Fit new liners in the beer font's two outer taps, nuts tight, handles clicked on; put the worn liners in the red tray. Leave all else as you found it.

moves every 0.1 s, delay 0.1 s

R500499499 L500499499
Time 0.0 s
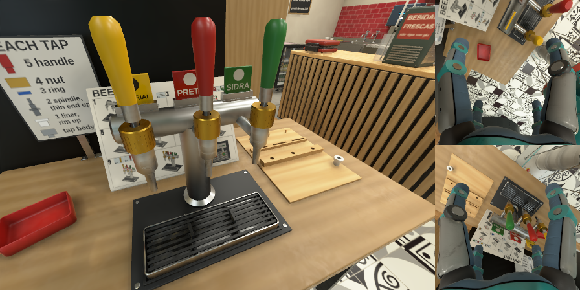C534 R538469308500600500401500485126t500427623i572500623m500572623r428500623e606428288 L451455310499600500599501514126t500573623i573500623m500427623r427500623e400416261 E492534

R500501499e500509504 L500501499e498508504
R500508499e499526511 L500508499e496523509
R500517500e498540514 L500517499e495536513
R500523500e497545514 L500523500e495541513
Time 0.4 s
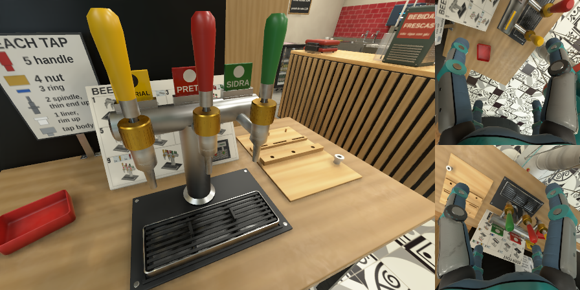C534 R538469308500600500401500485126t500427623i572500623m500572623r428500623e606432290 L451455310499600500599501514126t500573623i573500623m500427623r427500623e399419263 E492534

R500526499e497545513 L501526500e496541513
R500522498e497538510 L501522498e498536510
R501519499e496534508 L500519498e499533508
R500516499e495533508 L500515498e501531508
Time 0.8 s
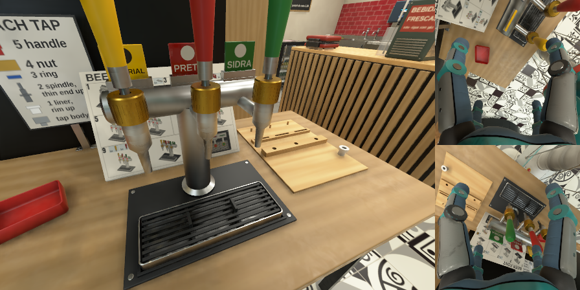C534 R538471308500600500401500485126t500427623i572500623m500572623r428500623e605440295 L451456310499600500599501514126t500573623i573500623m500427623r427500623e397426268 E492534

R500510499e494528507 L500510499e502527508
Re495516505 Le502516506
hold
hold
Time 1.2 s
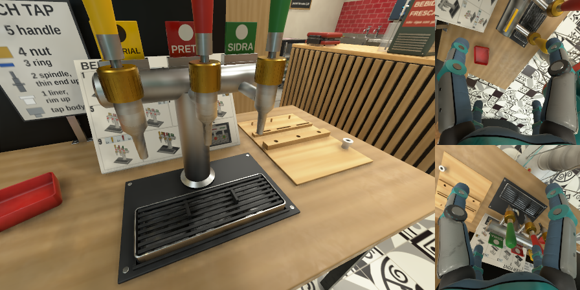C534 R538468308500600500401500485126t500427623i572500623m500572623r428500623e603445298 L451454310499600500599501514126t500573623i573500623m500427623r427500623e398431270 E492534

hold
hold
R500499499 L500499499 B500500503
B500500511
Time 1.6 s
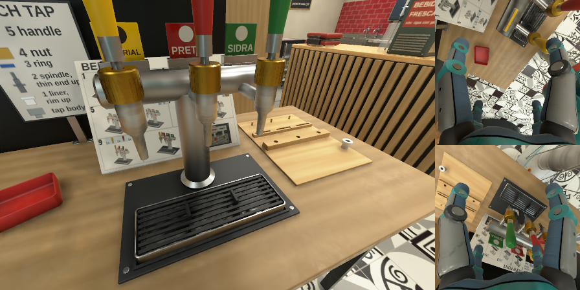C534 R538469308500600500401500485126t500427623i572500623m500572623r428500623e603445298 L451455310499600500599501514126t500573623i573500623m500427623r427500623e398431271 E492534

B499500525
B499501540
L499498498 B499502551
R499499500 B499503560
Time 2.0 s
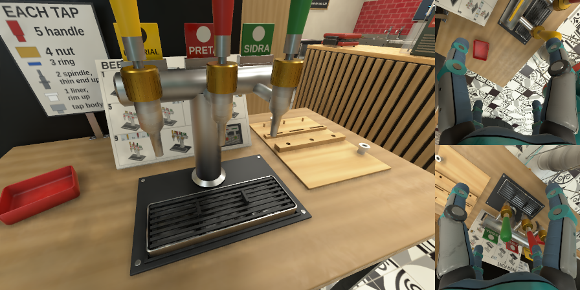C534 R538469308500600500401500485126t500427623i572500623m500572623r428500623e604446297 L451454310499600500599501514126t500573623i573500623m500427623r427500623e398431273 E492534

R499500501 L499500500 B499505568
R499499500 B499507573
L499499499 B498510573
B498512572
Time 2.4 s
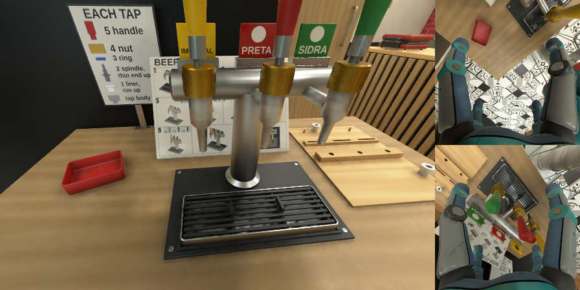C534 R537469308500600500401500485126t500427623i572500623m500572623r428500623e605446296 L450455310499600500599501514126t500573623i573500623m500427623r427500623e399431273 E492534

R500499499 B498515569
B499517563
B499520555
B500522543
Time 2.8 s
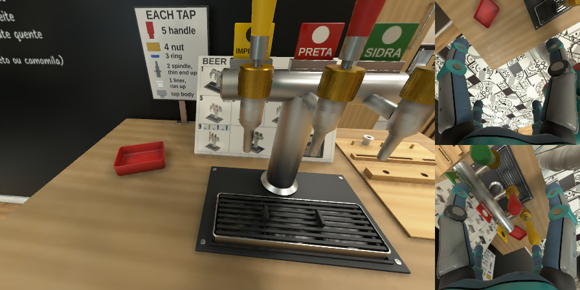C534 R537469308500600500401500485126t500427623i572500623m500572623r428500623e604445296 L450455310499600500599501514126t500573623i573500623m500427623r427500623e398431273 E492534

B500524532
L501498499 B502525520
hold
R500499499
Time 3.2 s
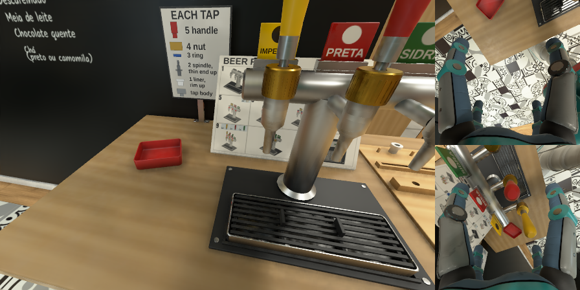C534 R537469308500600500401500485126t500427623i572500623m500572623r428500623e603445298 L450455310499600500599501514126t500573623i573500623m500427623r427500623e397431271 E492534

hold
hold
hold
L500499499
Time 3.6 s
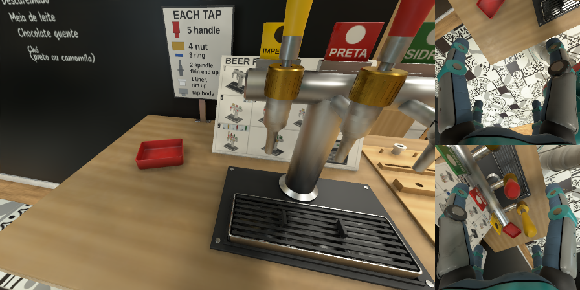C534 R537469308500600500401500485126t500427623i572500623m500572623r428500623e603445298 L450455310499600500599501514126t500573623i573500623m500427623r427500623e397431271 E492534

hold
hold
hold
hold
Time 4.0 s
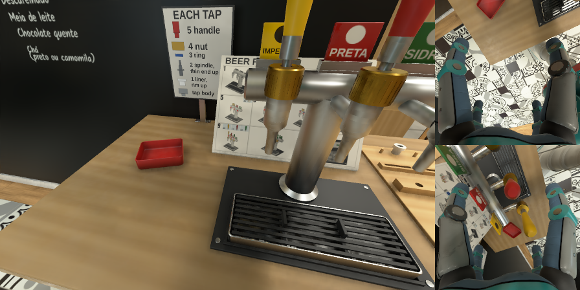C534 R537469308500600500401500485126t500427623i572500623m500572623r428500623e603445298 L450455310499600500599501514126t500573623i573500623m500427623r427500623e397431271 E492534

R517501501501499500500t500508500i492500500m500492500r508500500e517495489 B500500501
R534503504502498499500t500512500i488500500m500488500r512500500e534490477
R546503503502496499500t500511500i489500500m500489500r511500500e541487468
R553504507502496499500t500509499i490500499m500490499r510500499e544486460
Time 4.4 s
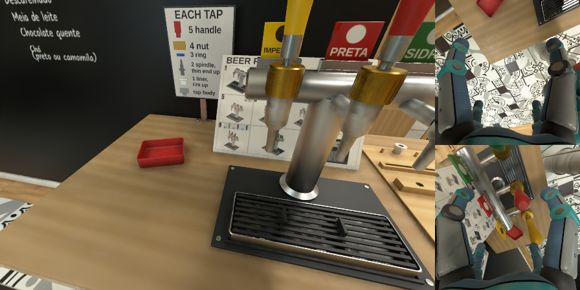C534 R547470309501600502401501483113t500437624i563500624m500563624r437500624e610443294 L450454310499600500599501514126t500573623i573500623m500427623r427500623e397431271 E492534

R556507509502496499500t500506500i490500500m500490500r510500500e542493458 L501500503
R556506506502496499500t500505500i489500500m500489500r511500500e536501461
R555505504502496498500t500505500i488500500m500488500r512500500e530505465
R554504507502496498500t500506500i489500500m500489500r511500500
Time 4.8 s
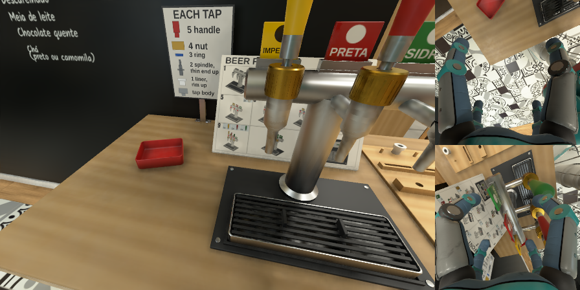C534 R571473313502600504403503477094t500444623i551500623m500551623r449500623e628440277 L451455310499600500599501514126t500573623i573500623m500427623r427500623e398431271 E492534

R553505510502496498500t500508500i489500500m500489500r511500500 L499500500
R554506509503496498500t500508500i488500500m500488500r512500500 L499500500
R555506507503496498500t500509500i488500500m500488500r512500500
R554507507503496498500t500508500i488500500m500488500r512500500
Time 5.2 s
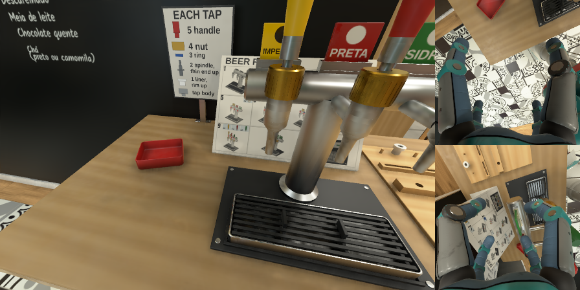C534 R594476318504600508404506471072t500453623i538500624m500538624r462500624e638443262 L450455310499600500599501514126t500573623i573500623m500427623r427500623e398431271 E492534

R551513512502496498500t500511500i494500500m500494500r506500500
R547520517502495498500t500512500i495500500m500495500r505500500
R539529521503495498500t500506499i498500499m500498499r502500499
R532535523503495497500t500508497i486500495m500486495r514500495
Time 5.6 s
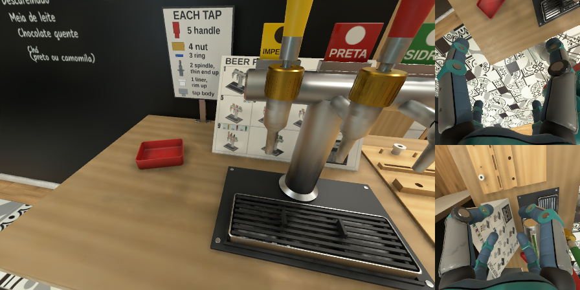C534 R615484324505599511407509465050t500466623i530500623m500530623r470500623e642444253 L450455310499600500599501514126t500573623i573500623m500427623r427500623e398431271 E492534

R523540525503496497500t500504500i499500500m500499500r501500500
R516543527503496498500t500506499i492500498m500492498r508500498
R513545528502496498500t500513496i485500494m500485494r515500494 L500499499
R513545528502496498500t500500501i505500501m500505501r495500501
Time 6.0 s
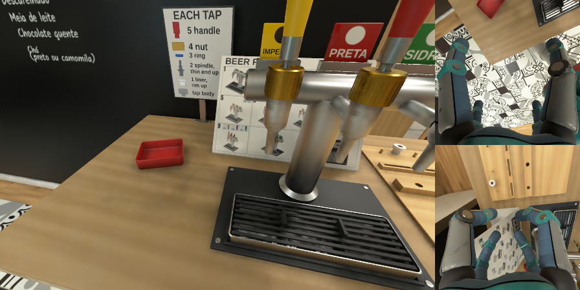C534 R624502336507599515409513460037t500473622i523500622m500523622r477500622e642448257 L450455310499600500599501514126t500573623i573500623m500427623r427500623e398431271 E492534

R512544527503496498500
R512544527503496498500
R512546525502496497500
R511547523502496497500e491523520
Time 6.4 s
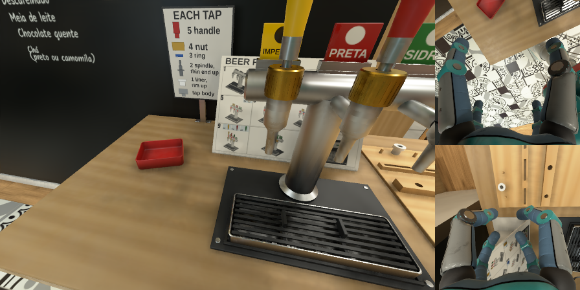C534 R629520347509598518412516455041t500472623i526500622m500526622r474500622e639457266 L450455310499600500599501514126t500573623i573500623m500427623r427500623e397431271 E492534

R510548520503496498500e490522520
R510550517503496498500
R509551512503496497500
R508550508502496497500
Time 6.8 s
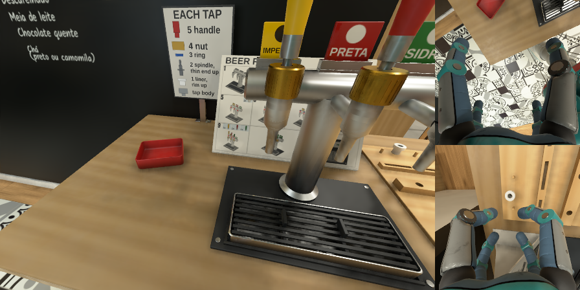C534 R634544357511597522416521450044t500472623i529500623m500529623r471500623e635468275 L450455310499600500599501514126t500573623i573500623m500427623r427500623e398431271 E492534

R506543505502497498500
R505533503502498499500
R503517501
hold
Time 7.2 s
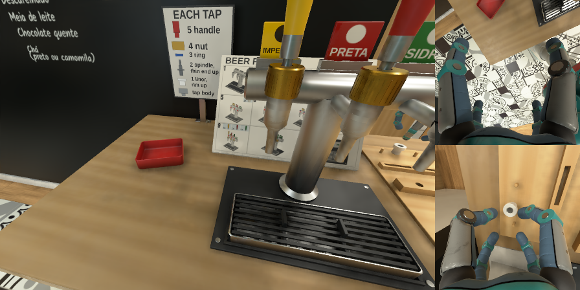C534 R636562359512596524419524447044t500472623i529500623m500529623r471500623e631479279 L450455310499600500599501514126t500573623i573500623m500427623r427500623e398431271 E492534

hold
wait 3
R500497499
hold
hold
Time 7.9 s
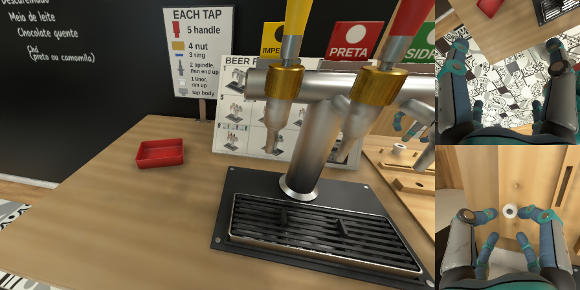C534 R636562359512596525419524447044t500472623i529500623m500529623r471500623e631480279 L450455310499600500599501514126t500573623i573500623m500427623r427500623e398431271 E492534

R500498499
hold
hold
R500506500t500503499i497500499m500497499r503500499
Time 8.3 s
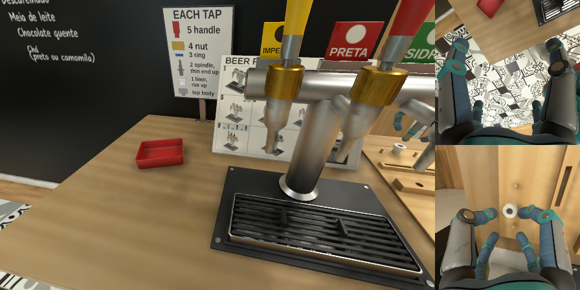C534 R636561359512596525419524447044t500472623i529500623m500529623r471500623e631480279 L450455310499600500599501514126t500573623i573500623m500427623r427500623e398431271 E492534

R501515502t500506498i492500498m500492498r508500498
R501521503t500502500i498500500m500498500r502500500
R502522504t500505498i494500498m500494498r506500498
R502519505t500497501i503500501m500503501r497500501
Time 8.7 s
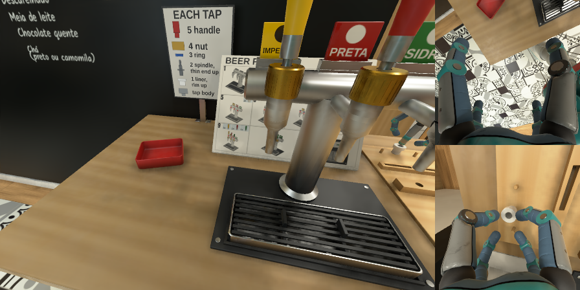C534 R637567360512596524419524447035t500476622i524500622m500524622r476500622e629484281 L451455310499600500599501514126t500573623i573500623m500427623r427500623e398431271 E492534

R502515504
R501509502i504500502m500504502
Rr498500501
hold
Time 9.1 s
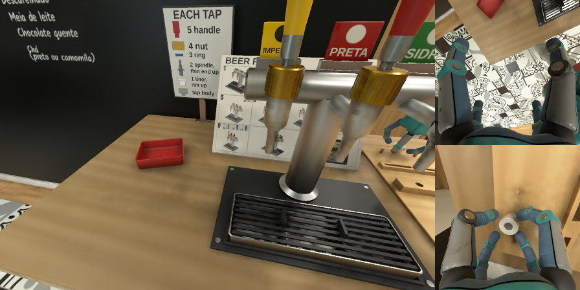C534 R637574361512596524419524447040t500473623i526500623m500526623r474500623e624490284 L450455310499600500599501514126t500573623i573500623m500427623r427500623e398431271 E492534

R500498499
Rt500504500i496500500m500496500r504500500
Rt500511500i489500500m500489500r511500500
Rt500508498i487500496m500487496r512500496
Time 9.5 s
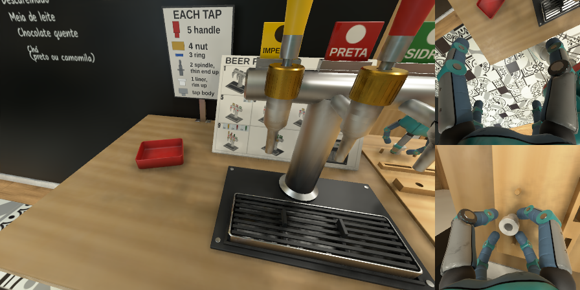C534 R637575361512596525419524447040t500474623i527500623m500527623r473500623e624490284 L450455310499600500599501514126t500573623i573500623m500427623r427500623e398431271 E492534

Rt500502500i497500500m500497500r502500500
Rt500502499i497500499m500496499r503500499
Rt500514494i482500491m500482491r518500492
Rt500525486i466500477m500466477r533500478
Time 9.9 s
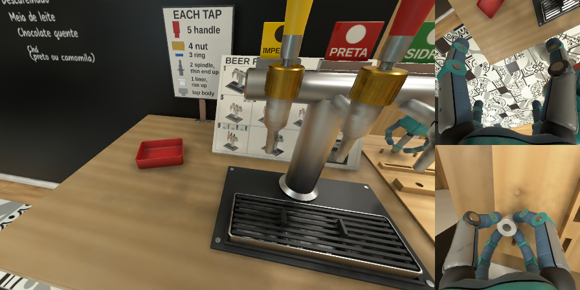C534 R637575361512596525419524447027t500480623i520500623m500520623r480500622e624490284 L450455310499600500599501514126t500573623i573500623m500427623r427500623e398431271 E492534

Rt500529480i461500468m500461467r538500469
R500497499t500526482i464500471m500464471r536500472
R500488499499500500500t500524483i466500474m500468475r533500475
R500478499497500501500t500523484i467500476m500469477r532500477
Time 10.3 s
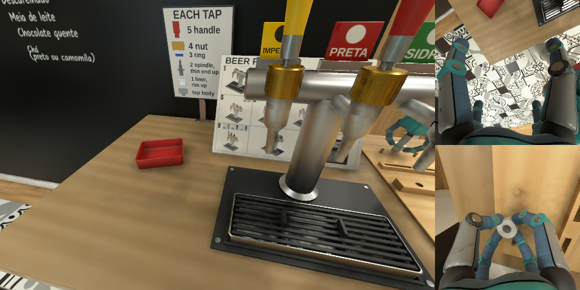C534 R637574361512596525419524447019t500483622i517500621m500516621r483500621e624490284 L450455310499600500599501514126t500573623i573500623m500427623r427500623e398431271 E492534

R501468494495500503500t500522485i468500478m500470478r531500478
R501464487494500504500t500522486e513474494
R504472473493500503500
R504485460493500503500
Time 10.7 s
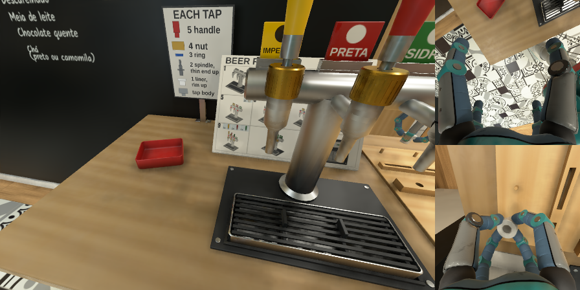C534 R638563359509598518418518446019t500483622i517500621m500516621r483500621e628482282 L450455310499600500599501514126t500573623i573500623m500427623r427500623e398431271 E492534

R505493453493500504500i469500479m500471479r531500479
R505493453494500504500
R505493453494500504500r530500479
R504493455494500504500
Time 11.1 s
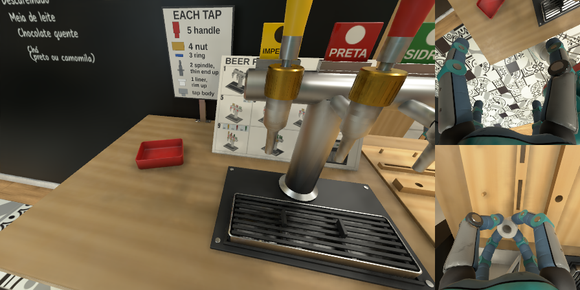C534 R640558341505600509417509444019t500483622i517500621m500516621r483500621e638473270 L451455310499600500599501514126t500573623i573500623m500427623r427500623e397431271 E492534

R504494462494500503500
R503495470495500502500
R502497483
hold
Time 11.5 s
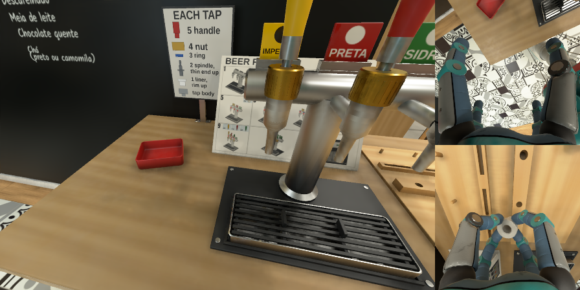C534 R641556324501600501417501444019t500483622i517500621m500516621r483500621e643466260 L450455310499600500599501514126t500573623i573500623m500427623r427500623e397431271 E492534

hold
hold
hold
R499498500 B500500498
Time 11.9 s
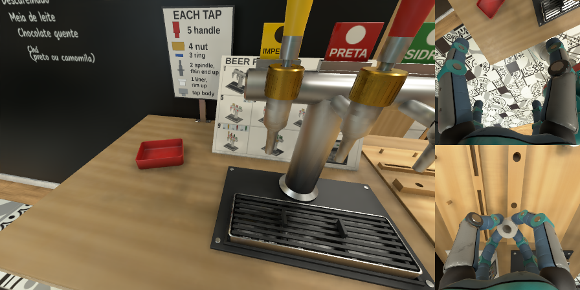C534 R642556323500600500417500444019t500483622i517500621m500516621r483500621e644466259 L451455310499600500599501514126t500573623i573500623m500427623r427500623e397431271 E492534

R498499502500499500500 L501498500 B500500496
R497499503 L503499501500501500500 B500500493
R498499503 L505499501 B499500489
R498499503 L506499501500502500500 B499500485
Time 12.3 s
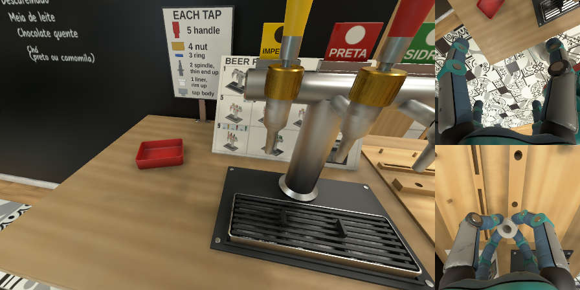C534 R641556324500600500418500443019t500483622i517500621m500516621r483500621e643466260 L451455311499600500599501514126t500573623i573500623m500427623r427500623e398431271 E492534

R496498504500499500500 L506497500 B500499484
R493498509500498500500 L505498501 B499499483
R490499514500497500500 L504499502500501500500 B499498481
R489498514501497501500 L504499499 B499497480
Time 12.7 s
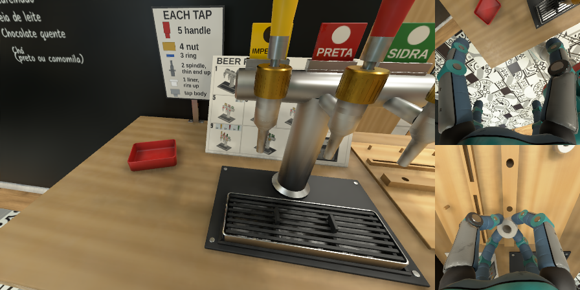C534 R640556326500600500418500443019t500483622i517500621m500516621r483500621e643468261 L453455312499600500599501512126t500573623i573500623m500427623r427500623e400431273 E492534

R488498516501497500500 L504498499 B499497479
R486499518500496500500e491506517 L504499500 B499496478
R485499519500496500500 L504499500500501500500 B499495477
R484499520500496500500 L504499501 B499494476
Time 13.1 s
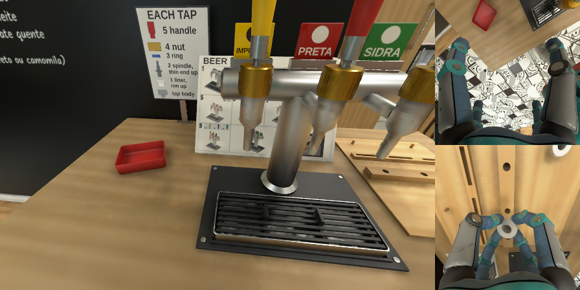C534 R634556333500600500422500438019t500483622i517500621m500516621r483500621e640471268 L455455312499600500599501511126t500573623i573500623m500427623r427500623e402431273 E492534

R484498518500496500500i469499479m500471480r530499479 L504498500 B499493474
R482498519500495500500 L504498499 B498492475
R481499520500495500500 B498491476
R480498521501495500500 L502499499 B498490475
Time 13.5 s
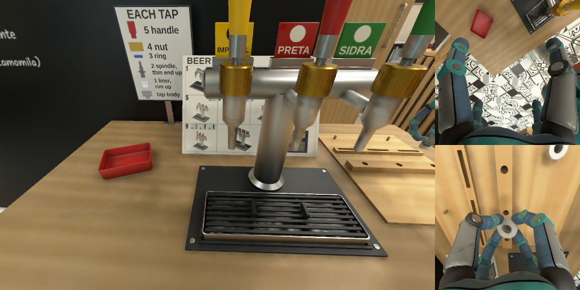C534 R627556341500600500425500434019t500483622i517500621m500516621r483500621e635474274 L456454313499600500599501510126t500573623i573500623m500427623r427500623e403430274 E492534

R481499519500496500500i470499479r530499479 B498489477
R480499519500496500500t500522485i470499479r530499479 L502499499 B497488478
R481498518500496500500i470499479r530499479 B497487479
R482497516501496500500i470499479r530499479 L501498497 B497487478
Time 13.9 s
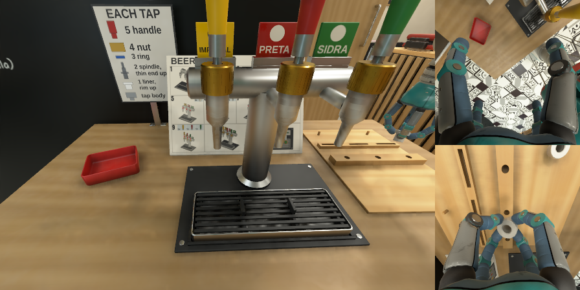C534 R618556351500600500430500428019t500483622i517500621m500516622r483500621e628478282 L457455313499600500599501510126t500573623i573500623m500427623r427500623e404430273 E492534

R484499514501496500500i469499479r530499479 B497486480
R483499514500496500500 B498485481
R485498513500496499500i469499479r530499479 L500499498500499500500 B498484483
R485499512500497499500i469499479r530499479 L499499498 B498483489
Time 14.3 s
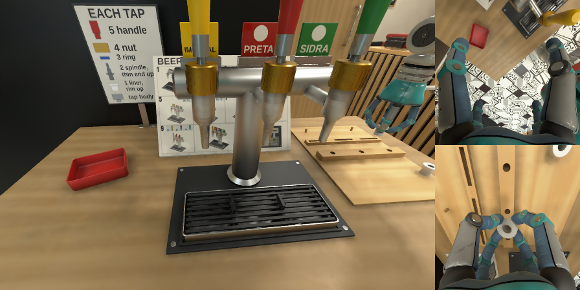C534 R610556358500600500435500424019t500484622i517500621m500516622r483500621e621480289 L458454312499600500599501510126t500573623i573500623m500427623r427500623e404430274 E492534

R485499511500497500500i469499479r530499479 L497499496500498500500 B498483489
R489498508i469499479r530499479 L497498496 B499482491
R492498506500498500500i469499479r530499479 L498498497 B499482494
R494499504500498500500i469499479r530499479 L498499498500499500500 B499481498
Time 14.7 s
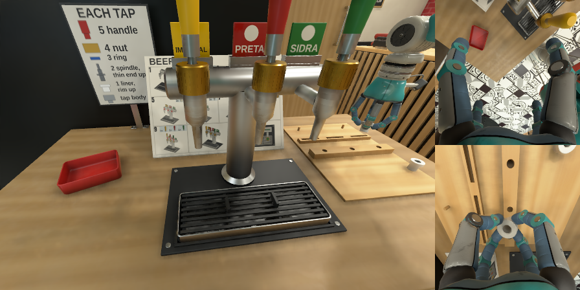C534 R604556363500600500438500422019t500484622i517500621m500516622r483500621e615482293 L457455312499600500599501513126t500573623i573500623m500427623r427500623e403430273 E492534

R493498504i469499479r530499479 L496499497
R494498503501499500500t500523485i469499479r530499479 L496499497500499500500
R497499502i469499479r530499479 L498498498
R499499500i469499480r530499480
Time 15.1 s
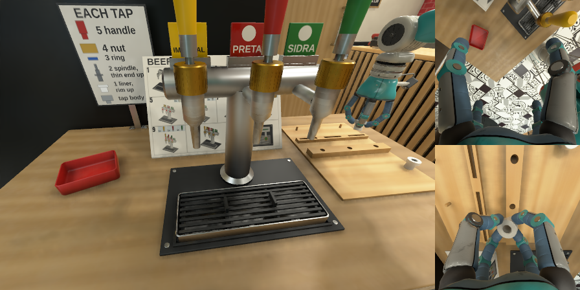C534 R601556365500600500440500420019t500484622i517500621m500516622r483500621e612482295 L455455311499600500599501514126t500573623i573500623m500427623r427500623e401431273 E492534

R499498500i469499480r530499480
Ri470499480r530499480
Rt500522485i470498479r530498480
Ri470498480r530498480 L500499498
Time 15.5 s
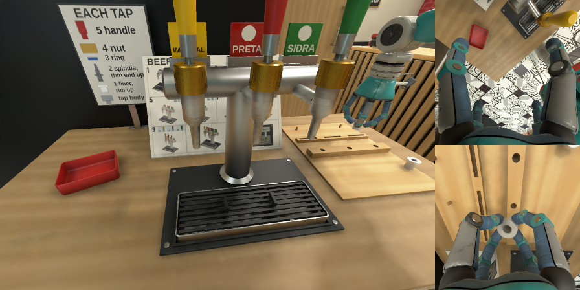C534 R601556365500600500440500420019t500484622i517500622m500516622r483500621e612482295 L455454311499600500599501514126t500573623i573500623m500427623r427500623e401430273 E492534

Ri470498480r530498480
R500498498i470498480r530498480 L500499499t500497500i497500500m500503500r503500500 B500500500
R496499488i470498480r530498480 L503499499500498500500t500489500i489500500m500511500r511500500
R491499475i470498480r530498480 L506501499500497500500t500488500i488500500m500512500r512500500e503495499
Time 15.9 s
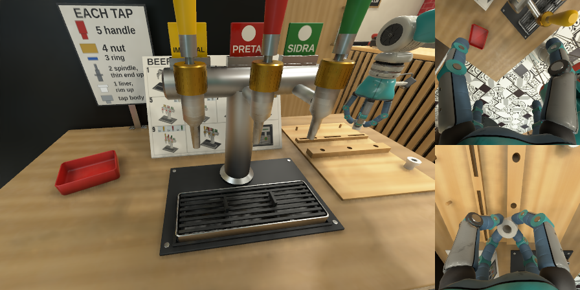C534 R601556365500600500440500420019t500484622i517500621m500516622r483500621e612482295 L455455311499600500599501514126t500572623i572500623m500428623r428500623e401430272 E492534

R485499462i470498480r530498480 L510502498500495500500t500490500i489500500m500511500r511500500e504493498
R482498453i470498480r530498480 L511503497501492500500t500493500i489500500m500511500r511500500e505493499
R480499450i470498480r530498480 L513504497500491500500t500494500i489500500m500511500r511500500e507492499
R479499451i470498480r530498480 L513504498500491500500t500495500i489500500m500511500r511500500e507490497
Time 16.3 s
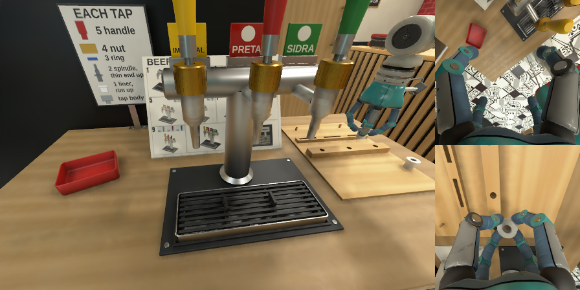C534 R595556351500600501440501420019t500484622i517500621m500516622r483500621e624479287 L459456311499600500598501522103t500559624i558500623m500442624r442500623e403428272 E492534

R479499451i470498480r530498480 L513504498500491500500t500495500i489500500m500511500r511500500e508492498
R480499450i470498480r530498480 L513504498500492500500t500493500i489500500m500511500r511500500
R479499450i470498480r530498480 L514504498500492500500t500492500i489500500m500511500r511500500
R478499451i470498480r530498480 L514504498501491499500t500491500i488500500m500512500r512500500
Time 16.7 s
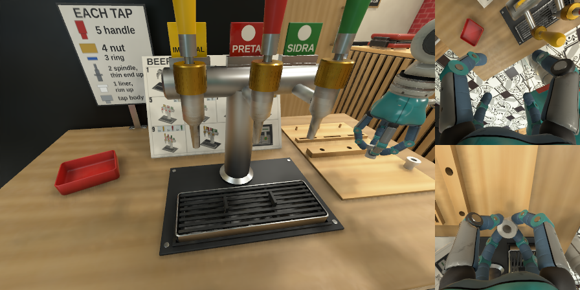C534 R587556329500600501440501420019t500484622i517500621m500516622r483500621e632475278 L464458310499600499594501534083t500552624i545500624m500455624r455500624e407425272 E492534

R475500453i470498480r530498480 L514504498501491500500t500491500i493500500m500507500r507500500
R471500455i470498480r530498480 L514504498500491500500t500491500i494500500m500506500r506500500
R466500459i470498480r530498480 L514504498500491500500t500488500i496500500m500504500r504500500
R462500464499500500500i470498480r530498480 L513505498500491500500t500493499i488500497m500512497r512500497
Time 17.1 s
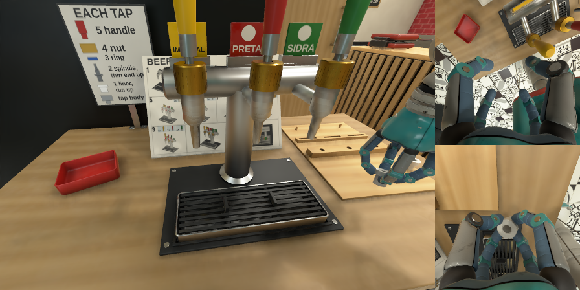C534 R578556311500600501440501420019t500484622i517500621m500516622r483500621e635474275 L470460310499600500589501545064t500542624i535500624m500465624r465500624e411425273 E492534

R457501469i470498480r530498480 L513505498500492500500t500498500i498500500m500502500r502500500
R454501473i470498480r530498480 L514504498500492499500t500497500
R452501478i470498480m501472481r530498480e467524528 L514504498500491500500t500498500i504500501m500496501r496500501
R451501482i470498480r530498480 L513504498500491500500
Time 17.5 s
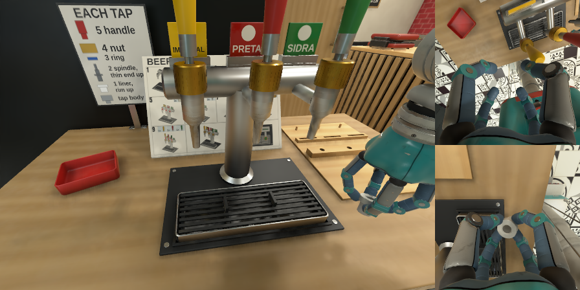C534 R561557296500600500440500420019t500484622i517500621m500516622r483500621e628483282 L476463309499600500583501556050t500534623i529500623m500471623r471500623e415424275 E492534

R450501484i470498480r530498480 L514504498500491500500
R449501484i470498480r530498480 L514504498500492500500
R449501484i470498480r530498480 L514504498500492500500
R450502485i470498480r530498480 L513504498500491500500
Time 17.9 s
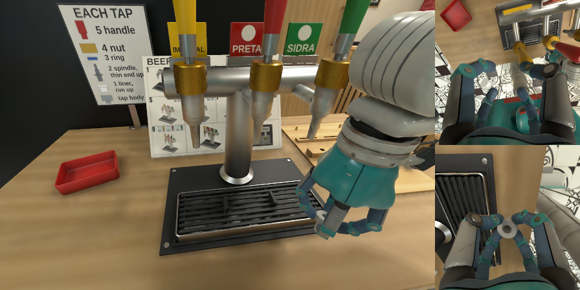C534 R540557288500600500440500420019t500484622i517500621m500516622r483500621e609494294 L482465309499600500574501567051t500532623i532500623m500468623r468500623e419424276 E492534

R453510486t500523484i470498480r530498480 L513504498501491500500
R458519488i470498480r530498480 L513504498501492500500
R470524491i470498480r530498480 L511504498500493499500
R483524496i469498479m501471480r530498479 L509502498500495499500
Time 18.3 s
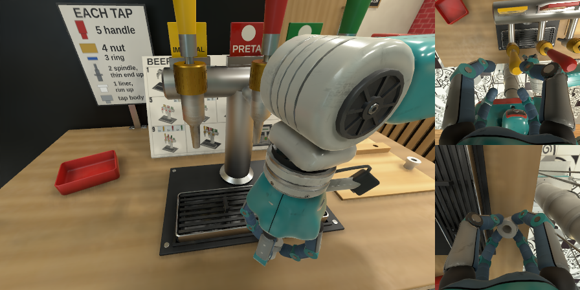C534 R517562281500600500440500420019t500484622i517500621m500516622r483500621e587503298 L488468309499600500564500577051t500532623i532500623m500468623r468500623e424424276 E492534

R494517498i469498479m501471480r530498479 L505501499500497500500
R499506499i469498479m501471480r530498479
Ri469498479m501471480r530498480
Ri469498479m501471480r530498480
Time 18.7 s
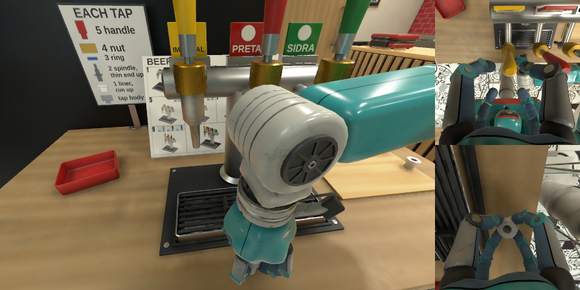C534 R512570280500600500440500420019t500484622i517500621m500516622r483500621e583508297 L490469309500600500560500580051t500532623i532500623m500468623r468500623e426424277 E492534

Ri469498479m501471480r530498480
Ri469498479m501471480r530498480
Ri469498479m501471480r530498480 L500498498
Ri469498479m501471480r530498480 L500497497
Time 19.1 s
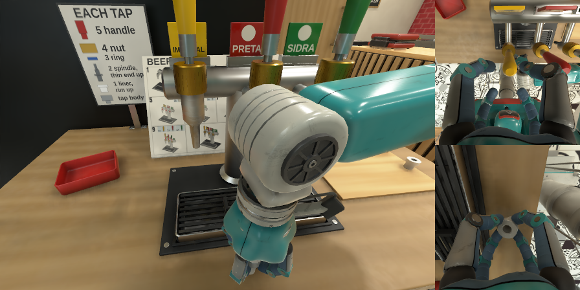C534 R512570280500600500440500420019t500484622i517500621m500516622r483500621e583507297 L490469309500600500560500580051t500532623i532500623m500468623r468500623e426424277 E492534

R500499499i469498479m501471480r530498480
Ri469498479m501471480r530498480
Ri469498479m501471480r530498480
Ri469498479m501471480r530498480
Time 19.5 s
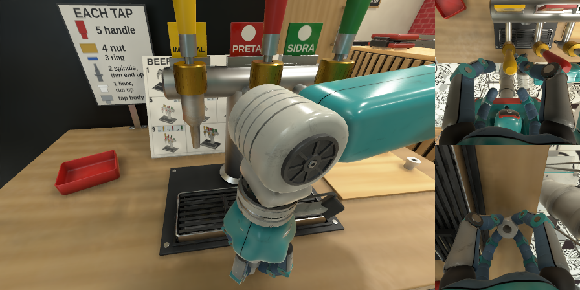C534 R512570280500600500440500420019t500484622i517500621m500516622r483500621e583507297 L490469308500600500560500580051t500532623i532500623m500468623r468500623e425424277 E492534

R500499498502500499500i469498479m501471480r530498480
R501502497506500496500i469498480r530498480
R502504495510500494500i469498480r530498480
R502505494512500493500i469498480r530498480
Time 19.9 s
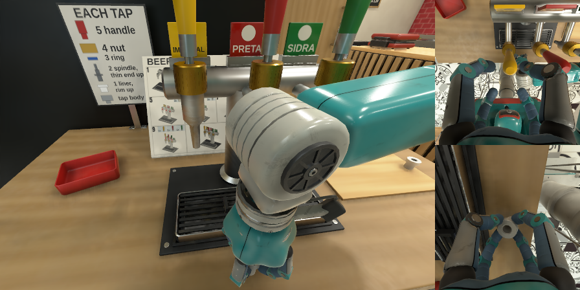C534 R512570280502600504440504420019t500484622i517500621m500516622r483500621e581508297 L490469308500600500560500580051t500532623i532500623m500468623r468500623e425424277 E492534

R502506494513500493500i469498479m501471480r530498480
R503509495512500493500i469498479m501471480r530498480
R503510497510500495500i470498480m501471481r530498480
R502510499505499497500i470498480m501471481r530498480
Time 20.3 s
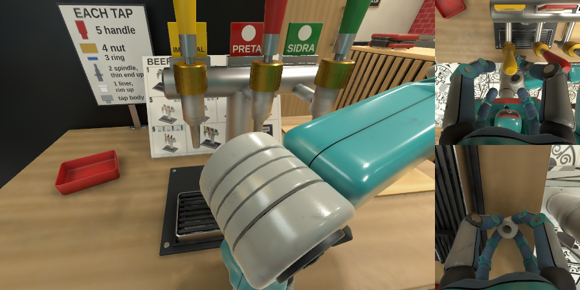C534 R514574278512597522441524423019t500484622i517500622m500516622r483500621e573510296 L490469308500600500560500580051t500532623i532500623m500468623r468500623e425424277 E492534

R502508501i470498479m501471480r530498480
R501504501500500500500i470498480m501471480r530498480
Ri469498479m501472480r530498480
Ri469498479m501471480r530498480
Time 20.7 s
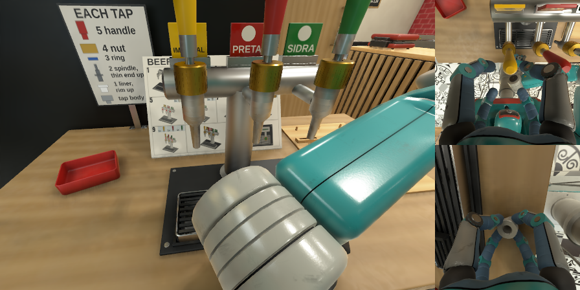C534 R514576278514595526442529424019t500484621i517500621m500516622r483500621e571512295 L490469308500600500560500580051t500532623i532500623m500468623r468500623e425424277 E492534

Rt500523484i469498479m501471480r530498480
Rt500515491i480498489m501481489r520498489
Rt500503499i496500499m500496499r504500499
Rt500499500i501500500m500501500r499500500
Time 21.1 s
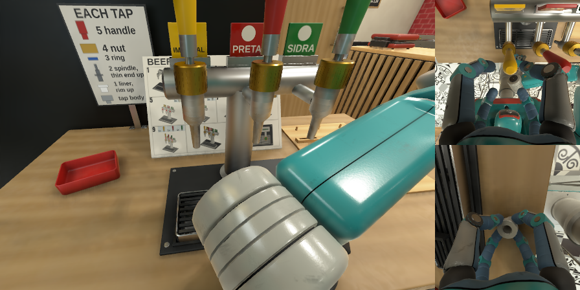C534 R514576278514595526442529424019t500484621i517500621m500516622r483500621e571512295 L490469308500600500560500580051t500532623i532500623m500468623r468500623e425424277 E492534

Rt500498500i502500500m500503500r498500500
Rt500497500i503500500m500503500r497500500
Rt500494500i506500500m500509500r494500500
Rt500492501i508500501m500510501r492500501
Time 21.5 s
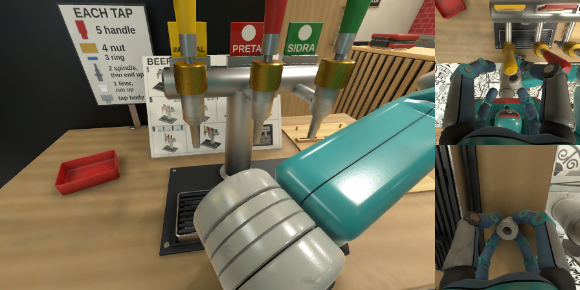C534 R514577278514596526442529424024t500481622i519500622m500518622r481500621e572512295 L490469308500600500560500580051t500532623i532500623m500468623r468500623e425424277 E492534

Rt500493501i507500501
Ri505500501r495500502
Rr497500501
R500494499t500499500
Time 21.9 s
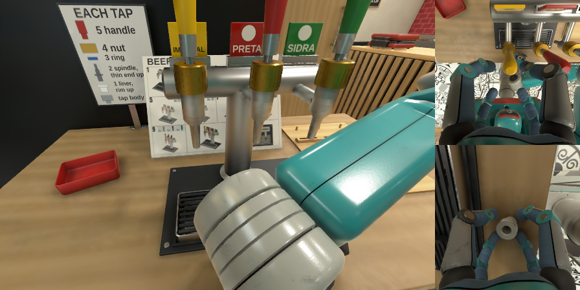C534 R514577278514596526442529424041t500473623i527500623m500527623r474500622e572512295 L490469308500600500560500580051t500532623i532500623m500468623r468500623e425424277 E492534

R500483499m500501500r499500500
R503471501499500501500t500499500i501500500r499500500
R512462503497500501500
R524463506497500501500e525468515
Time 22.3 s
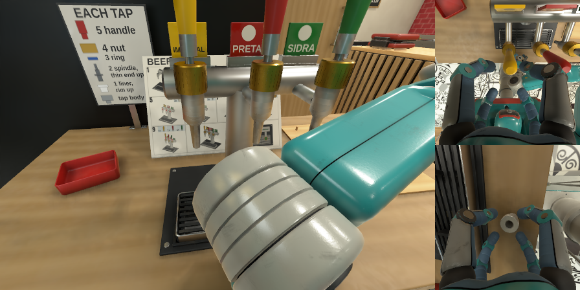C534 R514573278514596526442529424043t500472623i528500623m500528623r472500623e573509297 L490469308500600500560500580051t500532623i532500623m500468623r468500623e425424277 E492534

R538476510497500502500e540463512
R547488513497500502500e555470502
R552492513497500501500
R552492513497500501500
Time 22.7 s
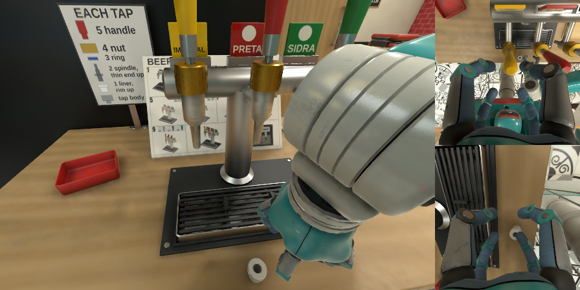C534 R530560283511597521442523422044t500471623i529500623m500528623r471500623e590496301 L490469308500600500560500580051t500532623i532500623m500468623r468500623e425424277 E492534

R551492513497500501500e561477477 L500498499
R551493514498501501500
R551493515498500502500
R551493516497500502500
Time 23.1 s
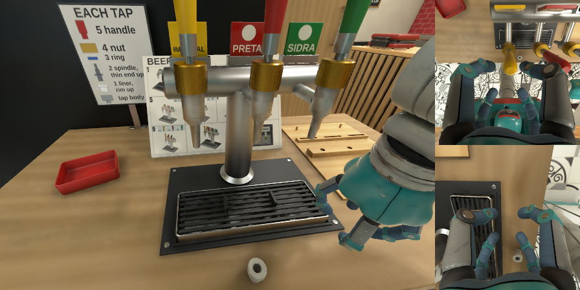C534 R552558289509598517441519422044t500471623i529500623m500528623r471500623e616485292 L490469308500600500560500580051t500532623i532500623m500468623r468500623e425424277 E492534

R550494518497500501500
R549496521498500501500
R548498524498500501500
R547499526497500501500
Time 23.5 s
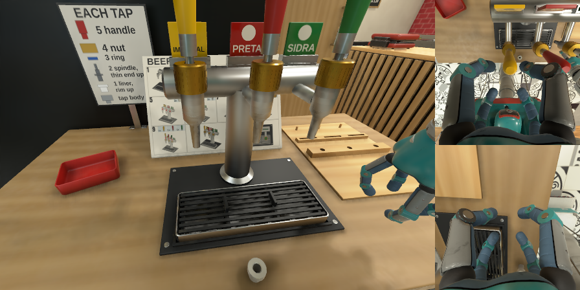C534 R570556297507599514441515421044t500471623i529500623m500528623r471500623e633471277 L490468308500600500560500580051t500532623i532500623m500468623r468500623e425424277 E492534

R545500529497500502500
R543501531498500502500
R543503531498500501500
R543503532498500501500
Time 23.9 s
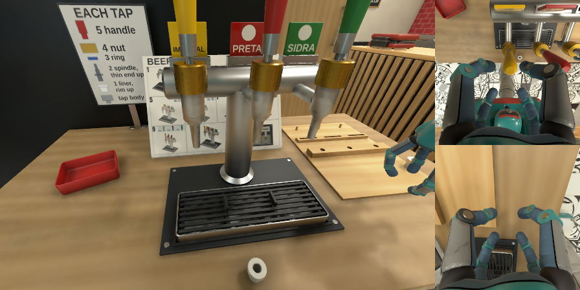C534 R592557311505599509440510420044t500471623i529500623m500528623r471500623e639464268 L490468308500600500560500580051t500532623i532500623m500468623r468500623e425424277 E492534

R543503532498500501500
R542503532498500501500
R542503532498500501500
R542502532498500502500e494508513
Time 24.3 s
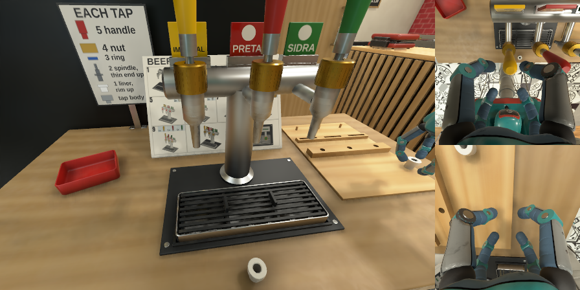C534 R611559325503600505440506420044t500471623i529500623m500528623r471500623e639465269 L490468308500600500560500580051t500532623i532500623m500468623r468500623e425424277 E492534

R542502532497499502500
R541502531498499501500
R536503526498500500500
R527501520499500500500
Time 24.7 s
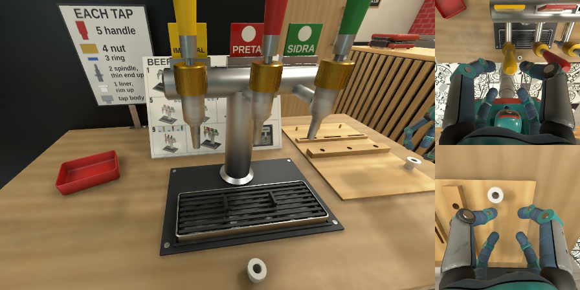C534 R628561339500600501440501420044t500471623i529500623m500528623r471500623e635471275 L490469308500600500560500580051t500532623i532500623m500468623r468500623e425424277 E492534

R514499509
hold
R501498499
hold
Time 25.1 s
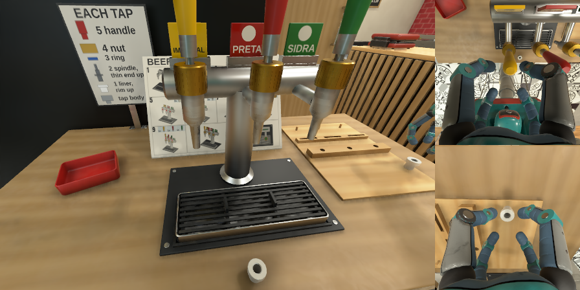C534 R635562344500600500440500420044t500471623i529500623m500528623r471500623e632475279 L490469308500600500560500580051t500532623i532500623m500468623r468500623e425424277 E492534

R499501500t500501500i498500500m500499500r502500500
R495508500t500505499i492500498m500492498r508500498
R493515500t500501500i498500500m500498500r502500500
R494520500m500500501r499500500
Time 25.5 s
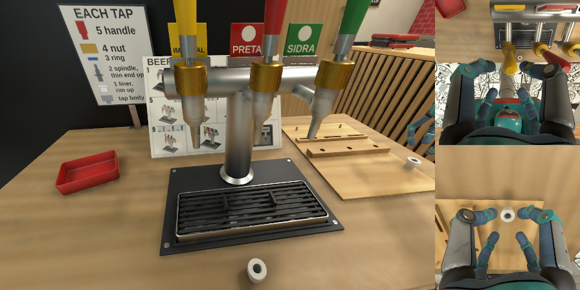C534 R634563344500600500440500420041t500473623i527500623m500527623r473500623e631476279 L490469308500600500560500580051t500532623i532500623m500468623r468500623e425424277 E492534

R495522500i503500501m500503501r497500501
R498520499
R499514499
R500507499
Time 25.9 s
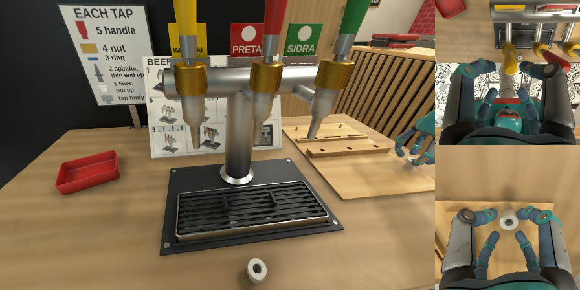C534 R632573344500600500440500420041t500473623i527500623m500527623r473500623e628482281 L490469308500600500560500580051t500532623i532500623m500468623r468500623e425424277 E492534

hold
hold
Rt500502500i498500500m500498500r502500500
Rt500510500i489500500m500489500r511500500
Rt500505498i491500497m500491497r509500497
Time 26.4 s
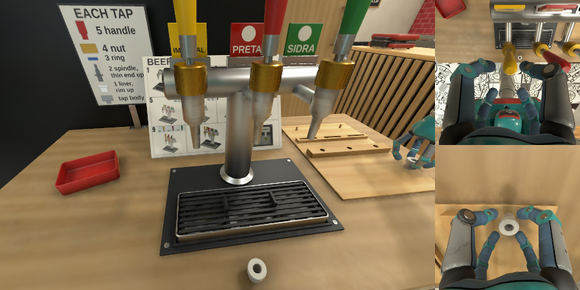C534 R632575344500600500440500420041t500473623i527500623m500527623r473500623e628484282 L490469308500600500560500580051t500532623i532500623m500468623r468500623e425424277 E492534

Rt500501500i498500500m500499500r501500500
Rt500504500i496500500m500496500r504500500
Rt500502501i502500501m500498501r497500501
Rt500504501
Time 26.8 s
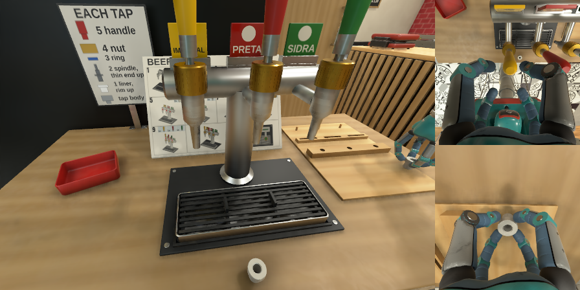C534 R632575344500600500440500420030t500478623i520500623m500521623r479500623e628484282 L490469308500600500560500580051t500532623i532500623m500468623r468500623e425424277 E492534

Rt500502499i495500498m500495498r505500498
Rt500513493i479500490m500481490r521500490
Rt500522486i468500479m500469479r533500479
R500497499t500524485i467500477m500467476r533500477
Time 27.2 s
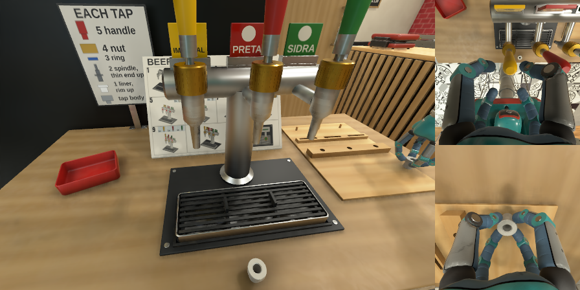C534 R632575344500600500440500420024t500481623i519500622m500518623r481500622e628484282 L490469308500600500560500580051t500532623i532500623m500468623r468500623e425424277 E492534

R500488499
R500476499e507482496
R494466494t500522486e512472491
R484462487i469500478m500469477e515468486
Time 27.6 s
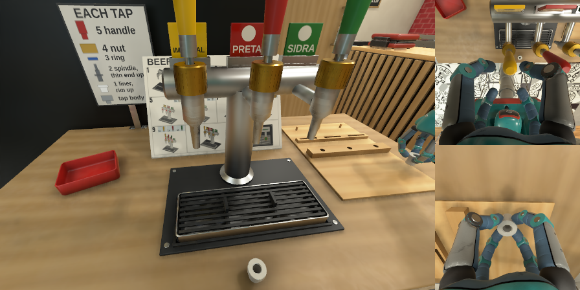C534 R632570344500600500440500420021t500483622i517500622m500517622r483500622e629480281 L490469308500600500560500580051t500532623i532500623m500468623r468500623e425424277 E492534

R473471477
R464487469
R459496465
R458497465
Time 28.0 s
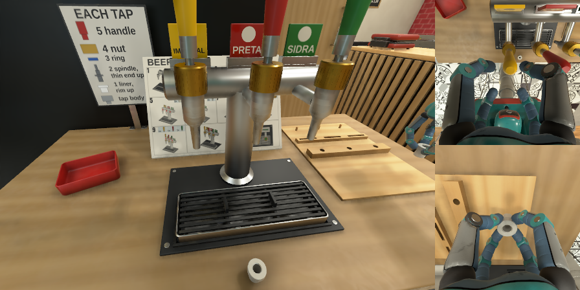C534 R622559336500600501440501420021t500483622i517500622m500517622r483500622e636468274 L490469308500600500560500580051t500532623i532500623m500468623r468500623e425424277 E492534

R457497465
R457497465
R457497465
R458497466e499497501
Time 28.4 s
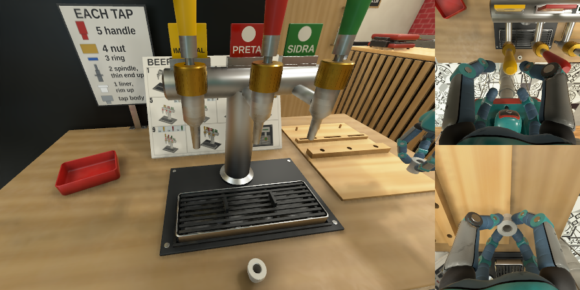C534 R604558320500600501440501420021t500483622i517500622m500517622r483500622e639465269 L490469308500600500560500580051t500532623i532500623m500468623r468500623e425424277 E492534

R457497467e496499507
R456497468
R454498469
R454500471
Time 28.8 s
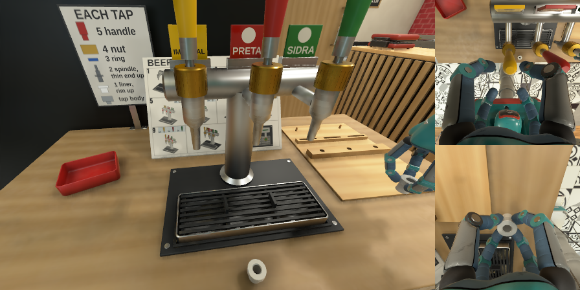C534 R585558306500600501440501420021t500483622i517500622m500517622r483500622e637465272 L490469308500600500560500580051t500532623i532500623m500468623r468500623e425424277 E492534

R453499474
R451500476
R450501478
R449501479e465524533
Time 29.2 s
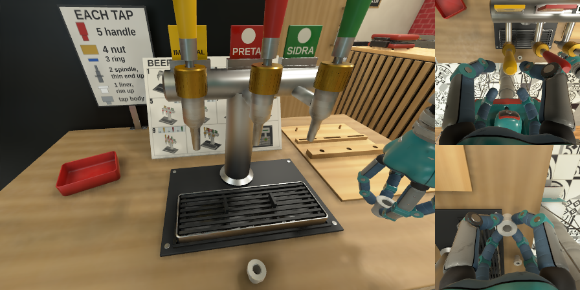C534 R568558295500600500440500420021t500483622i517500622m500517622r483500622e630473281 L490470308500600500560500580051t500532623i532500623m500468623r468500623e425425277 E492534

R449502480e458524533
R449503481
R452509483
R457518486
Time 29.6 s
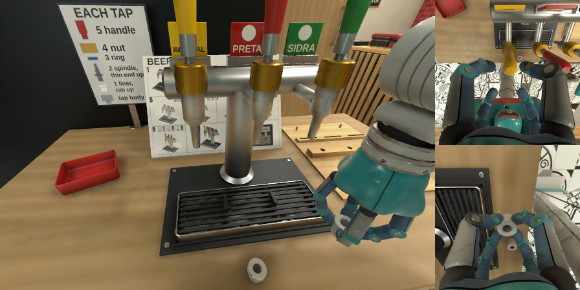C534 R546558286500600500440500420021t500483622i517500622m500517622r483500622e612483295 L490469308500600500560500580051t500532623i532500623m500468623r468500623e426424277 E492534

R469525490
R482526495
R493518498
hold
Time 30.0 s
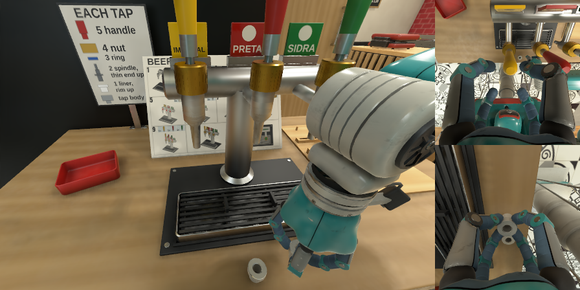C534 R529568281500600500440500420021t500483622i517500622m500517622r483500622e598495298 L490469308500600500560500580051t500532623i532500623m500468623r468500623e426424277 E492534

hold
hold
R501507499
R501515499
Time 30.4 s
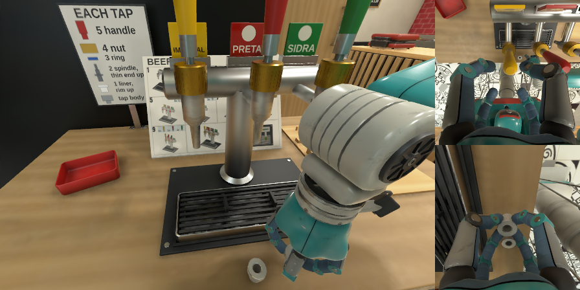C534 R529570281500600500440500420021t500483622i517500622m500517622r483500622e597496298 L490469308500600500560500580051t500532623i532500623m500468623r468500623e426424277 E492534

R500517499
R500512500
R500506499
Ri468500477m500469478
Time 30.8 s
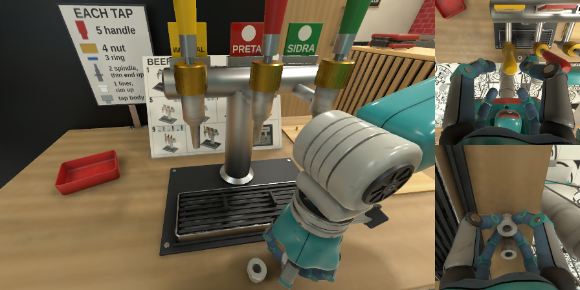C534 R529576281500600500440500420020t500483622i517500622m500516622r483500621e597500297 L490469308500600500560500580051t500532623i532500623m500468623r468500623e426424277 E492534

hold
hold
Rt500512494i482500490m500482491r518500490
Rt500499500i499500500m500499500r501500500
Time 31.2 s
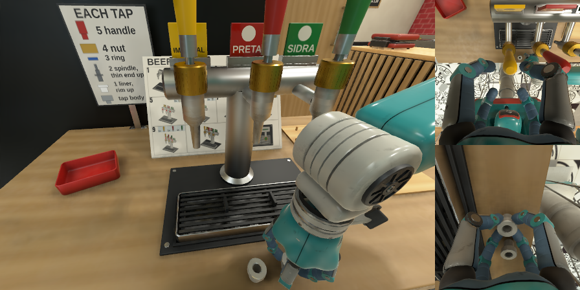C534 R529576281499600500440500420020t500483622i517500622m500516622r483500621e597500297 L490469308500600500560500580051t500532623i532500623m500468623r468500623e425424277 E492534

Rt500499500i501500500m500501500r499500500
Rt500498500i502500500m500502500r498500500
Rt500497500i503500500m500503500r497500500
Rt500492500i509500500m500509500r492500500
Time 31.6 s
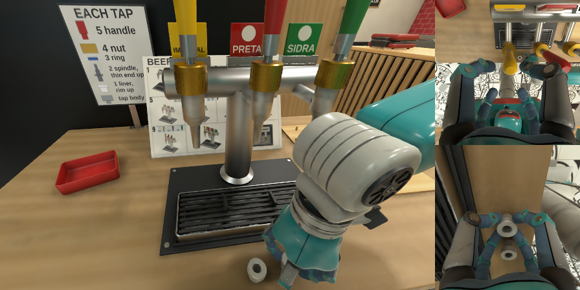C534 R529577281499600500440500420025t500480622i519500622m500519622r481500622e597500297 L490469308500600500560500580051t500532623i532500623m500468623r468500623e426424277 E492534

Rt500489501i512500501m500512501r488500501
Ri510500501r490500501
hold
hold
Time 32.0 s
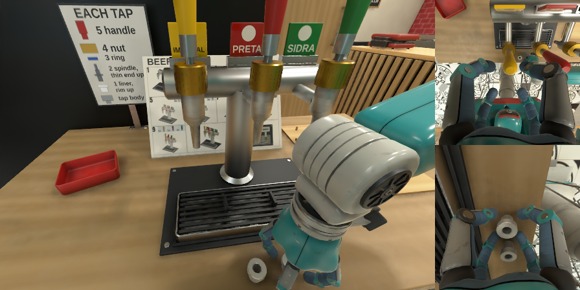C534 R529577281500600500440500420045t500470623i529500623m500528623r471500623e597500297 L490469308500600500560500580051t500532623i532500623m500468623r468500623e425424277 E492534

R500492500500501500500m500502500
R500480500500503500500
R500465500500505500500
R502453500500506500500
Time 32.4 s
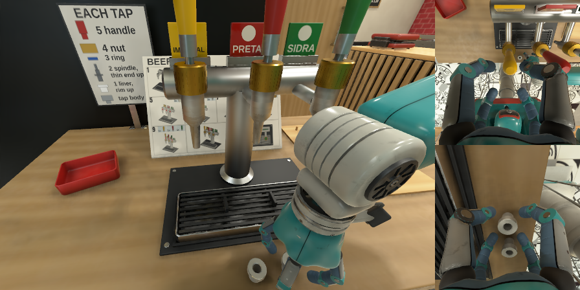C534 R529573281499600500438500421050t500469623i531500623m500531623r469500623e597499297 L490469308500600500560500580051t500532623i532500623m500468623r468500623e425424277 E492534

R504446501500508500500
R505445501500508500500
R506445501500508500500
R507444502500508500500
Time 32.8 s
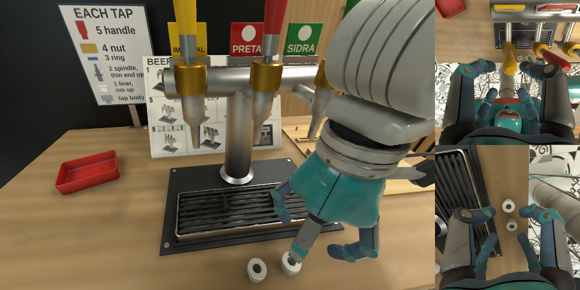C534 R530552282499600500430500428050t500469623i531500623m500532623r469500623e600487300 L490469308500600500560500580051t500532623i532500623m500468623r468500623e425424277 E492534

R507444502500508500500
R507444502500508499500
R507444502500508500500
R507444502499508500500
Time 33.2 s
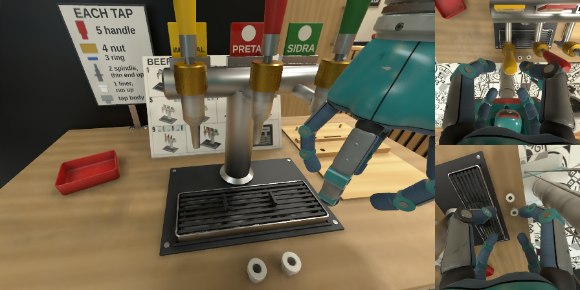C534 R533531283499600500423500436050t500469623i531500623m500532623r469500623e604471301 L490469308500600500560500580051t500532623i532500623m500468623r468500623e425424277 E492534

R507445502499508500500
R507445502500508500500
R507444502500508500500
R507444502500508500500e507465487
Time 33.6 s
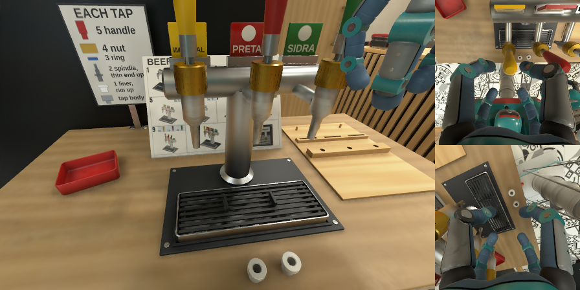C534 R537505284500600500415500447050t500469623i531500623m500532623r469500623e608455298 L490469308500600500560500580051t500532623i532500623m500468623r468500623e426424277 E492534

R507445503500508500500e506468487
R507445505500508500500e505472487
R507450514499509500500
R507457527499510500500
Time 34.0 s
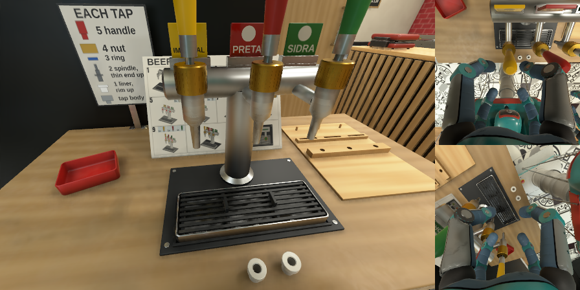C534 R540481287500600501409500458050t500469623i531500623m500532623r469500623e611441292 L490469308500600500560500580051t500532623i532500623m500468623r468500623e426424277 E492534

R505470539500510500500e498486495
R502487548501509500500e495492500
R501497547501508499500e493496503
R501501539500506499500e492496503
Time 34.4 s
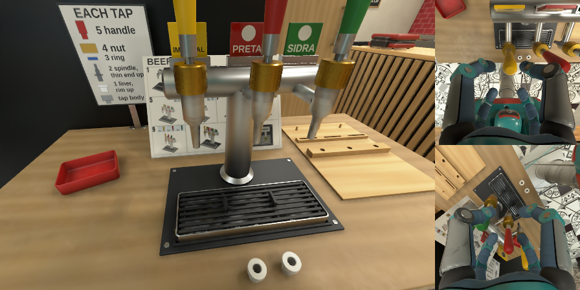C534 R542468299499600500405499470050t500469623i531500623m500532623r469500623e610436290 L490469308500600500560500580051t500532623i532500623m500468623r468500623e425424277 E492534

R500501526501504500500e494496502
R500500511
hold
hold
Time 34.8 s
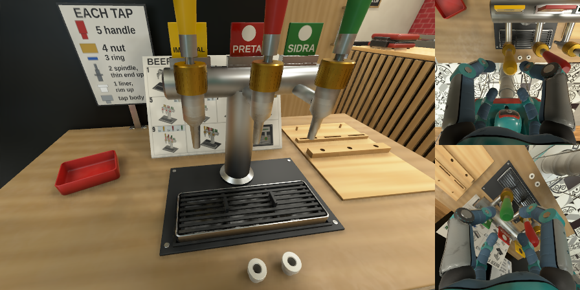C534 R542469314500600500403500477050t500469623i531500623m500532623r469500623e608435291 L490469308500600500560500580051t500532623i532500623m500468623r468500623e426424277 E492534

R500499499500500500500
R499505500 L502505499
R498515502 L504516498
R497527503 L504528498
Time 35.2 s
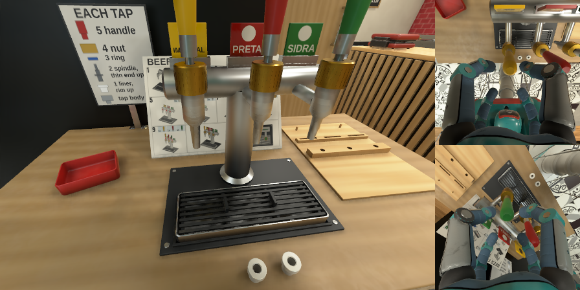C534 R542469315500600500403500477050t500469623i531500623m500532623r469500623e608435292 L490469308500600500560500580051t500532623i532500623m500468623r468500623e426425277 E492534

R498537502 L503536499
R499541501 L501540499
R500540499 L501540499
R500533499 L500533498
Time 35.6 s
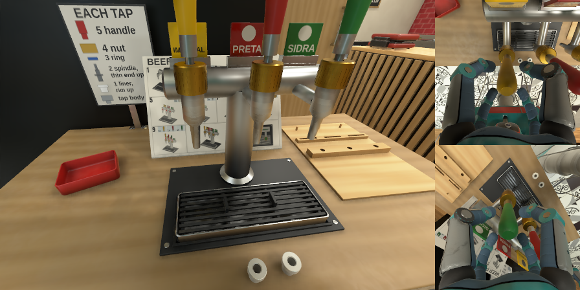C534 R541485316500600500403500477050t500469623i531500623m500532623r469500623e609442294 L492485308500600500560500580051t500532623i532500623m500468623r468500623e425431280 E492534

R500522499e502507501 L500522498
R500513499 L500513499
R500508499 L500509499
R500506499 L500505499
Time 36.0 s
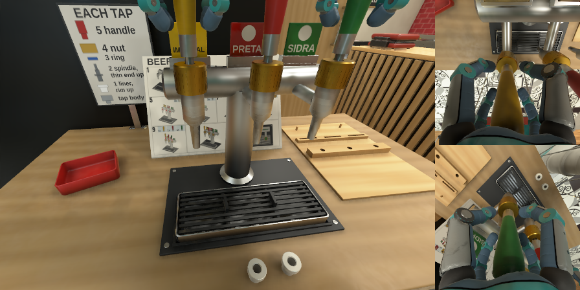C534 R540496316500600500403500477050t500469623i531500623m500532623r469500623e610446294 L492496308500600500560500580051t500532623i532500623m500468623r468500623e424436282 E492534

L500503499
L500502499
hold
hold
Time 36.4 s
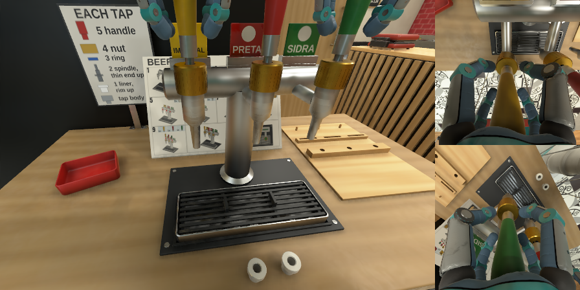C534 R540498316500600500403500477050t500469623i531500623m500532623r469500623e610447295 L492497308500600500560500580051t500532623i532500623m500468623r468500623e424437283 E492534

Rt500508500i492500500m500492500r508500500 Lt500492500i491500500m500509500r509500500
Rt500512500i488500500m500488500r511500500 Lt500488500i488500500m500512500r512500500
Rt500512500i488500500m500488500r512500500 Lt500488500i487500500m500513500r513500500
Rt500512500i488500500m500488500r512500500 Lt500488500i487500500m500513500r513500500
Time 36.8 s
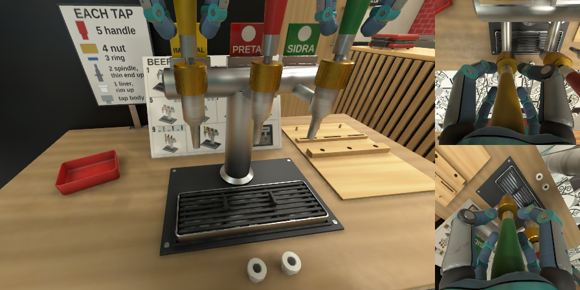C534 R540498316500600500403500477039t500475623i526500623m500527623r474500623e610447295 L492497308500600500560500580039t500526623i526500624m500474624r474500624e424437283 E492534

Rt500510500i489500500m500488500r512500500 Lt500493500i493500499m500507499r507500499
Rt500508497i488500495m500488495r512500495 Lt500490495i486500493m500514493r514500493
Rt500518489i473500483m500473483r526500483 Lt500481488i472500481m500527482r527500482
Rt500527479i463500468m500463468r535500469 Lt500473479i461500466m500537468r536500469
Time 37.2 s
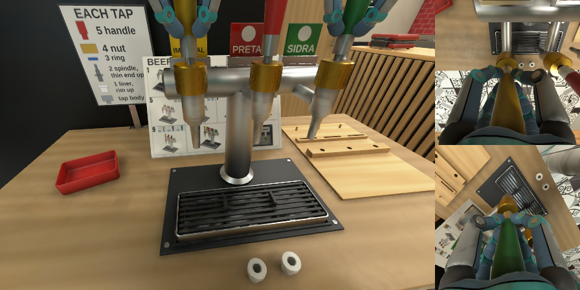C534 R540498316500600500403500477017t500486624i516500624m500516624r485500624e610447295 L492497308500600500560500580017t500516623i517500623m500485623r486500622e424437283 E492534

R501498499t500525481i465500470m500465471r533500472 L500500499t500472479i461500465m500537467r535500468
R501496499t500525481i464500469m500464469r534500471 L500498500t500473479m500536468r534500469
R500493499t500526480i464500468m500464468r535500470 L500495500
R500491499t500526479i463500466m500463466r536500468 L500493499
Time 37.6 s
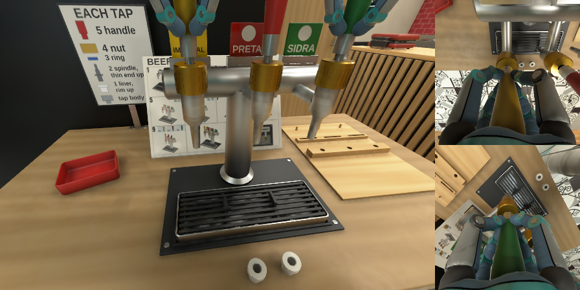C534 R540498316500600500403500477014t500487622i514500622m500515623r486500622e610447295 L492497308500600500560500580013t500514622i515500622m500487621r488500621e424437283 E492534

R500490499 L500489499
R500490499 L500483499e501489496
R501484498t500527479m500462466 L498480494t500477484i466500473m500530476r529500477
R503475495i463500465r536500467 L495474485t500480487i470500478m501526481r525500482
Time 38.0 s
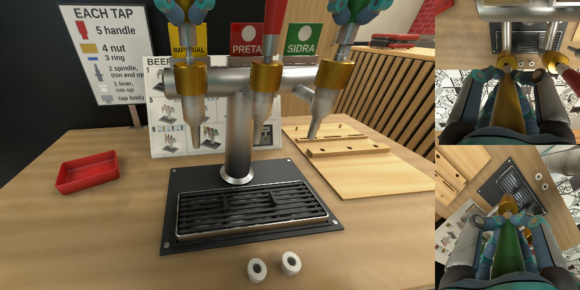C534 R540495316500600500403500477014t500487622i514500622m500514622r487500622e610446294 L492493308500600500560500580013t500514622i515500622m500487621r488500621e424434282 E492534

R509483487 L490477472t500478484i467500474m501529477r528500478
R517505476 L485489459t500475482i464500470m501532473r531500474
R522526471 L483502451t500473479i461500465m501535468r534500469
R521534473 L483511451m501535469
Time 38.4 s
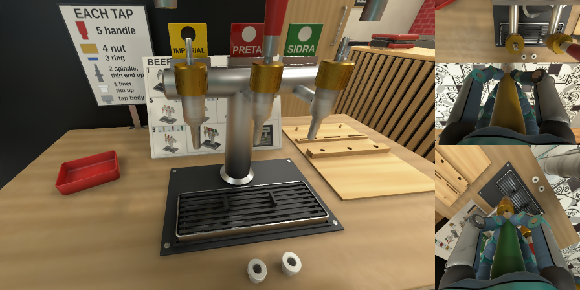C534 R545491311500600500403500477014t500487622i514500622m500514622r487500622e615444291 L488486297500600501560500580014t500514622i516500622m500487621r488500621e418428278 E492534

R517538478 L484522457499500500500m501535469
R514542481 L487534466m501535469r534501470
R512544484 L491544477
R510545487e508517496 L496549487e503520511
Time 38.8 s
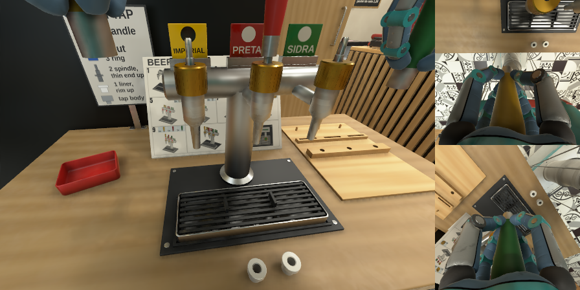C534 R552508301500600500403500477014t500487622i514500622m500514622r487500622e624450285 L481496279500600501560500580013t500514622i515500622m500487621r488500621e410429276 E492534

R508545488 L498552493e508524513
R508546488 L499553496e510528514
R508546489 L499552497
R508546489 L500552497
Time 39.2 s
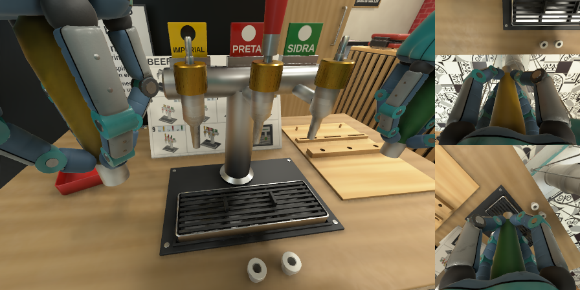C534 R556525296500600500403500477014t500487622i514500622m500514622r487500622e627459284 L480515276500600500560500580013t500514622i515500622m500487621r488500621e412439281 E492534

R507545489500500499500 L500552497
R507546489 L499552497i461501465m501535469r534501470
R508546489 L499552497i461501465m501535469r534501470
R508546489 L499552497i461501465m501535469r534501470
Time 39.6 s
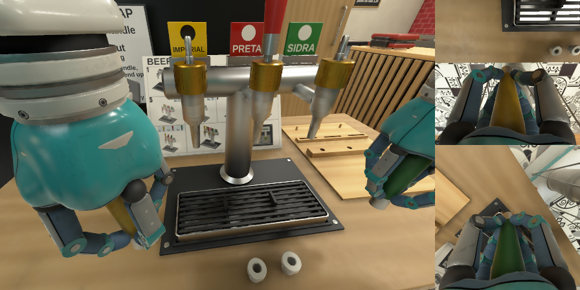C534 R559548291500600500403500477014t500487622i514500622m500514622r487500622e628471284 L480541275500600500560500580013t500514622i515500622m500487621r488500621e416454286 E492534

R508543489 L499551497i461501465m502535469r534501470e511537503
R507540490 L499549497i461501465m502535469r534501470
R506532492 L499540498i461501465m502535469r534501470
R503520495 L499527498i461501465m502535469r534501470
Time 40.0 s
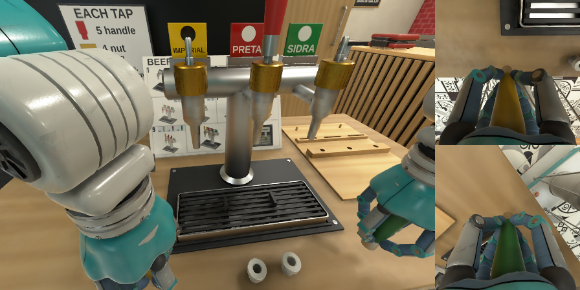C534 R562568287500600500403500478014t500487622i514500622m500514622r487500622e628483282 L479564274500600500560500580013t500514622i515500622m500487621r488500621e420471287 E492534

R501511498 L500516499i461501465m502535469r534501470
R500507499 L500510499i461501465m502535469r534501470
R501505499 L500506499i461501465m502535469r534501470
Li461501465m502535469r534501470
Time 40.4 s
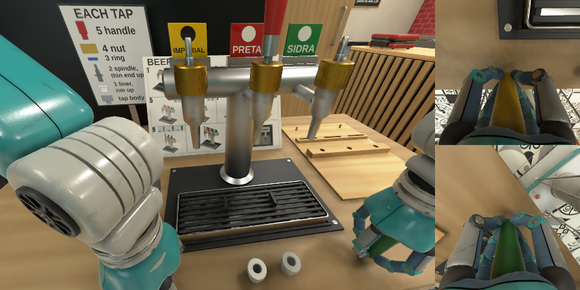C534 R563575286500600500403500478014t500487622i514500622m500514622r487500622e628487281 L479574274500600500560500580013t500514622i515500622m500487621r488500621e421479287 E492534

Lt501473479i461501465m502535469r534501470
Lt501473479i461501464m502535469r533502470
L500500500t501473479i461501464m502535469r533502470
Rt500515491i477500486m500477486r521500487 Lt500485491i476501485m501520487r520501487
Rt500501500i499500500m500499500r501500500 Lt500500499i499500500m500501500r501500500
Rt500499500i501500500m500501500r499500500 Lt500502500i501500500m500499500r499500500
Rt500498500i502500500m500502500r498500500 Lt500502500i502500500m500498500r498500500
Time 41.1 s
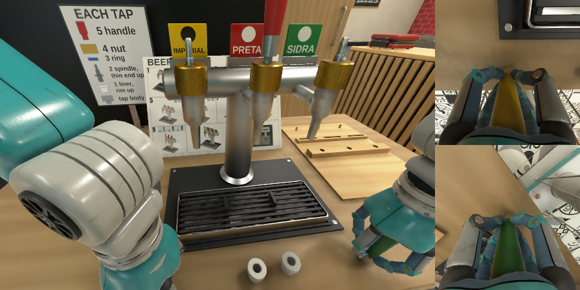C534 R563575286500600500403500478017t500486623i515500623m500516623r485500623e628487281 L479574274500600500560500580016t500516622i517500623m500486622r487500622e421479287 E492534

Rt500497499i503500499m500503499r497500499 L500501500t500503499i503500499m500497499r497500499
Rt500492500i508500500m500508500r492500500 Lt500508500i507500499m500491500r491500500
Rt500483500i517500500m500516500r483500500 Lt500515501i515500500m500483501r483500501
Rt500486501i514500501r485500501 Li513500500m500485501
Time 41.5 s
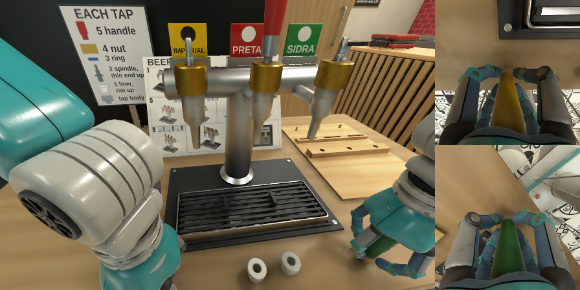C534 R563575286500600500403500478028t500480622i520500623m500521623r480500622e628487281 L479574274501600500560500580028t500522622i522500622m500481622r482500621e421479287 E492534

Rm500509500 Li509500501
Rt500497500i504500500m500504500
Lr497500500
Rt500499500
R500495499500502500500 L500495500500502501500r499500501
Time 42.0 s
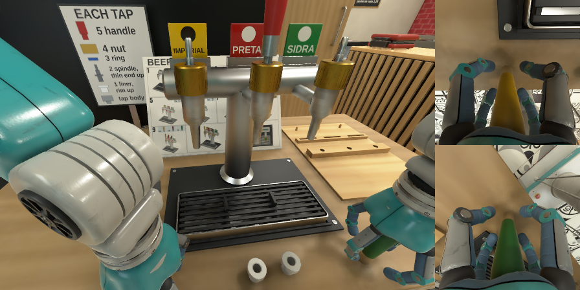C534 R563575286500600500403500478051t500468623i532500623m500532623r468500623e628487281 L479574274501600500560499580051t500532623i533500623m500468623r468500623e421479287 E492534

R500483499500505500500 L500483500500505501500
R500467500500509500500e505479501 L500467500500508500500e499472502
R500453500500513500500 L500454500500510500500e498461502
R499446500500515500500 L500448500500512500500
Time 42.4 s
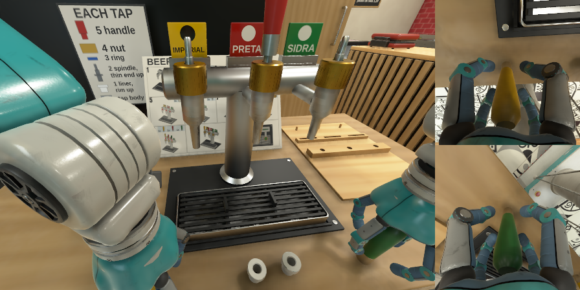C534 R563570286500600500402500482052t500468623i532500623m500532623r467500623e629483280 L479569274500600500564500577051t500532623i533500623m500468623r467500623e421473287 E492534

R499445500500516500500 L500447500500513500500
R499455500500513500500e505481494 L500456500500511500500
R498471500500508500500e505501493 L501472500499507500500
R498484500500504500500e505523491 L501483501499504500500
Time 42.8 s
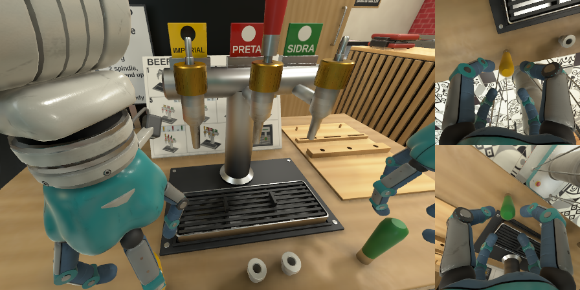C534 R563546286500600500400500506052t500468623i533500623m500532623r467500623e632470279 L479546274500600501577500563051t500532623i533500623m500468623r467500624e418456287 E492534

R498488500500502500500e503542488 L501487501500503500500
R499487500500503500500e501552485 L500487501
R500486500500504500500e497550486 L500487501500502500500
R500486501500504500500e492544490 L501487501500503500500
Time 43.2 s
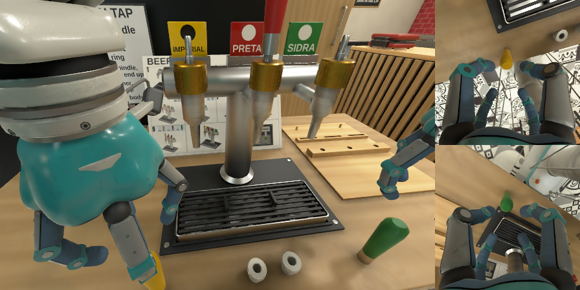C534 R562541286500600500401500511052t500468623i533500623m500532623r467500623e634485274 L479541274500600500581500559051t500532623i533500623m500468623r467500624e417451286 E492534

R499487501500504499500e489540494 L501488500500503500500
R499486501500504499500e484536498 L500486501500504500500
R499472503500508500500e485518507 L501473502500507500500
R498456504501513500500e491487521 L502457504500510500500
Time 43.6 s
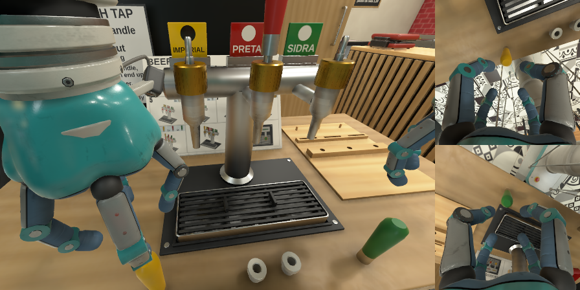C534 R562534287500600500402500518052t500468623i533500623m500532623r467500623e629503270 L480535275500600500583500555051t500532623i533500623m500468623r467500624e416447285 E492534

R496447504501515500500e497459529 L502448505500512500500
R496445504500515500500e502443526 L502447506500513500500
R493447508500516500500e501438522 L503449510500514500500
R489450513500518500500e496438519 L505450514500514500500
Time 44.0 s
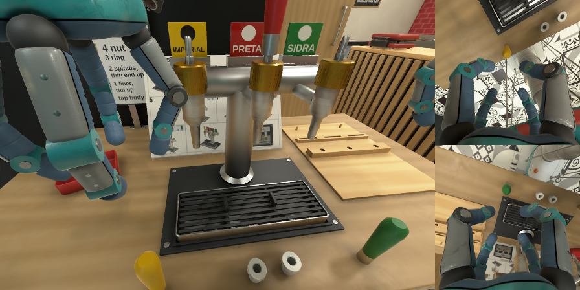C534 R561517289500600500406500535052t500468623i533500623m500532623r467500623e627489281 L480517277500600500590500543051t500532623i533500623m500468623r467500624e413435280 E492534

R484458520500519500500e488446518 L509456523500515500500
R479467528500518500500e483455517 L513464533500516500500e504496500
R473479536500517501500e477463518 L516476541500515500500e518502506
R469489540500517501500e473470519 L518487545501514500500
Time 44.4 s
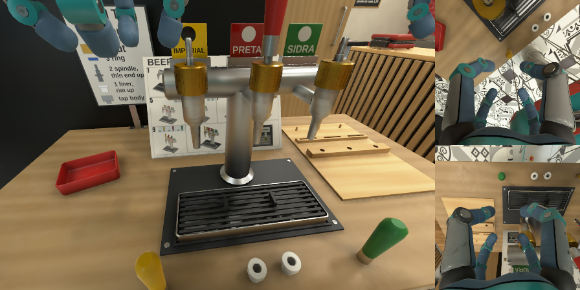C534 R555496298501600500421501561052t500468623i533500623m500532623r467500623e623465289 L484496287500600500598500519051t500532623i533500623m500468623r467500624e413430277 E492534

R471501538501517501500e474477516 L517501544501515500500
R475512533501517500500e478490514 L514514538501515500500
R485523521501515500500 L509524524501513500500
R494531508501512500500 L504530509501511500500
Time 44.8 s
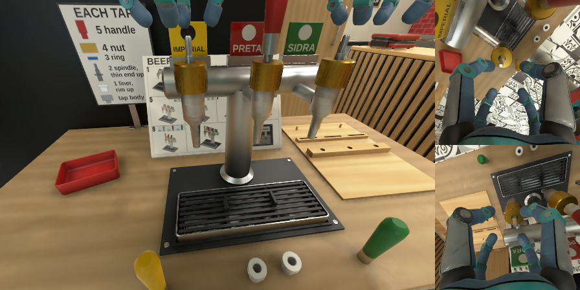C534 R542496314500600499439501579052t500468623i533500623m500532623r467500623e611455296 L491496305500600499600500497051t500532623i533500623m500468623r467500624e423436282 E492534

R499531500501509501500 L501529500501508500500
R500524498501507501500 L500523498501506500500
R501514498500504500500 L500513498
R500505499 L500504498
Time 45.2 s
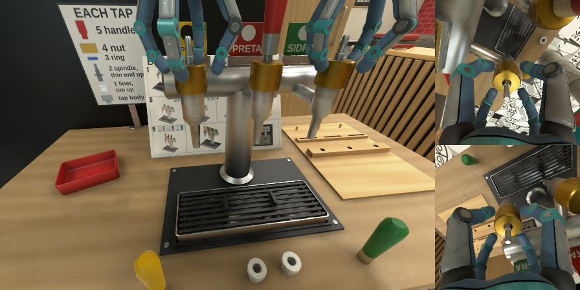C534 R540509316500600500452500587052t500468623i533500623m500532623r467500623e611461297 L492508308500600500599500484051t500532623i533500623m500468623r467500624e424443285 E492534

L500500499500501500500
L500499499
hold
hold
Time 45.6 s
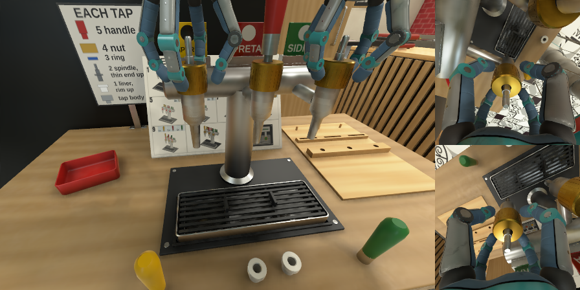C534 R540510316500600500453500588052t500468623i533500623m500532623r467500623e611462297 L492509308500600500598500482051t500532623i533500623m500468623r467500624e424444285 E492534

R501498498
R500498497
hold
hold
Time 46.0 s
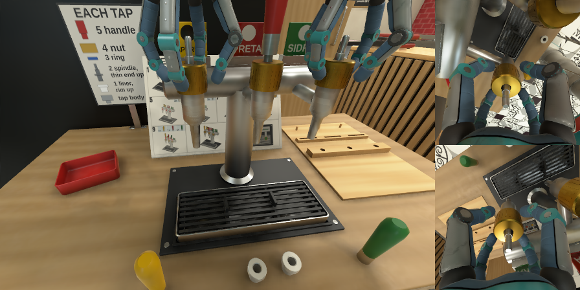C534 R540510315500600500453500588052t500468623i533500623m500532623r467500623e611462297 L492509308500600500598500482051t500532623i533500623m500468623r467500624e424444285 E492534

hold
Rt500506500i493500500m500494500r506500500 Lt500494501i493500500m500506501r506500500
Rt500503500i497500500m500497500r503500500 Lt500490501i489500500m500510501
Rt500512496i483500494m500483494r517500494 Lt500495500i494500500m500507500r506500500
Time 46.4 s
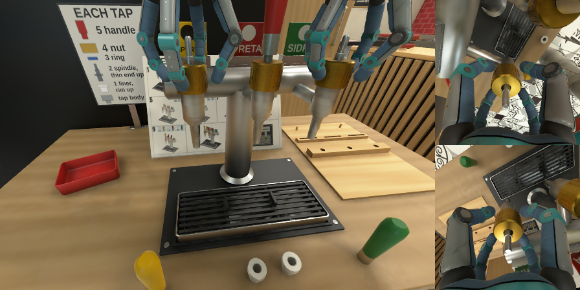C534 R540510315500600500452500588050t500469623i532500623m500532623r468500623e611462297 L492509308500600500598500482050t500531623i532500623m500468623r468500624e424444285 E492534

Rt500504500i495500500m500496500r504500500 Lt500495500i494500500m500506500r506500500
Rt500503501i497500501m500500501r503500501 Lt500496498i495500498m500505498r504500498
Rt500503499i492500498m500492498r507500498 Lt500490496i486500494m500514494r512500495
Rt500516492i474500487m500473487r526500487 Lt500484493i478500490m500522490r519500491
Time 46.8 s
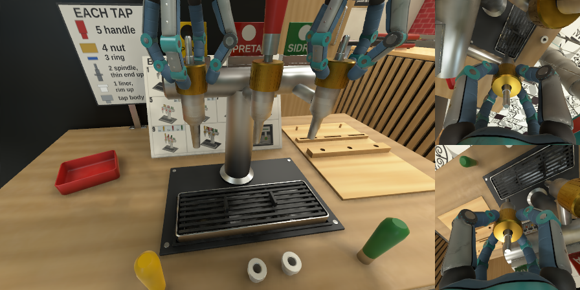C534 R540510315500600500452500588038t500475622i525500622m500526622r475500622e611462297 L492509308500600500598500482038t500525624i526500624m500474624r475500624e424444285 E492534

Rt500526484i462500473m500461473r538500473 Lt500488495i482500492m500518492r514500494
R501499498500492500500m500463474r536500475 L500498498500491500500t500488495
R501498498500471500500i464500475m500464476 L500498498500470500500
R501498498500452500500i464500475m500464476 L500498499500452500500t500487495i481500492m500519492r514500494
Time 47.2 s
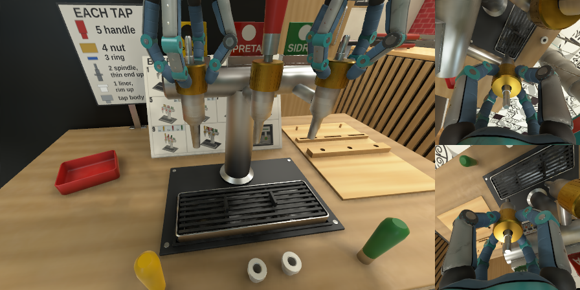C534 R540510315500600500449500586034t500477621i524500622m500524622r477500621e611462297 L492510308500600500599500487034t500523623i525500623m500475623r477500622e424444285 E492534

R500498498500444500500i463500474m500463475 L500498498500444500500t500486494i479500491m500521491r516500493e504488497
R500498498500443500500 L500497498500443500500t500484493i477500489m500523489r518500492
R500498498500443500500 L500498498499444500500t500484492i476500488m500524488r519500491
R500498498500444500500e500500500 L500498498499444500500i477500489m500523489
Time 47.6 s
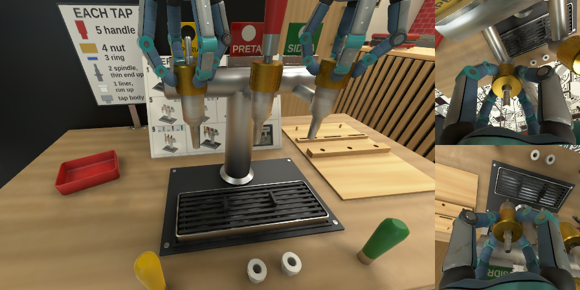C534 R540511315500600500407500538033t500478621i523500622m500524622r477500621e611464297 L492510308500600500586500550034t500523623i525500623m500476623r477500622e425439284 E492534

R500498498500444499500 L500498498500444501500
R500498498500444499500 L500497498500444501500
R500498498500444500500 L500497497499444500500t500483492i476500488m500524488r520500491e507485494
R500498497500444500500 L500498497499444500500
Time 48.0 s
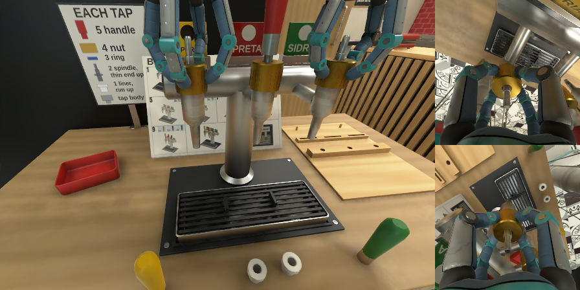C534 R540510315500600500410500457033t500478621i523500622m500524622r477500621e610464297 L492510308500600500521500598034t500523623i525500623m500476623r477500622e427435282 E492534

R501498497500444500500 L500498497500444500500
R501499497500443500500r536501475 L500497497500444500500
R501499497500444500500e499499500 L501497497499444500500
R501499497500444499500 L501498497499444500500
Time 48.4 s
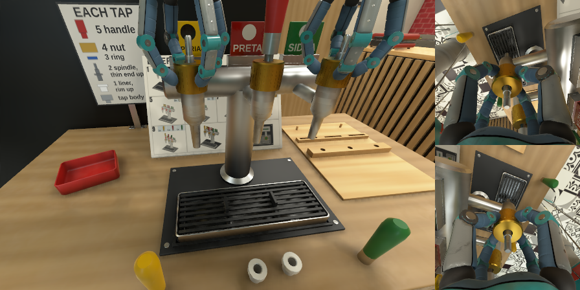C534 R540510315499600500481500402033t500477621i523500622m500524622r477500621e611466297 L492509308500600500434500575034t500523623i524500623m500476623r477500622e431429279 E492534

R501499497500444499500 L501498497499444500500
R501499497500452500500 L501497497499453500500
R501499497500474500500 L501497497500474500500
R501499497500492500500
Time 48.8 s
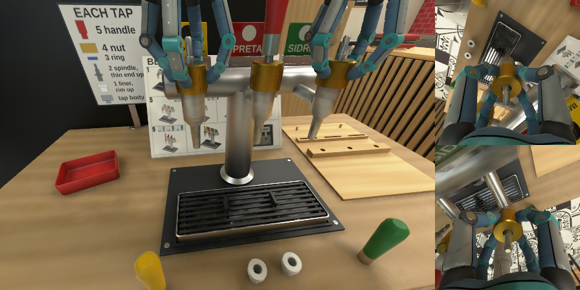C534 R540510315500600500556500417033t500477621i523500622m500524622r477500621e611466297 L492510308500600500400500507034t500523623i524500623m500476623r477500622e435423277 E492534

hold
hold
Rt500515493i475501487m500475487r524501487 Lt500490496i485500494m500515494r512500495
Rt500503499i495500499m500495499r505500499 Lt500498499i497500499m500503499r502500499
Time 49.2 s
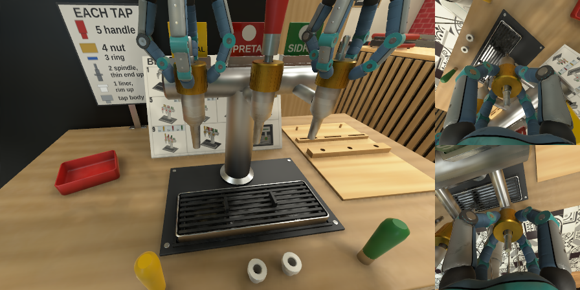C534 R540510315500600500562500421033t500477621i523500622m500524622r477500621e611466297 L492510308500600500400500499034t500523623i524500623m500476623r477500622e435423276 E492534

Rt500499500i501500500m500501500r499500500 Lt500501500i501500500m500499500r499500500
Rt500498500i502500500m500502500r498500500 Lt500502500i502500500m500498500r498500500
Rt500498500i502500500m500503500r497500500 L502498498t500503500i503500500m500497500r497500500
Lt500505500i505500500m500495500r495500500
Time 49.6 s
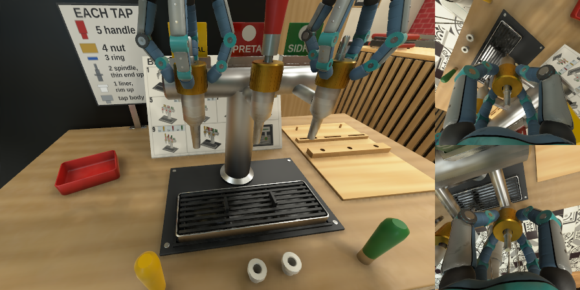C534 R540510315500600500562500422038t500474622i526500622m500526622r475500622e611466297 L492509308500600500400500499038t500525623i526500623m500474623r474500623e435423276 E492534

Ri501500500 Lt500506500r495500500
Lt500504500
Rt500500499
hold
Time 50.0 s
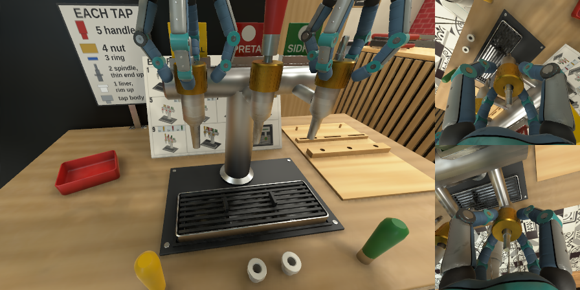C534 R540510315500600500562500421042t500473622i527500623m500527622r473500622e611466297 L492509308500600500400500500047t500531623i530500623m500470623r470500623e436423276 E492534

hold
R499498500 L499499500
R499498500500508500500 L498499501500508500500
R499498500500529500500i501500500 L499499501500529500500
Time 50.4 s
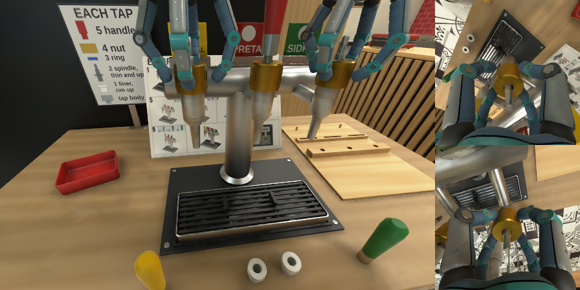C534 R540511315500600500562500421042t500472621i527500623m500528622r473500622e610466298 L492509308500600500400500500049t500532623i531500623m500469623r469500623e435423276 E492534

R500499500500547500500t500499501i503500500m500502500r498500500 L500499500500547500500
R500499499500554500500t500498502m500503501r497500501 L500499499501554500500
R500499499501555500500t500498502 L500498499501555500500
R500498499501556500500t500498501r498500501 L500498498500555500500
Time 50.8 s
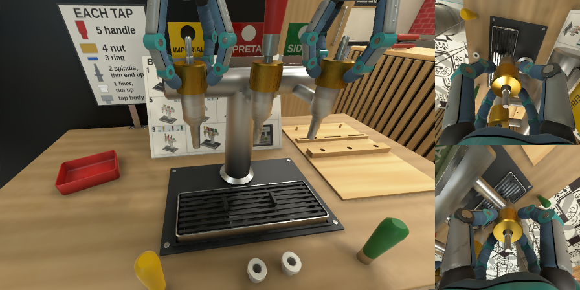C534 R540511315500600500508500400044t500472622i529500623m500529622r471500622e610466298 L492510309500600500417500555049t500532623i531500623m500469623r469500623e432427279 E492534

R500498499500556500500i501500500e500495500 L500499499500555500500
R500499499500555500500t500499500m500501500r499500500 L500499499501555500500
R500499499500555500500t500499500 L500499499501555500500
R500498499500555500500 L500499499500555500500
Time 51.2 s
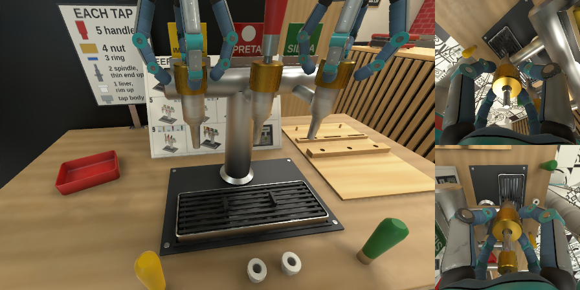C534 R540511315500600500432500427048t500470623i530500623m500530623r470500623e610465298 L492509309500600500484500599049t500532623i531500623m500469623r469500623e428433282 E492534

R500498500500555500500 L500499499500555500500
R500499500501555500500 L500499499501555499500
R500499499501555500500 L500499499501555499500e496507502
R500498498500555500500 L500499499500556500500
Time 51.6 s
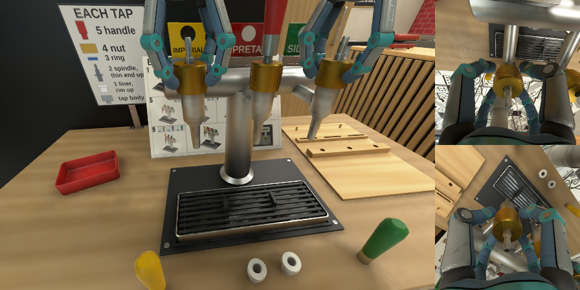C534 R540511316500600500401500489049t500469623i531500623m500531623r469500623e610464298 L491510309500600500552500585049t500532623i531500623m500469623r469500623e425439284 E492534

R500498499500555501500e501495499 L501498499500556500500e500506502
R500499499500556500500 L501499499500555500500e497511503
R500499499500547500500 L500499498501546500500
R500498499500526500500 L500499499501526500500
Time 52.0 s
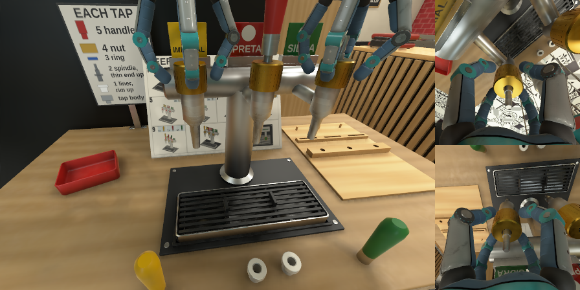C534 R540510315500600500431500573049t500469623i531500623m500531623r469500623e610463298 L492509309500600500600500509049t500532623i531500623m500469623r469500623e425442285 E492534

hold
hold
hold
Rt500505500i496500500m500495500r505500500 Lt500495500i495500500m500506500r504500501
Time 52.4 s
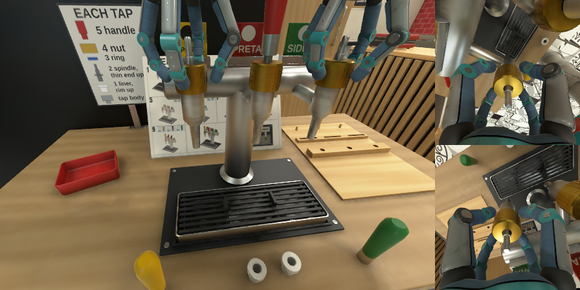C534 R540510315500600500450500587049t500469623i531500623m500531623r469500623e610462298 L492509309500600500599501486049t500532623i531500623m500469623r469500623e424444285 E492534

hold
Rm500495500 Lt500495500i495500500r504500500
Rt500504500i496500500m500495500r505500500 Lt500495500i495500500m500504500r506500500
R500499499 Lt500495498i492500497m500509497r509500497
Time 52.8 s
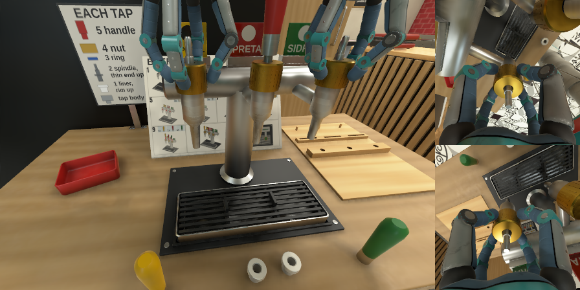C534 R540510315500600500450500586040t500474623i527500623m500526623r473500623e610462298 L492509309500600500599501487039t500527623i526500623m500474624r472500623e424444285 E492534

Rm500497499r503500499 Lt500486494i480500491m500522490r521500491
Rt500509496i488500495m500486494r514500494 Lt500482491i474500486m500528485r527500486
R500499499t500515493i479500491m500477489r523500489 Li476500488
R500499499500492500500t500514494i483500492m500480491r520500491 L500498499500492500500t500482491i476500487
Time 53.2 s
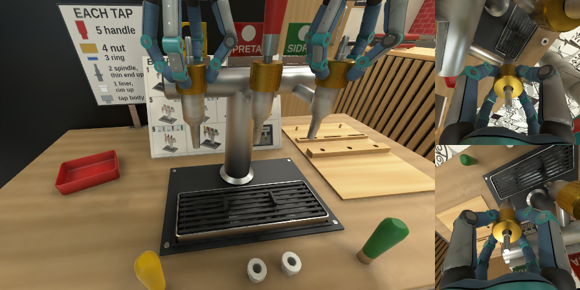C534 R540510315500600500450501586035t500476623i524500622m500524623r475500623e610462297 L492510309499600500599501487034t500524622i523500622m500476623r475500623e424444285 E492534

R500498499500471500500t500512495i485500493m500482492r518500492 L500498499500471500500t500483492i477500488
R500498499500453500500i486500494m500483493r517500493 L500498499500453500500
R500498499500446500500t500511495 L500497499500447500500
R500498499500446500500m500484493 L500497499500446500500
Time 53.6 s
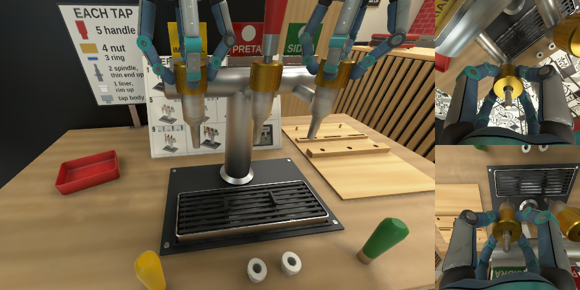C534 R540510315500600500415500553035t500476623i523500622m500524622r476500622e610463298 L491510309500600500594500534034t500524622i523500622m500476623r475500622e425442285 E492534

R500498499500446500500i487500494r516500493 L500498499500445500500e504487496
R500498499500445500500 L500498499500445500500
R500499499500445500500e500499500 L501498500500445500500
R499499499500445500500 L501498500500446500500
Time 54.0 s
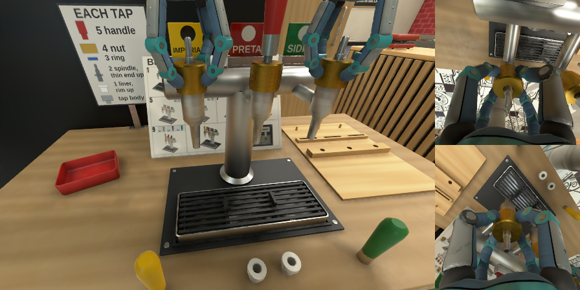C534 R540510315500600500403500475035t500476622i524500622m500524622r476500622e610465298 L491510308500600500540500592034t500524622i523500622m500476623r475500622e426437283 E492534

R499498499500445500500t500512495i485500494m500483493r517500493 L501497500500445500500
R500499499500445500500t500514494i482500492m500480491r520500491 L500498500500445500500
R499499499500445500500t500516492i479500490m500477488r523500488 L500498501500445500500
R499499499500445500500t500516493m500478489r523500489 L500498501500446500500e509486494
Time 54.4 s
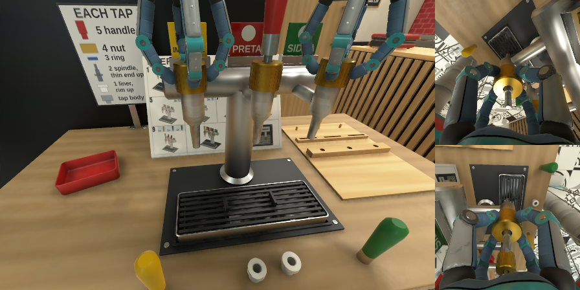C534 R540510315500600500451500413035t500476622i524500622m500523622r476500622e610465298 L491510308500600500461500592034t500524622i523500622m500476623r475500622e428433281 E492534

R499499499499446500500m500478489 L500497501500446500500
R499498499499445500500t500518491i476500488m500475487r525500487 L500497501500445500500
R499499499500445500500 L500498501500445500500
R499499499500454500500 L500498501500454500500
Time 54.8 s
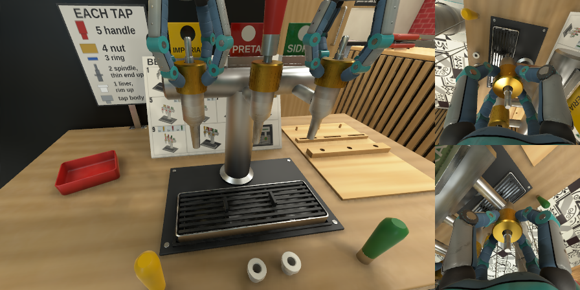C534 R540510315500600500530500405034t500476622i524500622m500523622r476500622e610466298 L492510308500600500407500536034t500524622i523500622m500476623r475500622e432427279 E492534

R499499499500475500500m500474486 L500497501500474500500
R499499499500492500500
L499498501
Rt500518491i475500487r526500486
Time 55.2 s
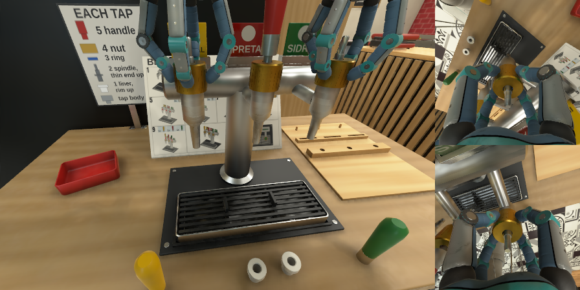C534 R540510316500600500559500419034t500476622i523500622m500523622r476500622e610467298 L492510308500600500400500503034t500524622i523500622m500476623r475500622e435424277 E492534

R499499499500500500500t500511495i484500493m500483493r517500493 Lt500490496i485500494m500516493r516500494
R499499499500499500500t500502499i497500499m500497499r503500499 L499498501500499500500t500498499i497500499m500503499r503500499
R499499499500498500500t500499500i501500500m500501500r499500500 Lt500501500i501500500m500499500r499500500
R499499499500500500500t500498500i502500500m500502500r498500500 Lt500502500i502500500m500498500r498500500
R499499499500511500500t500497500i503500500m500503500r497500500 L499498501500510500500t500503500i503500500m500497500r497500500
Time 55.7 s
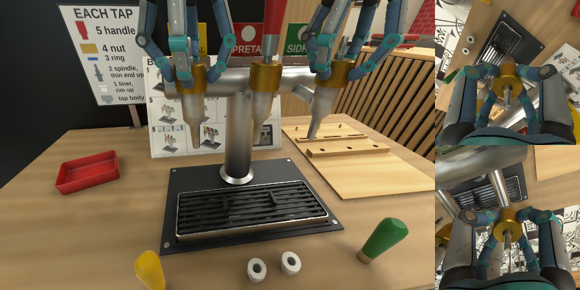C534 R540510316500600500561500420038t500475622i525500622m500525623r475500622e610467298 L492510308500600500400500502038t500526622i526500623m500474623r474500623e435424277 E492534

R500499499500531500500t500497500r497500500e500497500 L500499500501531500500t500503500m500497500r496500500
R500499499500547500500i502500500m500502500 L500499499501548500500i501500499r497500500
R500498499500554500500 L500499499500554500500
R500498499500555500500t500499500i501500500m500502500r498500500 L500499499500554500500i502500500m500498500r499500500
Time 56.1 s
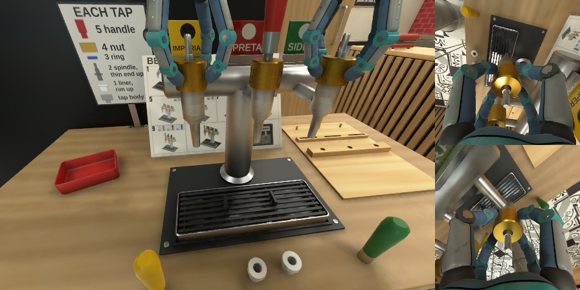C534 R540510315500600500515500401043t500472622i528500622m500528623r472500622e610466298 L492509309500600500413500550044t500529622i528500622m500472623r471500623e432426278 E492534

R501499499501554500500t500498500i502500500m500503500 L500499499500554500500t500501500
R500499499501554500500t500498501i502500501r498500501e502494499 L500499498500554500500i502500501m500498500r499500500
R500498499500555501500i502500501r498500501 L500499499501555499500t500502501
R500498499500555500500 L500499499501555499500i501500500r499500500
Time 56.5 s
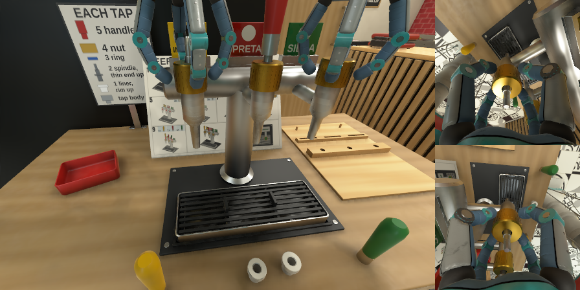C534 R540511315500600500438500421048t500470623i530500623m500530623r470500623e610465298 L492510309500600500476500597047t500530622i530500623m500470623r470500623e429433281 E492534

R500500499500554500500 L500499499501554500500i501500500
R500499500501554500500 L500499499500554500500
R500498499500555500500 L500499498500555500500
R500498499500555500500 L500499499501555500500
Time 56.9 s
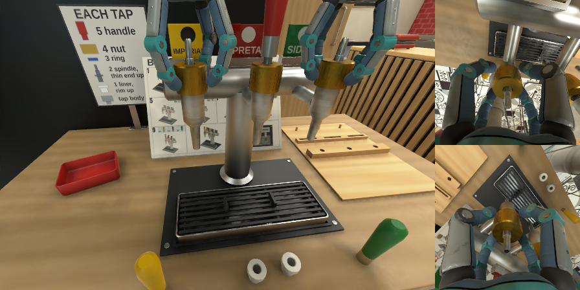C534 R540511315500600500400500490048t500469623i531500623m500531623r469500623e610465298 L491510309500600500554500584049t500531623i531500623m500469623r469500623e426438283 E492534

R500499499500554500500 L500499499501554500500e498508502
R500499499501554500500 L500499499500554500500
R500498499501555500500e501495499 L500498499500555500500
R500498499500546500500 L500498499500546499500
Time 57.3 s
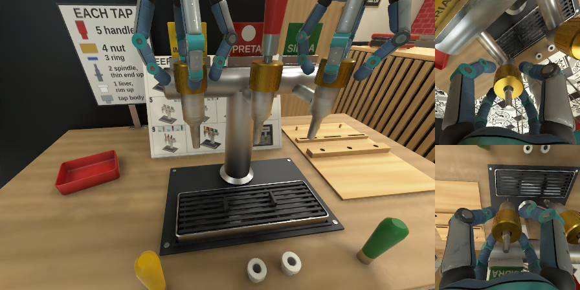C534 R540511315500600500418500557048t500469623i531500623m500531623r469500623e610464298 L491510309500600500596500529049t500531623i531500623m500469623r469500623e424442285 E492534

R500499499500525501500 L500499499500525499500
R501499499500508500500
R501498499500501500500
hold
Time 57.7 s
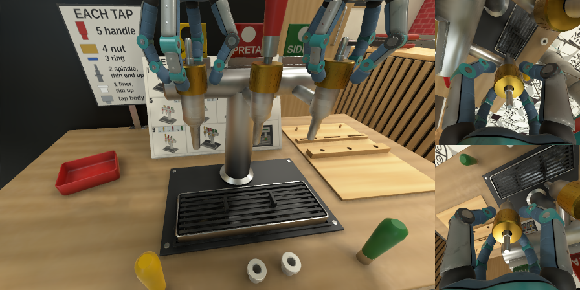C534 R540511315500600500450500587048t500469623i531500623m500531623r469500623e610463297 L491510309500600500599500487049t500531623i531500623m500469623r469500623e423445285 E492534

Rt500505500i495500500m500496500r505500500 Lt500494500i496500500m500505500r504500500
hold
Rt500505500i495500500m500496500r506500500 Lt500494500i496500500m500505500r504500500
Rt500504500i495500500m500496500r505500500 Lt500499500i496500500m500505500r504500500
Rm500496500r501500500 Li496500500r504500500
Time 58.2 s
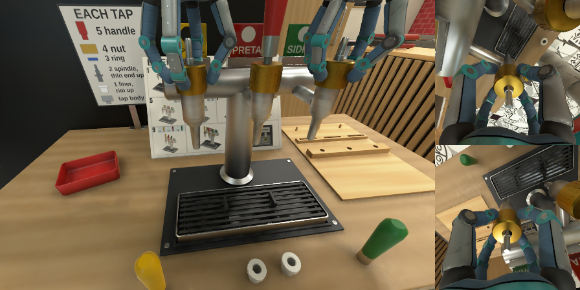C534 R540511315500600500450500586041t500474623i527500623m500528623r473500623e610463297 L491510309500600500599500487040t500527624i527500623m500473623r472500623e423445285 E492534

Rt500506498i492500497m500492498r510500497 Lt500490496i490500496m500511495r511500496
Rt500512495i484500493m500484494r519500492 Lt500481492i479500490m500522489r522500490
Rt500513494i483500492m500484493r520500491 Lt500477489i474500486m500527485r527500485
R500499499500492500500t500511495i485500493m500486494r517500492 L501498499500492500500t500483493i482500492m500520491r521500491
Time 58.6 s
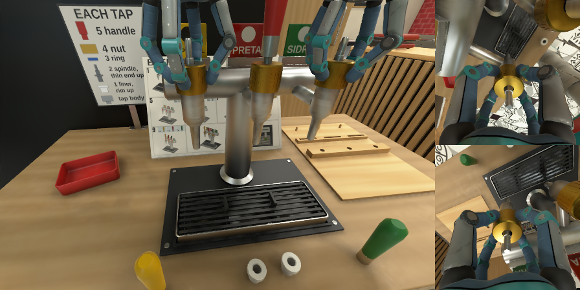C534 R540511315500600500449500586036t500476623i524500623m500525623r475500623e610463297 L491510309500600500599500487036t500525623i524500622m500476622r474500623e423445285 E492534

R500498499500471500500t500511495m500486494 L501498498500472501500t500486494i487500494m500515493r517500493
R500498499500453500500t500508497i489500496m500490496r513500495 L501498498500454501500t500487495i487500495m500515494
R500498499500447500500 L501498499500446500500t500485494i485500494m500517493r518500492
R499498499500446500500 L501498499500445500500t500484493i483500492m500520491r521501491e504487496
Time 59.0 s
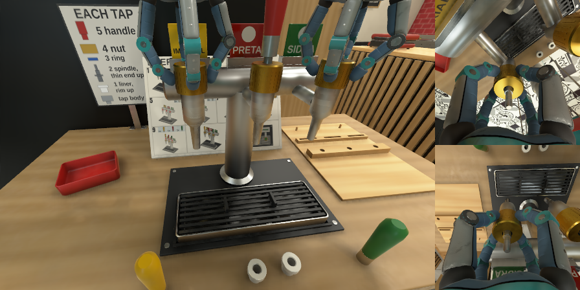C534 R540511315500600500415500553036t500476623i524500623m500525622r475500623e610464297 L491510309500600500594500534035t500525623i523500622m500476622r474500623e424443285 E492534

R499499499500445500500m500489496 L501498499500445500500t500483492i480500491m500522489r523501489
R500498499500445500500t500510495i486500494m500488495r515500493e500500500 L501498499500445501500i481501491r522501489
R499498499500445500500t500512495i484500493m500486494r517500492 L501498500500445500500r522501490
R499499499500445500500t500513494i482500492m500484493r519500491 L501498500500445500500
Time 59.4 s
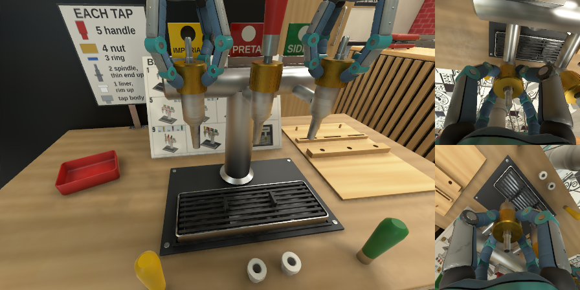C534 R540511315500600500401500486036t500476623i524500623m500524622r475500623e610464298 L491510308500600500549500587035t500524623i523500622m500476622r475500622e426438283 E492534

R499498499500445500500t500515493i480500490m500482491r521500490 L501498500500445500500
R499498499500445500500i479500490m500481491r522500489 L501498500500445500500
R499498499500445500500t500516493 L501498501500445500500
R499498499500445500500i478499490m500480491r523499489 L500498501500445500500r522501489
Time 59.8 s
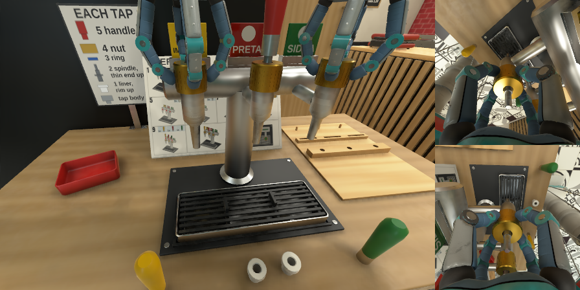C534 R540511316500600500451500413035t500476622i524500622m500524622r476500622e610466298 L491510308500600500461500592035t500524623i523500622m500476622r475500622e428433282 E492534

R499498499500445500500r523499489e499499500 L500498501500445500500e510485493
R499498499499445500500r523499489 L500498501500445500500
R499498499499445500500i478499489r523499489 L500498501500445500500i480501491
R499499499500454500500 L500498501500453500500
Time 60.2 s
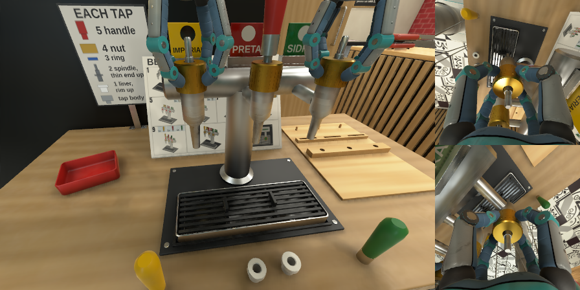C534 R540510316500600500530500404035t500476623i524500622m500524622r476500622e610466298 L492510308500600500407500536035t500524623i524500622m500476622r475500622e432427279 E492534

R499499498500475500500i479499490r522499490 L499498501500474500500
R499499498500492500500
L499498501
hold
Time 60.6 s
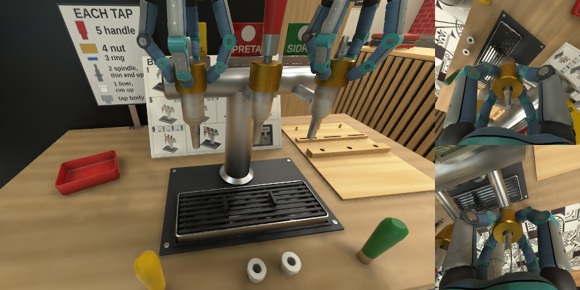C534 R540510316500600500559500419035t500476622i524500622m500524622r476500622e610467298 L492510308500600500400500504035t500524623i524500622m500476622r475500622e434424277 E492534

R499499499500500500500t500509497i487499495m500488496r513499495 Lt500489496i487500495m500514494r514500495
R499499499500499500500t500502499i498500499m500498499r502500499 L499498501500498500500t500498499i498500499m500503499r503500499
Rt500499500i501500500m500501500r499500500 Lt500501500i501500500m500499500r499500500
Rt500498500i502500500m500502500r498500500 L499498501500500500500t500502500i502500500m500498500r498500500
R500499498500510500500t500497500i503500500m500503500r497500500 L499498501501510500500t500503500i503500500m500497500r497500500
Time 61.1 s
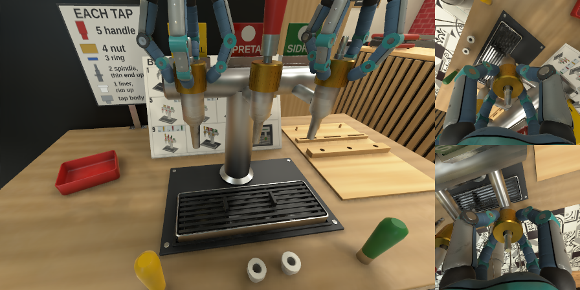C534 R540510316500600500560500420037t500475623i525500623m500526622r475500623e610467298 L492510308500600499400500502038t500526623i525500622m500475623r474500623e435424277 E492534

R500499499500531500500t500496500i503500500m500503500r496500500 L499499500501531499500t500503500i503500500m500497500r496500500
R500499499500547500500i503500500m500503500 L500499499500548499500t500503500r498500500
R500498499500553500500t500498500m500501500 L500499499500553500500m500498500r499500500
R501498499500555500500t500498500i502500500m500501500r498500500e501495499 L500499499501554500500t500502500i502500500m500498500r499500500e495508504
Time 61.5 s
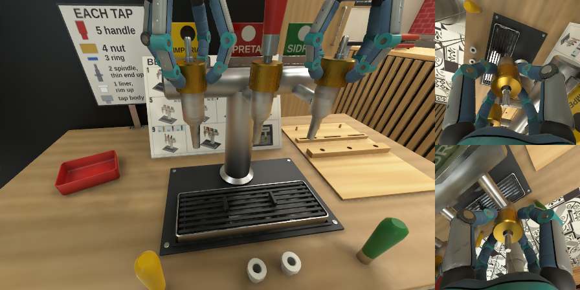C534 R540511315500600500524500403044t500471623i529500623m500529623r471500623e610467298 L491509309500600500409500541044t500529623i529500623m500472623r471500623e432427279 E492534

R501499499500555500500m500501500 L500499498501555500500m500498500e493511505
R500499499501554500500 L500499498501555500500r498500500
R499499500501555500500i501500500m500501500 L500499499500554500500
R500498500500555500500 L500498500500554500500
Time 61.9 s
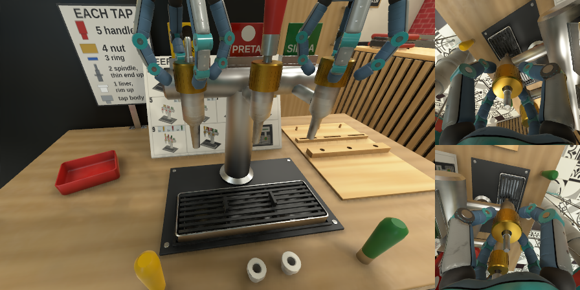C534 R540510315500600500455500410047t500470623i530500623m500530623r470500623e610465298 L491509309500600500457500590048t500531623i530500623m500470623r470500623e428432281 E492534

R501498499500554500500 L500498499501554500500
R500498499500554500500 L500499499501554500500
R499499499501555500500 L500499499500555500500
R500499499501555500500e501496500 L501499499500555500500
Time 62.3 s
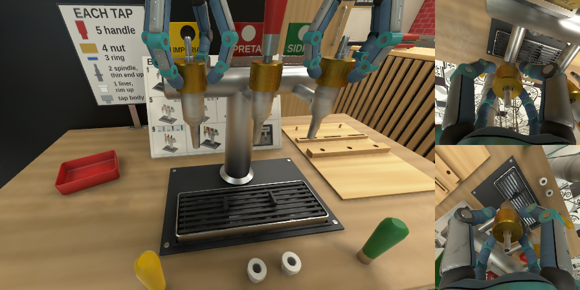C534 R540510316500600500402500480048t500469623i531500623m500530623r469500623e610464298 L491509309500600500545500589048t500531623i531500623m500469623r469500623e426438283 E492534

R501499499500554501500 L501499499500554500500
R500498499500554501500 L500499498501554499500
R500499499500555500500 L500499498501555499500
R500499499500547500500 L500499499500547500500
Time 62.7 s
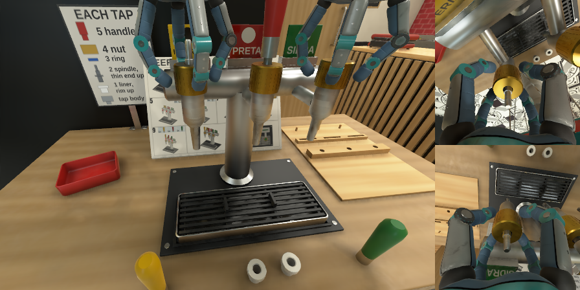C534 R540511316500600500418500557048t500469623i531500623m500530623r469500623e610464298 L492510309500600500596500529048t500531623i531500623m500469623r469500623e424443285 E492534

R500499499500526500500 L500499499500525500500
L501498499500507500500
hold
hold
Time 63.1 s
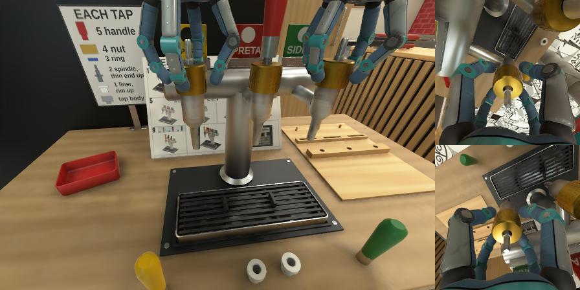C534 R540511316500600500450500587048t500469623i531500623m500530623r469500623e610464298 L492510309500600500599500487048t500531623i531500623m500469623r469500623e423445285 E492534

Rt500504500i495500500m500496500r504500500 L500499499t500495500i496500500m500505500r504500500
hold
Rt500504500r504500500 Lt500495500
Rt500504500i495500500m500496500r504500500 Lt500495500i496500500m500505500r504500500
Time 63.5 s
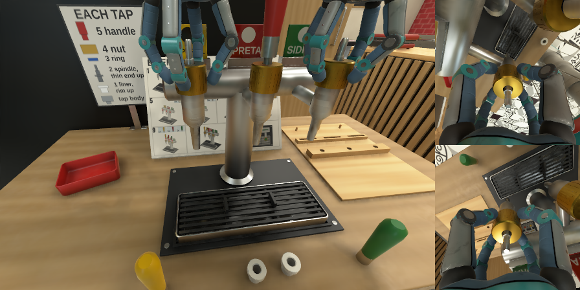C534 R540511316500600500450500586043t500472623i528500623m500528623r472500623e610464298 L492510309500600500599500487042t500528623i528500623m500472623r471500623e424445285 E492534

Rt500504500m500496500r504500500 Li496500501r504500501
Rt500508497i488500496m500488496r513500496 Lt500500499m500501500
Rt500518491i474500486m500475487r527500486 Lt500492497i490500497m500511496r510500497
Rt500522488i470500482m500471483r531500482 Lt500482492i478500489m500524488r522500489
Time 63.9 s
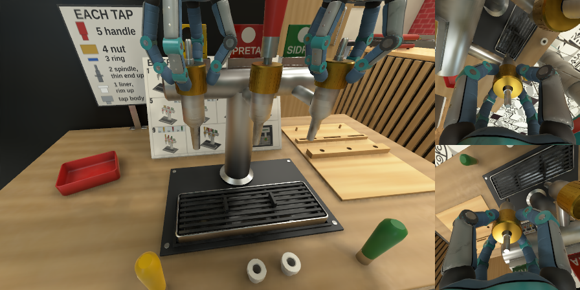C534 R540511315500600500450500586038t500474623i525500623m500525623r474500623e610464298 L492510309500600500599500487038t500526624i526500624m500474624r474500624e424445285 E492534

R500498499500492500500t500520490i473500484m500473485r529500484 L500499499500492500500t500479490i474500485m500528485r526500485
R500498499500471500500t500519491i474500486m500475487r527500485 L500499499500471500500t500482492i478500488m500524488r523500488
R500498499500453500500t500513494i481500491m500481492r520500491e501499500 L500498499500453500500t500484493i480500490m500522490r520500490e503490497
R500498499500447500500 L500498499500447500500t500485493i481500491m500521490r519500491
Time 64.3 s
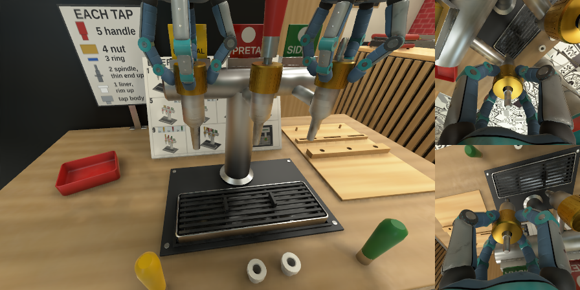C534 R540511315500600500434500575035t500476622i523500622m500524622r475500622e610464298 L492510309500600500600500506034t500524623i523500622m500476622r476500622e424445285 E492534

R500498499500446500500m500482492 L500498499500446500500t500486494i482500492m500520491
R500498499500445500500m500481491 L500498500500445500500r518500492
R500498499500445500500 L500498500499445501500
R500498499500445500500 L500498500499445501500e506487496
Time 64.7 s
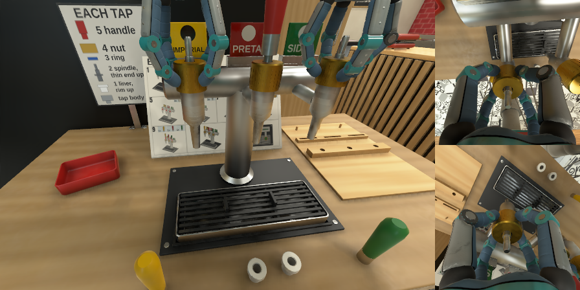C534 R540511315500600500400500495035t500475622i524500622m500524622r475500622e610464298 L492509309500600500558500582035t500524623i524500622m500476623r475500622e425440284 E492534

R499498499500445500500 L500498500500445500500
R499498499500445500500 L500498500500446500500
R499498499500445500500t500515493i479500490m500480490r522500489 L500498500500446500500
R499498499500445500500t500518492i476500487m500477488r525500487 L500498500500445500500
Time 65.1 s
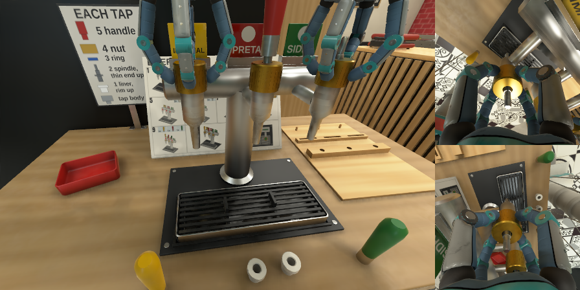C534 R540511315500600500435500424035t500475622i524500622m500524622r475500622e610466298 L491510308500600500481500598035t500524623i524500622m500476623r475500622e427435282 E492534

R499498499500445500500t500520490i473500485m500474486r528500485e500498500 L500498500500445500500i483500492m500519491
R499498499500446500500i471500484m500473485r529500484 L500498500500445500500
R499498499500446500500 L500498500499445500500
R499498499500445500500t500520490 L500498500499446500500i482500492m500520491e512485492
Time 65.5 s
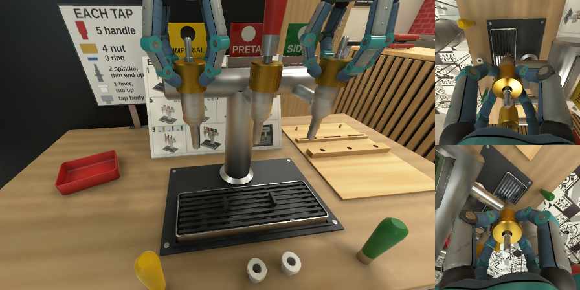C534 R540511315500600500509500400035t500476622i524500622m500524622r476500622e610466298 L491510308500600500415500553035t500524623i524500622m500476623r475500622e430429280 E492534

R499498499500453500500i472500484 L500498501500454500500
R499498499500474500500 L500498501500474500500
hold
hold
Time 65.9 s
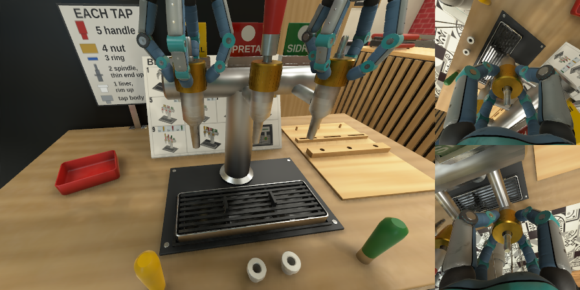C534 R540510316500600500558500419035t500476622i524500622m500524622r476500622e610467298 L491509308500600500400500504035t500524623i524500623m500476623r476500622e434424277 E492534

R499498499500499500500t500517492i475500487m500476488r525500487 L500498500501499500500t500488495i484500493m500517493r515500493
R499498499500498500500t500507497i489500496m500489496r511500496 Lt500495499i493500498m500507498r507500498
R499498499500500500500t500499500i501500500m500501500r499500500 Lt500501500i501500500m500499500r499500500
R499498499500506500500t500498500i502500500m500502500r498500500 L500499501500506500500t500502500i502500500m500498500r498500500
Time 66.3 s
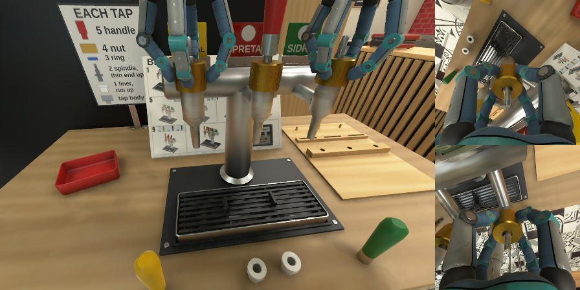C534 R540510316500600500560500420035t500476622i524500622m500524622r476500622e610467298 L492509308500600500400500501035t500524623i524500623m500476623r475500622e434424277 E492534

R499499499500525500500t500497500i502500500m500503500r497500500 L500499500500525500500t500503500i503500500m500497500r497500500
R499499499500544500500t500497500i502500500m500502500r497500500 L500499500500544500500t500504500i503500500m500496500r496500500
R500499499500553500500t500498500r498500500 L499499499500553500500t500504500i504500500m500496500
R501499499500554500500 L500499499500554500500r497500500
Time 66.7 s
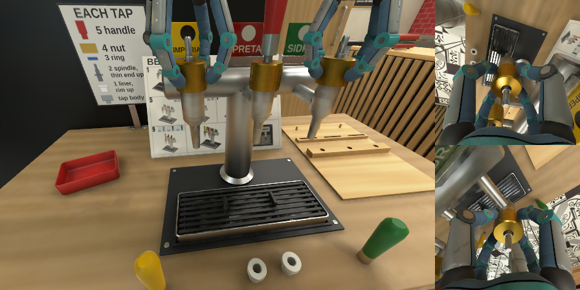C534 R540510315500600500520500402043t500472622i528500623m500527622r472500622e610466298 L492509309500600500410500544043t500528623i529500623m500472623r472500623e433427279 E492534

R501499499500554500500 L500499498501554499500t500502500m500498500
R500498499500554500500t500499500i502500500m500501500r499500500e500495500 L500499499501554499500
R500498499501555500500m500502500r498500500 L500499499501555500500r499500500
R500498499501555500500t500498501m500503501 L500499499501555500500
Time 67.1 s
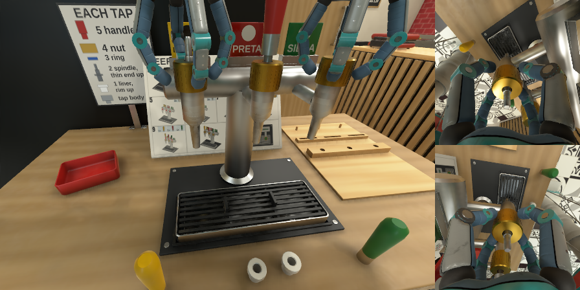C534 R540510315500600500443500418044t500471622i529500623m500528622r471500622e610465298 L492509309500600500470500595048t500531623i531500623m500469623r470500623e428432281 E492534

R500499499500555500500i502500501r498500501 L500499499500554500500
R500499499500555500500 L500499499500554500500
R500499499500554500500i501500500 L500499499501555500500
R500498499500554500500 L500498499501555500500
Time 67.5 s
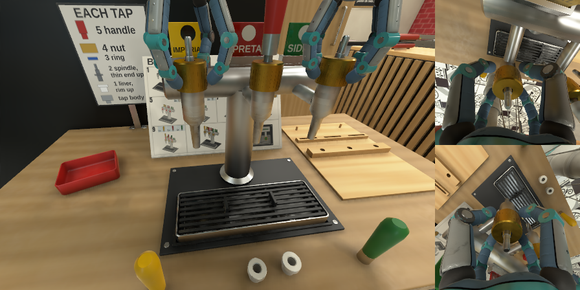C534 R540510315500600500401500485048t500469623i531500624m500530623r469500623e610465298 L492509309500600500549500587048t500531623i531500623m500469623r469500623e426438283 E492534

R500498499501555500500e501495499 L500498498500554500500e498506502
R500499499501555500500 L500499499500554500500
R500499499500554501500 L501499499500555500500
R500499499500551501500 L501499499500551499500
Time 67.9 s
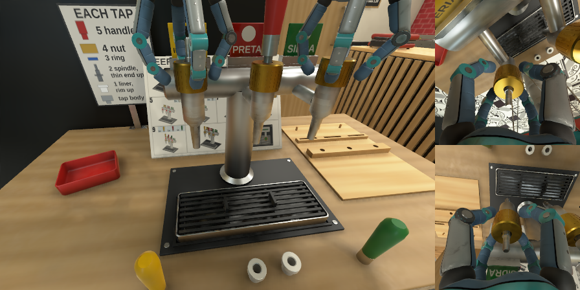C534 R540511315500600500421500561048t500469623i531500623m500531623r469500623e610463298 L491510309500600500597500525048t500531623i531500623m500469623r469500623e425442285 E492534

R501498499500532500500 L500499499500532499500
R500498499500512500500 L499499499501512500500
R500498499500502500500
hold
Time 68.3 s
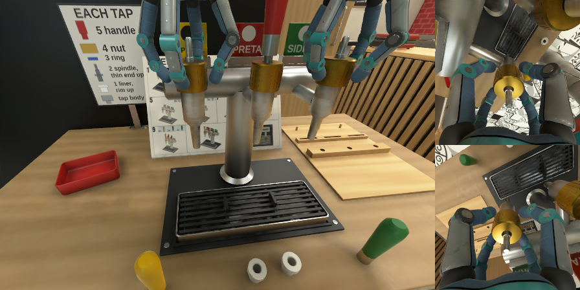C534 R540510315500600500450500587048t500469623i531500623m500531623r469500623e610463297 L491510309500600500599500486048t500531623i531500623m500469623r469500623e424445285 E492534

Rt500505500i496500500m500496500r505500500 Lt500496500i496500500m500504500r503500501
Ri495500500m500495500r506500500 Lt500495500i495500500m500505500r504500501
R500499499t500505500m500495500 Lt500495500i495500500m500505500r504500500
Rt500504500i495500500m500495500r505500500 Lt500495500i495500500m500505500r506500500
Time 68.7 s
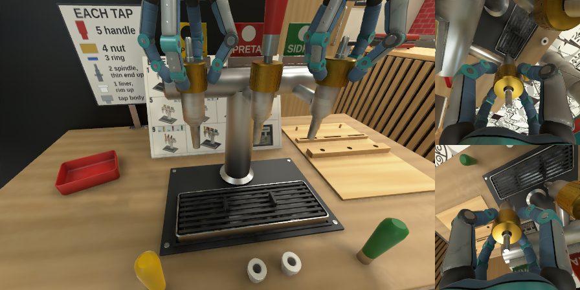C534 R540510315500600500450500586041t500473623i528500623m500527623r473500624e610463297 L491510309500600500599500486041t500527623i528500623m500473623r472500624e424445285 E492534

Rt500505498i494500498m500494498r507500497 Lt500496498i495500498m500505498r506500498
Rt500511495i486500494m500485493r516500493 Lt500489496i485500494m500515494r516500494
R500499499500496500500t500514493i481500491m500480490r521500490 L500499499500496500500t500484492i478500489m500522489r523500488
R500498499500477500500t500514494m500480491r521500491 L500498499500477500500i480500491m500520491r521500490
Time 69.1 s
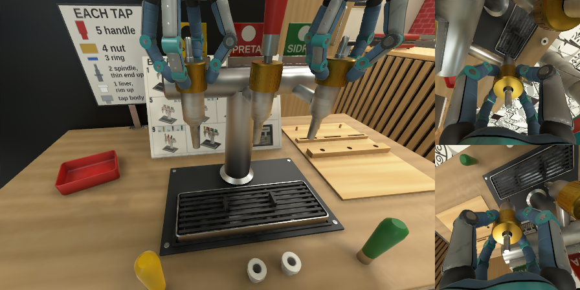C534 R540511315500600500449500586036t500476623i524500622m500525622r475500623e610463297 L491510309500600500599500487035t500525623i524500622m500476622r475500623e424445285 E492534

R500498499500457500500t500513495i484500493m500482492r519500492 L500498499500457500500t500488495i485500493m500516493r517500492
R500498499500448500500i483500493 L500497499500448500500i484500493r517500493
R500498499500446500500e500499500 L500497499500446500500m500517493r518500492
R500498499500445500500 L500498500499445500500t500488495
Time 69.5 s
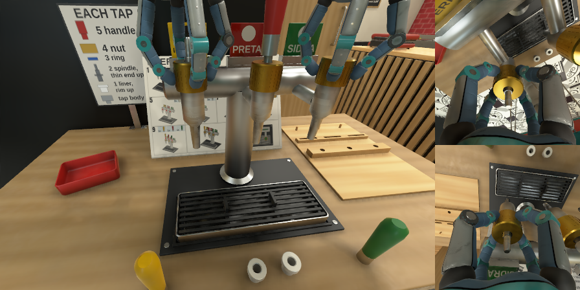C534 R540511315500600500413500550035t500476623i524500622m500524622r475500623e610464298 L491510309500600500593500538034t500524622i523500622m500477622r476500622e424442285 E492534

R500498499500445500500 L500498500500445500500
R499498499500446500500 L500498500500445500500t500487494i483500492m500518491r519500491e506487496
R499498499500446500500 L500498500500445500500t500485494i480500491m500521490r522500490
R499498499500445500500 L500498500500446500500t500483492i478500489m500523488r524500488
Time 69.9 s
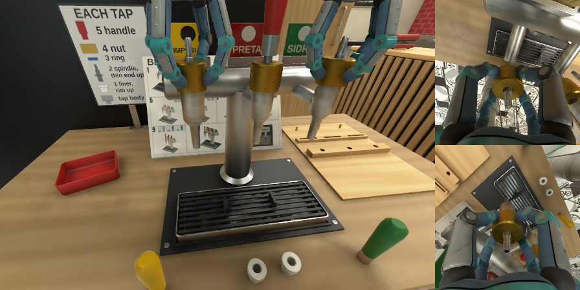C534 R540511315500600500404500472035t500476623i524500622m500524622r475500623e610465298 L491510308500600500536500593034t500524622i523500622m500476622r476500622e426438283 E492534

R499498499500445500500t500515493i481500491m500479490r522500490 L500498500499446500500i476500488m500525487r525500487
R499498499500445500500t500517492i478500489m500477489r524500488 L500498500499445500500m500524487
R499498499500445500500i477500489m500476488r525500488 L500497500500445500500i477500488
R499498499500445500500e500499500 L500497500500445501500
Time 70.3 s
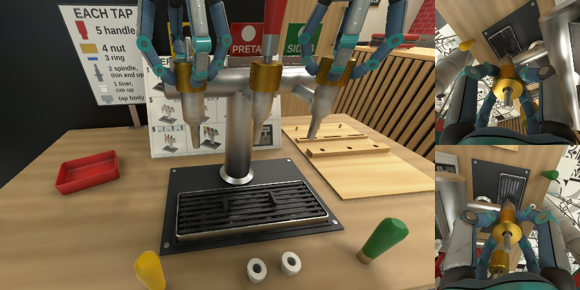C534 R540511315500600500455500411035t500476623i524500622m500524622r476500622e610466298 L491510308500600500458501591034t500524622i523500622m500477622r476500622e428433282 E492534

R499498499500445500500r524500488 L500498501500445501500
R499498499500446500500 L500498501500446500500e511485493
R499498499499449500500 L500497501500449500500
R499498499500468500500 L499497501500468500500
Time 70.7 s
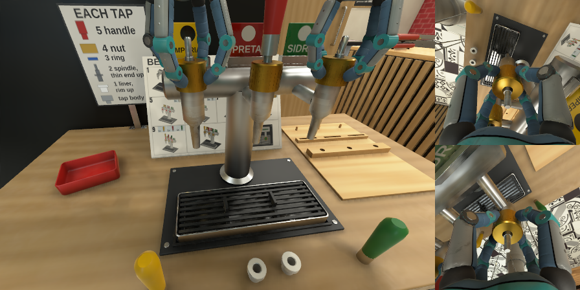C534 R540510316500600500533500406035t500476622i524500622m500524622r476500622e610466298 L492510308500600500405500532034t500524622i523500622m500477622r476500622e432427279 E492534

R499498499500488500500 L499498501500488499500
hold
hold
R499499499500499500500t500513494i483500492m500482492r518500492 L499498501500499500500t500487495i482500492m500519492r519500492
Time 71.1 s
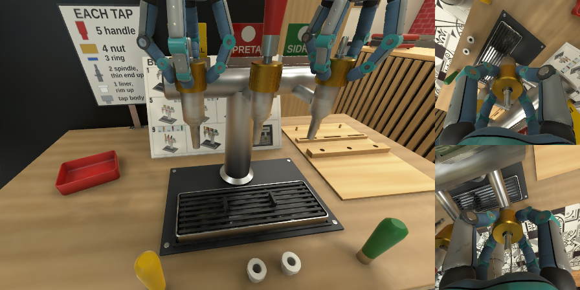C534 R540511316500600500559500419035t500476622i524500622m500524622r476500622e610467298 L492510308500600500400500503034t500524622i523500622m500477622r476500622e434425278 E492534

R499499499500498500500t500504498i494500498m500494498r507500498 Lt500496499i493500498m500507498r507500498
R499498499500500500500t500499500i501500500m500501500r499500500 Lt500501500i501500500m500499500r499500500
R499499499500506500500t500498500i502500500m500502500r498500500 L499498500501505500500t500502500i502500500m500498500r498500500
R499499499500525500500t500497500i503500500m500503500r497500500 L499498500501524500500t500503500i503500500m500497500r497500500
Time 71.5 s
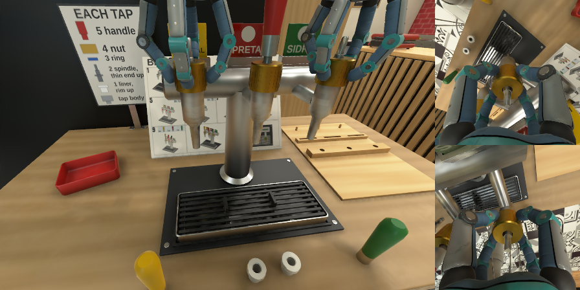C534 R540511316500600500559500419038t500475623i526500622m500526623r475500623e610467298 L492510308500600500400500502037t500525623i525500623m500475623r475500623e434425278 E492534

R500499499500544500500t500496500i503500500m500503500r496500500 L500499500500544500500t500503500m500497500r497500500
R500498499500553500500t500497500r497500500 L500499499500553500500i502500500r497500500
R501498499500554500500 L500499499501555500500i501500499m500499499
R501499499500554500500t500499500i501500500m500501500r498500500 L500499498501555500500t500501500m500499500r498500500
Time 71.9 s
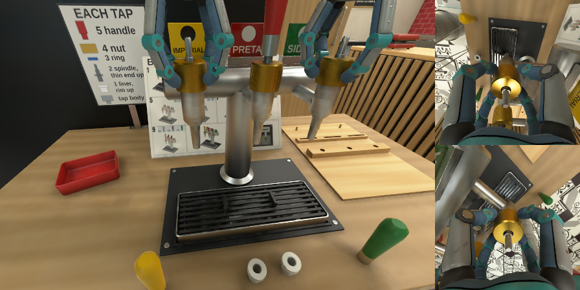C534 R540510315500600500500500400045t500471623i529500622m500529623r471500623e610466298 L492509309500600500421500561043t500529623i528500623m500472623r472500623e431429280 E492534

R500499499500554500500t500499500i501500500m500502500e500496500 L500499498500554500500t500502500i502500500m500498500r498500500
R500499499501555500500i502500500 L500499499500554500500
R500498499501555500500t500499500r499500500 L500499499500554500500i502500501
R500498499500554500500 L500499499501555500500m500498501
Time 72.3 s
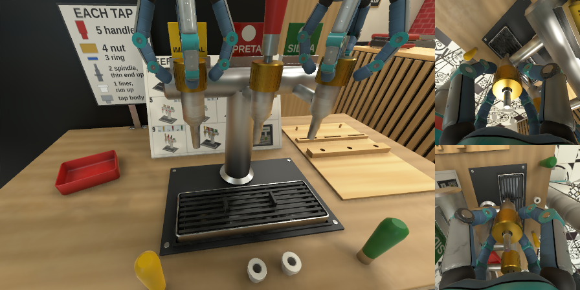C534 R540510315500600500428500431047t500470623i530500623m500530623r470500623e610465298 L491509309500600500490500599046t500530623i530500622m500470623r470500623e427435282 E492534

R500499499500554500500 L500499499501555500500r499500500
R500499499500555500500 L500499499500554500500
R500498499500555500500 L501498499500554499500t500501500
R500498499500554500500e501495499 L501499499500555499500e497508502
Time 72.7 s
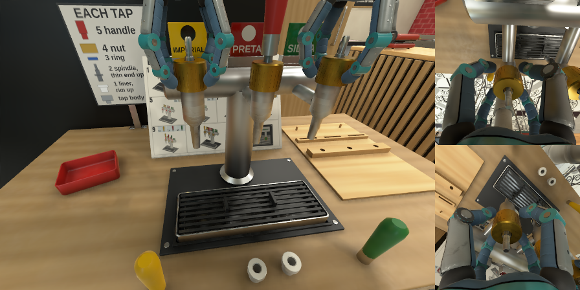C534 R540510315500600500400500505048t500469623i531500623m500531623r469500623e610465298 L491509309500600500565500576048t500531623i531500623m500469623r469500623e425440284 E492534

R500499499501554500500 L500499499501555500500
R500499499501555500500 L500499499501554500500
R500498499500551500500 L500499498500551500500
R500498499500532501500 L500499499500532500500
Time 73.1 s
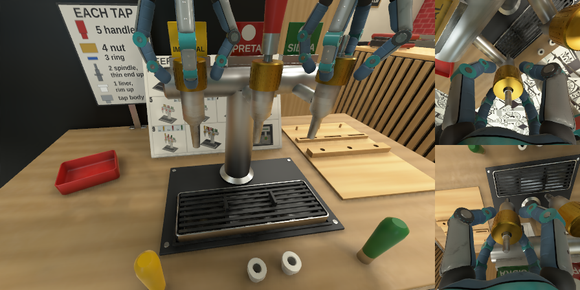C534 R540510315500600500427500569048t500469623i531500623m500531623r469500623e610463298 L492509309500600500599500515049t500531623i531500623m500469623r469500623e424443285 E492534

hold
R501499499500502500500 L500498499500502500500
hold
hold
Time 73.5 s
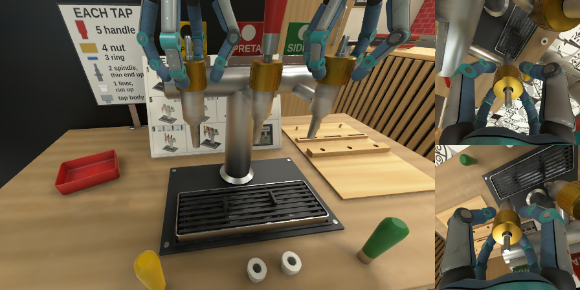C534 R540510315500600500450500586048t500469623i531500623m500531623r469500623e610463298 L492509309500600500599500486049t500531623i531500623m500469623r469500623e424445285 E492534

Rt500503500i497500500m500497500r504500500 L500499499t500497500i496500500m500505499r503500500
Rt500504500i496500500m500496500 Lt500496500r504500500
Rr504500500 Lt500496500i495500500m500505500
Rt500504500i496500500m500496500r504500500 Lt500496500i495500500m500504500r504500500
Rt500504500i496500500m500496500r504500500 Lt500496500m500504500r504500500
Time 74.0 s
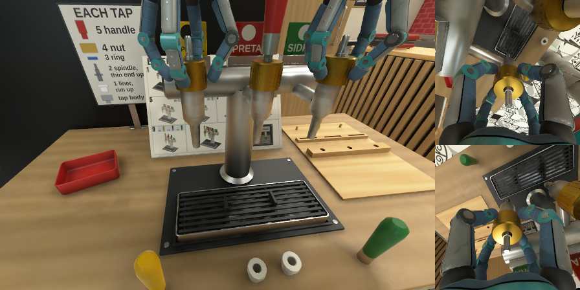C534 R540510315500600500450500586042t500473623i528500623m500528623r473500623e610463297 L491509309500600500599500486042t500528623i527500623m500473623r472500623e424445285 E492534

Lt500496500
Rt500504498i493500498m500493497r508500497 Lt500490496i485500494m500515494r515500494
Rt500513494i482500492m500480491r520500491 Lt500481490i471500484m500529484r528500485
R500499499500496500500t500516492i477500488m500476488r525500487 L500499499500496500500t500478487i468500480m500532480r532500481
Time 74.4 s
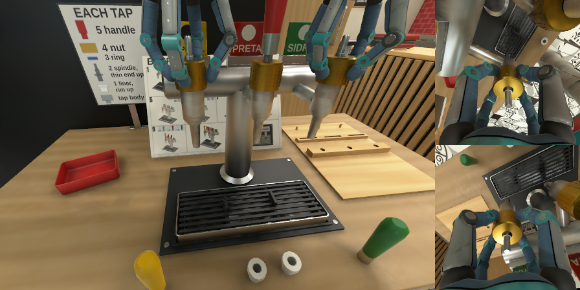C534 R540510315500600500450500586036t500475623i524500622m500525622r475500623e610463297 L491509309500600500599500486035t500525623i523500623m500476623r475500623e424445285 E492534

R500498499500478500500t500515493i479500490m500478490r523500489 L500498499500477500500t500481490i472500484m500528484r528500485
R500498499500457500500t500514494i481500491m500479491r522500490 L500498499500457500500t500482491i474500485m500526485r526500486
R500498499500447500500m500480491 L500497499500448500500t500483492i474500486m500526486
R500498499500446500500r521500490e500499500 L500497499500446500500e504487497
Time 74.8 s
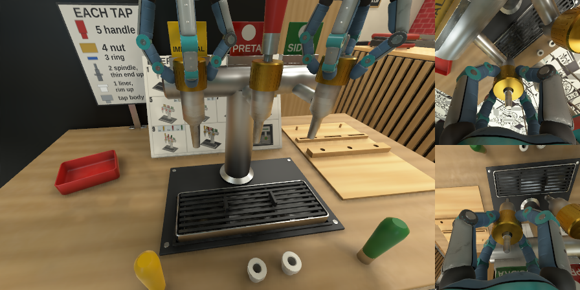C534 R540510315500600500418500558034t500476622i523500622m500524622r476500622e610463298 L491509309500600500596500529034t500524622i523500622m500477622r476500622e424444285 E492534

R500498499500446500500 L500498499500445500500
R500498499500445500500 L501498499500445500500
R499498499500445500500 L501498500500445500500r526500487
R499498499500445500500 L501498500500446501500
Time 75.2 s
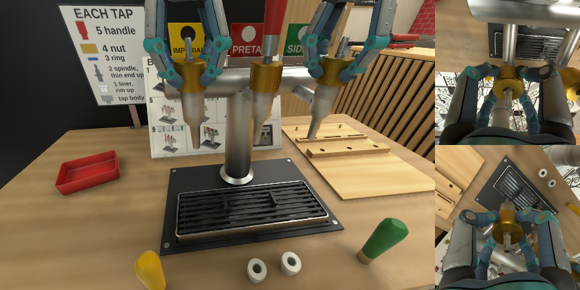C534 R540511315500600500400500491034t500476622i523500622m500524622r476500622e610464298 L491510308500600500554500584034t500524622i523500622m500477622r476500622e425439284 E492534

R499498499500445500500 L501498500500446500500
R499498499500445500500t500517492i478500489m500477488r525500487 L500498500500445500500m500526486
R499498499500445500500t500519491i475500487m500474486r527500485 L500498501500445500500e508487495
R499498499500445500500t500519490i473500485m500473484r528500484 L500498501499445500500
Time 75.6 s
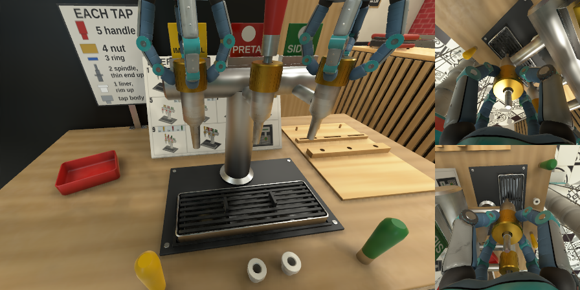C534 R540511315500600500446500416034t500476622i523500622m500524622r476500622e610466298 L491510308500600500467500594034t500524622i523500622m500477622r476500622e427435282 E492534

R499498499500445500500i474500486m500473485e500499500 L500497501500445500500
R499498499500446500500 L500498501500445500500
R499498499500446500500 L500498501500446500500
R499498499500449500500 L500498501500449500500
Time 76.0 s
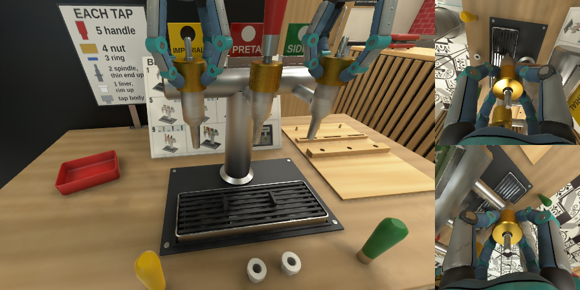C534 R540511316500600500523500403034t500477622i523500622m500523622r476500622e610466298 L492510308500600500409500541034t500524622i523500622m500477622r476500622e431429280 E492534

R499498499500467500500 L499498501500468500500
L499498501500488500500
hold
R499498499500500500500
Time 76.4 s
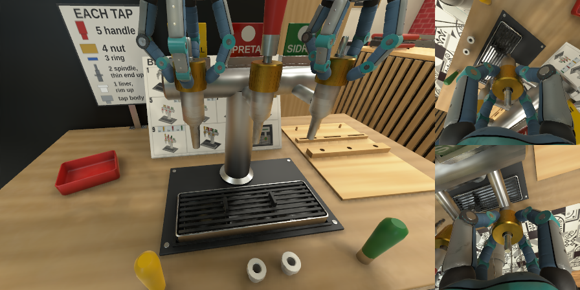C534 R540511316500600500559500419034t500477622i523500622m500524622r476500622e610467298 L492510308500600500400500503034t500524622i523500622m500477622r476500622e433426278 E492534

Lt500484492i475500486r524500487
Rt500515494i479500490m500478490r522500490 Lt500487495i480500491m500520491r519500492
R499498499500499500500t500505498i492500497m500492497r508500497 L499498501500499500500t500496499i493500498m500507498r507500498
R499498499500498500500t500499500i501500500m500501500r499500500 Lt500501500i501500500m500499500r499500500
R499499499500500500500t500498500i502500500m500502500r498500500 Lt500502500i502500500m500498500r498500500
R499499499500506500500t500497500i503500500m500503500r497500500 L499499501501505500500t500503500i502500500m500497500r497500500
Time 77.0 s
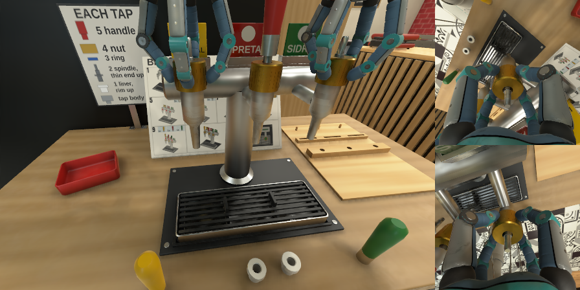C534 R540510316500600500560500420035t500476622i524500622m500524622r476500622e610467298 L492510308500600500400500502035t500525622i524500623m500476623r475500622e433426278 E492534

R500499499500524500500t500497500r497500500 L499499500501524500500t500503500i502500500m500497500r497500500
R500499499500543500500 L500499499500544500500i501500499
R500499499500553500500t500499500i501500500 L500499499500553500500t500501500
R500498499500555500500e500495500 L500499499500555500500
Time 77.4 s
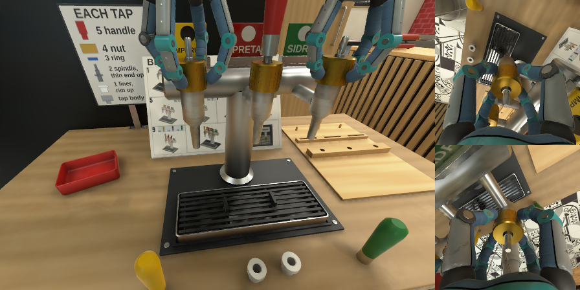C534 R540511315500600500530500405042t500472622i528500622m500527622r472500622e610467298 L492509309500600500406500535043t500529623i528500623m500472623r472500622e431428279 E492534

R501498499500555500500i501500500m500501500r499500500 L500499498501555500500i501500500m500499500
R500498499500554500500t500498500i502500500m500502500r498500500 L500499499501554500500i502500500r499500500
R500499499500554500500t500498501i502500501m500503501 L500498499500554500500t500501500m500498500r498500500
R500499499501555500500t500498501i502500501r498500501 L500499499500555500500t500502500i503500500m500498500
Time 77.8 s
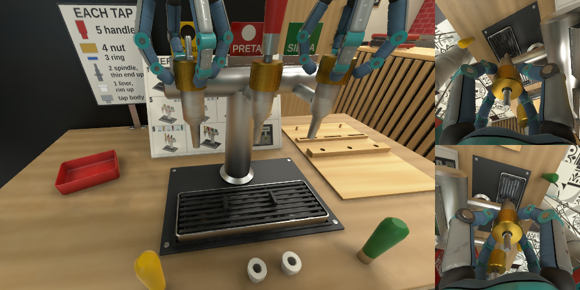C534 R540510315500600500452500412044t500472622i529500622m500528622r471500622e610465298 L492509309500600500461500592044t500529623i528500622m500471623r471500622e428434282 E492534

R500499499501555500500 L500499499501555500500m500498500e496508503
R500498499500554500500t500499500i501500500m500501500 L500499499501554499500i501500501r499500501
R500498499500554500500 L500499499500554500500t500501501
R500499499500555500500 L500499499500554500500
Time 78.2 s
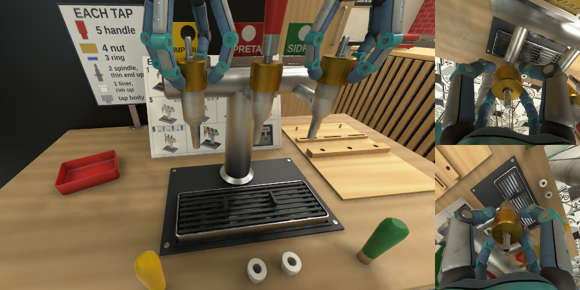C534 R540510315500600500406500465048t500470623i530500623m500530623r469500623e610465298 L492509309500600500530500595048t500530623i531500623m500470623r470500623e426438283 E492534

R500499499500555500500e501496500 L500499499500555500500
R501498499500554500500 L500498498501555500500
R500498499501554500500 L501498498501554499500
R500500499501551500500 L500499499500551499500
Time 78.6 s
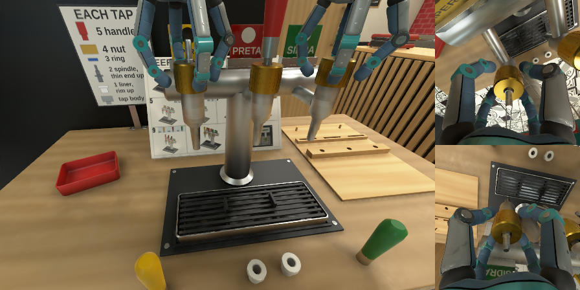C534 R540511315500600500415500552049t500469623i531500623m500531623r469500623e610464298 L491510309500600500594500535049t500531623i531500623m500469623r469500623e424443285 E492534

R500499500500532501500 L500499500500532500500
R500498499500512501500
L500499499500502500500
hold
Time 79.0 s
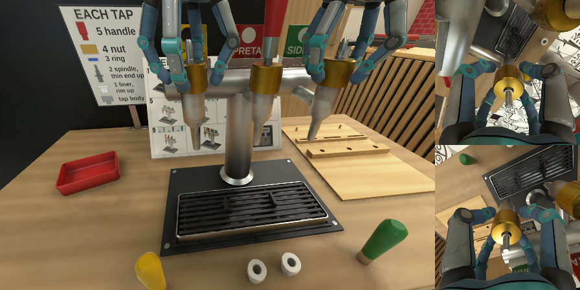C534 R540511315500600500450500586049t500469623i531500623m500531623r469500623e610464297 L492510309500600500599500487049t500531623i531500623m500469623r469500623e424446285 E492534

L500498499
hold
hold
hold
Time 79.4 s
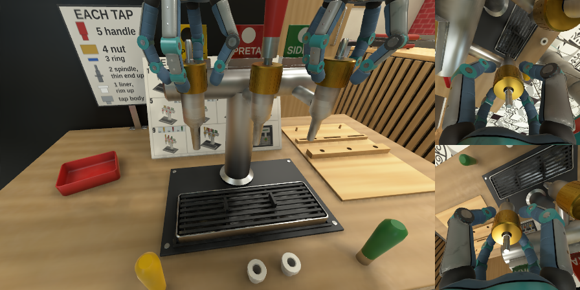C534 R540511315500600500450500586049t500469623i531500623m500531623r469500623e610464297 L492510309500600500599500486049t500531623i531500623m500469623r469500623e423446285 E492534

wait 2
Rt500504500i495500500m500495500r506500500 Lt500494500i494500500m500505500r506500500
hold
Rt500504500m500495500r506500500 Lt500494500i494500500r506500500
Rt500504500i495500500m500495500r504500500 Lt500496500i496500500m500505500r504500500
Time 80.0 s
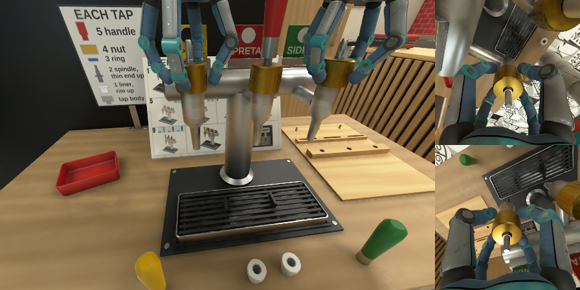C534 R540511315500600500450500586045t500471623i529500623m500529623r471500623e610464297 L492510309500600500599500486044t500529624i529500624m500471623r471500624e423446285 E492534

Rt500502499i497500499m500496499r505500498 Lt500493497i491500496m500508497r510500496
R500499499t500509496i485500494m500485494r517500493 Lt500488495i484500493m500515494r517500493
Rt500512495i481500492m500481491r521500490 Li484500493
Rt500512495i482500492m500481491r521500490 L500498499r516500493
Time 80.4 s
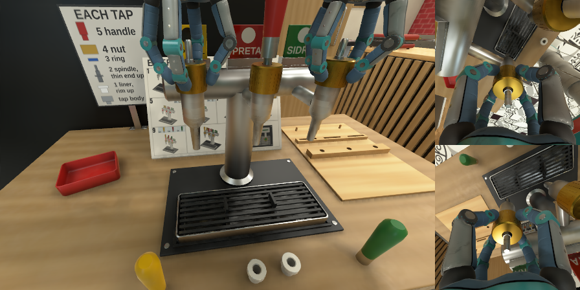C534 R540511315500600500450500586038t500474623i525500623m500525623r474500623e610464297 L492510309500600500599500486037t500525623i524500623m500475623r475500623e423446286 E492534

R500498499500488500500t500513495i481500491m500480491r522500490 L500498499500488500500t500489495i484500493m500515494r517500492
R500498499500466500500t500512495 L500498499500466500500t500488494i483500492m500516493r519500491
R500498499500451500500 L500498499500451501500t500488495r518500492
R500498499500446500500m500481491r521500490 L500498499500446501500t500488495m500517493r519500492e504488496
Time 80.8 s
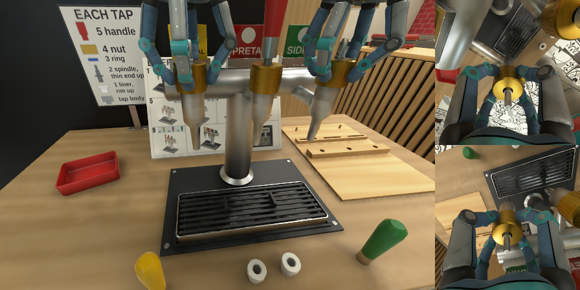C534 R540511315500600500431500573035t500476622i523500622m500524622r476500623e610464297 L492510309500600500600500509035t500524623i524500623m500476622r475500623e424445285 E492534

R500498499500446499500e499500501 L501498499500446500500t500486494i480500491m500519491r521500490
R500498499500446500500 L501498499500446500500
R500498499500445500500 L500498499500445500500
R500498499500445500500t500513495m500480491r522500490 L501498499500445500500r522500490
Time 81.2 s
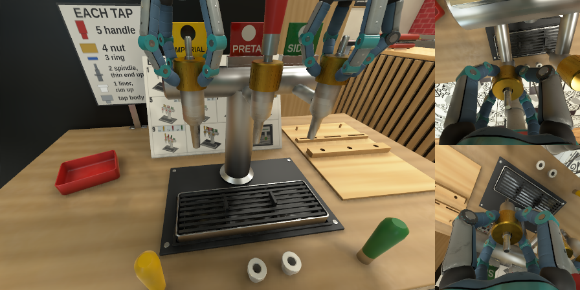C534 R540510315500600500401500512035t500476622i523500622m500524622r476500623e610464298 L492509309500600500570500571035t500524623i524500622m500476622r476500623e425440284 E492534

R499498499500445500500t500512495i482500492m500482492r520500491 L501498500500445500500
R499498499500445500500e500499500 L501497500499445500500t500487495i482500492m500517493r519500492
R499498499500446500500i481500491m500481491r521500490 L501498500499446500500t500486494i480500490m500519491r521500490
R499499499500446500500t500515493i478500489m500478489r524500488 L501498500500446500500
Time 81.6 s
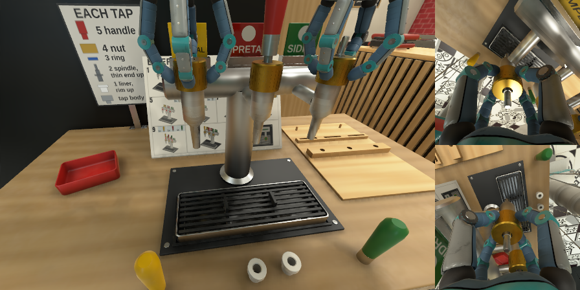C534 R540511315500600500430500428035t500476622i523500622m500523622r476500623e610465298 L492510308500600500486500599035t500524623i524500623m500476622r476500623e427436283 E492534

R499499499500445500500t500517492i476500487m500476487r526500486 L501498500500445500500
R499498499500445500500i474500486m500474486r527500485 L501498500500445500500i480500491
R499498499500445500500 L501498500500446500500e511485492
R499499499499445500500 L501498500500446500500
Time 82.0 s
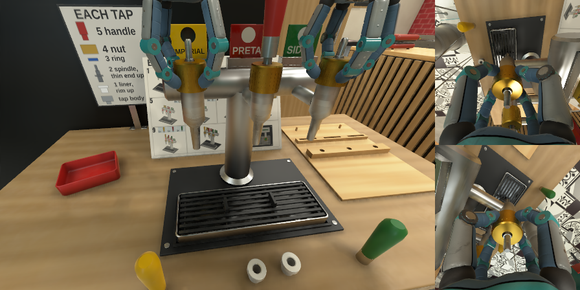C534 R540511316500600500503500400034t500476622i523500622m500523622r476500622e610466298 L492510308500600500419500558035t500524623i524500622m500476622r476500623e430431281 E492534

R499498499499457500500 L501498500500457500500
R499498499500479500500 L500498500500479500500
L500498500500494499500
hold
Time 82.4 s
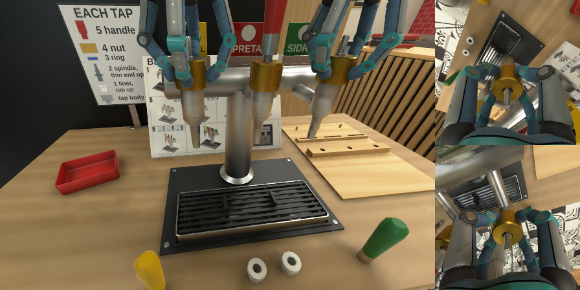C534 R540510316500600500558500419034t500476622i523500622m500523622r476500622e610467298 L492509308499600500400499504035t500524623i524500622m500476622r476500623e433425278 E492534

hold
R499499499500499500500t500509496i486500494m500486494r515500494 L501498500500500500500t500493497i489500496m500510496r511500496
R499499499500498500500t500499500i499500500m500499500r501500500 L501498500500499500500t500501500i499500500m500501500r501500500
R499499499500500501500t500498500i501500500m500501500r499500500 L500498500500500500500t500501500i501500500m500499500r499500500
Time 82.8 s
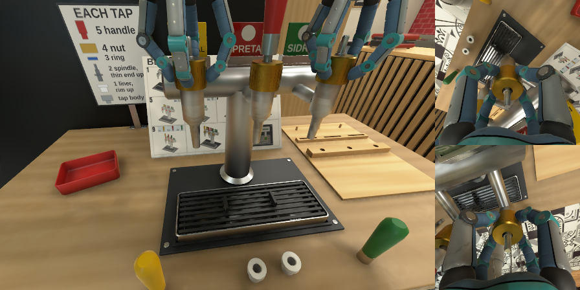C534 R540510316500600500559500420034t500476622i523500622m500524622r476500622e610467298 L492509308500600500400500502035t500524623i524500623m500476622r476500623e433425278 E492534

R499499499500506501500t500497500i502500500m500502500r497500500 L500498500500506500500t500502500i502500500m500497500r498500500
R500499499500524500500t500497500i503500500m500503500r496500500e500497500 L500498500500524500500t500503500i503500500m500496500r497500500
R500499499500543500500r497500500 L500499500500543500500t500503500i503500500m500496500r496500500
R500499499500553500500t500499500 L500499499500553500500t500503500i503500500m500498500
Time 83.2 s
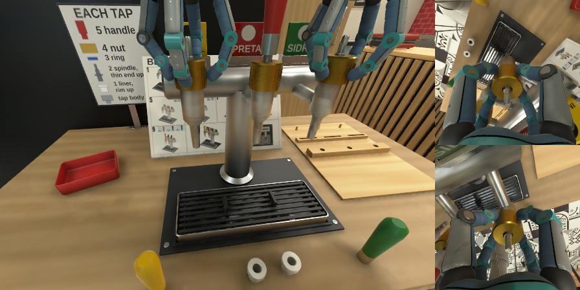C534 R540510315500600500548500412041t500473622i527500623m500527623r473500623e610466298 L492509308500600500401500517041t500527623i527500623m500473622r473500623e433426278 E492534

R500499499500555500500t500499500i502500500m500502500r498500500 L500499499500555500500
R500498499500555500500t500498501i502500500m500502500r498500500 L500499499501555499500m500499500r498500500
R500498499500554500500i502500500m500502500r498500500 L500499499501554499500t500501500i501500500
R500499499500554500500t500498501i502500500m500502500e502494499 L500499499501554500500i501500500m500498501
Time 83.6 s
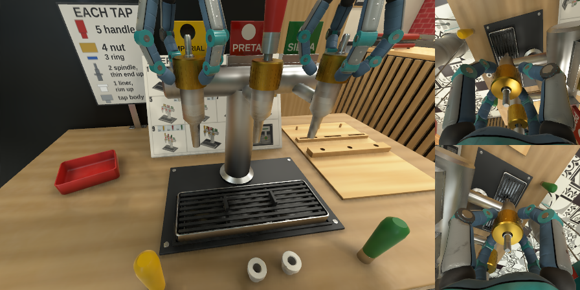C534 R540510315500600500470500405044t500471622i529500623m500529623r471500623e610466298 L492509309500600500443500582046t500530623i530500623m500471623r470500623e429432281 E492534

R500499499501555500500r499500500 L500499499500554500500
R500498499501555500500t500499500 L500499498500554500500
R500499499500554500500 L500500498501555500500
R500498499500554500500 L500498499501555500500
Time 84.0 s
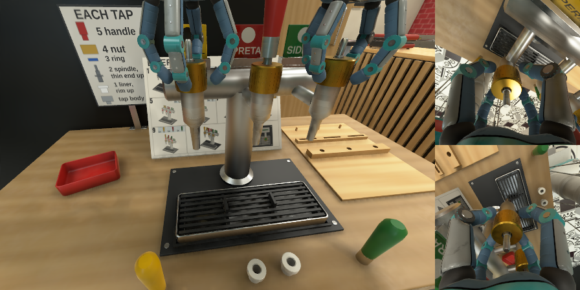C534 R540511315500600500410500456048t500469623i531500623m500531623r469500623e610465298 L492510309500600499520501598049t500531623i531500623m500469623r469500623e426438283 E492534

R500498499500555500500 L500498499500554500500
R500499499501555500500 L500499499500554500500
R500499499501555500500 L500499499501555500500
R500499499500554501500 L501499499501555499500
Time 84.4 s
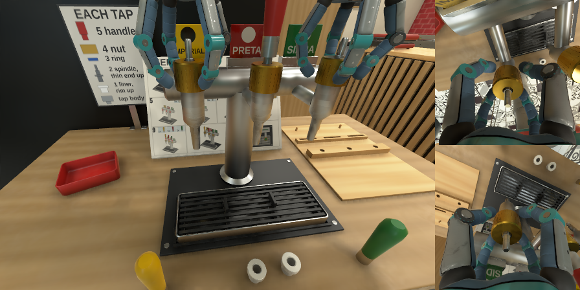C534 R540511315500600500406500535049t500469623i531500623m500531623r469500623e610464298 L492510309500600500585500553049t500531623i531500623m500469623r469500623e425443285 E492534

R500499499500551501500e501496499 L500499499500551499500e498506501
R501499499500532500500 L500499499500532500500
R501498499500512500500
hold
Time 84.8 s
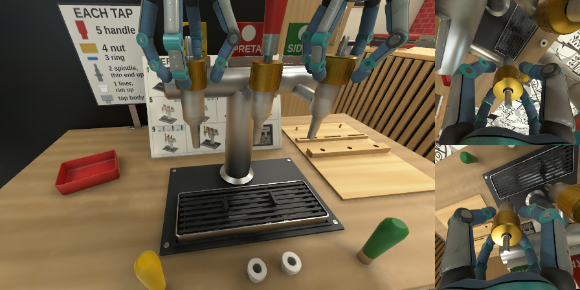C534 R540511315500600500446500584049t500469623i531500623m500531623r469500623e610463297 L492509309500600500600500491049t500531623i531500623m500469623r469500623e424445285 E492534

L500498499500500500500
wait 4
L500499499
hold
hold
Rt500505500i496500500m500496500r504500500 L500499499t500495500i495500500m500506500r505500500
hold
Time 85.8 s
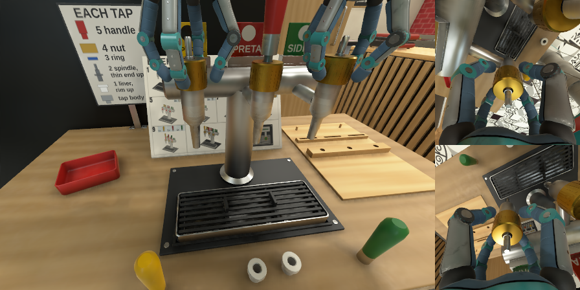C534 R540510315500600500450500586049t500469623i531500623m500531623r469500623e610462297 L492509309500600500599500487048t500531623i531500623m500469623r469500623e424445285 E492534

Rr504500500 Lt500495500i495500500m500506500r505500500
Rt500504500i496500500m500496500r504500500 L500499499m500502500
Ri496500500m500496500r504500500 Lt500491496i486500494m500515494r514500494
Rt500505498i494500498m500494498r507500498 Lt500484493i477500489m500524488r524500489
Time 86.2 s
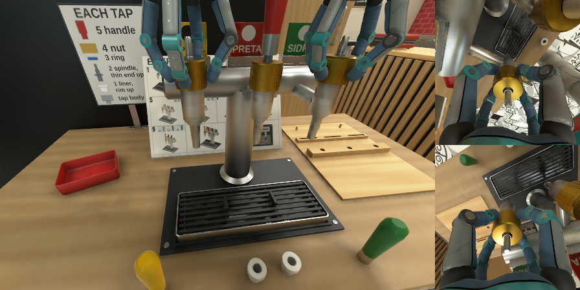C534 R540510315500600500450500586039t500474623i526500623m500526623r473500623e610462297 L492509309500600500599500487039t500526623i526500623m500474624r473500623e424445285 E492534

Rt500515493i480500491m500480491r521500490 Lt500484493m500524488
Rt500518491i476500488m500476488r525500487 Lt500486494i480500491m500522490r522500490
R500498499500488500500t500515493i479500490m500479490r522500489 L500498499500488500500i481500491m500521490
R500498499500466500500t500516492i478500489m500477489r524500488 L500498499500466500500i482500492m500520491r521500491
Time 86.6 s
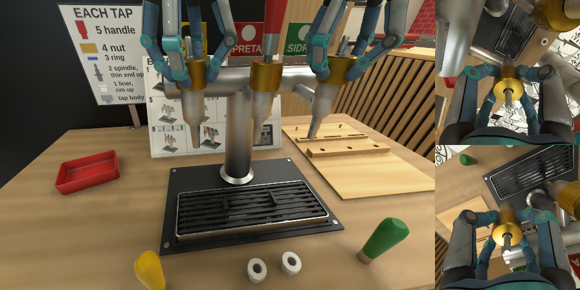C534 R540511315500600500448500585035t500476622i524500622m500524622r476500622e610462297 L492510309500600500599500489035t500524622i523500622m500476622r474500622e424445285 E492534

R500498499500451500500t500514494i481500491m500481491r520500491 L500498499500451500500t500487494
R499498499500446500500 L500498499500446500500
R499498499500446500500 L500498499500446501500
R499498499500445500500i480500491m500480491r521500490 L500498499500446501500
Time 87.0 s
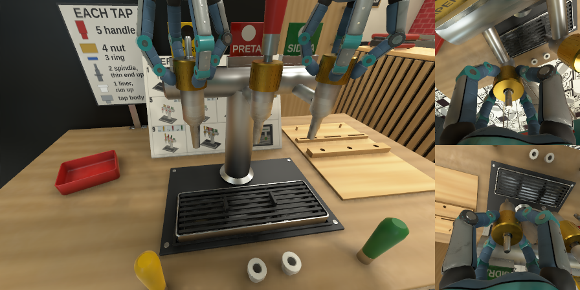C534 R540511315500600500405500531035t500476622i524500622m500524622r476500622e610464298 L491510309500600500583500556035t500524622i523500622m500476623r474500622e424443285 E492534

R499498499500445500500t500517492i478500489m500477489r524500488e500499500 L501498499500445500500
R499498499500445500500t500519491i475500487m500475487r526500486 L500498499500445500500t500486494i481500491m499522489r522500490
R499498499500445500500t500520490i474500486m500474486r527500485 L501498500500445500500t500484493i478500489m499525487r525500488
R499498499500445500500 L501498500500445500500t500482492i475500487m499527485r528500486e507486495
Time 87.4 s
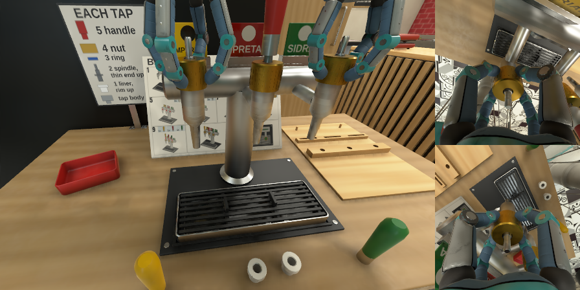C534 R540511315500600500412500453034t500476622i523500622m500524622r476500622e610464298 L491510308500600500517500599035t500524622i523500622m500476623r475500622e426438283 E492534

R499498499500445500500t500519490 L500498500500445500500t500485493i478500489m499525487r524500488
R499498499500446500500r526500486 L500498500500446500500t500483492i475500487m499527485r526500486
R499498499500445500500 L500498500500446500500m499528485r527500486
R499498499500445500500 L500498500500445500500m499528485
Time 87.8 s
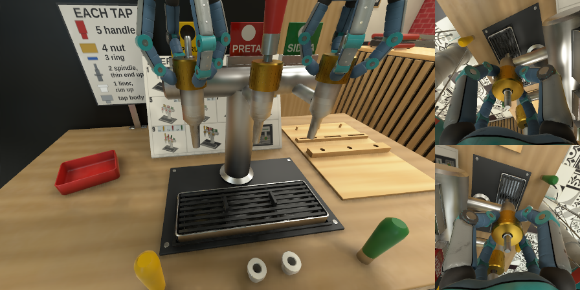C534 R540510316500600500473500404034t500476622i524500622m500524622r476500622e610466298 L491509308500600500440500580035t500524622i524500622m500476623r475500622e428433281 E492534

R500498499500445500500 L500498501499445500500m499527485r526500486
R500498499500445500500m500473485r527500485e499498500 L500498501499445500500
R500498499500458500500 L500498500500458500500
R500498499500479500500 L500498500501479500500
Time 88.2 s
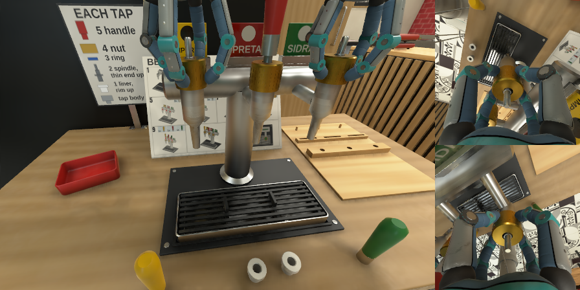C534 R540511316500600500550500414034t500477622i523500622m500524622r476500622e610467298 L492510308500600499401500514035t500524622i524500622m500476622r476500622e432428279 E492534

Rt500517492i477499488m500476488r524499488
Rt500513495i482499492m500482492r519499492
hold
Rt500507497i490500496m500490496r510500496 Lt500491496i486500494m500515494r514500494
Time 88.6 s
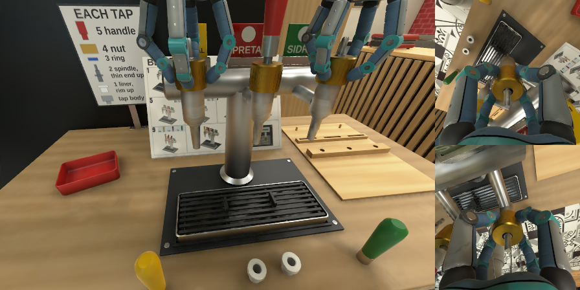C534 R540511316500600500559500419034t500476622i524500622m500524622r476500622e610466298 L492510308500600500400500503035t500524622i524500622m500476622r476500622e433426278 E492534

Rt500501500i499500500m500499500r501500500 Lt500499500i499500500m500501500r501500500
Rt500499500i501500500m500501500r499500500 Lt500501500i501500500m500499500r499500500
Rt500498500i502500500m500502500r498500500 Lt500502500i502500500m500498500r498500500
Rt500497499i502500499m500502499r497500499 Lt500503500i502500500m500497500r497500500
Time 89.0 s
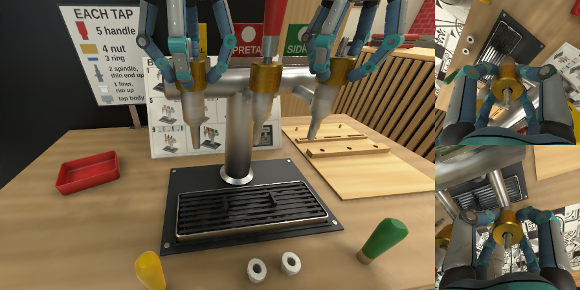C534 R540511316500600500559500419038t500474623i526500623m500526622r474500623e610466298 L492510308500600500400500503039t500526623i526500623m500474623r474500623e433426278 E492534

R500499499m500502500
Ri501500500r499500500 Li501500500
Rt500499500i502500500m500502500r499500500
R500498499t500498501i503500501m500502501r498500501 L500494499500503500500
R500496499m500502501 L500484499500507500500
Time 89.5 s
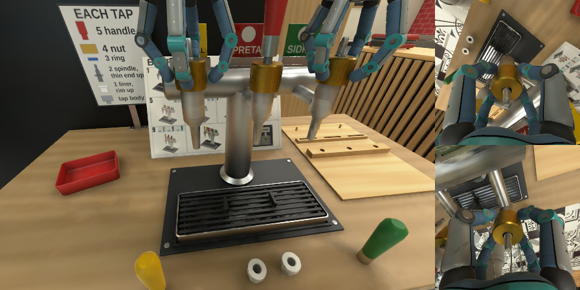C534 R540511315500600500559500419043t500472622i527500622m500528622r472500622e610466298 L492510309500600500400500503044t500528623i528500623m500471623r471500623e433426278 E492534

R500494499500499500500i502500501m500502501r498500501 L500475499500512500500i501500500m500499500
R500493499 L500468499500515500500
R500492499t500499500 L501468497500517500500t500501500i501500500m500499500r499500500
R500492499500499500500i501500500 L503471493500518500500t500502500i502500500m500499500
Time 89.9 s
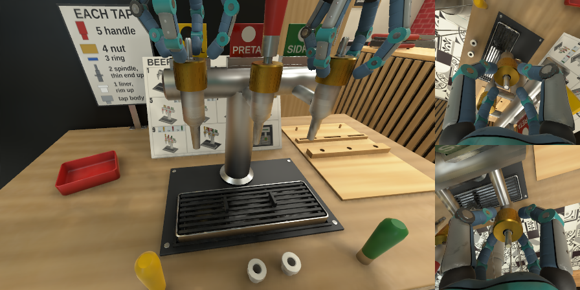C534 R540509315500600500560500420047t500470623i530500623m500530623r470500623e610466298 L491501309500600500402500519044t500528623i529500623m500471623r471500623e431424277 E492534

R501492499 L505476486500517500500m500499500
R501492499500499500500 L507482479500517500500r499500500
R500492499 L509488473500517500500
R500492499500499500500 L510491469500517500500
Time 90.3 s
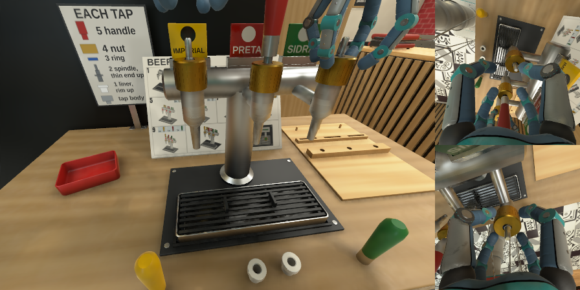C534 R540506315500600500561500420048t500469623i531500623m500530623r470500623e610464298 L494491303500600500410500544047t500530623i530500623m500470623r470500623e429420274 E492534

R500493499 L511493470500516500500
R500493499 L510495474500514500500
R500495499500499500500 L507496481500510500500
hold
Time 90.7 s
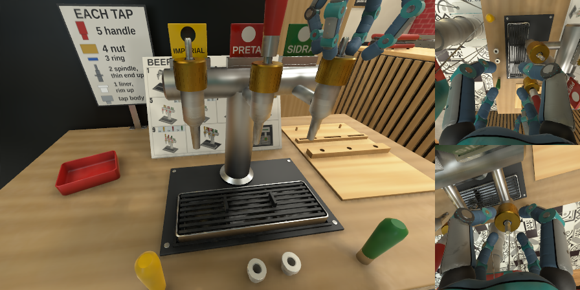C534 R540504315500600500561500421048t500469623i531500623m500530623r470500623e609463298 L498488291500600500423500564047t500530623i531500623m500470623r470500623e430417272 E492534

hold
hold
L500499499
Rt500504500i496500500m500496500r504500500
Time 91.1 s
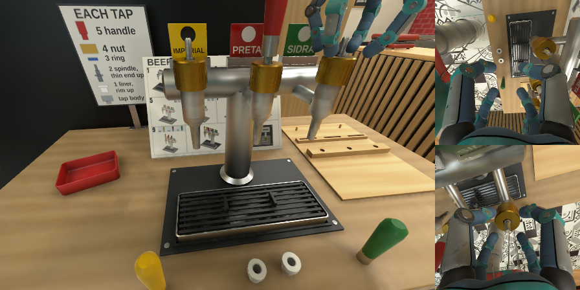C534 R540503315500600500562500421048t500469623i531500623m500530623r470500623e610463298 L499488289500600500426500567047t500530623i531500623m500470623r470500623e430417272 E492534

Rm500495500r505500500
Rt500504500i496500500m500495500
Rt500504500i496500500m500495500r505500500
Rt500504500i496500500m500495500r505500500
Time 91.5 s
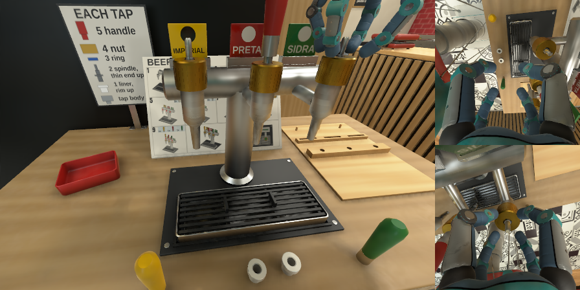C534 R540503315500600500562500421039t500473623i527500623m500526623r474500623e609463298 L499488289500600500425500567047t500530623i531500623m500470623r470500623e430417272 E492534

Rt500504500i496500500m500495500r505500500
Rt500504500i496500500m500495500r505500500
Rt500504500i496500500m500495500r505500500
Rt500504500i496500500m500495500r505500500
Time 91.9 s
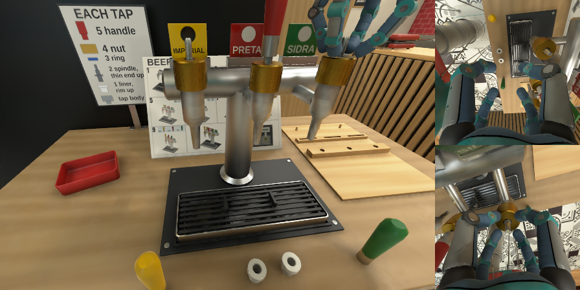C534 R540503315500600500562500421029t500478623i523500623m500520623r480500623e609463298 L499488289500600500425500567047t500530623i531500623m500470623r470500623e430417272 E492534

Rt500504500i495500500m500495500r505500500
Rt500504500i495500500m500494500r505500500
Rt500504500i495500500m500494500r505500500
Rt500504500i495500500m500494500r505500500
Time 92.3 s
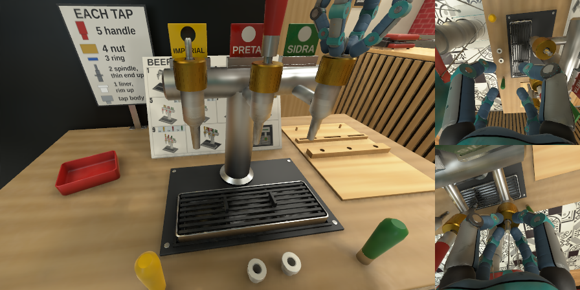C534 R540503315500600500562500421018t500483623i518500623m500515624r485500623e609463298 L499488289500600500425500567047t500530623i531500623m500470623r470500623e430417272 E492534

Rt500504500i495500500m500495500r505500500
Rt500504500i495500500r505500500
Rt500504500i495500500
Rt500501500i498500499m500497499r502500499
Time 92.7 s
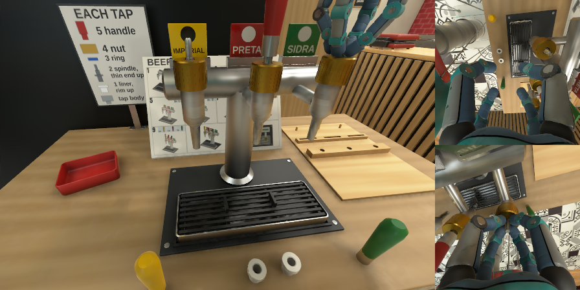C534 R540503315500600500562500421009t500488623i512500623m500510624r490500624e609463298 L499488289500600500425500567047t500530623i531500623m500470623r470500623e430417272 E492534

Rt500505498i491500496m500490495r510500495
Rt500509495i486500492m500483491r515500491
Rt500510494i485500491m500482489r516500490
R500498499m500485490
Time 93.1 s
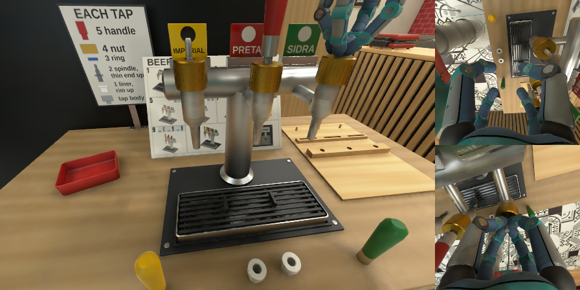C534 R540503315500600500562500421003t500490622i509500622m500506623r493500622e609463298 L499488289500600500425500567047t500530623i531500623m500470623r470500623e430417272 E492534

R500496499m500486491r513500492
R500493499
R500493499i485500491m500485490r515500491
R500494499
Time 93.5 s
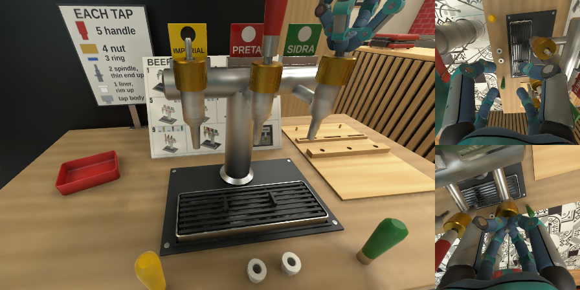C534 R540502315500600500562500421003t500490622i509500622m500506623r493500622e609462298 L499488289500600500425500567047t500530623i531500623m500470623r470500623e430417272 E492534

R500494499t500510494m500484490r515500490
R500494499t500512493i483500489m500482488r517500488
hold
R500497499
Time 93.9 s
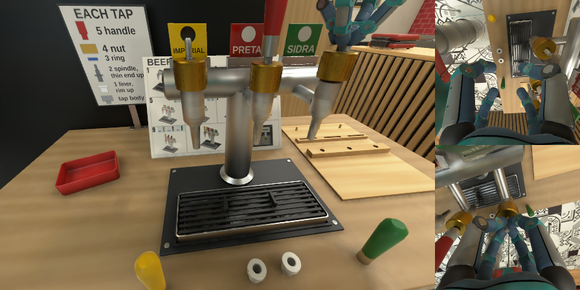C534 R540501315500600500562500421003t500490622i509500622m500506622r493500622e609461298 L499488289500600500425500567047t500530623i531500623m500470623r470500623e430417272 E492534

R500497499i482499489m500481488r518499488
hold
hold
hold
R500495499
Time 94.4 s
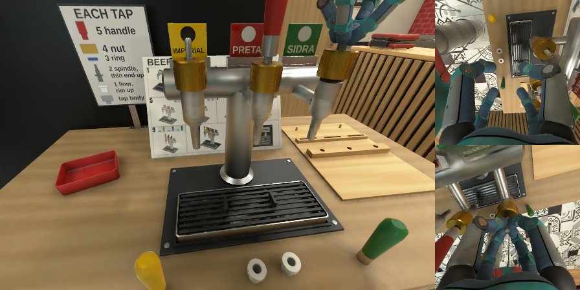C534 R540500315500600500562500421003t500490622i509500622m500506623r493500622e609461298 L499488289500600500425500567047t500530623i531500623m500470623r470500623e430417272 E492534

R500492499500501500500
R500488499
R500485499i483499489r517499489e501486498
R500479499500501500500e500479497
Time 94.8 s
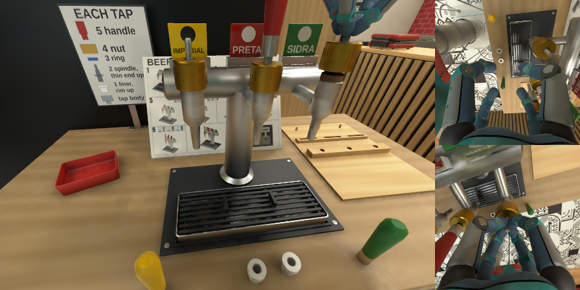C534 R540497315500600500561500421003t500490622i509500622m500506623r493500622e609460298 L499488289500600500425500567047t500530623i531500623m500470623r470500623e430417272 E492534

R503474499500502500500e502482496
R516476502500503500500e510486491
R531481505500503500500
R543489506500503500500
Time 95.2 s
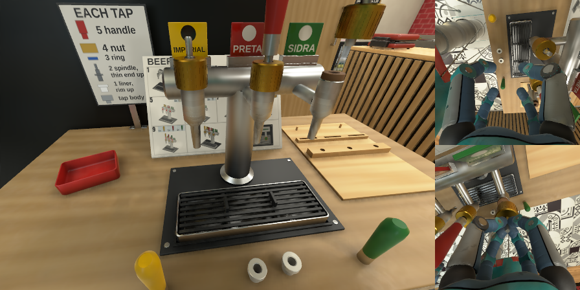C534 R545488316500600500559500419003t500490622i509500622m500506623r493500622e611452296 L499487289500600500425500567047t500530623i531500623m500470623r470500623e430416272 E492534

R548495506500503500500
R543498506500503500500t500511493i483499489m501482488r517499489
R533498505i483499489r517499489
R518498502501501500500i483499489r517499489
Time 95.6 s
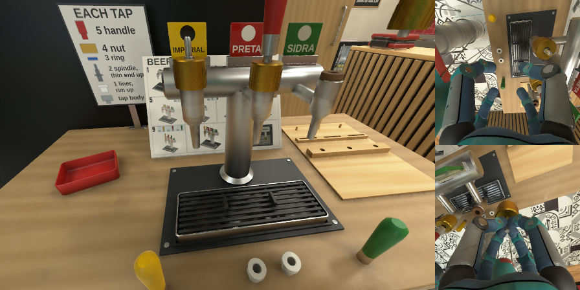C534 R563486320500600499555500417003t500491622i509500622m500506623r493500622e623452286 L499487289500600500425500567047t500530623i531500623m500470623r470500623e430416272 E492534

R506498500i483499489m501481487r517499489
Rt500512493i482499489r518499489
Ri482499488r518499488
Ri482499488m501480486r518499488
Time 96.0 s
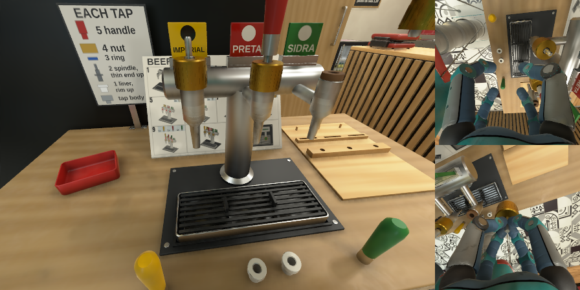C534 R566486320500600500555500416003t500491622i509500622m500506623r493500622e626452283 L499487289500600500425500567047t500530623i531500623m500470623r470500623e430417272 E492534

Ri482499488m501481487r517499488
Ri482499488m501481487r517498488
Ri482498489r517498489 B500500496
Ri482498489m501481487r517498489 B499500484
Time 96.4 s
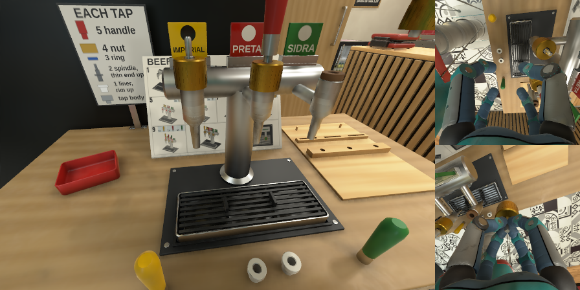C534 R566486320500600500555500416003t500490622i509500622m500506623r493500622e626452283 L499487289500600500425500567047t500530623i531500623m500470623r470500623e430416272 E492534

Ri482498488m501481487r518498488 B499500466
R502497497i482498488m501481487r518498488 B499499450
Ri482498488m501481487r518498488 L501499499500501500500 B498498441
Ri482498488m501481487r518498488 B498496435
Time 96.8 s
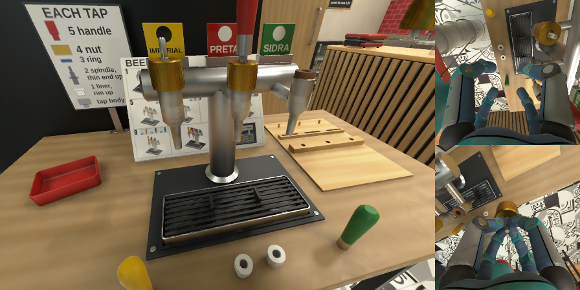C534 R566486320500600500555500416003t500490622i509500622m500506623r493500622e625452286 L499487289500600500426500567047t500530623i531500623m500470623r470500623e429417271 E492534

Ri482498488m501481487r518498488 L501499500 B499494434
R500498499i482498488m501481487r518498488 B499492440
Ri482498489m501481487r518498489 B499489454
Ri482498489m501481487r518498489 B499488467
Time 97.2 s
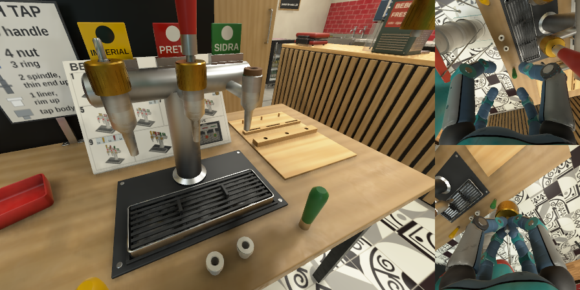C534 R566486320500600500555500416003t500490622i509500622m500506623r493500622e626452283 L499488289500600500426500567047t500530623i531500623m500470623r470500623e430417272 E492534

Ri482498488m501481487r518498488 B499486483
Ri483498489m501481487r518498488 L499499499
R499498499i483498489m501481487r518498488 L498498498
R499498499t500511493i483498489m501481487r517498488
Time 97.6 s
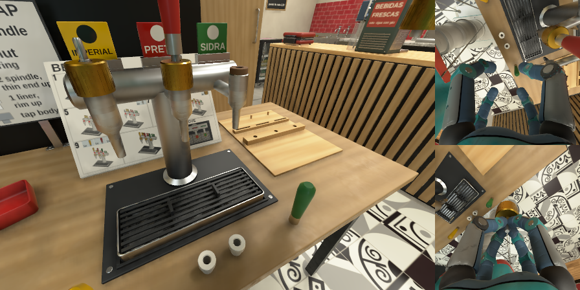C534 R566486320500600500555500416003t500490622i509500622m500506623r493500622e626452283 L499488289500600500426500567047t500530623i531500623m500470623r470500623e430417272 E492534

Ri483498489m501481487r517498488
Ri483498489m501481487r517498488
Rt500512493i482498488m501481487r518498488
Ri482498488m501480487r519498488
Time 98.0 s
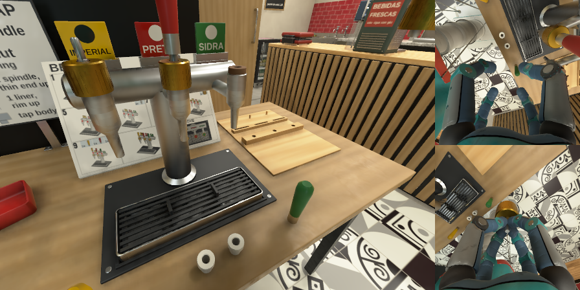C534 R566486320500600500555500416003t500490622i509500622m500506623r493500622e626452283 L498487289500600500426500567047t500530623i531500623m500470623r470500623e430417272 E492534

Ri481498487m501480485r519498487 L500499499
Ri481498488m501480486r519498488
Ri482498488m501480486r519498488 B500500500
Ri482497488m501480486r519497487
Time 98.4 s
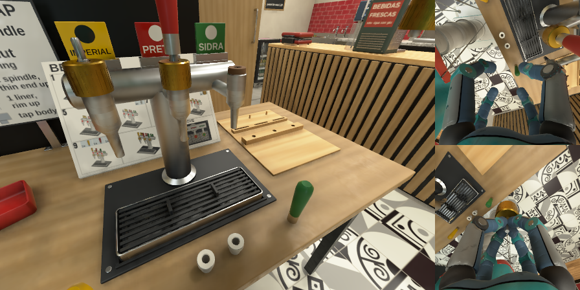C534 R566486320500600500555500416003t500490622i509500622m500506623r493500622e626452283 L498488289500600500426500567047t500530623i531500623m500470623r470500623e430417272 E492534

Ri482497488m501480486r519497487
R499498500i482497488m501480486r519497487
Ri482497488m501480486r519497487 L499499502
Ri482497488m501480486r518497487
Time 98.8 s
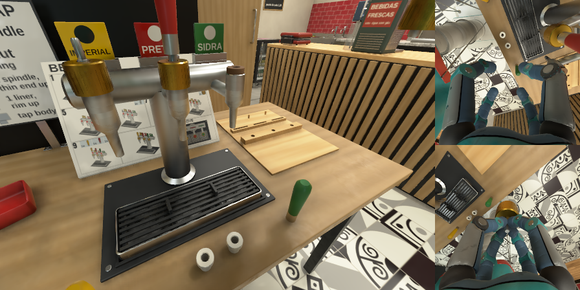C534 R566486320500600500555500416003t500490622i509500622m500506623r493500622e626452283 L498488289500600500426500567047t500530623i531500623m500470623r470500623e430417272 E492534

Ri482497489m501480487r518497488
Ri482497489m501481487r518497488
Ri482497488m501480487r518497488 L499499499
Ri482497488m501480486r518497488
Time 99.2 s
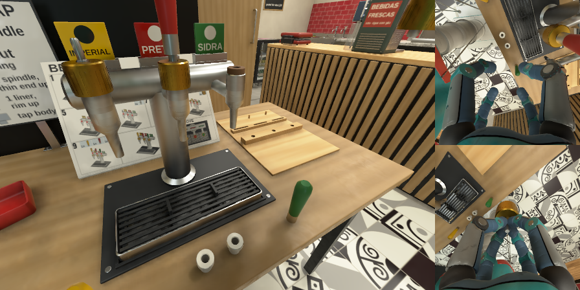C534 R566486321500600500555500416003t500490622i509500622m500506623r493500622e626452283 L498487289500600500426500567047t500530623i531500623m500470623r470500623e430417272 E492534

Ri482497488r518497488
Ri482497488m501480486r518497488 L501498498
R501498498i482497488m501480487r518497488
Ri482497488m501480487r518497488 L501499500
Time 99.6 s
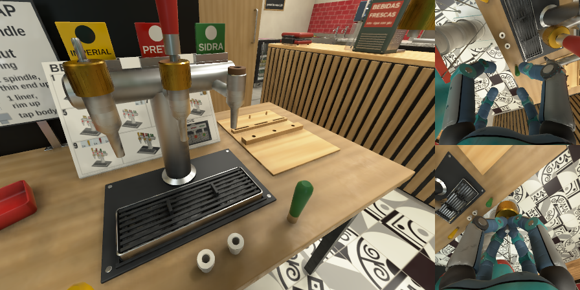C534 R566486320500600500555500416003t500490622i509500622m500506623r493500622e626452284 L498487289500600500426500567047t500530623i531500623m500470623r470500623e430417272 E492534

Ri482497488m501480487r518497488 L503499501500502500500i498500500m500502499r501500500
Ri482497488m501480486r518497488 L512499505500506500500t500496499i493500498m500508498r507500498
Ri482497488m501481486r518497488 L522499512500511500500t500500501i499500500m500502500r501500500
Ri482497488m501481486r518497488 L529499518501515500500t500500501m500499501
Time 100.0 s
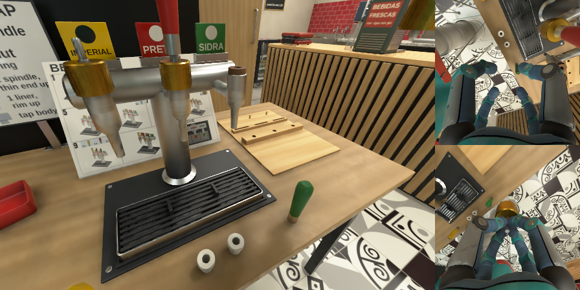C534 R566486320500600500555500416003t500490622i509500622m500506623r493500622e626452283 L502487291500600499430500572042t500529622i527500622m500473622r473500622e432418273 E492534

Ri482497488m501481487r518497488 L528499523501518500500i503500501m500496501r497500501
Ri482497488m501480487r518497488 L521498527500519500500
Ri481497487m501480486r519497487 L511498531500519500500
Ri481497487m501480486r519497487 L502498535501519500500
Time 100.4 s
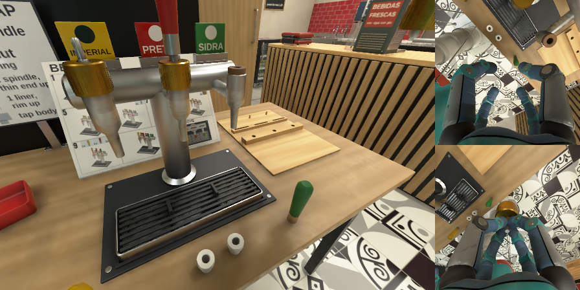C534 R566486320500600500555500416003t500491622i509500622m500506623r493500622e626452283 L512487302500600499452501588046t500530623i529500623m500471623r471500623e444425277 E492534

Ri482497487m501480486r518497487 L495498537501519499500
Rt500513492i481497488m501481487r518497488 L491499537501519499500
Ri481497488m501481487r518497488 L490503534501519500500
Ri481497487m501480486r518497488 L493512527501519500500
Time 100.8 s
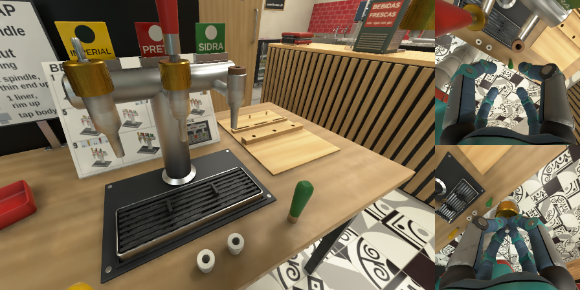C534 R566486320500600500555500416003t500490622i509500622m500506622r494500622e626452283 L510487318500600499478501598046t500530623i529500623m500470623r471500623e447432280 E492534

Ri481497487m501480486r519497488 L496520517501518500500
Ri481497487m501480486r519497487 L497524508501515500500
Ri481497487m501480486r519497487 L499522501501511500500
Ri481497487m501480486r519496487 L500512498501506500500
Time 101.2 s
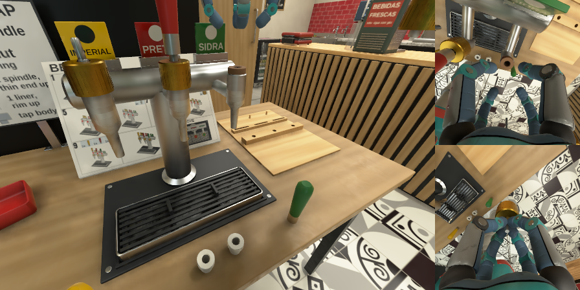C534 R566486320500600500555500416003t500490622i509500622m500506622r493500622e626452283 L508496325500600500502500600046t500530624i529500623m500470623r471500623e449440283 E492534

Ri481496487m501480486r519496487
Ri481496487m501480486r519496487
Ri481496487m501480486r519496487 L500498499500500500500
Ri481496487m501480486r519496487
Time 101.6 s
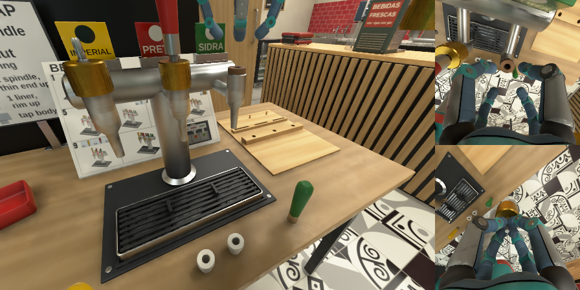C534 R566486320500600500555500416003t500490622i509500622m500506622r493500622e626452283 L508498325500600500506500600046t500530624i529500623m500470623r471500623e448441284 E492534

Ri481496488m501480487r519496487
Ri481496488m501480487r519496487 L500501499t500499500i499500500m500501500r501500500
Ri481496488m501480487r519496487 L500508498
Ri481496487m501480486r519496487 L501515498
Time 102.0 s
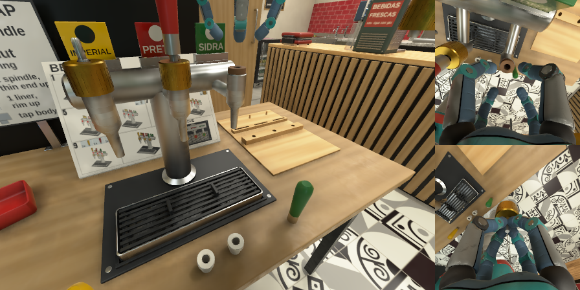C534 R566486320500600500555500416003t500491622i509500622m500506623r493500622e626452283 L508499325500600500506500600046t500529623i529500623m500470623r471500623e448442284 E492534

Ri482496487m501480486r519496487 L501520498
Ri482496488m501481487r518496488 L500521498
Ri482496488m501481487r518496488 L500519498
Ri482496488m501480486r519496487 L500514499
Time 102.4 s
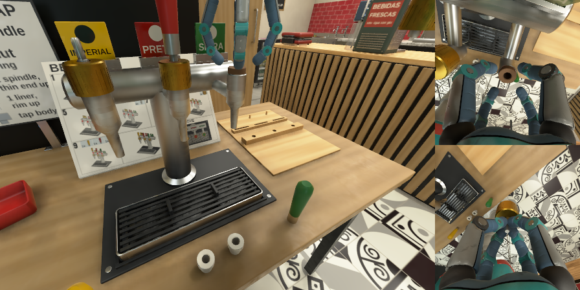C534 R566486320500600500555500416003t500491622i509500622m500506623r493500622e626452283 L508507325500600500506500600044t500529623i529500623m500471623r471500623e448446285 E492534

Ri481496488m501481487r518496488 L500507499
Ri481496488m501481487r518496488
Ri481496488m501481487r519496488
Ri481496488m501481487r519496488
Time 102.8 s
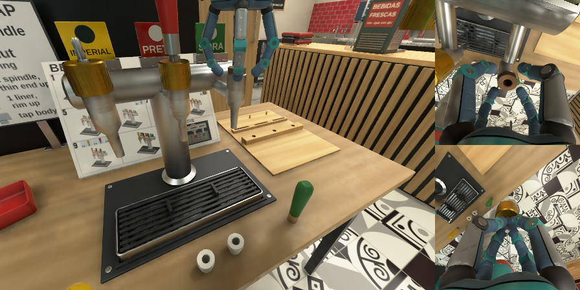C534 R566486320500600500555500416003t500491622i509500622m500506623r493500622e626452283 L508511325500600500506500600044t500529623i529500623m500471623r471500623e448448285 E492534

Ri481496488m501481487r519496488 Lt500493500i495500500m500506500r505500500
Ri482496488m501481487r519496487 Lt500487500i488500500m500512500r511500500
Ri482496488m501481487r518496487 Lm500512500r511500500
Ri482496488m501481487r518496487 Lt500494497i491500497m500509497r508500497
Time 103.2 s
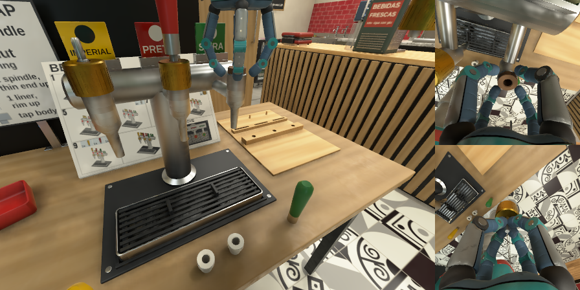C534 R566486320500600500555500416003t500491622i509500622m500506623r493500622e626452283 L508511325500600500506500600034t500523624i525500623m500475623r475500623e448448285 E492534

Ri482496488m501481487r518496488 Lt500495496i494500496m500507496r506500496
Ri482496488m501481487r518496488 Lm500506496r504500497
Ri481496488m501481487r519496488 L501497499i496500498m500504498r503500499
Ri481496488m501481487r519496488 L500489499500498500500t500496498i495500498m500505498r504500499
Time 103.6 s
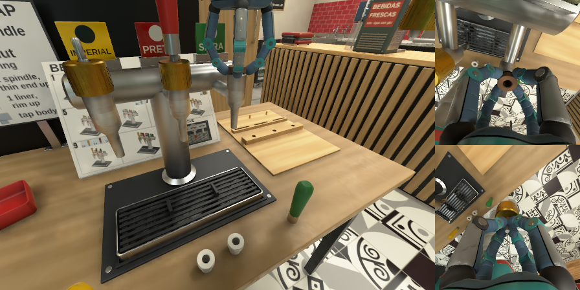C534 R566486320500600500555500416003t500491622i509500622m500506623r493500622e626452283 L508511325500600500506500600024t500519622i519500621m500482622r482500621e448448285 E492534

Ri481496488m501481487r519496488 L500480499500495500500t500495498i493500498m500506497r506500498
Ri482496488m501481487r519496487 L500474499500494500500t500494498i492500497m500508497r507500497
Ri482496488m501481487r518496487 L500469498500493500500t500493497i491500496m500509496r508500496
Ri482496488m501481487r518496487 L501459495500490500500i490500496m500510496r509500496
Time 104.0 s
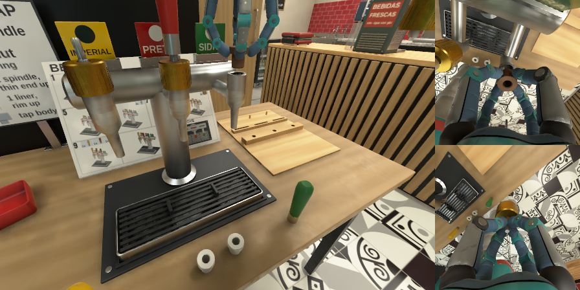C534 R566486320500600500555500416003t500491622i509500622m500506623r493500622e626452283 L508503325500600500499500600023t500518622i518500621m500482622r482500621e448444284 E492534

Ri482496488m501481487r518496488 L504456486500487500500t500492497i489500495m500511495r510500496
Ri482496488m501481487r518496488 L509468468500485500500t500491496i488501494m500512494r511501495
Ri481496488m501481487r519496488 L510483452500485500500t500490495i487501493m500514493r513501494
Ri481496488m501481487r519496488 L504492446500485500500i485501493m500515493
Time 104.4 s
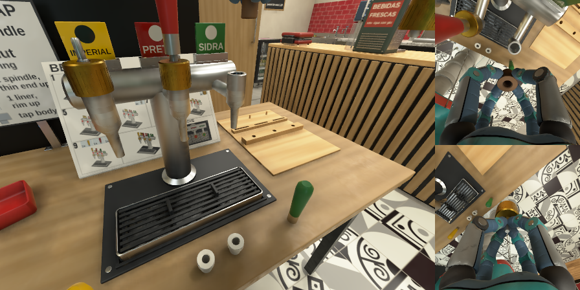C534 R566486320500600500555500416003t500491622i509500622m500506623r493500622e626452283 L511488315500600500479500598022t500518622i518500621m500482621r482500621e447434281 E492534

Ri481496488m501481487r519496488 L492496447499485500500t500489494i485501492m500516492r515501493
Ri482496488m501481487r519496487 L475498454499484500500t500488494i484501492m500517491r516501492
Ri482496488m501481487r518496487 L460499462499485500500t500487493i482501491m500518490r517501491e458478488
Ri482496488m501481487r518496487 L452499469499486500500i481501490m500519489r518501490
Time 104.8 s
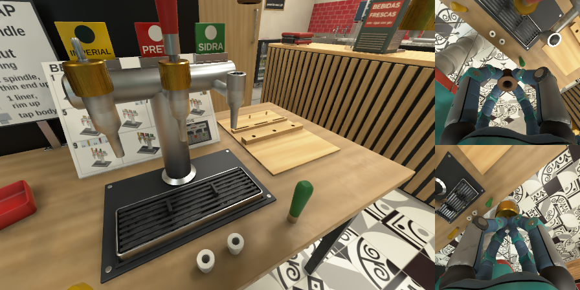C534 R566486320500600500555500416003t500491622i509500622m500506623r493500622e626452283 L507487296500600501460499592022t500517622i518500621m500482621r483500621e437424277 E492534

Ri482496488m501481488r518496488 L449500473499486500500t500486492i480501489m500520488r519501489
Ri482496488m501481487r518496488 L448503477499486500500t500485492i479501488m500521488r520501489
Ri481496488m501481487r519496488 L448506480499487500500t500484491i478501487m500522487r521501488
Ri481496488m501481487r518496488 L447510484499487501500i477501486m500523486r522501487
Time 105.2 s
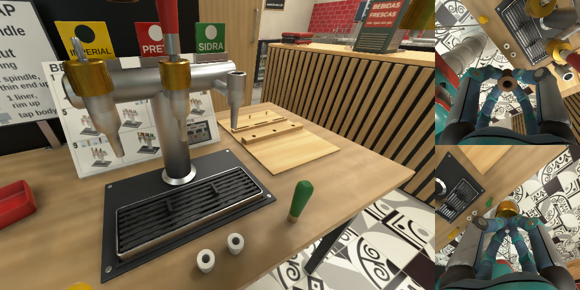C534 R566486320500600500555500416003t500491622i509500622m500506623r493500622e626452283 L483488284501600500440500580021t500517622i517500621m500483621r483500621e416417270 E492534

Ri482496488m501481487r519496488 L447513487499487501500t500483490i476501485m500524485r523501486
Ri482496488m501481487r519496488 L447516489500487501500t500482489i475501484r524501485
Ri482496488m501481487r518496488 L447518491500487500500t500481489i474501484m500526484r525501485
Ri482496488m501481487r518496487 L448519492500487500500t500481488i473501482m500527482r526501483
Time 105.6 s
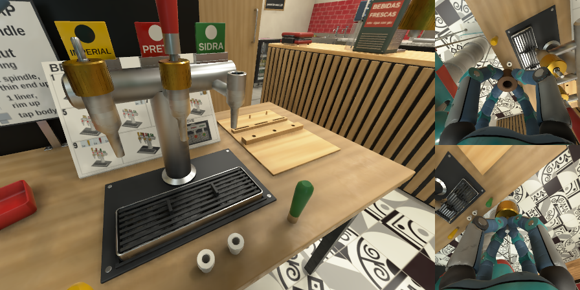C534 R566486320500600500555500416003t500491622i509500622m500506623r493500622e626452283 L460495279500600500425500567021t500517621i517500621m500483621r483500621e396419261 E492534

Ri482496488m501481487r518495487 L448519494500487501500t500480488i473501482m500528482r527501483e461513470
Ri482496488m501482487r518495488 L448520497500487501500t500479487i472501481m500528481r528501481e464515469
Ri482495488m501481487r518495488 L449522501500487501500i471501480m500529480r528501481
Ri482495488m501481487r518495488 L451525506500487501500t500478486i470501479m500530479r529501480
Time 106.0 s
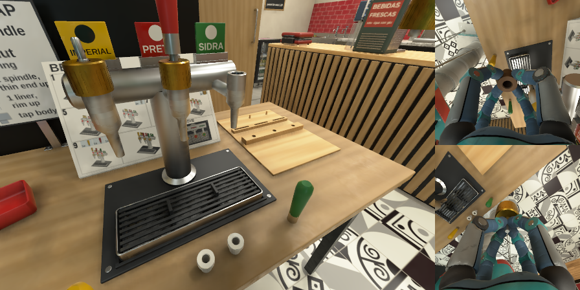C534 R566486320500600500555500416003t500491622i509500622m500506623r493500622e626452283 L437504277500600500414500551021t500517621i517500621m500483621r483500621e378425248 E492534

Rt500514492i481495488m501481487r519495488 L453527511500487501500t500477485i469501477m500531477r530501478
Ri481495487m501481486r519495487 L455528516500486500500t500477484i468501476r531501477
Ri481495487m501481487r519495487 L457529520500486500500t500476483i468501475m500532475r532501476
Rt500512493i482495488m501481488r518495488 L458529523500487501500i467501474m500533474r532501475
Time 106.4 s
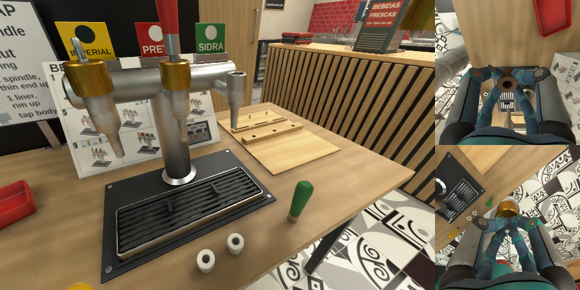C534 R566486320500600500555500416003t500491622i509500622m500506622r493500622e626452283 L417517283501600500405501532020t500517621i517500621m500483621r483500620e367435238 E492534

Rt500511493i482495488m501482488r518495488 L460530524500487501500t500475483i466501473m500534473r533501474e497512504
Ri483495489m501482488r517495488 L460530524501487501500t500475482i466501472r534501473e499511507
Ri483495489m501483489r516495489 L460530523501487501500i466501472r534501473
Rt500513492i483495489m501483489r516495489 L460529523501487501500i466501472r534501473
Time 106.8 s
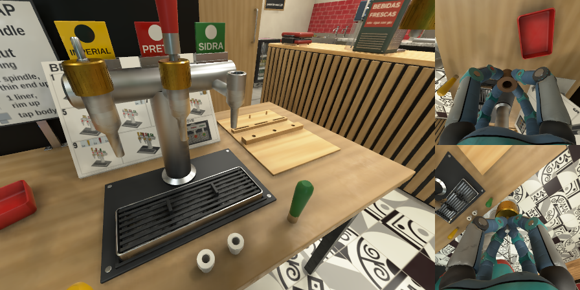C534 R566486320500600500555500416003t500490622i509500622m500506622r493500622e626452283 L402528292500600499401500515020t500516621i517500620m500483621r483500620e365441239 E492534

Ri483495489m501483489r517495489 L461529522500488500500i466501473m500535472r534501473
Ri483495489m501482489r517495489 L467525520500489500500i466501473r534501473
Ri483495489m501482488r517495489 L475518515501492501500i466501472r534501473
Ri483495489m501482488r517495489 L487508507501496501500i466501472r534501473
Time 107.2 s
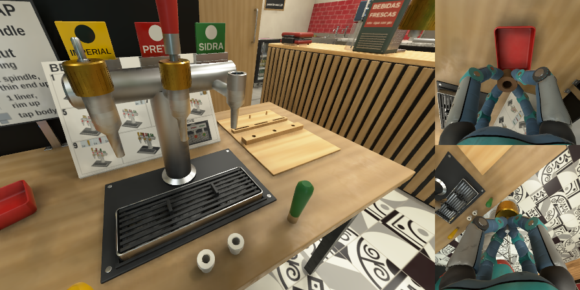C534 R566486320500600500555500416003t500491622i509500622m500506623r493500622e626452283 L386541302501600499400500497020t500516621i517500620m500483621r483500620e365448244 E492534

Rt500512493i483495489m501483489r517495489 L496501501i466501472r534501473
Ri483495489m501483489r517495490 Li466501473r534501473
Rt500512492i483495489m501483489r517495489 Li466501473r534501473
Ri483495489m501483489r517495489 L501502500i466501473r534501473
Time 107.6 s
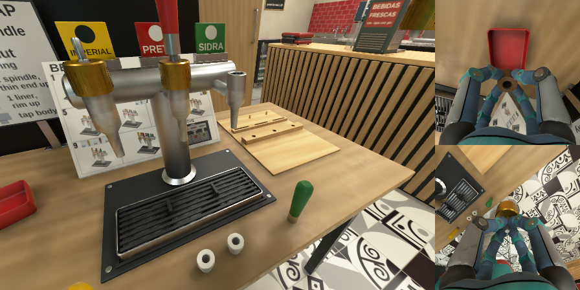C534 R566486320500600500555500416003t500491622i509500622m500506623r493500622e626452283 L382544304500600500400500494020t500516621i517500620m500483621r483500620e365450246 E492534

Ri483495489m501483489r517495489 L503513503i466502473r534502473
Rt500513492i483495489m501482488r517495488 L505525505500501500500i466502473r534502473
Ri482495488m501481487r518495488 L507534507i466502473r534502473
Rt500514492i481495488m501481487r519495488 L507539508500501500500t500475483i466502473r534502473
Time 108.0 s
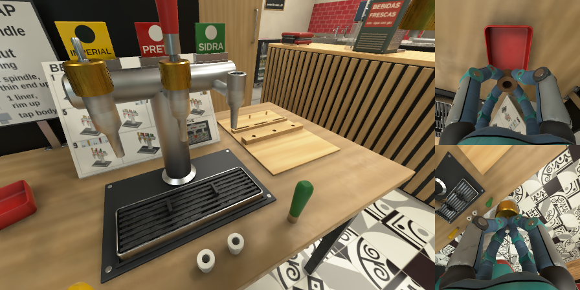C534 R566486320500600500555500416003t500491622i509500622m500506623r493500622e626452283 L384552305500600500400500494020t500516621i517500620m500483621r483500620e367453249 E492534

Ri481495487m501481486r519495487 L505541505i466502473r534502473
Ri481495488m501481487r519495488 L503539502501501500500i466502473r534502473e509524517
Rt500512493i482495488m501481487r518495488 L501531500i466502473r534502473
Rt500511493i483495489m501482488r517495488 L500522499i466502473r534502473
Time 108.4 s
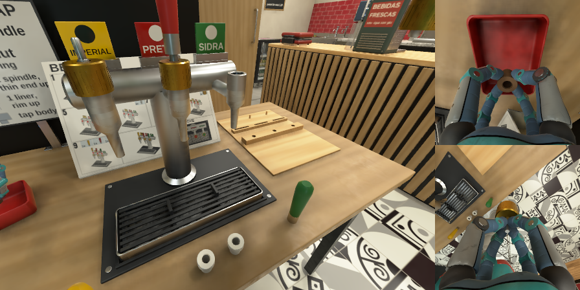C534 R566486320500600500555500416003t500491622i509500622m500506623r493500622e626452283 L386567308500600500400500495020t500516621i517500620m500483621r483500620e371464257 E492534

Ri483495489m501483489r517495489 L500515499i466502473r534502473
Ri483495489m501483489r517495489 L500509499i466502473r534502473
Rt500512492i483495489m501483489r516495489 L501504499i466502473r534502473
Rt500513492i483495489m501483489r517495489 Li466502473r533502474
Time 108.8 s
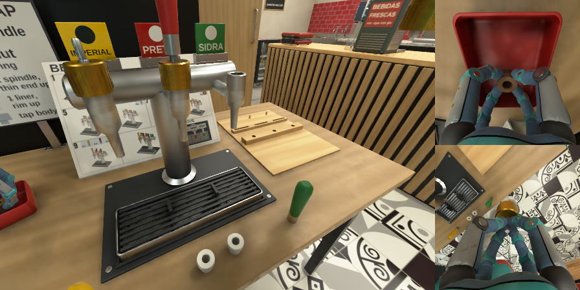C534 R566486320500600500555500416003t500491622i509500622m500506623r493500622e626452283 L385575308500600500400500496020t500516621i517500620m500483621r484500620e372469259 E492534

Ri483495489m501482489r517495489 Li466502473m500534473r533502474
Ri482495488m501482488r518495488 Li466502473r533502474
Ri482495488m501482487r518495488 Lt500483490i475501485m500525485r524501485
Ri482495488m501482487r517495488 Lt500496498i493500497m500507497r507500497
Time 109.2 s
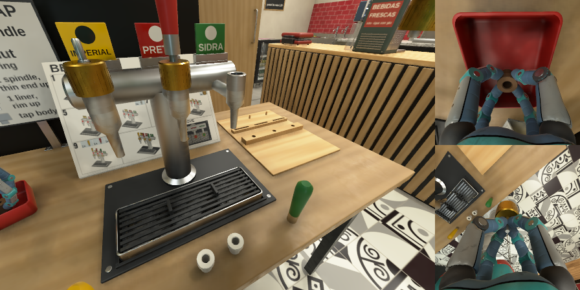C534 R566487320500600500555500416002t500491622i509500622m500506623r493500622e626452283 L385575308500600500400500495020t500517621i517500620m500483620r484500620e372469260 E492534

Rt500512492i482495488m501482488r517495488 Lt500501500i501500500m500499500r499500500
Rt500513492i482495488m501482488r518495488 Lt500502500i502500500m500498500r498500500
Rt500514491i481495487m501481487r518495488 Lt500503500i503500500m500497500r497500500
Ri480495487m501481487r518495488
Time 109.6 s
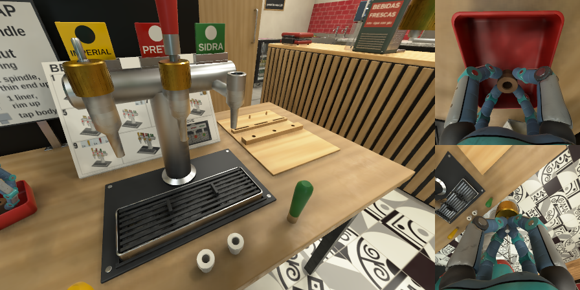C534 R566487320500600500555500416002t500491622i509500622m500506622r494500622e626452283 L386576308500600500400500496025t500519621i520500621m500481621r481500621e372469259 E492534

Ri480495487m501481487r518495488 Lt500503500i502500500m500497500r497500500
Ri480495487m501481487r518495488 Lt500504501i504500501m500496501r496500501
Ri480495487m501481487r518495488 L499494499t500504501i504500502m500495502r495500502
Ri480495487m501481487r518495488 L499483500500501500500t500504501i504500502
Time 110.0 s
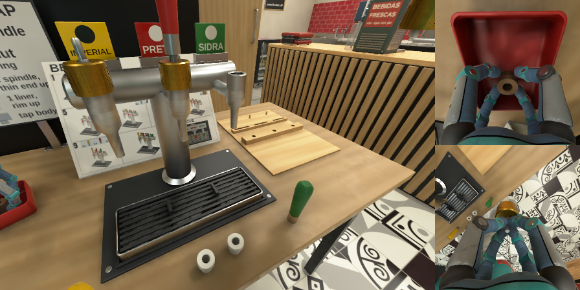C534 R566486320500600500555500416002t500491622i509500622m500506622r494500622e626452283 L386576308500600500400500496032t500523622i523500621m500478621r478500621e372470260 E492534

Ri480495487m501481487r518495488 L501470499500502500500t500503501i503500501m500497501r497500501
Ri480495487m501481487r518495488 L505459496500503500500m500498501r498500501
Ri480495486m501481487r518495488 L510455491500503500500
Ri480495486m501481487r518495488 L521465480500503500500
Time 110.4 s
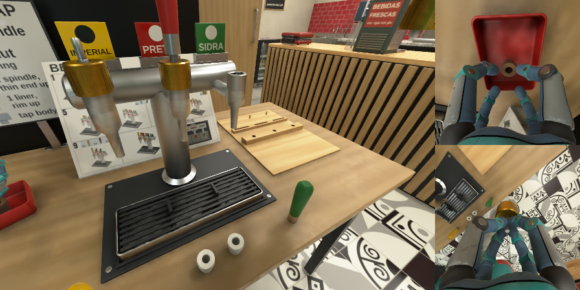C534 R566486320500600500555500416002t500491622i509500622m500506622r494500622e626452283 L386565307500600500400500498039t500526623i526500623m500474623r475500622e370462256 E492534

Ri480495486m501481487r518495488 L532477470499504500500
Ri480495486m501481487r518495488 L538484465499504499500
Ri480495486m501481487r518495488 L539487465500504499500e500486495
Ri480495486m501481487r518495488 L539489464500503500500
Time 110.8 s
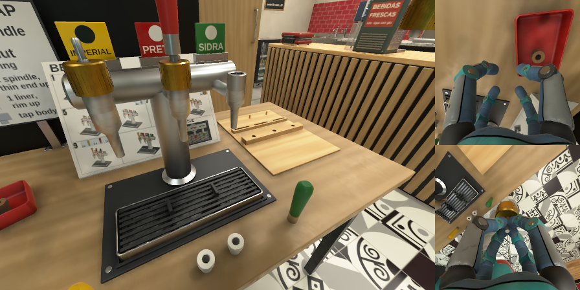C534 R566486320500600500555500416002t500491622i509500622m500506622r494500622e626452283 L398554296500600500400500504040t500527623i526500623m500474623r474500623e368453251 E492534

Ri480495486m501481487r518494488 L540489464500503500500
Ri480495486m501481487r518494488 L539488464499504500500
Rt500515491i480495486m502481487r518494488 L540488465499504499500
Ri480495486m502481487r518494488 L542489468500503499500e513498517
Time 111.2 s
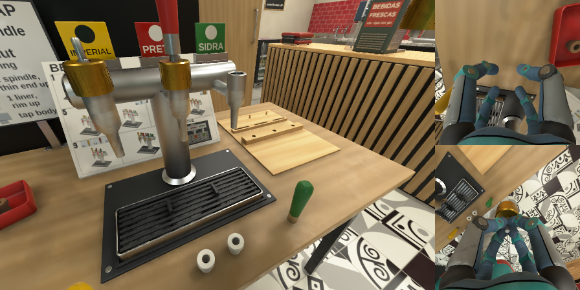C534 R566486320500600500555500416002t500491622i509500622m500506622r494500622e626452283 L415549281499600500400499509040t500527623i526500623m500474623r474500623e369449251 E492534

Ri480495486m502481487r518494488 L542491473500503500500
Rt500513491i480495486m502481487r518494488 L536493481499503500500
Rt500513492i480495487m502482488r518494489 L530496488499503500500e513512520
Ri480495487m502482488r517494489 L527497491e503533512
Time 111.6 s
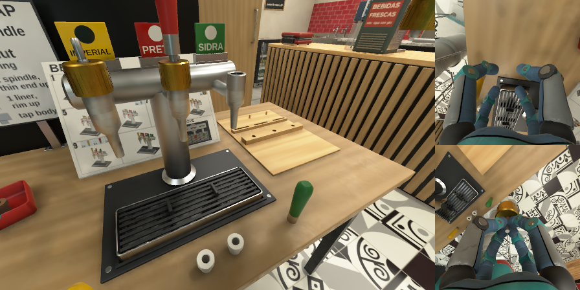C534 R566487320500600500555500416002t500491622i509500622m500506622r494500622e626452283 L434545270500600500401500515040t500527623i526500623m500474623r474500623e375449260 E492534

Rt500515491i480494486m502481488r518494488e500500500 L529497493500502500500e496558505
Rt500514491i480494486m502482488r518494488 L532498496500503499500e499575503
Ri480494486m502482488r518494488 L534498498500503499500e511579504
Rt500513492i480494487m502482488r517494488 L539498502500503500500e526575509
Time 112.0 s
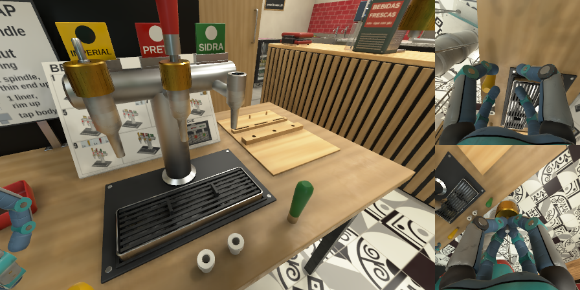C534 R566486320500600500555500416002t500491622i509500622m500506622r494500622e626452283 L447545268500600500402500518040t500527623i526500623m500474623r474500623e376471264 E492534

Ri481494487m502482488r517494488 L546499507501503500500e541564515
Ri481494487m502482489r517494489 L551501511501503500500e551546520
Ri481494487m502483489r517494489 L552502514501503500500e553526523
Ri481494487m502483489r517494489 L550505514500504500500
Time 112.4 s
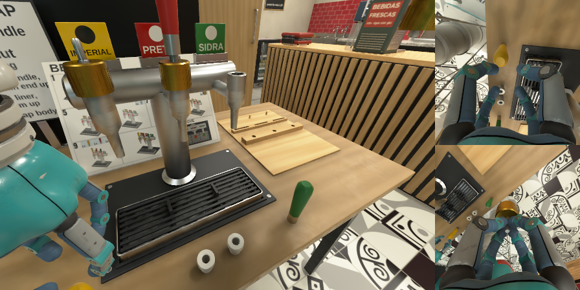C534 R566487320500600500555500416002t500491622i509500622m500506622r494500622e626452283 L464545271500600500402500522040t500527623i526500623m500474623r474500623e392498270 E492534

Ri481494487m502483488r517494489 L549509515500504500500
Ri481494487m502483489r516494489 L545518515501504500500
Ri481494487m502483489r516494489 L538529514501504499500
Ri481494487m502483489r516494489 L529532511501503499500
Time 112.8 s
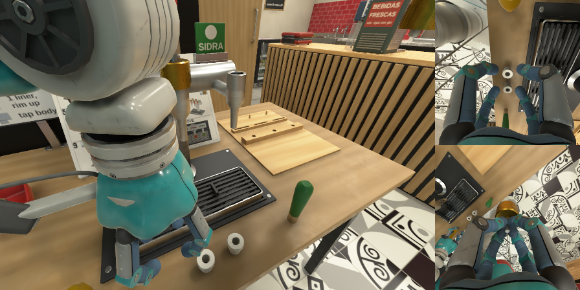C534 R566486320500600500555500416002t500491622i509500622m500506622r494500622e626452283 L487551278499600500404499528040t500527623i526500623m500474623r474500623e413502278 E492534

Ri481494487m502483489r517494489 L520528509501502499500
Ri481494487m502483489r517494489 L512519505501502500500
Ri481494487m502483488r517494489 L505508502500501500500
Rt500514491i481494487m502483488r517494489
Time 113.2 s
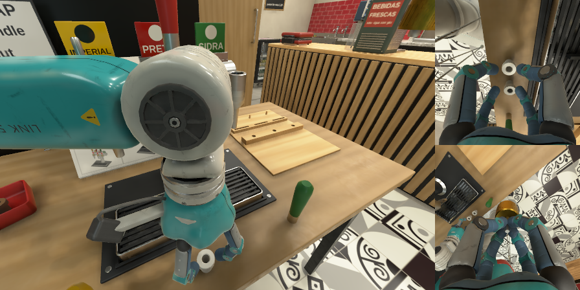C534 R566486320500600500555500416003t500491622i509500622m500506623r493500622e626452283 L495562282499600500405499531040t500527623i526500623m500474623r474500623e422507277 E492534

Ri481494487m502483488r517494489
Rt501513492i481494487m502483489r517494489
Rt501514491i480494486m502482488r517494488 L501502500t500502500i503500500m500498500r497500500
Ri480494486m502482488r518494488 L501509501
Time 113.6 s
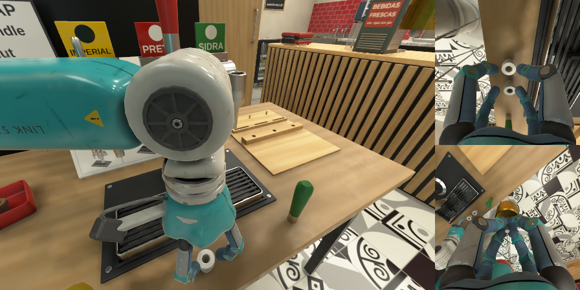C534 R566486320500600500555500416002t500491622i509500622m500506622r493500622e626452283 L495562282500600500405500531040t500527623i526500623m500474623r474500623e423507277 E492534

Ri480494486m502482488r518494488 L502516502r498500500
Ri480494486m502482488r517494488 L502520502
Ri480494486m502482488r517494488 L501520501
Ri480494486m502482488r517494488 L500518500
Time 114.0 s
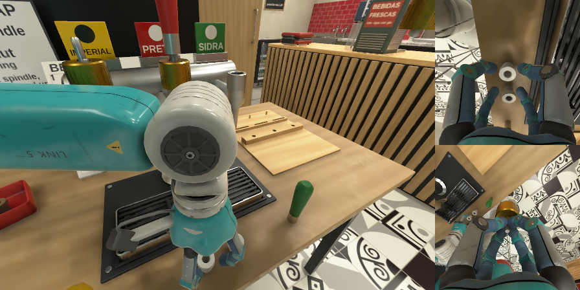C534 R566486320500600500555500416002t500491622i509500622m500506622r494500622e626452283 L496570283500600500405500531043t500528623i529500623m500472623r471500623e424510276 E492534

Ri480494486m502482488r517494489 L500512499
Ri479494486m502482488r518494489
Ri479494486m502482488r518494489 L500500500
Ri479494486m502482488r518494488
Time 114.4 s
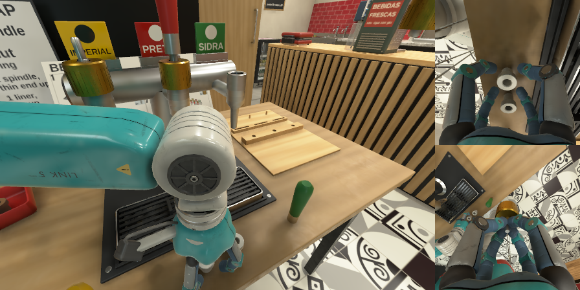C534 R566486320500600500555500416002t500491622i509500622m500506622r494500622e626452283 L496575283500600500405500531043t500528623i529500623m500472623r471500623e424512274 E492534

Ri480494486m502482488r518494488
Rt501513492i481494487m502483489r517494489 Lt500492500i492500500m500509500r508500500
Ri481494487m502483489r517494489 Lt500489500i489500500m500512500r512500500
Ri480494487m502483489r517494489 Lt500489500i489500500
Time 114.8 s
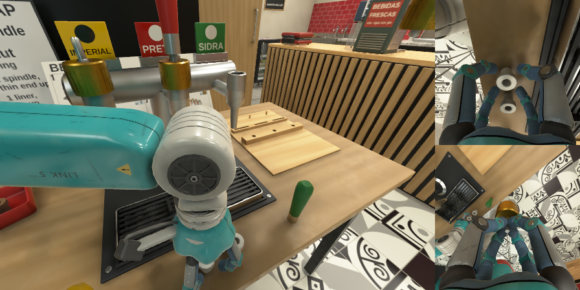C534 R566486320500600500555500416002t500491622i509500622m500506622r494500622e626452283 L496575283500600500405500531037t500525623i526500623m500475624r474500623e424512274 E492534

Rt501514491i480494486m502483489r517494488 Lt500495500i495500500r505500500
Ri480494486m502483489r517494488 Lt500501500i495500500m500501499r504500500
Rt501513492i481494487m502483489r517494489 Lt500491496i487500494m500515493r513500494
Ri481494487m502483489r517494489 Lt500482490i476500486m500526484r524500485
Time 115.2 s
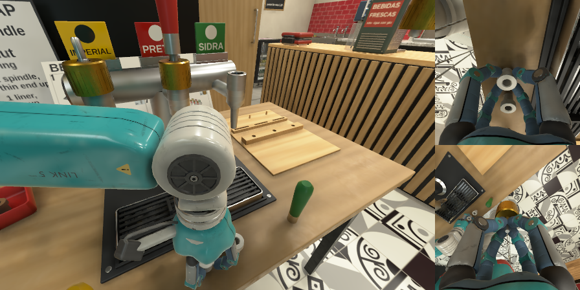C534 R566486320500600500555500416002t500491622i509500622m500506622r494500622e626452283 L496575283500600500405500531025t500519623i520500624m500481624r482500623e424512274 E492534

Rt501514491i480494486m502483489r517494489 Lt500482490i476500485m500526485r524500485
Rt501514491i480494486m502483489r517494489 L500492499500502500500t500488494i483500491m500518490r516500491
Rt501514491i480494486m502483489r517494489 L500481499500505500500i484500492m500518491r515500492
Rt501514491i480494486m502483489r517494489 L501468500500509500500
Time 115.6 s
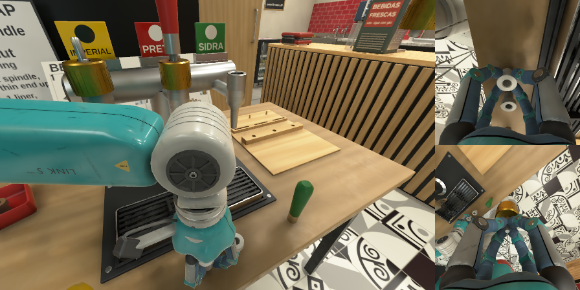C534 R566486320500600500555500416002t500491622i509500622m500506622r494500622e626452283 L496574283500600500405500532021t500517622i518500623m500483623r484500622e424512275 E492534

Rt501514491i480494486m502483489r517494489 L503457502500512500500
Rt501514491i480494486m502483489r517494489 L506449504500514500500
Rt501514491i480494486m502483489r517493489 L509447506500515500500
Rt501514491i480494486m502483489r517493489 L511447507500515500500
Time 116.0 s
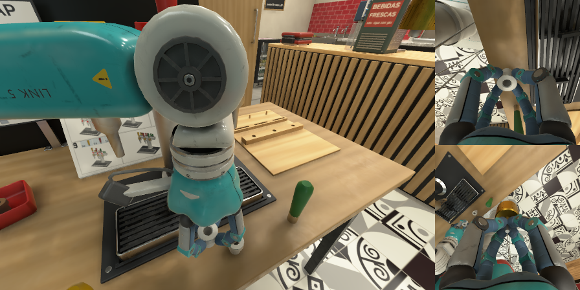C534 R566486320500600500555500416002t500491622i509500622m500506622r494500622e626452283 L497554285500600500413500550021t500517623i518500623m500483623r483500622e425503280 E492534

Rt501514491i480494486m502483489r517493489 L512447507500515500500
Rt501514491i480494486m502483489r517493489 L512448507500515500500
Rt501514491i480494486m502483489r517493489 L512448507500515500500t500489495m500517492e513464510
Rt501514491i480494486m502483489r517493489 L512447507500515500500e512453510
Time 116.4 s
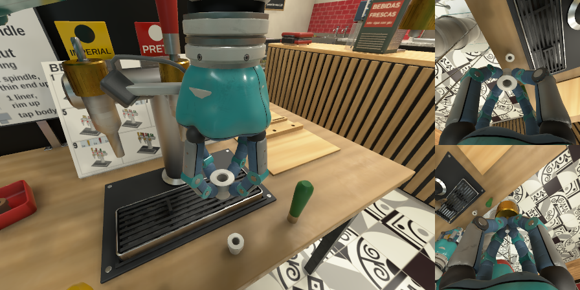C534 R566486320500600500555500416002t500491622i509500622m500506622r494500622e626452283 L502532288500600500427500568021t500517623i518500623m500483623r483500622e430490285 E492534

Rt501514491i480494486m502483489r517493489 L512447507500515500500e512451508
Rt501514491i480494486m502483489r517493489 L512448508500515500500r515500492e511451504
Rt501514491i480494486m502483489r517493489 L512447508500515499500e511455501
Rt501514491i480494486m502483489r517493489e499499500 L511448510500515499500e511456498
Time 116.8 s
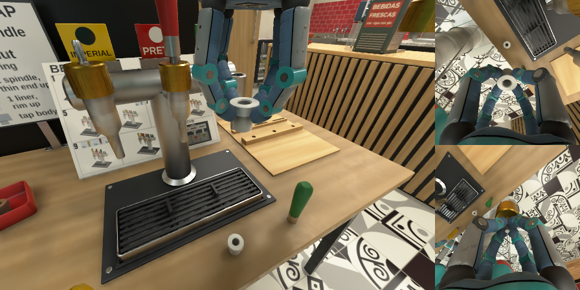C534 R566487320500600500555500416002t500491622i509500622m500506622r494500622e626452283 L507513291499600500442500581022t500517623i518500623m500483623r483500622e435470289 E492534

Rt501514491i480494486m502483489r517493488 L509452514500516500500e512460496
Rt501514491i480494486m503483489r517493489 L507458524501517500500i485500492m500516492r514500493
Rt501514491i480494486m503483489r517493489 L503470535501518500500
Rt501514491i480494486m503483489r517493489 L498484544500518500500t500488494i484500491m500517491r515500492
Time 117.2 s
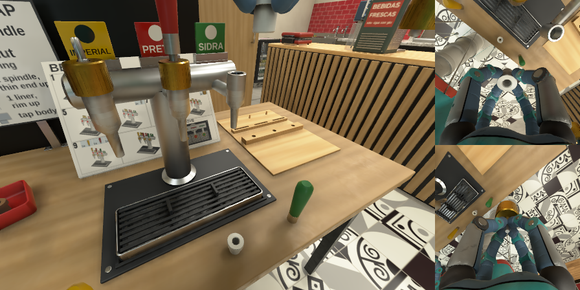C534 R566486320500600500555500416002t500491622i509500622m500506622r494500622e626451283 L511491300500600500466500594022t500517623i518500623m500483623r483500622e440452287 E492534

Rt501514491i480494486m503483489r517493489 L494495550501517500500
Rt501514491i480494486m503483489r517493489 L493507547501516500500t500487493i481500490m500520489r518500490
Rt501514491i480494486m503483489r517493489 L495520538501517500500t500485491i479500488m500523487r520501488
Rt501514491i480494486m503483489r517493489 L497527525501515500500t500483491i477501487m500524486r522501487
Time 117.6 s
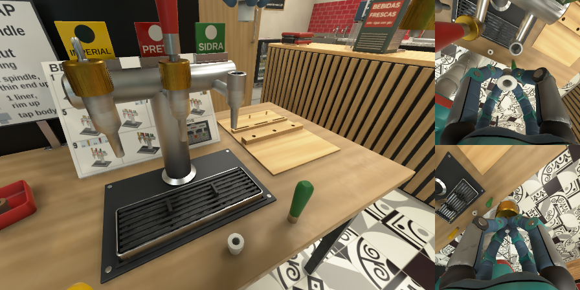C534 R566486320500600500555500416002t500491622i509500622m500506622r494500622e626451283 L509491320500600499491501600021t500517622i518500622m500483623r484500622e446451286 E492534

Rt501514491i480494486m503484489r517493489 L498528510501511500500i477501486m500525485
Rt501514491i480493486m503484489r517493489 L499521501501507500500t500485492i479501488m500523487r520501489
Rt501514491i480493486m503484489r517493489 L500509498t500488494i482501491m500519490r516501492
Rt501514491i480493486m503484490r517493489
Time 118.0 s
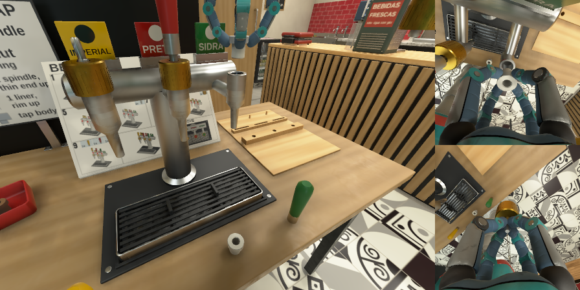C534 R566486320500600500555500416002t500491622i509500622m500506622r494500622e626451283 L508501325500600500506500600021t500517622i518500622m500483623r484500622e447457287 E492534

Rt501514491i480493486m503484490r517493489
Rt501514491i479493486m503483490r517493489 Li482501491r517501491
Rt501514491i480493486m503483490r517493489 L500501499
Rt501514491i480493486m503483489r517493489 L500507499
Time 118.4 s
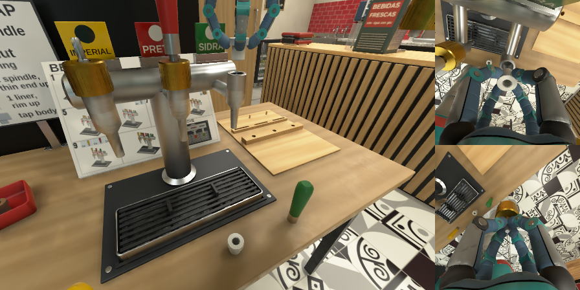C534 R566486320500600500555500416002t500491622i509500622m500506623r494500622e626451283 L508501325500600500505500600021t500517622i518500622m500483623r483500622e447457287 E492534

Rt501513492i481493487m503484489r516493489 L500511499
Rt501513492i481493487m503484489r516493489 L500510499
Rt501513492i481493487m503484490r516493489 L500508499
Rt501513492i480493487m503484490r516493490 L500507499
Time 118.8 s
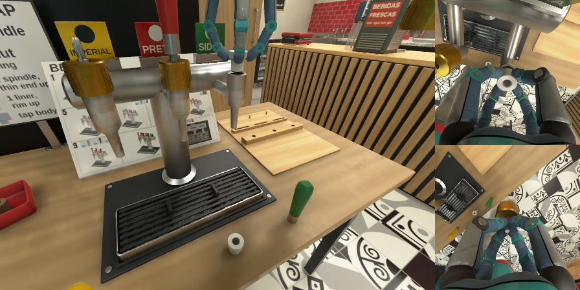C534 R566486320500600500555500416002t500491622i509500622m500506622r494500622e626451283 L508506325500600500505500600021t500517622i518500622m500483623r483500622e446460287 E492534

Rt501513491i480493486m503484489r516493489 L500504499
Rt501514491i480493486m503484489r516493489 L500501499
Rt501513492i480493487m503484490r516493490
Rt501515491i479493485m503483489r517493489
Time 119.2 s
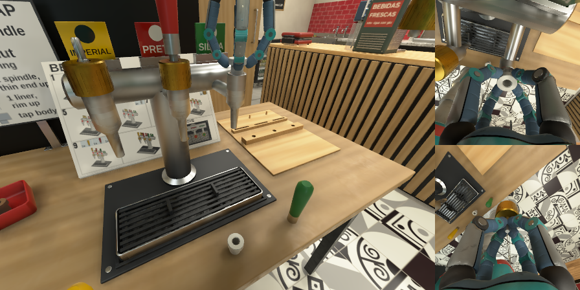C534 R566486320500600500555500416002t500491622i509500622m500506622r494500622e626451283 L508508325500600500505500600021t500517622i518500622m500483623r483500622e446461288 E492534

Rt501515490i478493484m503483488r518493488
Rt501515490i478493484m503483488r518493488 L500500499
Rt501514491i480493486m503483489r517493488 L500503499
Rt501514491i479493486m503483489r517493488 L500505498i483501491r516501491
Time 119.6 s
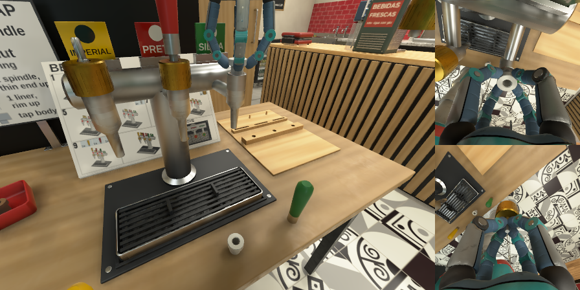C534 R566486320500600500555500416002t500491622i509500622m500506622r494500622e626451283 L508508325500600500505500600021t500517622i518500622m500483623r483500622e446461288 E492534

Rt501515491i478493485m503482489r518493488 L500505498
Rt501515490i478493484m503482488r518493488 L500504499
Rt501515490i478493485m503482488r518493488
Rt501514491i480493486m503482488r518493488 Lt500486493i481501490m500520490r518501491
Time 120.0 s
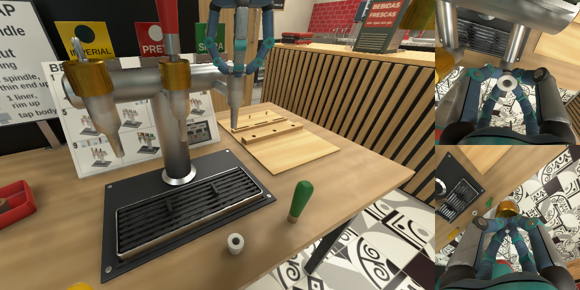C534 R566486320500600500555500416002t500491622i509500622m500506622r494500622e626451283 L508510325500600500505500600021t500517622i518500622m500483623r483500622e446462288 E492534

Rt501514491i479493485m503483488r517493488 Lt500484491i478501488m500523487r521501488
Rt501514491i479493485m503483488r517493488 Lt500482490i476501486m500525485r523501486
Rt501515491i478493485m503483489r517493489 Lt500491496i487501494m500514494r512501494
Rt501515490i478493484m503482488r518493488 Lt500501500i499500500m500500501r501500500
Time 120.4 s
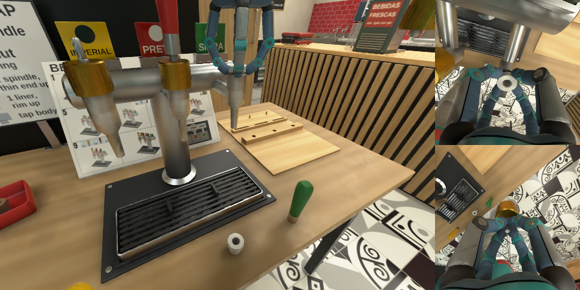C534 R566486320500600500555500416002t500491622i509500622m500506622r494500622e626451283 L508510325500600500505500600021t500517622i518500622m500483623r483500622e446462288 E492534

Rt501515490i478493484m503482488r518493488 Lt500502500i502500500m500498500r498500500
Rt501514491i479493485m503482488r518493488 Lt500503500i503500500m500497500r497500500
Rt501514491i479493485m503482488r518493488 Lt500503500i504500500m500497499r496500500
Rt501515490i478493484m503482488r518493488 Lt500508500i508500500m500491500r491500500
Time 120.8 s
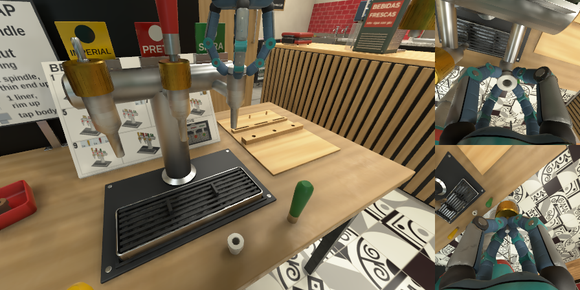C534 R566486320500600500555500416002t500491622i509500622m500506622r494500622e626451283 L508511325500600500505500600026t500520622i521500622m500480623r481500622e446463288 E492534

Rt501515490i478493484m503482488r518493488 Lt500511501i510500501m500489500r490500501
Rt501515490i478493484m503482488r518493488 Li507500500m500492500
Rt501515491i478493485m503482489r518493488 Lt500504500i503500500
Rt501515491i478493484m503482488r518493488 Lr498500500
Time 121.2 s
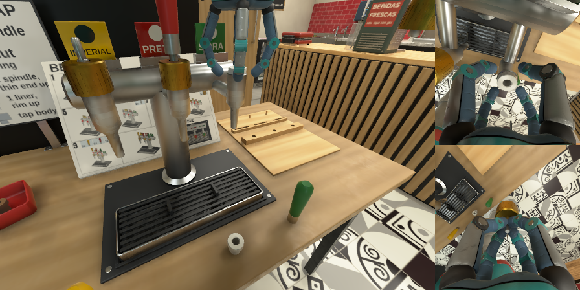C534 R566486320500600500555500416002t500491622i509500622m500506622r494500622e626451283 L508511325500600500505500600046t500530623i529500623m500471623r472500623e446463288 E492534

Rt501515490i478493484m503482488r518493488 L500491499500499500500t500499500
Rt501514491i479493486m503482488r518493488 L500480499500498500500
Rt501513492i480493487m503483489r517493489 L500466498500495500500
Rt501514491i480493486m503483489r517493489 L501455496500493500500
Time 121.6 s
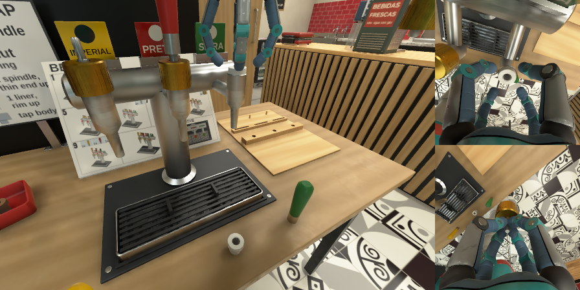C534 R566486320500600500555500416002t500491622i509500622m500506622r494500622e626451283 L508506325500600500503500600046t500530623i530500623m500470623r471500623e446461287 E492534

Rt501514491i479493485m503483489r517493489 L504453486500491500500
Rt501514491i479493485m503483489r516493489 L508462471500490500500
R492498499t501514491i479493485m503483489r516493489 L509475458500490500500
R477500500t501514491i480493486m503483489r516493489 L507487451500491500500e488486499
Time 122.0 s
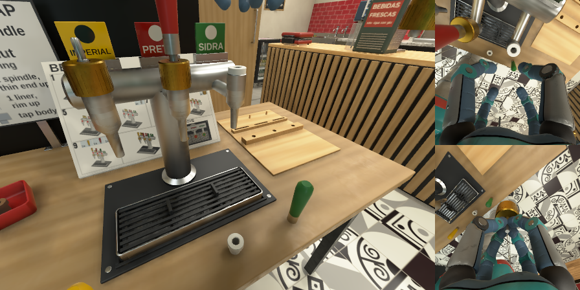C534 R566486320500600500555500416002t500491622i509500622m500506622r494500622e626451283 L511489316500600500489500599046t500530623i530500623m500470623r471500623e446451286 E492534

R463501502t501514491i480493486m503483489r516493489 L496496450499491500500e480489500
R452502502t501514491i480493486m503483489r516493489 L481499453499490500500e471496502
R447502502t501514491i479493485m503483489r516493489e462495527 L467500460499490500500e460500502
R446502502t501514491i479493485m503483489r516493489e460492524 L458499468499491500500
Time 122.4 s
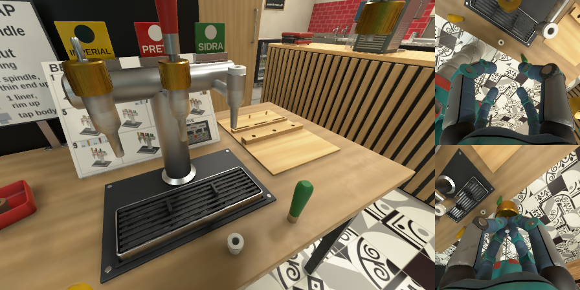C534 R549488321500600500555500416002t500491622i509500622m500506622r494500622e616452292 L507487296500600501475499597046t500530623i530500623m500470623r471500623e438447286 E492534

R447502502t501514491i479493485m503483489r516493489e456496523 L453499473499492500500
R447503502t501514491i479493485m503483489r516493489e454500521 L451499477499492500500
R450502502t501514491i479493486m503483489r516493489e455500517 L449499482499492500500
R457501501t501514491i479493486m503483489r516493489e461500512 L447499487499492500500
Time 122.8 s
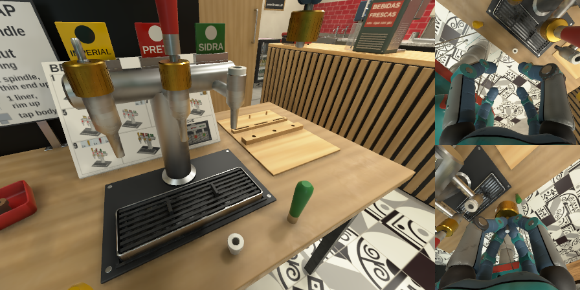C534 R529490322500600500555500416002t500491622i509500622m500506622r494500622e597450302 L489487286500600501465499594046t500530623i530500623m500470623r471500623e417447285 E492534

R471500500t501514491i479493485m503483489r516493489e473499507 L447498493500492500500
R488499499t501514491i479493485m503483489r516493489 L447499499500492501500
R498498499t501514491i479493485m503483489r516493489 L448499503499492501500
Rt501514491i479493485m503483489r516493489 L448499504499492501500
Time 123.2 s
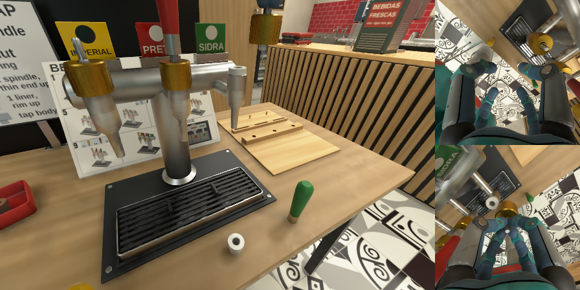C534 R516491322500600500555500416002t500491622i509500622m500506622r494500622e585450305 L463487284500600501452500588046t500530623i530500623m500470623r471500623e395448276 E492534

Rt501514491i479493486m503483489r516493490 L447499505500492500500
Rt501514491i479493486m503483489r516493490 L446499506500492500500
Rt501514491i479493486m503483489r516493490 L447498505500492501500
Rt501514491i479493485m503483489r516493489 L447498505500492501500
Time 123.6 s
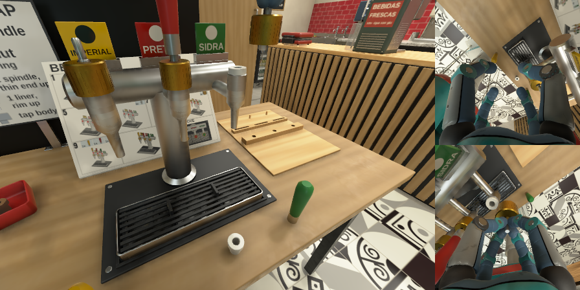C534 R516491322500600500555500416002t500491622i509500622m500506623r493500622e586450305 L440487286500600500442500581046t500530623i530500623m500470623r471500623e376451262 E492534

Rt501514491i479493485m503483489r516493489 L451499505500493500500
Rt501514491i479493485m503483489r516493489 L458499504500494500500
Rt501514491i479493485m503483489r517493489 L472499503501496501500
Rt501514491i479493486m503483489r517493490 L488499501501498501500
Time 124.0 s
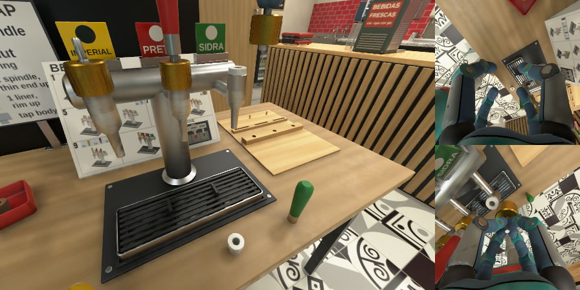C534 R516491322500600500555500416002t500491622i509500622m500506623r493500622e586450305 L421487288500600500434501575046t500530623i530500623m500470623r471500623e366451246 E492534

Rt501514490i479493485m503483488r517493489
Rt501514491i479493485m503482488r517493489 L500498499
Rt501514492i479493486m503483489r517493489
Rt501515490i478493484m503482488r518493488
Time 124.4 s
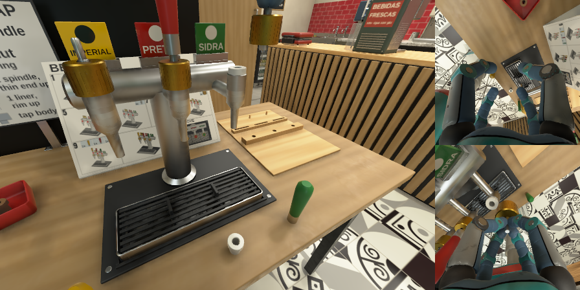C534 R516491322500600500555500416002t500491622i509500622m500506622r493500622e586450305 L419487289500600500434500575046t500530623i530500623m500470623r471500623e364451244 E492534

R496499500499500500500t501516489i478493483m503481487r518493487
R488501502t501514491i479493485m503482488r518493488
R482504504498500499500t501513492i480493486m503482488r518493488
R480505504497500499500t501514491i479493485m503481487r518493488
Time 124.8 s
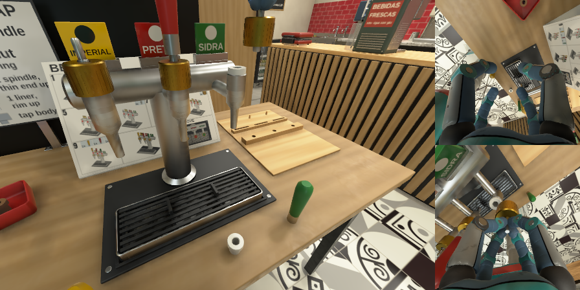C534 R513491323500600499555499416002t500491622i509500621m500506622r493500622e583451306 L419487289500600500433500575046t500530623i530500623m500470623r471500623e364451244 E492534

R484507503t501515490i478493485m503481487r518493488
R492508501t501515490i478493485m503481487r518493488
R498509499t501514491i479493485m503482487r518493488
R500507499t501514491i478493485m503482487r518493488
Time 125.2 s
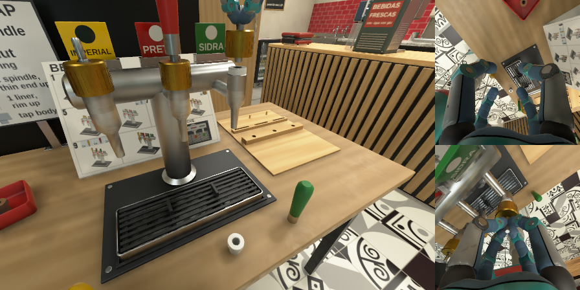C534 R507496324501600496555496416002t500491622i509500622m500506622r494500622e576453307 L419487289500600500434500575046t500530623i530500623m500470623r471500623e364451244 E492534

R500505499t501514491i478493485m503482488r518493488
Rt501515491i478493484m503482488r518493488
Rt501515490i478493484m503482487r518493488
Rt501515490i478493484m503482487r518493488
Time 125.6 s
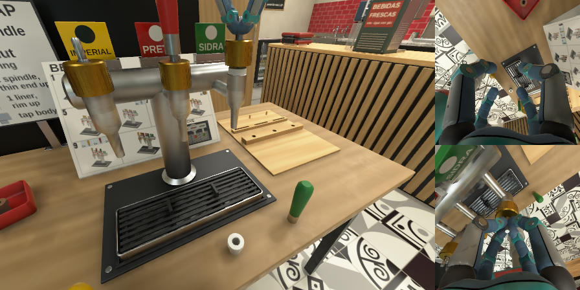C534 R507498324501600496555496416002t500491622i509500622m500506622r494500622e576455307 L419487289500600500434500575046t500530623i530500623m500470623r471500623e364451244 E492534

Rt501515491i478493485m503482488r518493488
R500499499t501515490i478493484m504482488r518493488
R501503499t501515490i478493484m504482488r518493488
R501506499t501515491i478493485m504482488r518493488
R500506499t501515490i478493484m504482488r518493488
R500505499t501515490i478493484m504482488r518493488
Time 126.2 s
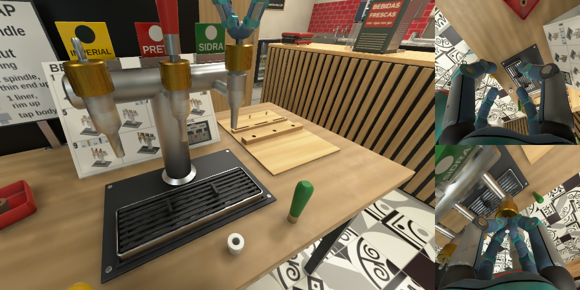C534 R507500324501600496555496416002t500491622i509500622m500506622r494500622e577456307 L419487289500600500434500575046t500530623i530500623m500470623r471500623e364451244 E492534

R500506499t501515491i478493485m504482488r518493488
R500504499t501515490i478493484m504482488r518493488
Rt501515490i478493484m504482488r518493488
R500499499t501514491i479493485m504482488r518492488
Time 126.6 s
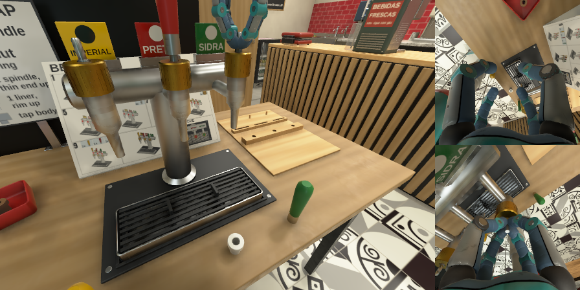C534 R507503324501600496555496416002t500491622i509500622m500506622r494500622e577457308 L419487289500600500434500575046t500530623i530500623m500470623r471500623e364451244 E492534

Rt501515491i478493485m504482488r518492488
Rt501515490i478493484m504482488r518492488
R500499499t500508496i488498494m502490495r509497495
Rt500500499i499500500m500499500r501500500
Rt500498500i501500500m500501500r499500500
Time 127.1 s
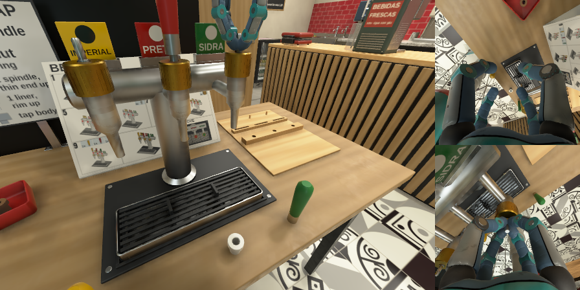C534 R507503324501600496555496416003t500491622i509500622m500506622r493500622e577457308 L419487289500600500434500575046t500530623i530500623m500470623r471500623e364451244 E492534

Rt500497499i502500499m500502499r497500499
Rt500497500i503500499m500504499r496500499
Rt500493500i508500500m500511500r490500500
Rt500494501i508500501r490500501
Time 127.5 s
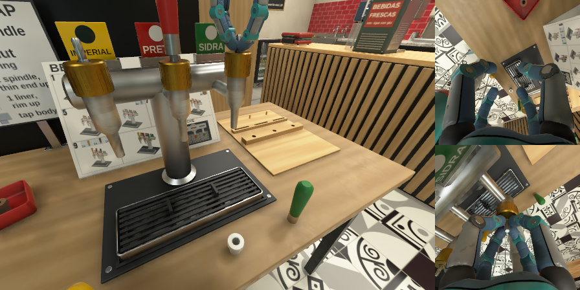C534 R507503324501600496555496416010t500487622i512500622m500510622r490500622e577458308 L419487289500600500434500575046t500530623i530500623m500470623r471500623e364451244 E492534

Ri506500501
Rt500498501i503500501
hold
R501492499500499500500m500501500
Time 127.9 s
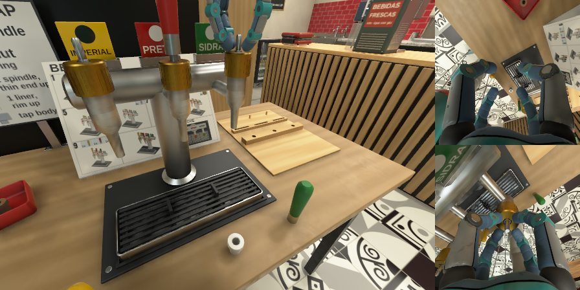C534 R507503324501600496555496416024t500481623i519500623m500519623r481500623e577457308 L419487289500600500434500575046t500530623i530500623m500470623r471500623e364451244 E492534

R501480499500498500500
R502471492500497500500
R506467478500495500500e508481496
R510472465501494501500e515483495
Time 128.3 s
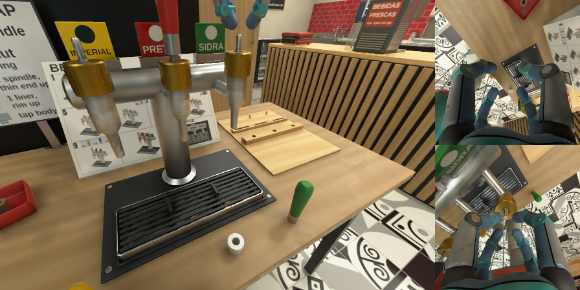C534 R508495322501600496558496418025t500481623i519500623m500519623r481500623e577454307 L419487289500600500434500575046t500530623i530500623m500470623r471500623e364451244 E492534

R512483454501494500500e518488495
R505491449500494500500
R490494450500494500500
R474496456500494500500
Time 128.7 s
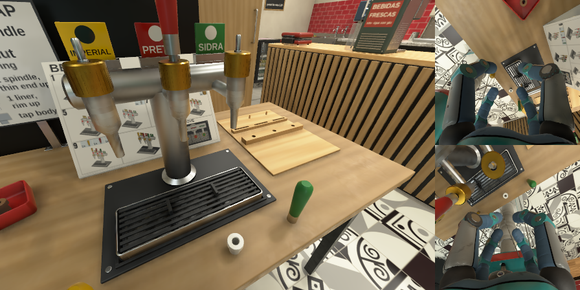C534 R511488303500600498565498424025t500481623i519500623m500519623r481500623e582448305 L419487289500600500434500575046t500530623i530500623m500470623r471500623e364451244 E492534

R461497465500494500500
R454498473500494500500 L500499499
R451498478500494500500
R450498486500494501500e449493492
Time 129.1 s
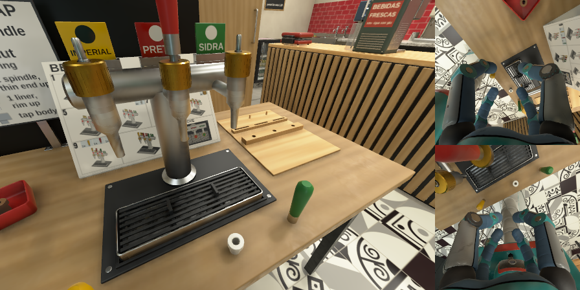C534 R497487290501600498571498429025t500481623i519500623m500519623r481500623e567446306 L419487289500600500434500575046t500530623i530500623m500470623r471500623e364451244 E492534

R449498499501494501500
R452498514501494501500
R458499528501494501500
R465506534501494501500
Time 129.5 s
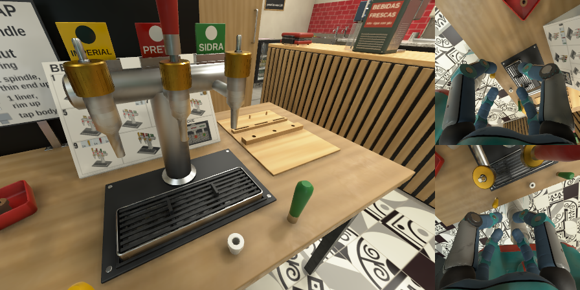C534 R473487291500600499577499437025t500481623i519500623m500519623r481500623e546444302 L419487288500600500434500575046t500530623i530500623m500470623r471500623e364451244 E492534

R472518531501493500500
R481526522501494500500
R492529511501496501500
R499522503501498501500
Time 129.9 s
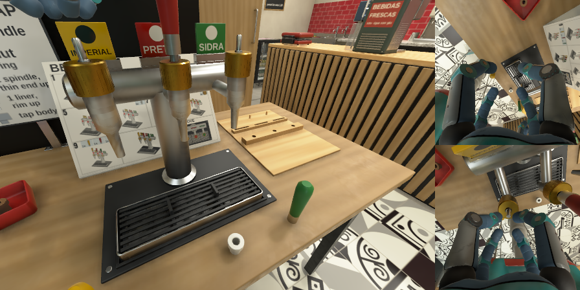C534 R462494301501600499582499443025t500481623i519500623m500519623r481500623e534449298 L419487288500600500434500575046t500530623i530500623m500470623r471500623e364451244 E492534

R501510499
R500501499
hold
hold
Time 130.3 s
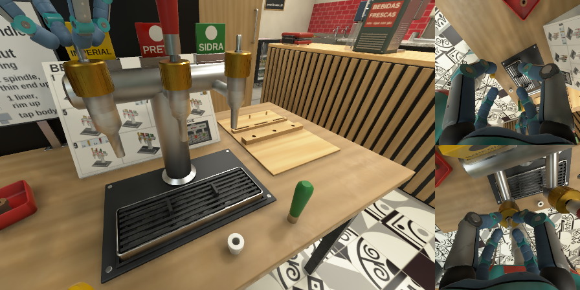C534 R462500302500600500583500445025t500481623i519500623m500519623r481500623e534453299 L419487289500600500434500575046t500530623i530500623m500470623r471500623e364451244 E492534

R502504498
R503508497e504501502
R502506498
hold
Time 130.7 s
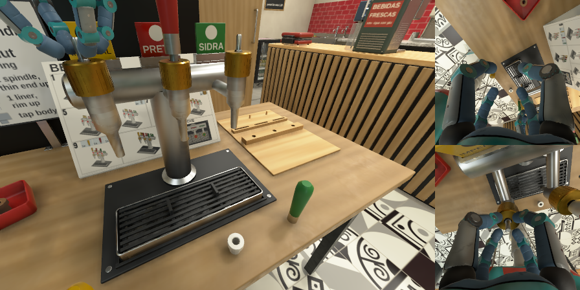C534 R463502302500600500583500445025t500481623i519500623m500519623r481500623e535453299 L419487288500600500434500575046t500530623i530500623m500470623r471500623e364451244 E492534

R500499499
hold
Rt500504500i496500500m500497500r503500500
Rt500505500i495500500m500496500r504500500
Rt500505500m500496500r504500500
Rt500505500i495500500m500496500r504500500
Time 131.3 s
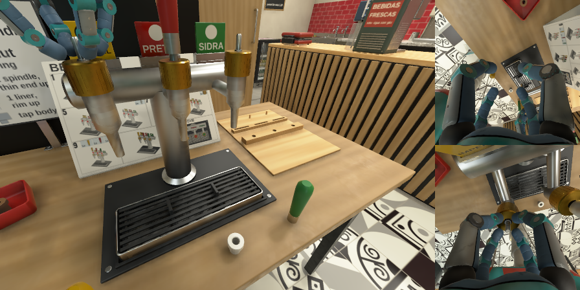C534 R462503302500600500583500445023t500483623i518500623m500518623r482500623e535453299 L419487289500600500434500575046t500530623i530500623m500470623r471500623e364451244 E492534

Rt500505500i495500500m500496500r505500500
Rt500505500i495500500m500496500
Ri495500500m500495500r505500500
Ri497500500m500495500r504500500
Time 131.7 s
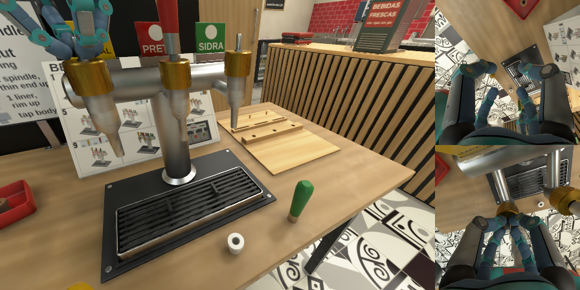C534 R463503302500600500583500445011t500490623i512500623m500513623r487500623e535453299 L419487288500600500434500575046t500530623i530500623m500470623r471500623e364451244 E492534

Rt500505497i492500496m500493496r507500496
Rt500510495i486500492m500488493r513500493
Rt500508496i488500493m500490494r511500494
R500496499i490500494m500492495r508500495
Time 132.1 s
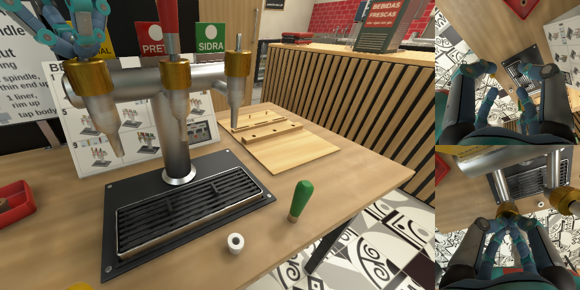C534 R463503302500600500583500445004t500492622i508500623m500509622r491500622e535453299 L419487288500600500434500575046t500530623i530500623m500470623r471500623e364451244 E492534

R500494499t500506497i491500495r508500496
R500493499t500505497m500493496r507500496
R500494500i492500495
R500494500
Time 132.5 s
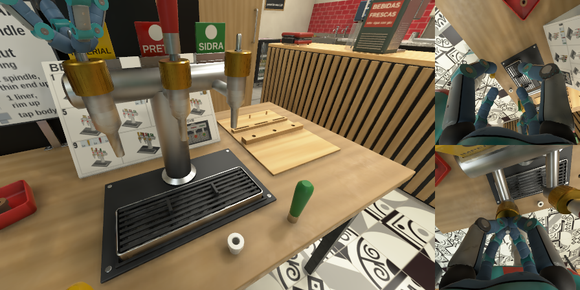C534 R462502302500600500583500445004t500492623i508500623m500509622r491500622e535453299 L419487288500600500434500575046t500530623i530500623m500470623r471500623e364451244 E492534

R500494499t500506497i490500495m500491496r508500496
R501495498t500508495i488500493m500489494r510500494
Rt500509495i487500493r511500494
R500497499m500488493r512500493
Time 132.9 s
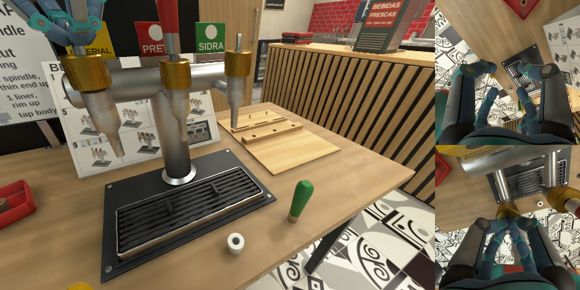C534 R462500302500600500583500445004t500492623i508500623m500509622r491500622e535452299 L419487288500600500434500575046t500530623i530500623m500470623r471500623e364451244 E492534

hold
hold
Rm500489494r511500494
hold
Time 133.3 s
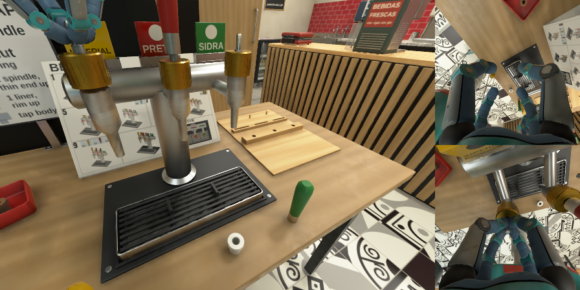C534 R462500302500600500583500445003t500493622i508500623m500509622r491500622e535452299 L419487288500600500434500575046t500530623i530500623m500470623r471500623e364451244 E492534

hold
R500495499t500508495i488500493r510500494
R500492499
R501488499i489500493m500490494
R501485499t500508496i488500493m500489494
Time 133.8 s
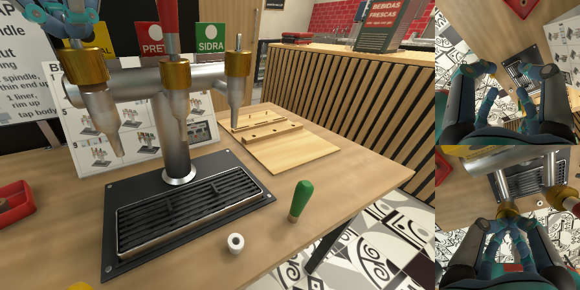C534 R462498302500600500583500445003t500493622i508500623m500509622r491500622e535451298 L419487288500600500434500575046t500530623i530500623m500470623r471500623e364451244 E492534

R501479498
R502475496t500509495i487500492m500488493r511500493 L503499499
R511477487r511500494 L514500502
R521482476t500508495i488501493m500489494 L528501505
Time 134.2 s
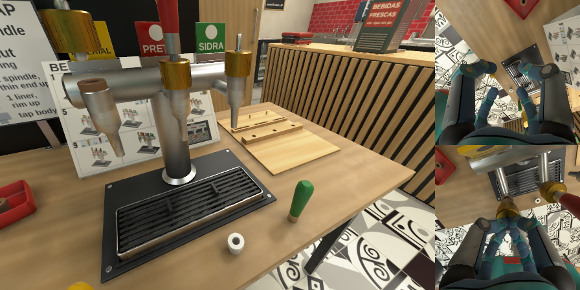C534 R463490301500600500583500445003t500493622i508500622m500509622r491500622e535447298 L420487289500600500433500575046t500530623i530500623m500470623r471500623e365451244 E492534

R531490468r510501494e528493510 L542503509
R538497467i489501494r510501495e532496511 L550504511
R544499476r510501495e539500512 L553504511
R549499489i488501493e544502511 L553505511
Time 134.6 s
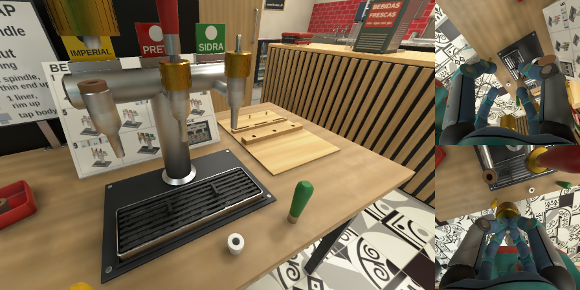C534 R477487288500600500583501445003t500493622i508500622m500509622r491500622e546444302 L438489293500600500434500575046t500530623i530500623m500470623r471500623e373453259 E492534

R550498505i488501493r510501494e548503509 L551510514
R549497516e548504506 L546514515
R547496522 L535516515
R547496524 L524515512
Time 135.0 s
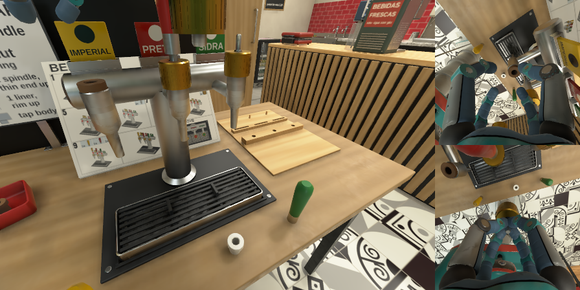C534 R499486292500600500583500445003t500493622i508500623m500509622r491500622e566446306 L459495300499600500434500575046t500530623i530500623m500470623r471500623e390454274 E492534

R546496525 L512509506
R546496525 L504502501
R546496525
R545496524e541503488
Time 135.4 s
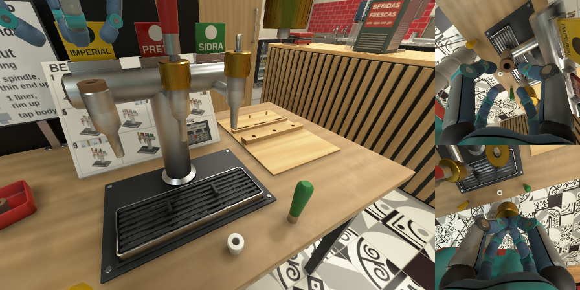C534 R518486304500600500583500445003t500493622i508500623m500509622r491500622e587449305 L464498302500600500433500575046t500530623i530500623m500470623r471500623e396457278 E492534

R540496521e536501487
R532496516
R517497508
R505498502
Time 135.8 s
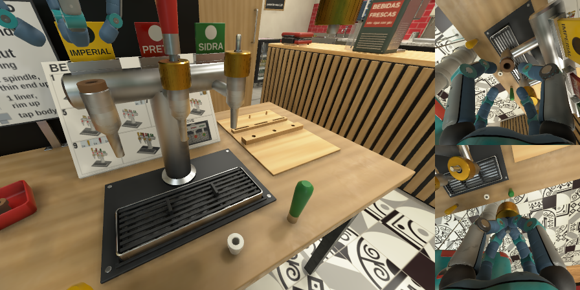C534 R533485312500600500583500445003t500493622i508500623m500509622r491500622e602450300 L463498302500600500434500575046t500530623i530500623m500470623r471500623e396457278 E492534

hold
R500498499i488501493r510501495
hold
hold
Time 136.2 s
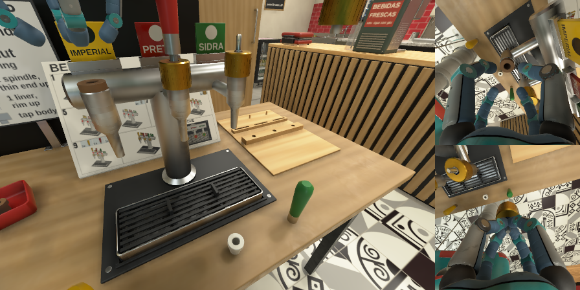C534 R534485313500600500583500445003t500493622i508500623m500509622r491500622e603450299 L463498302500600500434500575046t500530623i530500623m500470623r471500623e396457278 E492534

Ri488501493r510501494
Ri488501493m500490494r510501494 Lt500499500r501500500
Ri489501493r510501494 L500503499i499500500m500501500
Ri489501494r509501495 L500511499
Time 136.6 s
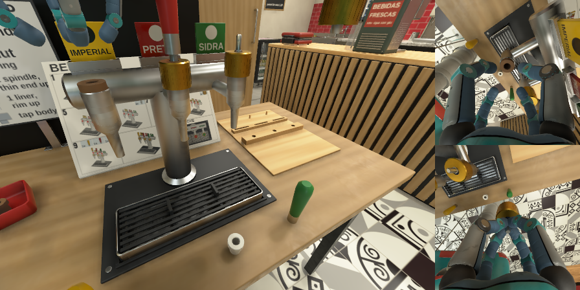C534 R534485313500600500583500445003t500493622i508500623m500509622r491500622e603450299 L463498302500600501434500575045t500529623i530500623m500470623r471500623e396457278 E492534

Ri488501494r509501495 L501518499
Ri488501493m500489494r510501494 L501522499
Ri488501492r510501494 L501521499
Ri488502492r510502494 L500519499
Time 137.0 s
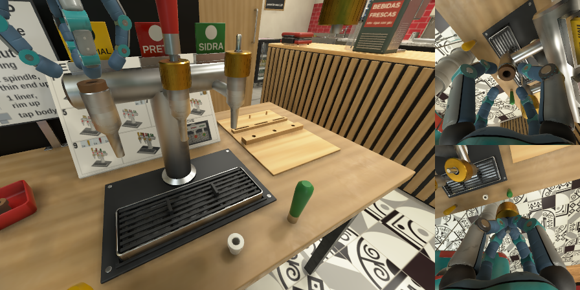C534 R534485313500600500583500445003t500493622i508500623m500509622r491500622e603450299 L464505303500600500433500575044t500529623i529500623m500471623r471500623e395461279 E492534

Ri488502493r510502494 L500512499
Ri488502493r510502494
Rt500509495i487502493m500488494r511502494
Ri487502493r511502494
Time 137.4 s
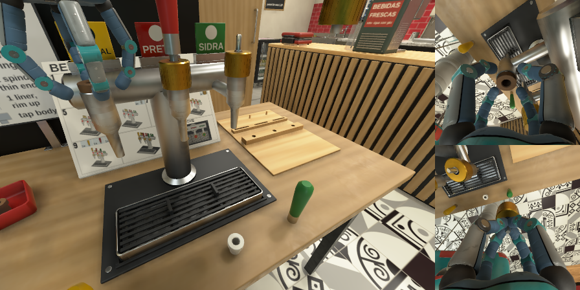C534 R534485313500600500583500445003t500493622i508500622m500509622r491500622e603450299 L464511303500600500434500575044t500529623i529500623m500471623r471500623e395464279 E492534

Ri487502492m500488493r511502494 Lt500499500r501500500
Ri487502492r511502494 Lt500491500i492500500m500509500r509500500
Rt500508495i488502493m500489494r510502495 Lt500488500i489500500m500511500r512500500
Ri489502493m500490494r510502495 Lt500492500i489500500m500511500
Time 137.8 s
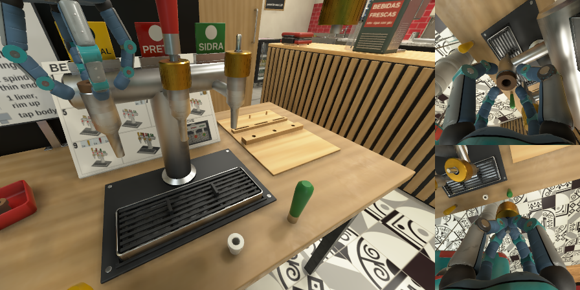C534 R534485313500600500583500445003t500493622i508500622m500509622r491500622e603450299 L464511303500600500434500575041t500527623i528500623m500472623r473500623e395464279 E492534

Ri489502494r509502495 Lt500495500i495500500m500505500r506500500
Ri489502494r509502495 Lt500498499i498500499r502500499
Ri489502493r510502494 Lt500492497i491500496m500509496r509500496
Ri488502493r510502494 L500494499499499500500
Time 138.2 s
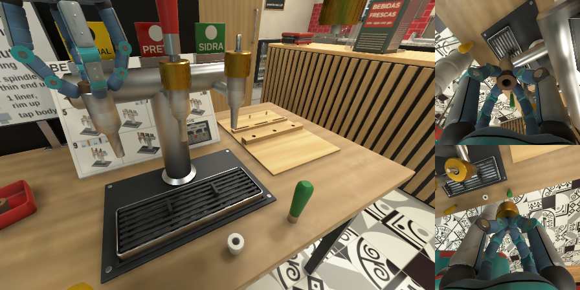C534 R534485313500600500583500445003t500493622i508500623m500509622r491500622e603450299 L464511303500600501433500575027t500520624i521500623m500480624r481500624e395464279 E492534

Ri488502493m500489494r510502494 L500484499499497500500t500492497i490500497m500510496
Ri488502493r510502494 L499475498500494500500t500493497i491500497r508500497
Rt500509495i488502493r511502494 L498471497501493500500t500492497i489500496m500510496r509500496
Ri487502493r511502494 L487477492500491500500t500491496i488500495m500511495r511500495
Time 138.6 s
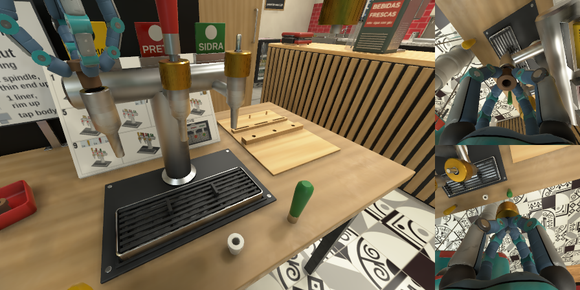C534 R534485313500600500583500445003t500493622i508500622m500509622r491500622e603450299 L463504302500600500429500570023t500518623i519500623m500482623r483500623e395461279 E492534

Ri487502492m500488493r511502494 L470486485500489500500t500490496i487500494m500513494r512500495
Ri487502492r511502494 L458496478500488500500t500489495i486500493m500514493r513500494
Ri488502493m500489494r510502494 L453503475500488500500i485500493m500515493
Rt500508495i488502493r510502494 L452509477499488500500t500490495i486500493m500514493
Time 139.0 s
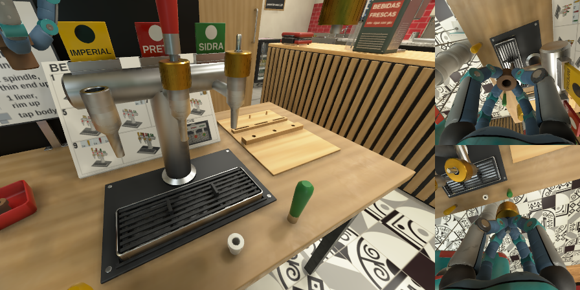C534 R534485313500600500583500445003t500493622i508500622m500509622r491500622e603450299 L450500296500600501419500558022t500517623i519500623m500482623r483500623e385457271 E492534

Ri488502493r510502494 L451512481499488500500i487500494m500513494r512500494
Ri488502493r510502495 L451516487500487501500
Ri488502493r510502495 L451520493500487501500r511500495
Rt500509495i488502492m500488493r511502494 L454525500500487500500
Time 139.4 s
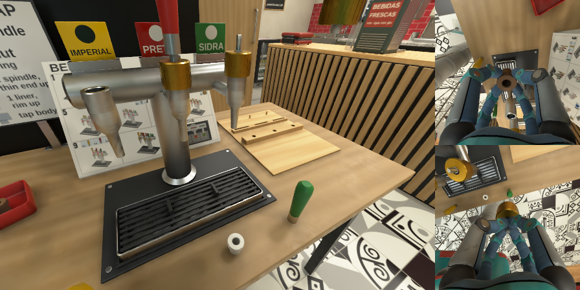C534 R534485313500600500583500445003t500493622i508500622m500509622r491500622e603450299 L429506289500600500409500542022t500517623i519500623m500482623r483500623e368459253 E492534

Ri488502493r511502494 L456529507500488500500
Ri488502493r511502494 L458531512500488501500e490505479
Ri488502493r511502494 L460532515500488501500
Ri488502493r511502494 L461532517500488500500m501513494r512500494
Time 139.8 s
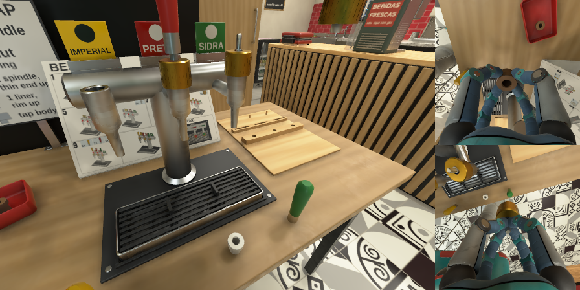C534 R534485313500600500583500445003t500493622i508500622m500509622r491500622e603450299 L412517292500600500404500526022t500517623i519500623m500482623r483500623e361461240 E492534

Rt500508495i488502493r510502494 L461533517501488500500m501512494r511500495
Ri488502493m500489494r510502494 L461533516501488501500t500489495i486500493m501514493r513500494
Ri488502493r510502494 L462532516500489501500t500488494i484500492m501516492r515500493
Ri488502493r510502494 L465529515500490500500t500487493i482500491m501518491r516500492
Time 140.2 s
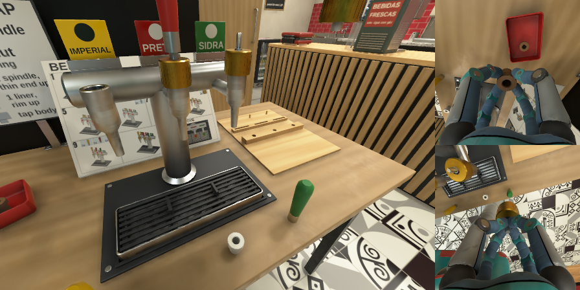C534 R534484313500600500583500445003t500493622i508500622m500509622r491500622e603450299 L395532299500600500400500509022t500517623i519500623m500482623r483500623e360466237 E492534

Rt500509495i488502493m500488493r511502494 L470525512501491501500m501517491
Ri487503493r511503494 L481516507501494501500m501517491
Ri487503493r511503494 L492505502t500491495i487500494m501513494r511500495
Ri487503492r511503494 L499499500m501513494
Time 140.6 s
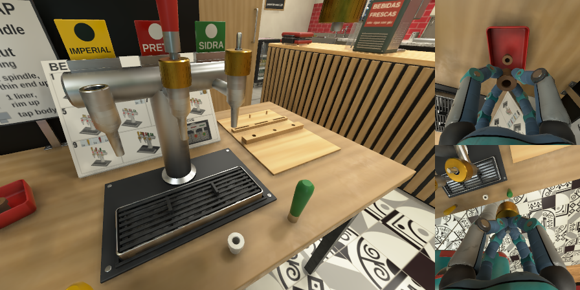C534 R534484313500600500583500445003t500493622i508500622m500509622r491500622e603450299 L382543305500600500400500496022t500517623i519500623m500482622r484500623e360471238 E492534

Ri487503492r511503494 Lt500490495m501513494r512500495
Ri488503492r511503494 Lt500489495i485500493m501514493r513500494
Rt500508495i488503493r510503494 Lt500488494i484500492m501516492r514500493
Ri488503493r510503494 Lm501516492
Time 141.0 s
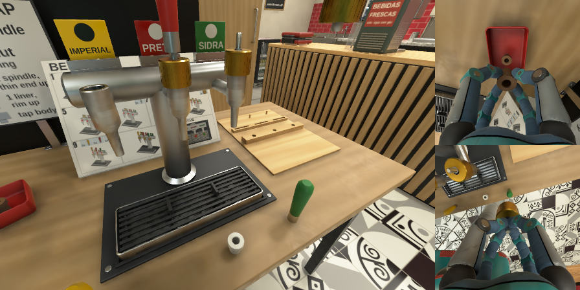C534 R534484313500600500583500445003t500493622i508500622m500509622r491500622e603450299 L382543305500600500400500496022t500517623i519500623m500482623r483500623e360471238 E492534

Ri488503493r510503494 Lm501515492
Ri488503493r510503494
Rt500509495i487503493r511503494
Ri487503492r511503493 Lm501516492
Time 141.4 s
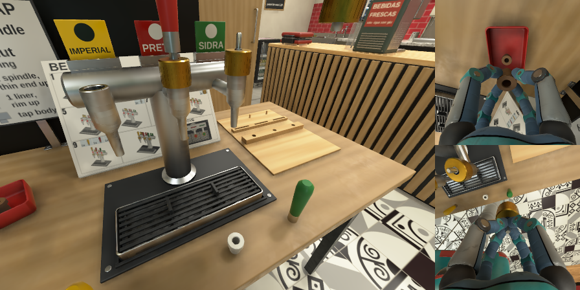C534 R534484313500600500583500445003t500493622i508500622m500509622r491500622e603450299 L382543305500600500400500496022t500517623i519500623m500482622r483500623e360471238 E492534

Ri487503492m500487493r512503494 Lm501516492r515500493
Ri487503492r511503494 L500501499m501516492
Ri487503492r511503494 L498511496m501516492
Ri488503493m500488493r511503494 L495524493
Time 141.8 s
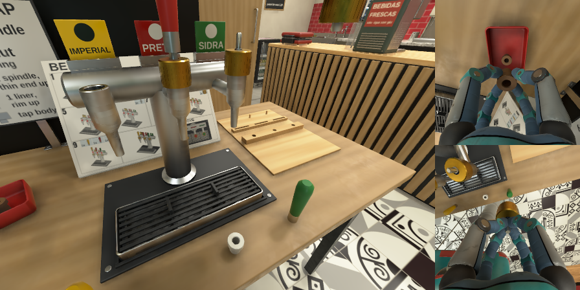C534 R534484313500600500583500445003t500493622i508500622m500509622r491500622e603450299 L382544305500600500400500496022t500517623i519500623m500482622r484500623e360471238 E492534

Ri488503493r511503494 L493534490m501516492
Rt500508495i488503493r510503494 L492539490m501516492
Ri489503493r510503494 L494540492m501516492
Ri489503493r510503494 L497539495i484501492m501515492
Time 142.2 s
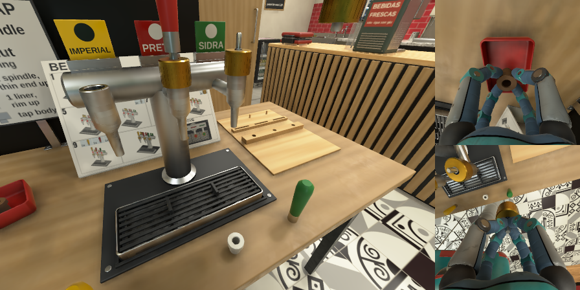C534 R534484313500600500583500445003t500493622i508500622m500509622r491500622e603450299 L379559301500600500400500496022t500517623i519500623m500482622r484500623e360477237 E492534

Ri489503494m500489494r510503495 L499532497i484501492m501515493
Ri488503493m500488493r510503494 L500523499i484501492m501515493r514501493
Rt500509495i487503493r511503494 L500515500i484501492m501516493r514501493
Ri487503493m500487493r511503494 L500510499i484501492m501516492r514501493
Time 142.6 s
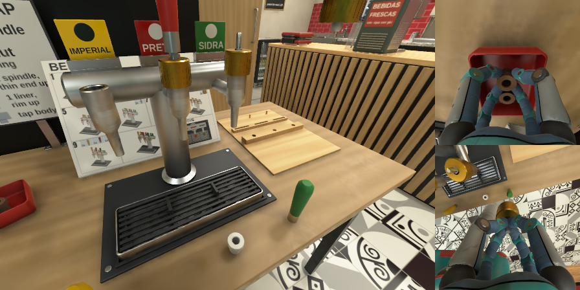C534 R534484313500600500583500445003t500493622i508500622m500509622r491500622e603450299 L379572301500600500400500495022t500517623i519500623m500482622r484500623e362485238 E492534

Ri487503493r511503494 L500504499i484501492m501516492r514501493
Ri487503493r511503494 Lt500487494i482501491m501517492r515501493
Ri488503493m500488493r511503494 Lt500485493i480501490m501519490r518501491
Rt500508495i488503493m500489494r510503494 Lt500484492i477501488m501522488r520501489
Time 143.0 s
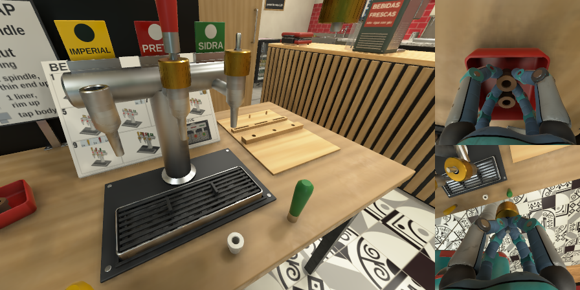C534 R534484313500600500583500445003t500493622i508500623m500509622r491500622e603450299 L379574301500600500400500495021t500517623i519500622m500482622r484500622e362486239 E492534

Ri489503494m500490495r509503495 Lt500488494i483501491m501517491r515501492
Ri489503493m500490494r509503495 Lt500497498i495500498m500505498r505500498
Rt500507496i489503494m500489494r509503495 Lt500501500i501500500m500499500r499500500
Ri489503493r509503495 Lt500502500i502500500m500498500r498500500
Rt500508496i489503494r509503495 Lt500503500i503500500m500497500r496500500
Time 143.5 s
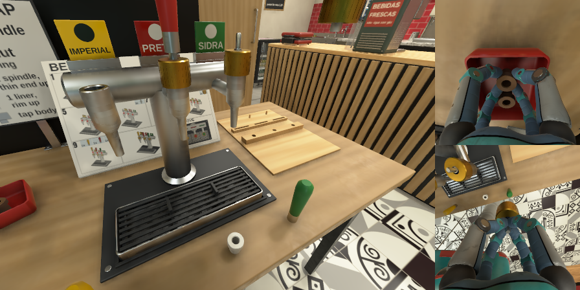C534 R534484313500600500583500445003t500493622i508500623m500509622r491500622e603450299 L379574301500600500400500495023t500518623i520500623m500481623r483500622e362486239 E492534

Ri489503493m500489493r510503494 Lt500505500i504500500m500496500r495500500
Ri489503493r509503494 L500499499t500507500i506500500m500494500r492500500
Ri489503493m500490494r509503495
Rt500507496i490503494m500491495r508503496
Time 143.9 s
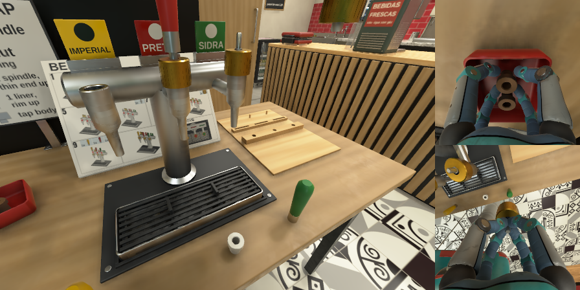C534 R534484313500600500583500445003t500493623i508500622m500509622r491500622e603450299 L379575301500600500400500495032t500523623i524500623m500477623r478500622e362487239 E492534

Rt500508495i489503494m500489494r509503495
Ri489503494r510503495 L500495500
Ri489503494r510503495 L500484500
Ri489503493r510503494 L501471499500501500500
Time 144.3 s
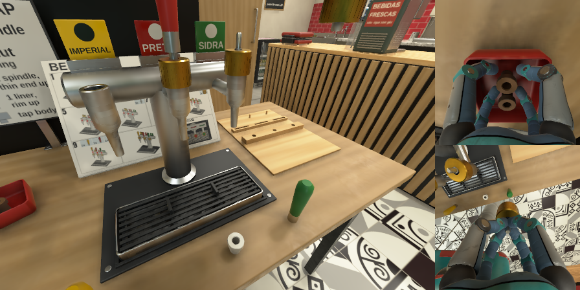C534 R534484313500600500583500445003t500493622i508500622m500509622r491500622e603450299 L379575301500600500400500496039t500526623i527500623m500474623r474500622e362486239 E492534

Ri488503493m499488493r510503494 L505458496500503500500e493473493
Ri488503493r510503494 L512454492500504500500
Ri488503493r510503494 L525464483500504500500
Rt500509495i488503493m499487493r510503494 L537477474500503499500
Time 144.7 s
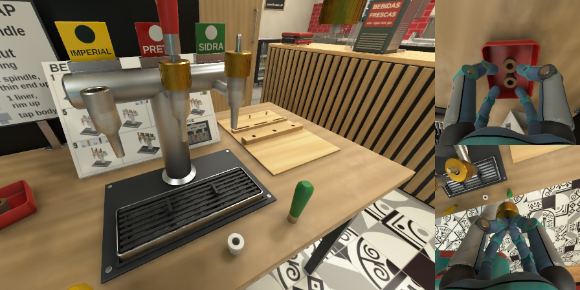C534 R534485313500600500583500445003t500493622i508500622m500509622r491500622e603450299 L381559299500600500400500499039t500526623i527500623m500474623r474500622e359477236 E492534

Ri488503493r511503494 L543484470500503499500
Ri488503493r511503495 L545488469499503500500
Ri488503493r510503495 L545489470499504500500
Ri488503493r510503494 L545489470
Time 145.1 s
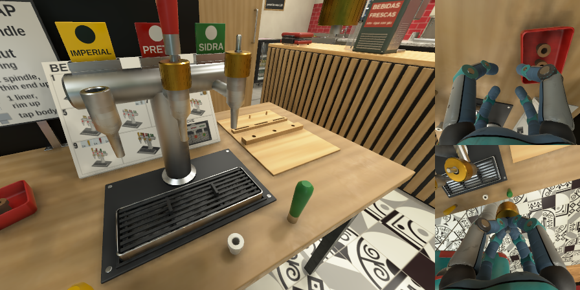C534 R534485313500600500583500445003t500493622i508500622m500509622r491500622e603450299 L398552288500600500400500504039t500526623i527500623m500474623r474500622e358473233 E492534

Rt500508495i489503493m499490494r510503494 L545489469500503499500
Ri489503494r509503495 L546489470500504499500
Ri489503494r509503495 L548489473499504500500e510512524
Ri489503494m499488493r509503495 L550491478499504500500e517517534
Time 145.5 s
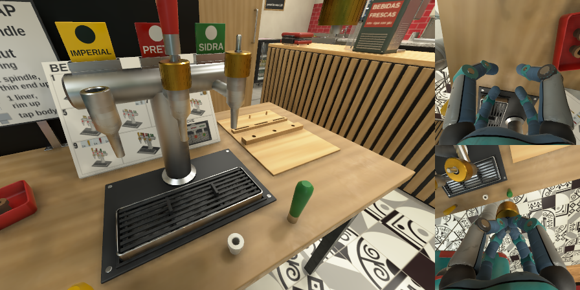C534 R534485313500600500583500445003t500493622i508500622m500509622r491500622e603450299 L418548275500600500400500509039t500526623i527500623m500474623r474500622e359476236 E492534

Ri488503493r510503494 L552493484500504500500e524522541
Ri488503493m499487493r510503494 L553494489500503500500
Ri488503493r510503494 L554495496500503500500
Rt500509495i488503493r510503494 L554497503500504499500
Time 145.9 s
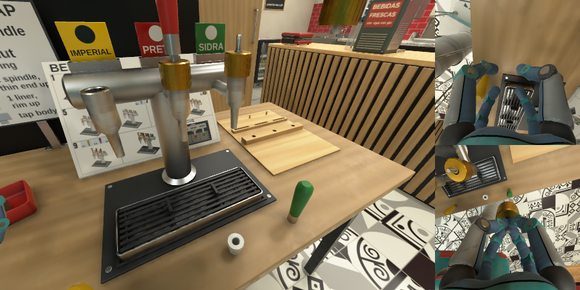C534 R534485313500600500583500445003t500493622i508500622m500509622r491500622e603450299 L440545268499600500401499514039t500526623i527500623m500474623r474500622e370485253 E492534

Ri488503493r510503495 L554499509499504499500e551533535
Ri488503493r510503495 L553500513499503500500e554537527
Ri488503493r510503495 L552501515500503500500
Rt500508495i488503493m499488493r510503494 L552501516501503500500
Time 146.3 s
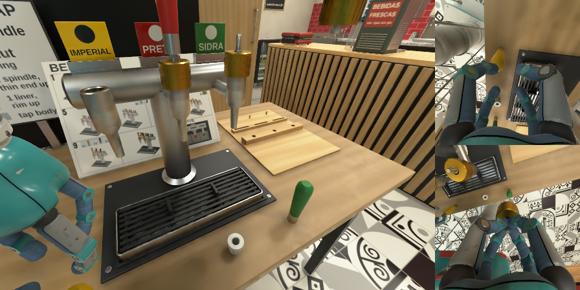C534 R534485313500600500583500445003t500493622i508500622m500509622r491500622e603450299 L460544271500600499402500519039t500526623i527500623m500474623r474500622e391498269 E492534

Ri489503493m499489493r510503494 L552501517501503500500
Ri489503494m499489494r509503495 L552502517501504500500
Ri489503494r509503495 L550506517500504499500
Ri488504493m500487493r510504494 L548513517500503499500
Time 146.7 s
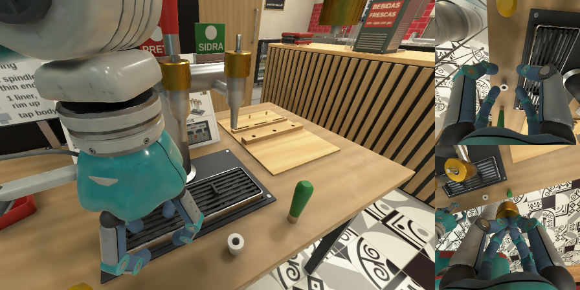C534 R534485313500600500583500445003t500493622i508500622m500509622r491500622e603450299 L483546278499600500403499524039t500526623i527500623m500474623r474500622e414501279 E492534

Rt500509495i487504493m500487492r511504494 L542524516501503499500
Ri487504493r511504494 L534532514501504500500
Ri488504493r511504494 L525531511501503500500
Ri488504493m500488493r510504494 L516524508501502499500
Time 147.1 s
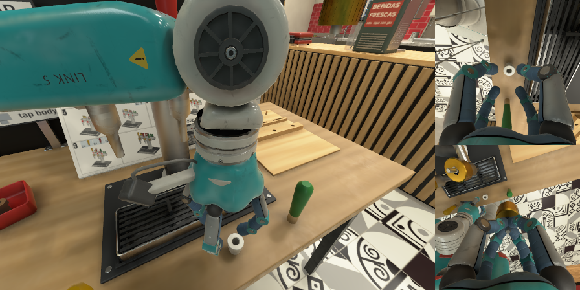C534 R534485313500600500583500445003t500493622i508500623m500509622r491500622e603450299 L504556287499600499404499530039t500526623i527500623m500474623r474500622e432503280 E492534

Ri488504493m500489494r510504494 L508513503
Rt500508495i488504493r510504495
Ri489504493r510504495
Ri489504493r509504494
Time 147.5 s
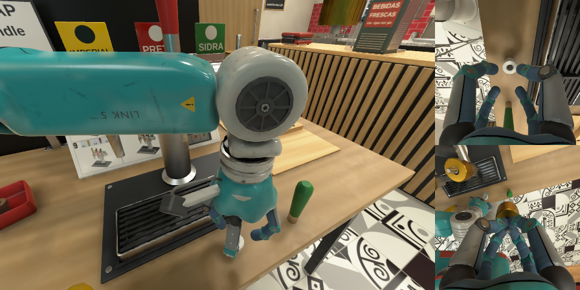C534 R534485313500600500583500445003t500493622i508500623m500509622r491500622e603450299 L509563289500600500405500531039t500526623i527500623m500474623r474500622e437506279 E492534

Ri489504493r510504494
Ri489504493m499488493r510504494
Rt500509495i487504493m499487492r511504494
Rt500510494i487504492m499486491r512504493 L499499499
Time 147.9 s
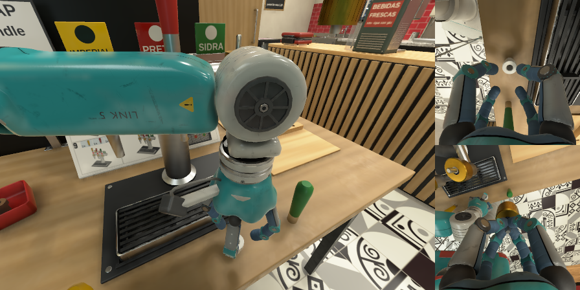C534 R534485313500600500583500445003t500493622i508500622m500509622r491500622e603450299 L508562289500600500405500531039t500526623i527500623m500474623r474500622e436506279 E492534

Ri486504492r512504493
Ri486504492r512504493
Ri486504492r512504493
Ri486504492r512504493 Lt500502500i501500500m500498500r498500500
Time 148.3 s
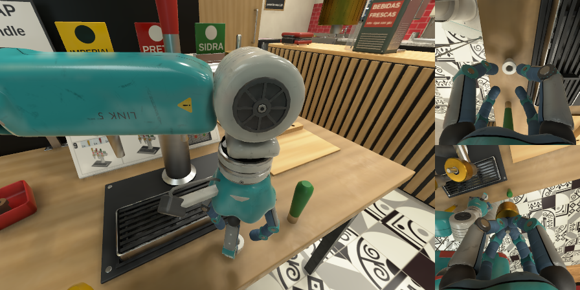C534 R534485313500600500583500445003t500493622i508500622m500509622r491500622e603450299 L508563289500600500405500531039t500526623i527500623m500474623r474500622e436506279 E492534

Ri486504492r512504493 L501503501i502500500m500497500
Ri486504492r512504493 L501509502t500502500
Ri487504492r512504493 L501516503
Ri487504492m499486492r512504493 L500520503
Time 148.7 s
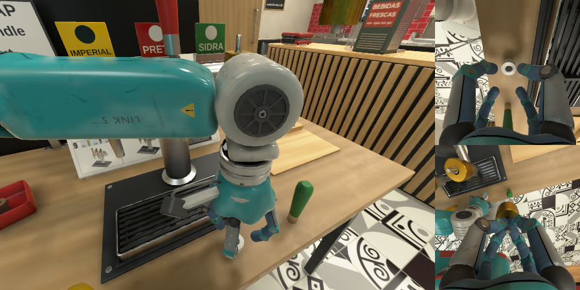C534 R534485313500600500583500445003t500493622i508500622m500509622r491500622e603450299 L508564289500600500405500531042t500528623i528500623m500472623r472500623e437507278 E492534

Ri487504492r512504493 L500520501
Ri487504492r512504493 L500518499
Ri487504492r512504493 L500511499
Ri487504492m499486492r512504494
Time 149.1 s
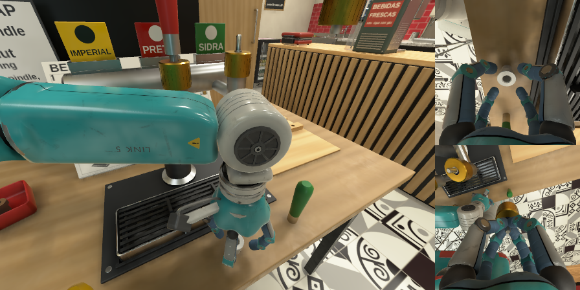C534 R534485313500600500583500445003t500493622i508500622m500509622r491500622e603450299 L508573290500600500405500531044t500529623i529500623m500471623r472500623e438510276 E492534

Ri487504492m499486492r511504494
Ri487504492m499486492r511504494 L500499499
Ri487504492m499487492r511504493
Rt500509495i488504493m499487493r511504494 Lt500491500i492500500m500508500r508500500
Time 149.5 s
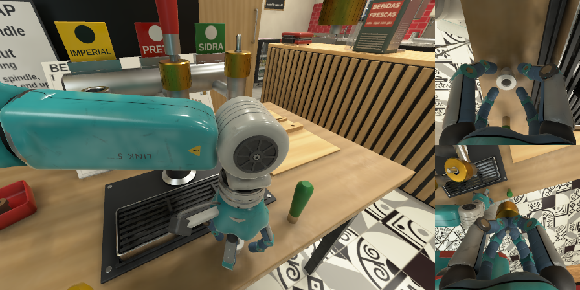C534 R534485313500600500583500445003t500493622i508500622m500509622r491500622e603450299 L508575290500600500405500531044t500529623i529500623m500471623r472500623e438510276 E492534

Ri488504493m499487493r511504494 Lt500488500i489500500m500511500r511500500
Ri488504492m499487492r511504494 Li489500500m500511500r511500500
Ri488504493m499487492r511504494 Lt500496498i494500498m500506498r506500498
Ri488504493m499488493r510504494 Lt500486492i479500489m500521489r521500489
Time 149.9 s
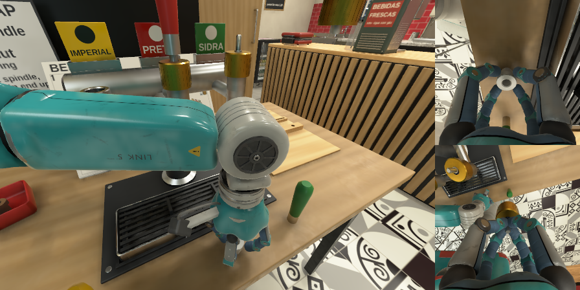C534 R534485313500600500583500445003t500493622i508500622m500509622r491500622e603450299 L508575290500600500405500531026t500518623i520500623m500479623r480500623e438511276 E492534

Ri488504493m499489494r510504494 Lt500478486i469500479m500531479r530500480
Ri488504493r510504494 L500491500500501500500t500478487i469500479m500531479r530500480
Ri488504493m499488493r510504494 L500480500500502500500t500477486i468500478m500532478r530500479
Ri489504494m499488493r510504495 L498467499500504500500t500482490i474500484m500526484r524500485
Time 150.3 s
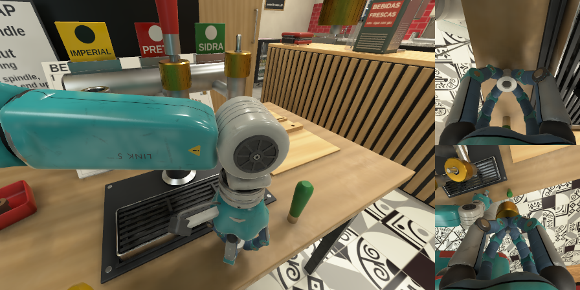C534 R534485313500600500583500445003t500493622i508500622m500509622r491500622e603450299 L508574290500600500405500532021t500516621i518500621m500482622r484500621e438510276 E492534

Ri489504493m499488493r510504494 L496457497500506500500
Ri489504493m499488493r510504494 L490451496500506500500t500483490i475500485m500525485r524500486
Rt500508495i489504493m499488493r510504494 L485450494500506500500t500482489i474500483m500527483r525500484
Ri488504494m499488493r510504495 L482451493500507500500t500479487i471500480m500529480r528500481
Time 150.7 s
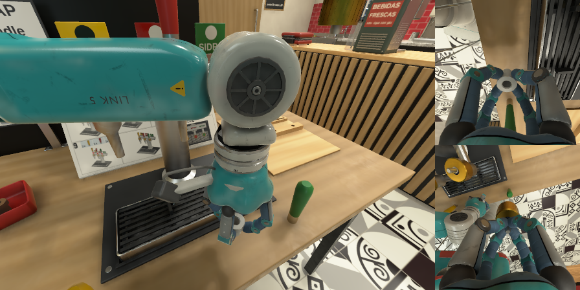C534 R534485313500600500583500445003t500493622i508500622m500509622r491500622e603450299 L506557289500600500408500539021t500516622i518500622m500482622r483500621e434503280 E492534

Ri488504493m499487492r510504494 L482451492500507501500t500477485i468500477m500532477r531500478
Rt500509495i487504493m499486492r511504494 L482451492500507501500i467500476m500533476r532500477
Ri487504493m499486492r511504494 L482451492499506500500e484466509
Rt500509494i487504492m499487492r511504494 L482451492499506500500e483456510
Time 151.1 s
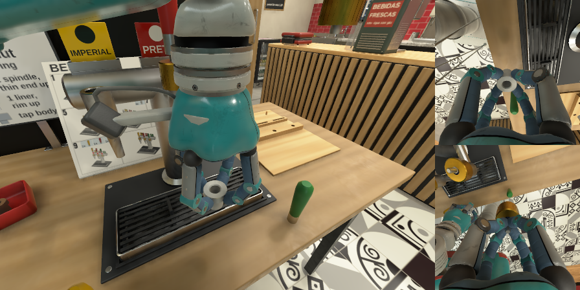C534 R534485313500600500583500445003t500493622i508500622m500509622r491500622e603450299 L498536286500600501412500548020t500516622i517500621m500482621r484500621e426493284 E492534

Ri488504493m499487493r511504494 L482451492500507500500e483450508
Ri488504492m499488493r511504494 L481452493500507500500e481449503
Ri488504493m499487492r511504494 L481451495499507500500i468500477m500532477r531500478e481451499
Rt500510494i486504491m499485491r512504493e500498499 L477454500499507500500t500480488i471500481m500529481r527500482e477455495
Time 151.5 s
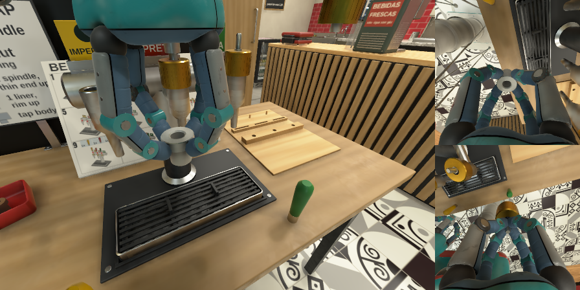C534 R534485313500600500583500445003t500493622i508500622m500509622r491500622e603450299 L490516283500600501418500557020t500516622i517500621m500482621r484500621e418473287 E492534

Rt500511494i485504491m499484490r513504492 L472460508500507500500t500484492i477500487m500523487r522500488e473464491
Rt500511493i485504490m499484490r514504492 L468468519500508500500t500484491e471478489
Ri485504490m499484490r514504492e499502501 L466479529500508500500r522500487
Ri485504491m499485491r513504492 L466490534500507500500
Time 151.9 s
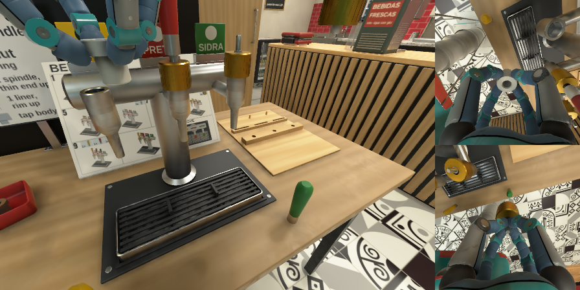C534 R534485313500600500583500445003t500493622i508500622m500509622r491500622e604450299 L479499287500600500424500565021t500516622i518500622m500482622r483500622e407457283 E492534

Rt500511494i486504491m499485491r513504492 L466496536500507500500
Ri486504491m499485490r513504492 L474503529500506501500t500485491i478501487m500523487r521501487
Ri486504491m499484490r513504492 L486514515501505501500
Rt500510494i486504492m499486492r513504493 L495514505501503500500t500484491i477501486m500524486r522501487
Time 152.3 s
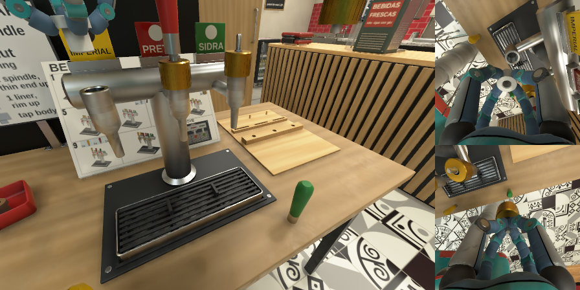C534 R534485313500600500583500445003t500493622i508500622m500509622r491500622e603450299 L466496300501600499431501572021t500516622i518500622m500482622r483500622e397458279 E492534

Ri487504492m499488493r512504493 L499507501t500485492i478501487m500522487r521501488
Ri488504493m499489494r511504494
Rt500509495i488504493m499489494r511504494
Ri489504493m499489494r510504494
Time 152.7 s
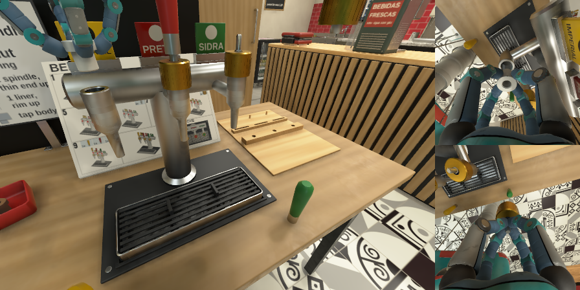C534 R534485313500600500583500445003t500493622i508500622m500509622r491500622e603450299 L464501303500600500433500575021t500516622i518500622m500482622r483500622e396461279 E492534

Rt500508495i489504494m499488494r510504495
Ri489504494m499489494r510504495 L500499498
Ri490504494m499489493r509504495 L499505498
Ri490504494m499489494r509504495 L499510498
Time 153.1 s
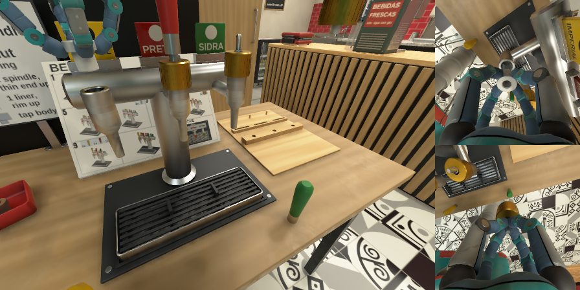C534 R534485313500600500583500445003t500493622i508500622m500509622r491500622e603450299 L464501303500600500433500575021t500516622i518500622m500482622r483500622e396461279 E492534

Rt500507496i490504494m499489494r509504495 L499511499
Ri489504494m499488493r510504495 L500509499
Rt500508495i489504494m499487492r510504494 L500508499
Ri489504494m499487492r510504494 L500506499
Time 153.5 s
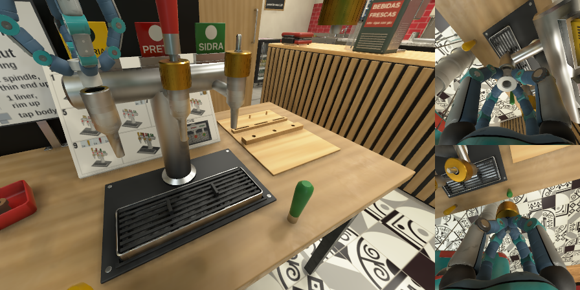C534 R534485313500600500583500445004t500493622i508500622m500509622r491500622e603450299 L463506303500600500433500575021t500516622i518500622m500482622r483500622e395463279 E492534

Ri489504494m499488493r510504494 L500503499
Ri489504493m499487493r510504494
Rt500509495i488505493m499486492r511504494
Ri487505493m499486492r511504494
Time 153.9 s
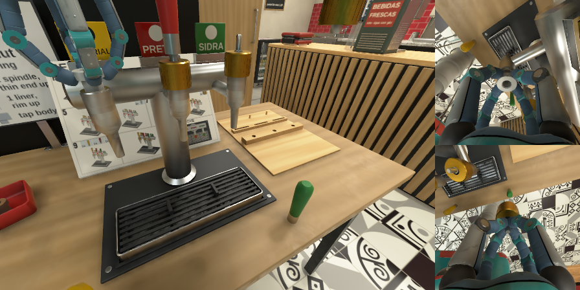C534 R534485313500600500583500445003t500493622i508500622m500509622r491500622e603450299 L463508303500600500433500575021t500516622i518500622m500482622r483500622e395465279 E492534

Ri487505493m499486492r511504494
Ri488505493r511504494
Ri488505493m499488493r511504494
Ri488505493m499489494r510504494 L500501498i478501487r521501487
Ri489505493m499489494r510504494 L500504498i478501487r521501487
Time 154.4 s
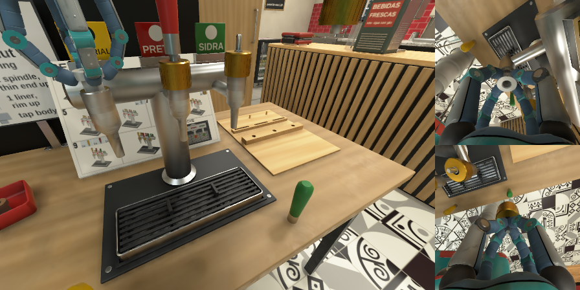C534 R534485313500600500583500445003t500493622i508500623m500509622r491500622e603450299 L463508303500600500433500575021t500516622i518500622m500482622r483500622e395465279 E492534

Rt500508495i489505494m499489494r510504495 L500506499i478501487r521501488
Ri489505493m499488493r510504494 L500505499i478501487r521501488
Ri489505494m499488493r510504495 Li478501487r521501488
Ri489505494m499488493r510504494 Li478501487r521501488
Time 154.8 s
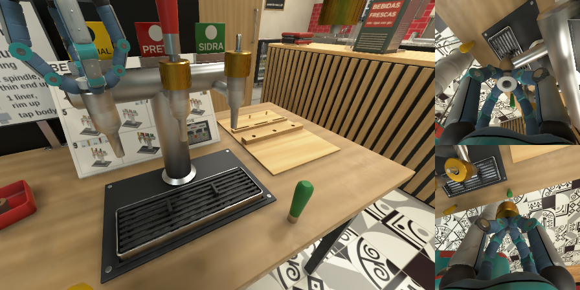C534 R534485313500600500583500445003t500493622i508500622m500509622r491500622e603450299 L463510303500600500433500575021t500516622i518500622m500482622r483500622e395466279 E492534

Ri489505493m499486492r510504494 Lt500482490i474501484m500526484r524501485
Rt500509495i488505493m499486492r511504494 Lt500480488i472501481m500528481r527501482
Ri488505493m499486492r511504494 Lt500478486i469501478m500531478r530501479
Ri488505493m499487492r511504494 Li469501478r530501479
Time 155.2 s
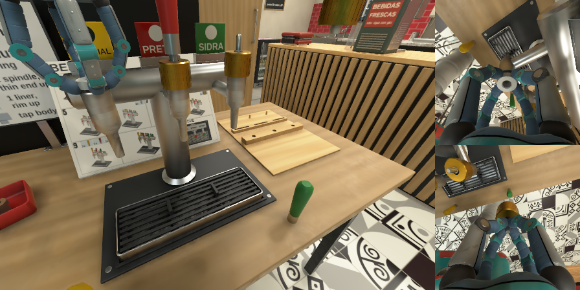C534 R534485313500600500583500445003t500493622i508500622m500509622r491500622e603450299 L463511303500600500433500575021t500516622i518500622m500482622r483500621e395466279 E492534

Ri488505493m499487493r511504494 Lt500484491i477501487m500523487r522501487
Ri488505493m499488493r511504494 Lt500495498i493500497m500507497r507500497
Ri489505493m499488493r510504494 Lt500501500i501500500m500499500r499500500
Ri489505493m499488493r510504494 L500500499t500502500i502500500m500498500r498500500
Rt500508495i489505493m499488493r510504494 Lt500503500i503500500m500497500r497500500
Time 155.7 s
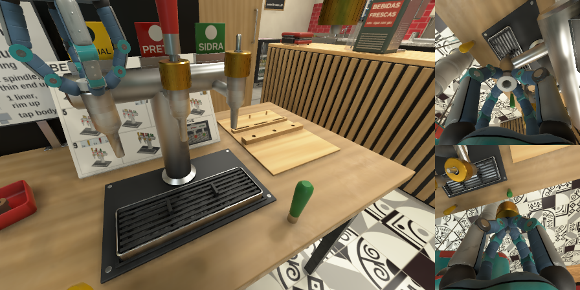C534 R534485313500600500583500445003t500493622i508500622m500509622r491500622e603450299 L463511303500600500433500574023t500517622i519500622m500481622r482500622e395466279 E492534

Ri489505494m499488493r510504495 Lt500505500i504500500m500496500r496500500
Rt500509495i489505494m499487492r510504494 Lt500511500i509500500m500491500r490500500
Ri488505493m499486491r511504494 Lt500509501i508500501m500492501r491500501
Ri488505493r511504494
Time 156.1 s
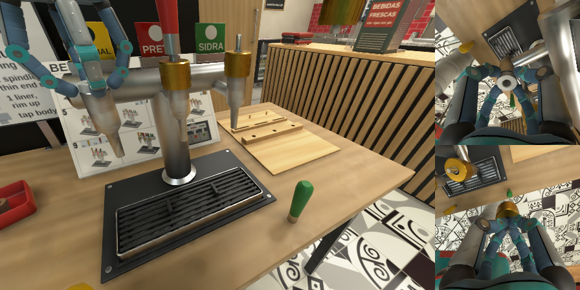C534 R534485313500600500583500445003t500493622i508500622m500509622r491500622e603450299 L463511303500600500433500575033t500523622i523500622m500476622r478500622e395466279 E492534

Ri488505493m499487493r511504494
Rt500509494i488505493m499488493r511504494 L500496499500499500500
Ri488505493m499489493r511504494 L500488499500495500500i501500500
R497498497i488505493m499488493r511504494 L500479499500490500500
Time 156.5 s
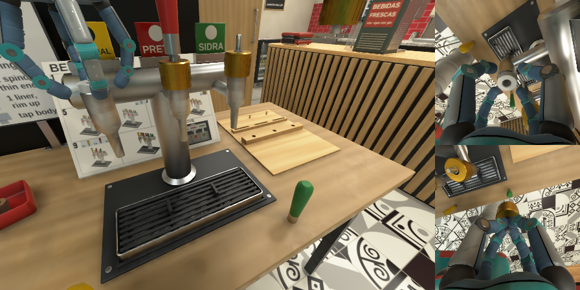C534 R534485313500600500583500445003t500493622i508500622m500509622r491500622e603450299 L463511303500600500433500574045t500529623i529500623m500471623r471500623e395466279 E492534

R487499492i488505493m499485492r511504494 L499472498500486501500
R475499485500499500500t500510493i486505491m499484490r513504492 L496470497500484501500r499500500
R464499479t500511494i485505491m499483490r514505492 L490474494500483500500
R458500475i485505491m499483490r514504492 L484480490500482500500
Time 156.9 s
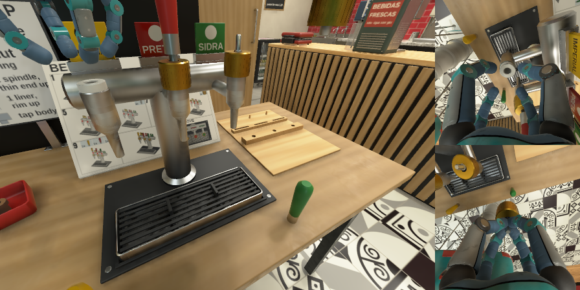C534 R529485310500600500584500445003t500493622i508500622m500509622r491500622e599450301 L463500302500600500420500560045t500529623i529500623m500471623r471500623e395460278 E492534

R455500474t500512493i484505490m499483489r515505491 L478486486500483500500
R455500474i485505490m499484490r514505491e457492507 L473491484500483500500e474485480
R456500474t500511493i486505491m499486492r513505492 L471494482500483500500e472482475
R456500474t500510494i487505493m499487493r512504493 L471494481500483500500e473486474
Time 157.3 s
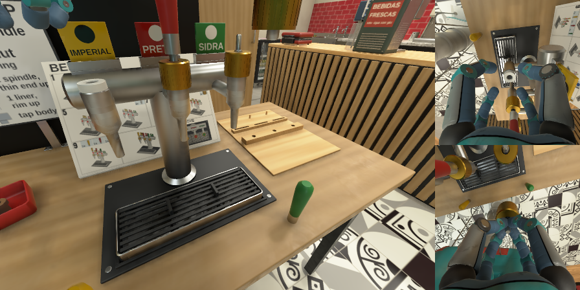C534 R510486299500600500584500445003t500493622i508500622m500509622r492500622e581448305 L454495297500600500407500538045t500529623i530500623m500471623r470500623e387455272 E492534

R456500474i487505493m499488493r512504493 L471494482499483500500
R455500477t500509494i488505493m499487492r511505493 L470494483499483500500
R453500485i488505493m499488493r511505494 L470494482499482500500
R453499495t500509495i488505493m499488493r510505494 L471494482500482500500
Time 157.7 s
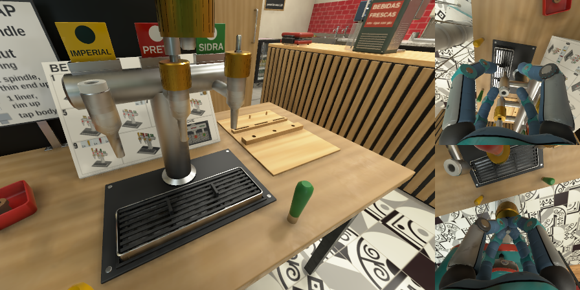C534 R494487290500600500584500445003t500493622i508500622m500509622r492500622e561446305 L443493291500600500401500516045t500529623i530500623m500471623r470500623e375450260 E492534

R455498509i488505493m499487492r511505494 L471494482500483500500
R459498523i487505492m499485490r511505493 L472495483500484500500
R464499532t500509494i487505492m499486491r511505493 L474495484500485501500
R470502532i488505493m499489493r511505494e473500488 L478495486499487501500
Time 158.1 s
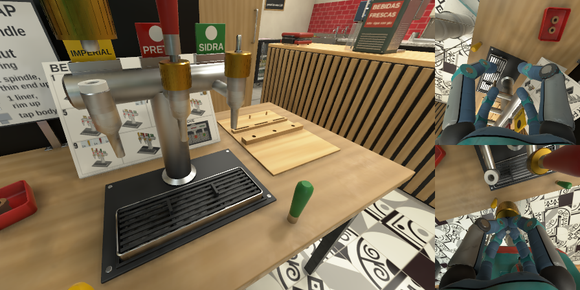C534 R472487292501600499584499445003t500493622i508500622m500509622r491500622e543446301 L428491282500600500401501487045t500529623i530500623m500471623r470500623e366448246 E492534

R481510522i488505493m499489494r510504494 L488496492499492500500
R491515510501500501500i487505493m499485491r511505494 L496498497
R498510504t500511494i485505491m499483489r513505492
Rt500511493i485505490m499482488r514505491
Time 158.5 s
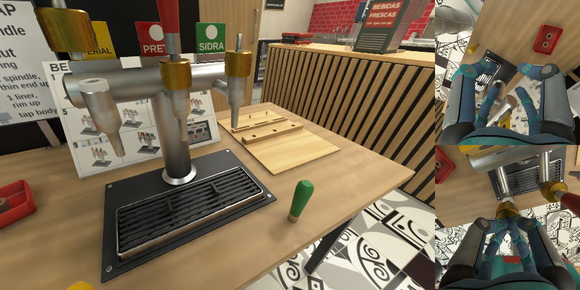C534 R462492301500600500584499445003t500493622i508500622m500509622r491500622e534448297 L422490279500600500403500474045t500529623i530500623m500471623r470500623e363447238 E492534

Ri485505490m499482489r514505492
Ri485505491m499485491r514505492
R501498499i485505491m499484490r514505492
Ri485505491m499484490r514505492
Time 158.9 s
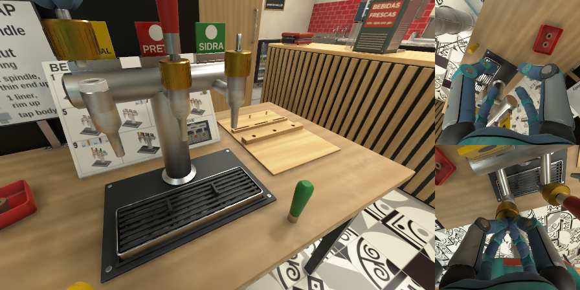C534 R462493302500600500584500445003t500493622i508500622m500509622r492500622e534448298 L422490279500600500403500474045t500529623i530500623m500471623r470500623e363447238 E492534

Ri485505491m499483490r514505492
Ri485505491m499484490r514505492
R500502499501500500500i485505491m499484490r514505492
R501506499i485505491m499484490r513505492
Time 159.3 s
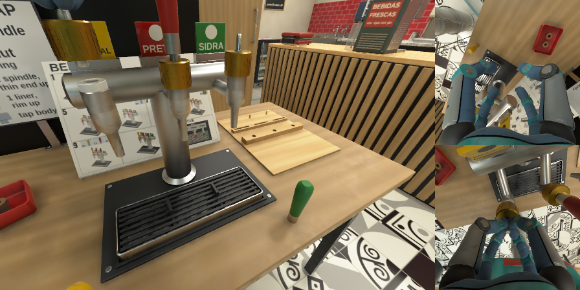C534 R462493302500600500584500445003t500493622i508500622m500509622r492500622e535448298 L422490279500600500403500474045t500529623i530500623m500471623r470500623e363447238 E492534

R501508498501500499500t500510494i486505491m499484490r513505492
R500507499i486505491m499484490r513505492
R500506498501500500500i486505491m499484490r513505492
R500505499i486505491m499484490r513505492
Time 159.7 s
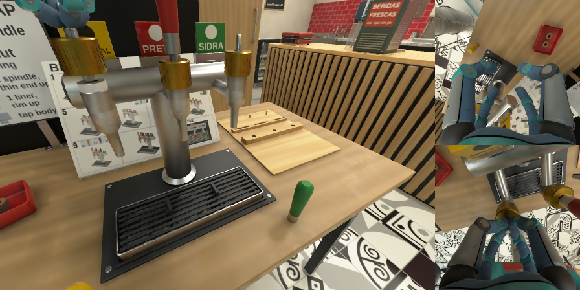C534 R462497301501600501584500445003t500493622i508500622m500509622r492500622e535450298 L422490279500600500403500474045t500529623i530500623m500471623r470500623e363447238 E492534

Ri486505491m499484490r513505492
Ri486505491m499484490r513505492
R500498499i486505491m499484490r513505492
Ri486505491m499484490r513505492
Ri486505491m499484490r513505492
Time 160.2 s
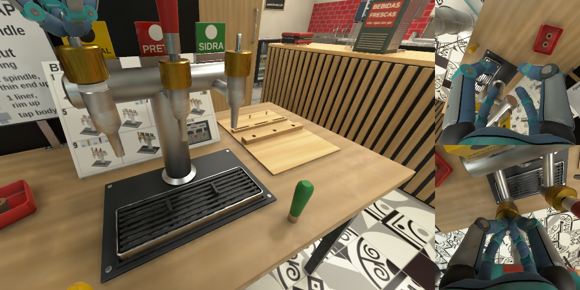C534 R462498301500600502584501445003t500493622i508500622m500509622r492500622e535451298 L422490279500600500403500474045t500529623i530500623m500471623r470500623e363447238 E492534

R500501499i486505491m499484490r513505492
R500504499i486505491m499484490r513505492
R501506499i486505491m499484490r513505492
R501506499i486505491m499484490r513505492
R500506499i486505491m499484490r513505492
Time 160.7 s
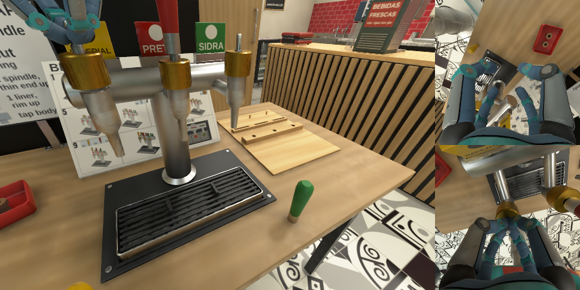C534 R462500301500600502584501445003t500493622i508500622m500509622r492500622e535452299 L422490279500600500403500474045t500529623i530500623m500471623r470500623e363447238 E492534

R500505499i486506491m499484490r513505492
R500503499i486506491m499484490r513505492
R500501499i486506491m499484490r513505492
Ri486506491m499484490r513505492
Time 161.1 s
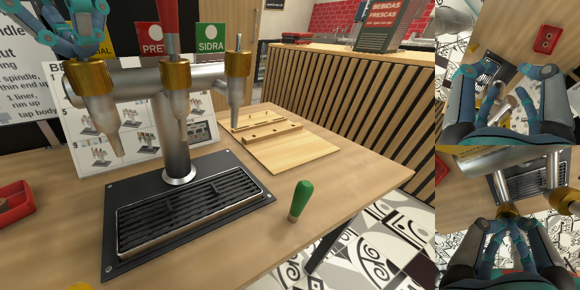C534 R462503302500600502584501445003t500493622i508500622m500509622r492500622e535454299 L422490279500600500403500474045t500529623i530500623m500471623r470500623e363447238 E492534

Ri486506491m499484490r513505492
Rt500509494i487502492m499485491r512502493 Lt500502500i502500500m500498500r499500500
Rt500504498i494502497m500493497r506502498 Lt500503500i503500500m500497500r497500500
Rt500499500i501500500m500501500r499500500 L500498499
Rt500498500i502500500m500502500r498500500 Lr498500500
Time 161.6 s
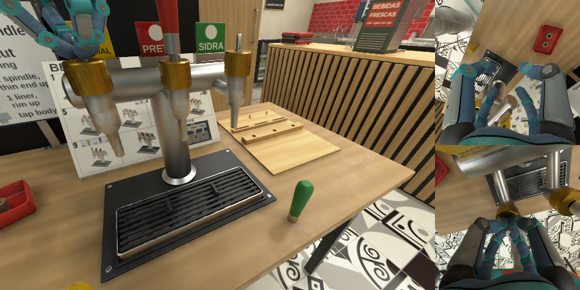C534 R462503301500600502584501445003t500493622i508500622m500509622r492500622e535454299 L422490279500600500403500474047t500530623i530500623m500470623r470500623e363447238 E492534

Rt500497500i503500500m500503500r497500500
Rt500497500i503500500m500504500r496500500
Rt500490500i510500500m500510500r490500500
Rt500482501i518500501m500518501r482500501
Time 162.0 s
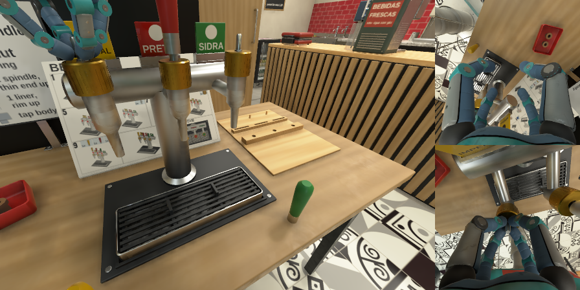C534 R462503301500600502584501445010t500489622i511500622m500512622r489500622e535454299 L422489279500600499403500474051t500532623i532500623m500468623r468500623e363447238 E492534

Rt500481501i519500501m500518501r482500501
hold
Ri508500500r493500500
hold
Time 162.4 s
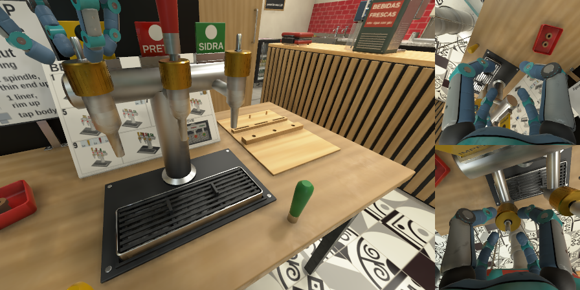C534 R462503301500600502584501445048t500469623i530500623m500530623r470500623e535454299 L422489279500600500403500474051t500532623i532500623m500468623r468500623e363446238 E492534

Rt500499500r498500500
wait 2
R500490499
R501478498
R507469491
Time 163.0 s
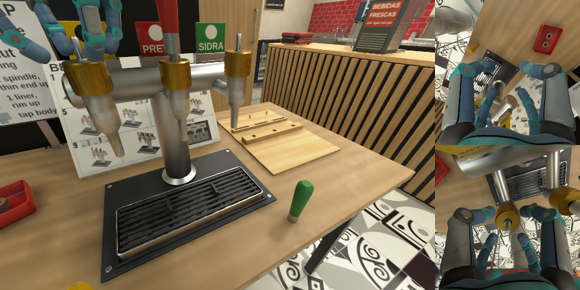C534 R462502301500600502584501445051t500468623i532500623m500532623r468500623e535453299 L422489279500600500403500474051t500532623i532500623m500468623r468500623e363447238 E492534

R517467481e516481503 L501499499
R527474471e523482506 L509499504
R534485465499500500500e530490509 L520500510
R538493471e532496510 L529500516500499500500e517498533
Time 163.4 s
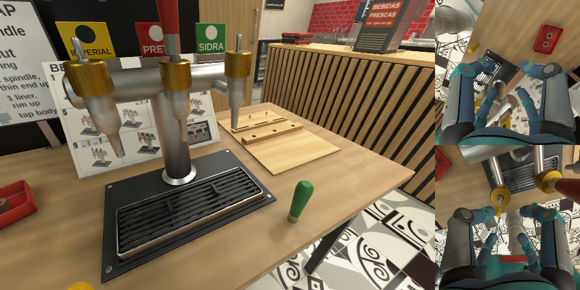C534 R467491296500600502584501445051t500468623i532500623m500532623r468500623e541446300 L423490279500600500403500474051t500532623i532500623m500468623r468500623e364447240 E492534

R540495483 L534500519e523481530
R541496493 L536500519e531461524
R545497504 L539499520501499500500e538451520
R549498514 L542499523501498500500e545454522
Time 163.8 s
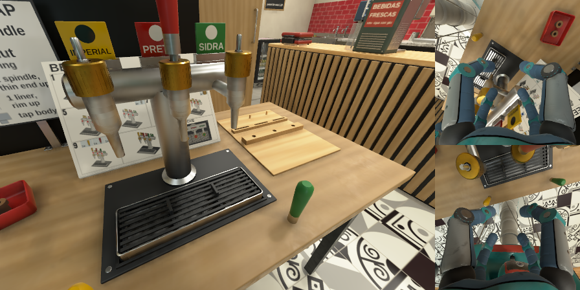C534 R486488286500600502584501445051t500468623i532500623m500532623r468500623e556445304 L437491287500600499404500473051t500532623i532500623m500468623r468500623e374439253 E492534

R550499522 L544500525501498500500e549464523
R545500528 L543503524500498500500e549475523
R534500535499500499500 L537513521500498500500e546484521
R521500543 L529523516501498500500e540490518
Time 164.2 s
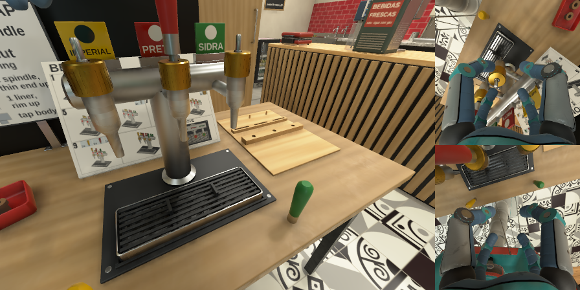C534 R506488296500600501584501445051t500468623i532500623m500532623r468500623e577447306 L456491298500600499404499471051t500532623i532500623m500468623r468500623e394423263 E492534

R504502549 L516529508e528495511
R492506549500500500500 L505530502501499499500e518497506
R488518541 L499527499e513498504
R489530530 L499520499e511498504
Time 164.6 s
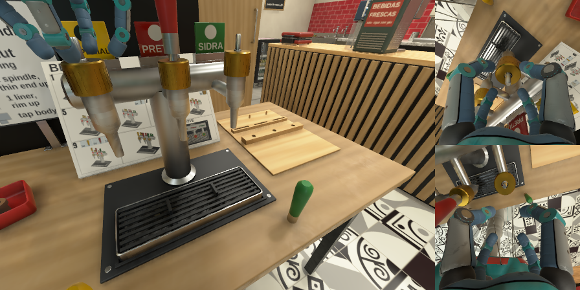C534 R510489316500600500584500445051t500468623i532500623m500532623r468500623e580451306 L464503303500600500405500468051t500532623i532500623m500468623r468500623e407420268 E492534

R494537515 L500510498
R498536504 L500502498
R500530499
R500522498
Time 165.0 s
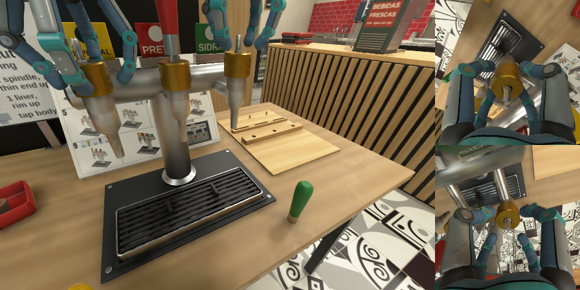C534 R507504324500600500584500445051t500468623i532500623m500532623r468500623e577459308 L464509303500600500405500468051t500532623i532500623m500468623r468500623e410419269 E492534

R500511499
hold
hold
hold
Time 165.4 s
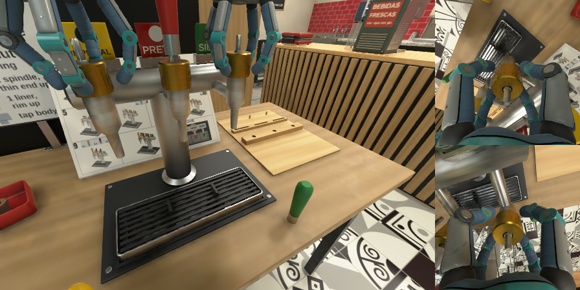C534 R507511324500600500584500445051t500468623i532500623m500532623r468500623e577463308 L464509303500600500405500468051t500532623i532500623m500468623r468500623e410419269 E492534

hold
R500499499 L499499499
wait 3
Rt500505500i495500500m500495500r505500500 Lt500495500i495500500m500505500r504500500
hold
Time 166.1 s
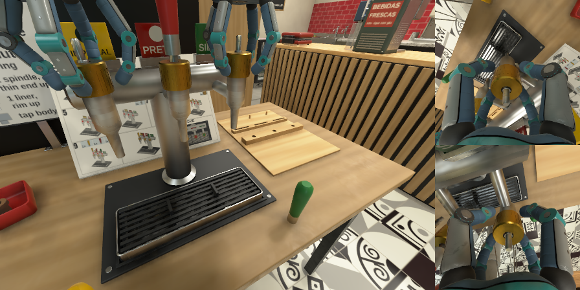C534 R507511324500600500584500445051t500468623i532500623m500532623r468500623e578463308 L463509303500600500405500468051t500532623i532500623m500468623r468500623e410420269 E492534

Rt500506500i495500500m500495500 Lt500495500i495500500m500505500r504500500
Rt500505500i495500500m500495500r505500500 Lt500495500i495500500m500505500r504500500
Rt500504500i495500500m500495500r505500500 Lt500496500i495500500m500505500r504500500
Rt500506498i490500497m500491497r509500497 Li499500500r504500500
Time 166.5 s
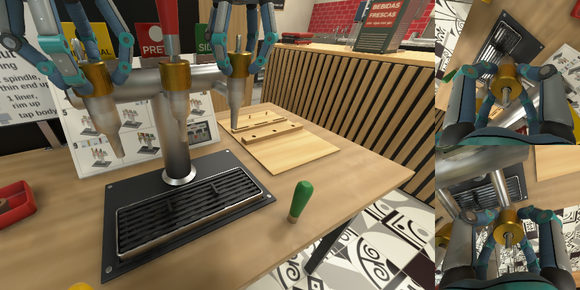C534 R507511324500600500584500445040t500474623i527500623m500527623r473500623e577463308 L463509303500600500405500468040t500526623i528500623m500473623r472500623e410420269 E492534

Rt500512494i482500492m500482492r516500493 Lt500495498i493500497m500507497r506500498
Rt500513494i481500491m500481491r517500492 Lt500485494i479500491m500521491r519500492
R500498499500512500500t500510495i484500493m500484493r513500494 L500499499500512500500t500481491i473500487m500526487r523500489
R500498499500534500500m500485494 L500498499500534500500t500486494i481500492m500519492r515500494
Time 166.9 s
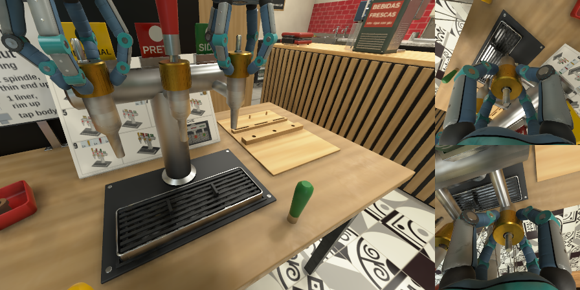C534 R507511324500600500584500445036t500476623i525500623m500525623r476500622e577463308 L463509302500600500405500468036t500524623i526500623m500475623r476500622e410420269 E492534

R500498499500550500500r513500495 L500498499500550500500t500488495i483500493m500517493r513500495
R500497499500555500500t500511496i483500493m500484493r514500494e501497500 L500498499501555500500t500490495i485500494m500515493r511500495
R500497498501556501500t500512495i482500492m500482492r515500493 L500498499501555500500t500490496m500514494r511500496
R500498498501556500500i481500491r516500493 L500498499501556500500m500515494
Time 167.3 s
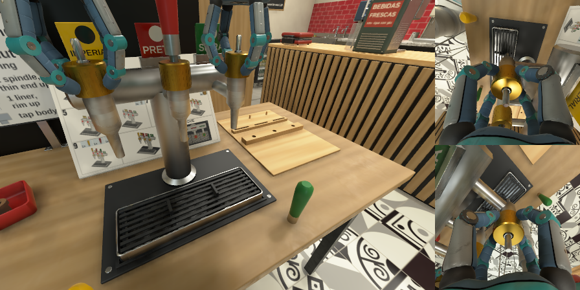C534 R507511324500600500544500410036t500476622i525500623m500525623r476500622e577463308 L463510302500600499402500521035t500524623i525500623m500476623r477500622e406424271 E492534

R500497498500556500500i481500492e500497500 L499498499501556500500t500491496i486500495m500514494r510500496e495508501
R500497498500556500500t500514494i479500490m500480491r518500492 L499498499500556500500e493512502
R500497498500556500500t500516492i477500488m500478489r520500490 L499498499500556500500t500489496i484500494m500517493r513500495
R500497498500556500500t500518492i475500487m500475488r523500489 L499498499501555499500t500487494i482500492m500519491r515500493
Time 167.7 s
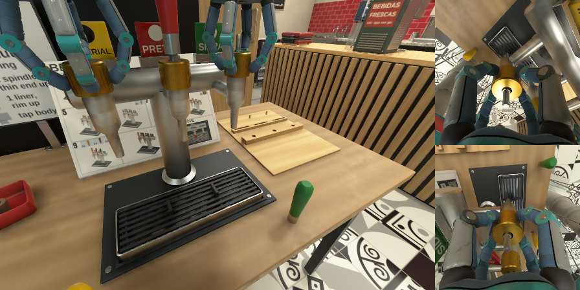C534 R507511325500600500454500411036t500476623i525500623m500525622r476500622e577461308 L463509302500600500459500591035t500524623i525500623m500475623r476500622e403429272 E492534

R500497498501556501500 L499498499501555499500t500485494i479500491m500522490r518500492
R499497498501556501500i474500487m500475487r523500488e501495500 L499498499501556500500t500486494i480500491m500521490e495508502
R499497498500556500500i475500487 L499498499501556500500
R499497498500556500500 L499498499501556500500r517500492
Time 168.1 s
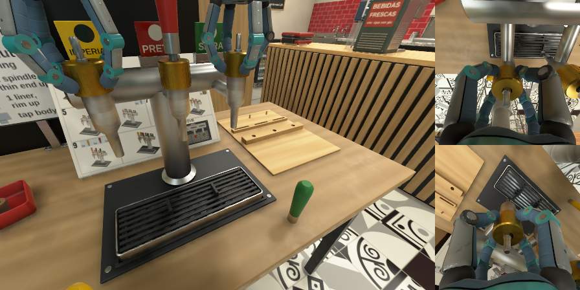C534 R507511325500600500403500474035t500476622i525500622m500525622r476500622e578461308 L463509302500600500539500592035t500524623i524500623m500476623r476500622e400434274 E492534

R499497498500556500500t500517492i476500488m500476488r522500489 L499498499501556500500
R499497498500556501500 L499498499500556500500i482500492m500520491
R499497498500543501500e499496500 L499498500500544499500
R498497498500521500500 L499498500500521499500
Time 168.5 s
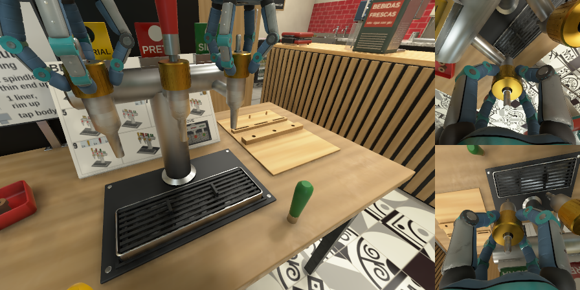C534 R507511325500600500416500554035t500476622i525500622m500525622r476500622e578460308 L463509302500600500594500534035t500524623i525500623m500476622r476500622e398439275 E492534

L499498500501506500500
hold
hold
R498497498500501501500t500508497i488500495m500487495r511500496 L499498500500500500500t500493498i490500497m500510497r508500497
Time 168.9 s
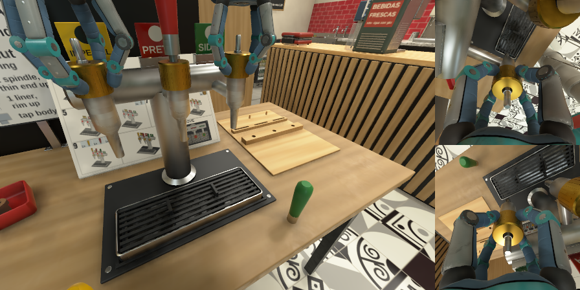C534 R507511325501600500427501569035t500476622i525500622m500525622r476500622e577459308 L463510302500600500599500514035t500524623i525500623m500476622r476500622e398440275 E492534

R499497498500502501500t500501500i499500500m500499500r501500500 L499498500500501500500t500499500i499500500m500501500r501500500
R499497498500500500500t500499500i501500500m500501500r499500500 L499498500500500500500t500501500i501500500m500499500r499500500
R498497499500494500500t500497500i503500500m500502500r498500500 L499498500500494500500t500502500i503500500m500497500r498500500
R498498499500476500500t500496500i503500500m500503500r497500500 L499498499500476500500t500503500i504500500m500496500r497500500e502493498
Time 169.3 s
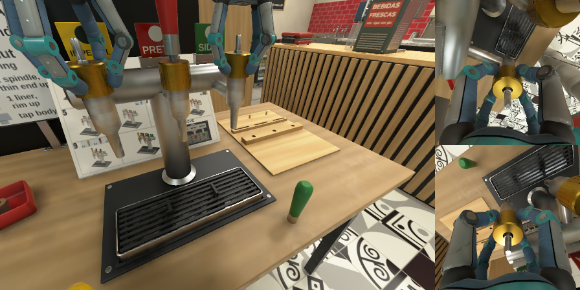C534 R507511324500600500428500570039t500475623i526500623m500527623r474500623e578459308 L463509302500600500599500513038t500526624i526500623m500475623r475500623e398440275 E492534

R500498499500458500500i503500500m500503500 L500498499500458500500t500505499i504500500m500495500r496500500
R501499499500450500500 L501499499500450500500t500505499i503500500r495500500
R501499499500448500500t500498500r498500500 L501499499500449500500t500503500i502500500r497500500
R500499499500448500500i502500500m500501500e500500500 L500499499500448500500e505489498
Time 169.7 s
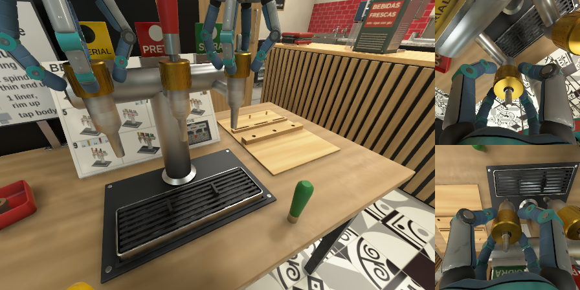C534 R507510324500600500403500525045t500471623i529500623m500529623r472500623e578460308 L463509303500600500579500561047t500530623i529500623m500470623r470500623e399437275 E492534

R500498499500448500500m500501500r498500500 L500498499499448500500i501500500
R500498499501448500500t500499500m500501500 L501498498500448500500
R500499499501447500500m500501500 L501499499500448500500
R500499499500447499500r499500500 L500499499499448500500
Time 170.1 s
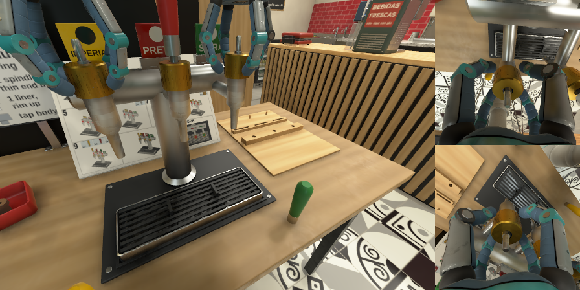C534 R507511324500600500413500450048t500470623i531500623m500530623r470500623e578461308 L463509303500600500515500599049t500532623i531500623m500469623r469500623e400433274 E492534

R500499499500448499500 L500498499499448500500e507488497
R500499499500448500500 L500498499500448501500
R501498498500448500500e501499500 L500498499500448501500
R501498499500448500500 L500499499500449500500
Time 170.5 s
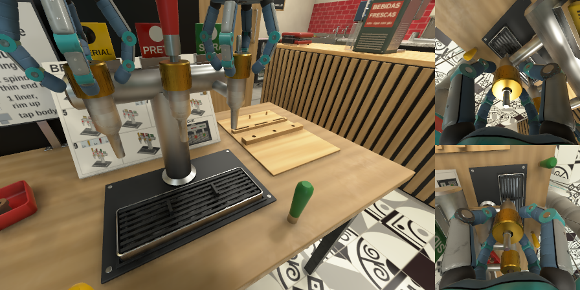C534 R507511324500600500473500404049t500469623i531500623m500531623r469500623e578462308 L463509303500600500441500581049t500532623i531500623m500469623r469500623e403428272 E492534

R500498499500448500500 L500499499500449500500
R500499499500448500500 L500498499499448500500
R500499499500451500500 L501498499499451500500e510487495
R500498499500469500500 L500499499500470500500
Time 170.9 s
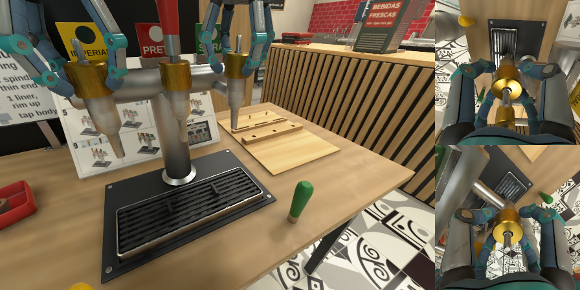C534 R507511324500600500548500412049t500469623i531500623m500531623r469500623e578463308 L463509302500600500402500518049t500532623i531500623m500469623r469500623e406424271 E492534

R500498499 L500498499500489500500
hold
R500499499500500500500
L500499499
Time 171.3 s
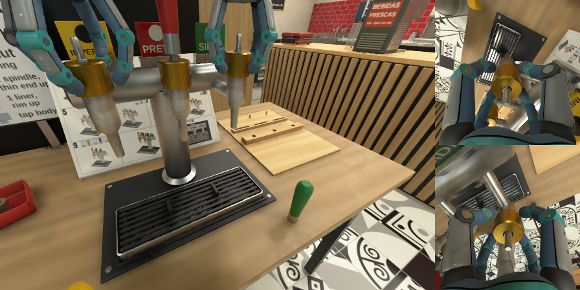C534 R507510324500600500570500429049t500469623i531500623m500531623r469500623e578463308 L463509302500600500401500490049t500532623i531500623m500469623r469500623e408421270 E492534

Rt500504500i496500500m500496500r504500500 Lt500495500i496500500m500504500r503500500
Rt500505500m500495500 Li495500500m500505500r504500500
Rt500505500i496500500r504500500 Lt500494500
Rt500505500i496500500m500495500r504500500 Lt500495500i495500500m500505500r504500500
Rt500501500i496500500r504500500 Li499500500r504500500
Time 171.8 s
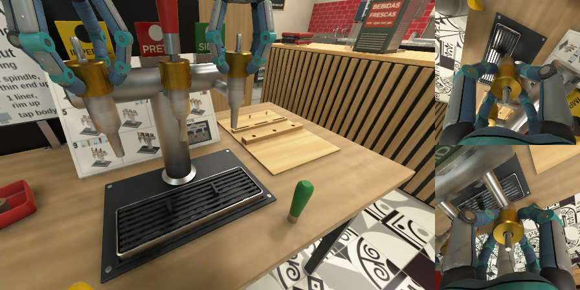C534 R507510324500600500570500429041t500473623i528500623m500527623r472500623e578463308 L463509302500600500400500490040t500527623i527500623m500473623r472500623e408421270 E492534

Rt500510496i487500495m500487495r513500495 Lt500499500m500501500r502500501
Rt500518491i475500488m500475487r523500488 Lt500491496i487500495m500513495r511500496
Rt500520490i472500485m500473485r525500486 Lt500483492i476500489m500523489r520500490
R500498499500504500500t500514494i480500491m500480491r517500492 L500499499500504500500t500487494i482500492m500518492r514500493
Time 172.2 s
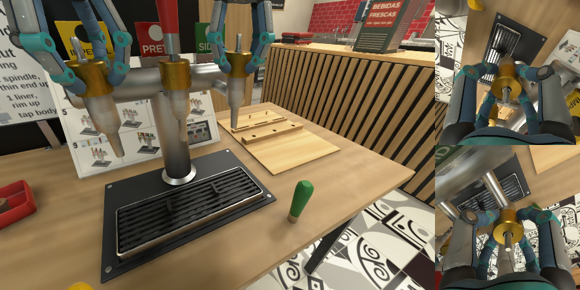C534 R507510324500600500570500429036t500475623i526500623m500524623r477500622e578463308 L463509302500600500400500490037t500525624i526500623m500474623r475500623e408421270 E492534

R500498499501523500500m500481491r516500493e500496500 L500498499501523500500t500489495i484500493m500516493r513500494
R500498499501543500500 L500498499501544500500t500490496i486500494m500514494r511500496
R500498499500553500500 L500498499501554500500
R500498499500556500500 L500498499500555500500m500515494
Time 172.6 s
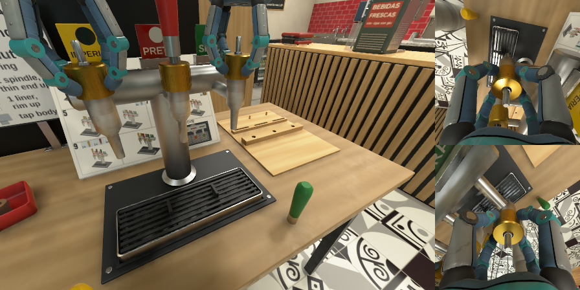C534 R507511324500600501544501410035t500476623i526500622m500524622r477500622e578463308 L463510302500600500403500523035t500524623i525500623m500475623r476500622e406424271 E492534

R500497499500556500500e500496500 L500498499501555500500e495508502
R501497499500556500500 L500498499501556500500e492513502
R501498498500556501500 L500498499501556500500t500489496i485500494m500516493r513500495
R500497498500556500500t500515493i479500490m500480491r517500492 L499498499500556500500t500490496i486500495m500515494r512500495
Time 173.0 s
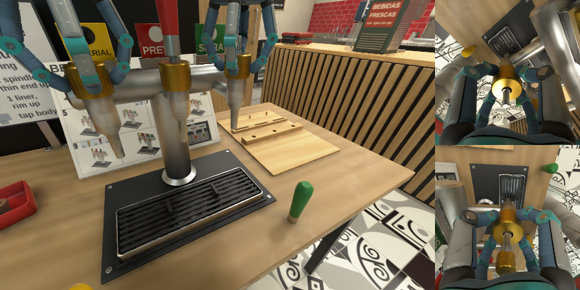C534 R507511325500600500464500407035t500476623i526500622m500524622r477500622e577462308 L463509302500600500451500587035t500524623i525500622m500475623r476500622e403429272 E492534

R500497498500556500500t500517492i476500489m501478489r520500491e500496500 L499498499501556500500i485500494m500516493r513500494e496507502
R500497498500556500500t500519491i474500487m501475487r523500489 L499498498501556500500t500488495i483500493m500518492r515500494
R500497498501556500500t500519490i473500485m501474486r524500488 L499498499501555500500t500487494i481500492m500520491r517500492
R500497497500556500500i473500486m501474486 L499498499500556500500t500486494m500520491r518500492
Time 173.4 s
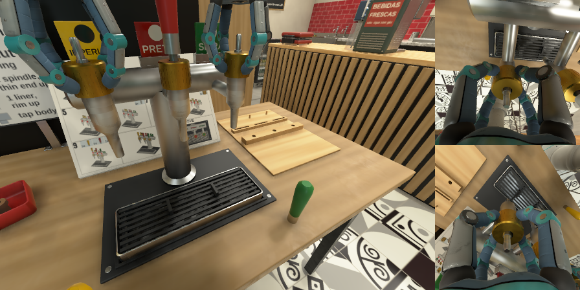C534 R507511325500600500411500455035t500476623i526500622m500524622r477500622e577461308 L463509302500600500521500598035t500524623i525500622m500475623r476500622e401433273 E492534

R500497497500555501500t500519491m501475487r523500489e500497500 L499498499500556500500
R499497497500552501500 L499498499500552499500r517500492
R499497497500533500500m501474486r523499488 L499498499501533499500
R499497497500512500500
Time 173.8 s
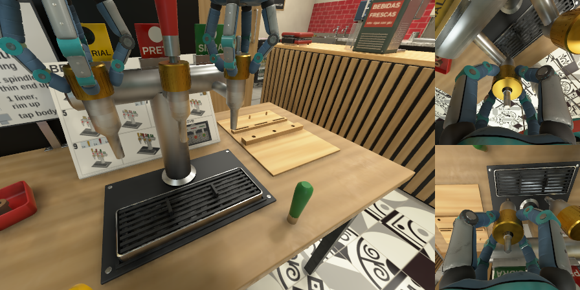C534 R507511325500600500410500543035t500476622i525500622m500524622r477500622e578461308 L463510302500600499590500543035t500523623i524500622m500475622r476500622e398439275 E492534

hold
hold
R499497497500501500500t500514494i479500491m501480491r518500492 L499498499500501500500t500490496i486500495m500515494r513500495
Rt500505498i492500498m500493498r506500498 L499498499500502500500t500496499i495500499m500505499r504500499
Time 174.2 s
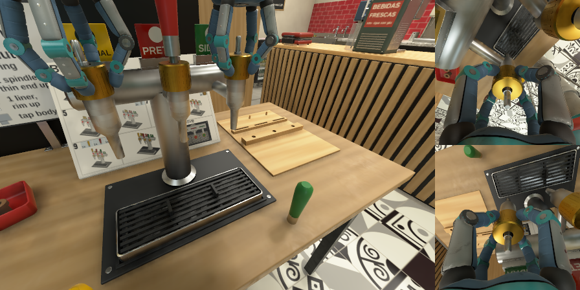C534 R507511325500600500415500552035t500476622i525500622m500524622r477500622e578460308 L463510302500600500594500533035t500523623i524500622m500475622r476500622e398439275 E492534

Rt500499500i501500500m500501500r499500500 L499498499500500500500t500501500i501500500m500499500r499500500
R499497498500494500500t500498500i502500500m500502500r498500500 L499498499500494500500t500502500i502500500m500498500r498500500
R499498498500475500500t500497500i503500500m500503500r498500500 L499498499500475500500t500503500i503500500m500497500r497500500
R499498498500455500500t500497500i503500500r498500500 L500498499500455500500t500504500i504500500m500496500r496500500
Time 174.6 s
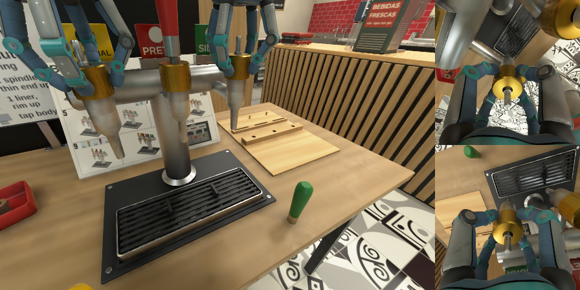C534 R507511325500600500414500551039t500474623i527500623m500526623r474500623e578460308 L463510302500600500594500534039t500526623i526500623m500474623r474500623e398439275 E492534

R500499499500446500500i502500500m500502500e500500500 L500499499499446500500t500505499r496500500e505489497
R500499499500444500500r498500500 L500499499499444500500i503500500m500497500
R500498499500444500500m500502500 L500498499499444501500t500502500
R500498499500444499500t500499500i501500500m500502500r498500500 L500498499500444501500
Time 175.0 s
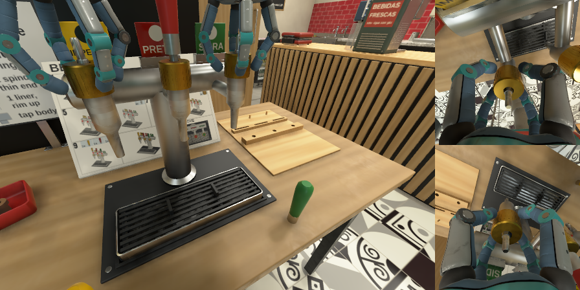C534 R507510324500600500402500481044t500471623i529500623m500528623r472500623e578460308 L463509302501600500547500588047t500531623i530500623m500470623r470500623e399435274 E492534

R500499499500444499500t500498500m500502500r498500500 L501499499500444500500i501500500
R500499499500445500500i501500500r498500500e501501500 L501499499500445500500
R500499499500445500500i501500500m500501500 L500499499499445500500
R501498499500444500500 L500498499499444500500e509486496
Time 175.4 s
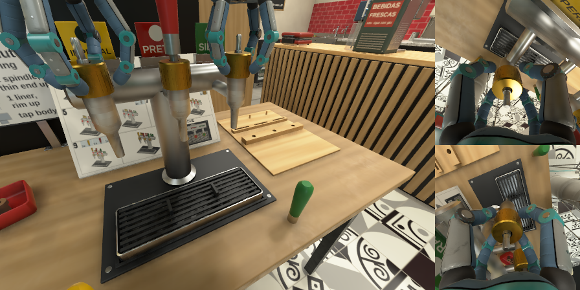C534 R507510324500600500440500420047t500470623i530500623m500530623r470500623e577462308 L463509303500600500476500597049t500531623i531500623m500469623r469500623e402431273 E492534

R500499499500444500500 L500498499500444501500
R500499499500444500500 L501498499500445501500
R500498499500444500500e501499500 L501499499500445500500
R500498499500448500500 L500499499500448500500
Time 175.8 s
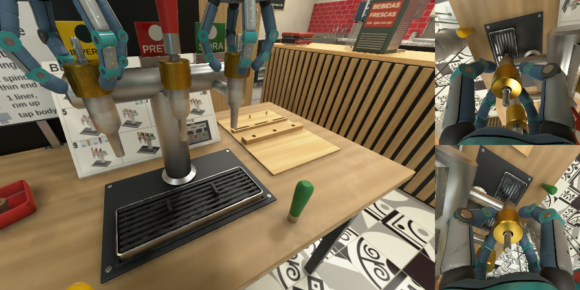C534 R507510324500600500528500404048t500469623i531500623m500531623r469500623e577463308 L463509302500600500408500539049t500531623i531500623m500469623r469500623e406425271 E492534

R500498499500467500500 L500498499500467500500
L500498499500488500500
hold
hold
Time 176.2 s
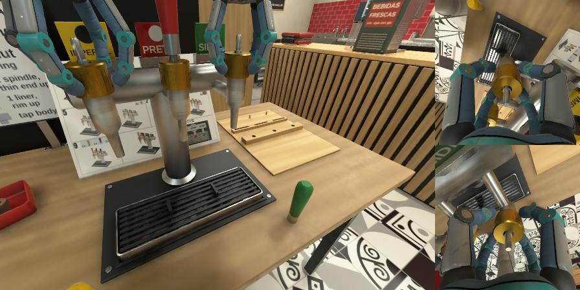C534 R507510324500600500570500429048t500469623i531500623m500531623r469500623e577462308 L463509303500600500400500491049t500531623i531500623m500469623r469500623e408422270 E492534

Rt500504500i496500500m500496500r504500500 Lt500495500i495500500m500504500r504500500
hold
Rt500504500i496500500m500496500 Lt500495500m500504500r504500500
Rt500504500i496500500m500496500r504500500 Lt500495500i495500500m500504500r504500500
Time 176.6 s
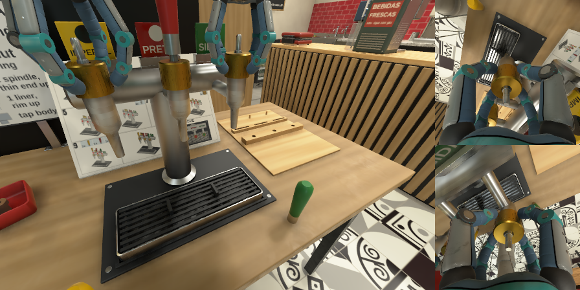C534 R507510324500600500570500429042t500472623i528500623m500528623r472500623e577462308 L463509303500600500400500491042t500527623i528500623m500472623r472500623e408422270 E492534

Rt500504500i496500500m500496500r504500500 Lm500504500r504500500
Rt500503499i495500498m500495498r505500498 Lt500494498i491500497m500508498r507500498
Rt500510496i484500493m500484493r515500494 Lt500489495i483500493m500517493r515500494
Rt500513494i479500490m500479490r519500491 Lt500488494i481500491m500518492r517500492
R500498499500512500500i481500491m500481491r517500492 L500499499500512500500t500490495i484500493m500515493r513500494
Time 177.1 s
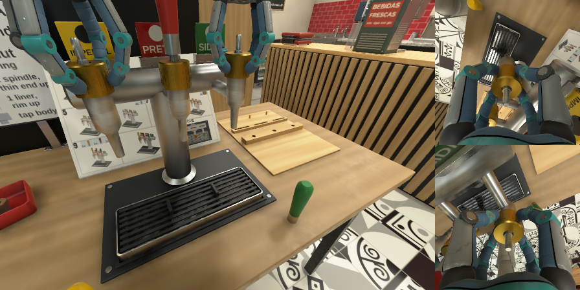C534 R507510324500600500570500429037t500475623i526500623m500525623r476500622e578462308 L463509302500600500400500491036t500524623i526500623m500474623r476500623e408422270 E492534

R500498499501534500500i481500492 L500498499500534500500t500490495i483500493m500516493r514500494
R500498499501550500500 L500498499500550500500t500491496i486500494m500514494r512500495
R500498499500555500500i480500491m500481491r517500492 L500498499501555500500t500490496i484500494m500515494r513500495
R500498499500556500500e500496500 L500498499501555500500i483500493m500516493r514500494e495507502
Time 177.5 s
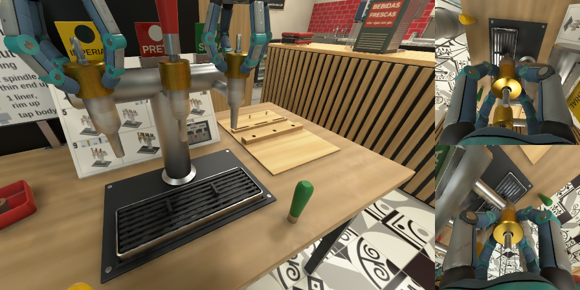C534 R507511324500600500544500410035t500476622i525500622m500524622r477500622e578463308 L463509302500600500403500523035t500523622i525500623m500475622r477500622e406425271 E492534

R500498498500556500500 L500498499500556500500t500489496
R500498498500556500500 L499498499500556500500t500488495i482500492m500518492r516500493
R500498498500555500500t500514493i479500490m500480490r519500491 L499498499501555499500t500489495i483500493m500516493r514500494
R500498498500556500500t500513494i480500491m500481491r517500492 L499498498501556499500i483500492m500517492r515500493
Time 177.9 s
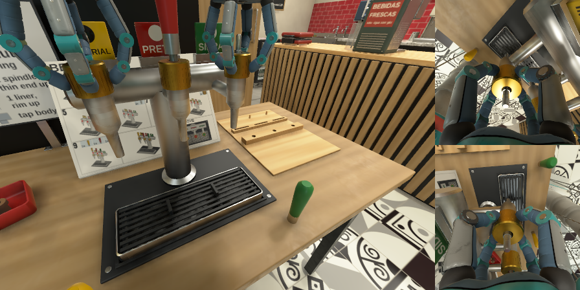C534 R507511325500600500454500411035t500476622i525500622m500524622r477500622e577462308 L463509302500600500460500592035t500523622i524500623m500475622r476500622e403429273 E492534

R500497498500556500500i479500490m500480490r519500491e501495499 L499498499501556500500t500488494i481500491m500519491r517500492
R500497498500556500500t500516492i476500488m500476488r522500489 L499498499501556500500t500486494i479500490m500521490r520500491
R499497498501556500500t500518491i473500486m500473486r525500487 L499498499501556500500t500485493i477500489m500523489r522500490
R499497498500556500500t500519490i472500485m500472485r526500486 L499498499500556500500t500484492i477500488m500524488r522500489
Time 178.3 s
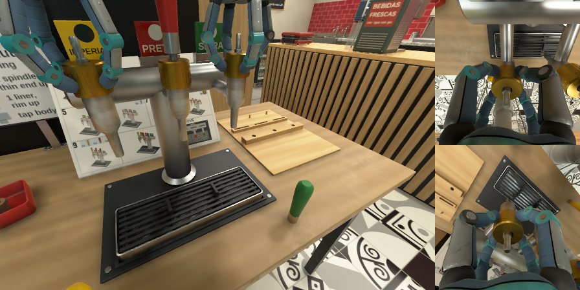C534 R507510325500600500403500474034t500476622i524500622m500524622r477500622e577460308 L463509302500600500541500591034t500523622i524500622m500475622r476500622e400435274 E492534

R499497498500555501500 L499498499500556500500
R499497498500543501500 L499498499501543500500e497505501
R499497498501522500500 L499497499501521500500
hold
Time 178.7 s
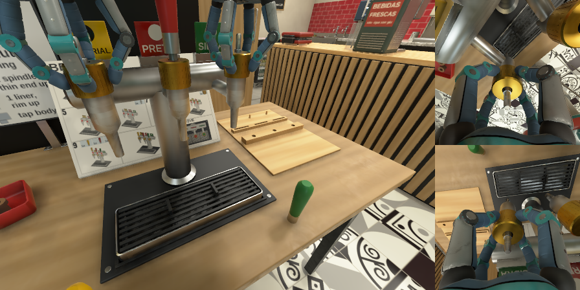C534 R507510325500600500409500542034t500477622i524500622m500524622r477500622e578460308 L463509302500600499590500543034t500523622i524500622m500476622r476500622e398439275 E492534

R499497498500500500500
hold
R499497498500500500500t500510496i485500494m500485494r514500494 L499498499500500500500t500492496i488500495m500512495r512500495
R499497498500501500500t500499500i499500500m500499500r501500500 L499498499500502500500t500501500i499500500m500501500r501500500
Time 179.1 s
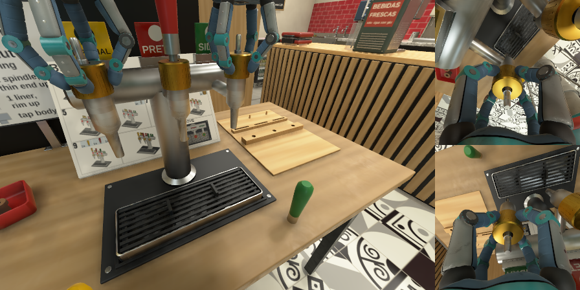C534 R507511324500600500415500552034t500477622i524500622m500524622r477500622e578460308 L463509302500600500594500533034t500523622i524500622m500476622r476500622e398439275 E492534

Rt500498500i501500500m500501500r499500500 Lt500501500i501500500m500499500r499500500
R499497498500499500500t500497500i503500500m500502500r498500500 L499498500500499500500t500502500i502500500m500497500r497500500
R499498498500486500500t500497500i503500500m500503500r498500500 L499498500500485500500t500503500i503500500m500496500r497500500
R499499499500464500500e499498500 L500498499500464500500i503500500r497500500
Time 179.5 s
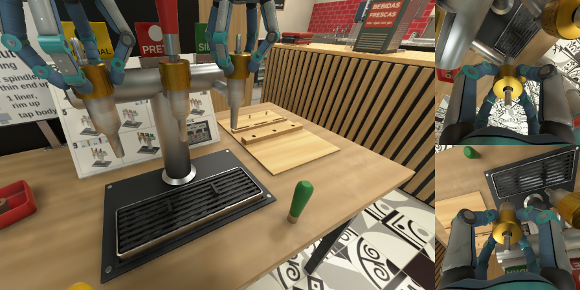C534 R507510324500600500414500551039t500474622i526500622m500526622r474500622e578460308 L463509303500600500594501534039t500526623i526500622m500474622r473500623e398439275 E492534

R500499499500449500500t500499500r499500499 L500498499500449500500t500502500m500498500
R501498499500445500500r500500499 L500499498500445500500
R501499499500445500500 L501499498500445500500t500502500i502500500m500499500r499500500e505489497
R500499499500444500500 L500498499500444500500m500498500r498500500
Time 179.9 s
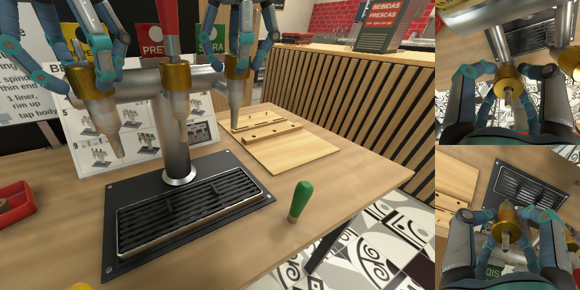C534 R507511324500600500402500481043t500472622i528500622m500528623r472500622e578460308 L463510302500600500547500588044t500529623i529500623m500471622r471500623e399437274 E492534

R500498499500444500500t500499500i501500500m500501500r499500501 L500498499500444500500t500502500i502500500
R500498499500444500500t500498500i502500500m500502500r498500501e501501500 L500499499499444500500m500499501
R500499499500444500500r497500501 L500499499499444501500m500499501
R500499499500445500500t500498501i502500501 L501498499500445501500e509487497
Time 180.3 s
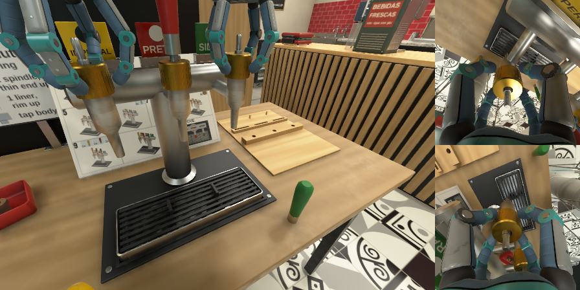C534 R507510324500600500448500414045t500471622i529500623m500529623r471500622e578462308 L463509303500600500466500594048t500531623i530500623m500469623r469500623e401432273 E492534

R500499499500445500500m500501501 L501498499500445500500
R500498499500444500500e500499500 L500498499500444500500
R500498499501444500500m500501500 L500499499499444500500
R500498499501444500500 L500499499499444500500e511486496
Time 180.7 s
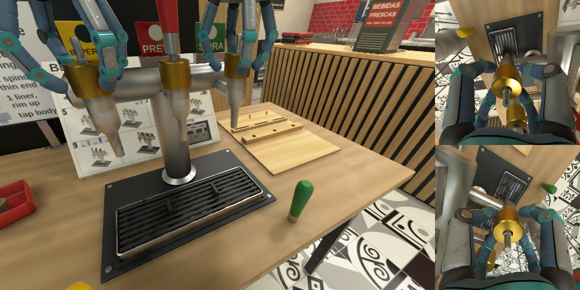C534 R507510324500600500528500404048t500469623i531500623m500531623r470500623e578462308 L463509302500600500408500539049t500531623i531500623m500469623r469500623e404426272 E492534

R501499499500457500500 L500498500500457500500
R501499499500479500500 L500498499500479500500
R500499499500494500500
L500499499
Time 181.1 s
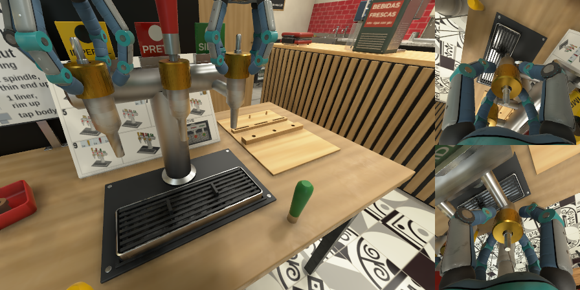C534 R507510324500600500570500429049t500469623i531500623m500531623r470500623e578462308 L463509302500600500400500490049t500531623i531500623m500469623r469500623e408422270 E492534

hold
Rt500505500i494500500m500496500r504500500 Lt500496501i496500501m500506500r504500501
hold
Rt500505500i494500500m500496501 Lt500496500i496500500r504500500
Rt500504500i499500499m500496500r504500500 Lt500495500i495500500m500505500r506500500
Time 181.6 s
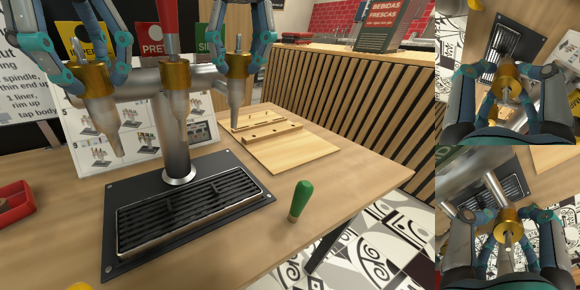C534 R507510324500600500571500429045t500471623i529500624m500530623r471500623e578462308 L463509302500600500400500490045t500529623i529500623m500471624r470500623e408422270 E492534

Rt500501500i498500499m500498500r502500500 Lt500493498i490500497m500510497r510500497
Rt500508497i487500495m500489496r510500497 Lt500486494i479500491m500521490r520500491
Rt500511495i482500493m500485494r514500494 Lt500489495i483500493m500518492r516500493
Lt500491496i486500494m500515494r512500495
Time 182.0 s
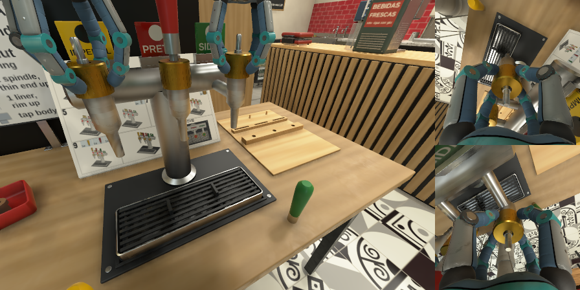C534 R507510324500600500570500429038t500475623i526500623m500526623r475500623e578462308 L463509302500600499400500491035t500524623i525500623m500475623r476500623e408422270 E492534

R500498499500512500500t500511495i482500492m500485493r514500494 L500498499501512500500t500491496i485500493m500516493r513500494
R500498499500534500500t500512494i480500491m500483492r516500493 L500498499501534500500
R500498499500550500500t500512495m500483493 L500498499501550500500t500489496i483500493m500518493r515500494
R500497499500556500500e500496500 L500498499500555500500t500489495i483500493m500519492r516500493e494508503
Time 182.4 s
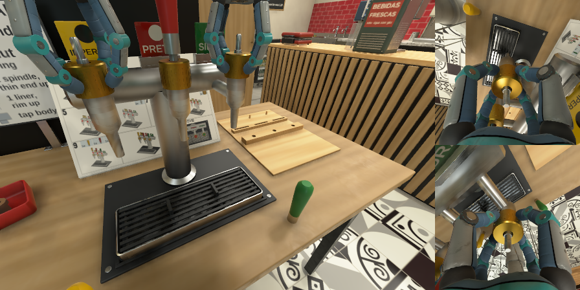C534 R507511324500600500553500415036t500476622i525500623m500525622r476500622e578463308 L463509302500600500401500513035t500524622i525500622m500476623r476500622e406424271 E492534

R500497498501556500500t500513494i479500491m500482492r517500492 L500498499500556500500t500488495i482500492m500520491r517500493e492512504
R500497498501556500500 L500498499501556500500i481500491m500521490r518500492
R500497498500556500500 L499498499501555500500
R500497498500556500500t500516493i476500489m500479490r520500490 L499498499501555500500t500487494i480500491
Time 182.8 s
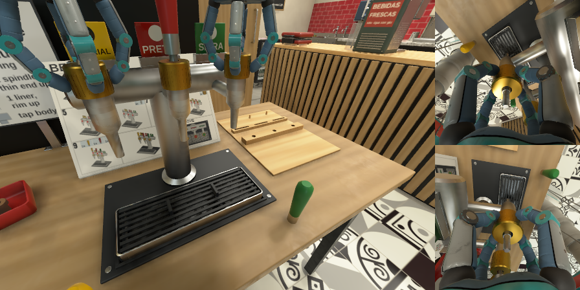C534 R507511324500600500483500401035t500476622i525500623m500524622r476500622e578462308 L463509302500600499434500575035t500524622i525500622m500476623r477500622e403429272 E492534

R500497498500556500500t500518492i474500487m500477489r523500489 L499498499501556500500i479500491m500522489r520500491
R499497498500556500500t500519490i472500485m500474486r525500486e501496499 L499498499501556499500
R499497498500556501500t500519491m500475487r525500487 L499497499500556500500
R499497498500556501500t500518491i473500486 L499497499501556500500
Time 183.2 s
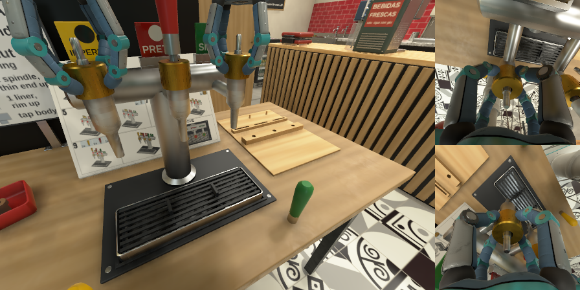C534 R507511324500600500411500455035t500476622i524500623m500524622r476500622e577461308 L463510302500600500521500598034t500524622i524500622m500476623r476500622e400435274 E492534

R499497498500555500500r524500487 L499498499501556500500e497507501
R499497498500555500500 L499498499501556499500
R499497498501544500500i474500487m500476488r524500488e499496500 L499497499500543500500
R499497498501522500500 L499497499500521500500
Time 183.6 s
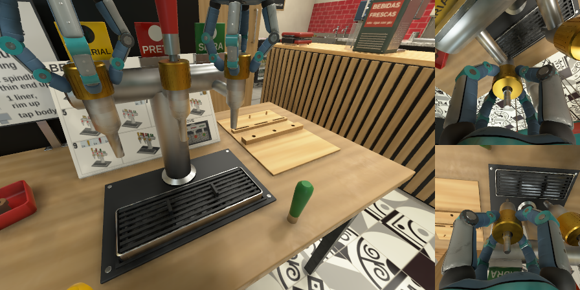C534 R507511325500600500406500535035t500476622i524500622m500524622r476500622e577461308 L463509302500600500586500550034t500524622i524500622m500476623r476500622e398438275 E492534

hold
hold
R499497498500501500500t500513494i480500491m500482492r518500492 L499497500500501500500t500489495i485500493m500516493r515500493
Rt500505498i493500498m500493498r507500498 L499497500500502500500t500496499i495500498m500506498r505500498
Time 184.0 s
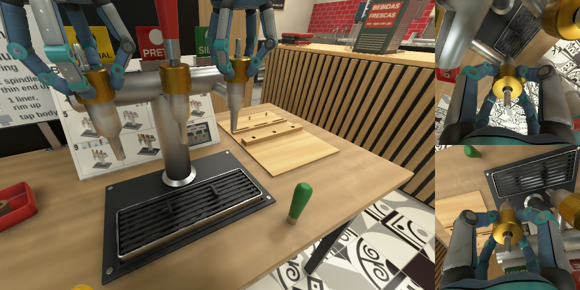C534 R507512324500600500415500552035t500476622i524500622m500524622r476500622e578461308 L463511302500600500594500533034t500524622i524500622m500476623r476500622e398440275 E492534

Rt500499500i501500500m500501500r499500500 L499497499500500500500t500501500i501500500m500499500r499500500
R499497498500495500500t500498500i502500500m500502500r498500500 L499497499501494500500t500502500i502500500m500498500r498500500
R499497498500475500500t500497500i503500500m500503500r497500500 L499498499500475500500t500503500i503500500m500497500r497500500
R499498499500455500500t500497500i503500500m500503500r497500500 L500498499500455500500t500504500i504500500m500496500r497500500
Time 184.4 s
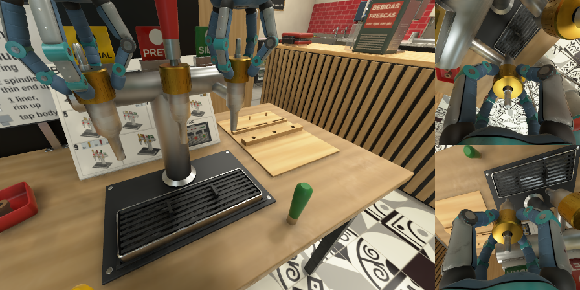C534 R507512324500600500414500551039t500474623i526500623m500526623r474500623e578461308 L463511302500600500594500534038t500526623i526500623m500474623r474500623e398440275 E492534

R500499499500446500500 L500499499500446500500
R501499499500445500500 L501499499500445500500e505489498
R501499499500444499500i502500500 L501498499499444500500m500498500r498500500
R500499499500444499500t500499500i502500500m500501500r499500500 L501498499499444500500t500501500i501500500
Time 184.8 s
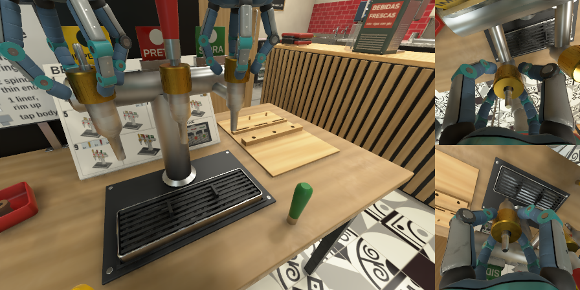C534 R507512324500600500402500481044t500471623i529500623m500529623r471500623e578462308 L463511302500600500547500588046t500530623i529500623m500471623r471500623e399437274 E492534

R500499499500444500500t500498500m500502500e500498500 L500499499499444501500i501500500r498500500
R500498500500444500500r498500500 L500499499500444501500i501500500m500499500
R500498499500444500500i501500500 L500499499500445500500e507486496
R500499499500445500500 L500498499500445500500i501500500
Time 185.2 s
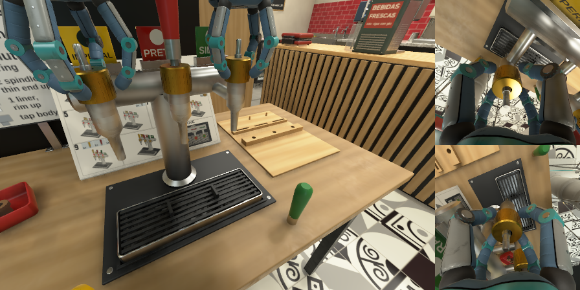C534 R507512324500600500440500420047t500470623i530500623m500530623r470500623e578462308 L463511303500600500476500597048t500531623i530500623m500470623r470500623e402433274 E492534

R500499499500445500500 L500498499500444500500
R500498499500444500500 L500498499500444500500
R500498499500444500500 L500499499499444500500
R500498499500448500500 L500498499499448500500
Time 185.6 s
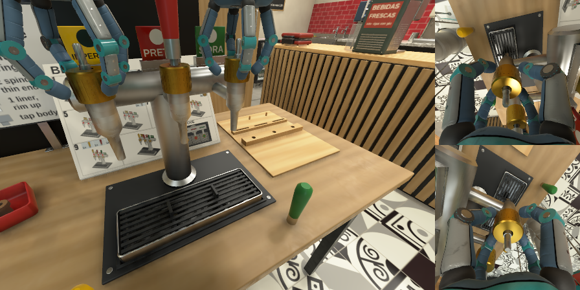C534 R507512324500600500528500404048t500469623i531500623m500531623r469500623e578464308 L463510302500600500408500539048t500531623i531500623m500469623r469500623e405427272 E492534

R501499499500467500500e501497500 L500498499500467500500
hold
R500498499501498500500
hold
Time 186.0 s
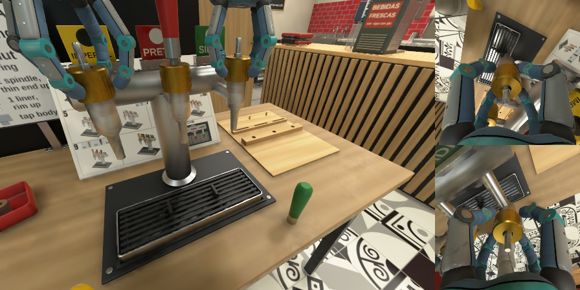C534 R507511324500600500570500429048t500469623i531500623m500531623r469500623e578463308 L463510303500600500400500490048t500531623i531500623m500469623r469500623e407424271 E492534

Rt500503500i496500500m500497500r503500500 Lt500496500i497500500m500504500r504500500
Rt500504500i495500500m500496500r504500500 Lt500495500i496500500m500505500r505500500
Ri495500500m500496500
Rt500504500i495500500m500496500r504500500 Lt500495500i496500500m500505500r505500500
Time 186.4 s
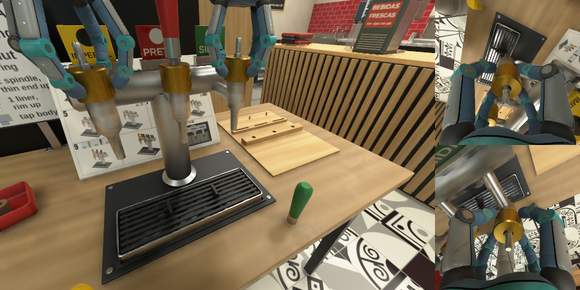C534 R507511324500600500571500429044t500471623i529500623m500529623r471500623e578463308 L463510303500600500400500491043t500528623i529500623m500472623r471500623e407424271 E492534

Rt500504500i496500500m500496500r504500500 Lt500497500i496500500m500501500r504500500
Ri500500499 L500499499t500499500i498500500r501500500
Rt500505498i490500496m500492497r507500497 Lt500492496i488500495m500514494r512500495
Rt500511495i481500491m500483492r516500493 Lt500484492i477500489m500526487r523500488
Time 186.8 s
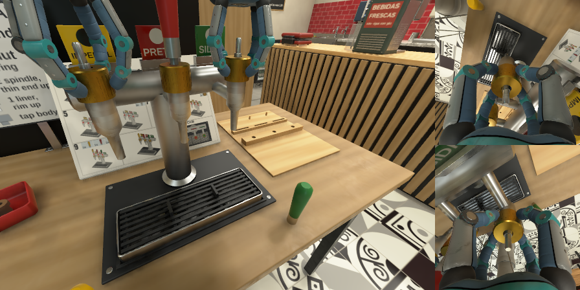C534 R507511325500600500570500429038t500475623i526500623m500526623r475500623e578463308 L463510303500600500400500491038t500525623i527500623m500473623r475500623e407424271 E492534

R500499499500504500500t500514494i477500490m500479490r519500491 L500499499500503500500t500481491i473500486m500529485r526500486
R500498498500523500500t500512494i479500491m500480491r518500492 L500498499500523500500t500483492i475500488m500527487
R500498498500544500500t500512494 L500498499500544500500i475500487m500527486
R500498498500553500500 L500498499501553500500i475500488m500526487
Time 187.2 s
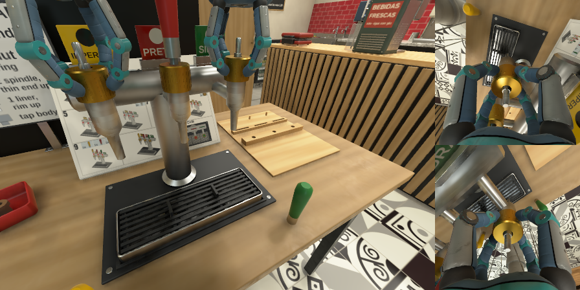C534 R507512324500600500552500415035t500476622i524500622m500524622r476500622e578463308 L463510302500600500401500514034t500523622i525500622m500475622r477500622e406425271 E492534

R500498498500555500500r518500492 L500498499501555500500i476500488r524500488e494509503
R500498498500556500500t500514494i477500489m500478490r520500491 L500498498501556500500
R500498498500556500500t500517492i474500486m500475487r524500488 L500498498500556500500
R499498498500556500500t500519491i471500484m500472485r527500486 L499498499500556500500
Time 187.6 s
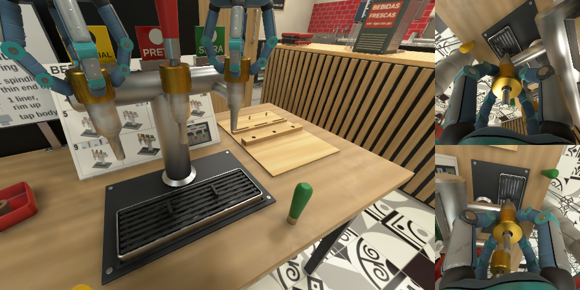C534 R507512324500600500483500401035t500476622i524500622m500524622r476500622e578463308 L463511302500600500434500575034t500523622i525500622m500475622r477500622e403430273 E492534

R499497498500556500500t500514494i478500490m500480491r519500491e500497500 L499498499501556500500
R499497498501556500500t500516493i476500488m500477489r522500489 L499498498501556499500i477500489m500525488r523500489
R499498498501556500500t500518491i473500486m500475486r524500487 L499498499500555499500
R499498498500556501500t500519490i471500484m500472484r527500485 L499498499501555500500t500484492
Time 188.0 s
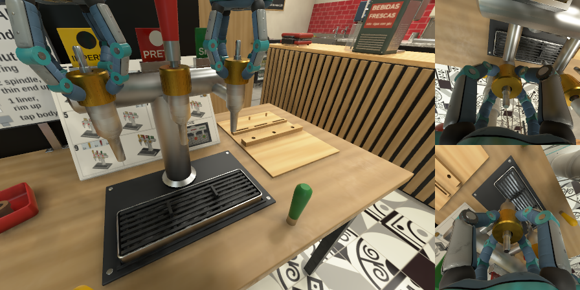C534 R507512324501600500411501455034t500476622i524500622m500524622r477500622e577463308 L463511302500600500521500598034t500523622i524500622m500475622r477500622e400435274 E492534

R499497498500555501500e501496500 L499498499501556500500i478500489e497508501
R499497498500555500500m500473485r526500486 L499498499501556500500
R499497498500552500500 L498498499500552500500m500524488
R499497498500533500500 L498498499500533499500
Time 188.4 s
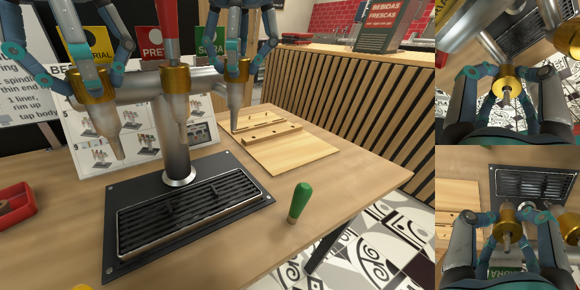C534 R507512324500600500406500534034t500477622i524500622m500524622r477500622e577462308 L463511302500600500586500551034t500523622i524500622m500475622r477500622e399439275 E492534

R499497498500512500500
R499497498501502500500t500516493i475500488m500476488r523500489 L499498500501502500500
Rt500517492i473500486m500474486r525500487
Rt500518491i472500485m500473485r526500486
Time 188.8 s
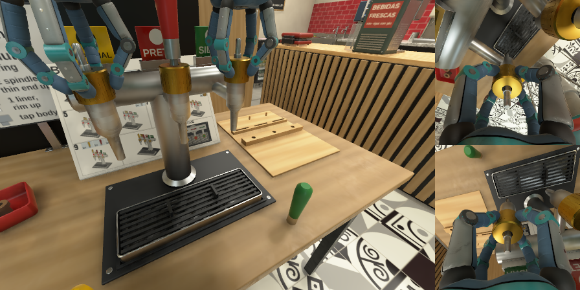C534 R507512324500600500415500552034t500477622i524500622m500524622r476500622e577462308 L463511302500600500594500533034t500523622i524500622m500476622r477500622e398441275 E492534

Rt500514494i478500490m500479490r521500490 Lt500487495i482500493m500519492r518500492
R499497499500501500500t500505498i492500497m500492497r507500497 L499498500500500500500t500496498i494500498m500507498r507500498
R499497499500502500500t500499500i501500500m500501500r499500500 L499498500500501500500t500501500i501500500m500499500r499500500
R499497499500500500500t500498500i502500500m500502500r498500500 Lt500502500i502500500m500498500r498500500
R499498499500494500500t500497500i503500500m500503500r497500500 L499498500500494500500t500503500i503500500m500497500r497500500
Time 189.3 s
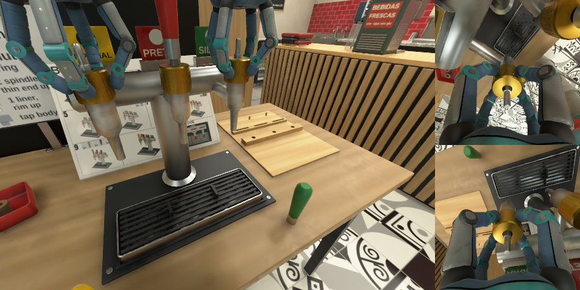C534 R507512325500600500416500554036t500475622i525500623m500525622r475500622e577462308 L463511302500600500595500532037t500525623i525500622m500475623r475500623e398441275 E492534

R499498499500475500500t500497500i503500500m500503500 L499498499500475500500t500503500i503500500m500497500r497500500
R500499499500456500500r498500500 L500499499500456500500i502500500e503490498
R501499499500447500500 L501499499500446500500
R501499499500445500500i502500500m500501500 L501498499500444500500t500502500i501500500m500499500r498500500
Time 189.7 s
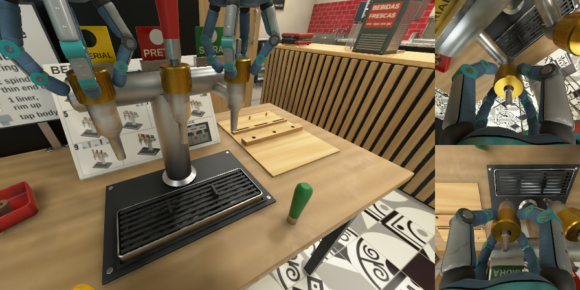C534 R506512324500600500405500531043t500472622i527500623m500528622r472500622e578462308 L463510303500600500584500554043t500528623i528500622m500472623r472500623e398439275 E492534

R500499499500444500500t500499500i502500500m500502500r498500500e500499500 L500499499500444500500i502500500m500498500
R500498499500444499500t500498500i502500500 L500499499499444500500t500502500r498500500
R500498499500444499500t500498501r498500501 L500498498499445501500e506488497
R500499499500444500500m500501501 L500498499500445501500
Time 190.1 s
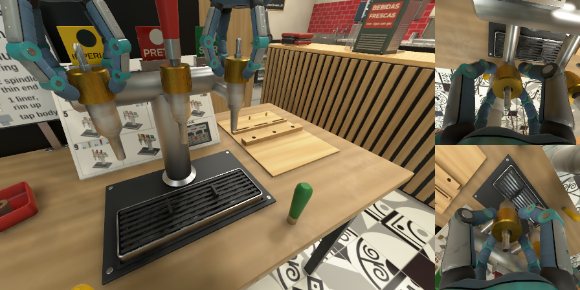C534 R507512324500600500418500443046t500471622i530500623m500530623r470500622e578462308 L463511303500600500507500600047t500530623i530500622m500470623r470500623e400435274 E492534

R501499499500444500500 L501498499500444500500
R500498499500444500500i501500500 L500499499500444500500i501500500
R500498499500444500500e500499500 L500499499499444500500e508487497
R500499499500445500500 L500498499499444500500
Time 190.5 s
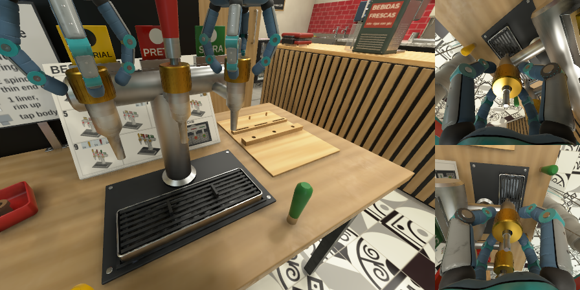C534 R507511324500600500487500401049t500469623i530500623m500531623r469500623e577463308 L463510303500600500432500573048t500531623i530500622m500469623r469500623e403430273 E492534

R501498499500445500500 L501498499500444500500
R500499499500448500500 L500499499500449501500
R500498499500467500500 L500498499500468500500
R500499499500488500500 L500498499500488500500
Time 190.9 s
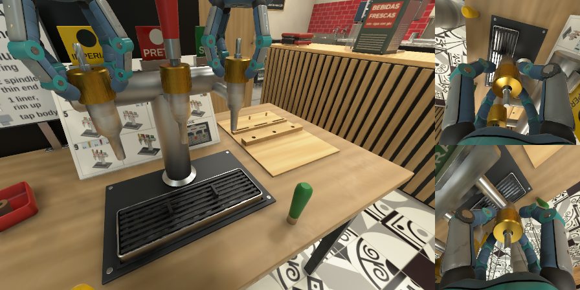C534 R507512325500600500562500422048t500469623i531500623m500531623r469500623e578464308 L463511302500600500400500501048t500531623i531500622m500469623r469500623e406425271 E492534

hold
hold
Rt500505500i497500501m500495500r505500500 Lt500497500i497500500m500503500r504500500
Ri496500501m500494500 Lt500496500m500504500r505500500
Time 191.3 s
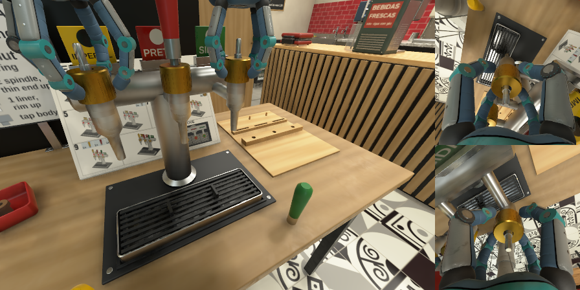C534 R507512325500600500570500429048t500469623i531500623m500531623r469500623e578464308 L463510302500600500400500490048t500531623i531500622m500469623r469500623e407424271 E492534

Rt500505500i495500500m500494500r506500500 Li496500500
Rt500504500i494500500m500495500r505500500 Lt500496500i496500500m500504500r505500500
Rt500503499i495500498m500494498r505500498 Lt500496500m500504500
Rt500509496i486500494m500485493r513500494 Li496500500m500504500
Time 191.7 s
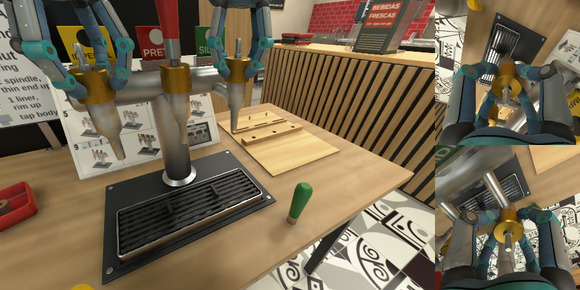C534 R507512324500600500570500429038t500475623i527500624m500526624r475500624e578464308 L463510302500600500400500491039t500526623i527500622m500473623r475500623e407424271 E492534

Rt500515493i478500490m500477489r521500490 Lt500497499i496500499m500505498r506500498
Rt500513494i481500491m500480490r518500491 Lt500489495i483500493m500518492r519500492
R500497499500503500500t500513494i481500491m500479490r519500491 L500499499500503500500t500481490i473500486m500528485r529500484
R500497499500523500500t500514494i480500491 L500499499500523500500t500482491r527500485
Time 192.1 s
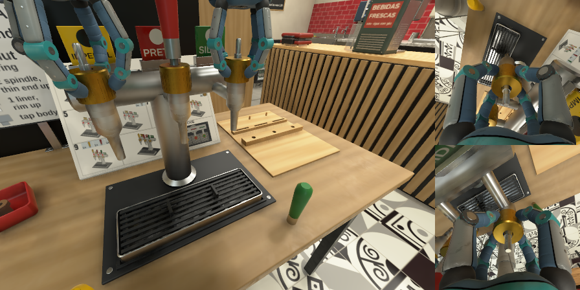C534 R507512324500600500570500428035t500476622i525500622m500524623r477500622e578464308 L463510302500600500400500491035t500523622i525500622m500475622r477500623e407424271 E492534

R500497499501544500500m500478489r520500490e500496500 L500498499500544500500t500483492i475500487m500526487r526500486
R500497499501554500500t500515493i479500490 L500498499501554499500i476500488
R500497499500555500500 L500498499501555499500t500484493r525500487
R500497498500556500500 L500498499501555500500m500525488
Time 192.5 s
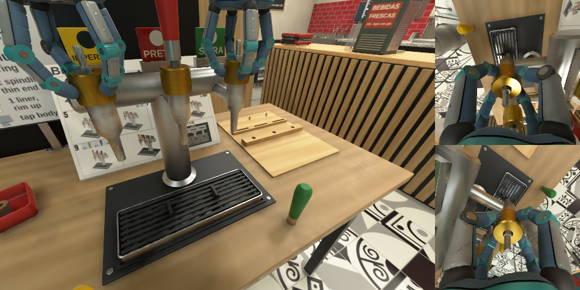C534 R507512324500600500514500401035t500476622i525500622m500524623r477500622e578464308 L463511303500600500414500552034t500523622i524500622m500476622r477500622e404428272 E492534

R500497498500556500500e501497500 L500498499501556500500
R500497498500556500500 L500498498501556500500t500485493i477500489r524500487
R500497498500556500500 L499498498500556500500
R500497498501556500500 L499498499500556500500t500486493i478500490m500523489r523500488e496509502
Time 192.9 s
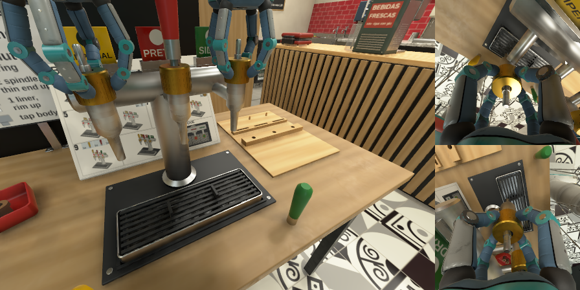C534 R507512324500600500437500423035t500476622i525500622m500524623r477500622e578463308 L463511302500600500480500598034t500523622i524500622m500476622r477500622e401433274 E492534

R500497498501556500500 L499498499501556500500i479500490
R499497498500556500500e500496500 L499498499501556499500e497506501
R499497498500556501500 L499498499500556499500m500522489
R499497498500555501500 L499498499501555500500
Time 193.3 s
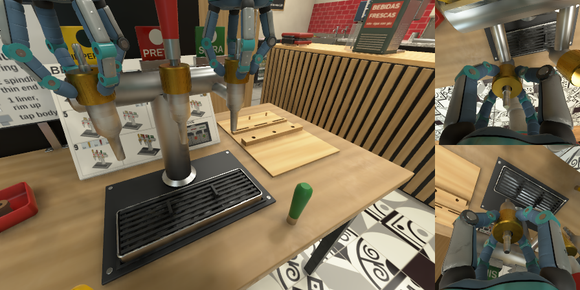C534 R507512325500600500400500495035t500476622i525500622m500524623r477500622e577462308 L463511302500600500559500581034t500523622i524500622m500476622r477500623e399437274 E492534

R499497498500551500500 L499498499501551500500
R499497498500533500500 L499498499500533500500
hold
Lt500485493i478500489m500523489r524500488
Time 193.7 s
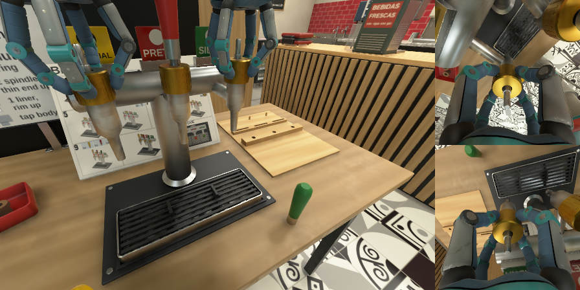C534 R507512325500600500414500552035t500476622i524500622m500524623r477500622e577462308 L463511302500600500594500534034t500523622i524500622m500476622r477500622e398440275 E492534

R499496498500500500500
hold
Rt500512495i484500493m500482492r516500493 L499498500501500500500t500488495i483500492m500518492r519500491
R499497498500501500500t500504498i494500498m500494498r506500498 L499498500501501500500t500496499i494500498m500506498r507500498
Rt500499500i501500500m500501500r499500500 L499498499500502500500t500501500i501500500m500499500r499500500
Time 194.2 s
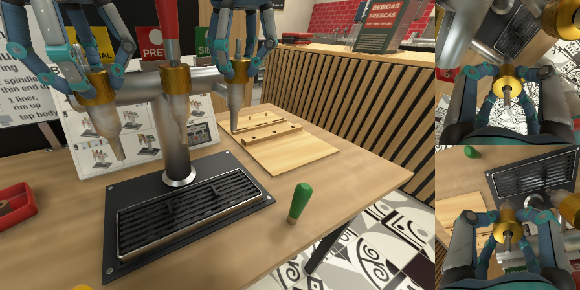C534 R507512325500600500415501552035t500476622i525500622m500524623r477500622e578462308 L463511302500600500594500533034t500523622i524500622m500476622r477500623e398440275 E492534

Rt500498500i502500500m500502500r498500500 L499498500500500500500t500502500i502500500m500498500r498500500
R499497498500494500500t500497500i503500500m500503500r497500500 L499498500500494500500t500503500i503500500m500497500r497500500
R499497498500475500500t500496500i504500500m500503500r497500500 L499498499500475500500t500503500i504500500m500497500r497500500
R500498499500456500500t500497500i503500500m500503500e500499500 L500499499500455500500i502500500r498500499
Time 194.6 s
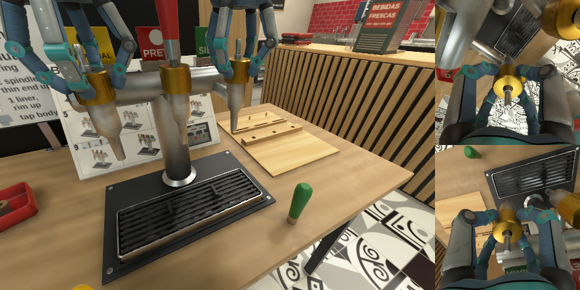C534 R507512324500600499415501553039t500474623i526500623m500526623r474500623e577462308 L463511303500600500595500533039t500526623i526500622m500474622r474500623e398440275 E492534

R500500499500446500500 L501499499500446500500
R500499499500444500500 L501499499500445500500
R500499499500444500500t500499500i501500500m500502500r498500500 L500498499500445500500t500501500i501500500m500499500r498500500e505488497
R501499499500445500500 L500498498499444500500t500502500i502500500m500498500
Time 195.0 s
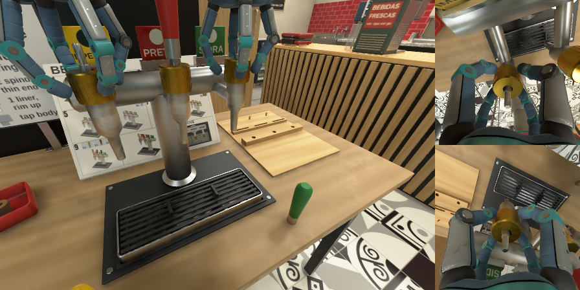C534 R507512324500600500402500480046t500471623i529500623m500529623r471500623e577462308 L463510303500600500547500588044t500528623i528500622m500471623r472500622e399437275 E492534

R501499499500445500500t500499500r498500500e501499500 L501498498499444500500i502500501r498500501
R500498500500444500500t500499500i501500500 L500499499500444501500i502500501
R500498500500444500500 L500499499500444501500t500501501
R500499499500444500500 L500498499500445500500t500501500
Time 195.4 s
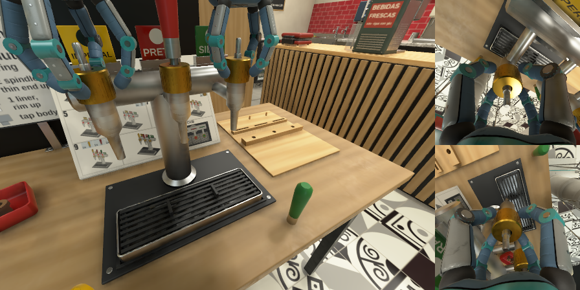C534 R507511324500600500439500420048t500470623i530500623m500531623r470500623e577462308 L463510302500600500476500597047t500530623i530500623m500470623r470500623e401432273 E492534

R500499498500444500500 L500498499500445500500t500501500e507487497
R500498498500444500500 L500498499499444500500
R500498499500445500500 L500498499499444500500
R500499499500449500500 L500499500500448500500
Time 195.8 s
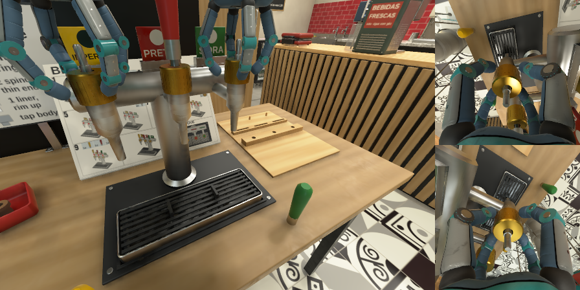C534 R507512324500600500528500404049t500469623i531500623m500531623r469500623e578464308 L463511302500600500408500539049t500531623i531500623m500469623r469500623e404428272 E492534

R500499499500467500500e500498500 L500499500500467500500
hold
R501498499501498500500
hold
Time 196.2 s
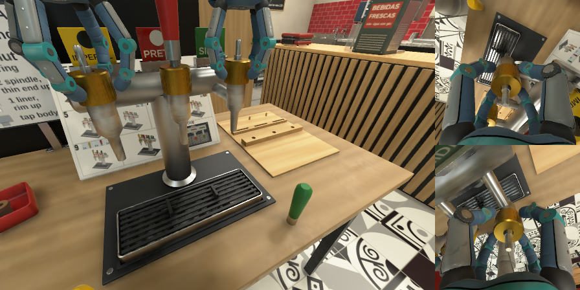C534 R507512324500600500570500429049t500469623i531500623m500531623r469500623e577464308 L463511303500600500400500490049t500531623i531500623m500469623r469500623e406425271 E492534

hold
Rt500503500i497500500m500496500r504500500 Lt500496500i496500500m500503500r505500500
Rt500504500i496500500m500495500 Li495500500m500504500
Rr504500500 Lt500495500i495500500r505500500
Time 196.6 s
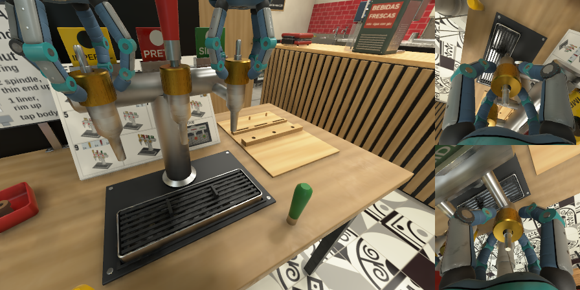C534 R507512324500600500571500429048t500470623i530500623m500530623r470500623e578464308 L463511303500600500400500491048t500531623i531500623m500470623r470500623e406425272 E492534

Rt500504500i496500500m500495500r504500500 Lt500496500i495500500m500504501r505500500
Rt500504500i496500500m500496500r504500500 Lt500496500i499500500m500504500
Lt500499500i499500499m500502500r501500499
Rt500510496i485500494m500484493r515500494 Lt500493497i487500495m500511496r512500495
Rt500520490i471500485m500471484r528500485 Lt500487494i478500490m500520491r520500490
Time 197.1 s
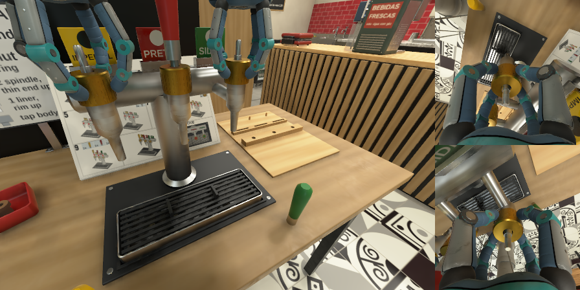C534 R507512324500600500570500429038t500474623i527500623m500525623r475500623e578464308 L463511303500600500400500491038t500525623i527500624m500473623r475500624e406425272 E492534

R500499499500504500500t500518491i474500486m500473485r526500486 L500498499500503500500t500488495i480500492m500518492r519500492
R500498499500523500500t500516493i477500489m500476488r522500489 L500498498501523500500
R500498499500544500500t500512495i481500492m500480491r518500492 L500498498501544500500i480500492m500518492
R500498499500553500500i482500492m500481491 L500498499500553500500i481500492r518500492
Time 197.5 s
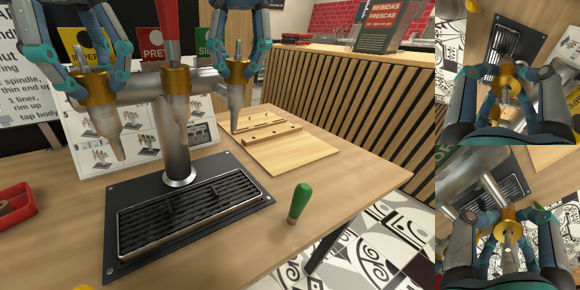C534 R507512324500600500560500420034t500476622i524500622m500523622r477500622e578464308 L463511303500600500400500504035t500523622i525500623m500475622r477500622e405426272 E492534

R500498499500555500500r517500492 L500498499500555500500t500488495i480500492m500519492r520500491e493510502
R500498499500556500500t500512495i483500492m500482492e500497500 L500498498501556500500t500489496i482500493m500517493r518500492
R500498499501556500500 L500498498501556500500t500489495i481500492m500518492r519500491
R500498498501556500500i483500493 L499498499501556500500t500487494i478500490m500520491r522500490
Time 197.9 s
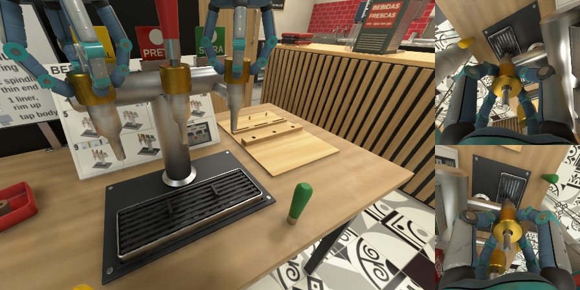C534 R507512324500600500484500401035t500476622i525500622m500524622r477500622e577463308 L463511303500600500434500575035t500523622i525500623m500475622r476500623e403430273 E492534

R500498498500556500500t500511495r516500493 L499498499500556500500t500485493i477500488m500522489r523500488
R500498498500556501500e500497500 L499498499500556500500i476500488m500523489r524500488e497507501
R500498498500556500500t500513494i481500491m500480490r519500491 L499498499501555499500i477500489
R500498498500556500500t500512495i483500493m500482492r517500493 L499498499501555499500
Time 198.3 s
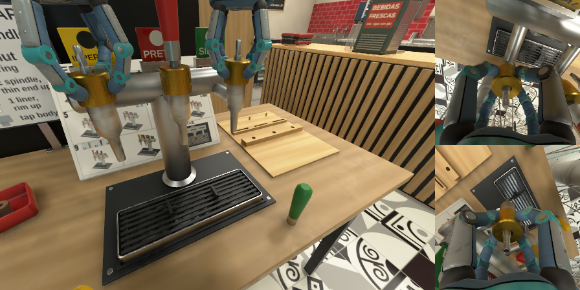C534 R507512324500600500422500437035t500475622i525500622m500524622r477500622e578463308 L463511302500600499501501600035t500523622i524500622m500475622r476500623e401435274 E492534

R500498498500556500500t500514494i480500491m500479490r520500490 L499498499501556500500
R500497498500556500500t500516492i477500489m500476488r523500488 L499498499501556500500
R499497498500552500500t500518491i475500487m500474486r526500486e500496499 L499498499501552500500
R499497498500533500500r525500486 L499498499500533500500
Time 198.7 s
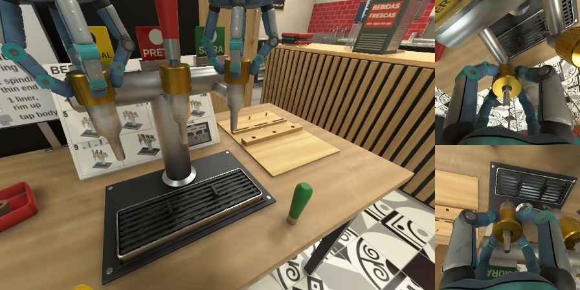C534 R507512325500600500403500525035t500476622i524500622m500524622r477500622e577462308 L463511302500600500580500559035t500523622i524500622m500475622r476500623e398439275 E492534

L499498500500512500500
hold
R499497498501500500500
hold
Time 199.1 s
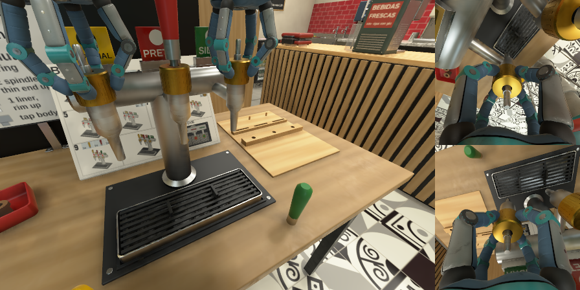C534 R507512325500600499415501552034t500476622i524500622m500523622r477500622e577461308 L463511302500600500594500533035t500523622i524500622m500475622r476500623e398441275 E492534

hold
R499497498500501500500t500514494i480500491m500479490r520500491 L499497500500501500500t500489495i482500493m500517493r518500492
Rt500505499i493500498m500492498r507500498 L499497500500502500500t500496499i494500498m500506498r507500498
Rt500499500i501500500m500501500r499500500 L499498500501500500500t500501500i501500500m500499500r499500500
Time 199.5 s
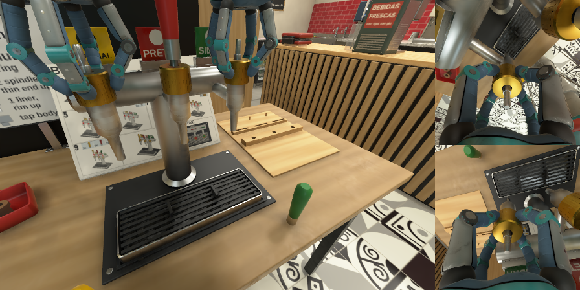C534 R507512325500600500415500553034t500476622i524500622m500524622r477500622e577461308 L463511302500600500595500532035t500523622i524500622m500475622r476500623e398441275 E492534

R499497498500494500500t500498500i502500500m500502500r498500500 L499498500501494500500t500502500i502500500m500498500r498500500
R499498498500475500500t500497500i503500500m500503500r497500500 L499498500500475500500t500503500i503500500m500497500r497500500
R500499499500456500500t500497500i503500500m500503500 L499498499500455500500t500503500i503500500m500496500r497500500
R500499499500446500500r499500499 L500498499500446500500i503500500m500498500
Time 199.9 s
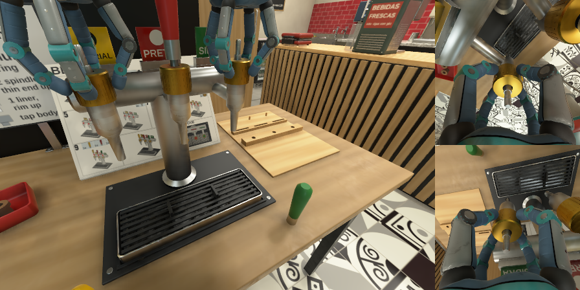C534 R507512324500600500408500540040t500473623i526500622m500526623r473500623e577462308 L463511303500600500589500546040t500527623i527500623m500473623r473500623e398440275 E492534

R500499499500444500500i502500500m500503500r498500500 L500499499499444500500r498500500e505490498
R500498499500444500500t500499500i502500500m500503500r497500500 L501499499499444500500t500502500i502500500m500499500r498500500
R500498499500445499500t500499500e500499500 L500498499500444501500t500502500r498500500
R500499499500444499500t500498500 L500498499500444501500t500502500m500498500
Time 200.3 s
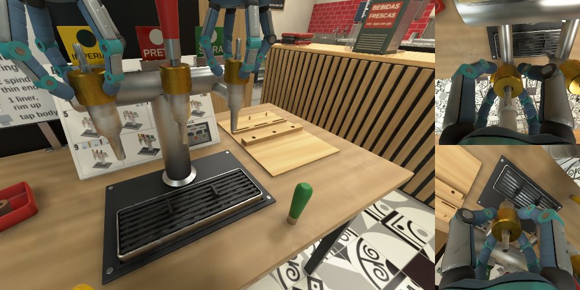C534 R507512324500600500408500461045t500471623i529500622m500529623r471500623e578463308 L463511303500600500528500596045t500529623i530500623m500471623r471500623e400436274 E492534

R500499499500444500500i501500500 L500499499500445500500i501500500
R501499499500445500500r499500500 L501499499500445500500r499500500
R501498499500444500500 L501498499499444500500e507487497
R500498499500444500500 L500498499500444500500
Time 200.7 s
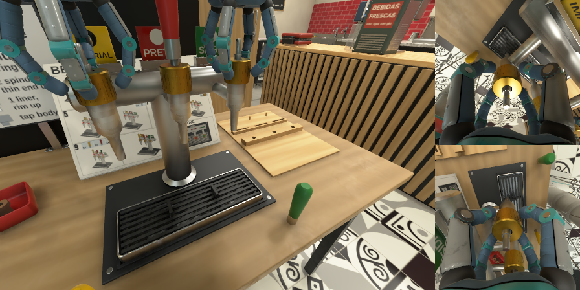C534 R507512324500600500466500406049t500469623i530500623m500531623r470500623e578463308 L463511303500600500448500585048t500531623i531500623m500469623r469500623e402432273 E492534

R500498499500445500500e499498500 L500498499500445500500
R500499499500444500500 L500499499499445500500
R500498499500448500500 L500499499499448500500
R500499499500467500500 L500498499500467500500
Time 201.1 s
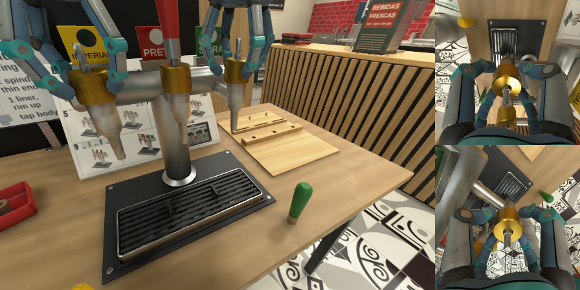C534 R507511324500600500547500412049t500469623i530500623m500531623r469500623e578463308 L463510303500600500402500520049t500531623i531500623m500469623r469500623e405427272 E492534

L500498499500488501500
R500499499500498500500 L500499499
L500499499500500500500
hold
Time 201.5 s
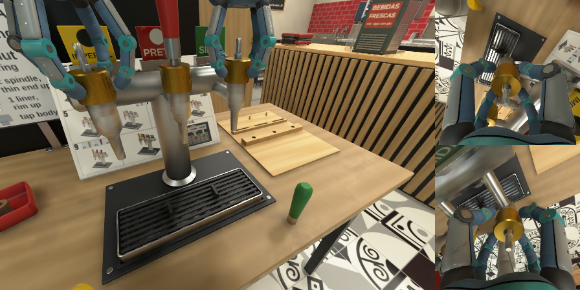C534 R507512324500600500571500429049t500469623i530500623m500531623r469500623e578464308 L463510303500600500400500490049t500531623i531500623m500469623r469500623e406425271 E492534

Rt500503500i497500500m500496500r503500500 Lt500497500i496500500m500503500r505500500
Rt500504500m500495500r504500500 Lt500496500i495500500m500504500
Rt500504500i496500500m500495500r504500500 Lt500496500r506500500
Rt500504500i496500500m500495500r504500500 Lt500496500i495500500m500504500r505500499
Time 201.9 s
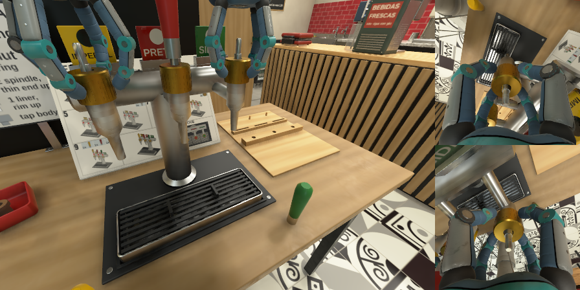C534 R507512324500600500570500429046t500470623i529500623m500529623r470500623e578464308 L463510303500600500400500490046t500529623i530500623m500470623r471500623e406425271 E492534

R500498499t500504500r504500500 Lt500496500i496500500m500504500r504500500
Rt500502500i501500500m500499499r502500500 Li499500500m500504500
Rt500505498i491500497m500490496r509500497 Lt500497499i493500498m500506499r507500498
Rt500512495i481500492m500479491r518500492 Lt500490495i482500492m500516493r518500492
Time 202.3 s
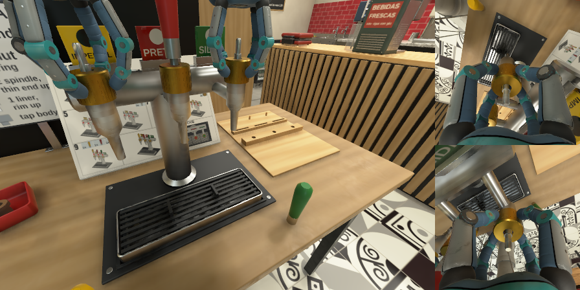C534 R507512324500600500570500429038t500475623i527500623m500526624r475500623e578464308 L463510302500600500400500490038t500525623i526500623m500473623r475500623e406425271 E492534

R500498499500504500500t500514493i478500490m500477489r520500490 L500499499500504500500t500489495i481500491m500517492r518500491
R500498499501523500500t500513494i480500491m500478490r518500491 L500499499500523500500t500491496i484500493m500515494r516500493
R500498499501544500500m500479491 L500498499501544500500m500513495r515500494
R500498499500554500500t500512495e500497500 L500498499501554500500m500514494r515500493
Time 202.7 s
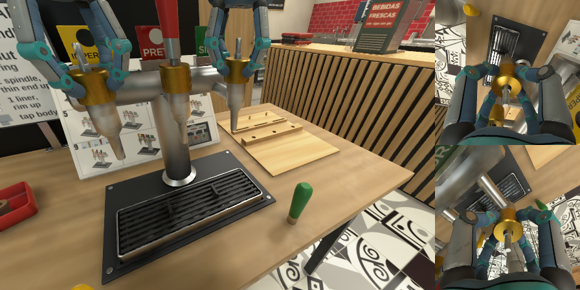C534 R507512324500600500552500415035t500476622i525500622m500524623r477500622e578464308 L463510303500600500401500513035t500523622i525500623m500475622r477500623e405426272 E492534

R500498499500555500500 L500498499500555500500i484500493
R500497499500556500500 L500498499500555500500r516500493
R500497498500556500500 L500498498501556499500e494509501
R500498498501556500500 L499498498501556499500t500490496i483500493m500516493r517500492
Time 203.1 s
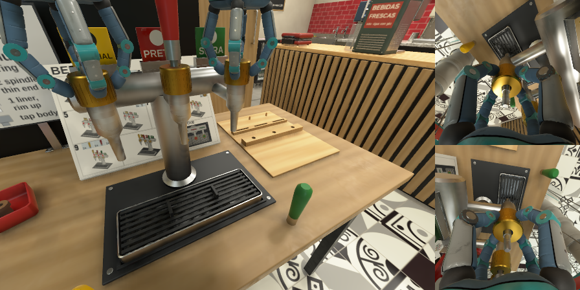C534 R507512324500600500473500404035t500476622i525500622m500524623r477500622e577463308 L463511303500600500442500581035t500523622i525500623m500475622r477500623e402431273 E492534

R500497498501556500500i481500492m500480491r517500493e501496500 L499498498501556500500
R500497498500556500500t500513494i480500491m500479490r518500492 L499498499501556500500t500489495i480500492m500518492r520500491
R500498498500556500500t500515493i478500489m500477488r521500490 L499498499500556500500t500487494i478500490m500521490r522500489
R500497498500556500500t500517492i476500488m500474486r523500488 L499498499500556500500t500486494i478500489m500522490r523500488
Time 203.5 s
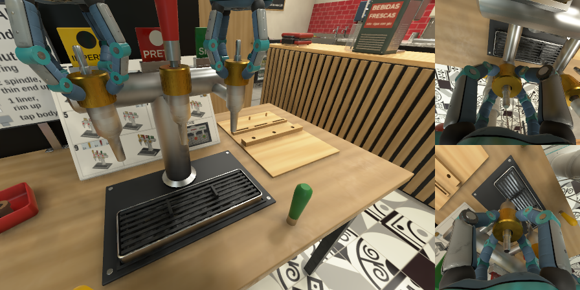C534 R507512325500600500411500455035t500476622i525500622m500524623r477500622e577463308 L463511302500600500521500598034t500523622i524500622m500475622r477500623e400435274 E492534

R500497498500555500500t500517491i475500487m500473485r524500487e500496500 L499498499501555500500m500521490e497508501
R499497498501556500500 L499498499501556500500i478500490
R499497498501552500500t500517492m500474486 L499498499501552500500t500487494i479500490
R499497498500533500500t500515493i477500489m500476487r522500489 L499498499500533500500
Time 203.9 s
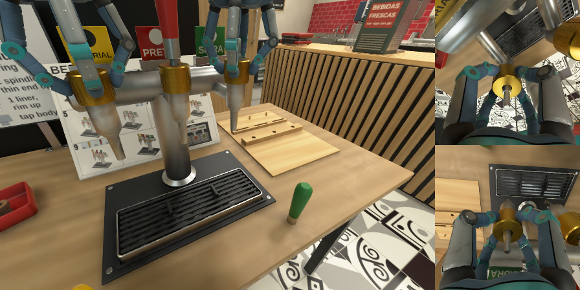C534 R507512325500600500403500525034t500476622i524500622m500524622r477500622e577462308 L463511302500600500581500559034t500523622i524500622m500476622r477500623e398439275 E492534

Rt500518492i474500487m500473485r525500487 L499498499500512500500
Rt500518491
hold
R499497498500500501500t500514494i480500491m500479490r519500491 Lt500490495i484500493m500516493r517500492
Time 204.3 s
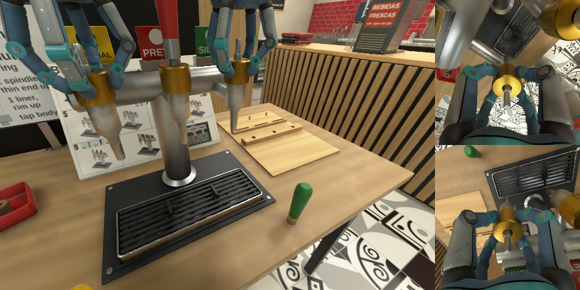C534 R507512325501600500415501552034t500476622i524500622m500524622r477500622e577462308 L463511302500600500594500533034t500523622i524500622m500476622r477500623e398441275 E492534

R499497498500501501500t500505498i493500497m500492497r507500497 L499498500500501500500t500497499i494500498m500506498r506500498
R499497498500502500500t500499500i501500500m500501500r499500500 Lt500501500i501500500m500499500r499500500
R499497498500500500500t500498500i502500500m500502500r498500500 Lt500502500i502500500m500498500r498500500
R499497498500494500500t500497500i503500500m500503500r497500500 L499498499500494500500t500503500i503500500m500497500r497500500
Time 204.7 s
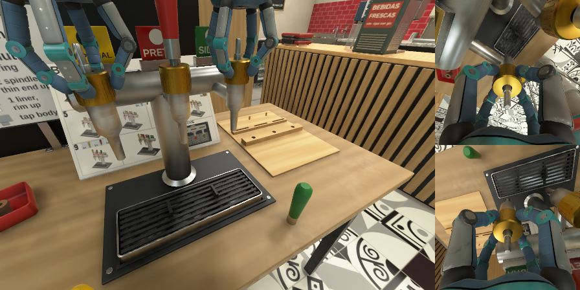C534 R507512325500600500416500554037t500475622i526500622m500525623r475500622e578462308 L463511302500600500595500532037t500525622i525500623m500474622r475500623e398441275 E492534

R499498498500475500500t500497500i503500500m500503500r498500500 L499498499500475500500t500504500i504500500m500496500r497500500
R500499499500455500500i502500500r498500500 L500499499500456500500m500498500
R500499499500446500500e500500500 L500499499500446500500e504490498
R500499499500445499500 L501498499500444500500
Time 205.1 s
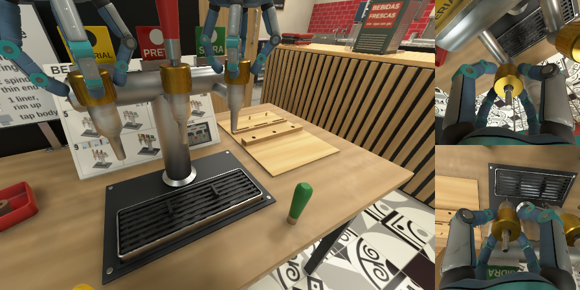C534 R507512324500600500401500511044t500472622i528500622m500528623r472500623e578462308 L463511303500600500572500570044t500529623i529500623m500471622r472500623e398440275 E492534

R500498499500445499500t500499500i501500500m500502500r498500500 L500498499500445500500t500501500i501500500m500499500r498500500
R500499499500444500500t500498500i502500500 L500499498500445500500i501500500m500498500
R501499500500444500500i502500501m500502500 L501498499500444500500t500502501r498500500e506487497
R501499499500444500500t500498501i502500501r498500501 L500499499499444501500
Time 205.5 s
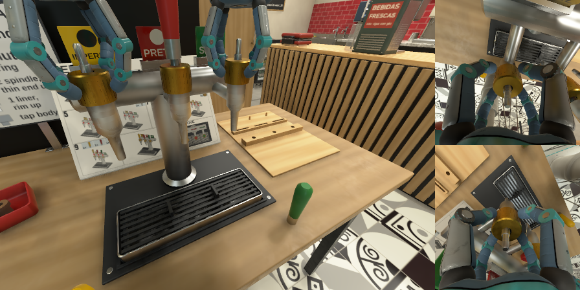C534 R507512324500600500425500434047t500470622i529500622m500530623r470500623e577463308 L463511302500600500497500600046t500530623i530500623m500470622r470500623e400436274 E492534

R500498499500444500500m500501500e502498500 L500498499499444501500m500499501
R500498499500445500500 L500498499500445500500i501500501
R500498499500445500500 L500498499500445500500
R500499499500444500500 L501499499500444500500i501500500
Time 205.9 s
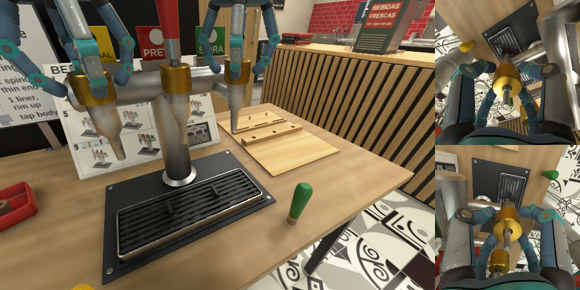C534 R507511325500600500497500400049t500469623i531500623m500531623r469500623e578463308 L463510302500600500425500566049t500531623i531500623m500469623r469500623e402430273 E492534

R500499499500444500500 L500499500500444500500
R500499499500448500500 L500498499499448500500e509487496
R500499499500467500500 L500498499499467500500
L500498499500488500500
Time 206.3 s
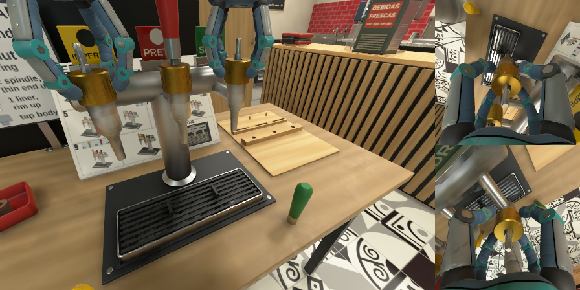C534 R507512325500600500562500422049t500469623i531500623m500531623r469500623e577464308 L463510302500600500400500501049t500531623i531500623m500469623r469500623e406425272 E492534

R500498499 L500499499
R500498499500500500500
hold
Rt500505500i496500500m500496500r505500500 Lt500495500i496500500m500505500r504500500
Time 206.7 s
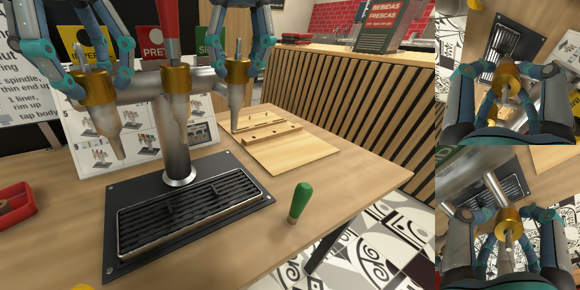C534 R507511324500600500570500429049t500469623i531500623m500531623r469500623e577464308 L463510303500600500400500490049t500531623i531500623m500469623r469500623e406424271 E492534

Rt500506500i495500500m500495500r506500500 Lt500494500i495500500m500506500r505500500
Rt500506500i495500500r506500500 Lt500494500r505500500
Rt500506500i495500500m500495500r506500500 Lt500495500i495500500m500506500r505500500
Ri499500500m500495500 Li495500500m500501500r505500500
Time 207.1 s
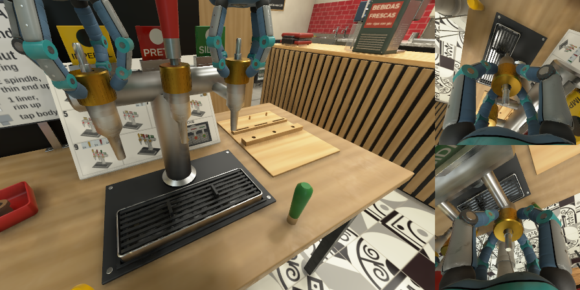C534 R507511324500600500570500429040t500474623i527500623m500527623r473500624e577464308 L463510303500600500400500491040t500526623i528500623m500473624r473500623e406425271 E492534

Rt500509496i488500495m500488496r512500495 Lt500495498i493500498m500508497r507500498
Rt500515493i478500490m500479491r521500490 Lt500486493i481500491m500521490r519500491
Rm500480490r520500490 Lt500483491i476500488m500526487r523500488
R500498498500504500500t500513494i481500492r518500492 L500498499500503500500t500488495i483500493m500519492r516500493
R500498498501523500500t500514494i480500491m500480491r520500491e501496500 L501498499500523500500i483500493m500520492r516500493
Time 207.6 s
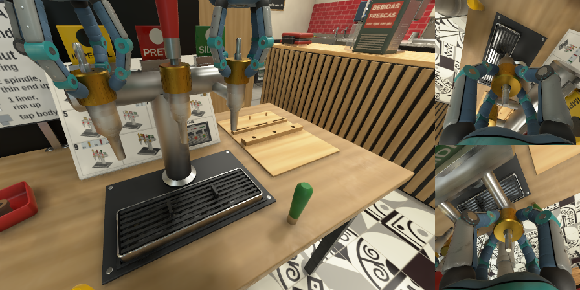C534 R507512324500600500570500429035t500476623i525500623m500525623r477500623e577464308 L463510303500600500400500491035t500523623i525500623m500474623r477500622e406425271 E492534

R500498499501543500500t500511495i483500493m500484493r515500493 L501498499501544500500t500488495i482500492m500521491r517500493
R500498499500553500500 L500498498501554500500
R500498498500556500500i484500493m500485493 L500498498501555500500m500520491
R500498498500556500500t500512495i483500493m500484493r516500493 L500498498500555500500t500487494i481500491m500521490r518500491
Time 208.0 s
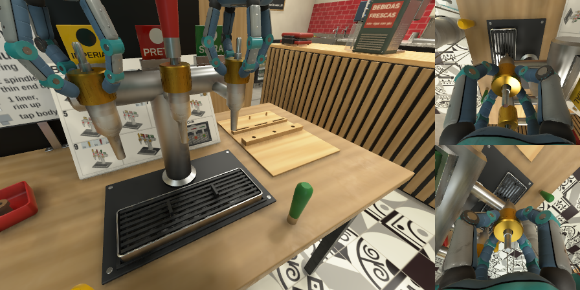C534 R507511325500600500525500403035t500476623i525500623m500524623r477500623e578463308 L463510303500600500410500543035t500523623i525500623m500475623r476500623e404428272 E492534

R500498498500555500500e501497500 L500498498500556500500t500488495i483500493m500520492r517500493
R500498498501556500500t500514493i480500491m500481491r519500491 L499498498501556500500t500487494i482500492m500521491r518500492
R500498498501556500500t500516492i478500489m500479489r522500489 L499498498501556499500t500485493i479500490m500524489r521500490
R500498498500556501500t500514493i480500491m500481491r519500491 L499498498500556500500t500483492i477500489m500526487r523500488e495508501
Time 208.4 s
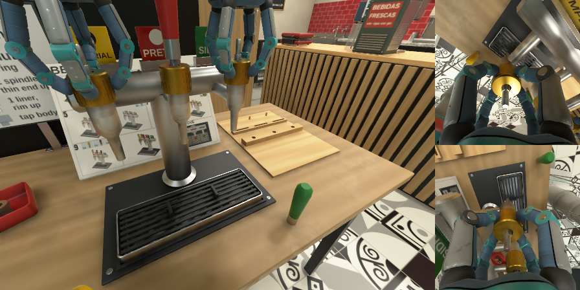C534 R507512324500600500454500411035t500476623i525500623m500524623r476500623e577463308 L463511302500600500460500592035t500523623i525500622m500475623r476500623e401434274 E492534

R499497498500556501500t500517492i477500489m500478489r523500488 L499498499501556500500i476500488m500527486r524500487
R499497498500556500500t500519490i473500486m500474486r527500485e499496500 L499498499501556500500e498505501
R499497498500556500500t500521489i471500484m500472484r529500483 L499498499501555500500m500526487
R499497498500556500500 L499498499501556500500i477499489
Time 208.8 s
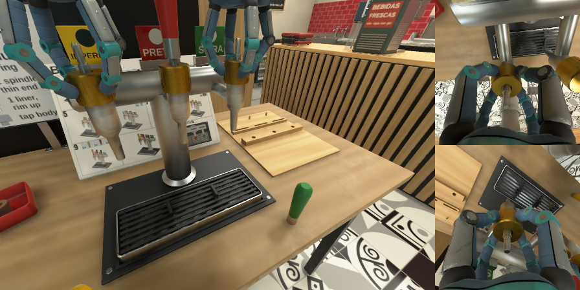C534 R507512325500600500401500484035t500476623i524500622m500524622r477500623e577462308 L463511302500600500550500587034t500523623i524500622m500475623r476500623e399437274 E492534

R499497498500553500500 L498498499500553500500
R499497498501534500500 L499498499500534500500
L499498499i479499490m500524488r523499488
R499497499500504501500
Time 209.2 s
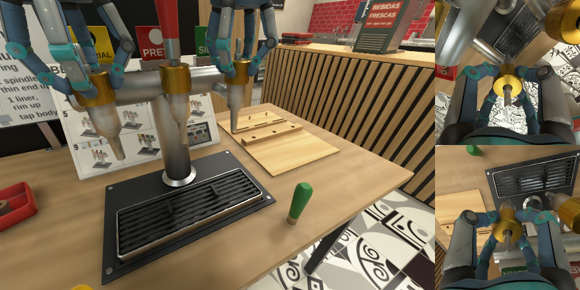C534 R507512324501600500413500549034t500477622i523500622m500524622r477500622e577462308 L463511302500600500593500536034t500523623i523500622m500476623r476500623e398440275 E492534

hold
Rt500516493i479500490m500478490r523500489 Lt500487494i484500493m500518492r518500492
Rt500506498i492500497m500492497r508500497 Lt500496498i494500498m500506498r506500498
Rt500499500i501500500m500501500r499500500 Lt500501500i501500500m500499500r499500500
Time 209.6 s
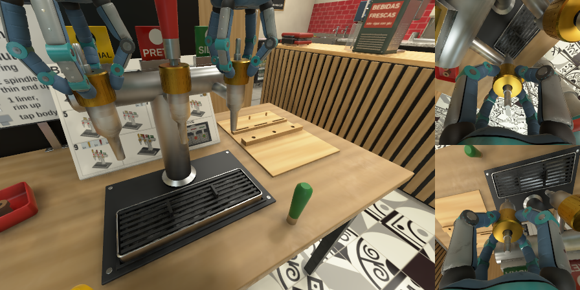C534 R507512324500600500414500550034t500477622i523500622m500524622r477500622e578462308 L463511302500600500594500535034t500523623i524500622m500476623r476500623e398441275 E492534

Rt500498500i502500500m500502500r498500500 Lt500502500i502500500m500498500r498500500
Rt500497500i503500500m500503500r498500500 Lt500503500i503500500m500497500r497500500
Rt500497500i504500500m500504500r497500500 L500498499t500503500i504500500m500496500r497500500
Rt500495500i505500501m500505501r495500500 Lt500506500i506500500m500495500r495500500
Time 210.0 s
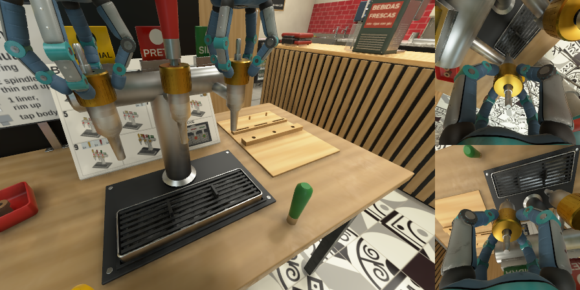C534 R507512324500600500414500552039t500473623i526500622m500526622r473500623e578462308 L463511302500600500594500534039t500527623i526500622m500474623r473500623e398441275 E492534

Lt500504500i504500501
Li503500501m500497500
Ri502500500m500502500
R500497499500499499500 L500497499
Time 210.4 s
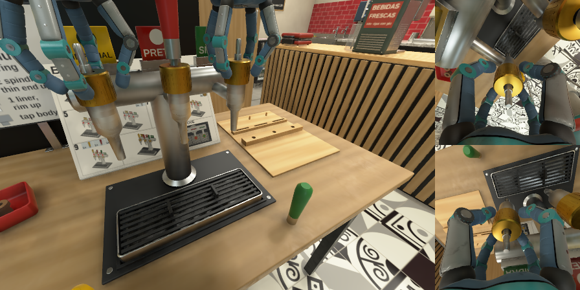C534 R507512325500600500415500552049t500469623i530500623m500530623r469500623e578462308 L463510303500600500594500534049t500531623i531500623m500469623r469500623e398440275 E492534

R500486498500496500500 L500487499500497500500
R501473498500492500500 L500475498500494500500
R505463496500487500500 L500464494500490500500
R511460492500484500500 L500460487500486500500
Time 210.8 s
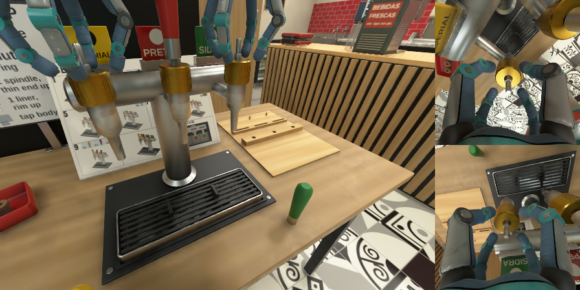C534 R507506324500600500412500547050t500468623i531500623m500532623r469500623e577459308 L463505302500600500593500538049t500531623i531500623m500469623r468500623e398438274 E492534

R525474482500483500500e526485494 L500474471500485500500
R538493474500482500500 L500492455500485500500
R544505470500482500500 L500505448499485500500
R544511471500482499500 L500512449499485500500
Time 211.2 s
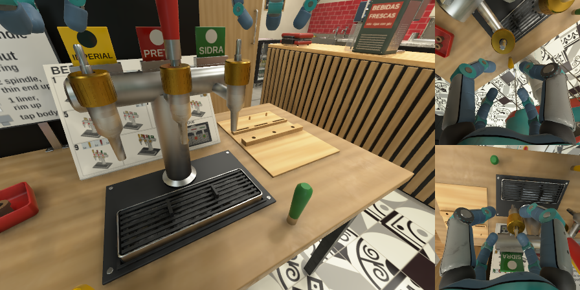C534 R519497317500600500402500520050t500468623i532500623m500532623r469500623e588454305 L463496288500600501581500559049t500531623i531500623m500469623r468500623e395430269 E492534

R538519474500482499500 L499522454499484500500e499496496
R530528479499481500500 L499532461500483500500
R522538485499481500500 L500540472500483500500
R515545490500481499500 L500547482499484500500
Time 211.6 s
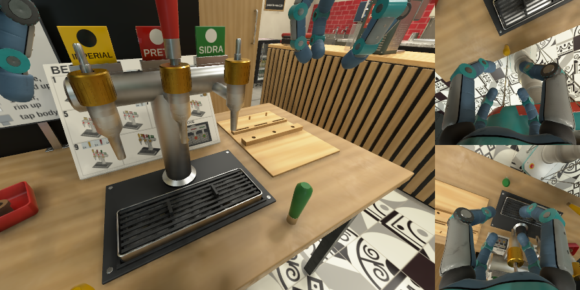C534 R534506307500600500400500492050t500468623i532500623m500532623r469500623e605459300 L463507270500600501565499576050t500531623i531500623m500469623r468500623e394429267 E492534

R509551494500482499500 L500550490499485500500
R505554496500483500500 L500551494500485500500
R503554497500483500500 L500551495500486500500e512536520
R503552497500483500500 L500550495500487500500e511538517
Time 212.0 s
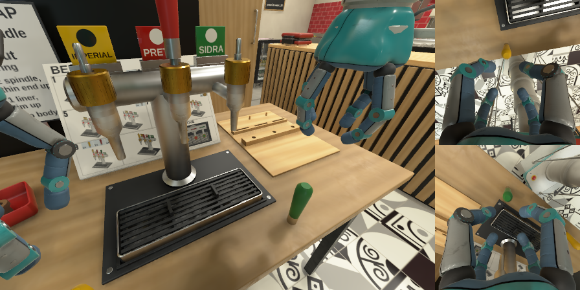C534 R538529304500600500406500466050t500468623i532500623m500532623r469500623e610471297 L463529266500600500546500589050t500531623i531500623m500469623r468500623e399440276 E492534

R502545498500485500500 L500542496500489500500
R502534498500489500500 L500531497500491500500
R501518498500494500500 L499516498
L499505499501498500500
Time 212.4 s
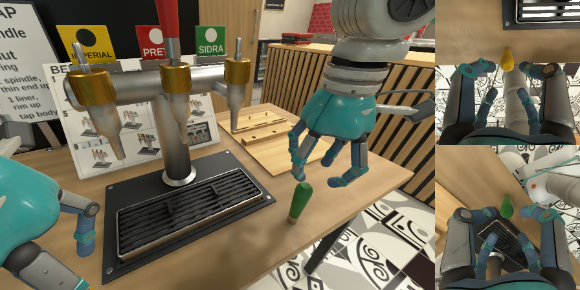C534 R539547303500600500415500448050t500468623i532500623m500532623r469500623e611482296 L463546265500600499532501595050t500531623i531500623m500469623r468500623e402455281 E492534

hold
hold
R499510501 L500510500
R498523502 L500523500
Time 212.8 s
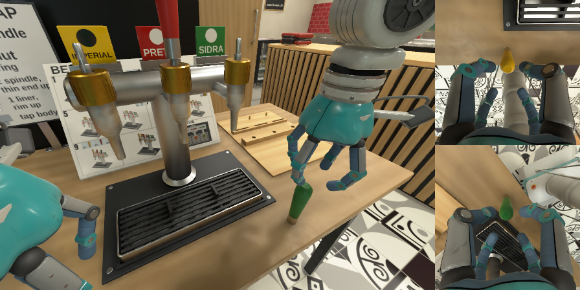C534 R539548304500600500415500447050t500468623i532500623m500532623r469500623e610483296 L463547266500600500531500595050t500531623i531500623m500469623r468500623e402457281 E492534

R498533501e494517499 L499534500e506528504
R499538500e494519498 L499539500e507531503
R500540500 L500540499
R500538499 L500538499
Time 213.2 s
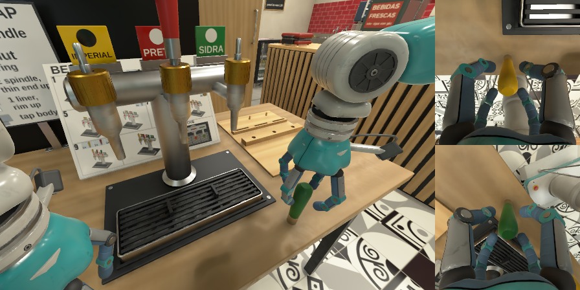C534 R538563304500600499415500448050t500468623i532500623m500532623r469500623e608489295 L462563266500600500531500595050t500531623i531500623m500469623r468500623e404468283 E492534

R501527499 L500528499
R501517499 L500517499
R500510499 L500510499
R500507499 L500508499
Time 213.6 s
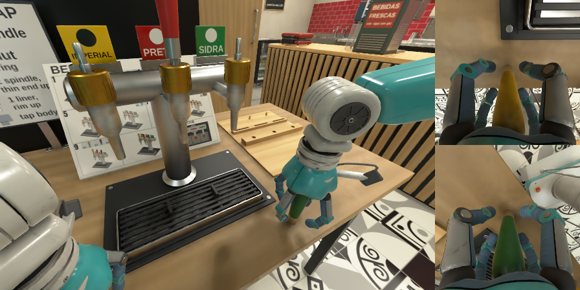C534 R538574304500600499415500448050t500468623i532500623m500532623r469500623e606497294 L462574266500600500531500595050t500531623i531500623m500469623r468500623e405479282 E492534

R500504500
hold
hold
Rt500504500i496500500m500496500r504500500 Lt500496500i495500500m500504500r504500500
Rt500511500i488500500m500488500r512500500 Lt500488500i488500500m500512500r512500500
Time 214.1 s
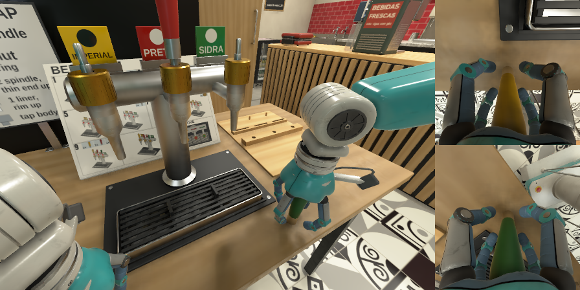C534 R538576304500600500415500447050t500469623i532500623m500532623r469500623e606498294 L463575266501600500531499595049t500531623i531500623m500469623r468500623e405481282 E492534

Rt500511500i488500500r512500500 Lt500488500i488500500
Rt500512500i488500500m500488500r512500500 Lt500488500i487500500m500512500r512500500
Rt500512500i487500500m500488500r513500500 Lt500488500i488500500m500512500r512500500
Rt500504499i494500498m500494498r507500498 Lt500496498i493500497m500506497r506500497
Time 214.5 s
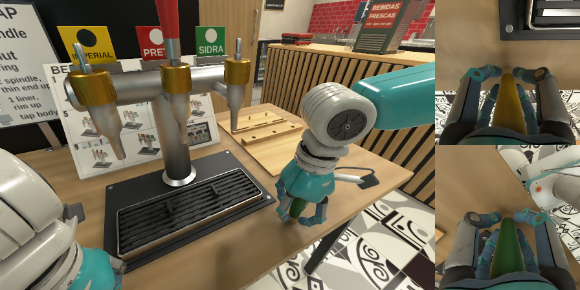C534 R538576304500600500415500447025t500482623i519500623m500520623r481500623e606498294 L463575266501600500531499595024t500518623i518500624m500481623r480500623e405481282 E492534

Rt500514492i479500488m500479488r521500488 Lt500487492i480500488m500519489r520500489
Rt500523483i466500473m500468475r532500474 Lt500477484i469500475m500530477r530500477
R500498499t500528478i461500465m500464468r536500467 L500499499t500472479i463500468m500535470r535500470
R500488499t500527479m500464468 L500489499t500472479i463500467m500535470r536500469e502490502
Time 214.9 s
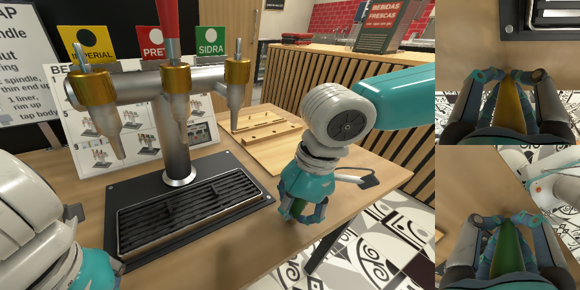C534 R538576304500600500415500447015t500486622i515500622m500513621r488500622e606498294 L463575266500600500531499595015t500514622i514500622m500486621r486500622e405481282 E492534

R500474500t500525482i464500469m500467472r533500472 L500475500t500474481i466500471m500532474r533500473
R499459500t500519488i470500478m500473481r526500481 L500460501t500479487i473500480m500526482r527500481
R498450500t500520486i469500476m500472479r528500479 L501451501t500478485i471500478m500527480r529500479e497460501
R498445500t500523484i466500472m500469475r531500475 L501446503t500476483i468500474m500530476r532500475
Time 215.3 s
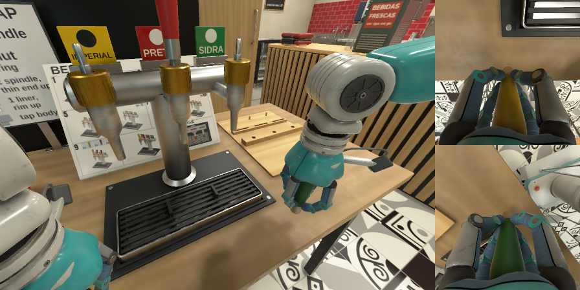C534 R538564304500600500415500448014t500486622i515500622m500513622r487500622e608493295 L463563266500600500531499595014t500515622i513500622m500487621r486500622e404473283 E492534

R498445500t500526481i463500468m500466471r534500471 L501445503t500473479i465500469m500533471r535500470
R497445500t500527479i462500465m500465468r535500468 L501445502t500472478i464500467m500535470r536500468
R497445500m500465469 L501446502e494455489
R498445501 L501446503i464501467r536501468e494455486
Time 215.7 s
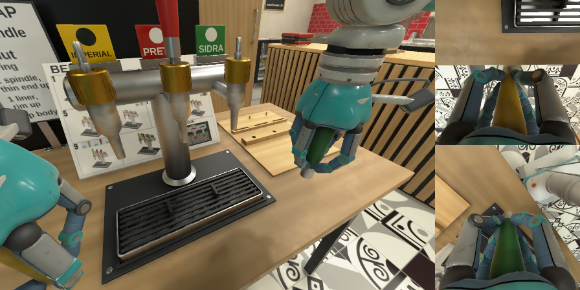C534 R537543305500600500415500448014t500486622i515500622m500513621r488500621e609480297 L463543267500600501531499595014t500514622i513500622m500487621r486500622e401453281 E492534

R498445501 L501446503e492459482
R497446500 L500447503e490464480
R497445500 L501446503e490468479
R496445501 L501446504e491470478
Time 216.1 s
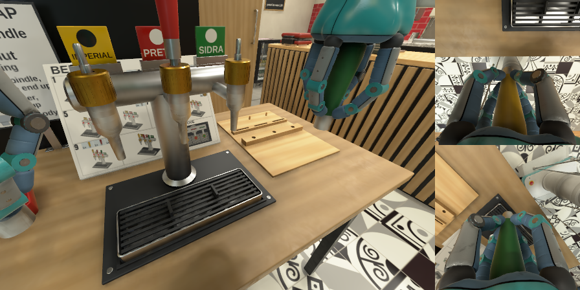C534 R536520305500600500415500447014t500486621i515500622m500513621r488500621e608467299 L463520268500600500531500595014t500514622i513500622m500487621r486500622e397436273 E492534

R494447503 L501447506e492474479
R487449508 L501450515e493480482
R479455514 L500455524
R469468520 L500466536
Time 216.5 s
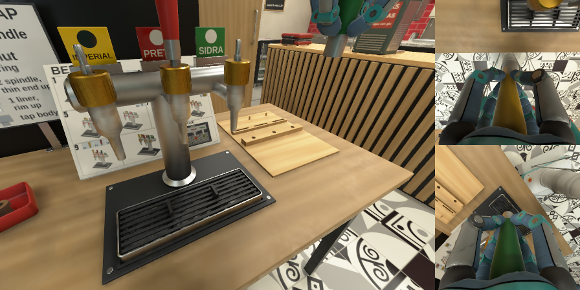C534 R532495308500600500415500447014t500486621i515500622m500513621r488500621e604455300 L463496274500600500531500595014t500514622i513500622m500487621r486500622e394424264 E492534

R461480525 L500478545i464501467m500534470r536501468
R457490529 L500489550i464501467r536501468
R458496528i462499464m501465469r535499469e455495509 L499495549i464501467r536501468
R467501521501500501500 L499501539i464501467r536501468
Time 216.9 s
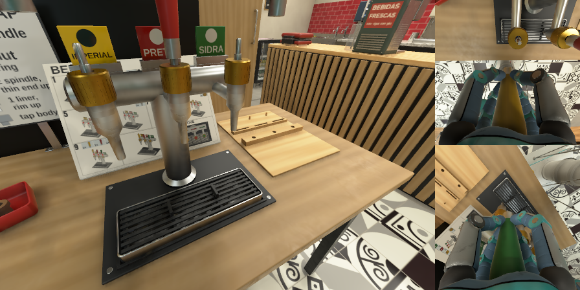C534 R515488319501600499415500447014t500486621i515500622m500513621r488500621e587451305 L463487293500600499531501595014t500514622i513500622m500487621r486500622e396425265 E492534

R478504514 L500504525i464501467r536502468
R490504506 L501503511i464502467r536502468
R497501501 Li464502467r536502468
L500499499501500500500i464502468r536502468
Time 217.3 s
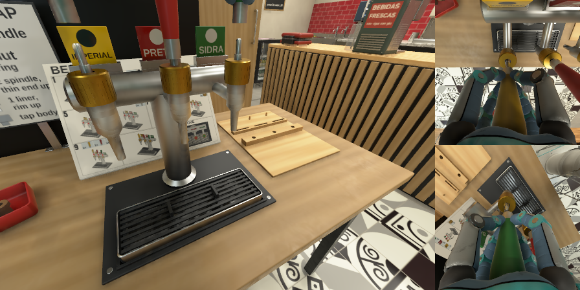C534 R506490324500600499415500447014t500486621i515500622m500513621r488500621e575451307 L463489303500600499531501595014t500514622i513500622m500487621r486500622e399428270 E492534

Li464502468m500534471r536502468
L500499499i464502468r536502468
R501503500i462499464m501465469r534499469 L500503498i464502468r536502468
R502508500 L500508497i464502468r536502468
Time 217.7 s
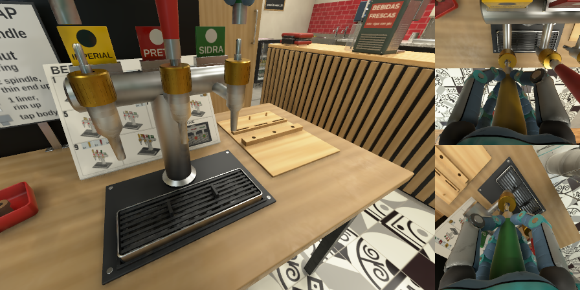C534 R506490325500600500415500447014t500486621i515500622m500513621r488500621e576451307 L463489303500600500531500595014t500514622i513500622m500487621r486500622e399428270 E492534

R502509499i462499464m501465470r534499470 L500509498i464502468r536502468
R501507499 L500507499i464502468r536502468
R500505499 L500506498i464502468r536502468
R500504499i462499464m501465470r534499470 L500505498i464502468r536502468
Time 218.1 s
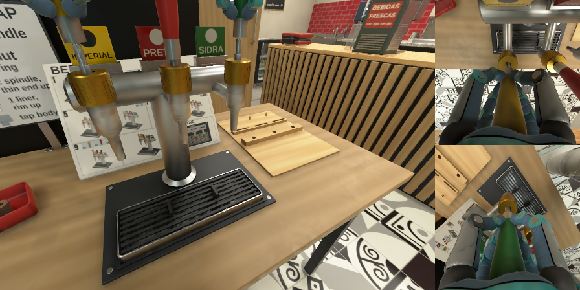C534 R507494325500600500415500447014t500486621i515500622m500513621r488500621e577453307 L463493302500600500531500595014t500514622i513500622m500487621r486500622e398430270 E492534

R500502499i462499464m501465470r534499470 Li464502468r536502468
Ri462499464m501465470r534499470 Lt500472478i464502468m499534471r536502468
Ri462499464m501465470r534499470 Li464502468m499534471r536502468
Ri462499464m501465470r534499470 Li464502468m499534471r536502468
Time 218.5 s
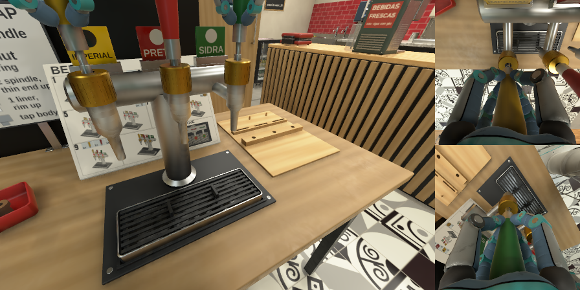C534 R507496325500600500415500447014t500486621i515500622m500513621r488500621e577454307 L463495302500600500531500595014t500514622i513500622m500487621r486500622e398431271 E492534

R501500498i462499464m501465470r534499470 L500499499i464502468m499534471r536502468
R501503498i462499464m501465470r534499470 L500503499i464502468m499534471r536502468
R501506499i462499464m501465470r535499470 L500507499i464502468r536502468
R500507499i462499464m501465470r535498470 L500507499i465503468r536503468
R500506498i462499464m501465470r534498470 L500506499i465503468r536503468
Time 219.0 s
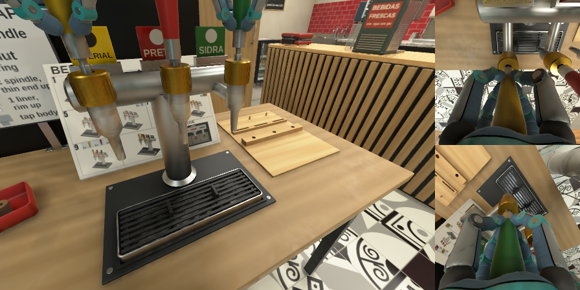C534 R507497325500600500415500447014t500486621i515500622m500513621r488500621e577455307 L463496302500600500531500595014t500514622i513500622m500487621r486500622e398432271 E492534

R501505498i462499463m501465470r534498470 L500505499i464503468m499534472r536503468e501499500
R501505499i462499463m501465470r534498470 L499505499i464503468m499534472r536503468
R501506499i462499463m501465470r534498470 L499507499i464503468m499534472r536503468
R501508499i462499464m501465470r535498470 L499509500i465503468m499533472r536503468
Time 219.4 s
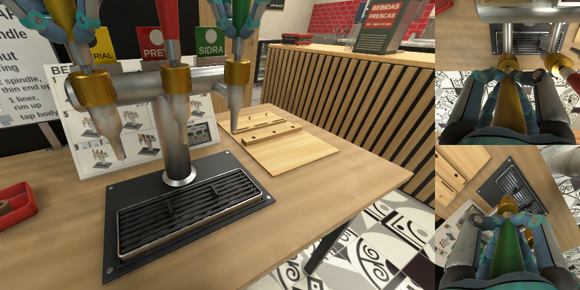C534 R507499325499600500415500447014t500486621i514500622m500513621r487500621e577456308 L463498302500600501531499595014t500514622i513500622m500487621r486500621e398431272 E492534

Ri462498464m501465470r534498470 L500509500t500472477i465503468m499533472r536503468
R501508499i462498464m501465470r534498470 L499509500t500473479i464500466m500535468
Ri463500466m500464468r536500467
hold
L499508500
R501504499 L499505500
R501501499 L499502500
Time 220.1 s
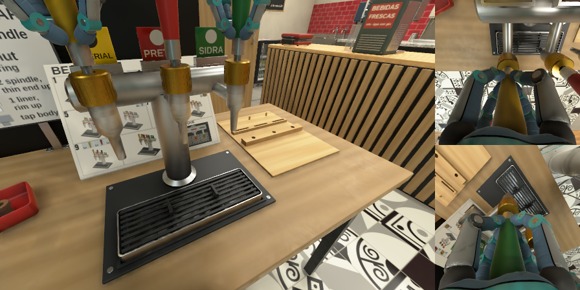C534 R507500325499600501415500447014t500486621i514500622m500513621r488500621e577457308 L463498303500600501531499595014t500514622i513500622m500487621r486500621e399432272 E492534

R501499498 L499499500
R501497498 L499497500
R501495498 L499496500
R501494498 L499495500
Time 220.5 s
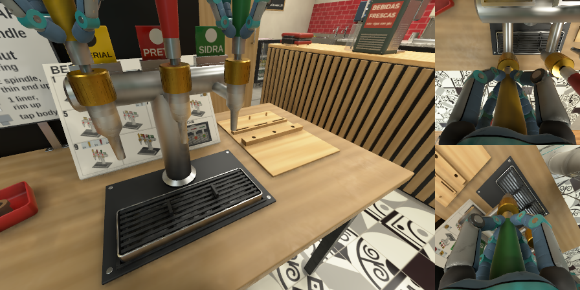C534 R507499325500600500415500447014t500486621i514500622m500513621r487500621e577456307 L463498302500600500531500595014t500514622i513500622m500487621r486500622e399431271 E492534

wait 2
Rt500515491i477500486m500479486r521500486 Lt500485491i478500486m500521487r522500487
Rt500501500i499500500m500499500r501500500 Lt500501500i499500500m500501500r501500500
Rt500499500i501500500m500501500r499500500 Lt500501500i501500500m500499500r499500500
Rt500498500i502500500m500502500r498500500 Lt500502500i502500500m500498500r498500500
Rt500497499i503500499m500503499r498500499 Lt500503499i503500499m500497499r498500499
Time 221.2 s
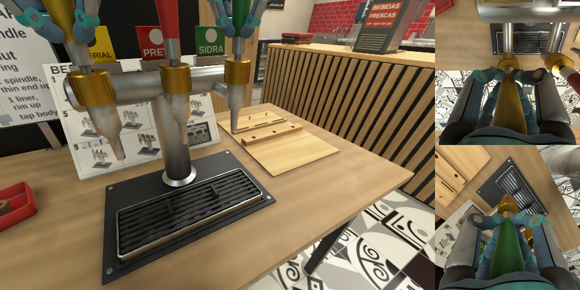C534 R507499325500600500415500447018t500484623i516500623m500515623r485500623e577456307 L463498302500600500531500595018t500516622i515500623m500485622r483500623e399431271 E492534

Rt500492500i508500500m500508500r492500499 Lt500508500i510500500m500492500r493500499
Rt500483500i516500500m500518500r481500499 Lt500516500i518500500m500482500r483500499
Rt500486501i515500500m500516501r482500500 Lt500514501i516500501m500484501
Rt500490501r488500501 Lr489500501
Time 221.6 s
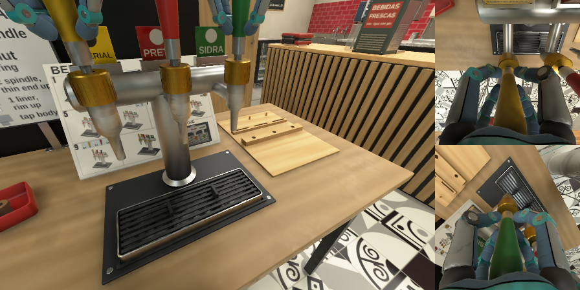C534 R507498325500600500415500447034t500476622i523500623m500523622r477500622e577456307 L463497302500600500531500595033t500524622i522500622m500477622r476500622e398431271 E492534

Lt500504501i506500501r496500501
Ri503500501r499500501
hold
R500493499 L500492499
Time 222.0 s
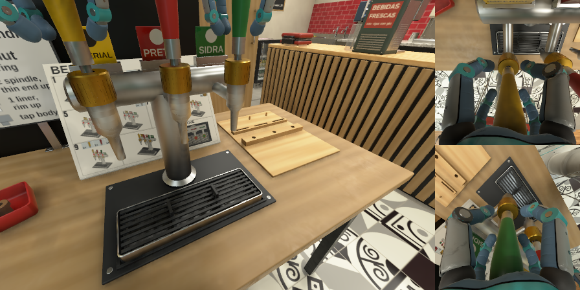C534 R507498325500600500415500447054t500466623i533500623m500534623r465500623e577456307 L463497302500600500531500595054t500534623i534500623m500467623r466500623e398431271 E492534

R500481499 L500482499
R500467499 L500469499
R500457498e496469494 L501459498
R501451498e496461491 L501453499
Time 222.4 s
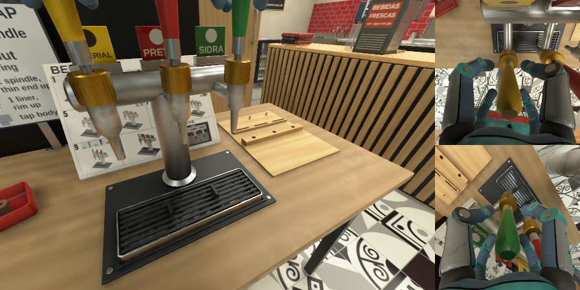C534 R507491325500600500415500447055t500466623i535500623m500534623r466500623e576452307 L463490302500600500531500595054t500534623i534500624m500466623r466500623e398428269 E492534

R503449499e497457487 L499451498
R513457498e507466487 L494458490
R530470497e525475487 L486470477
R543483497e538486488 L480482467
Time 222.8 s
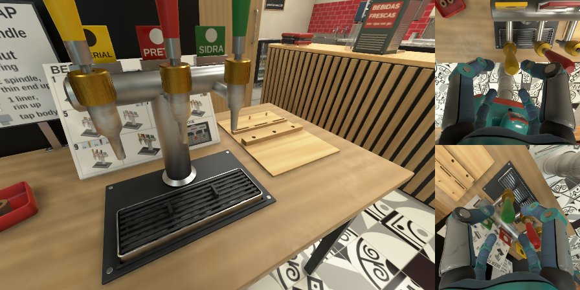C534 R511470325500600500415500447055t500466623i535500624m500534623r466500623e576435302 L461470299500600500531500595054t500534623i534500624m500466623r466500623e399421265 E492534

R548490497e543495488 L477490461
R544495497e538501489 L477495463
R535496497 L481497471
R523497498 L488498481
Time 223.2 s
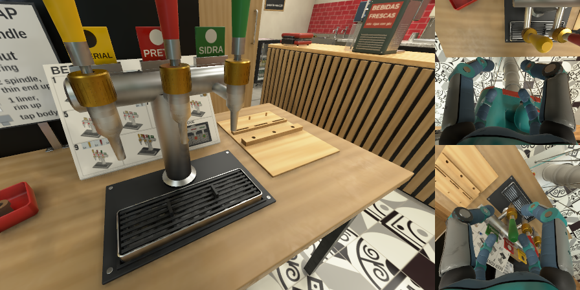C534 R530466324500600500415500447055t500466623i535500624m500534623r466500623e593432297 L451466284500600501531499595054t500534623i534500624m500466623r466500623e388419253 E492534

R511497499 L495498492
hold
hold
R499499499
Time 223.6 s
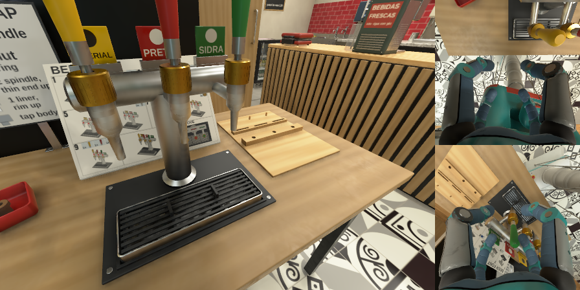C534 R534466324500600500415500447055t500466623i535500624m500534623r466500623e598433295 L449466281500600500531500595054t500534623i534500624m500466623r466500623e384419250 E492534

hold
hold
R499499499
hold
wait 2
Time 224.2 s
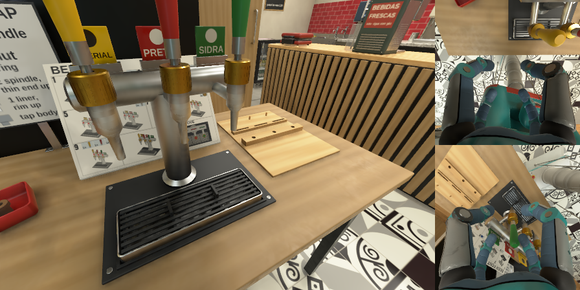C534 R534466324500600500415500447055t500466623i535500624m500534623r466500623e598433295 L449466281500600500531500595054t500534623i534500624m500466623r466500623e384419250 E492534

E508500
E531500
E558500
E573500
E566500
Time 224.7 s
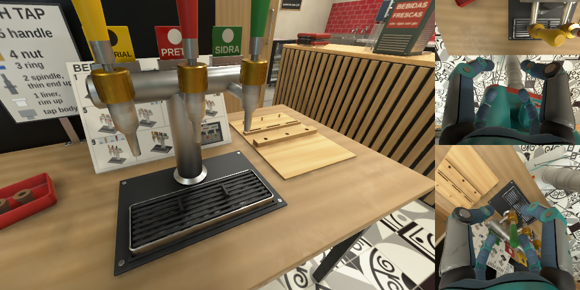C534 R544466320500600500410500456055t500466623i535500624m500534623r466500623e604433285 L455466286500600500541500591054t500534623i534500624m500466623r466500623e387419262 E498534

hold
hold
hold
hold
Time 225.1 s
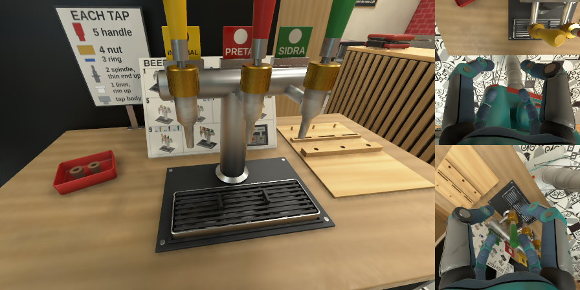C534 R563466308500600500403500477055t500466623i535500624m500534623r466500623e614433261 L469466295500600500560500580054t500534623i534500624m500466623r466500623e397419286 E511534

hold
hold
hold
hold
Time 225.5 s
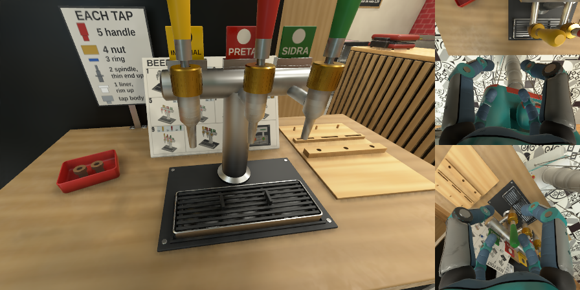C534 R564466308500600500402500478055t500466623i535500624m500534623r466500623e615433260 L470466295500600500561500580054t500534623i534500624m500466623r466500623e398419287 E511534

hold
hold
hold
hold
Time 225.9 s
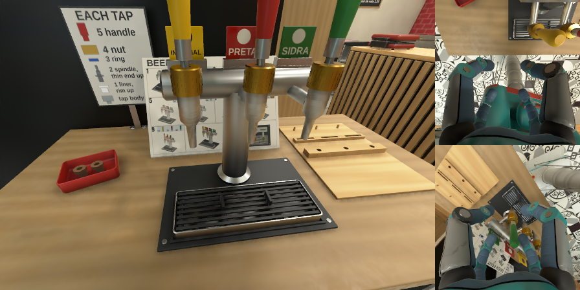C534 R564466308500600500402500478055t500466623i535500624m500534623r466500623e615433260 L470466295500600500561500580054t500534623i534500624m500466623r466500623e398419287 E511534

done
